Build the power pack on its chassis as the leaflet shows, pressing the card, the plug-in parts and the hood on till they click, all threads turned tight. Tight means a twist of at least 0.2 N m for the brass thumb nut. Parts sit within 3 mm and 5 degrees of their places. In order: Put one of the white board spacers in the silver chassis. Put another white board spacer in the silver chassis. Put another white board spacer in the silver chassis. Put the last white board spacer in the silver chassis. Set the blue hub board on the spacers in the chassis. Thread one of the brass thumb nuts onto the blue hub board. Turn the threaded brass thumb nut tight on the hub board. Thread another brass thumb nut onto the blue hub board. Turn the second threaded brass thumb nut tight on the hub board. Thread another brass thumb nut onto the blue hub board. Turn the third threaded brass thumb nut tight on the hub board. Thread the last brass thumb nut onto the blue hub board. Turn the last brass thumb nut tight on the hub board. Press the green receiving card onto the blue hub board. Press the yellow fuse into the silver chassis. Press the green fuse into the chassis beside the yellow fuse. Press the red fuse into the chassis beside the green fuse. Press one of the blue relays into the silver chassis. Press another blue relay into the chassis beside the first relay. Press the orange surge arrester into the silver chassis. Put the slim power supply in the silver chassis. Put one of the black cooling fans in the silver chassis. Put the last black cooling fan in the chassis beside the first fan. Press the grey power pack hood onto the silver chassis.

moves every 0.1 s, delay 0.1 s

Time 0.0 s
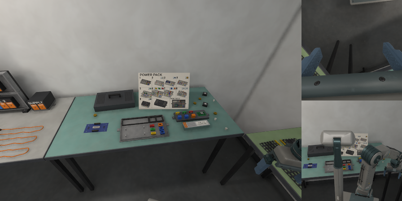C539 R605618295500600500403500525110e544522246 E514538

hold
R500497500
R500490500e500491500
R500481500e500482500
R500475500e500476500
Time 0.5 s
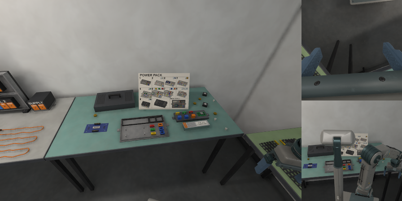C539 R605618295500600500403500525110e543522245 E514538

R500475500e500477499
R500476500e500477500
R500482500e501477503
hold
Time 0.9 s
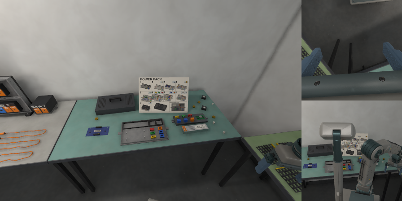C539 R605617295500600500403500525110e543523245 E514538

hold
hold
hold
hold
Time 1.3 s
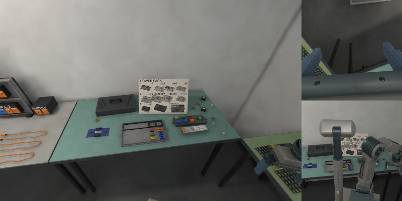C539 R605618295500600500403500525110e543522246 E514538

hold
R498503513500500500460
R496506528500500500460
R494510545500500500460
R493512554500501500460
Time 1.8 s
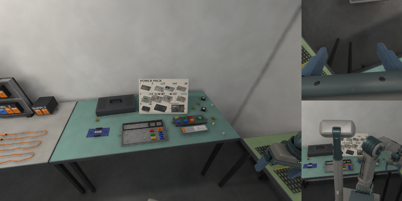C539 R605619300500600500403500525074e545522250 E514538

R492513561
R491514564500501500500
R490515566501502500500
R490515567501502500500
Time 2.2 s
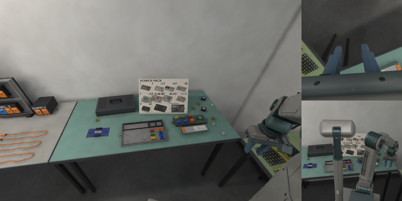C539 R602625326500600499403500526034e551524272 E514538

R491514567501502500500
R491514567501502500500
R491515566501503500500
R491515566
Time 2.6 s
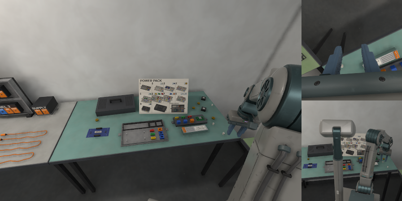C539 R599631353500600499404500529034e554532293 E514538

R491515567501502500500
R491515567
R491515566501502500500
R492517564
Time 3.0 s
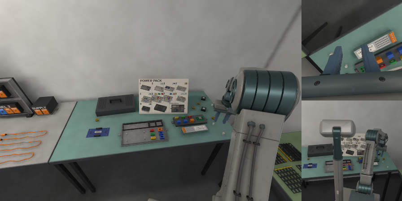C539 R596637379500600500405500531034e556544312 E514538

R492523557
R493528547
R496529530
R499525515e499521517
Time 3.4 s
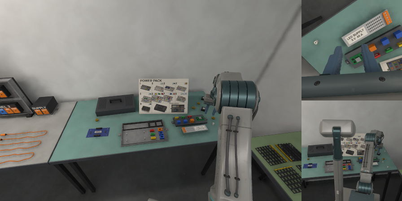C539 R593645399500600500405500532034e557557325 E514538

R501515505
hold
hold
R501500499
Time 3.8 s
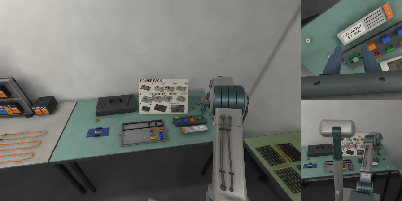C539 R593652403500600500405500532034e557562329 E514538

hold
R506504499
R516511499
R528521498
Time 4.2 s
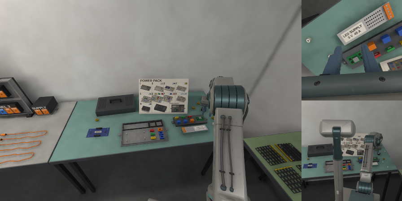C539 R594653403500600500405500532034e558563329 E514538

R538528497
R546533496
R551537496500500499500
R552540496
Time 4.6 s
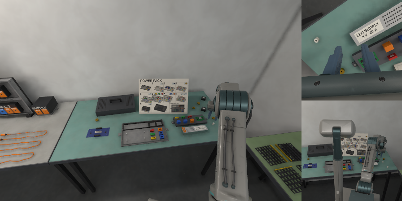C539 R608663402500600500405500532034e566570332 E514538

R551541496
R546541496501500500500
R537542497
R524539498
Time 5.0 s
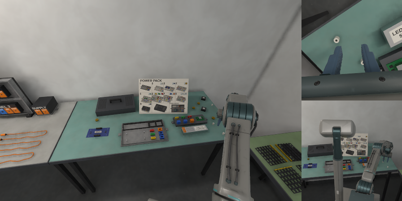C539 R628679400500600500405500532034e580586334 E514538

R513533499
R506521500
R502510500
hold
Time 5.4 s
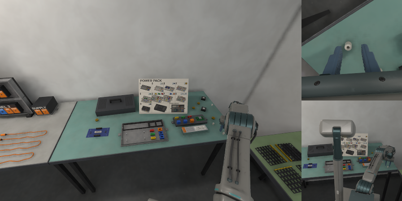C539 R635693399500600500405500532034e585598335 E514538

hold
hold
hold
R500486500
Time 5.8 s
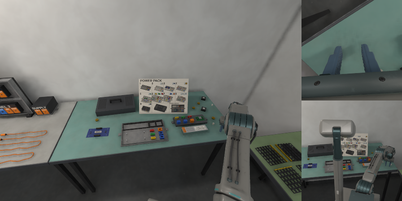C539 R635693399500600501405500532034e585598335 E514538

R500472500
R500458500
R500455499
R501459500
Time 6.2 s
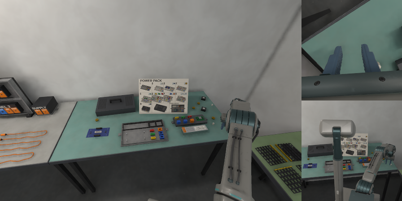C539 R635681399500600501405500532034e584589333 E514538

R500468500
R500483500
hold
hold
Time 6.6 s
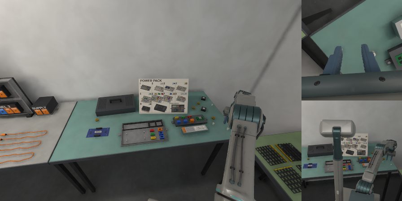C539 R635671399500600501405500532034e583585332 E514538

hold
R501500489
R502499477
R503499464
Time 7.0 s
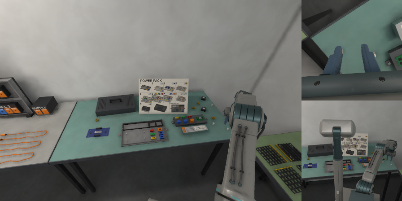C539 R635671395500600501405500532034e583581330 E514538

R503499456
R504500449
R504499444e497464478
R504499444
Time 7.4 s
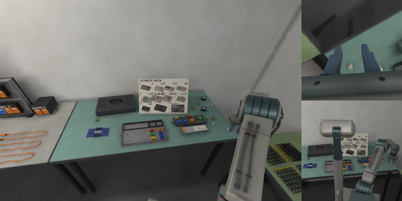C539 R636671376500600501405500532034e582566322 E514538

R503499447
R503500454
R503500463
R501500479
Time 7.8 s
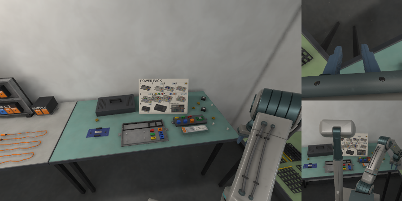C539 R637671358500600501405500532034e582558315 E514538

hold
hold
hold
hold
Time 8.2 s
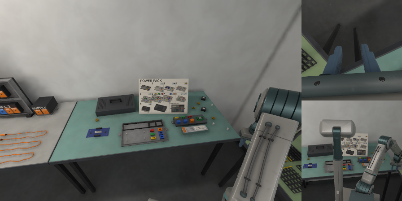C539 R637671355500600501405500532034e583556313 E514538

hold
B506500500
B516500499
B528500498
B539500497
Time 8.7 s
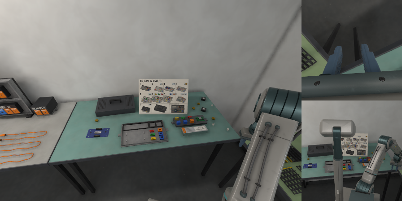C538 R637670355500600501405500532034e583556315 E514538

B550500497
B559500496
B565500496
B569500495
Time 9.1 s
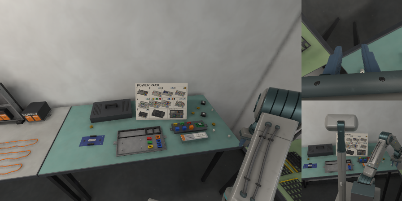C539 R637671355500600501405500532034e584556316 E514538

B572500495
B572499495
B570500495
B566500496
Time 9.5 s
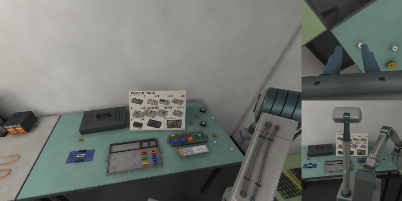C539 R637671355500600501405500532034e583556313 E514538

B560500498
B553500497
B543500497
B532500498
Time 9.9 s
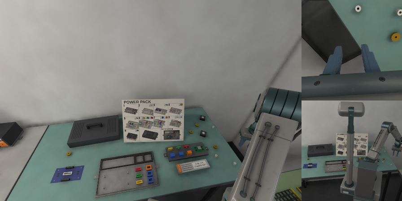C539 R637671355500600501405500532034e583556312 E514538

B520500499
R500499498 B508500501
B501500510
B499500526
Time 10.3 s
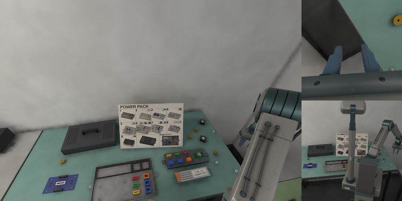C539 R637671355500600500405500532034e582556312 E514538

R499499501 B500500546
B500500562
R498500501 B500500571
B500500575
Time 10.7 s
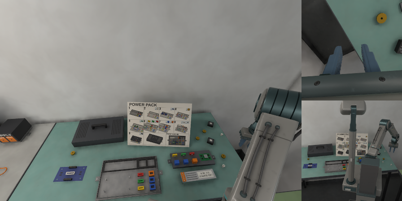C539 R636671355500600501405500532034e581556314 E514538

R499500500 B500500574
B500500569
B500500558
R501500499 B500500544
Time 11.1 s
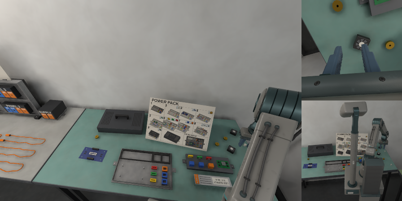C539 R636671355500600501405500532034e583556313 E514538

B500500526
R502500499
R502500499
hold
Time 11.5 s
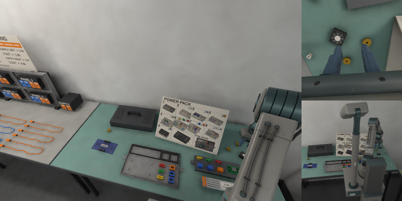C539 R636671355500600501405500532034e583556313 E514538

hold
hold
hold
E494503
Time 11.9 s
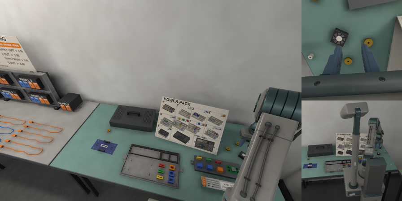C539 R637671355500600501405500532034e583556313 E514538

E473514
E443530
E418544
E412547
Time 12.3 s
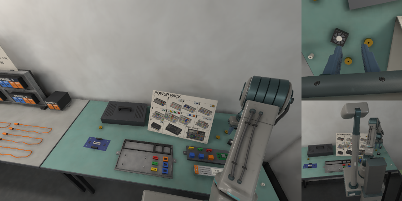C542 R621669371500600501402500521034e572555323 E507542

E430537
hold
hold
hold
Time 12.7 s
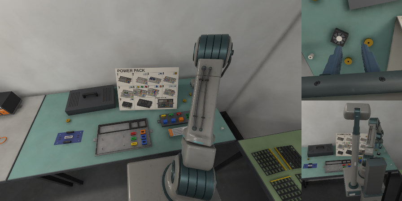C551 R577666402500600501400500493034e543552342 E491551

hold
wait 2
R502501501
R511504507
R522508514
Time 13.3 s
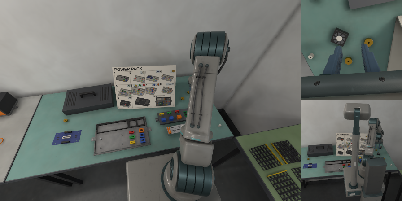C551 R576667404500600501400500492034e543553344 E490551

R536513523
R544517529
R550520532
R551523533
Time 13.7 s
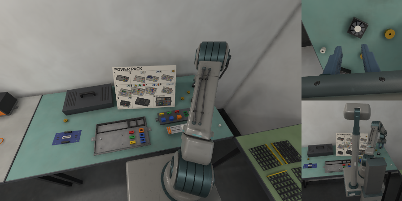C551 R592673414500600500400500492034e553567351 E490551

R546528529
R537532524
R523531515
R512527508
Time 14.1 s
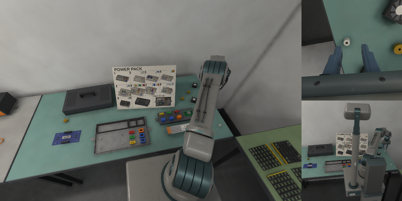C551 R607683423499600500400500492034e563585355 E490551

R504516503
hold
hold
hold
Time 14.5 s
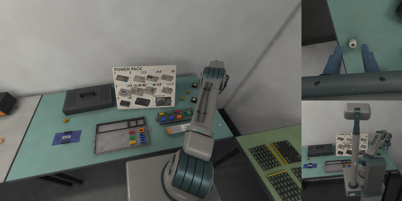C551 R609689424500600501400500492034e565593357 E490551

R499506498
R499512496
R499515496
R499512498
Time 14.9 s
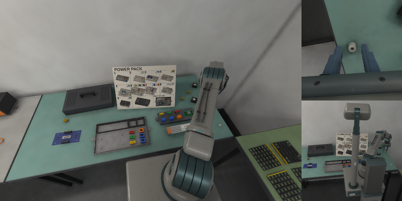C551 R609692423500600501400500492034e566594357 E490551

R499508499
hold
hold
hold
R500499500500500500466
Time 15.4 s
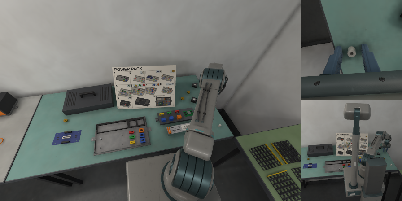C551 R608694423500600501400500492034e566595357 E490551

hold
hold
hold
R500496500
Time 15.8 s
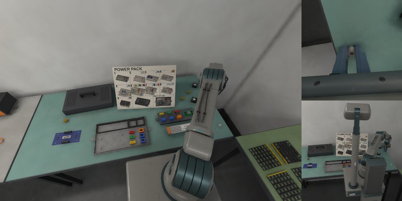C551 R608694423500600501400500492013e566595357 E490551

R500488500
R498479499
R494472496
R483472488
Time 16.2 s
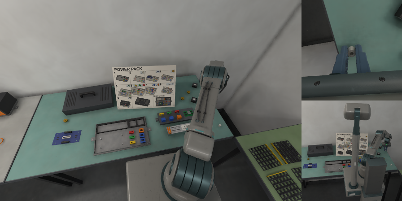C551 R608687422500600501400500492013e564589356 E490551

R468475477
R455483468499499500500
R448491463
R445498461499499500500e465458487
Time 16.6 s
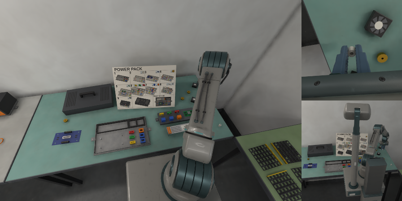C551 R592680412500600501400500491013e554568352 E490551

R444500460
R443500459499499500500
R444500459499498500500
R444500460
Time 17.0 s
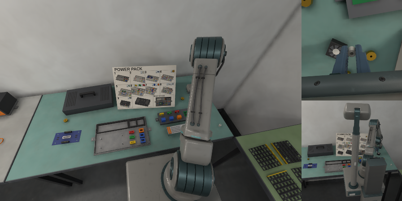C551 R571680398500600501401501490013e544557347 E490551

R444500461
R444500461500499501500
R444500460500498501500
R444500460500498500500
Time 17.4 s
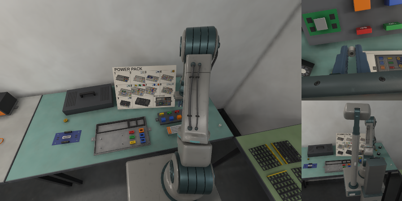C551 R546680381500600501401500487013e530545339 E490551

R444500460499498500500
R444500461499498500500
R444500461
R444500460500499500500
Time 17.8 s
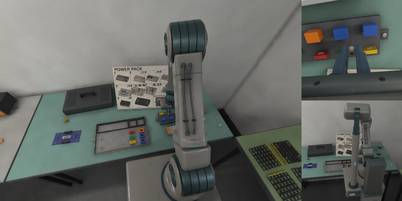C551 R526680368500600501401500485013e520541334 E490551

R444500460500498500500
R444500460
R444500461
R444500461500499501500
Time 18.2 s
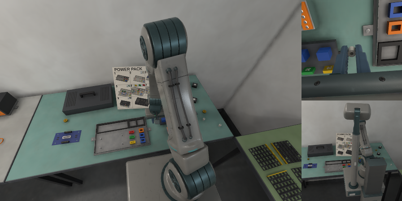C551 R500680350501600501401501483013e501538324 E490551

R444500461
R444500460500499501500
R444500460
R446501462
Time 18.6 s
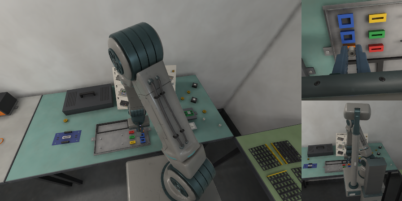C551 R477680335500600501402500482013e486537311 E490551

R451502466
R460506472
R471510480
R483510488
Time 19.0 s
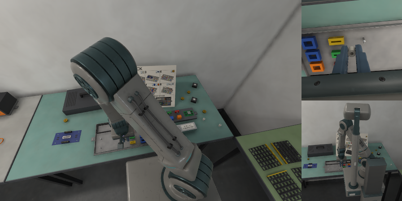C551 R462682325500600501402500482013e476539302 E490551

R493505495
hold
R501500500
hold
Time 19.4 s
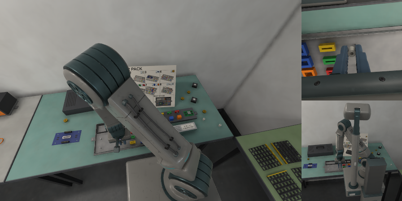C551 R458684323500600501402500482013e472541301 E490551

R499500501
R496501503
R493501506
hold
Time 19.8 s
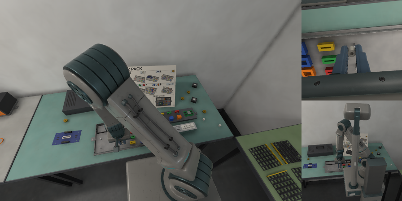C551 R457684324500600501402500482013e471542301 E490551

hold
hold
R500503500499500500500
R500506500
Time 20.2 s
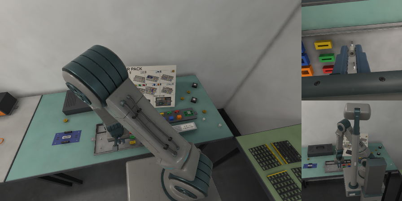C551 R456685324500600500402500482013e471542301 E490551

R500507500
R500506500
R500507500
R500509500
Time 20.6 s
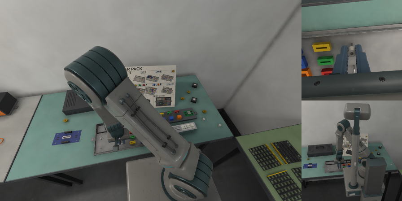C551 R456687324500600500402500482013e470544303 E490551

R500507500
hold
hold
hold
R500504500
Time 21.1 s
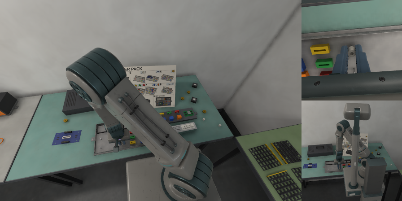C551 R456689324500600500402500482013e469546305 E490551

R500508500
R500511500
R500510500
R500507500
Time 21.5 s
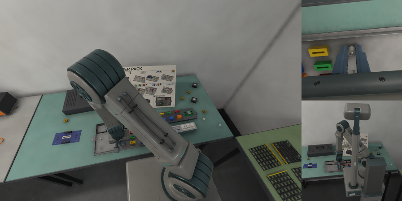C551 R456692324500600500402500482013e468548308 E490551

hold
hold
R501502500500500500510
R501502500500500500509
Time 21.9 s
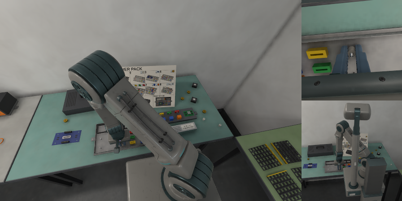C551 R456693324500600500402500482018e468549308 E490551

R501499500
R500490500
R501478501
R505468504e514477476
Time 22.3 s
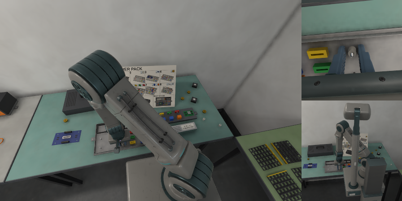C551 R456691324500600500402500482022e470546305 E490551

R512466510
R524471522500499500500
R537478533500497500500
R546487541500496499500
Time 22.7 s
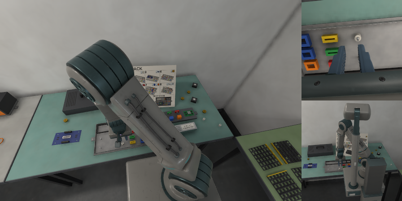C551 R461680328499600500402499482022e476538301 E490551

R550494542500494499500
R553499540500492499500
R556500538500491500500
R558500533500491500500
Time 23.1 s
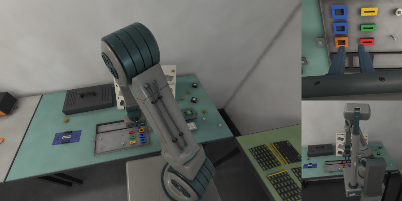C551 R484676346500600500404500472022e494536316 E490551

R560500528500490500500
R562500522500490500500
R564500519500490500500
R565500515500490499500
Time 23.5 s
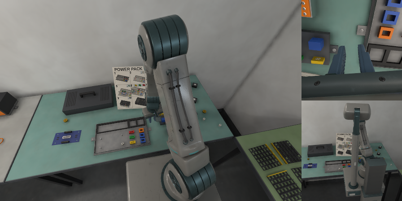C551 R508676356499600500409499459022e512535325 E490551

R565500513500489499500
R565500512501489499500
R566500512501490500500
R566500510500491500500e542504505
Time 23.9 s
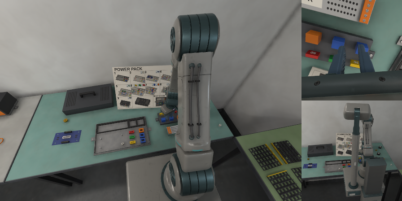C551 R531676360500600500415500447022e526536328 E490551

R565500509500491500500
R565500509500491499500
R566500509500493499500
R566502509500495499500
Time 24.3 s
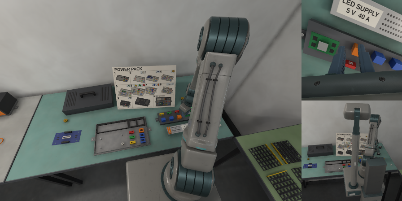C551 R557676363500600500422500437022e543538329 E490551

R563507509500497500500
R555515507500498500500
R545522506
R528526503
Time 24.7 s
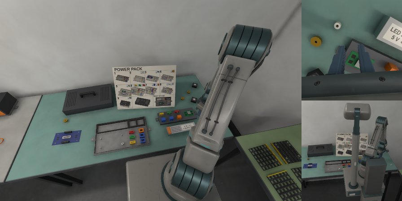C551 R583679366500600500426500433022e559544330 E490551

R514525502
R504516501
hold
hold
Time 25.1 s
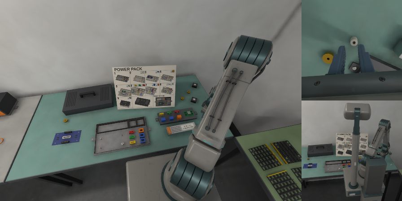C551 R590688367500600500426500433022e567552334 E490551

hold
hold
R501506496500500500512
R501512492
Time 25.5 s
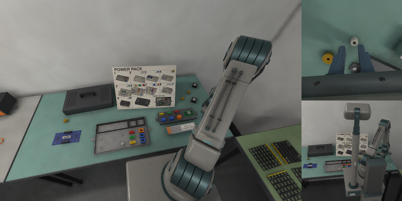C551 R590688367500600500426500433022e566552334 E490551

R501515492
R501513496
R500508499
hold
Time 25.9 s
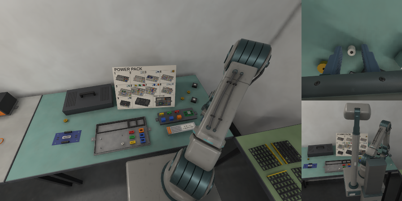C551 R591694364500600500426500433034e569555335 E490551

hold
hold
R500500500500500500466
hold
hold
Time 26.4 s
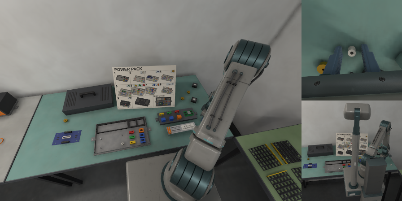C551 R591694365500600500426500433032e569555335 E490551

hold
R500495500
R500487500
R497479500
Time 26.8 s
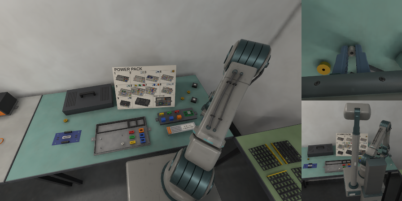C551 R591694364500600500426500433012e569555335 E490551

R492473499
R479472495
R463475491500501500500
R447483488500504500500
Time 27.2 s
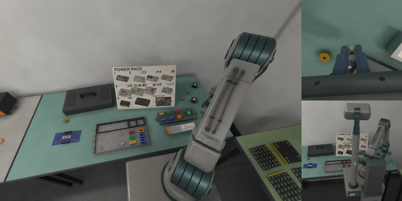C551 R587684364500600500426500433012e564547330 E490551

R437492487500506500500
R434498486499508500500
R433500485499509501500
R433500485500510501500
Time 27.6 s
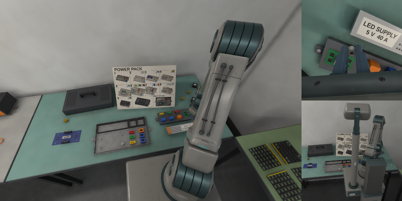C551 R564679360501600500421501438012e548540329 E490551

R433500485500511500500
R433500485500512500500
R433500485500512500500
R433500485500512501500
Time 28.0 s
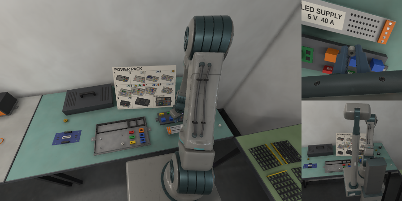C551 R534680353501600500412501453012e525536328 E490551

R433500485500511501500
R433500486500511501500e446501484
R433500485500511500500e444502480
R432500485500510500500e447503477
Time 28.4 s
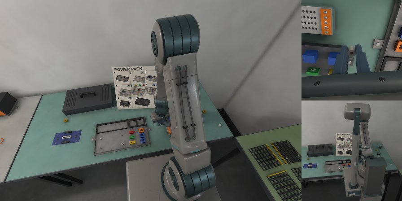C551 R510680349500600500406500466012e509536325 E490551

R432500485500509501500e450505474
R433500485499508501500e452507471
R433500485500506501500
R436501486500504500500
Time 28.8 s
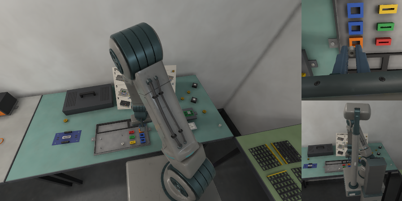C551 R483680344500600500402500479012e487538315 E490551

R441503487
R452506490
R465510492
R480510495
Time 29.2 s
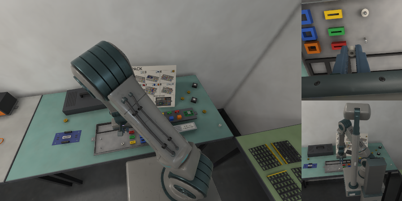C551 R458681339501600500402501482012e470544303 E490551

hold
hold
hold
R500500500
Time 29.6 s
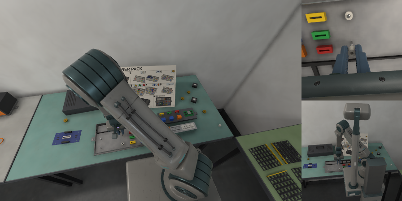C551 R454683338500600500402500482012e469545303 E490551

R500501500
R500504500
R500507501
R500508501
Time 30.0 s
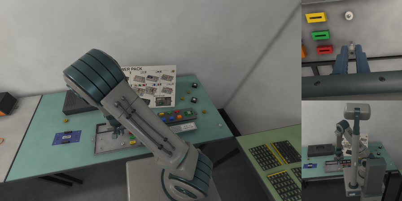C551 R454684338500600500402500482012e468546304 E490551

R500507500
R501507500
R501508500
R500506500
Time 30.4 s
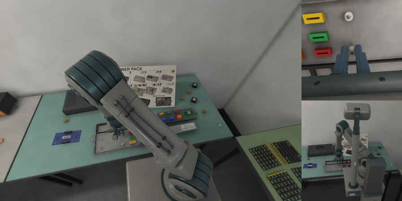C551 R454688338500600500402500482012e467548307 E490551

R500503500
hold
hold
R500504500
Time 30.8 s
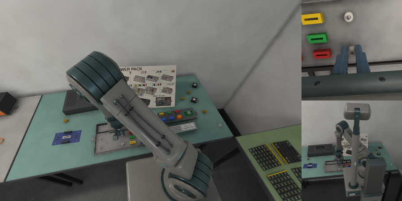C551 R454689338500600500402500482012e467549307 E490551

R500508500
R500511500
R500510500
hold
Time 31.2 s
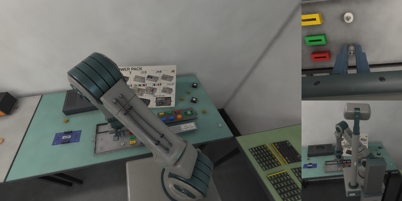C551 R454691338500600500402500482012e466550309 E490551

R500503500
R500502500
hold
hold
R500502500500499500510
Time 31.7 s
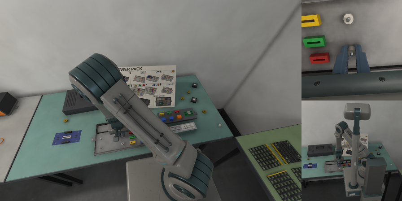C551 R454693338500600500402500482012e466551310 E490551

R500502500500499500509
hold
hold
R500493500
R500482500
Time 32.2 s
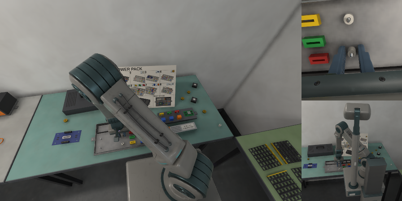C551 R454693338500600500402500482021e466552310 E490551

R505473501
R515471501
R529475504
R546483506
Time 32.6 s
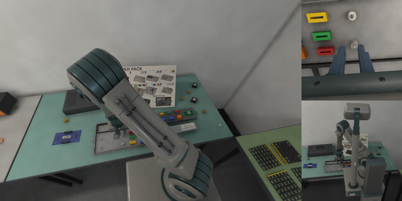C551 R456684338500600500402500481021e470545306 E490551

R558491508
R564497509
R565499509
R566500508
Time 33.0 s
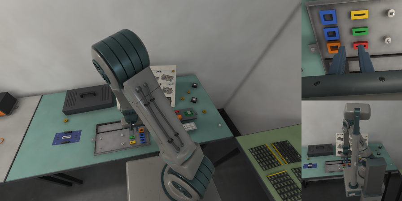C551 R477680341500600500402500481021e484538312 E490551

R566500508
R566500508
R566500508
R566500508
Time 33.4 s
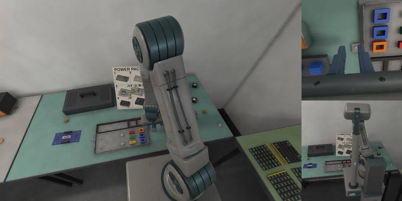C551 R503680343500600500402500481021e504535322 E490551

R566500508
R566500509
R565500509
R565500508e542503502
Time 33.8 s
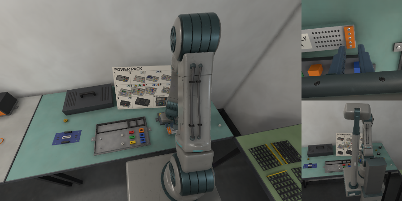C551 R530680346499600500402499481021e526535327 E490551

R565500508e539504500
R566500508e539505499
R566500508e539506499
R566500508e537508499
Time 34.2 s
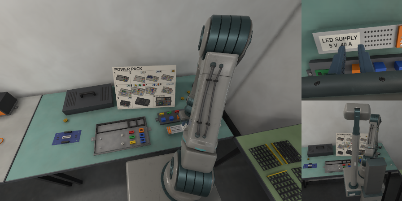C551 R559679349499600500402499481021e547537327 E490551

R565500508
R565500508
R565500508
R565501508
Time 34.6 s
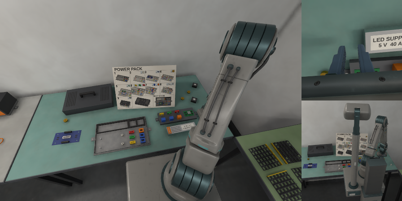C551 R582679351499600500402499481021e558540326 E490551

R561505508
R554511507
R540518505
R524522503
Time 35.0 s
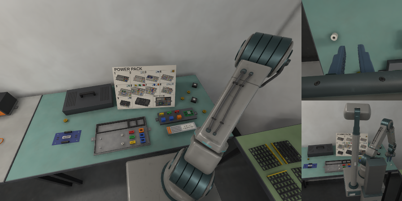C551 R609682354499600500402499481021e574550326 E490551

R510518502
R503509501
hold
hold
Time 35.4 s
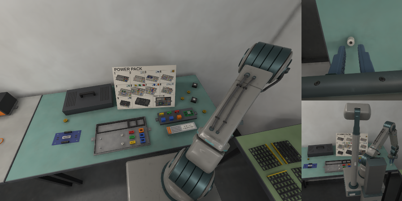C551 R613688354500600500402500481021e577554328 E490551

hold
R501506497500501500513
R502512493
R502516493500500500500
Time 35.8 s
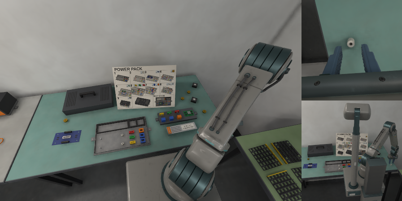C551 R614690353500600500402500482034e579555328 E490551

R501513497
R500508500
hold
hold
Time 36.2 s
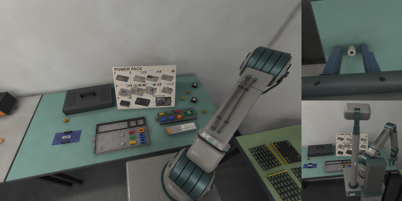C551 R614694352500600500402500482034e580557329 E490551

hold
R500500500500500500466
hold
hold
hold
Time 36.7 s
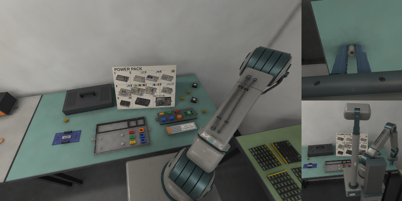C551 R614694352500600500402500482012e580557329 E490551

R500495500
R500488500
R497479501
R492474503
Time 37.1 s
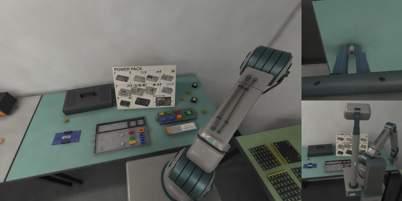C551 R614691352500600500402500482012e579554327 E490551

R480473508
R465477515
R451483521
R442491525
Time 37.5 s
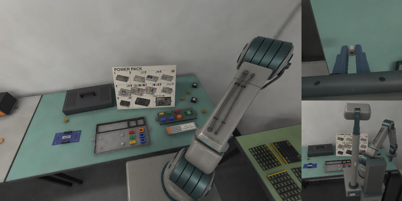C551 R604681357500600500402500482012e567546328 E490551

R439496526e458493516
R438499527e458497517
R439500527e458498515
R439500526
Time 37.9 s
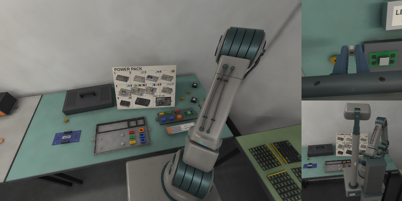C551 R583679366500600500402500482012e555545333 E490551

R438500525
R436500523
R435500517
R435500511
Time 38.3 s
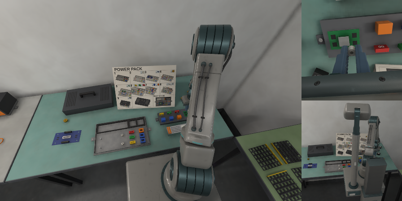C551 R559679377500600500402500482012e538545338 E490551

R434500505
R433500500
R433500495
R434500490
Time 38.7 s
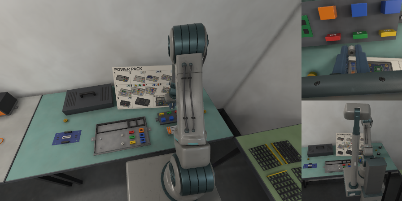C551 R529680380500600500402500482012e517544337 E490551

R435500488500500501500
R435500487
R434500486
R434500485
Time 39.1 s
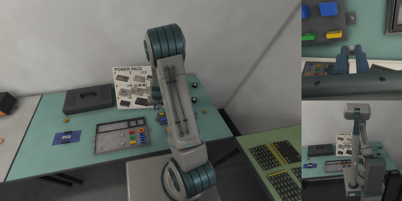C551 R503680376500600500402500482012e501544332 E490551

R436500481
R439500475e460502476
R441500469e462501472
R444500464e466500470
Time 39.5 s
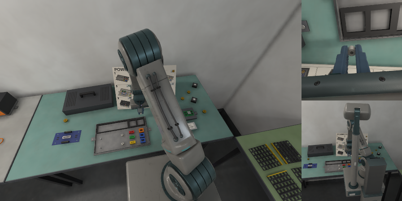C551 R477680368500600500402500482012e485545323 E490551

R448500459e471499469
R452499454e474498467
R454500451
R455500450
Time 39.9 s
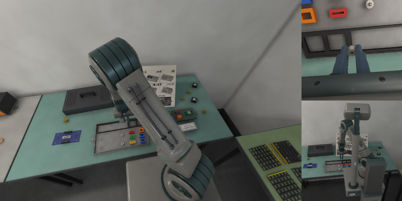C551 R458680354500600500402500482012e476545313 E490551

R456500450
R456500450
R458502453
R461504457
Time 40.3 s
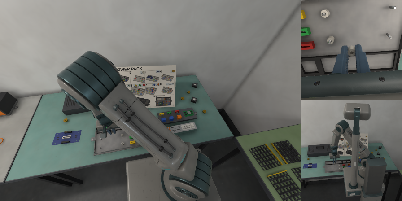C551 R440680335500600500402500482012e467545299 E490551

R468506465
R477509474
R486509485
hold
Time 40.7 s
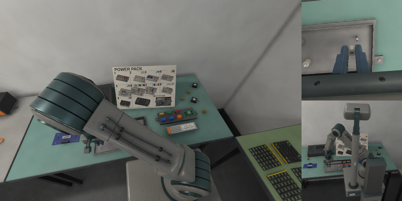C551 R426683320500600500402500482012e459549288 E490551

R499501499
hold
hold
R500504500
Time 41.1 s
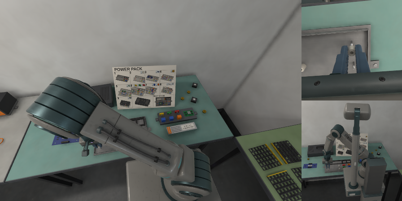C551 R425683319500600500402500482012e458549287 E490551

R500507501
R500508501
R500507501
R501508500
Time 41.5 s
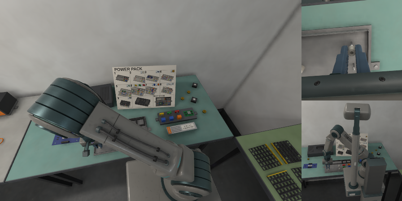C551 R425686319500600500402500482012e457551289 E490551

R500509500
R500506500
hold
hold
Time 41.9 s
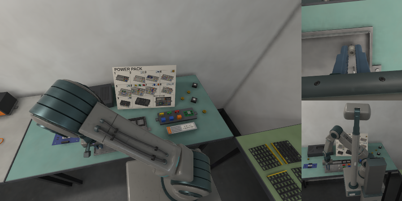C551 R425689319500600500402500482012e456553290 E490551

R501504500
R500508500
R500511500
R500510500
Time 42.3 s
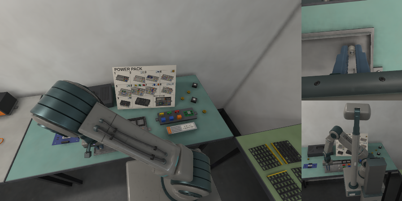C551 R425691319500600500402500482012e455554290 E490551

R500507500
hold
hold
R500502500500500500510
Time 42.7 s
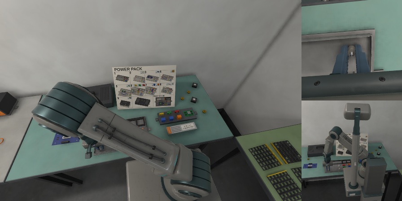C551 R425693319500600500402500482012e454556291 E490551

hold
hold
hold
R501498500
R501488500
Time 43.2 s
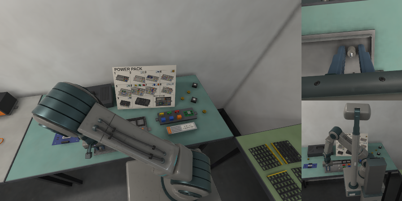C551 R425693319500600500402500482022e454556291 E490551

R500476500
R500466500
R500460500
R500451501
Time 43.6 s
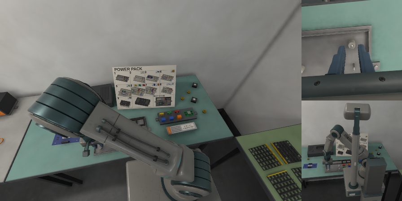C551 R425681319500600500402500482022e460548287 E490551

R500442500
R500437500
R500435500
R500434500
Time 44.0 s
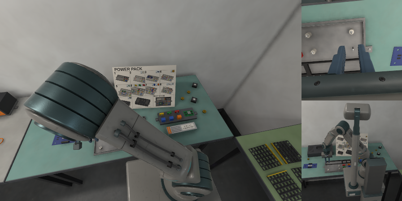C551 R425660319499600500402499482022e469538282 E490551

R501434501
R504435505500499499500e534480491
R508439512
R518451525
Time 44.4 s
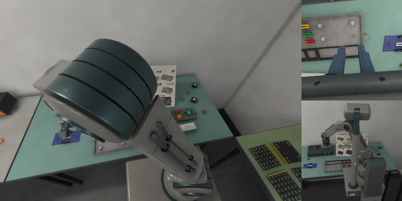C551 R426634321500600500402500481022e484528277 E490551

R529465539
R536481549
R539493552500499500500
R540499553
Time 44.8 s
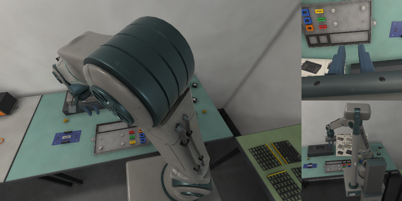C551 R440621338500600500402500481022e495524282 E490551

R540500553
R540500553
R540501553500499500500
R540501553e493507523
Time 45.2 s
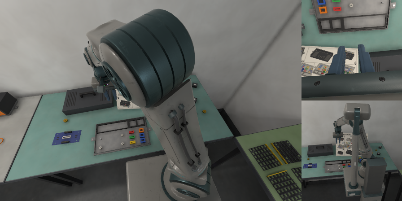C551 R457621359500600500402500480022e496525290 E490551

R540500553
R540500553
R540500553
R541500554
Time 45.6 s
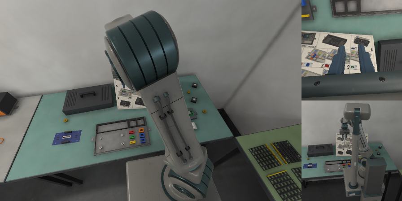C551 R473621380500600499402500479022e494529301 E490551

R540500553501499499500
R540500553
R540500553
R540500553
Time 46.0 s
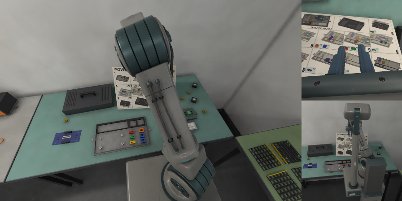C551 R490621401500600500402500478022e495536317 E490551

R540500553
R540500553e512530545
R541500553e516534546
R540500553e521538547
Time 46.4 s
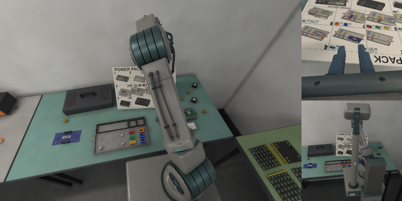C551 R506621421500600500402500479022e500547335 E490551

R539500552e528542547
R537502548e532546545
R532505543e535551541
R524509532e530546532
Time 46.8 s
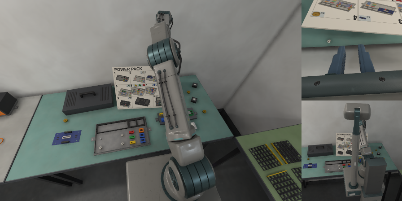C551 R520621438500600499402500479022e509561349 E490551

R516511521e523536523
R507507511e512520511
hold
hold
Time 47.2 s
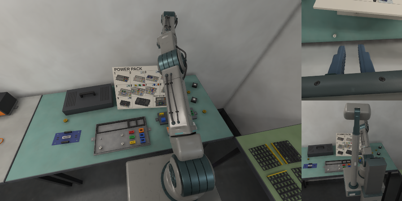C551 R526625446500600500402500479022e519576359 E490551

R499500500
hold
hold
R500488496500500500512
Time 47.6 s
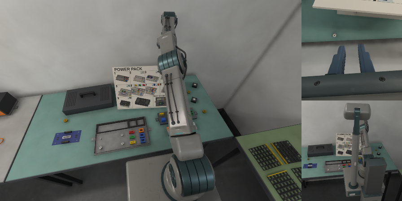C551 R526625446500600500402500479022e519576359 E490551

R500478491
R501474479
R501480469
R501486458
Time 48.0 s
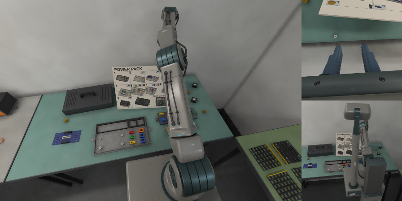C551 R526617439500600500402500479034e515563351 E490551

R502492449
R503497442
R503500438499499500500e489453448
R503501437
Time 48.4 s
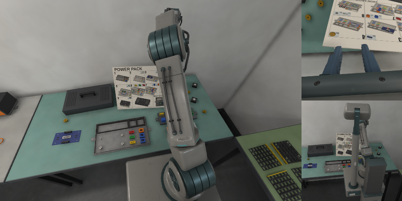C551 R526615420500600501402500478034e510546337 E490551

R502501437499500500500
R503500437
R503499437
R503499438
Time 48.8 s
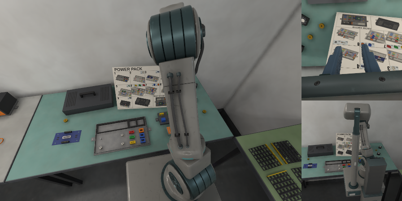C551 R527615392500600501402500478034e511527310 E490551

R502500440
R502500445
R502500453
R502500466
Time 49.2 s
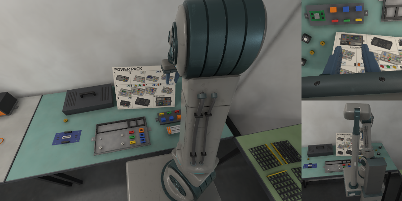C551 R527615370500600501402500478034e520519290 E490551

R501500483
hold
hold
hold
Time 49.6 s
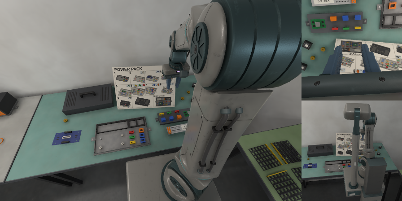C551 R527615366500600500402500478034e523518286 E490551

hold
B506500499
B518500498
B534500495
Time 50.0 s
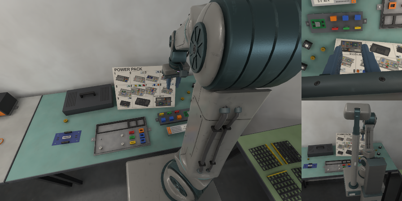C551 R527615366500600500402500478034e523518287 E490551

B547500493
B557499491
B563499490
B566499490
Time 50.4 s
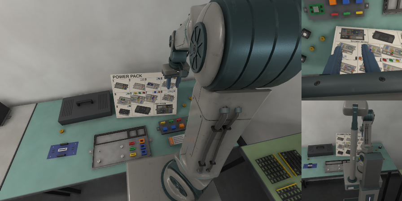C551 R527615366500600500402500478034e523518284 E490551

B565499492
B560500492
B552500493
B541500495
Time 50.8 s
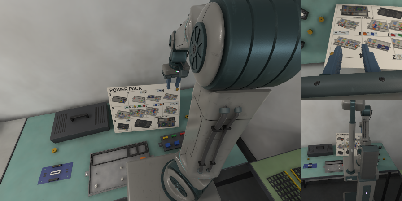C551 R527615366500600500402500478034e524518283 E490551

B527500495
hold
hold
hold
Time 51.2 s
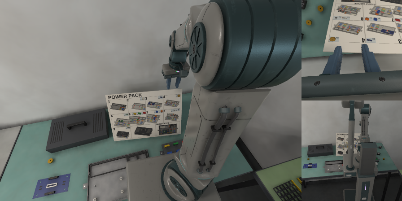C551 R527615366500600500402500478034e523518286 E490551

hold
hold
hold
hold
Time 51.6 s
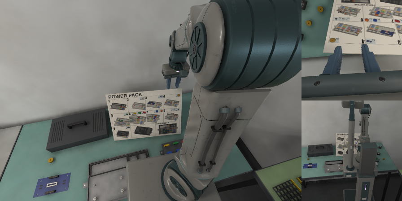C551 R527615366500600500402500478034e523518286 E490551

E503507
E512524
E520540
E522543
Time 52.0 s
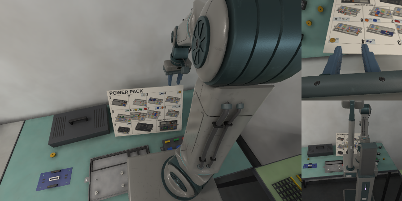C553 R530614366500600500402500480034e524518287 E491553

hold
hold
hold
hold
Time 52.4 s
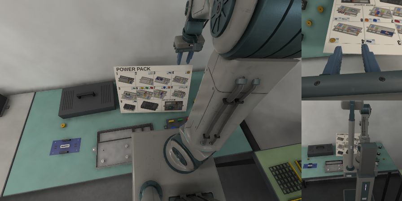C561 R538612365500600500401500486034e528516287 E495561

hold
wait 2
R505505511
R511511523501499500500
R517518538504496501500
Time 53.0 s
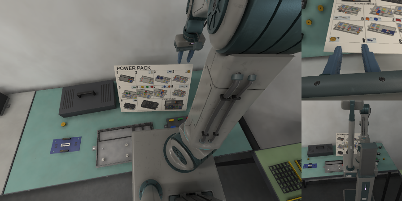C561 R540613368500600500401500486034e527516289 E495561

R520521546507493501500
R524524552510490502500
R525526556512489503500
R524529557513489504500
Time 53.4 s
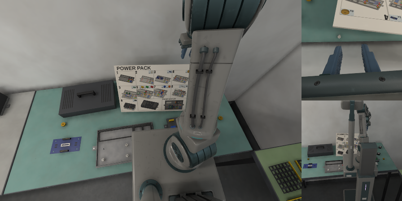C561 R550623389496599511403500474034e523523310 E495561

R523533553512489504500
R519542544509492502500
R515552534506495501500
R508560520e512530539
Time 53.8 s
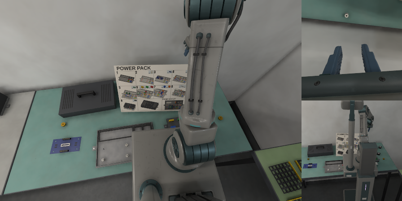C561 R558640407491597522407500463034e529534329 E495561

R504564510502499501500e511529535
R501565503
R500565500
R500560499
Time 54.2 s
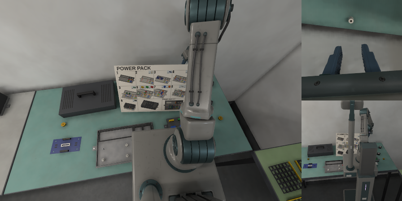C561 R559666410490597524407500463034e535546342 E495561

R499553499
R499541500
R499531500
R500516500
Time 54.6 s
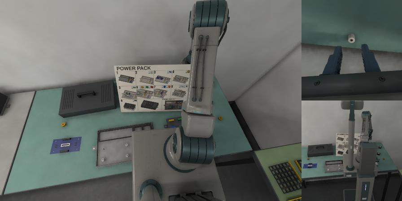C561 R559682410490597524407500463034e540554348 E495561

hold
hold
R500500499
hold
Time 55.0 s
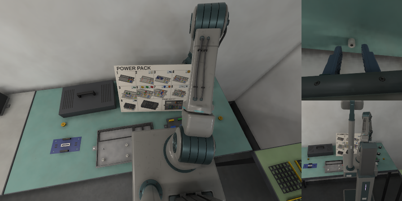C561 R559685410490596524407500463034e541557350 E495561

R500504500
R500509501
R500514501
R499514501
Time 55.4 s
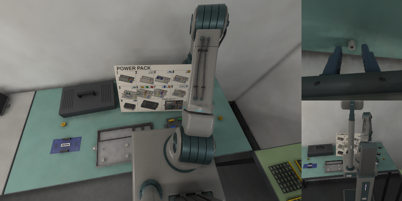C561 R559688410490597524407500463034e543559351 E495561

R499510500
hold
hold
hold
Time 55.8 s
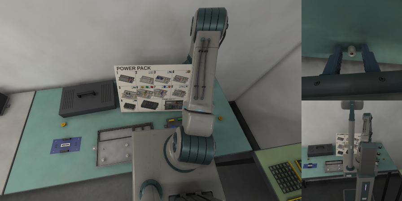C561 R558691410490597524407500463034e544561352 E495561

R500500500500500500466
Re495501501
hold
hold
R500498500
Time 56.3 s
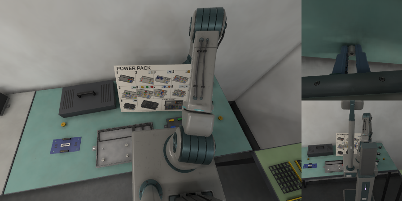C561 R559691410490597524407500463012e542561352 E495561

R500491500
R500483500
R500474500
R500466500
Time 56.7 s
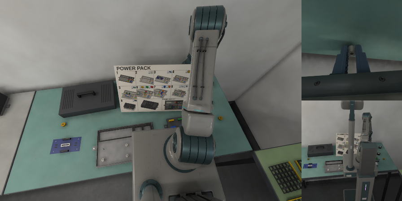C561 R558686410490596524407500463012e541557350 E495561

R499455500
R500445500
R500437500
R500433500
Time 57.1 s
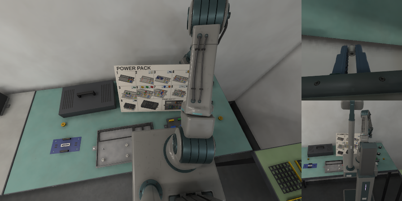C561 R559667410490596524407500463012e535545341 E495561

R500431500e483471470
R500431500500501500500
R500432500500502500500
R500432500
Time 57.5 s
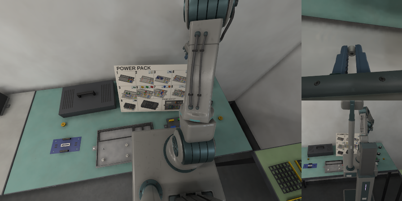C561 R558640410490596525407500463012e529533329 E495561

R498432498499502500500
R494434494
R483444481500502500500
R471457468
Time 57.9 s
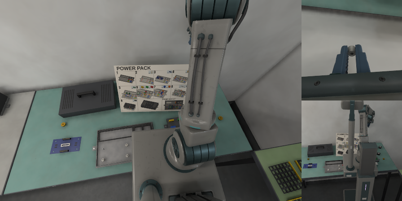C561 R558616409491597524406500466012e528528320 E495561

R460475457500502500500
R455489453
R453499451499502500500
R453500450499502500500
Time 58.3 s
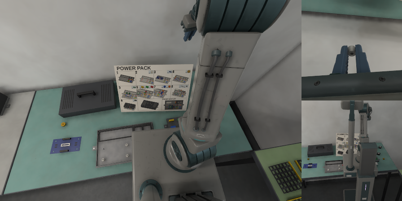C561 R543604394492596525405501468012e526518299 E495561

R453500449500502500500
R453500449500502500500
R453500450499502501500
R453500450499502501500
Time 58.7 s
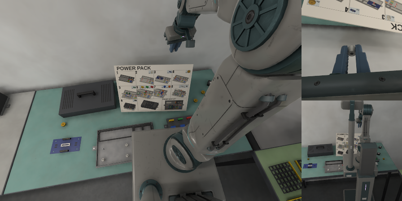C561 R521604372494596526404501471012e535514274 E495561

R453500450499502501500
R453500449500502500500
R453500450499502500500
R453500450499502500500
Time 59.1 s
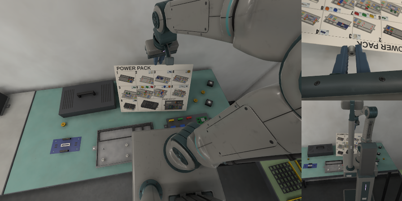C561 R505604355494596526404501474012e540515264 E495561

R453500450499503501500e509502489
R453501449e506502493
R453501450499502501500e501501498
R452501450499502500500
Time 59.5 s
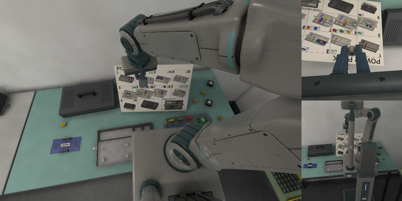C561 R483604333495596527403501477012e543516258 E495561

R452500450499502500500
R452500449499502501500
R452500449499502501500
R452500450499502501500
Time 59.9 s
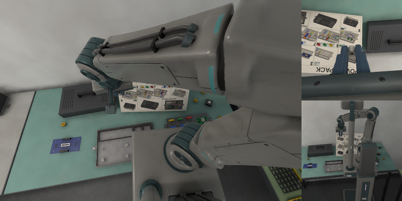C561 R464604313496596527402501480012e539515261 E495561

R451500450499502500500
R451502450499502500500
R453511451499502501500
R458522455
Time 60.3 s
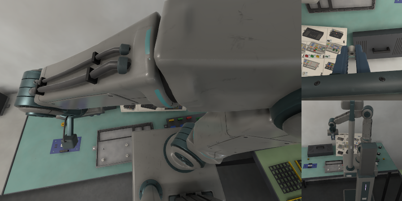C561 R445604294497596527401501483012e525514269 E495561

R469540467499501501500
R480556480499501500500
R491566491499501500500
R497569497
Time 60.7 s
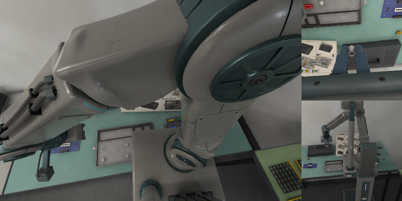C561 R433621282497596527401501485012e505518279 E495561

R501569500499501501500
R502570501
R501569501
R501568500
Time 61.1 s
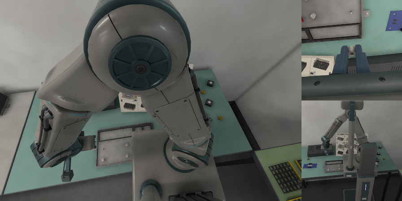C561 R433649282496596526401500486012e486527284 E495561

R501563500
R501557500
R501545500
R501533500
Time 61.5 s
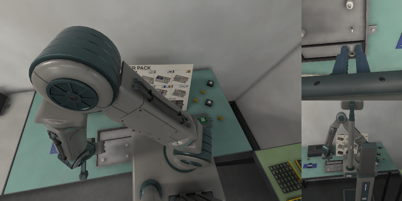C561 R433674282496597526401500486012e468539281 E495561

R501517500
hold
R500500501
hold
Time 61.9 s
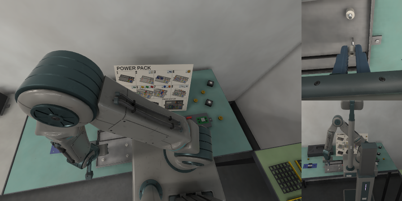C561 R433680281496597526401500486012e465542280 E495561

hold
hold
R498502501
R497505501500501500500
R498507501
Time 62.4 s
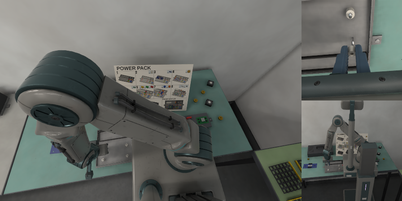C561 R432681282496597526401500486012e464543280 E495561

R499507500
R500508500
R500509500
R500506500
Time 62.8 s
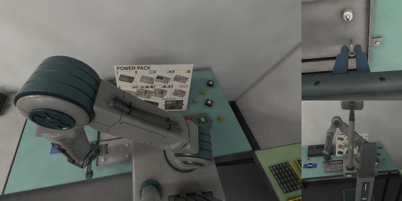C561 R432684282496597526401500487012e461545279 E495561

hold
hold
R501504500
R501509500
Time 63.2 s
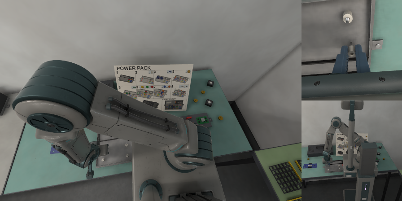C561 R432685282496597526401500486012e461546278 E495561

R500511500
R499510500
R500506500
R501503500
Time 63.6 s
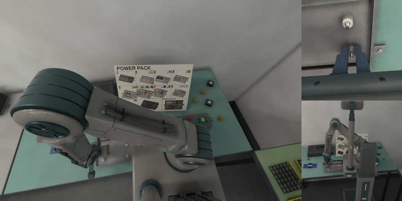C561 R432689282496597526401500486012e458549277 E495561

hold
hold
R500501500500500499510
hold
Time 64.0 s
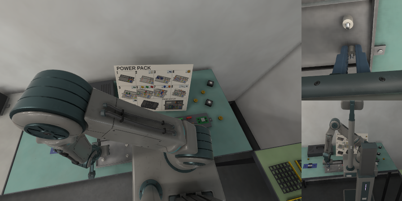C561 R432689282496596526401500486013e458549277 E495561

R500501500500500500500
hold
R500498500
R500488500
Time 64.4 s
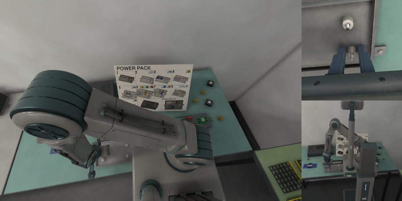C561 R432689282496596526401500486022e458549277 E495561

R499477501
R491471502
R480472503499500500500
R462479504496501499500
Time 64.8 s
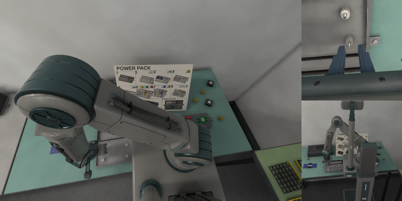C561 R429681282496596526401500486022e462544280 E495561

R448488506492501499500
R439496507489501498500
R435499507488501498500e483535542
R435501506488502499500e481541537
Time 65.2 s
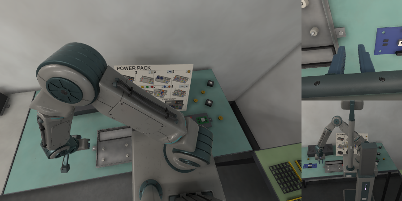C561 R406676286499599513401501488022e460551297 E495561

R436502506489502499500e479545529
R443508506492501500500e478545517
R452515506495501500500
R468521504
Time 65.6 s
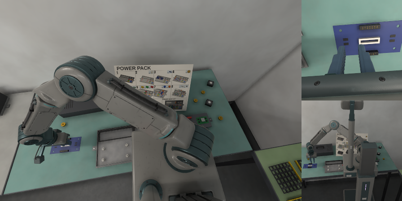C561 R383679289500600501400501490022e452569305 E495561

R482521502
R493515500
hold
hold
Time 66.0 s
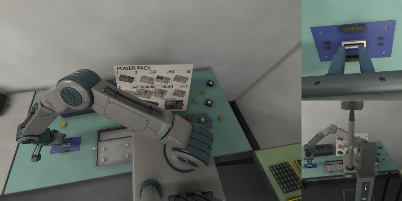C561 R378685290500600501400501491022e448577304 E495561

hold
hold
hold
Re499495492
Re497490480
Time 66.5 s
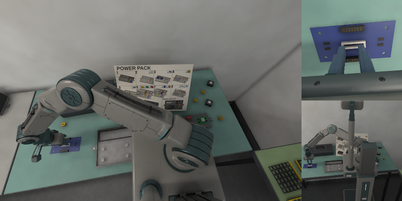C561 R378685289500600501400500491022e448576303 E495561

Re497488474
Re497490473
R500499501e497491473
Re497493473
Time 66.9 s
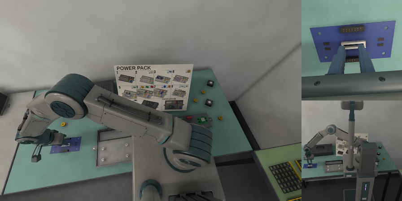C561 R378685289500600500400500491022e447572292 E495561

Re497494473
R500500501e497496473
Re498498480
hold
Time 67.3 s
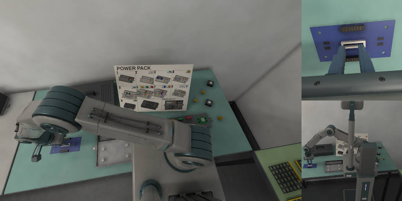C561 R378685290500600500400500491022e445570283 E495561

hold
hold
hold
R499506499500500500540
R498512498499500500540
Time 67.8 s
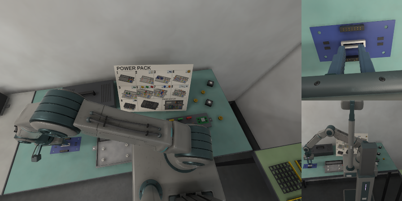C561 R378685290500600500400500491022e445571282 E495561

R498515498499500500540
R498512499500500500540
R500507500500500500540
R501504500500500500518
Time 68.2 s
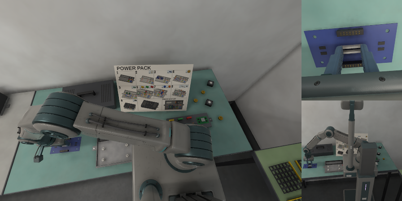C561 R377689289500600500400500491046e444574282 E495561

hold
hold
hold
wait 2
R505505501
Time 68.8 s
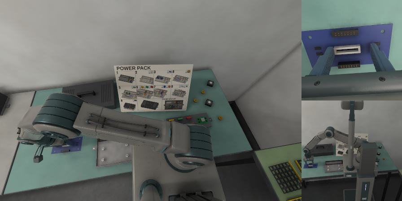C561 R377689289500600500400500491064e443574282 E495561

R508505501
R508505501
hold
hold
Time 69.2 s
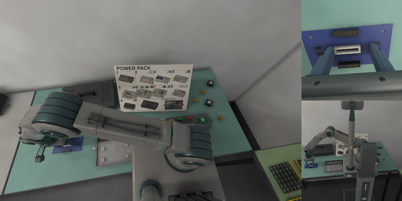C561 R379690289500600500400500491064e444573283 E495561

hold
hold
hold
R503500501
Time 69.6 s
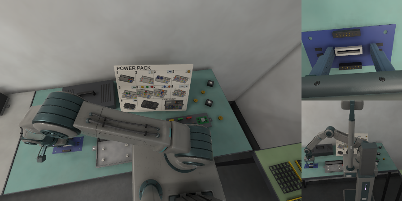C561 R379691289500600500400500491064e444573283 E495561

R506500501
hold
R502499500
hold
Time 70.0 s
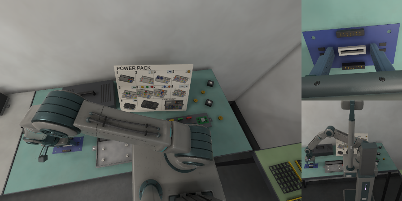C561 R381691289500600500400500491064e445572283 E495561

hold
hold
R500500500500500500460
R500500500500500500460
R500500500500500500460
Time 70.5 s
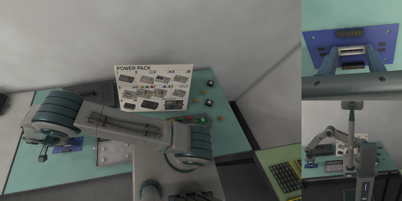C561 R381691289500600500400500491047e445572283 E495561

R500500500500500500490
R501496500500500500490
R501488500500500500490
R503478500
R507472499
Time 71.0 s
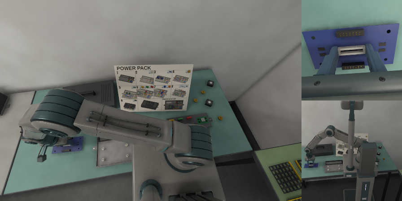C561 R381688289500600500400500491047e445571283 E495561

R517472497500490500500
R529477495500471500500
R537484495500455500500
R537491495500447500500
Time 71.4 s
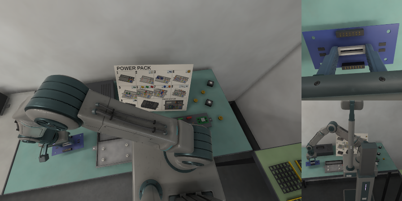C561 R391677287499600500409499458047e453557285 E495561

R534496495500445499500
R532499495501445499500
R531500495500445500500
R530500495500445500500
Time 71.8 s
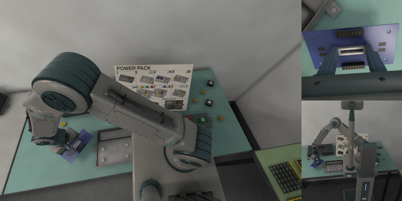C561 R404676285499600500464500407047e460550292 E495561

R529500496500445499500
R528500496500444499500
R529500496500444500500
R529499496500445500500
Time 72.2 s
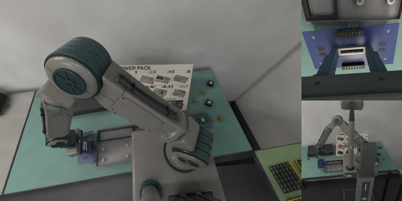C561 R415676283500600500540500408047e465547299 E495561

R530500495500445500500
R531500495500445500500
R534500495500445500500
R536499495500445500500
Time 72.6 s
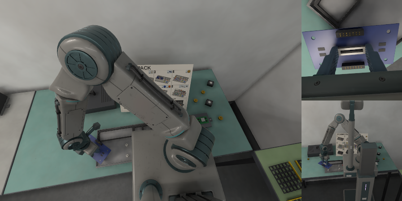C561 R426676281500600500588501453047e469545303 E495561

R540501494500452500500
R544503494500465500500
R542506493500480500500
R533510494
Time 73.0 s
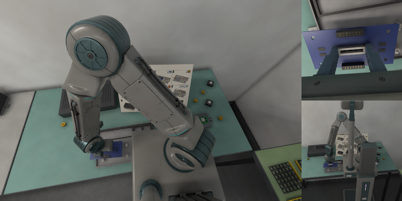C561 R444678278499600500599501513047e474541304 E495561

R520510497500498499500
hold
R502501500
hold
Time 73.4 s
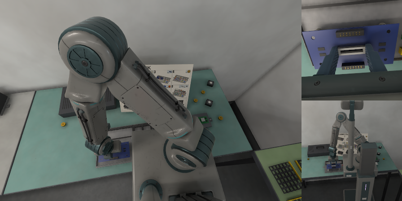C561 R449680277500600500599500515047e473541301 E495561

hold
R500503500
R500507500e494505500
R500508500e493506500
R500507500
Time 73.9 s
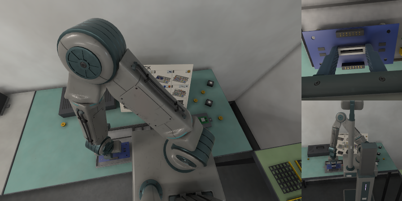C561 R449682277500600500599500514047e471542301 E495561

R501506499
R501506499
R500504500
R500502500
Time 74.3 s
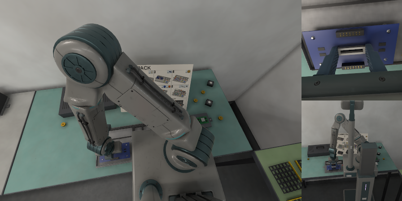C561 R449684277500600500599500515047e469543300 E495561

hold
hold
hold
R500502500
R500504500
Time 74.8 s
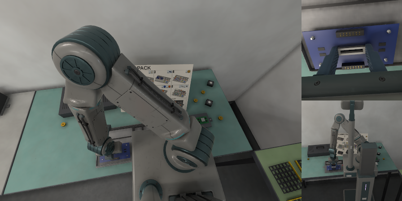C561 R449685277500600500599500514047e468544299 E495561

R500504500
hold
hold
R500502500500500500510
R500502500500500500509
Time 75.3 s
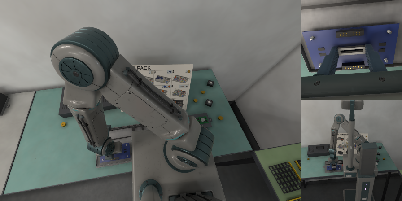C561 R449686277500600500599500515047e467545299 E495561

hold
hold
R501499500
R501495500
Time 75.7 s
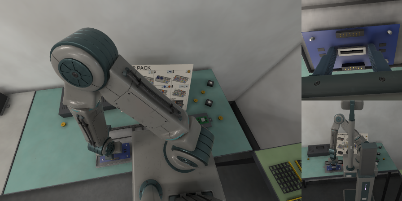C561 R449686277500600500599500514056e467545299 E495561

R499489500
R494482503
R485477507
R471480515
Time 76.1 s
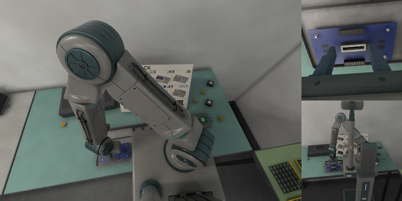C561 R446680278500600501599500515056e473542303 E495561

R457486521500499500500
R446493525500498500500
R442497527500497500500
R440500528500497500500
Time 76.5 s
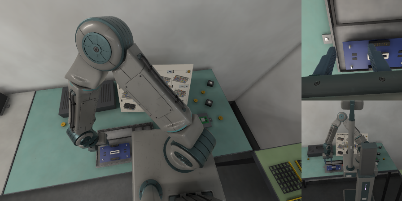C561 R427676288500600501599500517056e473548315 E495561

R440501529500497501500
R440500528500497501500
R440500528500497501500
R440500528500497501500
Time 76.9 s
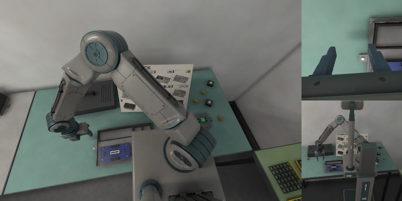C561 R406676299500600500598500520056e469558321 E495561

R440500528501497501500
R440500528501497501500
R441503527
R447510525
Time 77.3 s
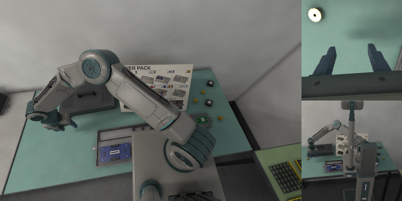C561 R383676311500600500597500524056e460573322 E495561

R456517520
R471522513
R484522507501499501500
R494515502
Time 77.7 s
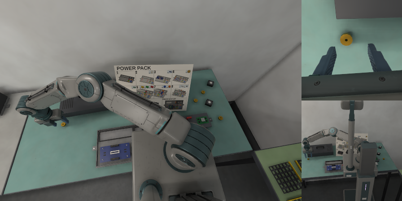C561 R368684319500600500597500525056e449594316 E495561

hold
R500500500
hold
hold
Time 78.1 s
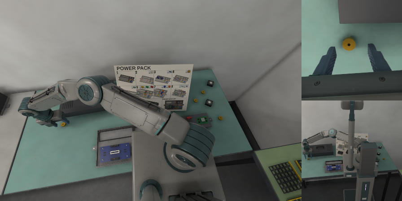C561 R367685319500600500597500525056e449595316 E495561

hold
R497506501500500500488
R495512502
R496515502
R498512501
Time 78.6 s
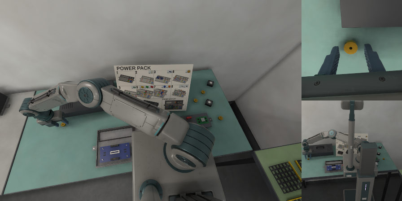C561 R366689319500600500597500525044e448599315 E495561

R500506501
R500503500
hold
hold
hold
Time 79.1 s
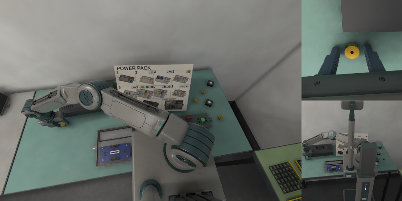C561 R365691320500600500597500525044e447601314 E495561

R500500500500500500460
R500500500500500500460
R501500500500500500461
hold
R500495501
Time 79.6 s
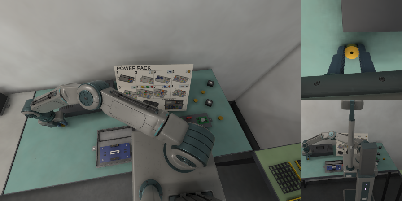C561 R365691319500600500597500525023e447601314 E495561

R500487500
R501478500
R503471501
R510467507500497500500
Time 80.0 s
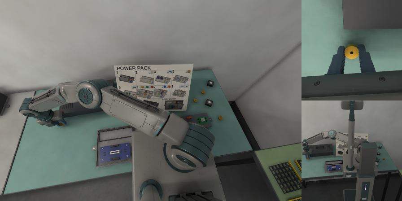C561 R366685320500600501597500525023e448595315 E495561

R522465514500491500500
R536471524500484500500e530463534
R546482531499477499500e538469540
R552494535499473499500e542475541
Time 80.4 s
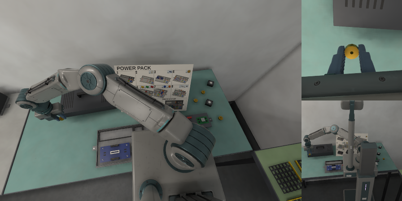C561 R376673326499600501592500540023e459581327 E495561

R552499535500473499500e543479537
R548499531500477500500
R541499527500482500500
R529500518500489500500
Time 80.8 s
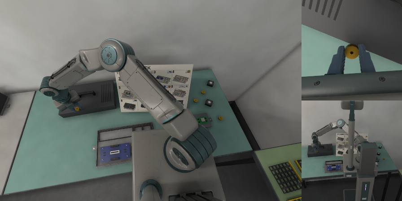C561 R394672338500600501575500566023e472575337 E495561

R514500509500495499500
hold
R499500500
hold
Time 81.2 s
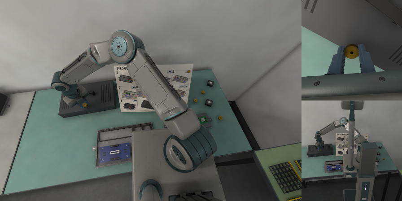C561 R401672342500600501568499574023e478573341 E495561

hold
hold
B498500503
B493500513
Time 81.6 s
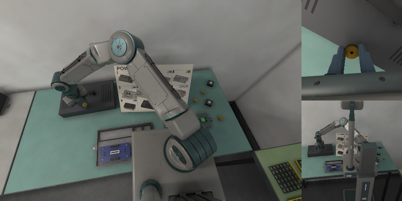C561 R401672342500600501568499574023e478573341 E495561

B486500529
R500499497 B478499547
B471498562
R499499497 B466498572
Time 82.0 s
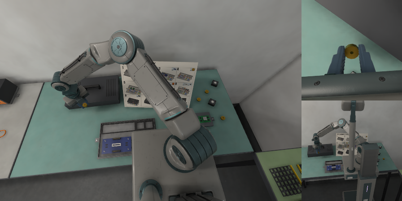C561 R401672342500600500568500574023e478573341 E495561

B463497579
B461497582
B460496584
B462497579
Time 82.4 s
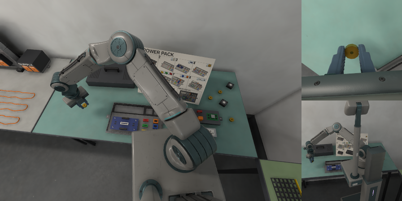C561 R401672342500600501568499574023e480573344 E495561

B465497572
B470498560
B476498547
R501500501 B484499532
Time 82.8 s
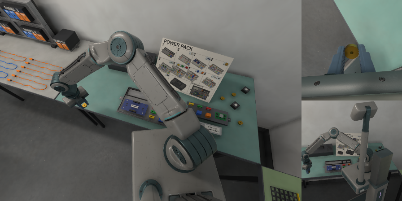C561 R401672342500600501568499574023e478573341 E495561

B492499516
R502500503 B492499497
B481499478
B464500460
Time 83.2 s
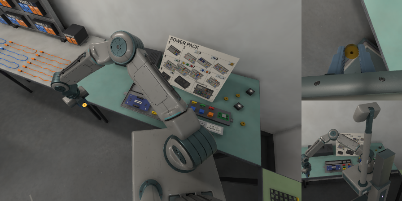C561 R402672342500600500568499574023e479573340 E495561

R501499498 B450501447
R501499500 B444502441
B447502443
B458501453
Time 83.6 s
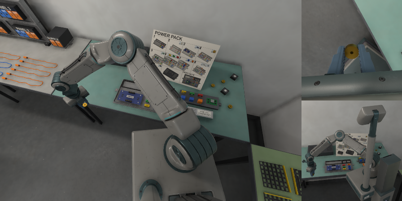C561 R402672343500600501568499574023e478573342 E495561

B474500470
hold
R499501500
hold
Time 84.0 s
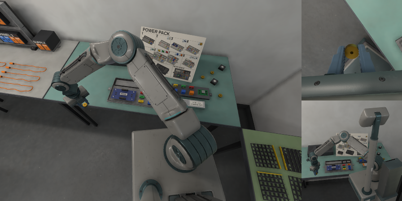C561 R402672343500600501568499574023e478573341 E495561

hold
hold
hold
hold
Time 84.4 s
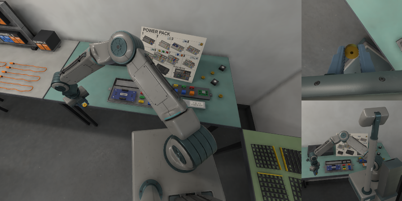C561 R401672342500600501568499574023e478573341 E495561

hold
hold
hold
R511500507500499500500
R523500515500496500500
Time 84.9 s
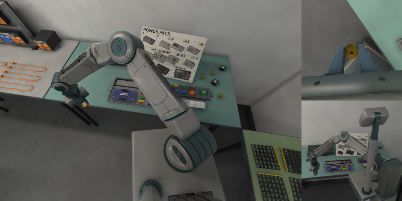C561 R401672342500600501568499574023e479572342 E495561

R536499525500488500500
R544499529500479500500
R550500533500471500500
R552502534499468500500
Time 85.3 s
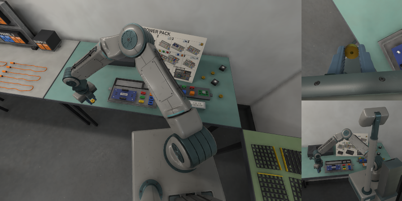C561 R414672350500600501556499583023e489569346 E495561

R549506532499472500500
R541512527500480500500
R528518518500489500500
R516519511
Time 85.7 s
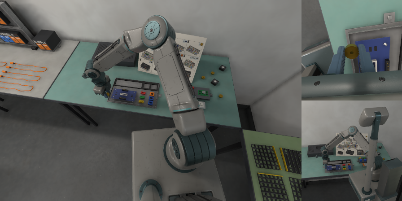C561 R433675362499600500521500598023e506569354 E495561

R507514504
hold
hold
hold
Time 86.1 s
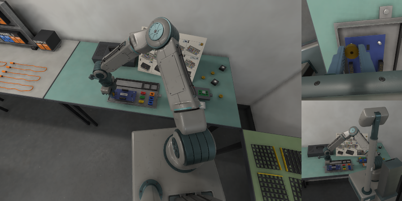C561 R438680365500600500517500598023e509572356 E495561

hold
R500503500
R499506500
R499508500
R500507500501500500500
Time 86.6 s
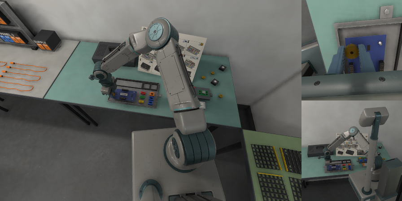C561 R437682365500600500517500598023e508573356 E495561

R501507500
R500507500e500507503
Re500507503
R500502500
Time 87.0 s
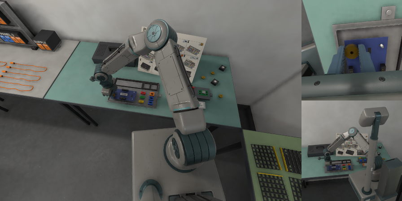C561 R438685365500600501517499598023e508575357 E495561

hold
hold
R500501500500525500500
R500501500500550500500
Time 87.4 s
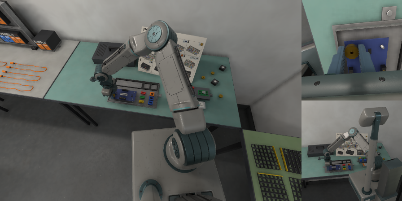C561 R437685365500600501519499598023e507574356 E495561

R500501500500564500500
R500501500500564500500
R500501500500565500500
R500501500500565500500
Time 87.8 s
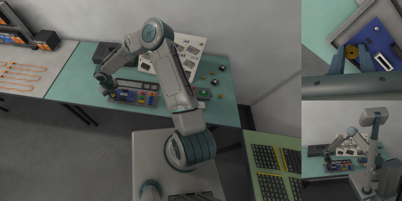C561 R437685365500600501587499550023e501568352 E495561

R500501500500565500500
R500501500500565500500
R500501500500565500500
R500501500500565500500
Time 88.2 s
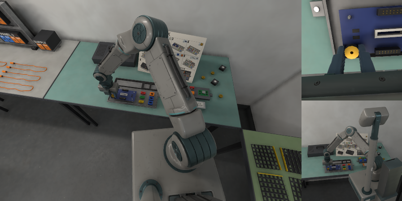C561 R437685365500600501593500463023e495563346 E495561

R500501500500564500500
R500501500500564500500
R500501500500565500500e484493485
R500501500500565500500
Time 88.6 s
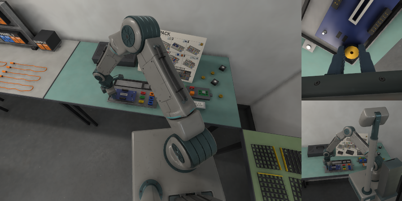C561 R437685365501600500530500404023e488559340 E495561

R500501500500565500500
R500501500501564500500
R500501500501564500500
R500501500500565500500
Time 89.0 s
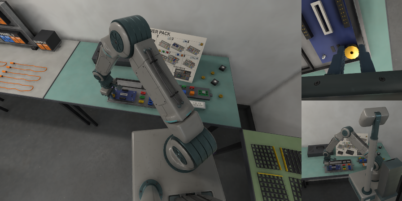C561 R437685365500600500444500417023e481557333 E495561

R500500500500565500500
R500500500500565500500
R500500500500564500500
R500500500500564500500
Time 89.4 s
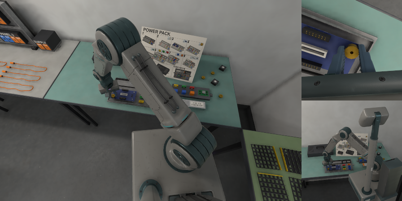C561 R438685364500600500402500482023e476556327 E495561

R500500500500564500500
R500500500500565500500
R500500500500565500500
R500500500500564500500
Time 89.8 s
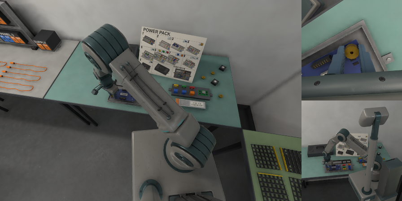C561 R437685364500600499432500573023e467557318 E495561

R500500500501564500500
R500500500501564500500
R500500500500565500500
R500500500500564500500
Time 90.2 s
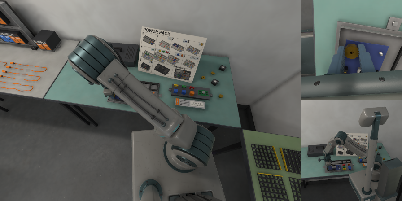C561 R437685364500600500503500600023e462559312 E495561

R500500500500564500500
R500500500500560500500
R500500500500540500500
R500500500500517500500
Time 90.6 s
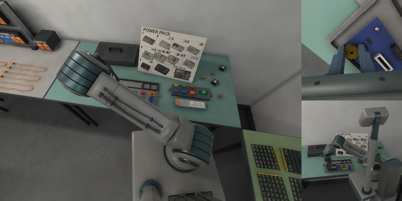C561 R437685364500600500584501554023e455564304 E495561

hold
hold
R500500500500475500512
R500500500500451500500
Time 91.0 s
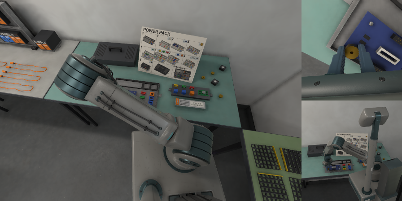C561 R437685364500600500587500549023e454564304 E495561

R500500500500437500500
R500500500500436500500
R500500499500436500500
R500499500500437500500
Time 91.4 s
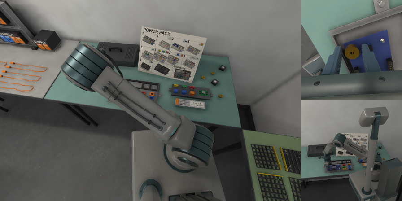C561 R437685364500600500519500598035e461560312 E495561

R501499500500437500500
R501499500500436500500
R500500500500436500500e520495522
R500500500500437500500
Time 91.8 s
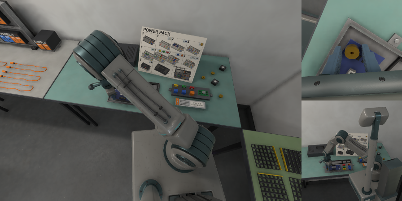C561 R437685364500600500436500577035e468557319 E495561

R500500500500437500500
R500499500500437500500
R500499500500436500500
R501500500500436500500
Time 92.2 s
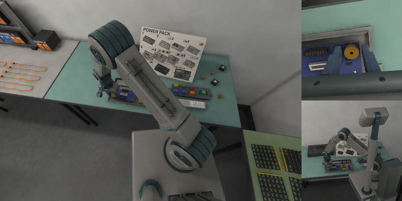C561 R437685364500600500400500500035e475556327 E495561

R501500500500437499500
R501500500500437499500
R500500500500437500500
R500500500499436500500
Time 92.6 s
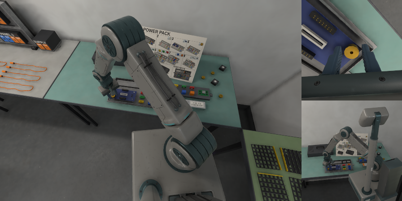C561 R438685365500600501437501423035e482557334 E495561

R500500500500436500500
R500500500500437500500
R501500500500437500500
R500500500500437500500
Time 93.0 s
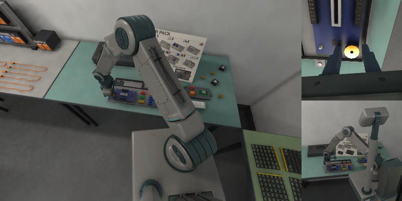C561 R437685365500600500509500400035e488559339 E495561

R500500500500436500500
R500500500500436500500
R500500500500437500500
R500500500500437500500
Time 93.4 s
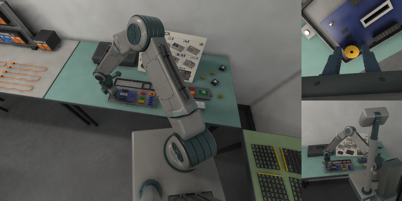C561 R438685365500600500583500444035e495563346 E495561

R500500500500437500500
R500500500501436500500
R500501500500436500500
R500500500500436500500
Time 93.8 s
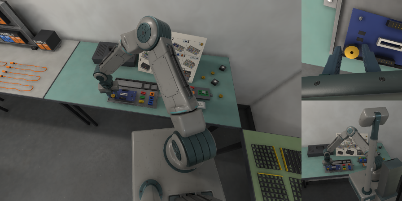C561 R437685365500600501596500528035e501568351 E495561

R500500500500437500500
R500500500500441500500
R500500499500461500500
R500500500500483500500
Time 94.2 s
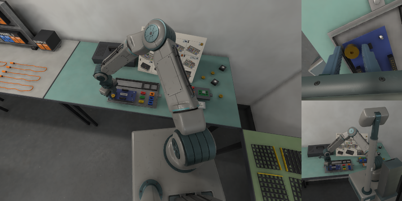C561 R437685365500600501541499591035e506573355 E495561

hold
hold
R500500500500501500465
hold
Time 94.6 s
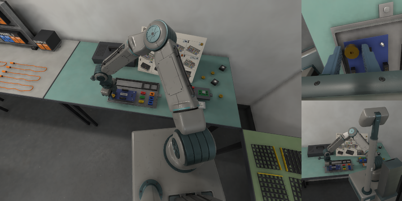C561 R437685365500600501527499596035e507574356 E495561

hold
hold
R500500500500504500500
R500500500500524500500
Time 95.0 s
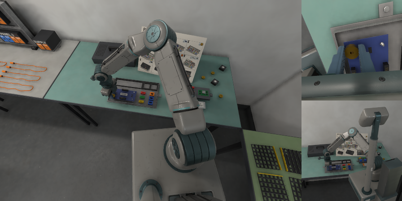C561 R437685365500600501528499596023e507574356 E495561

R501500499500547500500
R501500499500561500500e490488491
R501500499500564501500
R500500499500564501500
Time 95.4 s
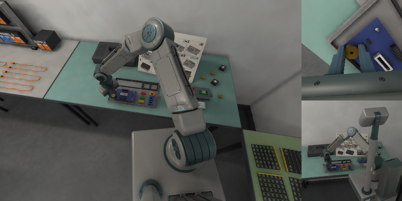C561 R437685365500600501586499551023e503569353 E495561

R500500499500564500500
R500500499499564500500
R500500499499564500500
R500500499500563500500
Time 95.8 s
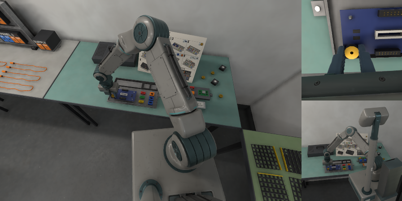C561 R437685365500600501594500466023e496564347 E495561

R500500499500563500500
R500500499500564500500
R500500499500564500500
R500500499500564500500
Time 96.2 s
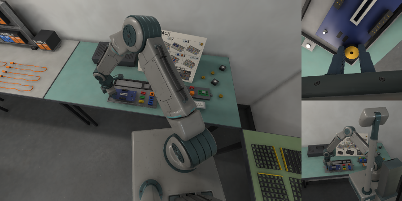C561 R438685365500600500544500410023e491561342 E495561

R500500499500563500500
R499500499500563500500
R499500499500564500500
R499500499500564500500
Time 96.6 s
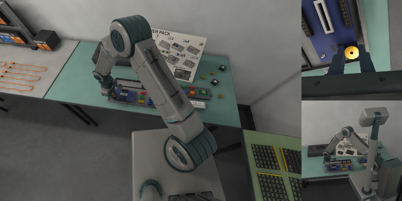C561 R438685364501600500448500414023e482557334 E495561

R500500500500564500500
R500500500500563500500
R500500500500563500500
R500500500500564500500
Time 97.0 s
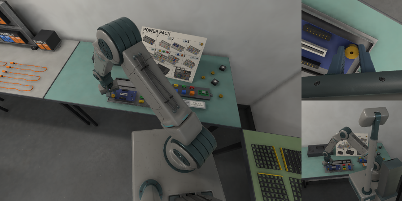C561 R438685364500600499401500485023e475556327 E495561

R500500500500564500500
R500500500500564500500
R500500500500563500500
R500500500500563500500
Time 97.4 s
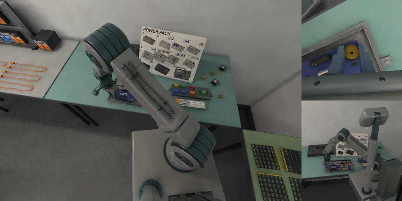C561 R437685364500600499419500559023e470557322 E495561

R500500500500563500500
R500500499500564500500e485504483
R501500499500564500500
R501500499500564500500
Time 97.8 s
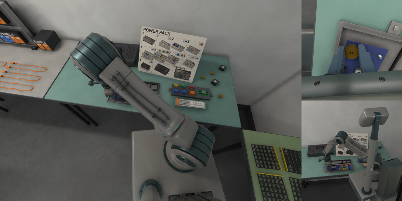C561 R437685364499600500505501600023e462559313 E495561

R501500499500563500500
R501500499500563500500
R501500499500559500500
R501500499500539500500
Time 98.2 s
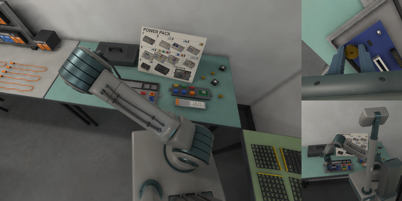C561 R437685364499600500573500568023e458562307 E495561

R501500499500517500500
hold
hold
R501500499500474500512
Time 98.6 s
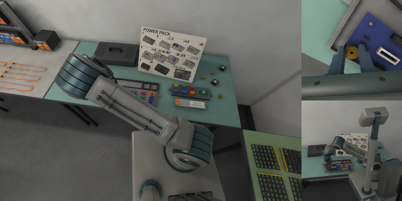C561 R437685364499600500588500548023e455564304 E495561

R501500499500449500500
R501500500500435500500
R500500500500435500500
R500500500500435500500
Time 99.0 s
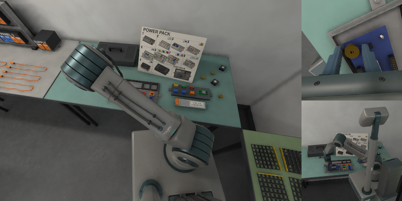C561 R437685364500600500540500592035e459561309 E495561

R500499500500435500500
R500499500500435500500
R500499500500436500500
R500499500500436500500
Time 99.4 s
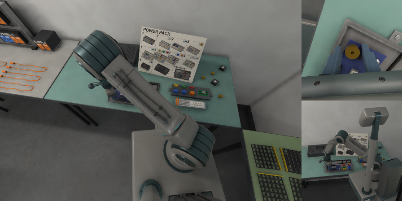C561 R437685364500600500453500588035e465558316 E495561

R501500500500435500500
R500500500500435500500
R500500500500436500500
R500500500500436500500
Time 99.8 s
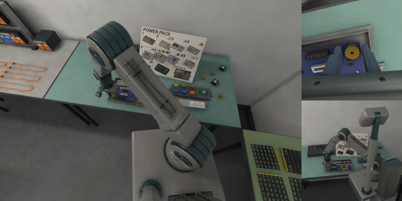C561 R437685364500600500402500518035e472556324 E495561

R500500500500436500500
R500500500500435500500
R500500500500435500500
R501500500500436500500
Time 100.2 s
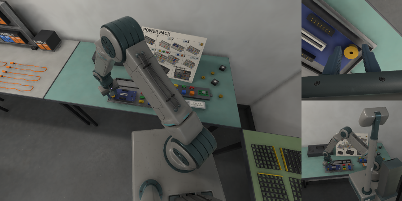C561 R437685364500600500425500434035e479557331 E495561

R501500500500436500500
R501500500500436499500
R500500500500435500500
R500500500500435500500
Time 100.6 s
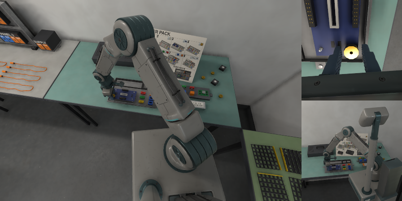C561 R438685364501600500504500400035e486559337 E495561

R500500500500436500500
R500500500500436500500
R500500500500436500500
R500500500500435500500
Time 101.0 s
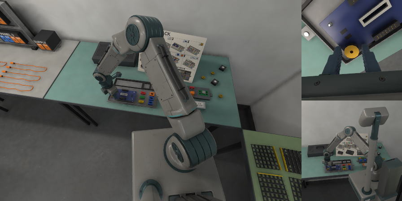C561 R438685365500600500581500441035e493562344 E495561

R500500500500435500500
R500500500500435500500
R500500500500440500500
R500500500500461500500
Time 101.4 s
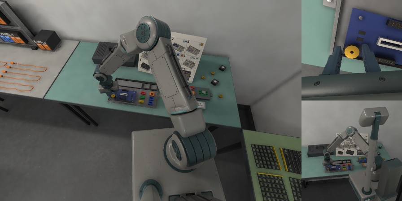C561 R438685365500600501596499526035e500567350 E495561

R500500500500484500500
hold
hold
R500500500500500500465
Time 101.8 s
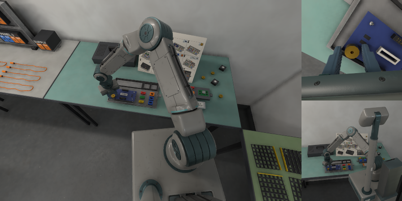C561 R437685365500600501587499549035e502569352 E495561

hold
hold
hold
R500500500500504501500
R500500500500524501500
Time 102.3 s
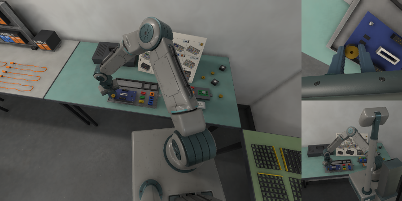C561 R437685365500600501587499549023e502569352 E495561

R500500500500546500500e492492492
R500500500500559500500
R500500500500562500500
R500500500500562500500
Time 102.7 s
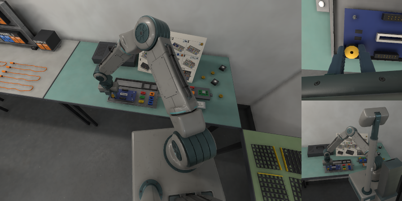C561 R437685365500600501599500488023e499566350 E495561

R500500500500562500500
R500500499500562500500
R500500499500562500500
R500500499500562500500
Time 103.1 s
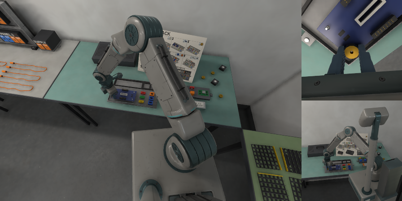C561 R437685365500600500556500417023e492562344 E495561

R500500499500562500500
R500500499500562500500
R500500499500562500500
R500500499500561500500
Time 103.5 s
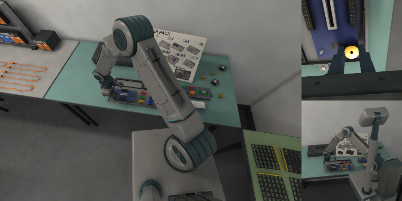C561 R437685364500600500473500404023e485558337 E495561

R500500499500561500500
R500500499500562500500
R500500499500562500500
R500500499500562500500
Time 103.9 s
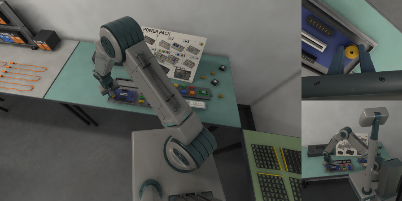C561 R437685364500600500406500467023e477556329 E495561

R500500499500562500500
R500500499500562500500
R500500499500561500500
R500500499500561500500
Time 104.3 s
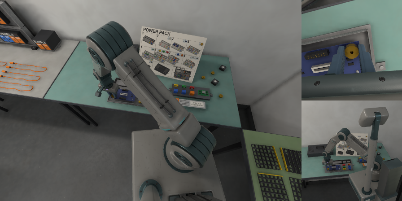C561 R437685364500600500413500550023e470557322 E495561

R500500499500562500500
R500500499500562500500e486503485
R500500499500562500500
R500500499500561500500
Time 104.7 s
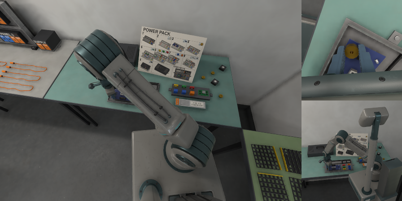C561 R438685364500600500471500596023e466558317 E495561

R500500499500561500500
R500500499500562500500
R500500499500562500500
R500500499500562500500
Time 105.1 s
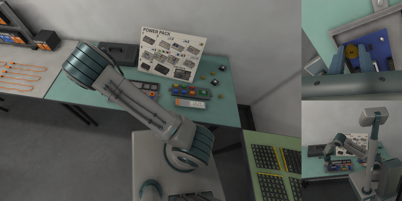C561 R437685364500600500562500579023e458562308 E495561

R500500499500558500500e482515478
R500500499500538500500
R500500499500516500500e492507490
hold
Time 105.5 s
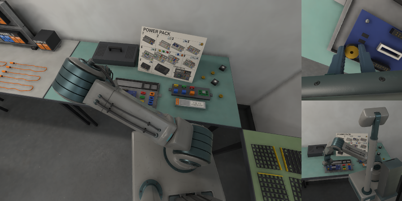C561 R438685364500600500594500535023e453565302 E495561

hold
hold
R500500499500474500512
R500500499500449500500
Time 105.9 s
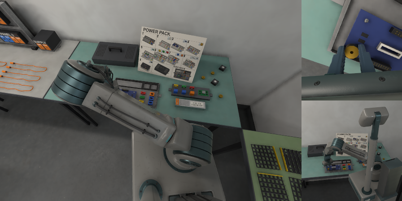C561 R437685364500600500590500543025e453565302 E495561

R500500500500435500500
R501499501500435500500
R501499501500435500500
R501500500500435500500
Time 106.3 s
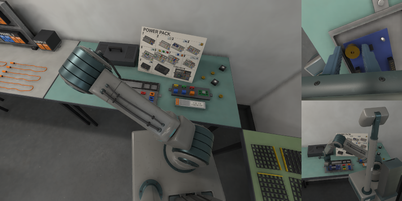C561 R437685364500600500534500594035e458562308 E495561

R500500500500435500500
R500500500500435500500
R500499500500436500500
R501499500500436500500
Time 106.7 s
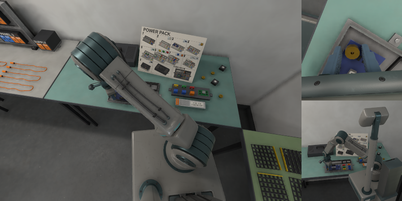C561 R437685364500600500438500578035e466558317 E495561

R500500500499436500500
R500500500499435500500
R500500501500435500500
R500500500500435500500
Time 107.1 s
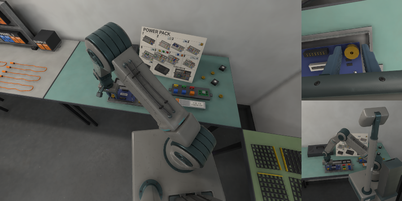C561 R437685364500600500400500500035e473557325 E495561

R500500499500436500500
R500500500500436500500
R501500500500436500500
R501500500500436500500
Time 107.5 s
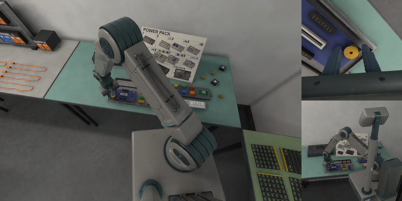C561 R437685364500600500438500422035e480557332 E495561

R500500500500436500500
R500500500500435500500
R500500500500435500500
R500500500500436500500
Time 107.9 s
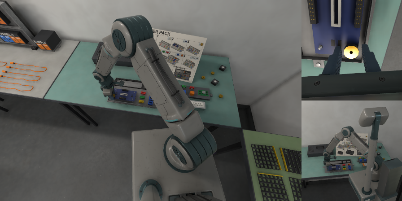C561 R437685364500600500511500401035e485558337 E495561

R501500500500436500500
R500500500500436500500
R500500500500435500500
R500500500500435500500
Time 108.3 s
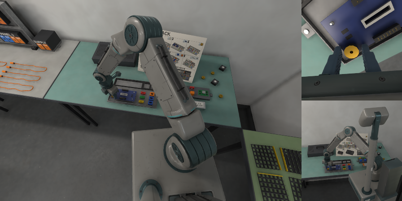C561 R437685365500600501584500446035e492562344 E495561

R500500500500435500500
R500500500500440500500
R500500500500461500500
R501500500500484500500
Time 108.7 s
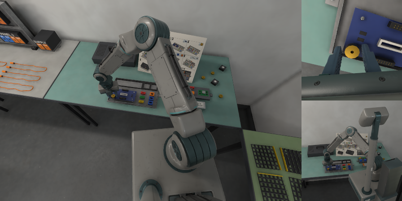C561 R437685365500600501595499532035e500567350 E495561

hold
R500499500
hold
hold
R500500500500500501465
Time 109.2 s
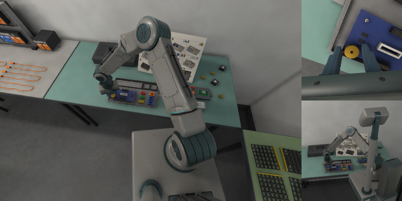C561 R438685365500600501594499534035e500567350 E495561

hold
hold
hold
R500500500500504500500
R500500500500525500500
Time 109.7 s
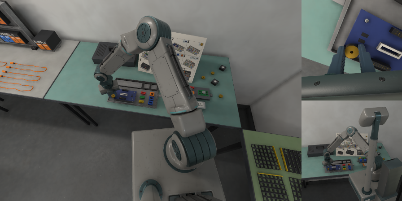C561 R438685365500600501594500534023e500567351 E495561

R500500500500548500500
R500500500500561500500
R500500500500564500500
R500500500500565500500
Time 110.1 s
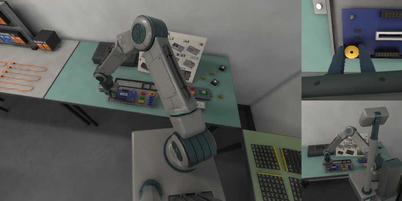C561 R437685365500600501596500470023e494563345 E495561

R500500500500565500500
R500500499500565500500
R500500499500565500500
R500500499499564500500
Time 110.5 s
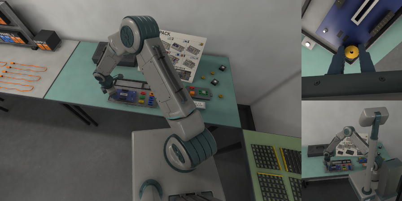C561 R437685365500600501546501411023e489560340 E495561

R500500499499564500500
R500500499500564500500
R500500499500565500500
R500500499499565500500
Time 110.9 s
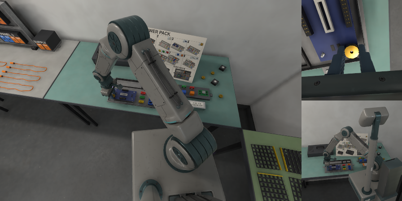C561 R437685364500600500450500413023e480557331 E495561

R500500499499565500500
R500500499500564500500
R500500499500564500500
R500500499500564500500
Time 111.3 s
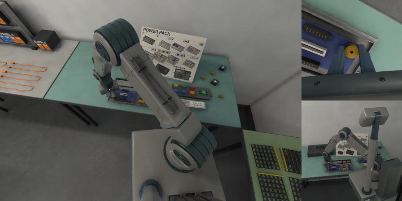C561 R437685364500600500401500485023e473557325 E495561

R500500499500565500500
R500500499500565500500
R500500499500564500500
R500500499500564500500
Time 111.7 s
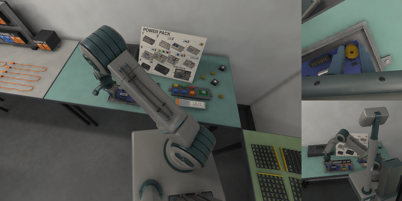C561 R437685364500600499420500560023e468557319 E495561

R500500499500565500500
R500501499500565500500
R500501499500565500500
R500501499500565500500
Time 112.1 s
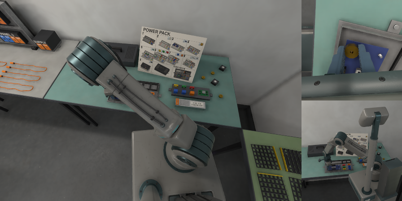C561 R437685364500600499496501600023e461560312 E495561

R500501499500562500500
R500501499500542500500
hold
hold
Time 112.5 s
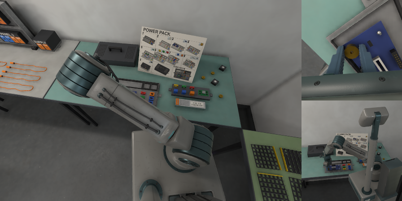C561 R437685364499600500567500574025e456563305 E495561

hold
R501501499499525500500
R501501499499545500500
R501500499500538500500
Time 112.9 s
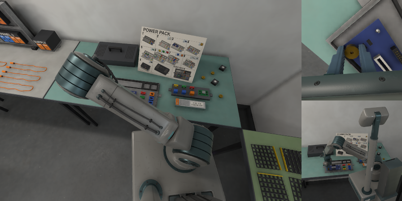C561 R437686364499600500576501565025e455564304 E495561

R500500499
R500500499500504500500
hold
hold
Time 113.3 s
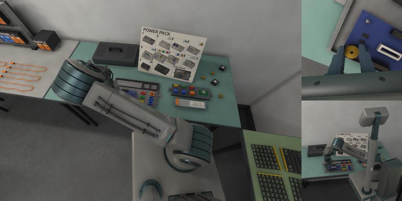C561 R437686364499600500593500537023e452566301 E495561

R500500499499501500520
hold
hold
hold
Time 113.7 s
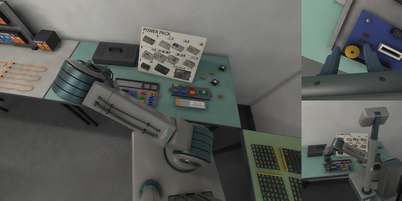C561 R437685364499600500593501536043e452566302 E495561

R501497500
R501492500
R501483500
R502474500
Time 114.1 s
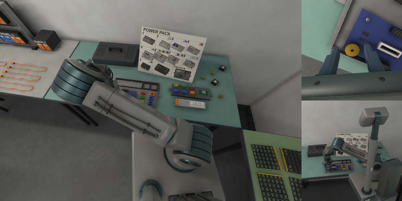C561 R438682364500600500593501536043e453564301 E495561

R506464500e505483483
R514455500e509477480
R527454499500494500500
R543461499500484500500
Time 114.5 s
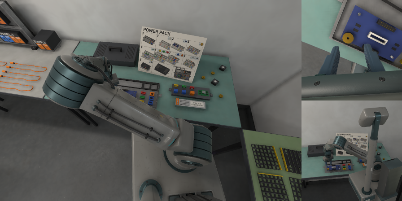C561 R441668364499600500593501536043e456558296 E495561

R557474499500473499500
R563486498500465499500
R565495497500459499500e544467521
R566499498500455500500e547471524
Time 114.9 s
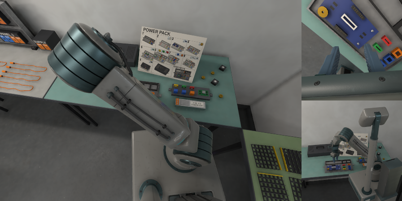C561 R463659362499600500572500569043e469542297 E495561

R567500499500451500500
R567500498500449499500
R565500498500447499500
R565500500500446500500
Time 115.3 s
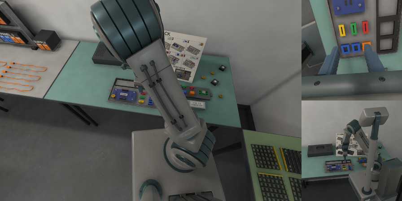C561 R490659361500600500513500599043e488532305 E495561

R564500504499445500500
R563500508500445499500
R561500513500445499500
R559500518500445500500
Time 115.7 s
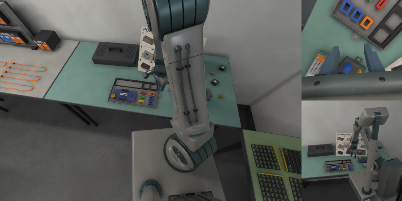C561 R515659362499600500441500581043e507527313 E495561

R558500524500445500500
R558500527500445499500
R557500530500446499500
R557500532500446500500
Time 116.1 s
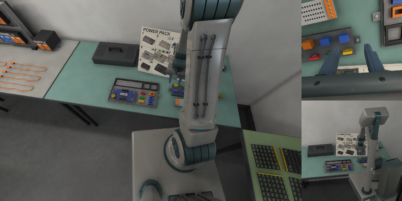C561 R541659373500600500400500508043e529529323 E495561

R557500533500448500500
R558500533501450500500
R558500533501453500500
R558500533500456500500
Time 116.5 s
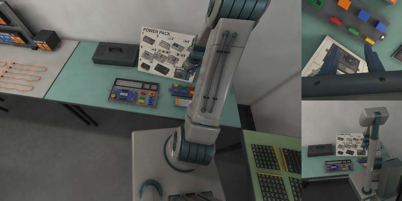C561 R565659386499600500418499442043e548535329 E495561

R557502533500460499500
R556506533501466499500e537528516
R552517530501476500500e534533519
R546532526501488500500
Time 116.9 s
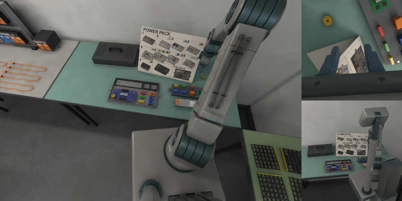C561 R585660397500600500451500413043e560543333 E495561

R534544520
R520549512
R508545506
R502536502
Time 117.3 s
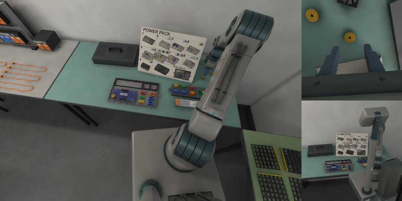C561 R597677403500600500457500410043e570559342 E495561

R500523501
R500511499500500500500
hold
hold
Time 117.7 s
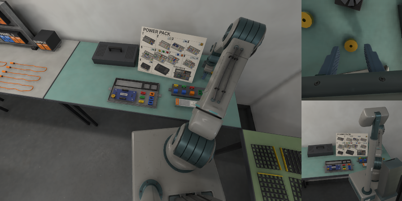C561 R598686404500600500456500410043e572566346 E495561

hold
hold
R501506501
R502511501
R502514501
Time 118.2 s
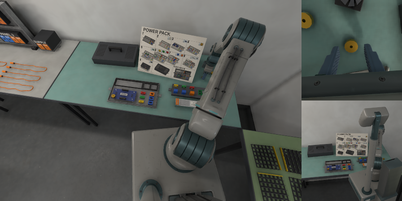C561 R598688404500600500456500410043e573568346 E495561

R501511500
R500507500
hold
R500500500
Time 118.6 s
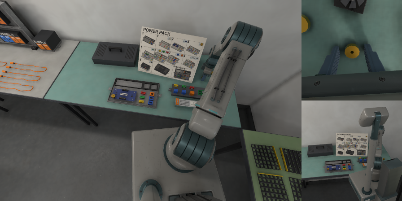C561 R598691404500600500456500410043e573570347 E495561

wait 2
R500500500500500500460
R500500500500500500460
R500500500500500500476
hold
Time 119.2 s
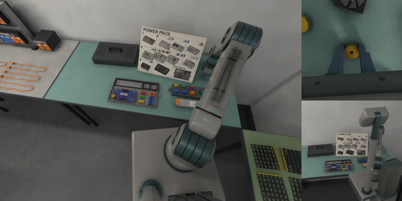C561 R598691404500600500456500410024e573570347 E495561

R500495500
R500487500
R499477500
R498470499
R493462495500498500500
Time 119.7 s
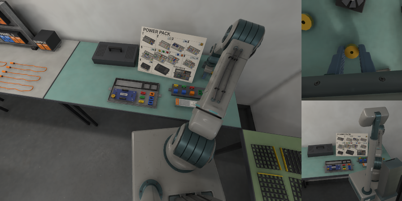C561 R598685404500600500456500410024e572565345 E495561

R485454490500495500500
R472454482500487500500
R458464473500475500500
R448478466499465500500
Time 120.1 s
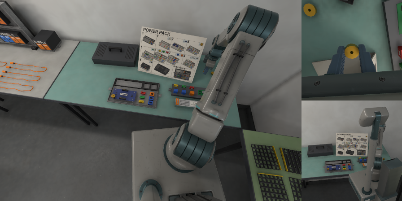C561 R590668399500600501468500405024e566549336 E495561

R444490463499458500500
R442497463499453500500
R441500463499449500500
R441500462499447501500
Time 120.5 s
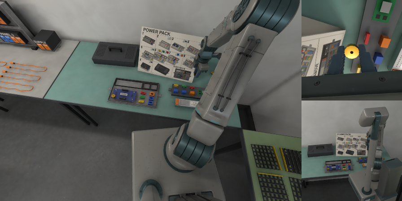C561 R568664385501600500527500404024e560538327 E495561

R442500462500445501500
R442500464500444501500
R439500467500444500500e481490493
R436500473499444500500e479494499
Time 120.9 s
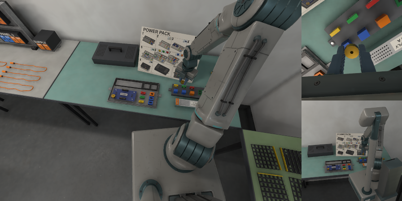C561 R547664373500600500581500441024e556533323 E495561

R434500480499445500500e479498505
R433499489499447501500
R432500497500450501500
R431500504500453501500
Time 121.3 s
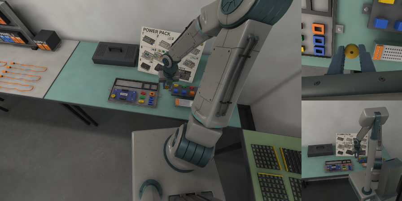C561 R517664365501600500597499523024e546533327 E495561

R431500509500457500500
R432503511500465500500
R433508511500475500500
R440517510500485501500
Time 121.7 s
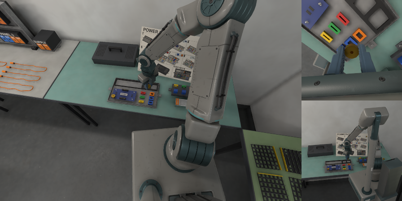C561 R493664368501600500574499568024e539539335 E495561

R451528508
R468534506
R483533503
R495523502
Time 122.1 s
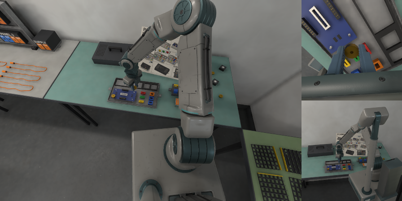C561 R472675372501600500564500577024e525553348 E495561

R500511500
hold
hold
R500500500
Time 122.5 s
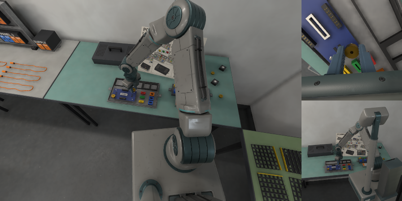C561 R472680373500600500564500577024e523555349 E495561

hold
R500504500
R500507500
R500508500
R500507500
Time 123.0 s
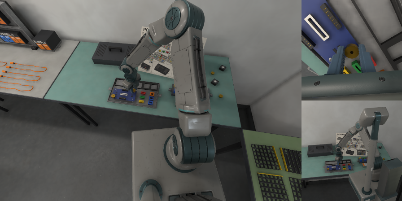C561 R472682373500600500564500577024e523556349 E495561

R500506500
R500507500
hold
hold
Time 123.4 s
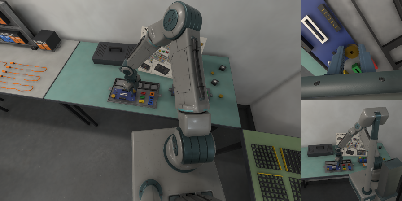C561 R471684373500600500564500577024e521558351 E495561

R500501500
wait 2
R500501500500525500500
R500501500500550500500
R500501500500564500500
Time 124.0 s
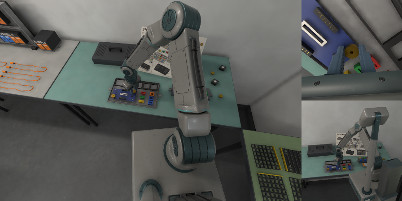C561 R471684373500600500585500553024e518556349 E495561

R500501500500565500500
R500501500500565500500e474490486
R500501500500564500500
R500501500500564500500
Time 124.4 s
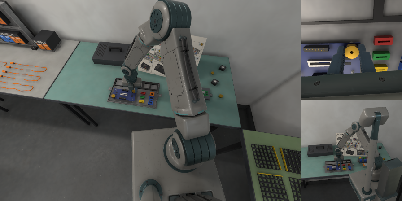C561 R472685373500600500594500467024e509552344 E495561

R500501500500565500500
R499501500500565500500
R499501500500565500500
R499501500500564500500
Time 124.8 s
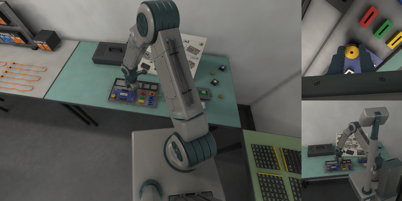C561 R471685372500600500533500406024e500550339 E495561

R499501500500565500500
R499501500500565500500
R499501500500565500500
R500501500500564500500
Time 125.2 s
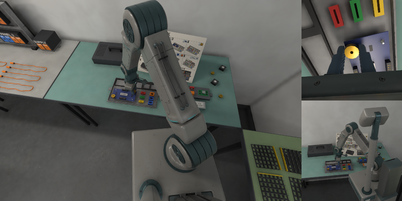C561 R471685372500600500446500416024e492550334 E495561

R500501501500564500500e477502486
R500501501500564500500
R500501501500565500500
R500500500500565500500
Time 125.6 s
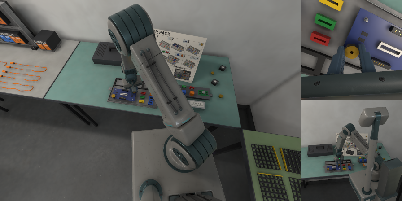C561 R471685372500600500401500489024e483551329 E495561

R500500500500565500500
R500500500501564500500
R500500500501564500500
R500500500500564500500
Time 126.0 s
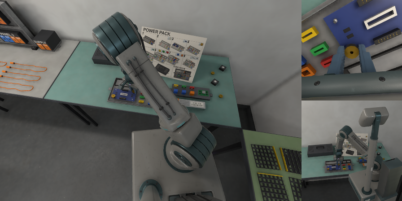C561 R471685372500600500422500562024e477552324 E495561

R500500500500565500500
R500500500501565500500e476513483
R500500500501564500500
R500500500500564500500
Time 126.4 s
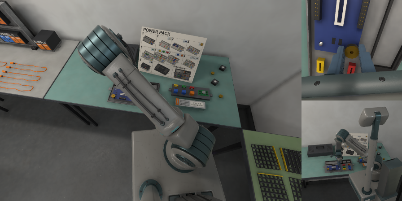C561 R471685372500600499500501600024e468556318 E495561

R500500500500564500500
R500500500501565500500
R500500500500565500500e482516486
R500500500500565500500
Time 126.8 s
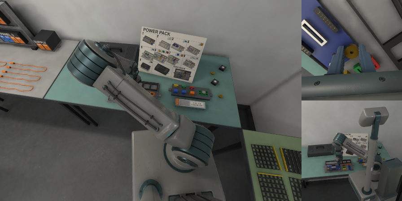C561 R471685372500600499585501553024e459563312 E495561

R500500500500560499500
R500500500500540499500
hold
R500500500500503500500
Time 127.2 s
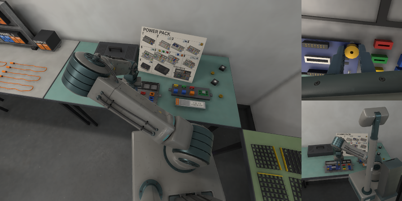C561 R471685372500600499600500499024e455567309 E495561

hold
hold
R500500500500475500511
R500500500500451500500e509490507
R500500500500437500500
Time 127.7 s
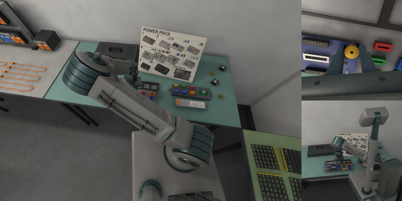C561 R471685372500600499596500529035e457565310 E495561

R501500500500436500500
R500499500500436500500
R501500500500437500500
R500500500500437500500e517488512
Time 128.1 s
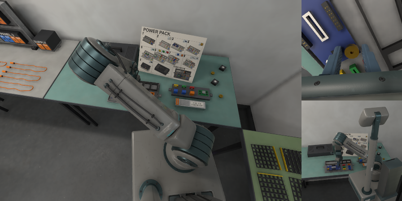C561 R471685372500600499538500592035e464559315 E495561

R500500500500436500500
R500499500500436500500
R501499500500436500500
R501500500500436500500
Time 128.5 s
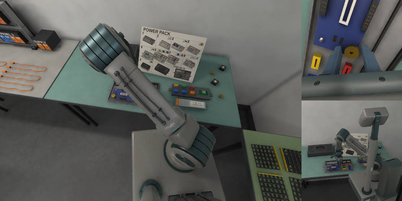C561 R471685372500600500452500588035e472554320 E495561

R500500500500437500500
R500500500500437500500
R500500500500437500500
R500500500499436499500
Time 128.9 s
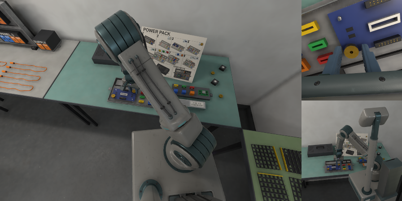C561 R471685372500600501402500519035e481551327 E495561

R500499500500436500500
R500499500500437500500
R501500500500437500500e518498512
R500500500500437500500
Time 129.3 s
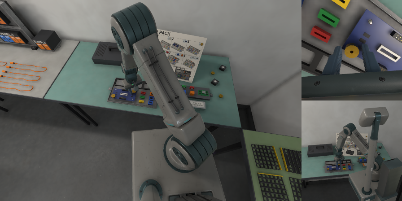C561 R471685372500600500423500436035e489550332 E495561

R499500499500437500500
R500500500500437500500
R500500500500436500500
R500500500500436500500
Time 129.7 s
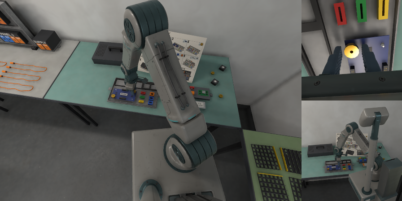C561 R471685372499600500490500401035e495550336 E495561

R501500500500437500500
R501500500500437500500
R500500500500437500500e518504511
R500500500500437500500
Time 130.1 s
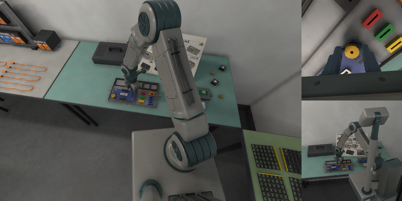C561 R472685372500600500570500429035e504551341 E495561

R500500500500437500500
R501500500500437500500
R500500500500436500500
R500500500500436500500
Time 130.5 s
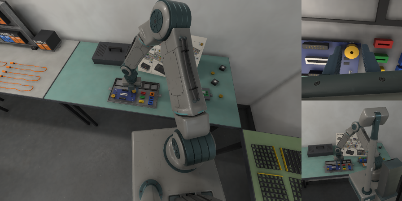C561 R471685373500600500600500509035e512553345 E495561

R500500500500441500500
R501500500500462501500
R500500499500484501500
R500500500500497500500
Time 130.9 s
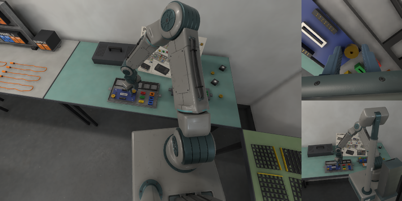C561 R472685373500600500572500570035e520557350 E495561

hold
R500500500
R500500500500501500465
hold
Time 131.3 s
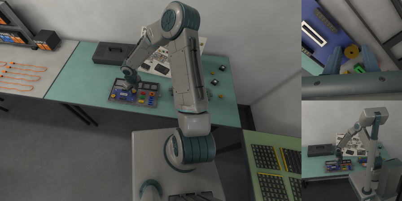C561 R472685373501600500572499570025e520557350 E495561

R500500500
hold
R500500500500513500500
R500500500500536500500
R500500500500555500500
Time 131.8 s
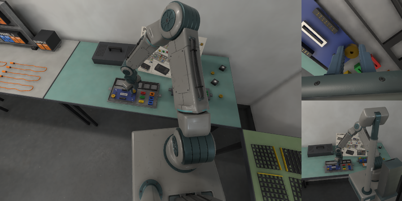C561 R471685373501600500579500561024e518556349 E495561

R500500500500563500500
R500500500500564500500e476490486
R500500500500564500500
R500500500500563500500
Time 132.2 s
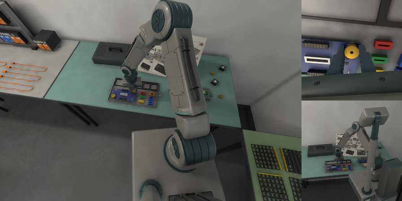C561 R471685373500600500598500479024e509552344 E495561

R500500500500563500500
R500500500500564500500
R500500500500564500500
R500500500500563500500
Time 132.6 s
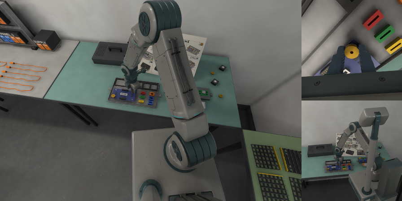C561 R472685372499600500556500417024e503551340 E495561

R500500500500563500500
R500500500500563500500
R500500500500564500500
R500500500500564500500
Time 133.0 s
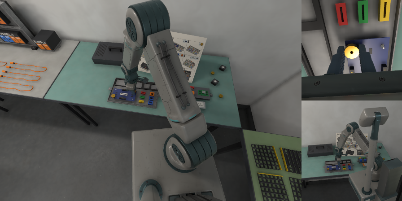C561 R471685372499600500461500408024e493549334 E495561

R500500500500563500500e475502485
R500500500499563500500
R500500500499563500500
R500500500500564500500
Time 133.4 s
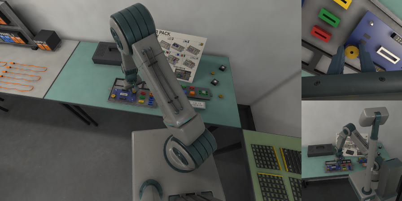C561 R472685372500600500404500472024e484551329 E495561

R500500500500564500500
R500500500500563500500
R500500500500563500500
R500500500500563500500
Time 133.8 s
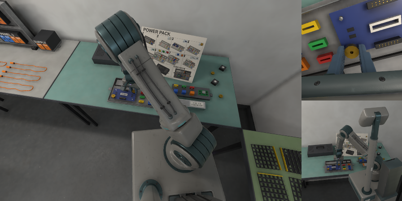C561 R471685372500600500417500556024e475553323 E495561

R500500500500564499500
R500500500500564499500
R500500500500564500500
R500500500500563500500
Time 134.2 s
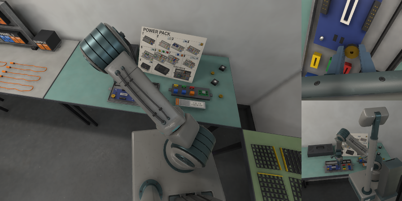C561 R471685372500600499481501598024e469556319 E495561

R500500500500563500500e479515484
R500500500500563500500
R500500500500564500500
R500500500500564500500
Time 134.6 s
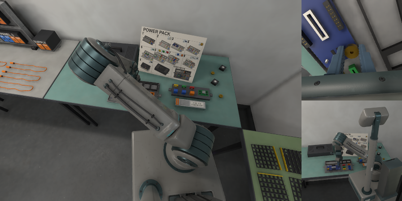C561 R471685372500600499571501570024e459563312 E495561

R500500500500564500500
R500500500500550500500e487513490
R500500500500527500500
hold
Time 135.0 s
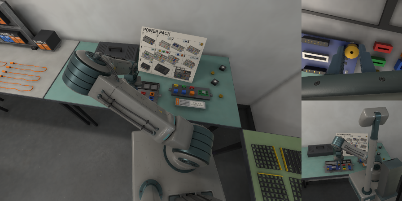C561 R471685372499600499600501506024e455567309 E495561

hold
hold
R500500500500475500511
R500500500500450500500
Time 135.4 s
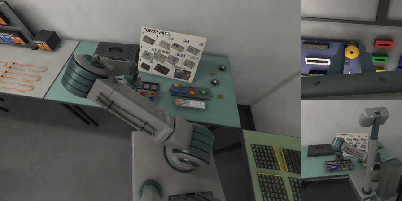C561 R471685372499600499600501498024e454568308 E495561

R500500500500436500500
R501499500500435500500
R501499500500435500500e516486511
R501499500500435500500
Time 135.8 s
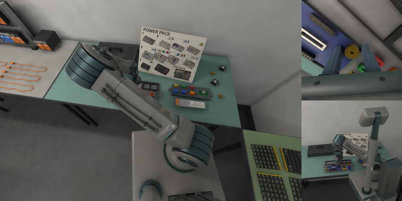C561 R471685372500600499565501576035e462561314 E495561

R500500500500435500500
R500500500500435500500
R500500500500436500500
R500499500500436500500
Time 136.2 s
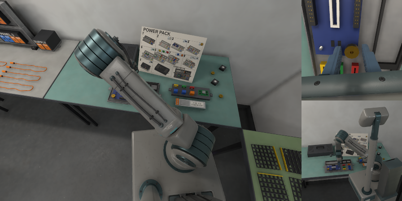C561 R471685372500600499492501600035e467557318 E495561

R500500500500435500500
R500500500500435500500
R500500500500436500500
R500499500500436500500e520494513
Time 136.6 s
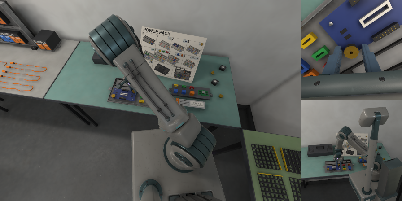C561 R471685372500600500417500556035e476553324 E495561

R501500500499435500500
R500500500499435500500
R500500500500436500500
R500499500500436500500
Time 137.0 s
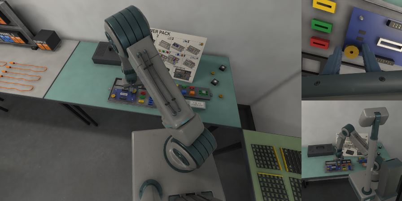C561 R471685372500600500409500459035e487550331 E495561

R500500499500436500500
R500500500500436500500
R501500500500436500500
R501500500500435500500
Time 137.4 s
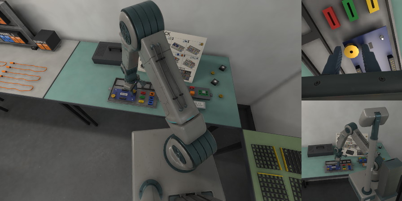C561 R471685372500600500475500403035e495550336 E495561

R500500500500435500500e519502512
R500500500500436500500
R500500500500436500500
R501500500500436500500
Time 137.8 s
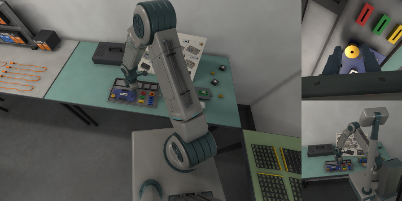C561 R471685372500600500551500414035e501550339 E495561

R500500500500436500500
R500500500500440500500
R500500500500460500500
hold
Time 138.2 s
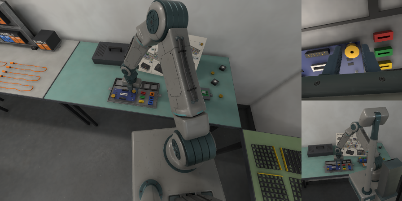C561 R471685372500600500599500484035e510553345 E495561

hold
hold
hold
R500500500500500500465
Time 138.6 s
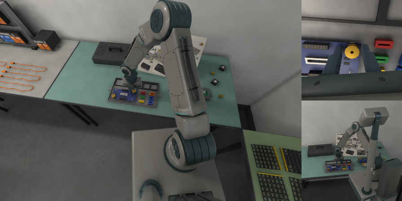C561 R471685373500600500600500498035e512553346 E495561

hold
hold
hold
R500500500500513500500e493497496
R500500500500536500500
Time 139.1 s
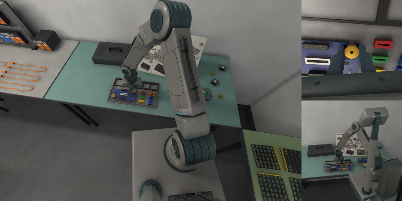C561 R471685373500600500600500498024e511553345 E495561

R500500500500554500500
R500500500500561500500
R500500500500562500500
R500500500500562500500
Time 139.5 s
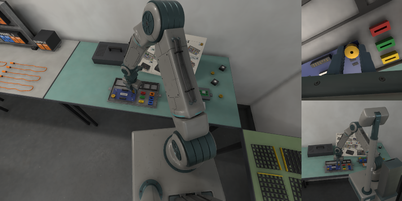C561 R471685372500600500580500440024e505551342 E495561

R500500500500561500500
R500500500500561500500
R500500500500562500500
R500500500500562500500
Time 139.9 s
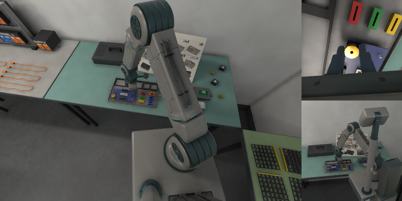C561 R471685372500600500496500400024e496550336 E495561

R500500500500562500500e476500485
R500500500500561500500
R500500500500561500500
R500500500500561500500
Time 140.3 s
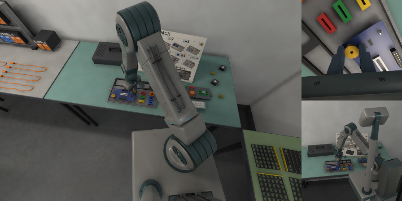C561 R472685372499600500422500437024e487550331 E495561

R500500500500562500500
R500500500500562500500
R500500500500562500500
R500500500500561500500
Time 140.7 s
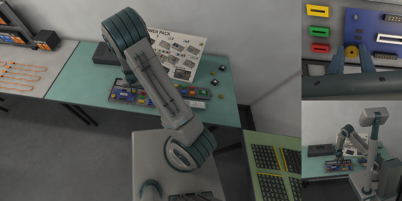C561 R471685372500600500400500508024e481551327 E495561

R500500500500561500500
R500500500500562500500
R500500500500562500500
R500500500500562500500
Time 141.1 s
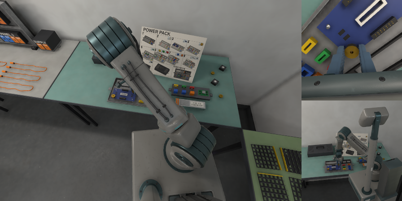C561 R471685372500600500441500580024e473554321 E495561

R500500500500562500500
R500500500500562500500
R500500500500561500500e479515485
R500500500500561500500
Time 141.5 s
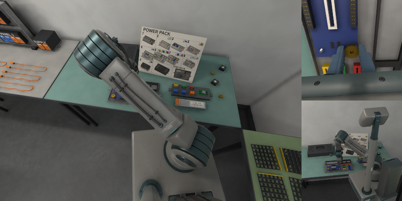C561 R471685372500600500523500597024e465558316 E495561

R500500500500562500500
R500500500500562500500
R500500500500562500500
R500500500500562500500e485516488
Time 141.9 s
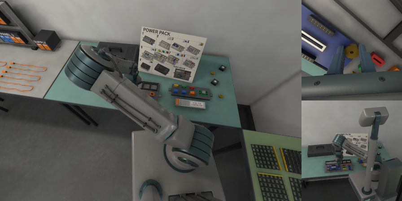C561 R471685372500600499593500537024e456565310 E495561

R500500500500549500500
R500500500500526500500
hold
hold
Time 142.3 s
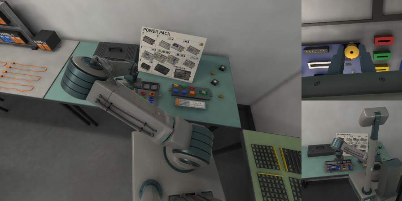C561 R471685372500600499599500483024e453569308 E495561

hold
R500500500500475500510
R500500500500451500500
R500500500500437500500e513487510
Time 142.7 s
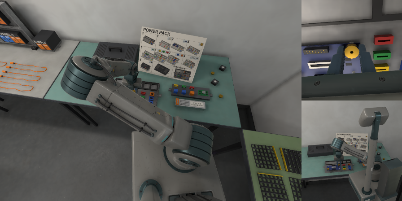C561 R471685372500600499600500493033e454568308 E495561

R501500500500436500500
R501500499500435500500
R500499500500435500500
R500499500500436500500
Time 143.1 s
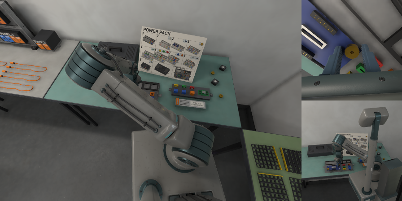C561 R471685372500600499569501572034e460562313 E495561

R500500500500436500500
R501500500500436500500e517489513
R501500500500436500500
R500499500500436500500
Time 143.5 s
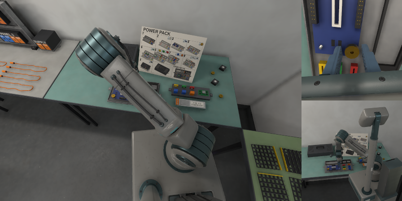C561 R471685372500600500487500599034e467557318 E495561

R500500500500436500500
R500500501500436500500
R500500500500436500500
R500499500500436500500
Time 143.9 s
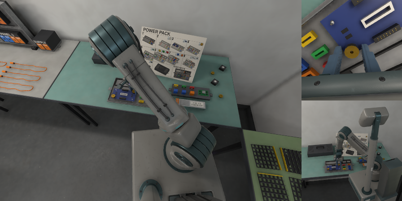C561 R471685372500600500409500542034e478552325 E495561

R500500499500436500500
R500500500500436500500
R500500500500436500500
R500499500500436500500
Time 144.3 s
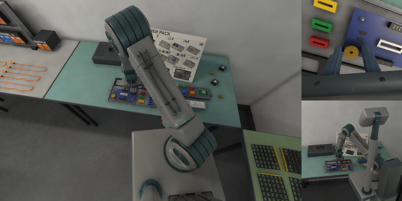C561 R471685372500600500406500466034e485550330 E495561

R500500500500436500500
R500500500500436500500
R501500500500437500500e517501511
R501500500500437500500
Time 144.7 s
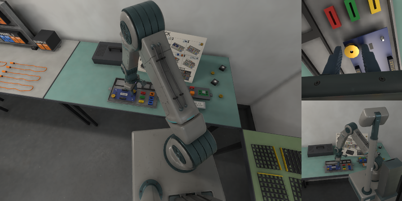C561 R471685372499600500467500406034e494550335 E495561

R500500499500436500500
R500500500500436500500
R500500500500436500500
R500500500500436500500
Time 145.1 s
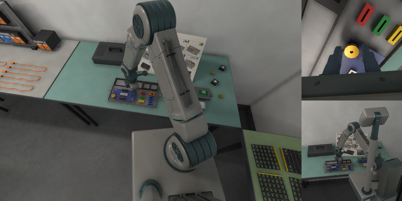C561 R471685372500600500562500421034e503551341 E495561

R500500500500436500500
R500500500500437500500
R500500500500441500500
R500500500500461501500
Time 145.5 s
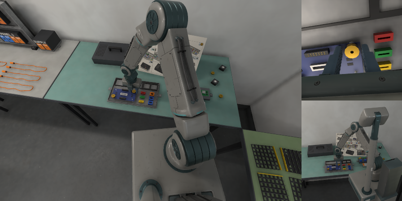C561 R471685372501600500600499498034e512554346 E495561

R500500500500483501500
hold
hold
hold
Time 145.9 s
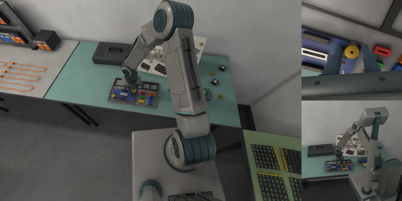C561 R471685372500600500597500523034e514554347 E495561

R501500500500501500465
hold
hold
hold
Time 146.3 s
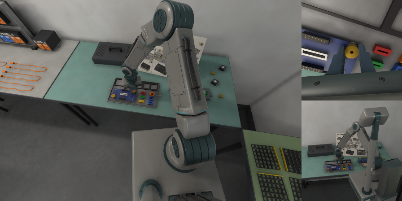C561 R472685372500600500598500522023e514554347 E495561

R500499500500512500500
R500500500500534500500e484494492
R500500500500553500500
R500500500500560500500
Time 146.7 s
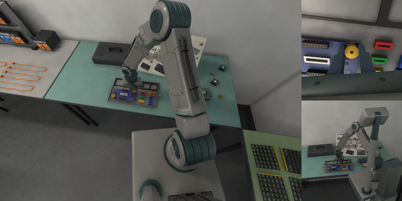C561 R472685373500600500598500482023e509553345 E495561

R500500500500560500500
R500500500500560500500
R500500500500560500500
R500500500500560500500
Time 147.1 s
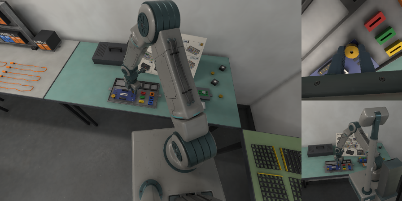C561 R471685372499600500553500415023e501551340 E495561

R500500500500560500500
R500500500500560500500
R500500500500560500500
R500500500500560500500
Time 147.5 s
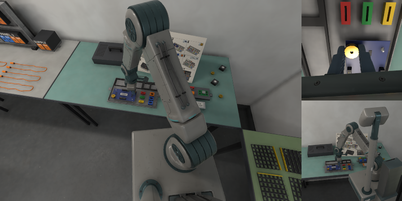C561 R471685372499600500472500404023e494550335 E495561

R500500500500559500500
R500500500500559500500
R500500500500560500500e478503485
R500500500500560500500
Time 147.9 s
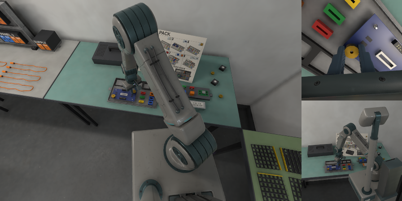C561 R471685372500600500410500456023e486550330 E495561

R500500500500560500500
R500500500500560500500
R500500500500560500500
R500500500500560500500
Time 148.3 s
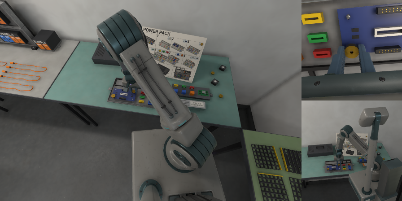C561 R471685372500600500404500527023e479552326 E495561

R500500500500560500500
R500500500500560500500
R500500500500560500500
R500500500500560500500
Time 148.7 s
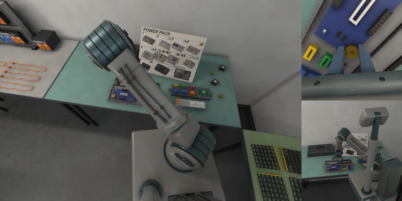C561 R471685372500600499456501590023e471555321 E495561

R500500500500560500500e479513485
R500500500500560500500
R500500500500560500500
R500500500501561500500
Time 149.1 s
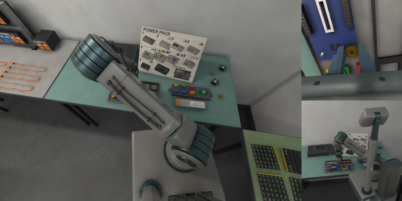C561 R471685372500600499535501594023e464559315 E495561

R500500500500549499500
R500500500500528499500
hold
R501500499
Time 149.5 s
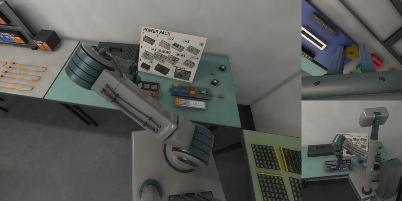C561 R471685372500600499579500562025e459563312 E495561

hold
R501500499500501500519
hold
hold
hold
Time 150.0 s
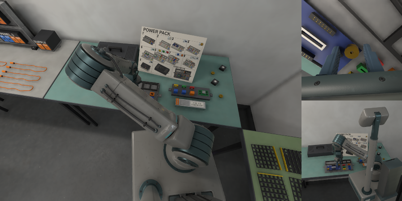C561 R471685372500600499579500561043e459563312 E495561

R500499500
R500494500
R501488500
R508481499e504488493
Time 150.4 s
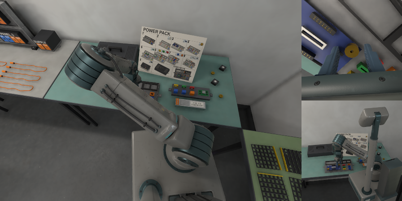C561 R471683372500600499579500561043e459562311 E495561

R517477499e508483494
R534479499500498500500e515480502
R549486498500496500500e523479512
R562493498500491500500e529481521
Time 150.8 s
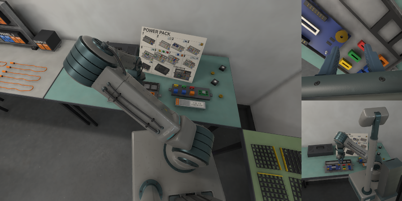C561 R483676371500600499577500563043e465555311 E495561

R566497497500485500500
R568499497500480500500
R568500497500477500500
R568500497500475500500
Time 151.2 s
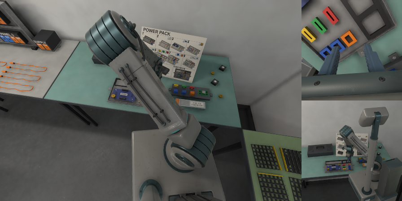C561 R510675369499600500559500580043e481547322 E495561

R567500496500473499500
R567500496499472499500e547493525
R567500497499472500500e549495524
R568500497500471500500e552496522
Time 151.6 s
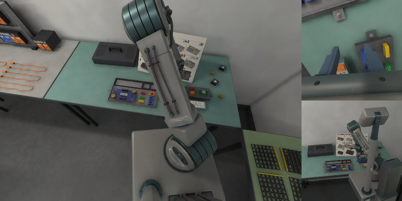C561 R533675368500600500530501595043e495544330 E495561

R568500497500471500500
R568499496500471500500
R567499497500472500500
R567499497500474500500
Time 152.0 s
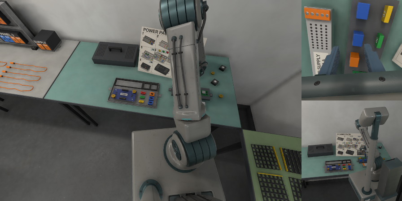C561 R560675366499600500491500600043e517543338 E495561

R568500497500475500500
R567500497500477500500
R568500497500480500500e546511505
R567501497500485499500e542514505
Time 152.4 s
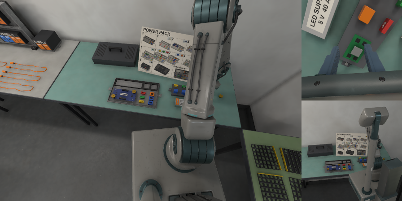C561 R591675364499600500455500589043e543546341 E495561

R566503497500490499500e542517505
R558511497e540520506
R549519497e536524508
R530524498e527524508
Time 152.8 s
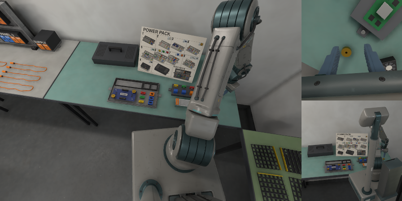C561 R612678362499600500447500585043e556551343 E495561

R516523499e518519507
R505515500
R501506500
hold
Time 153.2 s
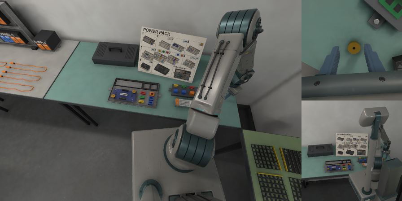C561 R619685361500600500448500585043e564559345 E495561

R499500500
hold
hold
R501506502
R502512504
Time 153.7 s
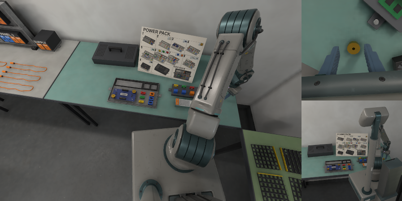C561 R618686362500600500448500585043e564559345 E495561

R502515504
R501512503
R499507500
hold
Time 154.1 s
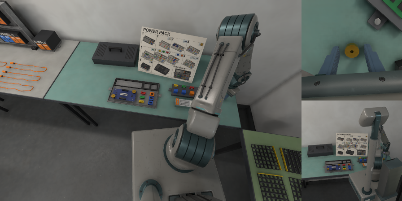C561 R619691363500600500448500585043e566563347 E495561

hold
hold
R500500500500499500460
R500500500500499500460
R500500500500500500474
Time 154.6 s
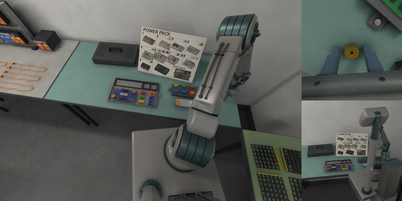C561 R619691363500600500447500585026e566563347 E495561

hold
R500495500
R500487500
R498478500
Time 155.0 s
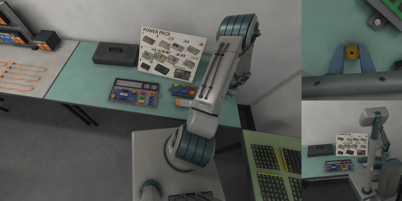C561 R619690363500600500447500585024e566563347 E495561

R492472500
R479472499500497500500
R461476498500492500500
R447484497500479500500
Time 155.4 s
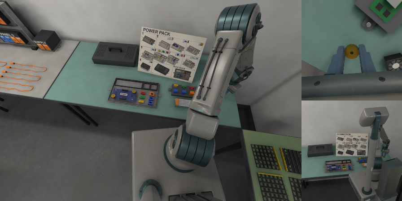C561 R613680363500600500445500584024e560555344 E495561

R441492497500461500500
R443498497499448501500e483479485
R447500497499443501500e487483486
R451500497499443500500
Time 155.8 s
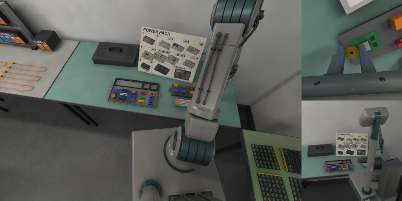C561 R588676362500600500406500533024e550543337 E495561

R454500497500444500500
R457500498500444500500
R458500498500444501500
R459499498500443501500
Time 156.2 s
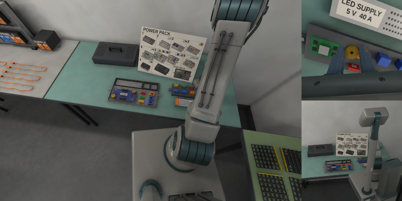C561 R571676362500600500410500456024e547538332 E495561

R460499497500443500500
R461500498500444500500
R461500498500444500500
R462500498500444500500
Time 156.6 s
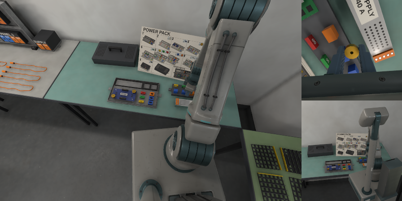C561 R555676361500600500468500405024e545536330 E495561

R462500498500444500500e488498500
R461500498500444501500e487499501
R461500498500444501500e487499501
R461500498500444500500e489500501
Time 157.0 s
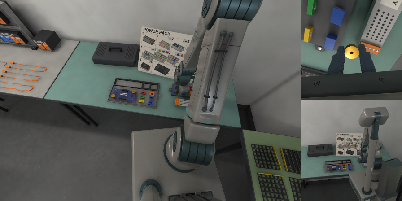C561 R541676361500600500536500407024e541535330 E495561

R460500498500443500500e489501502
R459500497500443500500e489501502
R458500497500444500500
R457500497500444500500
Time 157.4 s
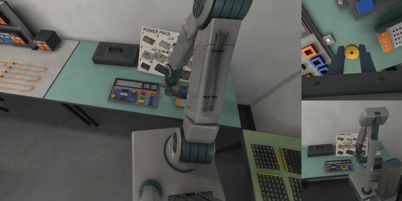C561 R523676360500600500595500469024e535536331 E495561

R454500498500444501500
R452500498500444501500
R448499498500444501500
R442500497500450500500e479509510
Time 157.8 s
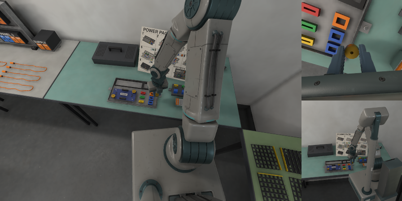C561 R507676360500600500593500537024e532537333 E495561

R437500497500461500500e473511510
R436501495500475500500e475515513
R440502496500488500500e476517513
R452506497
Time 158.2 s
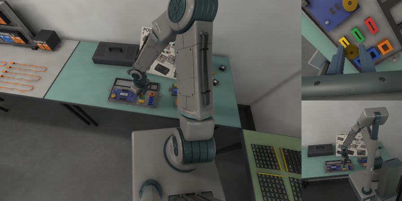C561 R482677359501600500565500576024e523542338 E495561

R464510498
R479510499
hold
R498501500
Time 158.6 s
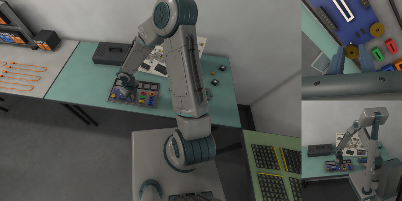C561 R469680359500600500564500577024e513548342 E495561

hold
hold
R501503500
R501507500
R500508500
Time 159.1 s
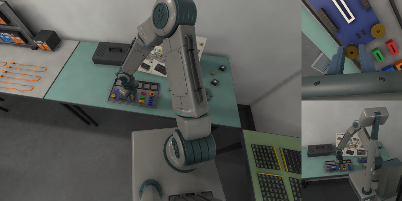C561 R469681359500600500564500577024e513549342 E495561

R500507500
R500507500
R500507500
R500505500
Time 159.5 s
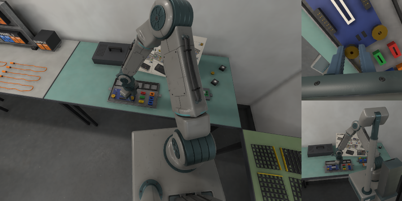C561 R469684359500600500564500577024e512550343 E495561

hold
hold
R500501500500525500500
R501501500500550500500
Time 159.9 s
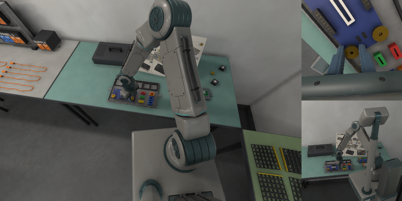C561 R469685359500600500564500577024e511551344 E495561

R501501500500564500500
R500501500500565500500
R500501500500565500500
R500501500500565500500
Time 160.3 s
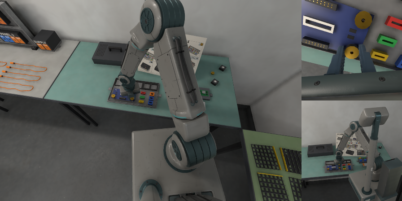C561 R469685359500600500599500511024e504548339 E495561

R500501499500565500500e477496484
R500501499500565500500
R500501499500565500500
R500501499500565500500
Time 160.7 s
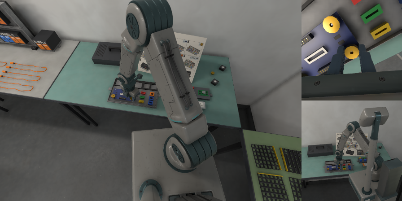C561 R469685359500600500571500430024e496546333 E495561

R500501499500565500500
R500501500500565500500
R500501500500565500500
R500501500500565500500
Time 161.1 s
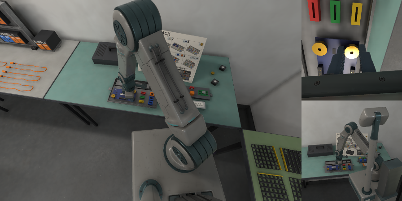C561 R469685358500600500489500401024e489546328 E495561

R499501500500565500500
R499501500500565500500e479504484
R499501500500565500500
R500501500500566500500
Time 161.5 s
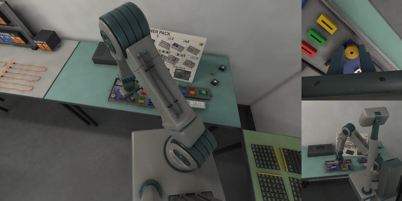C561 R469685358500600500410500456024e479547321 E495561

R500501500500566500500
R500501500500565500500
R500501500500565500500
R500501500500565500500e477510482
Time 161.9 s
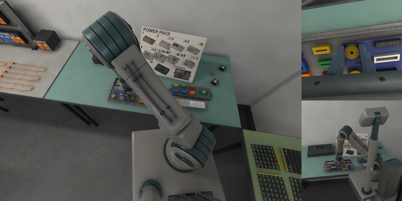C561 R469685358500600499405500533024e474548316 E495561

R500501500500565500500
R500501500500565500500
R500501500500565500500
R500501500500565500500
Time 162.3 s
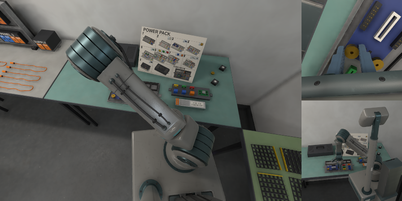C561 R469685358500600499467501594024e465553310 E495561

R500501500500564500500e480515483
R500501500500564500500
R500501500500565500500
R500501500500565500500
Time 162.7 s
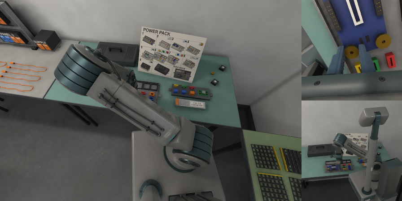C561 R469685358500600499553501585024e458558303 E495561

R501501500500565500500e485516486
R500501500500560500500
R500501500500540500500
R500501499500517500500
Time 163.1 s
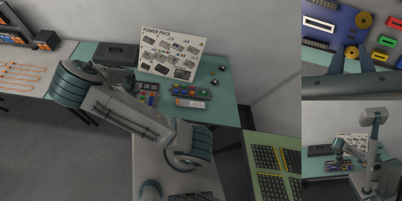C561 R469685358499600499599501513024e452564298 E495561

hold
hold
R500501499500475500510
R500500499500450500500e508491508
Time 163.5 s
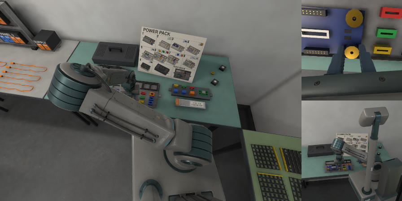C561 R469685358500600500600500500024e452564298 E495561

R500500500500435500500
R501499500500435500500
R500499500500435500500
R501499500500435500500
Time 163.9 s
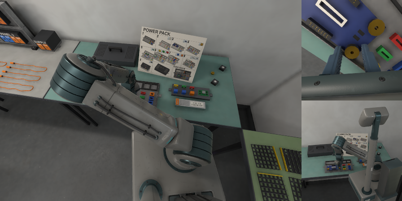C561 R469685358500600499573501568034e456560302 E495561

R500500500500435500500e516488514
R500500500500435500500
R500500500500435500500
R500499500500436500500
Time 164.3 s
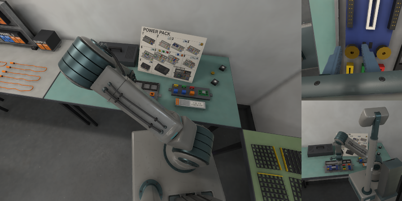C561 R469685358500600499492501600034e463554307 E495561

R501500500500436500500
R500500500500435500500
R500500500500435500500e518492516
R500500500500436500500
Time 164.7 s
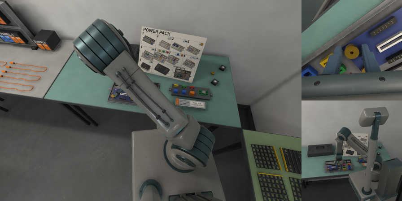C561 R469685358500600500417500556034e471549314 E495561

R500500499500436500500
R500499500500435500500
R501499500499435500500
R500500500500436499500
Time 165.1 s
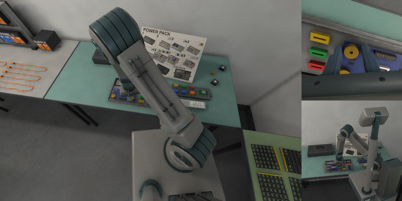C561 R469685358500600500409500459034e481547322 E495561

R500500500500436500500
R500500500500436500500
R501500501500436500500
R500500500500436500500e515500511
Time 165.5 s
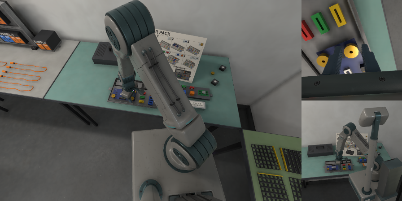C561 R469685358500600500464500407034e487546327 E495561

R500500500500436500500
R500500499500435500500
R501500500500435500500
R500500500500436500500
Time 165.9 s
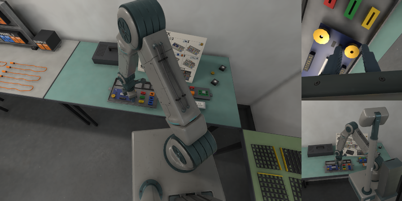C561 R469685358500600500560500420034e495546333 E495561

R500500500500436500500
R500500500500440500500e516503512
R501500500500461500500
R500500500500484500500
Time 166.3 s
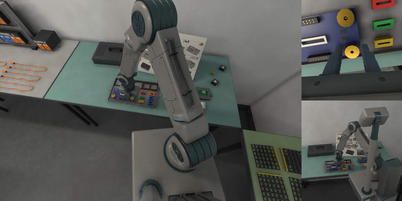C561 R469685359500600500600500493034e501548337 E495561

R500500500500497500500
hold
hold
R500500499500501500465
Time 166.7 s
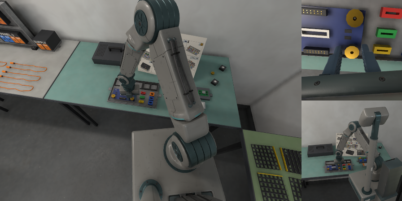C561 R469685359500600500600500499034e502548337 E495561

hold
hold
hold
R500500500500513500500
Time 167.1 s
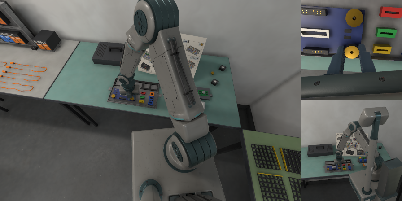C561 R469685359500600500600500498024e501548337 E495561

R500500500500536500500
R500500500500554500500
R500500500500561500500
R500500500500562500500
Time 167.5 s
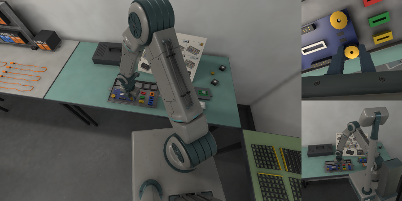C561 R469685359500600500586500449024e498547335 E495561

R500500500500562500500
R500500500500562500500
R500500500500562500500
R500500500500562500500e480500485
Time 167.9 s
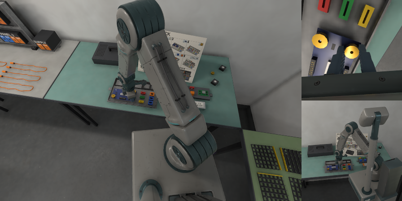C561 R469685358500600500506500400024e490546329 E495561

R500500500500562500500
R500500500500562500500
R500500500500562500500
R500500500500562500500
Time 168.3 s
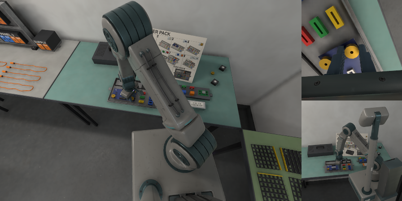C561 R469685358500600500428499431024e483547324 E495561

R500500500500562500500
R500500500500562500500
R500500500500562500500
R500500500500562500500
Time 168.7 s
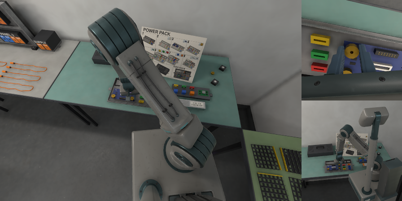C561 R469685358500600500400500510024e476548318 E495561

R500500500500562500500
R500500500500562500500e478510481
R500500500500562500500
R500500500500563500500
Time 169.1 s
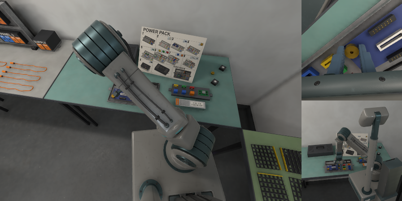C561 R469685358499600500443500582024e467552311 E495561

R500500500500563500500
R500500500500562500500
R500500500500562500500
R500500500500562500500e481515483
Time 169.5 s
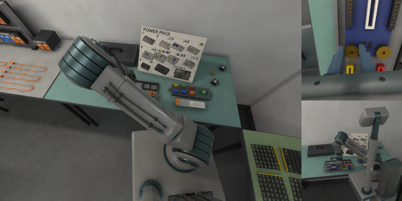C561 R469685358499600500526500597024e460556305 E495561

R500500500500562500500
R500500500500562500500
R500500499500563500500
R500500499500563500500e487515487
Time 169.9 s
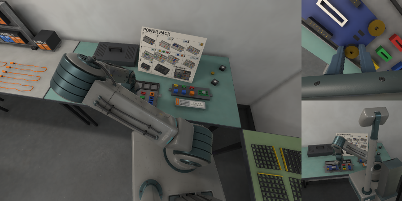C561 R469685358500600500585500553024e455561301 E495561

R500500499499562500500
R500500499500549500500
R500500500500527500500
hold
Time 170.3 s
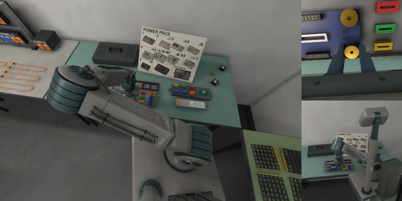C561 R469685358500600500598500479024e450566296 E495561

hold
hold
R500500499500475500510e503497503
R500500499500451500500
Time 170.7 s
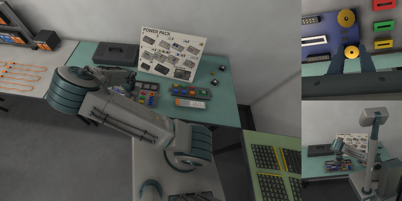C561 R469685358500600500599500488034e451565297 E495561

R500500500500437500500
R501500501500436500500e512487512
R500500501500436500500
R500499500500436500500
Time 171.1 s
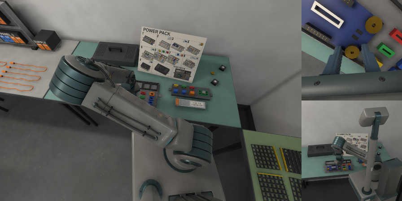C561 R469685358500600500580500560034e454561300 E495561

R500499500500436500500
R501499500500436500500e515487514
R501500500500437500500
R500500499500437500500
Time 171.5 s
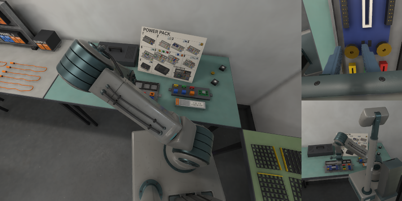C561 R469685358500600500504500600034e461556305 E495561

R501500500500436500500
R500500500500436500500
R500500500500436500500
R500500500500437500500
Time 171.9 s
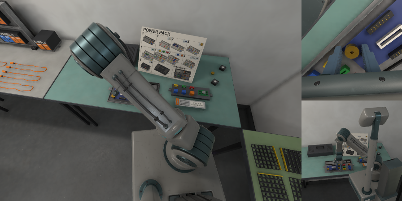C561 R469685358499600500419500558034e470550314 E495561

R501499500500437500500
R500499500500436499500e516495513
R500499500500436499500
R500500500500437500500
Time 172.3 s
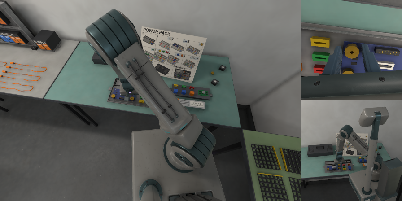C561 R468685358500600500401500484034e476548319 E495561

R501500500499437500500
R501500500500437500500
R499500500500436500500
R500500500500437500500e515499511
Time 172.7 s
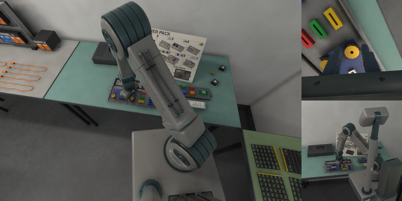C561 R469685358500600500459500409034e486546326 E495561

R500500501500437500500
R500500500500437500500
R500500500500437500500
R501500500500437500500
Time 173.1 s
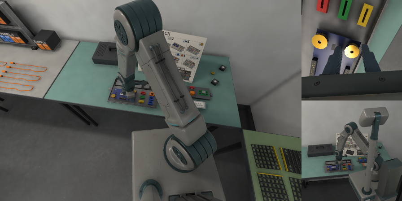C561 R469685359500600500534500406034e490546329 E495561

R501500500500437500500
R500500499500436500500
R500500500500436500500e516503512
R500500500500437500500
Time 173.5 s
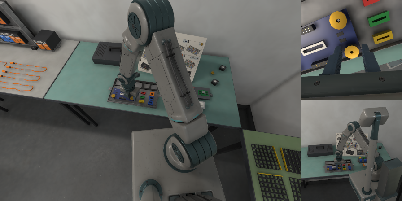C561 R469685358500600500595500467034e498547335 E495561

R500500500500437500500
R500500500500441500500
R500500500500461500500
R500499500500484500500
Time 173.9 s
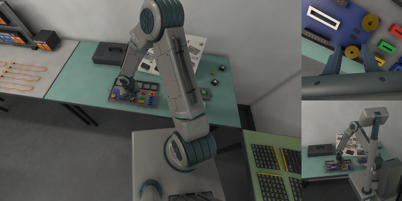C561 R469685359500600500586499551034e506549340 E495561

hold
hold
hold
R500500500500500500465
hold
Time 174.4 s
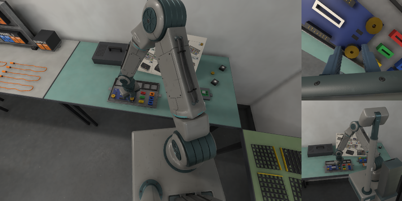C561 R469685359500600500585499553034e507549341 E495561

hold
hold
R500500500500514500500
R500500500500537500500
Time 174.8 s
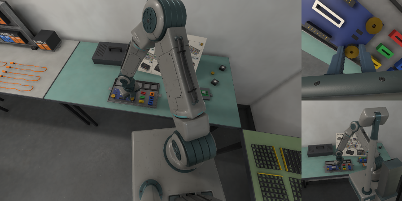C561 R469685359501600500585499553024e506549340 E495561

R500501500500556500500
R500501500500563500500
R500501499500563500500e478495485
R500501500500563500500
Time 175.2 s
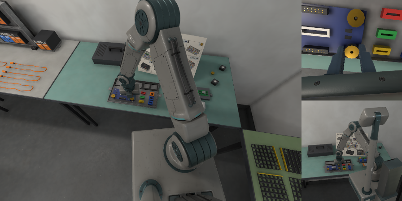C561 R469685359500600500598500480024e499547336 E495561

R500501500500564500500
R500501500500564500500
R500501500500563500500
R500501500500563500500
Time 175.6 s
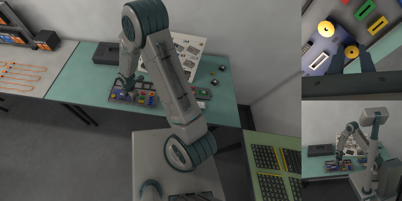C561 R469685359500600500547500412024e492546331 E495561

R500501500500564500500
R500501500500564500500
R500501500500563500500e479502484
R500501500500563500500
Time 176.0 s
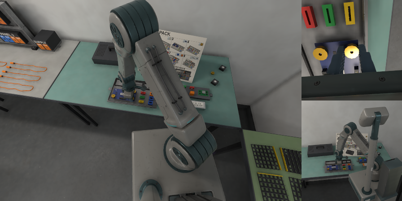C561 R469685359500600500472500404024e487546327 E495561

R500501500500564500500
R500501500500564500500
R500501500500563500500
R500501500500563500500
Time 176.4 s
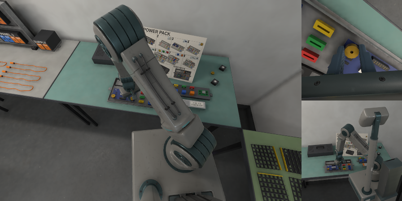C561 R469685358500600500404499471024e477548319 E495561

R500501500500564500500
R500501500500564500500
R500501500500564500500
R500501500500563500500
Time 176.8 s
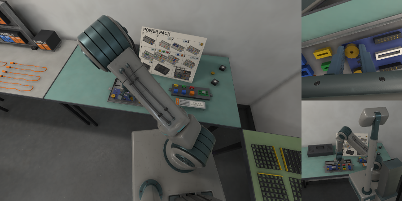C561 R469685358500600500411500546024e471550315 E495561

R500501500500563500500e478513482
R500501500500563500500
R500501500500564500500
R500501500500564500500
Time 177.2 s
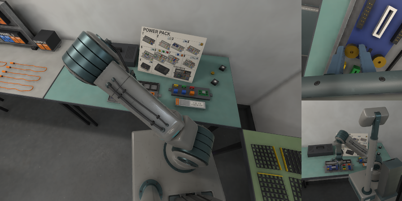C561 R469685358500600500490500599024e461555306 E495561

R500501500500564500500e482515484
R500501500500563500500
R500501499500563500500
R500501499500564500500e486515487
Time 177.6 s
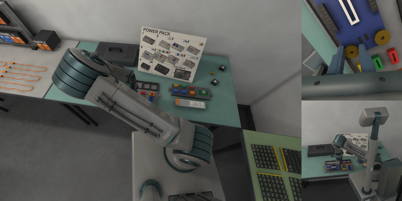C561 R469685358500600500570500571024e455561301 E495561

R500501499500564500500
R500501499500564500500e488515489
R500501499500550500500
R500501499500527500500
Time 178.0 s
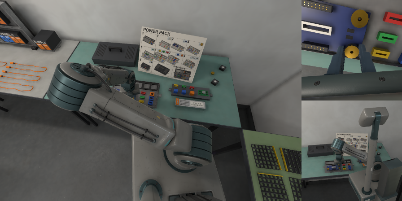C561 R469685358500600500600500491024e450566296 E495561

hold
hold
hold
R500501499499475500510e503497504
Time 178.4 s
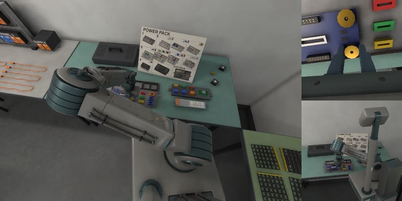C561 R469685358500600500597500477024e450566296 E495561

R500501499499450500500
R500500500500436501500e511487511
R501499501500435501500
R501499500500436500500
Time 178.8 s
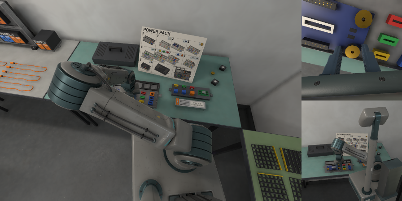C561 R469685358500600499595500531034e453563298 E495561

R500499500500436500500
R500499500500436500500e515486513
R500499500500435500500
R500500500500435500500
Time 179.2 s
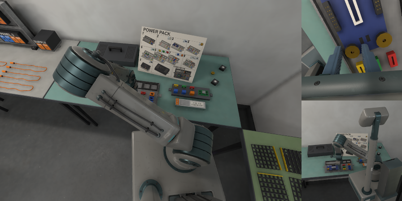C561 R469685358500600499525501597034e460556305 E495561

R500500500500436500500e517487516
R501500500500436500500
R501500500500436500500
R501500500500436500500
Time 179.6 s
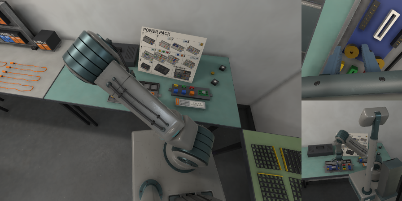C561 R469685358500600500450500587034e465553310 E495561

R500500500500436500500
R500499500500436500500e518493515
R500499500500436500500
R500500500500436500500
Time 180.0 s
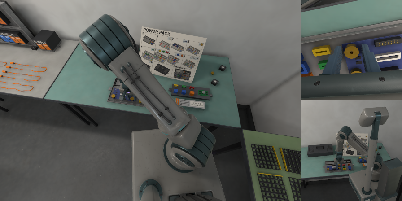C561 R469685358500600500400500504034e475548318 E495561

R500500500500436500500
R500500500500436500500
R500500500500436499500
R501500500500436499500
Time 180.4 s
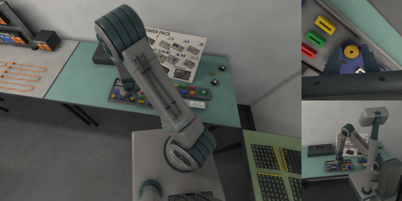C561 R469685358500600500426500433034e482547323 E495561

R500500500500437500500
R500500500500437500500
R500500500500436500500e516500511
R500500500500436500500
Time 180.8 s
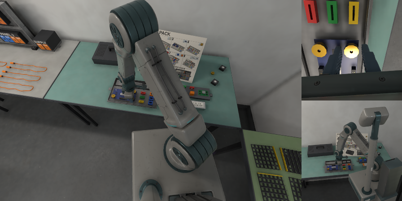C561 R469685358500600500505500400034e488546328 E495561

R501499500500436500500
R501499500500437500500
R500500500500436500500
R500501500500436500500e516504513
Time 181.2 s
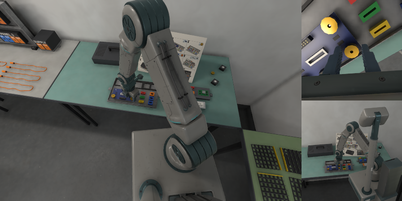C561 R469685358500600500587500451034e498547334 E495561

R500500500500440500500
R500500500500461500500
R500500500500484500500
hold
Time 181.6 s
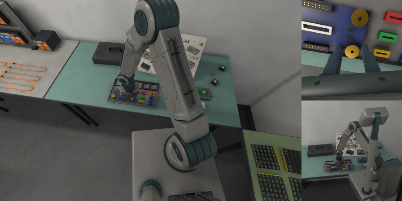C561 R469685359500600500599500515034e502548337 E495561

hold
hold
R500500500500500500465
hold
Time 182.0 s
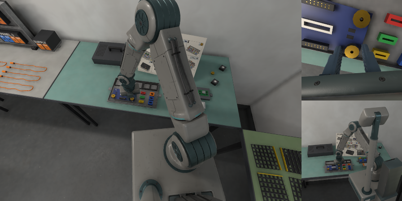C561 R469685359500600500599500517029e502548338 E495561

hold
hold
R500500500500514500500
R500500500500537500500
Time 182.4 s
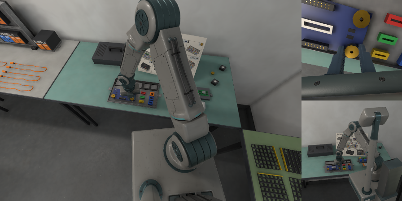C561 R469685359500600500599500512024e501548337 E495561

R500500500500556500500
R500500500500563500500
R500500500500564500500
R500500500500564500500
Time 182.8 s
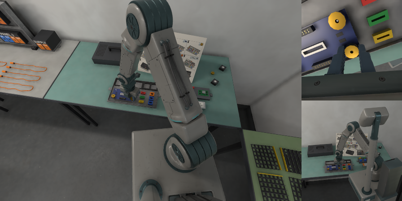C561 R469685359500600500583500444023e497547334 E495561

R500500500500564500500
R500500500500564500500e480499485
R500500500500564500500
R500500500500564500500
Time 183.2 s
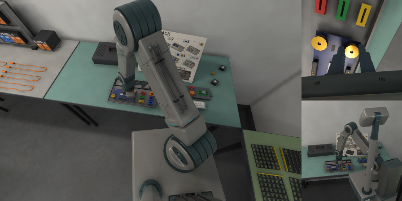C561 R469685358500600500498500400023e488546328 E495561

R500500500500564500500
R500500500500564500500
R500500500500563500500
R500500500500563500500
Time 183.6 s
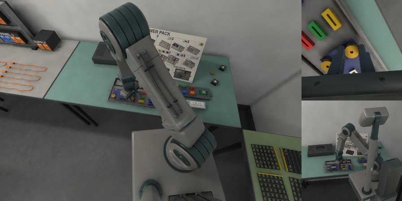C561 R469685358500600500421500439023e481547322 E495561

R500500500500564500500
R500500500500564500500e478506482
R500500499500564500500
R500500499500564500500
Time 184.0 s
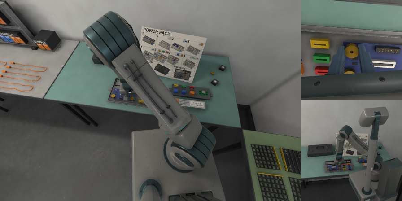C561 R469685358500600500401500512023e475548318 E495561

R500500499500564500500
R500500500500564500500
R500500500500563500500
R500500500500563500500e480513482
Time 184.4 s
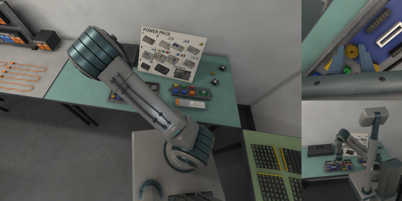C561 R469685358500600499447500585023e467552311 E495561

R500500500500564500500
R500500500500565500500
R500500500500565500500
R500500500500565500500e483515484
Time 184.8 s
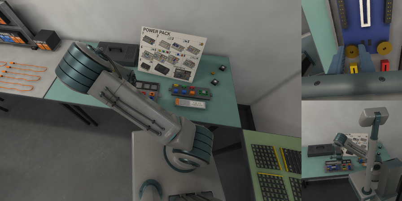C561 R469685358500600499531501595023e459557305 E495561

R500500499500552500500
R501500499500529500500
hold
hold
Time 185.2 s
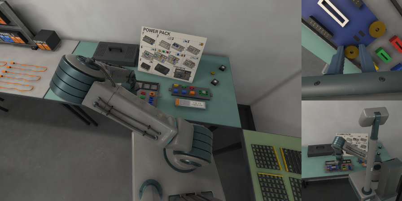C561 R469685358499600499578501563025e455561300 E495561

hold
R500500499500525499500
R500500499500545499500
R500500500500538500500
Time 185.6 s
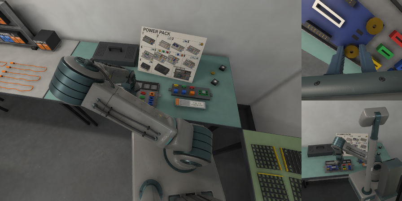C561 R469685358500600499589500546025e454562300 E495561

R500501499500516500500
hold
R500501499500501500500
hold
hold
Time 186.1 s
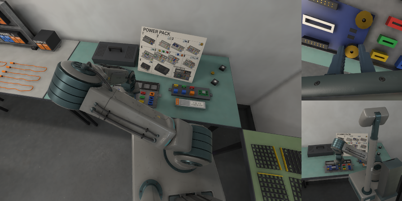C561 R469685358500600500597500524023e452564298 E495561

R500501500500500500521
hold
hold
hold
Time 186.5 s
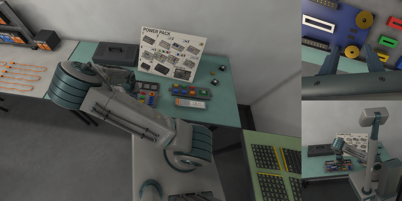C561 R469685358500600500597500524044e452564298 E495561

R501496500
R501491500e500496495
R501482499e502491491
R501474499
R506464501
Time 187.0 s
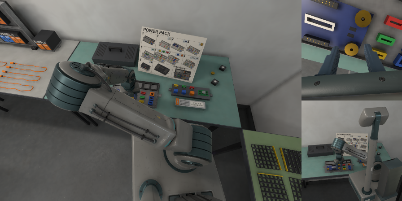C561 R469682358500600500597500524044e453562296 E495561

R514455502
R529454502499497500500
R545461503499491500500
R558474504500485500500e529473513
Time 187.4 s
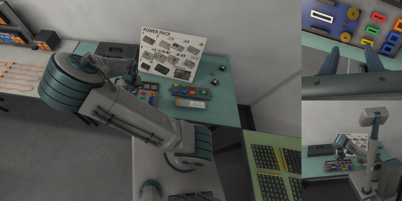C561 R474666358500600500597500525044e459551292 E495561

R564487505500481500500e530478522
R566495504500479499500
R567499506500477499500
R567500508500475500500
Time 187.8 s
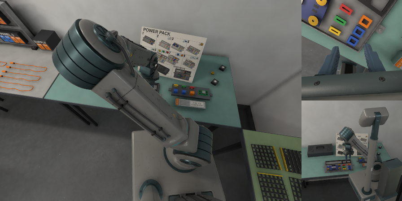C561 R502658360499600500586501551044e476539303 E495561

R566500511500474500500
R565500516500473499500
R564500521500472499500
R562500525500471500500e537505538
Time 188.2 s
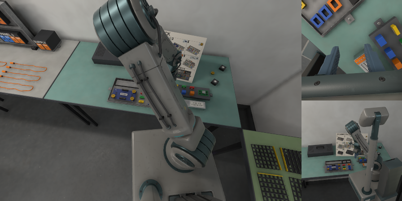C561 R528659364500600500562500578044e492536318 E495561

R560500529500471500500
R558500533500471500500
R557499535500471500500
R558499536500472499500
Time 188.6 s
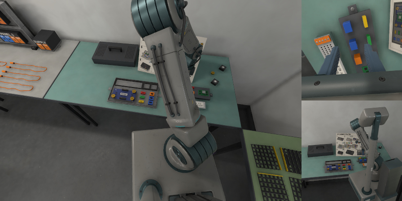C561 R550658374499600499531501595044e504539329 E495561

R557499535501472499500
R556500535501473500500
R557500535501474500500
R558500536500476500500e541526526
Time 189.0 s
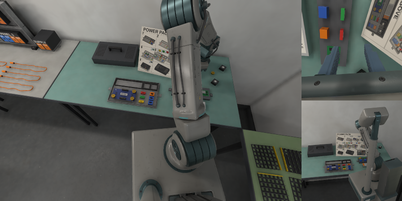C561 R576658389499600500489500599044e525548343 E495561

R557500536500478500500
R556502536500479500500
R556506535501481500500
R552516533501486500500
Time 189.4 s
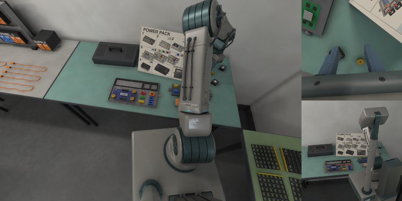C561 R596659401499600499462501592044e539557350 E495561

R546531529
R534544522
R521550513
R509546507
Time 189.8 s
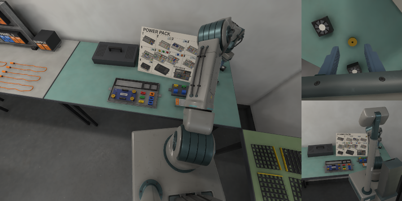C561 R615669412499600499451501587044e556576357 E495561

R502537503
R499524501
R500511500
R500503500
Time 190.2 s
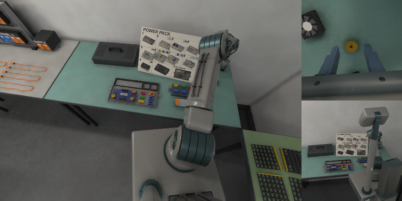C561 R618685414499600499451500587044e561588359 E495561

hold
R499500500
R499501500
R501506500
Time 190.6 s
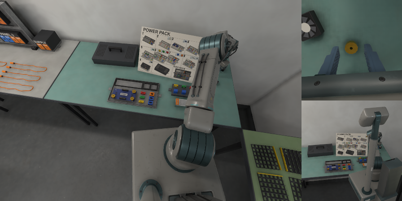C561 R618685414500600500451500587044e561588359 E495561

R503512500e501511502
R503514500
R501512500
R501506500
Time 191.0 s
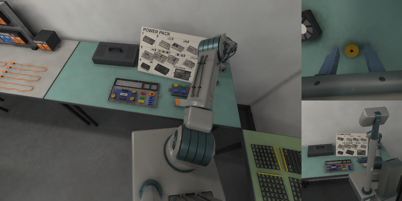C561 R618690414499600500451500587044e561592360 E495561

hold
hold
hold
R500500500500500500460
R500500500500500500460
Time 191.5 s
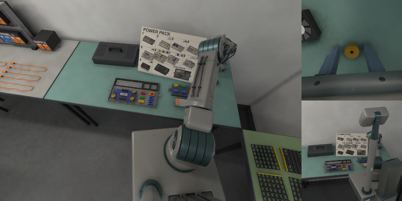C561 R619691414499600500451500587035e562592360 E495561

R500500500500500500464
hold
R500495500
R500488500
R499477500
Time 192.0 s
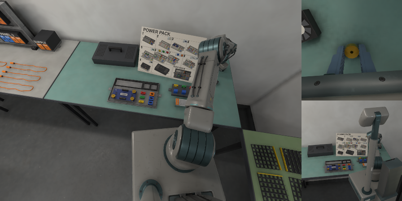C561 R619690414499600500451500587025e561591359 E495561

R498470499
R493461496
R484453490
R471453483500492500500
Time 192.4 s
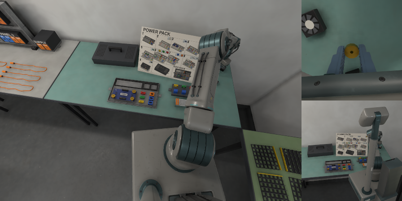C561 R617677413500600500451500587025e557579357 E495561

R457463474500479500500
R446478468499466500500e462446479
R441490465499456500500e466451476
R440497464499449500500e473457474
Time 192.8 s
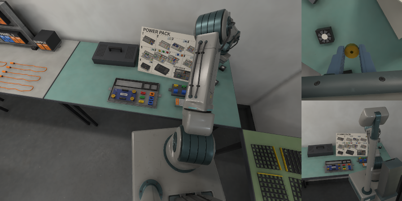C561 R602665405500600501431499572025e546561352 E495561

R440500464499445500500
R442500465499443500500
R444500466499443500500
R447500468499443500500
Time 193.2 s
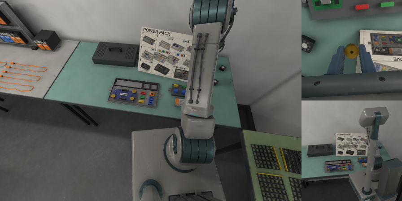C561 R575664390500600500400500497025e537542338 E495561

R449500469499442500500
R449500470499442500500
R450500471500443501500
R451499472500443501500
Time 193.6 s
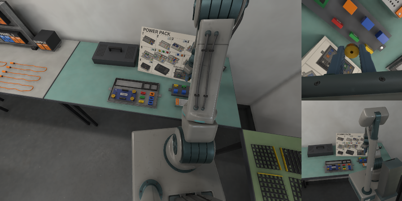C561 R557664379501600500426500433025e535535331 E495561

R452499472500443500500
R450500475500443500500
R448500478500443500500e487493489
R446500484499443500500
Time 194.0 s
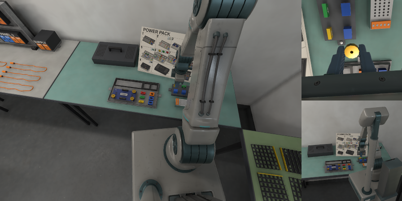C561 R537664369501600500496500400025e533530323 E495561

R444500489500442500500
R442500494500443500500
R441500500500443501500
R438500505499443500500
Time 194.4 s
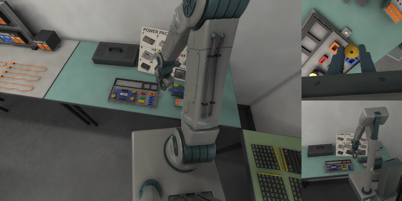C561 R512664364501600500576500435025e525530323 E495561

R435500510500443500500
R433500512500445501500e481515517
R432500512500447501500e480518519
R432500512500452501500
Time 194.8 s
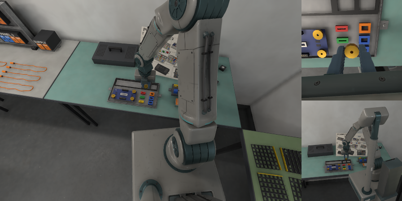C561 R486664369500600500600500508025e518536330 E495561

R431500512500458500500
R432502512500470500500
R432507512501484501500
R439517511
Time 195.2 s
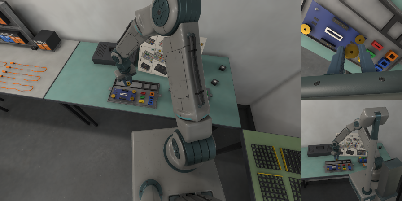C561 R459664374501600500582499557025e508546338 E495561

R451529509
R468535506500501500500
R484533503
R495523501
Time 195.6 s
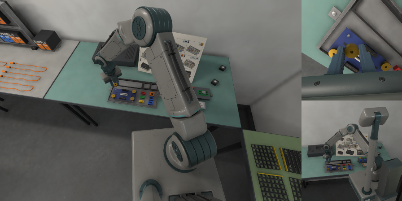C561 R442674378500600500581500558025e498557343 E495561

R500512500
hold
hold
hold
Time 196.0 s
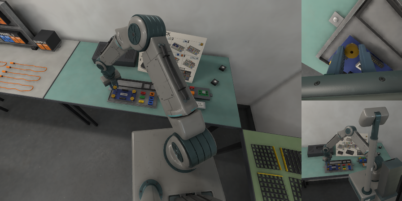C561 R440680378500600500582500558025e495562345 E495561

R500503500
R500506501
R500508500
R501507500
R501507500
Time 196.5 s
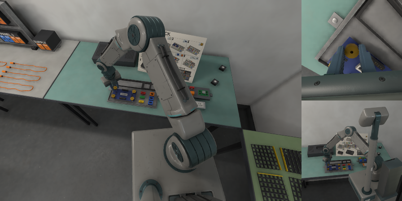C561 R440682378500600500582500558025e494563346 E495561

R500507500
hold
hold
R500501500
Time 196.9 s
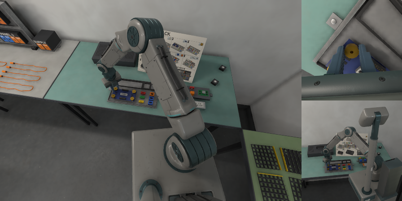C561 R440684378500600500582500558025e494564346 E495561

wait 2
R500501500500525500500e490496492
R500501500500550500500
R500501500500564500500
R500501500500564500500
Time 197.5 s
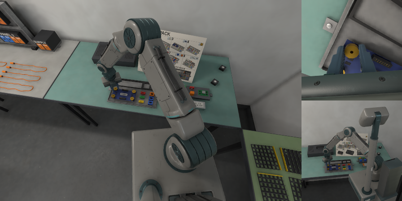C561 R440684378500600500596500529025e490563344 E495561

R500501500500565500500
R500501500500565500500
R500501500500565500500
R500501500500565500500e479498481
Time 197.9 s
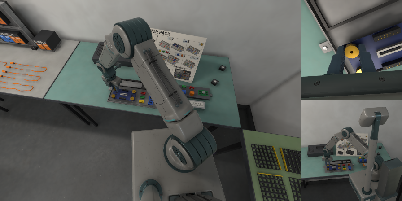C561 R440684378500600500583500444025e483561338 E495561

R500501500500565500500
R500501500500565500500
R500501500500565500500
R500501500500565500500
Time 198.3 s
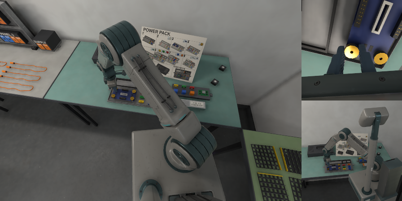C561 R440684378500600500498500400025e474561330 E495561

R500501500500565500500
R500501500500565500500
R500501500500565500500
R500501500500565500500e480508481
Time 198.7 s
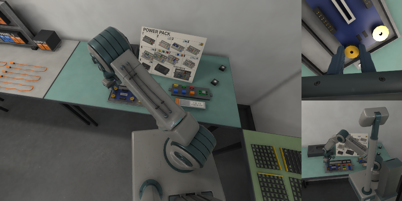C561 R440685378500600500428500431025e469562325 E495561

R500500500500565500500
R500500500500565500500
R500500500500565500500
R500500500500565500500
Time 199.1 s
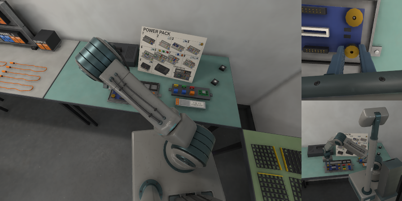C561 R440684378500600499403500524025e460566317 E495561

R500500500500565500500
R500500500500565500500
R500500500500564500500e484514484
R500500500500564500500
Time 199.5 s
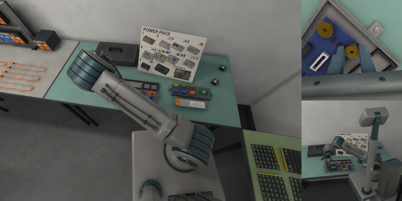C561 R440685378500600499459500591025e454570311 E495561

R500500500500564500500
R500500500500565500500
R500500500500565500500e488515486
R500500500500565500500
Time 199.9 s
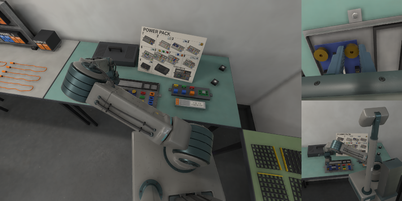C561 R440685378500600500534501594025e451574307 E495561

R500500500500564500500
R500500500500560500500
R500500500500540500500e494509492
hold
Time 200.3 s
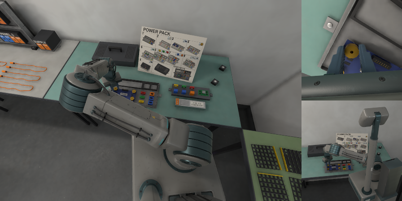C561 R440685378500600500597500525025e446580302 E495561

hold
R500500500500500500500
hold
hold
R500500500500475500510
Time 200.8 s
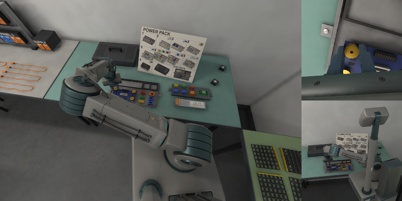C561 R440685378500600500598500519025e446581302 E495561

R500500500500451500500
R500500500500437500500e508487509
R500499500500436500500
R500500500500436500500
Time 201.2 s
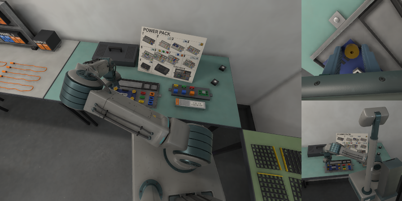C561 R440685378500600500558500581035e449576305 E495561

R500499500500436500500
R501500500500437500500e511488512
R500499499500437500500
R500500500500436500500
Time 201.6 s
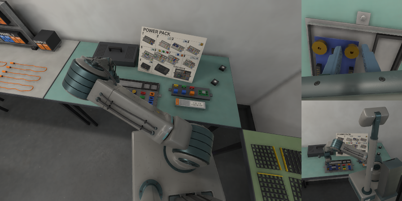C561 R440685378500600500485500599035e452572309 E495561

R501499501500436500500
R501500500500436500500
R500500499500437500500e514490514
R500500500500436500500
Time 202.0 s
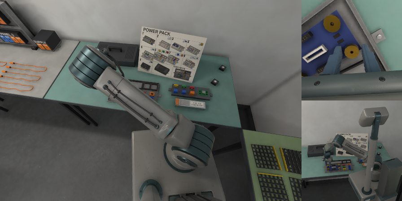C561 R440685378500600500409500541035e460566316 E495561

R500499500500436500500
R500499500500436500500
R500500500500437499500
R500500500500437499500e514496514
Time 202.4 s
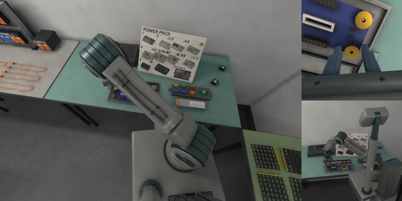C561 R440685378500600500406500465035e465563321 E495561

R500500500500437500500
R501500499499436500500
R501499500500436500500
R500499501500437500500e515498514
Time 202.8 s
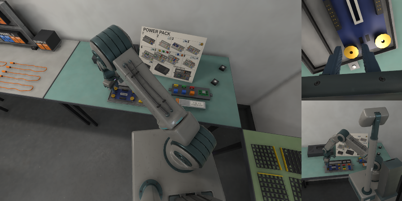C561 R440684378500600499467500406035e471561327 E495561

R500500500500437500500
R500500500500436500500
R500500500500436500500
R501500500500437500500
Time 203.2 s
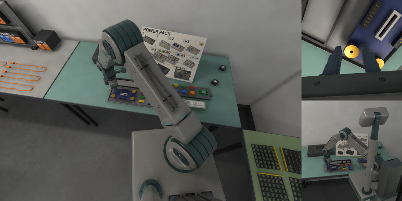C561 R440684378500600500561500421035e480561335 E495561

R500501499500437500500
R500500500500437500500
R500499500500436500500e516504514
R500500500500436500500
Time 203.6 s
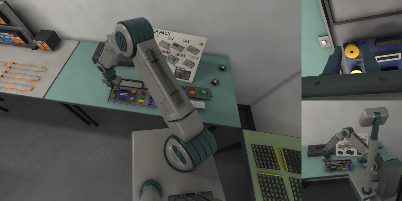C561 R440684378500600500599500486035e486562340 E495561

R500501499500437500500
R501501500500437500500
R501500500500441500500e523510518
R500499500500461500500
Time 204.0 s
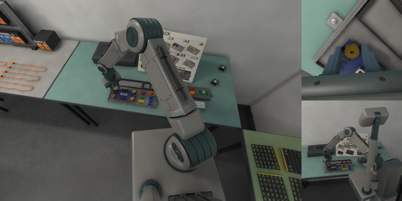C561 R440684378500600501574499567035e493564345 E495561

R500500500500484500500
hold
R500500500
hold
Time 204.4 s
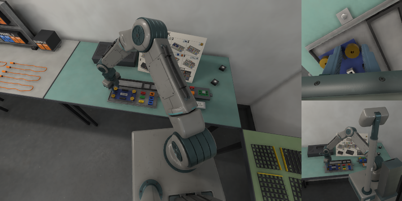C561 R440684378500600501556499583035e497566349 E495561

R500500500500500500465
hold
R500500500
hold
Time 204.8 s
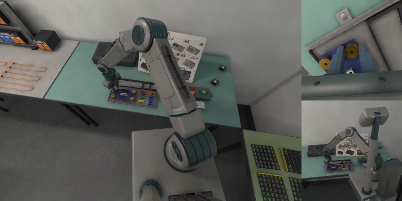C561 R440684378500600501556499583024e497566349 E495561

R500500500499513501500
R500500500499537501500
R500500500500556500500
R500500500500563500500
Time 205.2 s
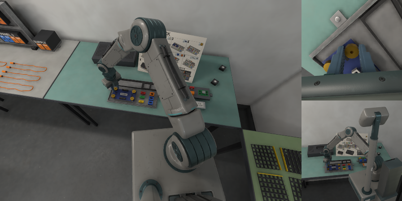C561 R440684378500600500585500553024e494565347 E495561

R500500500500563500500
R500500500500564500500
R500500500500564500500
R500500500500564500500
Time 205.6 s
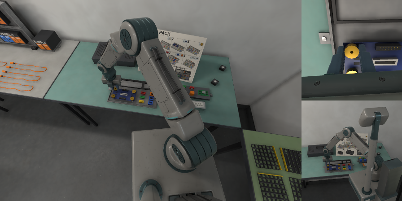C561 R440685378500600500598500478024e489562342 E495561

R500500500500563500500
R500500500500563500500
R500500500500564500500
R500500500500564500500e479499482
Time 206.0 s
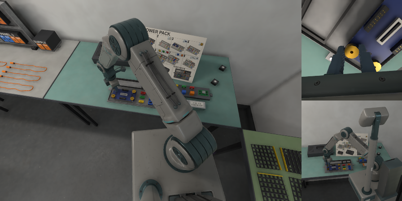C561 R440685378500600500535500406024e480561335 E495561

R500500500500564500500
R500500500500563500500
R500500500500563500500
R500500500499563500500
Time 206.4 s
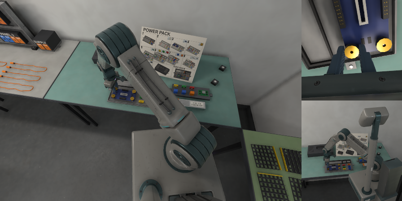C561 R440685378500600500460500408024e474561330 E495561

R500500500499564500500
R500500500500564500500
R500500500500564500500
R500500500500563500500e482508482
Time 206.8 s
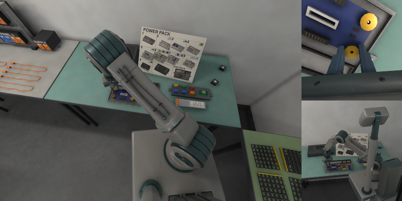C561 R440685378500600499401500484024e466563323 E495561

R500500500500563500500
R500500500500564500500
R500500500500564500500
R500500500500564500500
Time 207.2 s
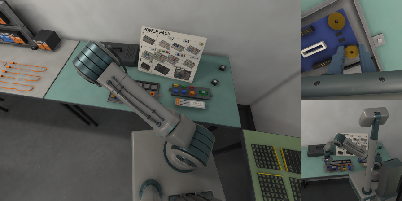C561 R440685378499600499425500566024e459566316 E495561

R500500500500563500500
R500500500500563500500e484513483
R500500500500564500500
R500500500500564499500
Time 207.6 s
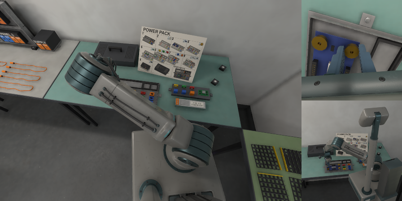C561 R440685378499600499503501600024e453571310 E495561

R500500500500564499500
R500500500500563500500
R500500500500564500500e488515487
R500500500500564500500
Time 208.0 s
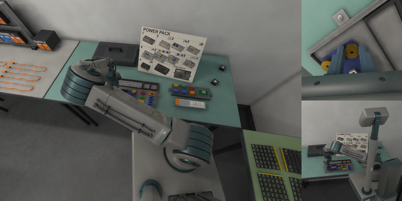C561 R440685378500600500579501561024e449577305 E495561

R500500500500551500500
R500500500500527500500
hold
hold
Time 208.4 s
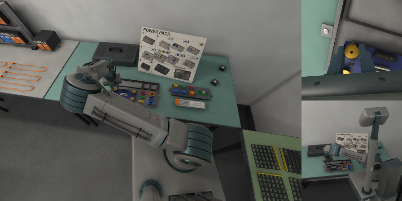C561 R440685378500600500598500519024e447580303 E495561

hold
R500500500500475500511
R500500500500451500500e506491506
R500500500500437500500
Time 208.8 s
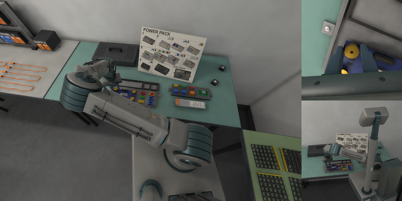C561 R440685378500600500587501549035e448578304 E495561

R501500500500437500500
R500499500500436500500
R501499500500436500500
R500500500500436500500e512487512
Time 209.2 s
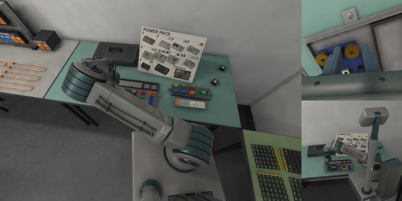C561 R440685378500600499529501596035e451574308 E495561

R500500500500436500500
R500500500500436500500
R500499500500437500500
R501500499500437500500e514490514
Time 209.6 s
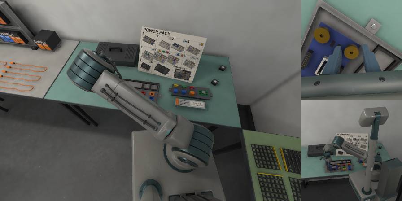C561 R440685378500600500435500576035e458567315 E495561

R501500500500436500500
R501500500500436500500
R500499501500437500500
R500499500500437500500
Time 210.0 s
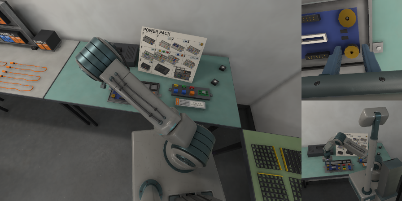C561 R440685378500600500400500509035e463564319 E495561

R500499500500436500500
R500500500500436500500e515496514
R501500500500437499500
R500500499500437499500
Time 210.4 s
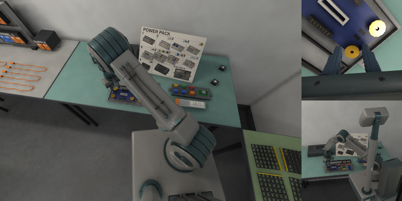C561 R440685378500600500438500422035e471561327 E495561

R500499500500436500500
R500500500499436500500
R500500500500437500500
R500500500500437500500
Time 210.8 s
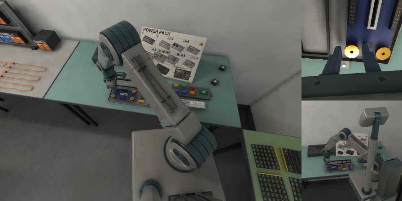C561 R440684378501600500511500401035e477561332 E495561

R501500500500437500500e516501514
R501500500500436500500
R500500500500436500500
R500500500500437500500
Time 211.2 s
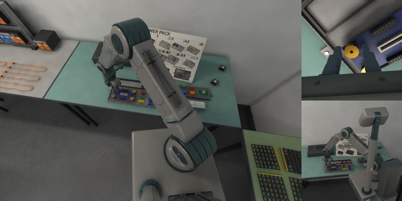C561 R440685378500600500584500445035e484561338 E495561

R500500500500437500500
R500501499500437500500
R500500500500436500500e517507514
R501500500500436500500
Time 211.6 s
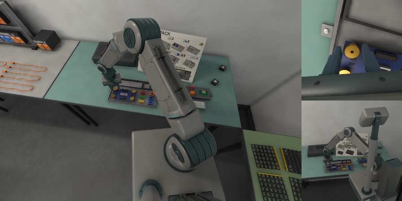C561 R440685378500600501592499540035e493564345 E495561

R500500500500440500500
R500500500500461500500
hold
hold
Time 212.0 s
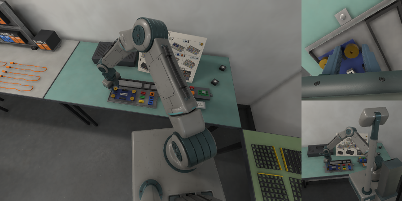C561 R440684379500600501556499583035e497567349 E495561

hold
hold
R500500500500500500465
hold
hold
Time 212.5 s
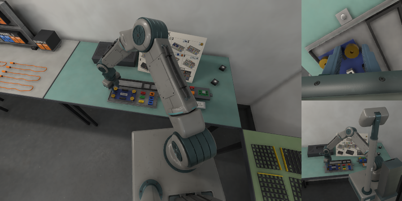C561 R440684379500600501556499583024e497567349 E495561

hold
R500500500500513500500
R500500500499537500500
R500500500500555500500
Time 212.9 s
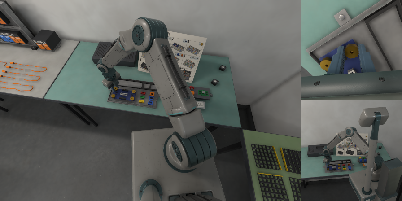C561 R440684378500600501565499576024e497566349 E495561

R500500500500563500500
R500500499500564500500
R500500499500564500500
R500500499500563500500
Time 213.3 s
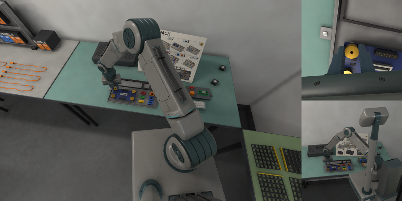C561 R440685378500600500600500500023e491563344 E495561

R500500499500563500500
R500500499500564500500
R500500499500564500500
R500500499500564500500
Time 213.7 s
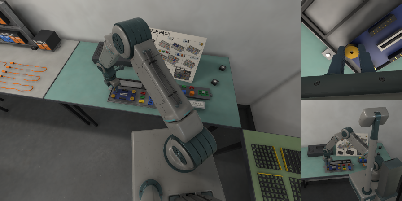C561 R440685378500600500564500423023e484561338 E495561

R500500500500563500500
R500500500500563500500
R500500500500564500500
R499500500500564500500
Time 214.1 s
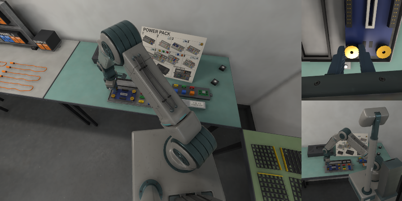C561 R440685378500600500481500402023e477561333 E495561

R499500500500564500500e480503482
R499500500500563500500
R499500500500563500500
R500500500500563500500
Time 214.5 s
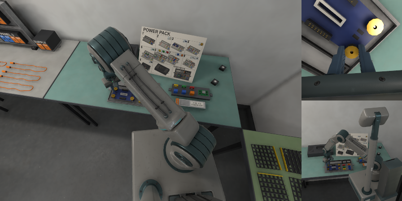C561 R440685378500600500407500462023e468562324 E495561

R500500500500564500500
R500500500500564500500
R500500500500564500500
R500500500500563500500e482510483
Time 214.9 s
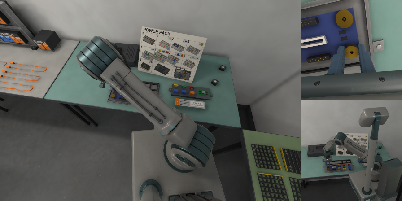C561 R440685378500600499408500538023e463564320 E495561

R500500500500563500500
R500500500500564500500
R500500500500564500500
R500500500500564500500
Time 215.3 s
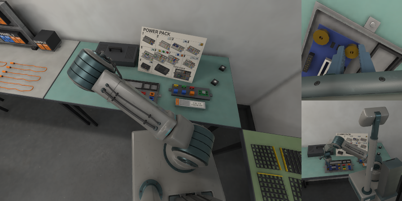C561 R440685378499600499481501598023e455569312 E495561

R500500500500564500500e486514484
R501500500500563500500
R501500500500563500500
R500500500500564500500
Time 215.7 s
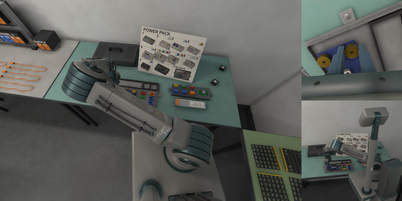C561 R440685378499600500564501577023e450574307 E495561

R500500499500564500500e488516487
R500500499500551500500
R500500499500527500500
hold
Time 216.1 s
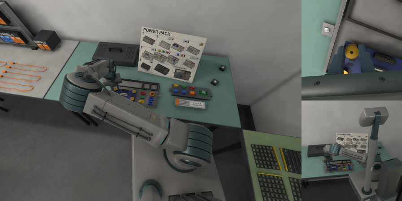C561 R440685378500600500598500521023e447579303 E495561

hold
hold
R500500499500475500512
R500500499500450499500
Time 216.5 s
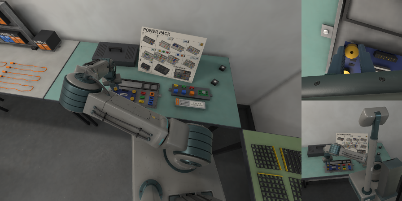C561 R440685378499600500596501529034e447578304 E495561

R501500500500436499500e510487512
R501500501500435500500
R501500501500435500500e511488513
R500499500500435500500
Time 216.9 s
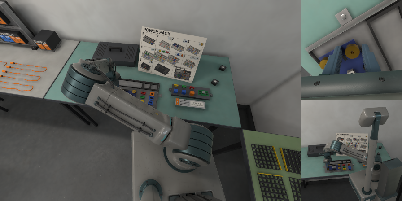C561 R440685378500600500548500588035e451574307 E495561

R500499500500435500500
R500499500500435500500
R501500500500435500500
R500500499500435500500e514490515
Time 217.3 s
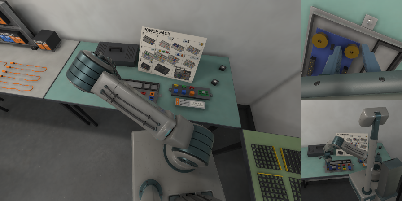C561 R440685378500600500451500587035e457568314 E495561

R500499500499436500500
R500500500500436500500
R501500501500436500500
R501500500500435500500
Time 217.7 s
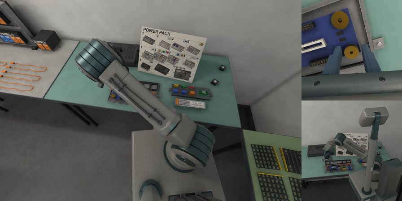C561 R440685378500600500401500516035e464564321 E495561

R500499500500435500500
R500499500500435500500e515495514
R501500500500436500500
R500500500500436500500
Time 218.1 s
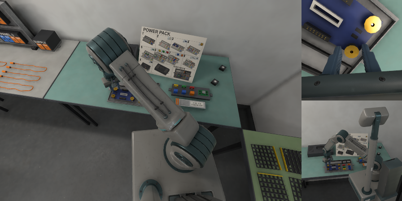C561 R440685378500600500426500433035e471562327 E495561

R500500500500436500500
R500500500500435500500
R500500500500435500500
R500500500500435500500
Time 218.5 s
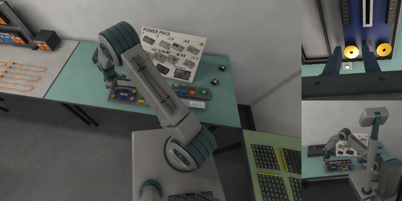C561 R440685378500600500496500400035e476561332 E495561

R501500500500436500500
R501500500500436500500e515502513
R500500500500436500500
R500500499500435500500
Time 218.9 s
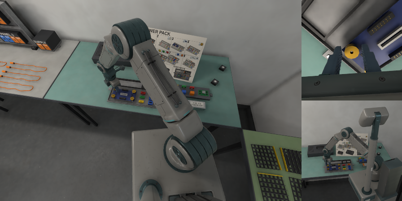C561 R440685378500600500575500434035e483562338 E495561

R500500500500435500500
R501500500500440500500
R500500500500461500500
R500500500500484500500
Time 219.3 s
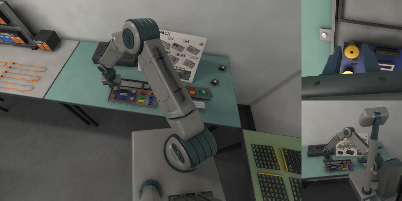C561 R440685378500600500599499513035e490564344 E495561

hold
R500500500500500501500
hold
hold
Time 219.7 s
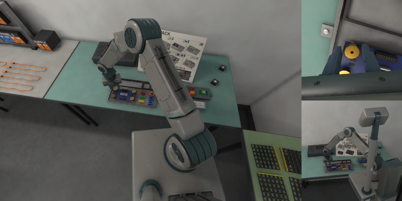C561 R440685378500600501598500520035e492564345 E495561

hold
R500500500500500500465
hold
hold
hold
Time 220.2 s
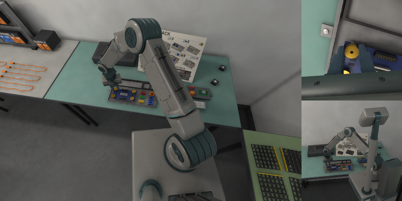C561 R440685378500600501598500520023e492564345 E495561

R500500500500513500500
R500500500500537500500
R500500500500555500500
R500500500500562500500
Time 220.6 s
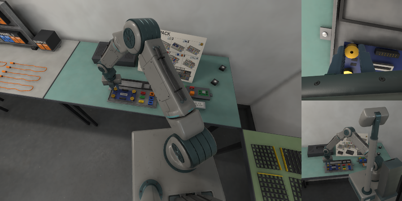C561 R440685378500600501599500488023e489563342 E495561

R500500500500563500500
R500500500500563500500
R500500500500563500500e479497482
R500500500500563500500
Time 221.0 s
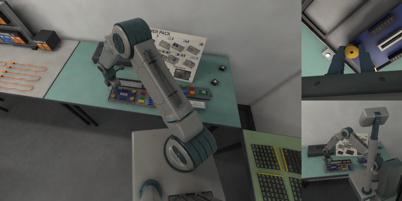C561 R440685378500600500564500423023e483561338 E495561

R500500500500563500500
R500500500500563500500
R500500500500563500500
R500500500500563500500
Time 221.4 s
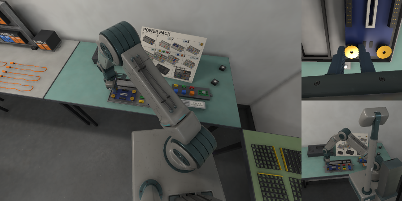C561 R440685378500600500471500404023e474561330 E495561

R500500500500563500500
R500500500500563500500
R500500500500563500500
R500500500500563500500e482506483
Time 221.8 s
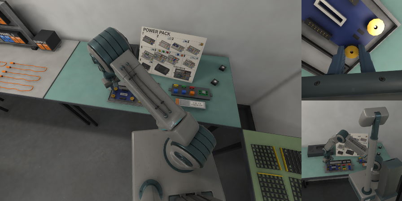C561 R440685378500600500408500461023e467563324 E495561

R500500500500563500500
R500500500500562500500
R500500500500562500500
R500500500500563500500
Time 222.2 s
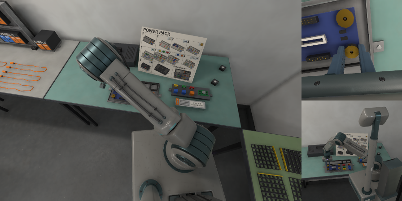C561 R440686378500600499411500545023e461566318 E495561

R500500500500563500500e484511482
R500500500500563500500
R500500500500563500500
R500500500500563500500
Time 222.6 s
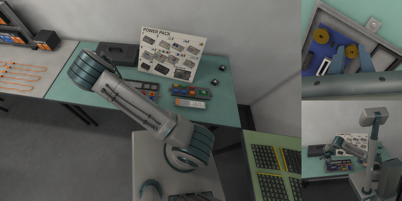C561 R440685378500600499467501594023e456569313 E495561

R500500500500563500500
R500500500500564500500e486515484
R500500500500551500500
R500500500500528500500
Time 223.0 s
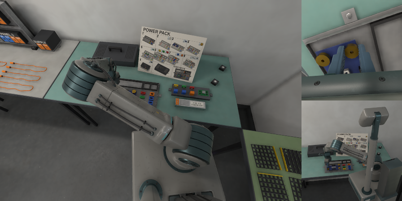C561 R440685378499600499559501581023e450575306 E495561

R500500499500510500500
hold
hold
R501500499500501500515
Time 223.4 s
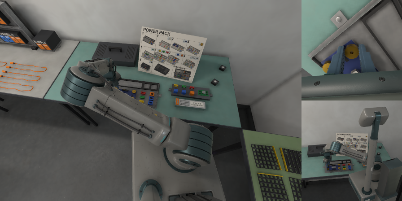C561 R440685378499600500569501572024e449576306 E495561

hold
hold
hold
R500499500
R500494500
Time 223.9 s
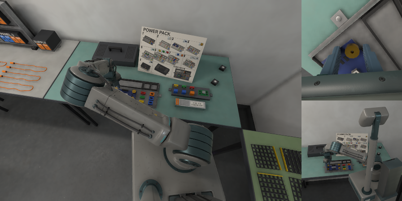C561 R440685378499600500570501571039e449576306 E495561

R501487500
R507479500
R515475500
R531478499500498499500
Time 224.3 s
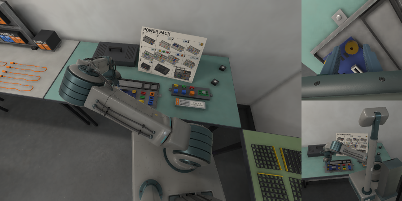C561 R442680378499600500570500571039e451570304 E495561

R547484498500495499500
R560491498500487500500
R565496498499478500500e526472517
R567499498499471500500e529475521
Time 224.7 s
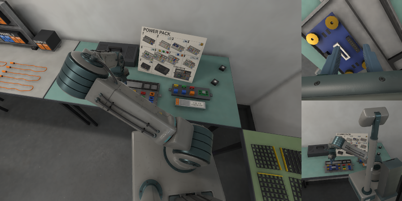C561 R461674377499600500561500579039e460559308 E495561

R567500497500467499500
R567500498500464500500
R567500498500461500500
R567500498500460499500
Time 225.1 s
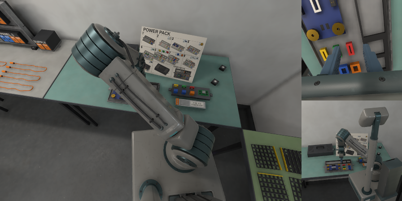C561 R484674375499600500525500597039e470551315 E495561

R567499497500459499500
R567499497500458499500
R568500498500457500500
R567500498500458500500e553490522
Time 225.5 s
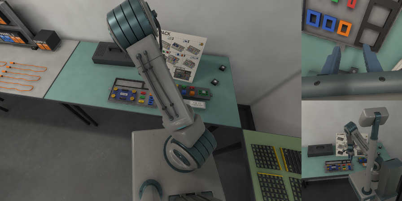C561 R511674374499600500470500595039e491543326 E495561

R567500498499459500500e553493519
R566499498500461499500e553494515
R567500497500462499500e556496511
R567500497500465500500e554498508
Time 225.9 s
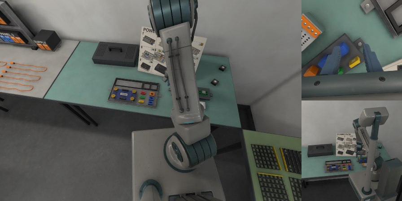C561 R541674372499600500419500559039e519539334 E495561

R567500498500469500500e553501506
R567500498500476500500
R566500498500482499500
R563504497500490499500
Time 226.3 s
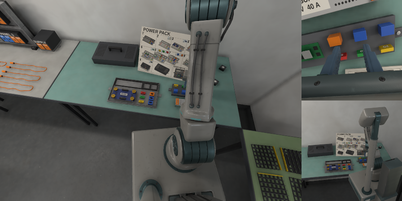C561 R564674371499600500403499526039e535540336 E495561

R557509498
R542517498
R527522499500500500500
R511521500
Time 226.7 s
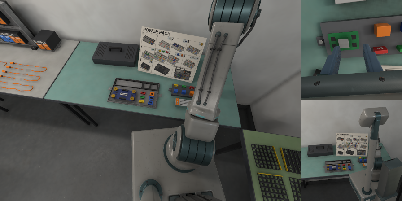C561 R587678369500600500401500517039e552546339 E495561

R504517500
R500514500
R499512500
R500508500
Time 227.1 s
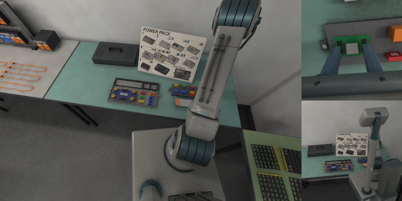C561 R590685369500600500401500517039e555550341 E495561

hold
hold
hold
hold
R500500500500500500461
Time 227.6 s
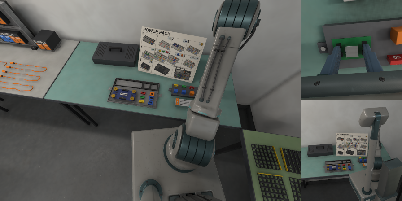C561 R590687369500600500401500517039e556551342 E495561

hold
hold
hold
R500498500
R500491500
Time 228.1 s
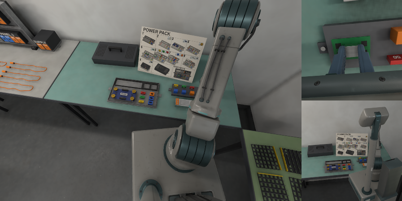C561 R590686369500600500401500517021e556551342 E495561

R499483500
R496475500
R489471499
R472472499
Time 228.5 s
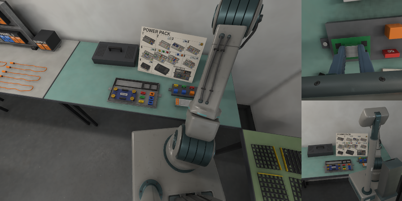C561 R589679369500600500401500517021e554547340 E495561

R455476498
R441485499e458483490
R435494498e457488493
R432500498e458492494
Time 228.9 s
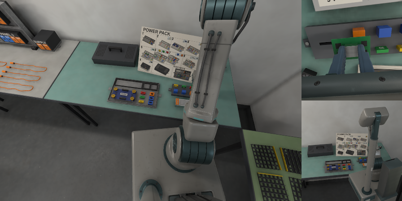C561 R570671369500600500401500517021e541539334 E495561

R432500498e459494492
R432499498
R432500498
R432500498
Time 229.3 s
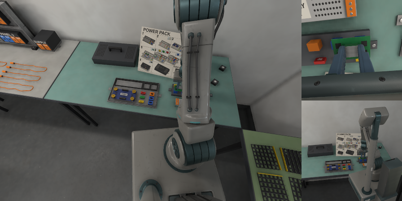C561 R539671369500600500401500517021e520536330 E495561

R432500498
R431500498
R431500498
R432500498
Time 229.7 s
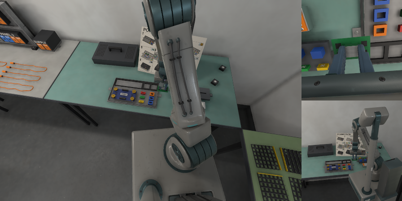C561 R515671369500600500401500517021e507536327 E495561

R433500497
R432500497
R432500498e461511481
R432500498
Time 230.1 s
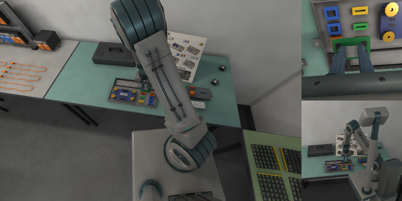C561 R488671368500600500401500517021e491539320 E495561

R433501498
R438505498
R447511498
R463517499
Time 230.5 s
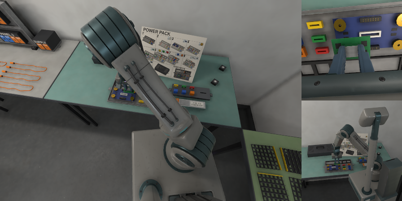C561 R462672368501600500401501517021e477545314 E495561

R479519499
R492514500
hold
hold
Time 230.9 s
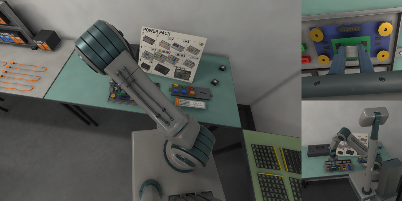C561 R454679368500600500401500517021e470551315 E495561

hold
hold
R501503501
R501507501
R501508501
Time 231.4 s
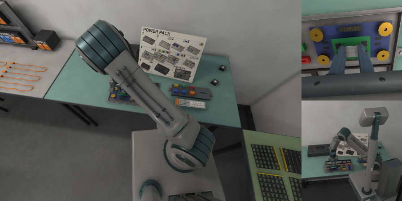C561 R454679368500600500401500517021e470552316 E495561

R500507500
R500506499
R500507499
hold
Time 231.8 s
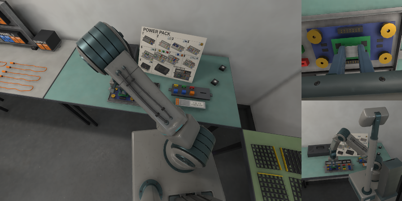C561 R454682368500600500401500517021e469553317 E495561

hold
hold
R500507500
R500510500
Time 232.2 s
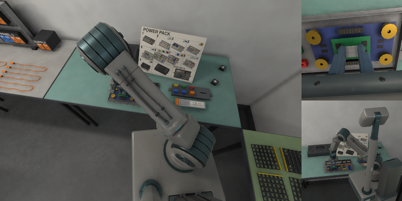C561 R454683368500600500401500517021e469554317 E495561

R500510500
hold
hold
R500503500
R500499500
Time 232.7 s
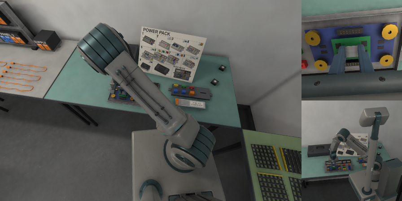C561 R454684368500600500401500517021e469554318 E495561

R500498500
hold
hold
R500498500500500500520
hold
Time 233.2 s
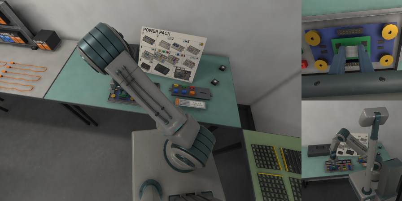C561 R454683368500600500401500517029e469554317 E495561

hold
hold
R500498500
R501493500
R504485501
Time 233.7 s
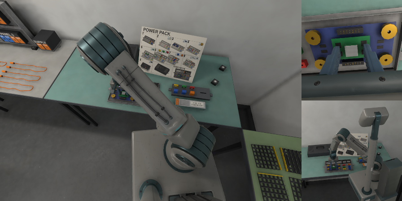C561 R454683368500600500401500517041e469554317 E495561

R509479501
R520478503e513483495
R536481507e519482501
R550487511
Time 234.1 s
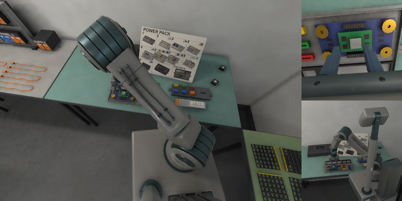C561 R460675369500600500401500517041e475547315 E495561

R558494512
R562498512
R563500512
R563500512
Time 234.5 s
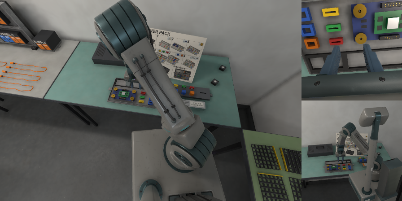C561 R483672373500600500401500517041e488542322 E495561

R563500512
R562500512
R562500512e532499517
R562500512e531501517
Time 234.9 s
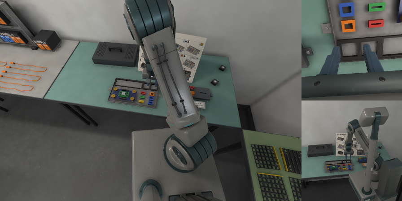C561 R508672377500600500401500517041e502540330 E495561

R563500512
R560503512
R557507511
R545513509
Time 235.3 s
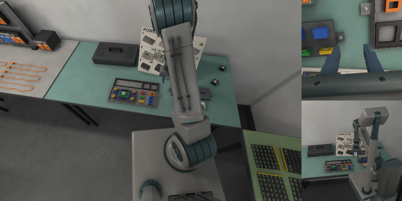C561 R530673381500600500401500517041e512541335 E495561

R531519506
R516522503
R506521502
R501518500
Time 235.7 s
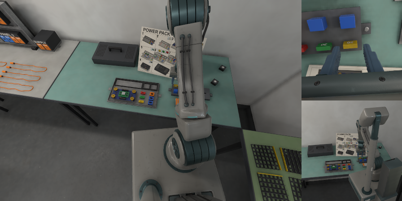C561 R544681383500600500401500517041e522548343 E495561

R500516500
R500512500
hold
hold
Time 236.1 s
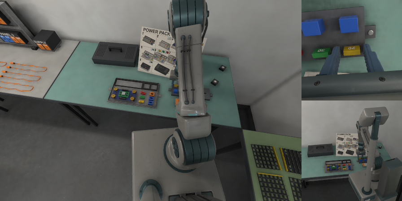C561 R544687383500600500401500517041e523551346 E495561

hold
hold
R500500500500500500460
hold
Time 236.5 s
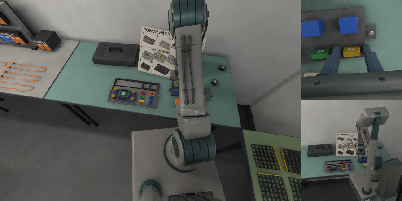C561 R544687383500600500401500517041e523551346 E495561

hold
hold
R500499500
R500492500
R499483500
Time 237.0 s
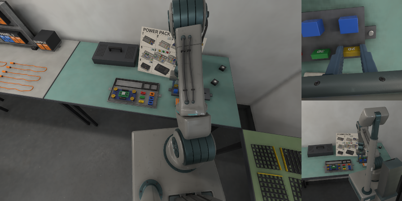C561 R544686383500600500401500517028e523550345 E495561

R495475498
R489473494
R474476486
R458481479
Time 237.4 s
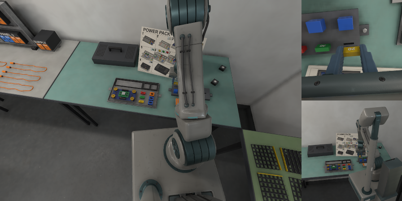C561 R541677382500600500401500517028e521545340 E495561

R446489473e465485474
R442495471
R440500470
R440500470
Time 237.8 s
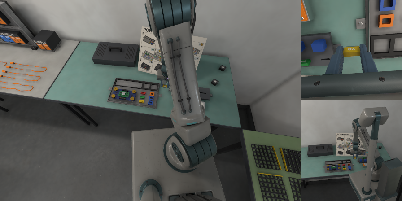C561 R517673371500600500401500517028e505538328 E495561

R440500470
R441501470
R446506473
R454511477
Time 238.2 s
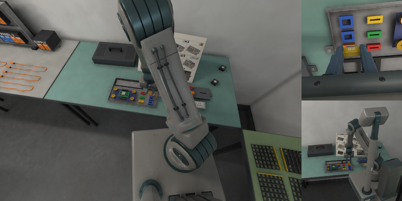C561 R493674359500600500401500517028e492537319 E495561

R468517484
R481519490
R493514496
hold
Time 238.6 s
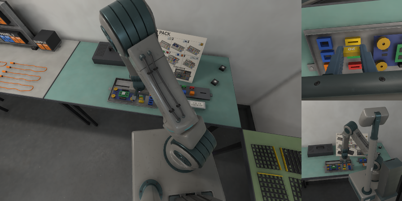C561 R484680355500600500401500517028e486540318 E495561

hold
hold
R500500500
R500502500
R500505500
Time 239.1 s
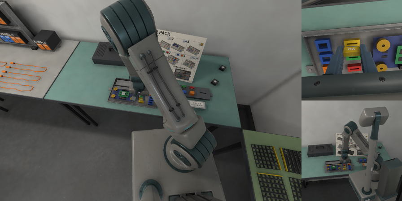C561 R483680355500600500401500517028e486541320 E495561

R500508500
R500508500
R500507500
R500507500
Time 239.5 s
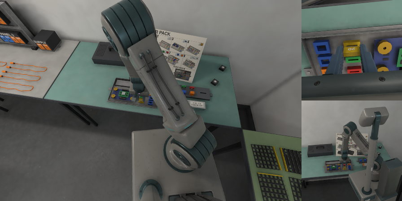C561 R483683355500600499401500517028e486543321 E495561

R500507500
hold
hold
hold
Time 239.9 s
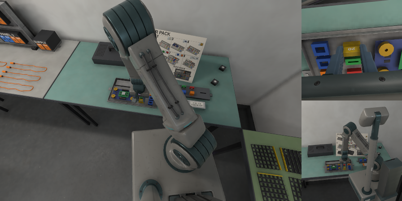C561 R483685355500600500401500517028e486544323 E495561

R500505499
R500508499
R500510500
R500510500
R500508499
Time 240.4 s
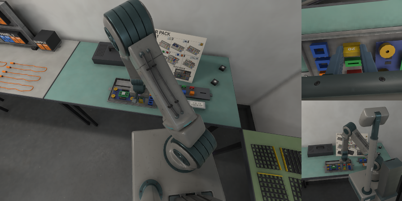C561 R483686355500600500401500517028e485545324 E495561

hold
hold
R500503499
R500499499
hold
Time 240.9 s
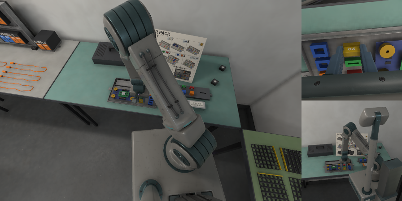C561 R483686355500600500401500517028e485545324 E495561

R500498499
hold
hold
R500498500500500500513
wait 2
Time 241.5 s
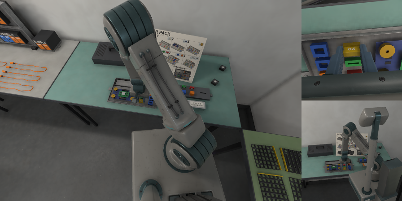C561 R483686355500600500401500517033e485545324 E495561

R500500500
R500496500
R500488500
R506481502e503488486
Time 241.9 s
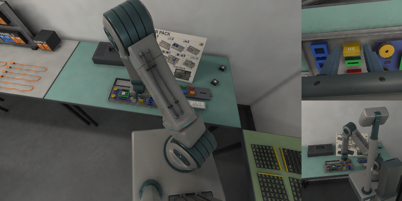C561 R483685355500600500401500517041e486543322 E495561

R515479505
R530482511
R545488517
R557495522
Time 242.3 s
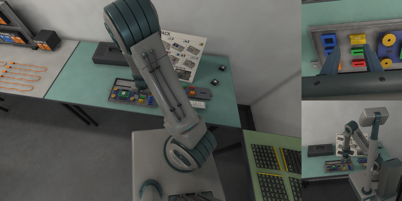C561 R491677358500600500401500517041e493538321 E495561

R563499524
R565500525
R566499524
R566500525e537506521
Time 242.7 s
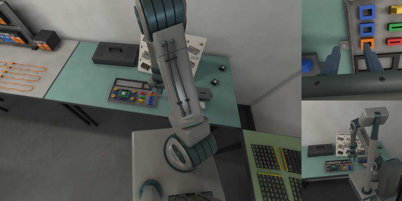C561 R513676365500600500401500517041e505538328 E495561

R566500525e535508520
R564501524
R561502523
R553505520
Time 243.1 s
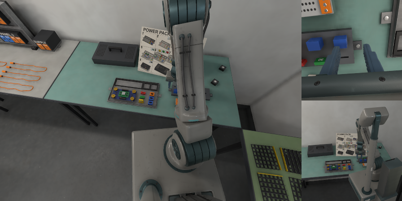C561 R539676375500600500401500517041e520541336 E495561

R541510516
R525515510
R511517504
R503517501
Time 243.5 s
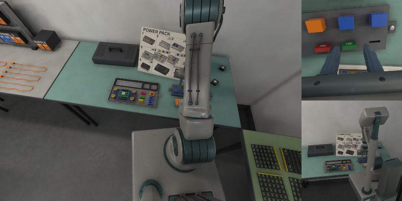C561 R557681381499600500401499517041e532548344 E495561

R500516500
R500512500
R500506500
hold
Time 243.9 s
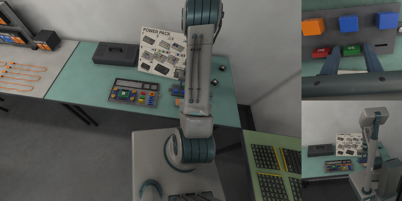C561 R558687381500600500401500517041e533551346 E495561

hold
R500500500500500500460
hold
hold
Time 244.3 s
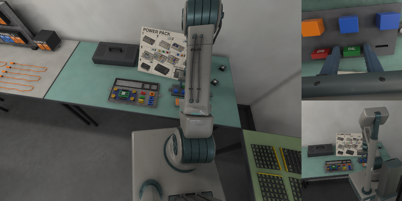C561 R558687381500600500401500517027e533551346 E495561

hold
R500498500
R500491500
R499483500
R495477498
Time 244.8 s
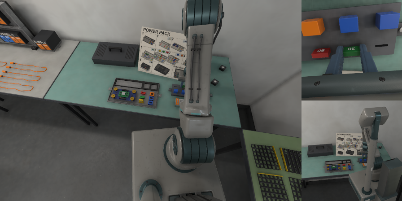C561 R558685381500600500401500517028e532549344 E495561

R489474496
R474476493
R460481490
R446489486
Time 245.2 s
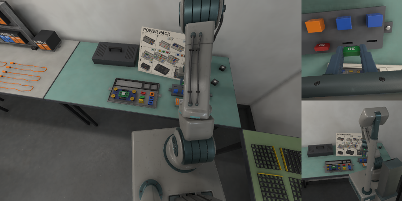C561 R550675379500600500401500517028e525541337 E495561

R441495484
R439499483e461495483
R439500484
R438500484
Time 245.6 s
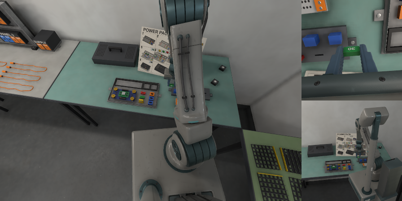C561 R530673374500600500401500517028e514538332 E495561

R438500484
R439501483
R440502484
R446506486
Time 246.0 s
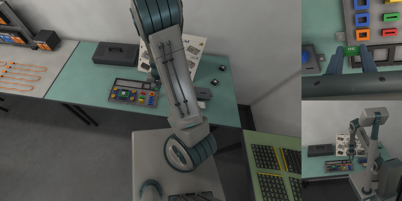C561 R502673368500600500401500517028e496538323 E495561

R454511488
R469517492
R482518495
R493513498
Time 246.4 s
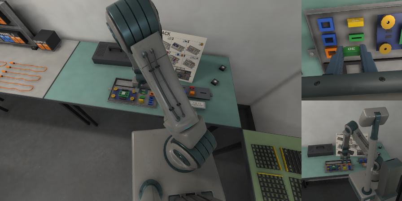C561 R487677364500600500401500517028e488541321 E495561

hold
hold
hold
R501504500
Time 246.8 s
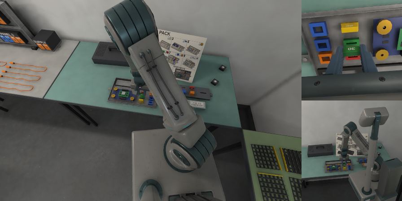C561 R485680364500600500401500517028e487543323 E495561

R501507500
R500508500
R500507500
R500507500
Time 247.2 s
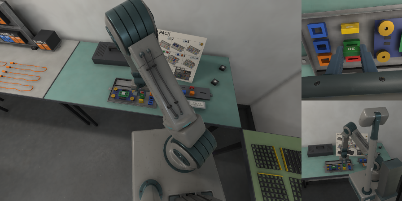C561 R485682363500600500401500517028e486545324 E495561

R501508500
R500506500
hold
hold
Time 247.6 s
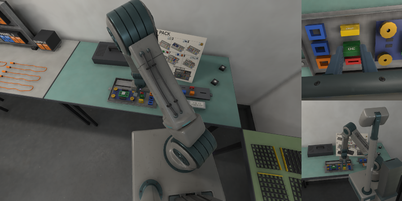C561 R485685364500600500401500517028e486546326 E495561

R500505500
R500508500
R500510500
R500511500
hold
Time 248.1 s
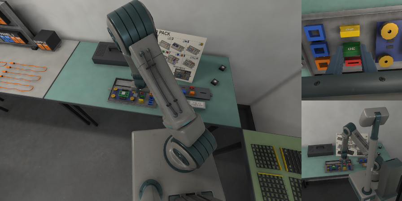C561 R485686364500600500401500517028e486547327 E495561

hold
R500503500
R500499500
R500498500
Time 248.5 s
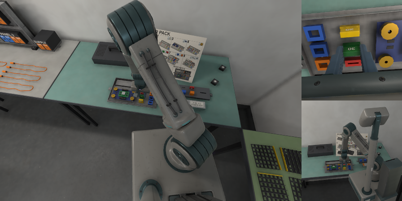C561 R485686364500600500401500517028e486547327 E495561

hold
hold
R500498500500500500513
hold
hold
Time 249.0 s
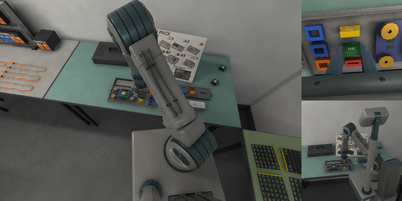C561 R485686363500600500401500517030e486547327 E495561

hold
R501496500
R501488500
R505481501
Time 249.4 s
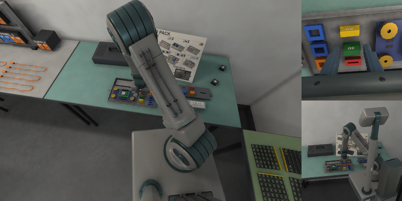C561 R485685363500600500401500517041e486546326 E495561

R513479503
R528483506e516487497
R544489509e525490507
R556494511e533493515
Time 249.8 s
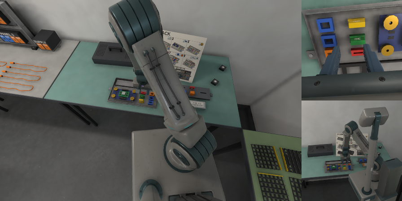C561 R490678365500600500401500517041e490541323 E495561

R563498512e539495519
R565499513e541498519
R566500512e541500518
R566500513
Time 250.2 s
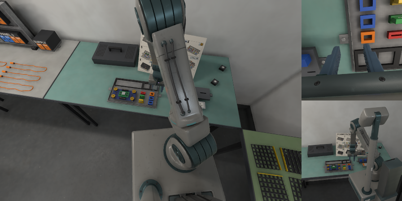C561 R514676369500600500401500517041e505539330 E495561

R566500513
R565500513
R565500513
R564501512
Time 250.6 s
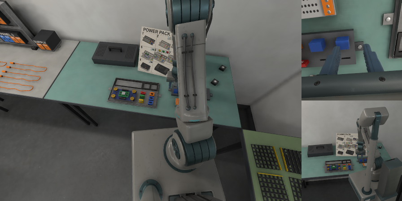C561 R540676373500600500401500517041e522540336 E495561

R561502512
R552506510
R540510508
R525515504
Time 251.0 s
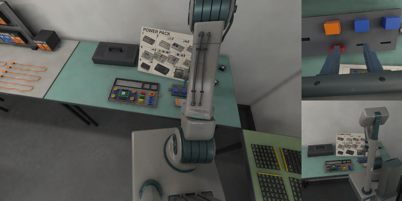C561 R566678378500600500401500517041e539545341 E495561

R511516502e508513511
R502517501
R499516500
R499512500
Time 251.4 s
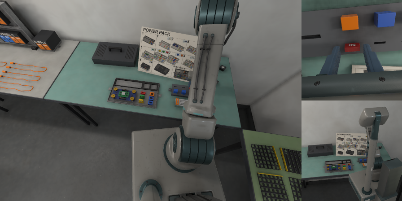C561 R571683378500600500401500517041e542549344 E495561

hold
R500501500
hold
hold
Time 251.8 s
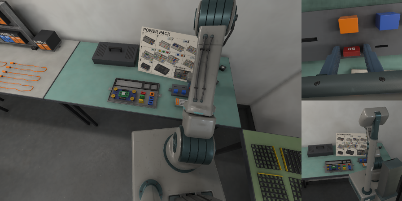C561 R571687378500600500401500517041e543551346 E495561

R500500500500500500460
hold
hold
hold
R500495500
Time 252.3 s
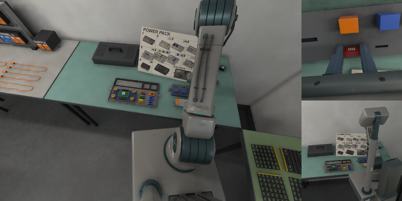C561 R571687378500600500401500517028e543551346 E495561

R500488500
R495481500
R486479500
R471482501
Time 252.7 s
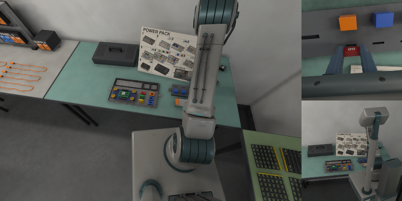C561 R569680378500600500401500517028e539547342 E495561

R455487502
R443493502
R436497503
R433499501
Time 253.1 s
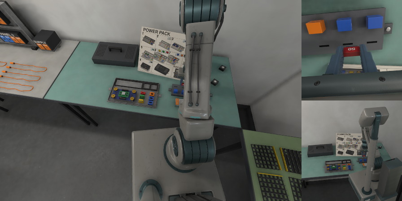C561 R548677380500600500401500517028e525543339 E495561

R433500499
R433500495
R433500492e457500486
R434500489e457500483
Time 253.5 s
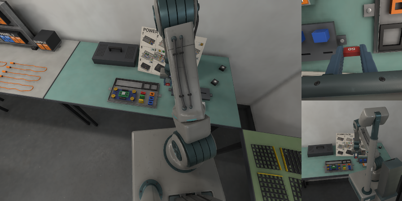C561 R521677379500600500401500517028e508543335 E495561

R434500486e459501481
R438501485e463502481
R443503486
R454507488500500501500
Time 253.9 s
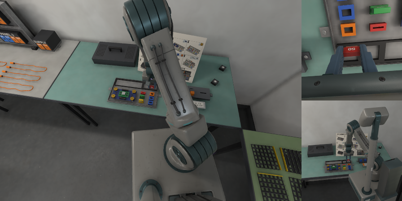C561 R499677375500600500401500517028e496543329 E495561

R467510491
R481509495
R491505498
hold
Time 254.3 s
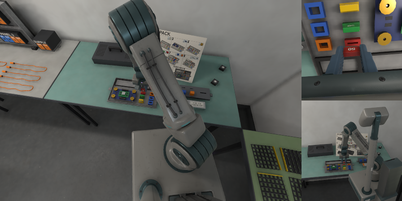C561 R487680372500600500401500517028e488546327 E495561

hold
hold
R501503500
R501507500
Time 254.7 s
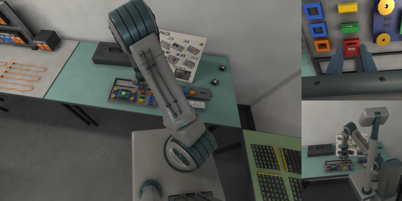C561 R486680372499600500401500517028e487546327 E495561

R501508500
R500507500
R500507500
R500508500
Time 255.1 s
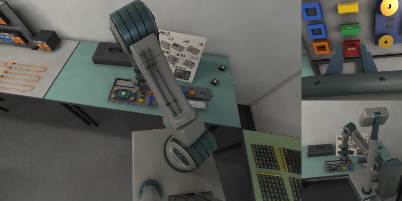C561 R487683372499600500401500517028e487548328 E495561

R500506500
hold
hold
R500505500
R500508500
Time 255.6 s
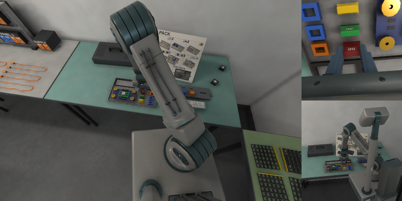C561 R486685372499600500401499517028e487549330 E495561

R500510500
R500511500
R500508500
hold
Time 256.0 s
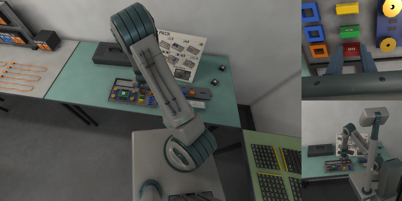C561 R486686372499600500401499517028e487550331 E495561

hold
R500503500
R500499500
hold
hold
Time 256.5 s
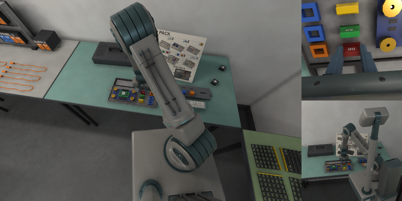C561 R486686372500600500401500517028e487549330 E495561

hold
hold
R500498500
hold
hold
R500498500500500500511
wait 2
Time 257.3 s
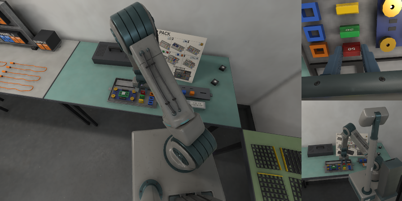C561 R486686372500600500401500517039e487549330 E495561

hold
R500496500
R500487500
R504480500
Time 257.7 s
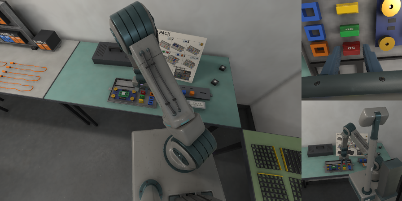C561 R486685372500600500401500517039e487549330 E495561

R511477500
R524480500
R539484501
R552491501
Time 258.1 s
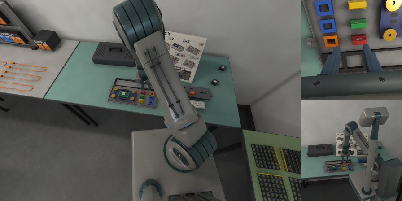C561 R493676372500600500401500517039e491543326 E495561

R559496502e533492511
R562499501
R563500502
R562501502
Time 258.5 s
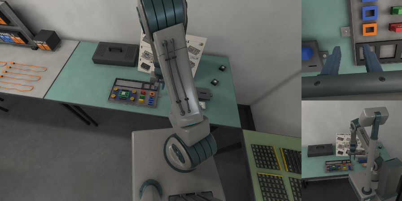C561 R519674372499600500401499517039e508539331 E495561

R558503501
R548506500
R537510500
R524514501
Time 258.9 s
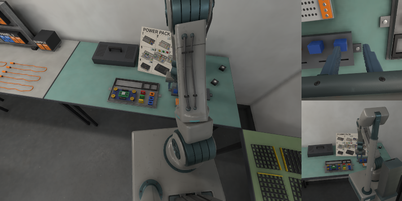C561 R539677372499600500401499517039e522540335 E495561

R511516501
R502517500
R499516500
R499512500
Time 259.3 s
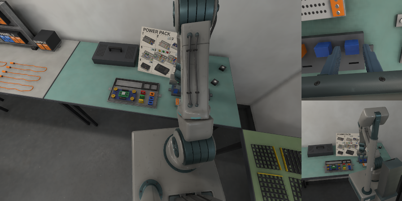C561 R542683372499600500401499517039e525543339 E495561

R500506500
hold
hold
hold
R500500500500500500461
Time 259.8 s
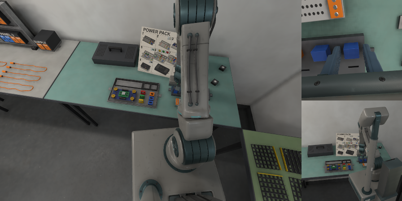C561 R542685372499600500401500517039e526545341 E495561

hold
hold
hold
R500498500
R500491500
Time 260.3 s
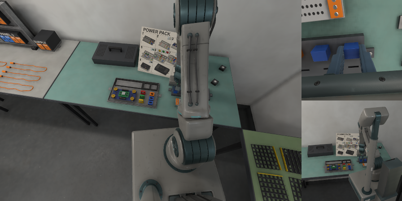C561 R542685372499600500401500517025e526545341 E495561

R499484499
R492479496
R481479491
R465483483
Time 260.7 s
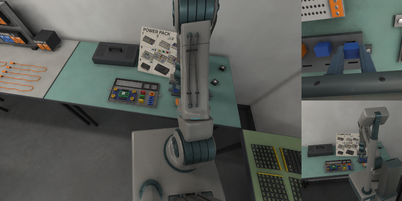C561 R540679371499600500401499517025e522540335 E495561

R451489477
R442496472
R439499471e460495477
R442502472
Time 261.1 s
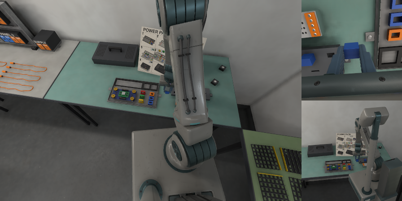C561 R520675362500600500401500517025e508535326 E495561

R448504475
R461508481
R474511487
R486508493
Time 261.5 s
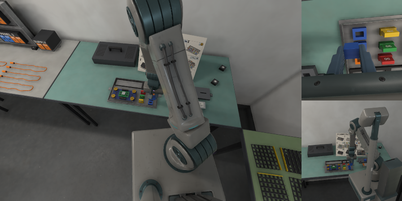C561 R502676354500600500401500517025e499536322 E495561

hold
hold
hold
hold
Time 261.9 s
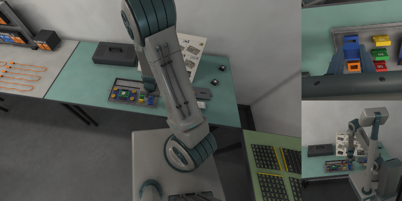C561 R498678352500600500401500517025e497537322 E495561

hold
R500504500
R500507500
R500508500
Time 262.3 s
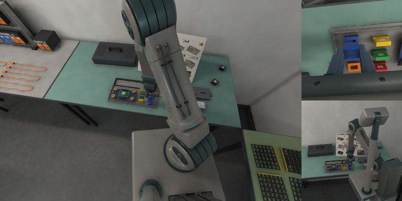C561 R498679352500600500401500517025e497537323 E495561

R501507501
R501507501
R500508500
R500506500
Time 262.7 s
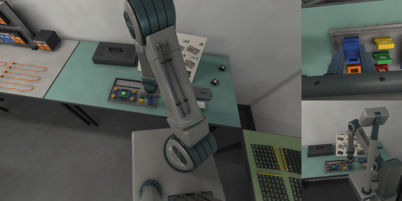C561 R498683352500600500401500517025e497540326 E495561

hold
hold
R500504500
R500507500
R500510500
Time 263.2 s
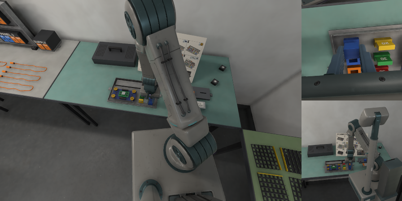C561 R498683352499600500401499517025e497540328 E495561

R500511500
hold
hold
R500503500
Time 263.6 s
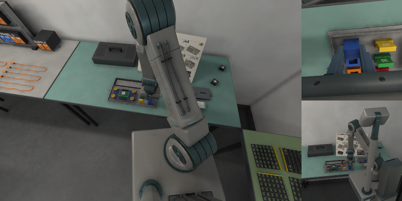C561 R498684353499600500401499517025e497541329 E495561

R500499500
R500498500
hold
hold
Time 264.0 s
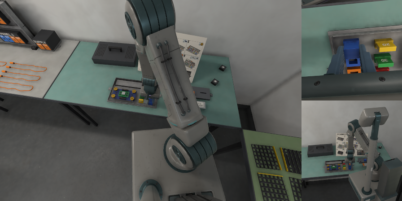C561 R498684352500600500401500517025e498541328 E495561

R500498500500500500514
hold
hold
hold
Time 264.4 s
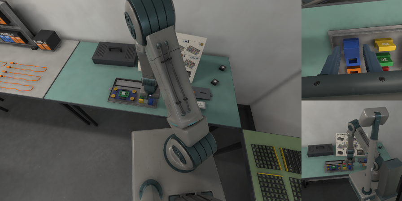C561 R498684352500600500401500517039e497541328 E495561

R501499500
R501491500
R502484500
R508480503
R519481506
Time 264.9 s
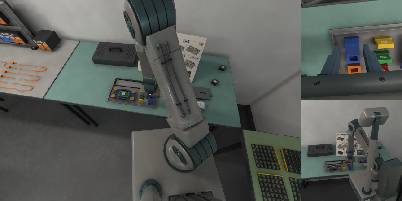C561 R499681352500600500401500517039e497538325 E495561

R535486512
R547491515
R557497518
R561499520
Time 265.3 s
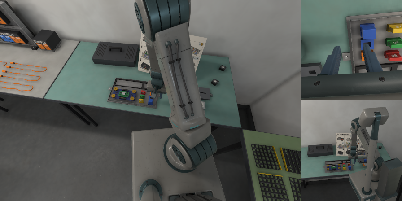C561 R514674357499600500401500517039e509534325 E495561

R563500521
R562500520e533506516
R559501519
R554504517
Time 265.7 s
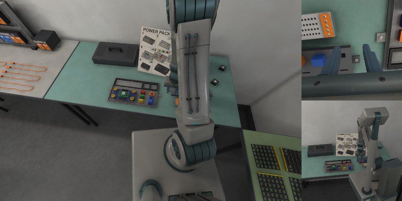C561 R536674363499600500401499517039e521536330 E495561

R544508514
R531513510
R516515506
R505517502
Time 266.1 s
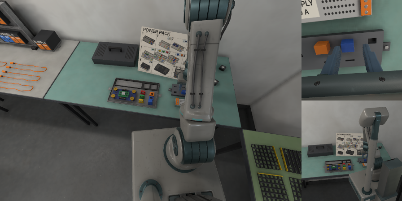C561 R554677369499600500401499517039e531540336 E495561

R501517500
R499515500
R500509500
hold
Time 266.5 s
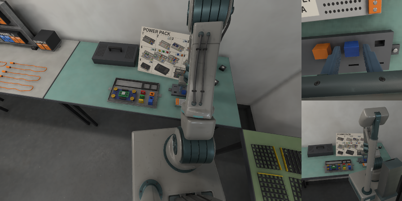C561 R555684369499600500401500517039e535545341 E495561

hold
hold
hold
R500500500500500500461
hold
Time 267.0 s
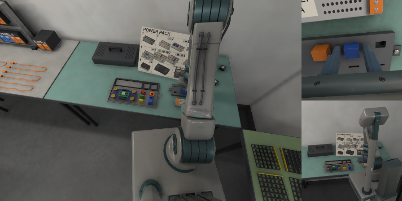C561 R555685369500600500401500517027e535545341 E495561

hold
hold
R500495500
R500487500
R495481499
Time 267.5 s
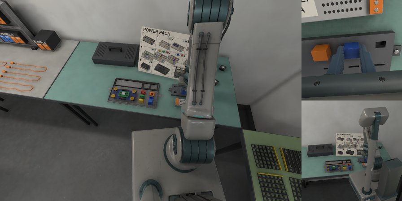C561 R555684369500600500401500517025e535544340 E495561

R488478497
R474481495
R459486493
R446493490
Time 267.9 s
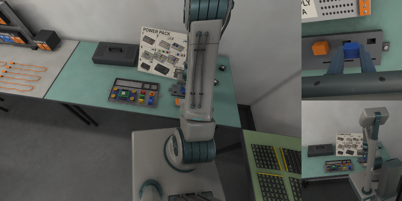C561 R548676368500600500401500517025e526538334 E495561

R439497489
R436500488
R436500489
R439501489
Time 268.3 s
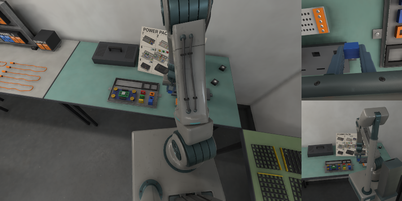C561 R524675364500600500401500517025e510536328 E495561

R445502490
R455506492
R468510494
R481510497
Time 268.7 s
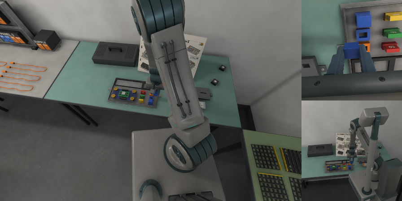C561 R505676361500600500401500517025e500537325 E495561

R492506499
hold
hold
hold
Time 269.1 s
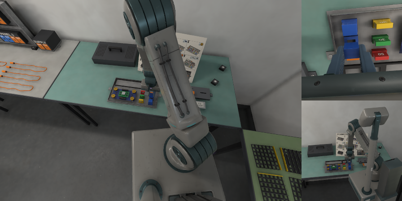C561 R500678361500600500401500517025e497539326 E495561

R500503500
R500506500
R501508500
R501507501
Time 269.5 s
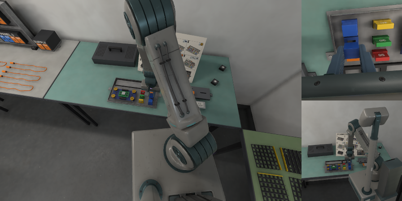C561 R500680361500600500401500517025e497540327 E495561

R500507500
R500508500
hold
hold
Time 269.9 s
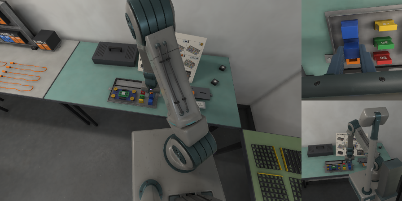C561 R500683361500600500401500517025e497542329 E495561

R500502500
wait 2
R500504500
R500507500
R500509500
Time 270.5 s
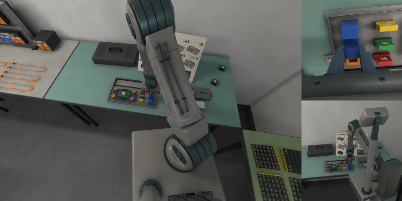C561 R500683361500600500401500517025e498542330 E495561

R500511500
hold
hold
R500503500e496502500
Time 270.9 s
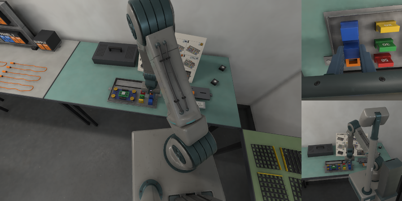C561 R500684361500600500401500517025e498543331 E495561

R500499500
R500498500
hold
hold
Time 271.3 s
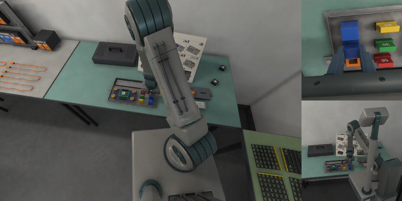C561 R500684361500600500401500517025e497543330 E495561

R500498500500500500514
hold
hold
hold
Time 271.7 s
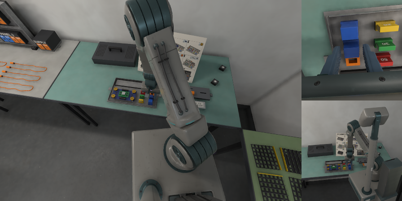C561 R500684361500600500401500517039e497543330 E495561

R501496500
R501487500
R505481500
R512480501
R526484503
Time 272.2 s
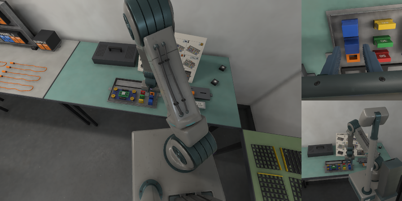C561 R501680361500600500401500517039e497540326 E495561

R541489505
R553494506
R559497507
R562499507
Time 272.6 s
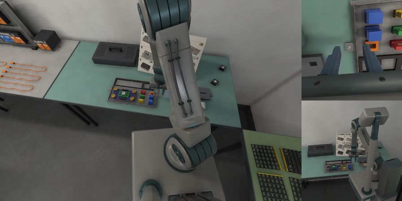C561 R515675362500600500401500517039e507536327 E495561

R563500507
R563500507
R563500507
R561501506
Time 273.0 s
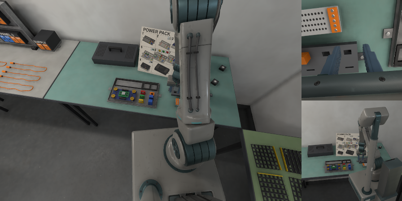C561 R543674365499600500401499517039e528536332 E495561

R557502506e532508509
R548506506e526510510
R536510504
R523514502
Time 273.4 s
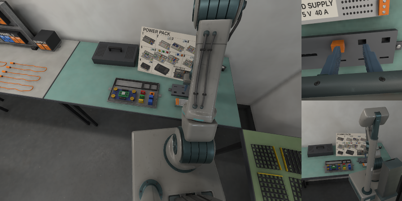C561 R565676366499600500401499517039e540540336 E495561

R511516501
R503517501
R499516500
R499513500
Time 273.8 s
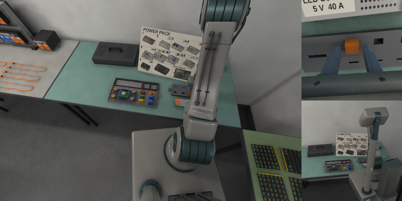C561 R569681367499600500401499517039e543543339 E495561

hold
hold
hold
R500500499500500500461
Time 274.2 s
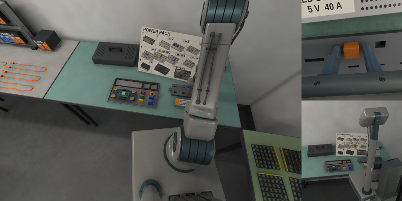C561 R569685367500600500401500517039e545546341 E495561

hold
R500500500
hold
R500498500
R500491500
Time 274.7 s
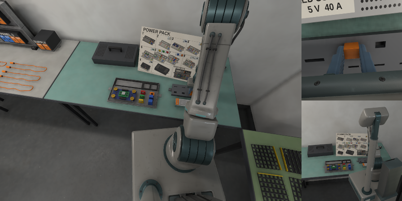C561 R569685367500600500401500517025e545545340 E495561

R499484500
R492479500
R482480500
R466484501
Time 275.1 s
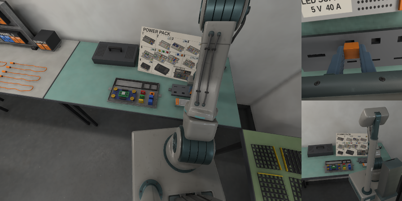C561 R565677367500600500401500517025e540540336 E495561

R453490500
R442495501
R438498501
R436499501
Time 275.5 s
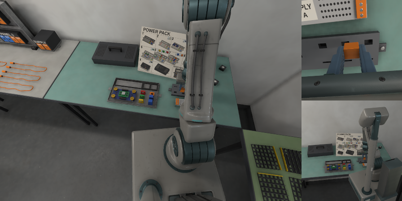C561 R548675368500600500401500517025e529538334 E495561

R436500500
R436500500
R437501501e457504490
R442502501e460506490
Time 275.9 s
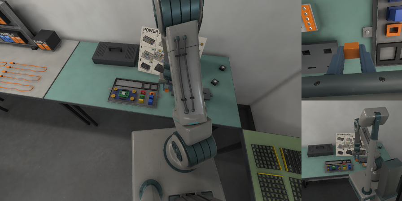C561 R519675368500600500401500517025e508538330 E495561

R450504501e466507493
R463508500e477509498
R475510501e485509502
R488508500
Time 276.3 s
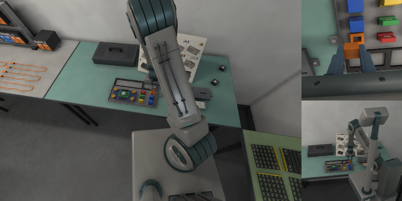C561 R503678369500600499401500517025e497541328 E495561

R496503500
R500500500
hold
hold
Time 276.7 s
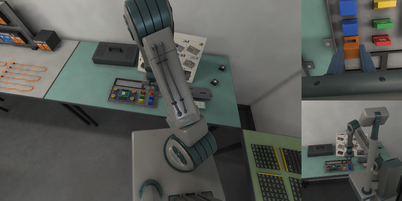C561 R502679369500600499401500517025e496542329 E495561

hold
R500503500
R500507500
R500508500
R500507500
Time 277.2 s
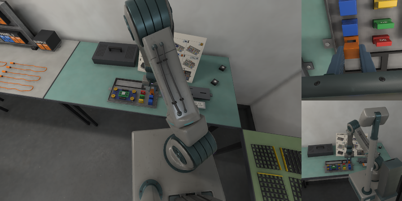C561 R502680369500600500401500517025e496543329 E495561

R501507500
R501508500
R500506500
hold
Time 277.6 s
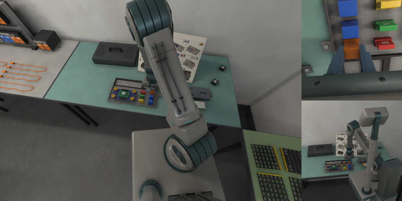C561 R502683369500600499401500517025e497545332 E495561

hold
hold
R500503500
R500507500
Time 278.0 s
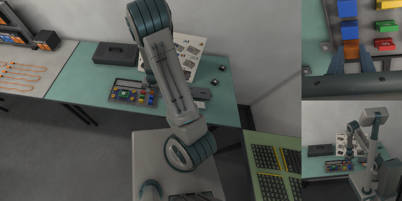C561 R502684369500600499401500517025e497545332 E495561

R500509500
R500510500
R500511500
hold
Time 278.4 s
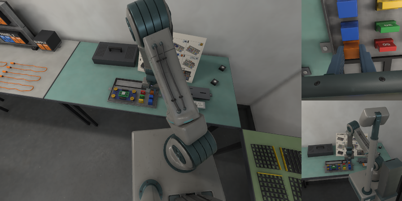C561 R501685370500600500401500517025e496546334 E495561

hold
R500504500
R500498500
R500497500
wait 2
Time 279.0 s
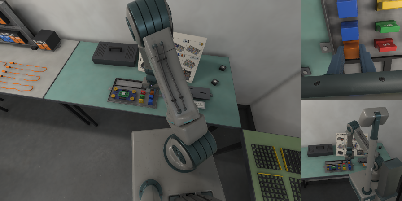C561 R502684369500600500401500517025e497545332 E495561

R500496500500500500540
R500496500500500500540
R500498500500500500528
hold
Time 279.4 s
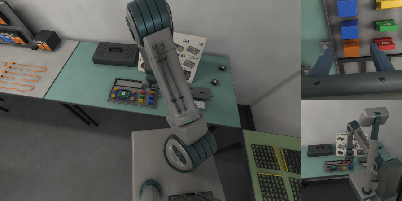C561 R502683369500600500401500517067e497545332 E495561

R500496500
R501487499
R506482498
R515482495
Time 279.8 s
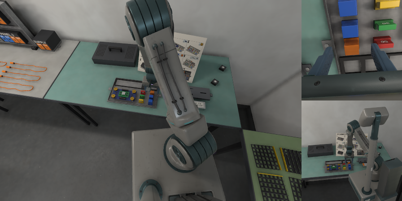C561 R502679369500600500401500517067e497542329 E495561

R530487491500509500500
R544492486500524500500
R552496483500539500500
R555498482499549500500
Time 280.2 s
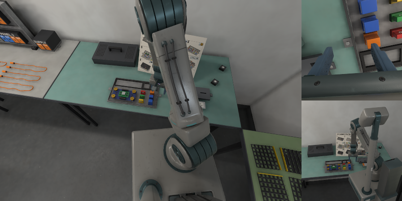C561 R517676364500600500410500544067e505537328 E495561

R554500483499554500500e518498505
R553500483500555500500e517500506
R553501483500555500500
R555500482500554500500
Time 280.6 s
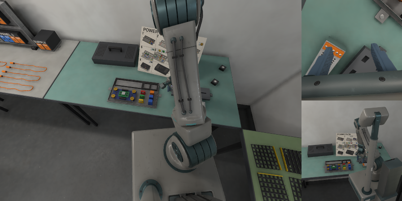C561 R536675357499600500456500590067e511537329 E495561

R556502482500546499500
R553505482500532499500
R543510485500518500500
R530514490
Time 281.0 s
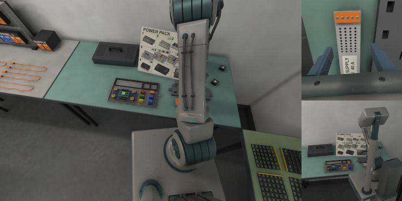C561 R557677350499600500512500599067e523537333 E495561

R516513495
R506507498
R501502500
hold
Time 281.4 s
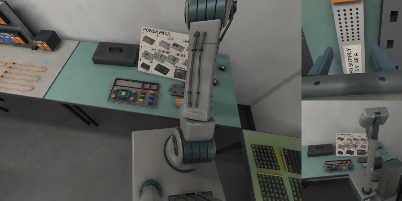C561 R563681348499600500515500599067e533540337 E495561

hold
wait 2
R499508500
R498516500
R498519500
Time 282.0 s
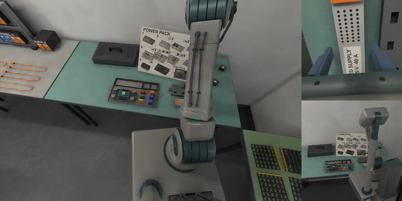C561 R563684348499600500515500599067e535542339 E495561

R499515500
R500509500
hold
hold
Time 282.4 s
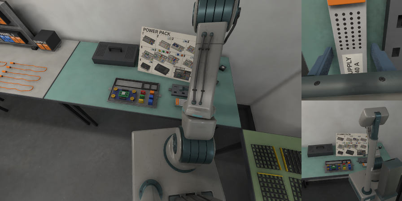C561 R563688348499600500515500599067e539545341 E495561

hold
R500500500500500500460
R500500500500500500460
R500500500500500500460
R500500500500500500490
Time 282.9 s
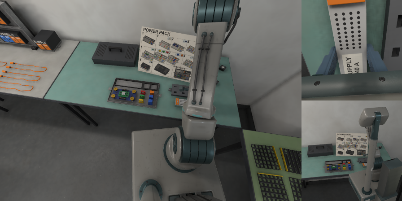C561 R563688348499600500515500599049e539545341 E495561

R500496500500500500490
R500488500500500500490
R498478500
R495470501
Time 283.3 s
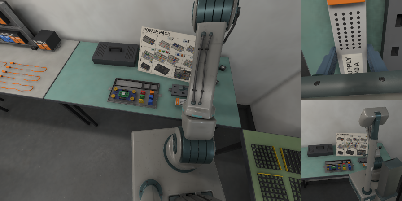C561 R562685348499600500515500599049e535542338 E495561

R485466505500496500500
R471466512500488500500
R456474518500475499500
R446485523500460499500
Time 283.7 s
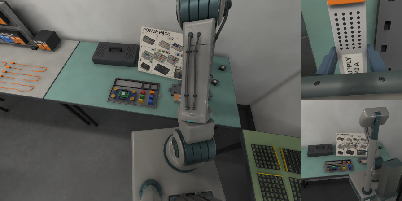C561 R557674350499600500508500600049e524536331 E495561

R444494524499450500500
R446498523499445501500e477501494
R449499521500444501500
R451499520501444501500
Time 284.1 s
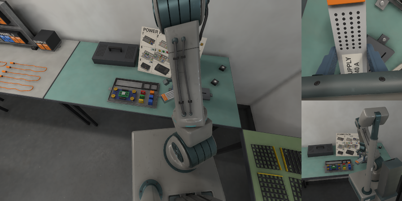C561 R536670359500600499447501585049e511534326 E495561

R453499519500445500500
R455499519500445500500
R455499519500445500500
R455499519500445501500
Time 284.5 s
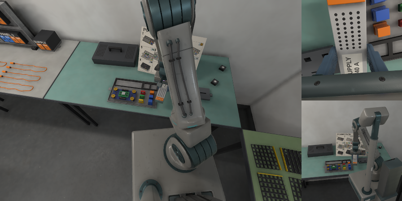C561 R517670368500600499403500523049e506535325 E495561

R454499519500445501500
R452499520500445500500e489510506
R450499521500445500500e487512508
R446499522500445500500e487514510
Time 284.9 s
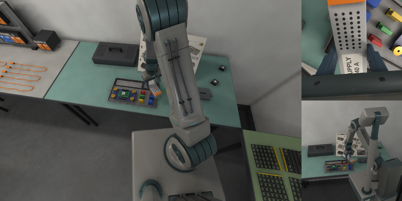C561 R499670376500600499414500448049e503538328 E495561

R443499524500449501500e487517513
R440501525501455501500
R443506524501468501500
R450516520501484500500
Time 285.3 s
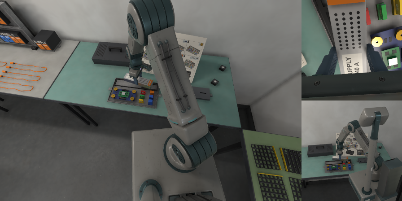C561 R477671386501600499470499405049e497545333 E495561

R465523515
R480526508
R493519503
R499509501
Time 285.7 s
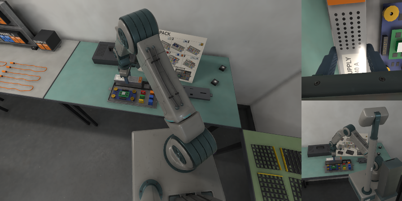C561 R461680393501600500484500401049e489559339 E495561

R500501500
hold
hold
hold
R501502500
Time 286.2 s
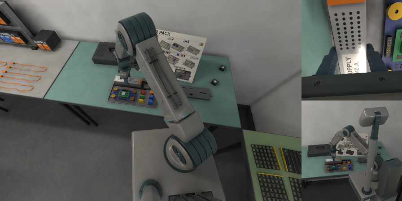C561 R461682393501600500483500401049e488559339 E495561

R501505500
R500507500
R500506500
R500507499
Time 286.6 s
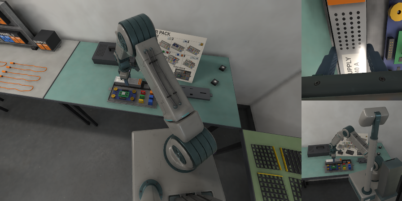C561 R461684393501600500483500401049e488561340 E495561

R501507499
R500505500
R500501500
hold
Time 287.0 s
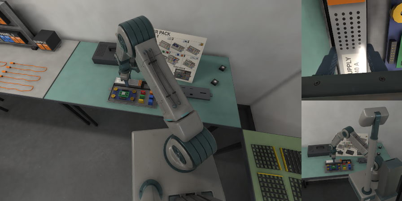C561 R461687393501600500483500401049e487562341 E495561

hold
hold
R501500500500500500510
R501500500500500500509
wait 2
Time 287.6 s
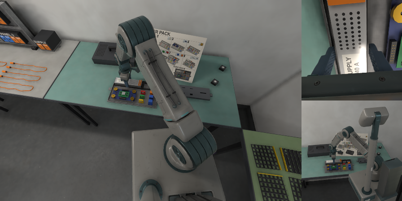C561 R461687393501600500483500401059e487562341 E495561

R500498500
R500488500
R502477499
R510471496
R522473491
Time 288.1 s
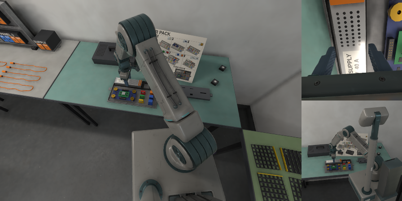C561 R461681393501600500483500401058e490557339 E495561

R539479485500501500500
R552486479500502500500
R561493476499504500500
R563498475499506500500
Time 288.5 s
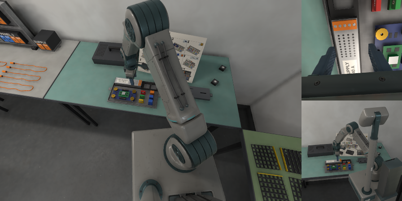C561 R477673386500600500481500402058e501545334 E495561

R563500475499508500500
R563500474500509500500
R563500474500509500500e530484492
R563500475500510500500
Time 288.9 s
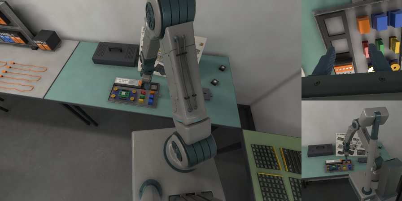C561 R499673376500600500472500404058e511539332 E495561

R564500478500511500500
R565500482499511500500
R567500489499511500500
R567500497500511499500
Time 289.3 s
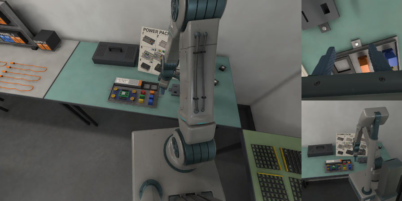C561 R528673366499600500457499410058e529534330 E495561

R567500506500511499500
R566500514500511500500
R565500521500511500500
R564500524500510500500
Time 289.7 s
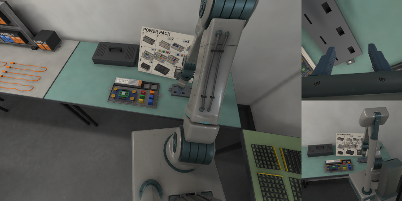C561 R551673368500600500445500416058e541535330 E495561

R562500526500510499500e527515510
R562500526500509499500e526518511
R562500526500508500500e527520511
R563500526500507500500
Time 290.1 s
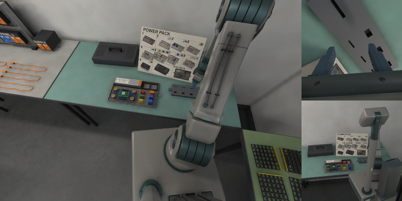C561 R577673377500600500434500425058e553541334 E495561

R563501526500506500500
R562504526
R556511523
R547518519
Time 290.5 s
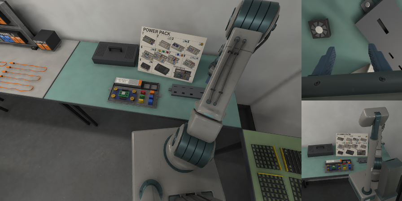C561 R605674388499600499429499430058e569555339 E495561

R530523513
R516523507
R505516502
hold
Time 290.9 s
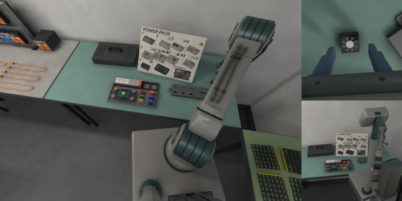C561 R616682392499600499429499430058e575564342 E495561

hold
hold
hold
R500506501
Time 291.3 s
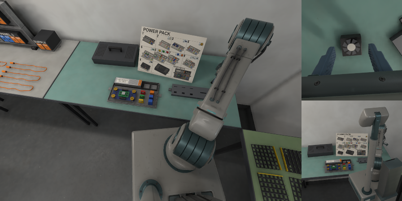C561 R617683392500600500429499430058e576565343 E495561

R500512501
R500515501
R500512501
hold
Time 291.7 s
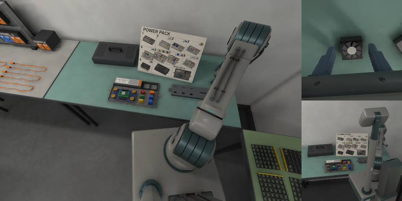C561 R617688392499600499429499430058e577568344 E495561

hold
R500500500
hold
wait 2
R500500500500500500460
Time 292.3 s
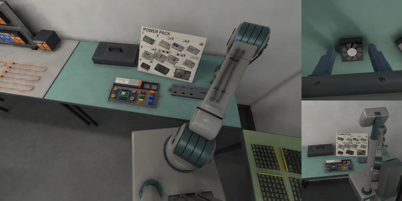C561 R617689392500600500429499430058e577568344 E495561

R500500500500500500460
R500500500500500500460
R500500500500500500490
R500498500500500500490
R500491500500500500490
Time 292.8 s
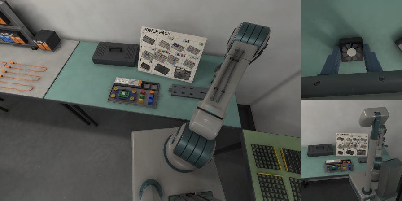C561 R617689392500600499429499430039e577568344 E495561

R498484499
R492479496
R483479491
R469483484500498500500
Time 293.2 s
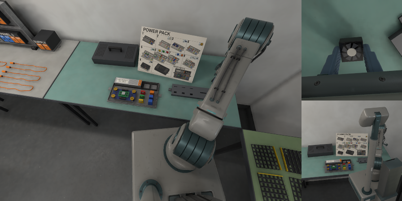C561 R615682391500600500428500430039e575564343 E495561

R456489477500496500500
R447494473500494500500
R443497471500491500500
R442499470499489500500e472475491
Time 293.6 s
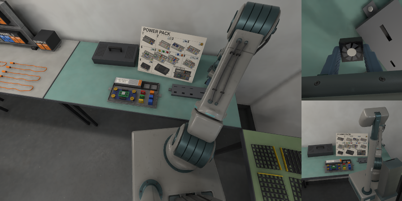C561 R594678381500600500434500425039e564549337 E495561

R442500469499487500500e471478492
R442500469499486500500e472480492
R442500470500485501500e473483492
R440500474500485501500e471486494
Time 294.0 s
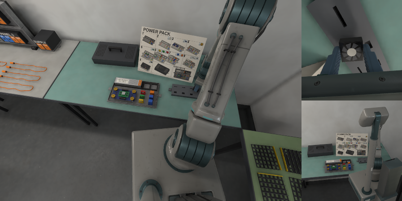C561 R570679370500600500450500413039e553541334 E495561

R438500480500485500500
R436499490499486500500
R436500499499486500500
R437500511500487501500
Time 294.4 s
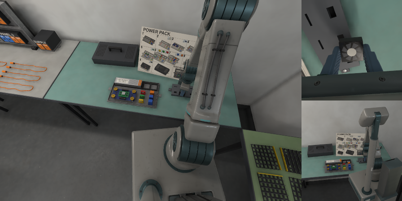C561 R545678366500600500468500405039e538538334 E495561

R438500519500488501500
R440500526500491500500
R443501530500493500500
R448503529
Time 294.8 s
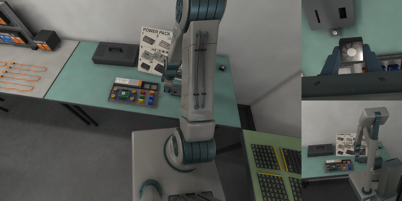C561 R521679375500600499482500402039e523541337 E495561

R455504526
R466508519
R476510513
R489507507
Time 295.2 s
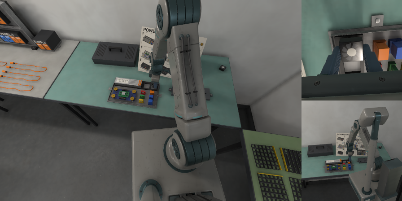C561 R508681383500600499483499402039e516545340 E495561

hold
R500500500
R500500499500499500500
hold
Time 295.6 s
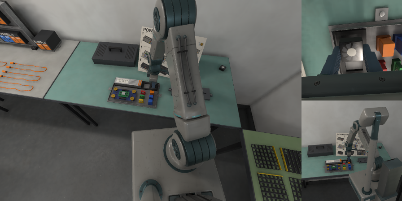C561 R506682385500600500482500402039e514548341 E495561

R500502500
R501505500
R501508500
R500507500
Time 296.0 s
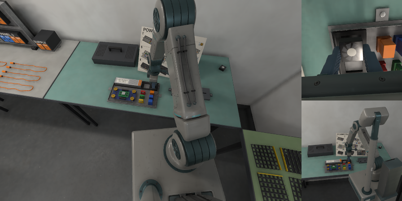C561 R506684385500600499483499401039e514549342 E495561

R500507500
R500508500
R500508499
hold
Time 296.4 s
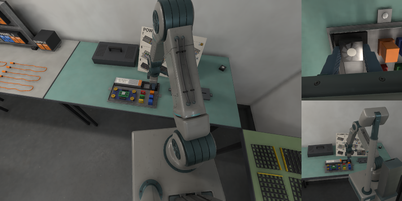C561 R506687384500600499483499401039e513551344 E495561

hold
R500500500
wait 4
R501501500
hold
hold
R500501500500500500510
R500501500500500500509
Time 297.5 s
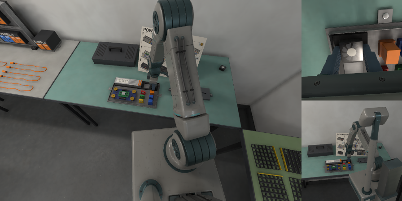C561 R506687385500600499483499401039e513551344 E495561

hold
hold
R500497500
R500492500
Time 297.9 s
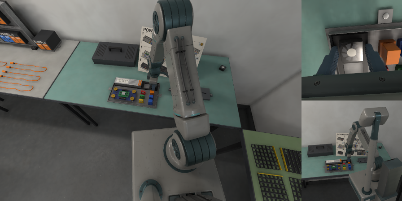C561 R506688385500600499483499401048e513551344 E495561

R501484499500501500500
R503477497500502500500
R509474493500513500500
R515474487500529500500e497477477
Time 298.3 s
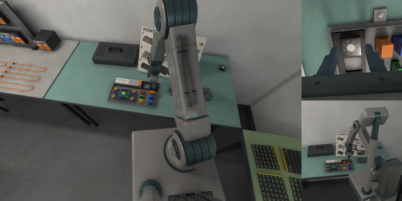C561 R506681384500600499481499402048e514547341 E495561

R520479481500543500500
R522486478500548500500
R524494478500550500500
R525498479500550500500
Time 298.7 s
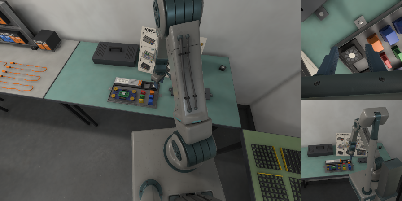C561 R514673376500600500430500429048e513539333 E495561

R524500478499547500500
R525500477499543500500
R521500481500532500500
R511500490500516500500
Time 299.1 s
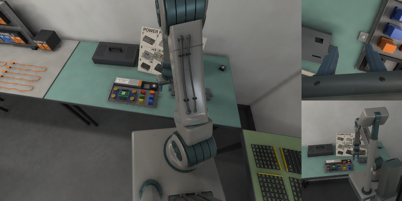C561 R524673366499600500401499489048e514535329 E495561

hold
R500500500
hold
B501500501
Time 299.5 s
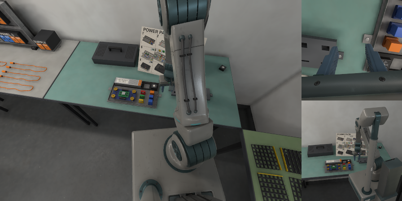C561 R525673365499600500400499492048e515535329 E495561

B507500509
B519501525
R499501501 B534502547
B546503568
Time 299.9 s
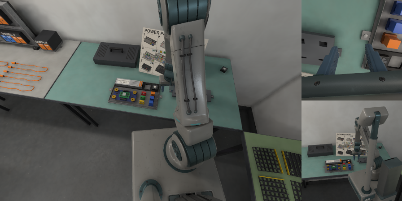C561 R525673366499600500400499492048e514535329 E495561

R498501501 B554505578
B557505582
R499500500 B556506580
B551505570
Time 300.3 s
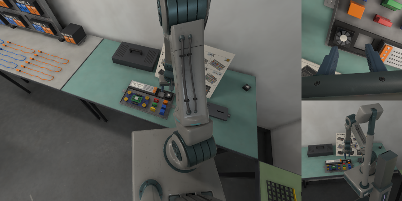C561 R525673365499600500400499492048e514535328 E495561

B541504558
R501499499 B528503538
R502499499 B514503518
hold
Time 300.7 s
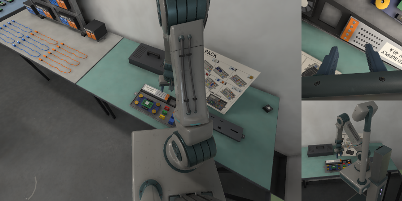C561 R525673365499600500400499492048e515535328 E495561

hold
R501500500
hold
hold
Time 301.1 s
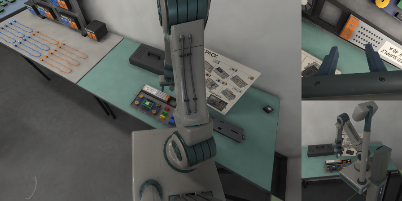C561 R525673366499600500400499492048e515535329 E495561

hold
R510495494500500500510 B500500500
R522490488
R537489480
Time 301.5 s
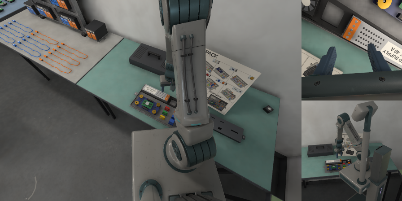C561 R529671363499600500400499492058e518533327 E495561

R547493476
R555497472500498500500
R559499470500496500500
R559500468500495500500
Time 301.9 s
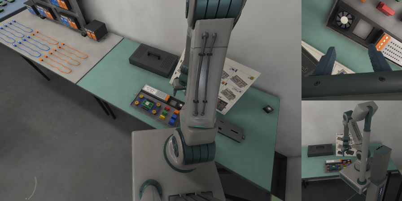C561 R547670354499600500400499490058e528530324 E495561

R559500468500495500500
R559500468499494499500
R560500468500494499500
R560500468500493499500
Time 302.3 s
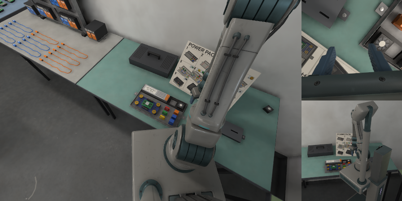C561 R573670339499600500402499481058e551528317 E495561

R560500469500493500500
R561500471499493500500e536505485
R562500475499493500500e534507487
R564500482500493499500e533509489
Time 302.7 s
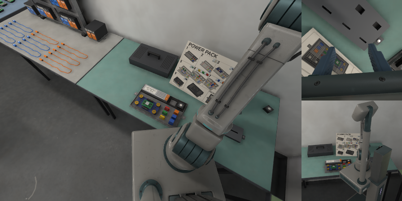C561 R597670327499600500404499471058e567530310 E495561

R566500488500493499500
R567500496500493499500
R567500503500493500500
R566500510500493500500
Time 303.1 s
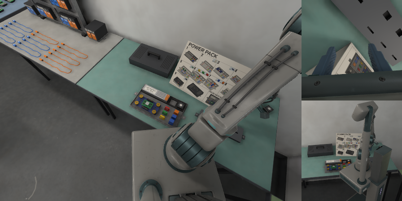C561 R620670323499600500407499463058e577534307 E495561

R566500514500493499500
R565500516500494499500
R565500516500494499500
R565500516500495499500
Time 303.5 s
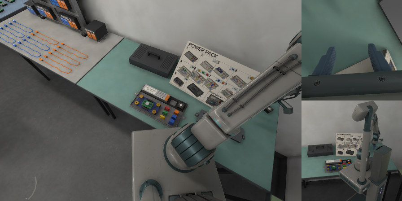C561 R647669328499600500411499455058e590544308 E495561

R565501516501495499500e530539507
R565504515e531545507
R564508515e533552505
R555518514500500500500
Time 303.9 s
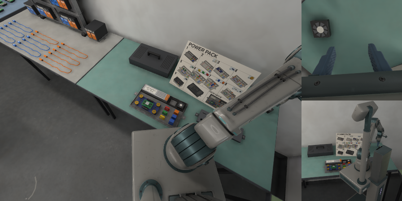C561 R673670333499600500413499450058e602559310 E495561

R543527511
R525531507
R513526504
R504516502
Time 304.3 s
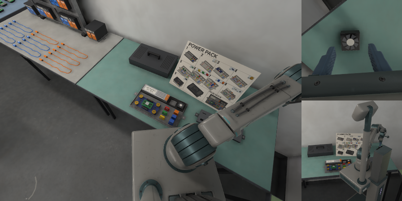C561 R688682337499600499414499450058e614584311 E495561

hold
hold
hold
hold
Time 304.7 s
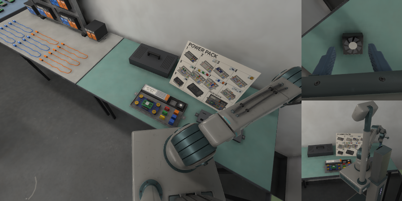C561 R689683337499600500413499450058e614585311 E495561

R499506499500503499500
R499512498500506499500
R499515499500505500500
R500513500
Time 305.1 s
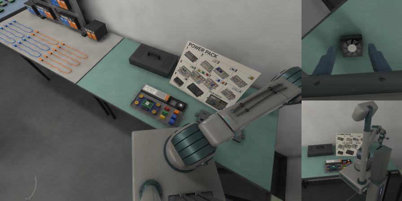C561 R689687336500600500411500455058e615587312 E495561

hold
hold
R500500500
hold
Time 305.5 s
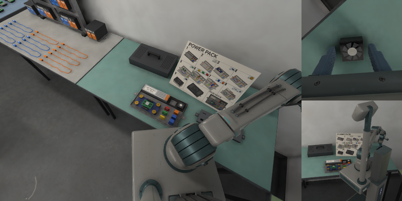C561 R689689336500600500411500455058e615588312 E495561

hold
R500499500500500500460
R500499500500500500460
R500499500500500500460
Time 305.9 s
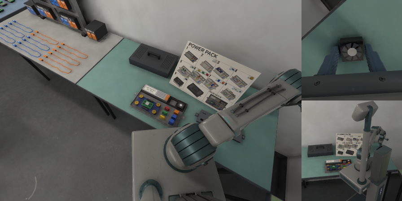C561 R689689336500600500411500455039e615588312 E495561

R500500500500500500490
R500496500500500500490
R500488500500500500490
R499477500
R497470499
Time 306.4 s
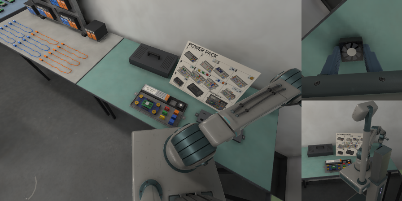C561 R689686336500600500411500455039e614585311 E495561

R491463498
R481457496
R467458493500506500500
R452466489500516500500
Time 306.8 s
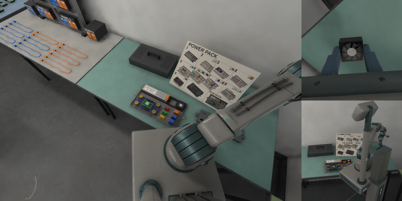C561 R685673335500600500411500455039e610574311 E495561

R441480486500525501500
R435490484500530501500
R434498484500533501500e459461506
R434500484499535501500
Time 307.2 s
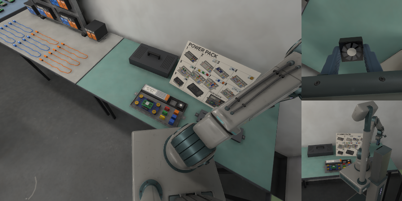C561 R663664331500600501402500483039e596552311 E495561

R434500484499538501500
R434500484499540501500
R434500485500542501500
R433500488500543501500
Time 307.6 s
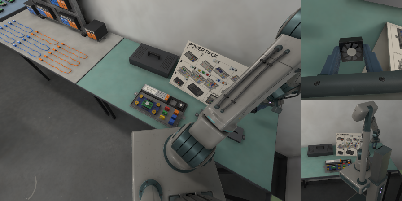C561 R633663325500600500408500540039e576536313 E495561

R433500493500543500500
R433500499499543500500
R433500505500542501500
R434500512500542501500
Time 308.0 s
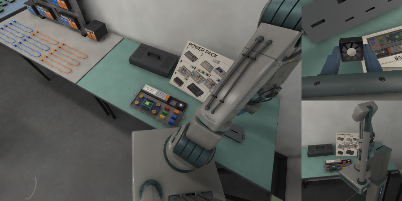C561 R610663323500600500441500581039e563530314 E495561

R436500517500541501500
R437500523500540500500
R438501525500538500500
R438500526500536500500
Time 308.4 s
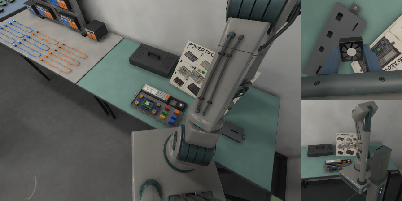C561 R581664331500600500501500600039e540527318 E495561

R438500527500533501500
R438500527500530501500
R439505527500523501500e450507504
R441513526501513500500e455512508
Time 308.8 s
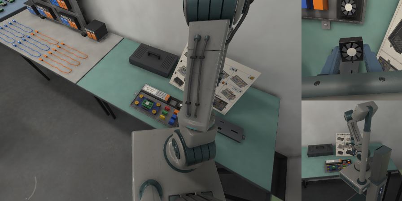C561 R557664343499600499544501590039e519528320 E495561

R449524522501505500500e468517517
R461534517e485522527
R476537511e500523531
R489534505500500501500e511521529
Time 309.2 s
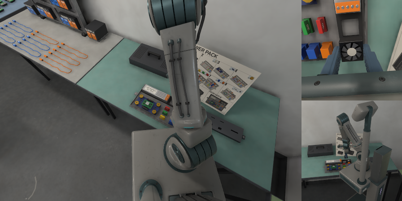C561 R538675351500600500551500586039e510537329 E495561

R497523502e514514520
R500511500e510506510
Re504501503
hold
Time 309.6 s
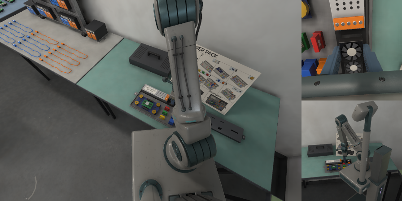C561 R536682352499600500551501586039e513540334 E495561

hold
R500504500
R500507500
R500508500
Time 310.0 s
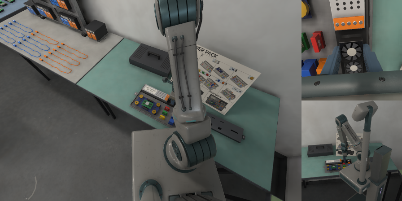C561 R536683352499600500551500586039e514541335 E495561

R500507501
R500507500
R500508500
hold
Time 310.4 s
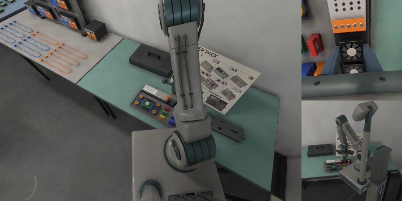C561 R536687352499600500551500586039e517543338 E495561

R500503500
hold
R500500500
hold
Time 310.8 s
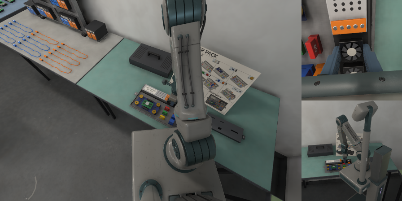C561 R536688352499600500551500586039e518544339 E495561

R500500500500500500510
R500500500500500500509
hold
hold
R500497500
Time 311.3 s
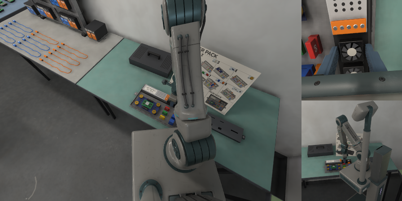C561 R536688352499600500551500586048e518544339 E495561

R500492500
R500483500
R500473500
R499461502
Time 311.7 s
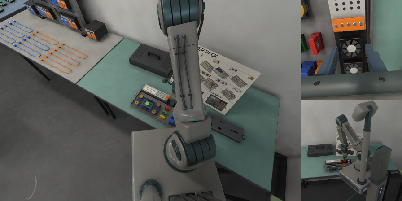C561 R536683352499600500551500586048e515542336 E495561

R498449504
R495446514
R490450531
R485464549500499499500
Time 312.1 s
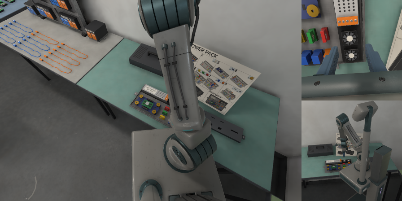C561 R534661358499600500551500586048e504531318 E495561

R480481561
R478494566500498500500
R478500568
R478500568
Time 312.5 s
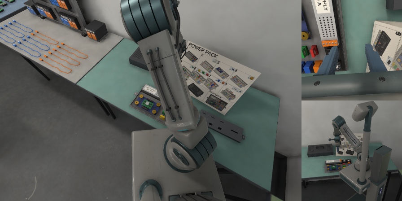C561 R527656383500600499549501587048e496539324 E495561

R477501567500499500500
R477501567
R478501568e495541534
R479500568501499501500e500544535
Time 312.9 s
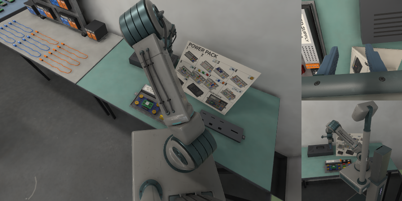C561 R519656410500600499548501587048e492554338 E495561

R478501568
R478502565
R480503561
R484507550
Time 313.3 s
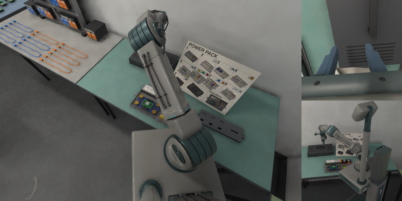C561 R511656436501600499548501588048e497574352 E495561

R489511536
R493511521
R497506510
hold
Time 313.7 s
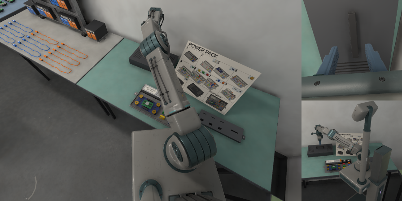C561 R508659445500600499548501588048e502586359 E495561

hold
hold
R498512502500499500490
R497523504
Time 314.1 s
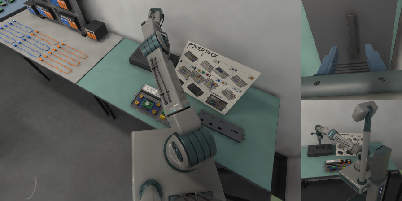C561 R508660446500600500548500588048e503587359 E495561

R498533503500500500500
R500533502
R501531499
R501525500
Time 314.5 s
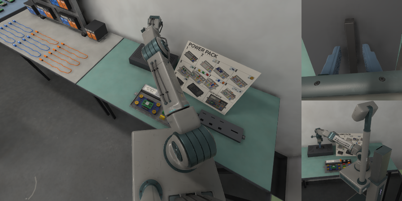C561 R508674447500600499547500588038e504595361 E495561

R500515500
R500505500
hold
hold
R500500500500500500462
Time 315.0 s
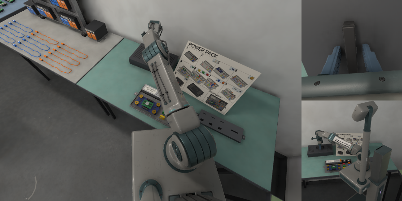C561 R508677447500600500548500588038e504597362 E495561

hold
hold
hold
R500495500
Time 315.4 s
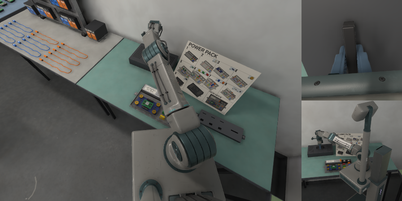C561 R508677447500600500548500588016e504597362 E495561

R500487500
R500477499
R499468498
R496459493
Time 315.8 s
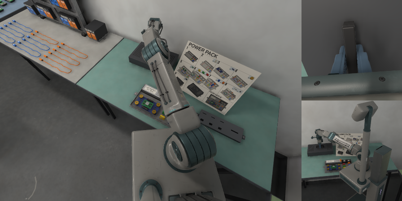C561 R508672447500600499548501588016e504595361 E495561

R491452484e480460483
R483453470e469450472
R475463457e463446463
R470477447
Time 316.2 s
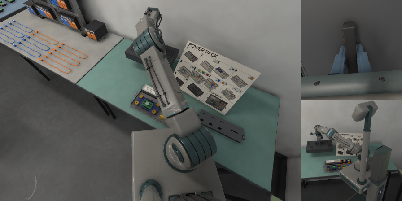C561 R501654436500600500548500588016e493574351 E495561

R468488441500501499500
R467496439
R466498439499501500500
R468499439
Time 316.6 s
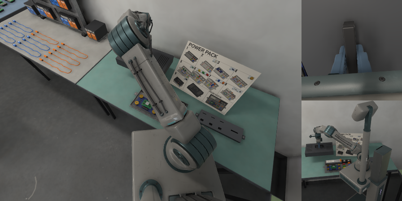C561 R488652413500600500549500587016e480558332 E495561

R471498438499501500500
R481499436
R495498435e496470454
R513499437
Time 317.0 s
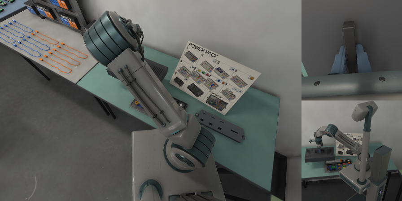C561 R479652392500600500550500587016e476549318 E495561

R529498442500501500500
R542499447
R550499453499501500500
R552503456
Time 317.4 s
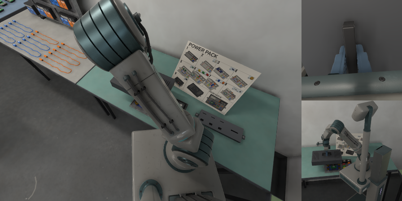C561 R490652368500600501550500587016e481536304 E495561

R551511459
R544522463
R533533472
R521537483
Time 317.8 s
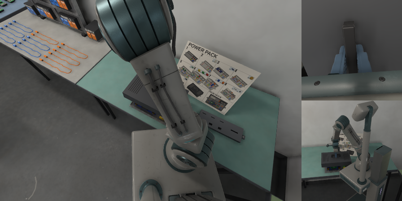C561 R508658352499600500550500587016e492528302 E495561

R511534492
R504522497
R501509499
hold
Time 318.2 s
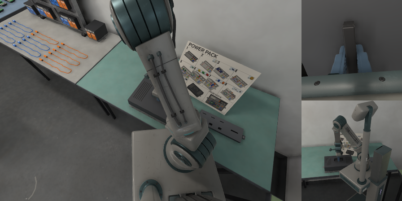C561 R512670349499600500550501586016e494533314 E495561

R500498500500501500500
hold
hold
R500503500
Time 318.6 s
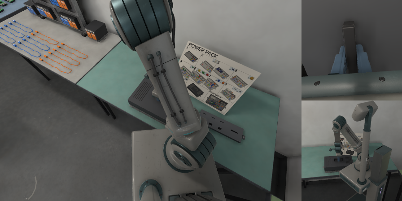C561 R512670349499600500551501586016e494533314 E495561

R500506500501499500500
R501507500
R501505500
R500505499
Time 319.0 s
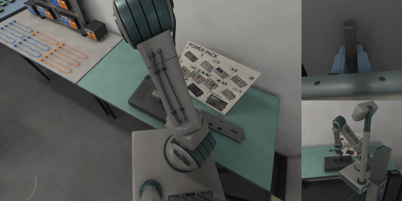C561 R512673349499600500550500586016e495534317 E495561

R500506500
hold
hold
hold
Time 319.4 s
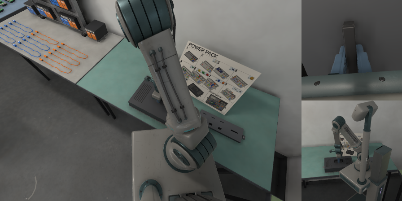C561 R512675349499600500550500586016e495535318 E495561

hold
hold
R500502500
R500505499
R500507500
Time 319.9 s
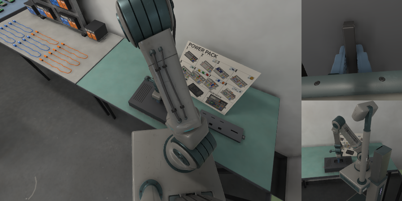C561 R512676349499600500550500586016e495536320 E495561

R500508500
R500511500e499508510
R500513500e499510511
R500513499e501509512
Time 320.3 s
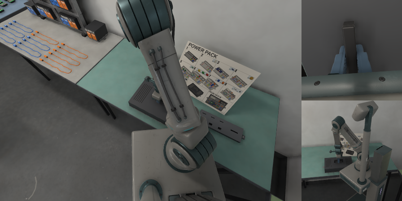C561 R512676350499600501550500586016e495536321 E495561

Re503508512
hold
hold
R500504499499500499500
R500497499
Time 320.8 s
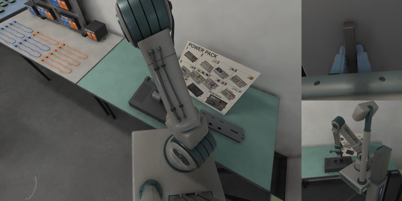C561 R512677350499600501550500586016e494537321 E495561

R500495499
hold
hold
R500496499500500499524
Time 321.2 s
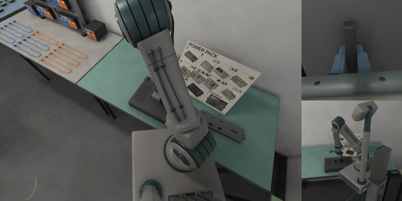C561 R512676349499600500550500586016e494536319 E495561

hold
hold
R500500499499500500500
R500500500
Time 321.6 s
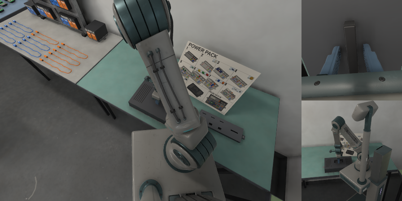C561 R512675349500600500550500586040e494536319 E495561

R501490500
R500479500
R500468500
R500462500
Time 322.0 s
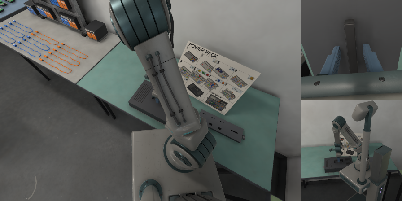C561 R512668349499600500551500586040e493532311 E495561

R501458500
R501459499
R500465500
R500473500
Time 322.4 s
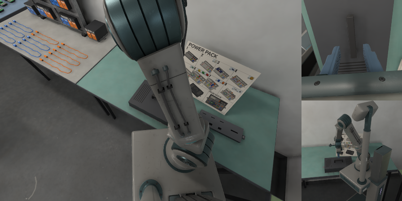C561 R512652349499600500551500586040e497524296 E495561

R500485500
hold
hold
R500500501
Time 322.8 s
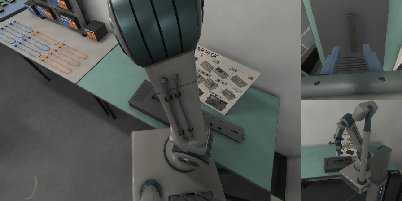C561 R512648349500600500551500586040e499522293 E495561

hold
hold
hold
hold
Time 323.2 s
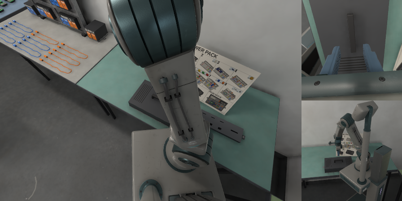C561 R512648349500600500551500586040e499523293 E495561

hold
hold
hold
hold
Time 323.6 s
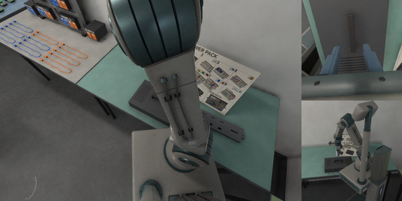C561 R512648349500600500551500586040e499523293 E495561

done
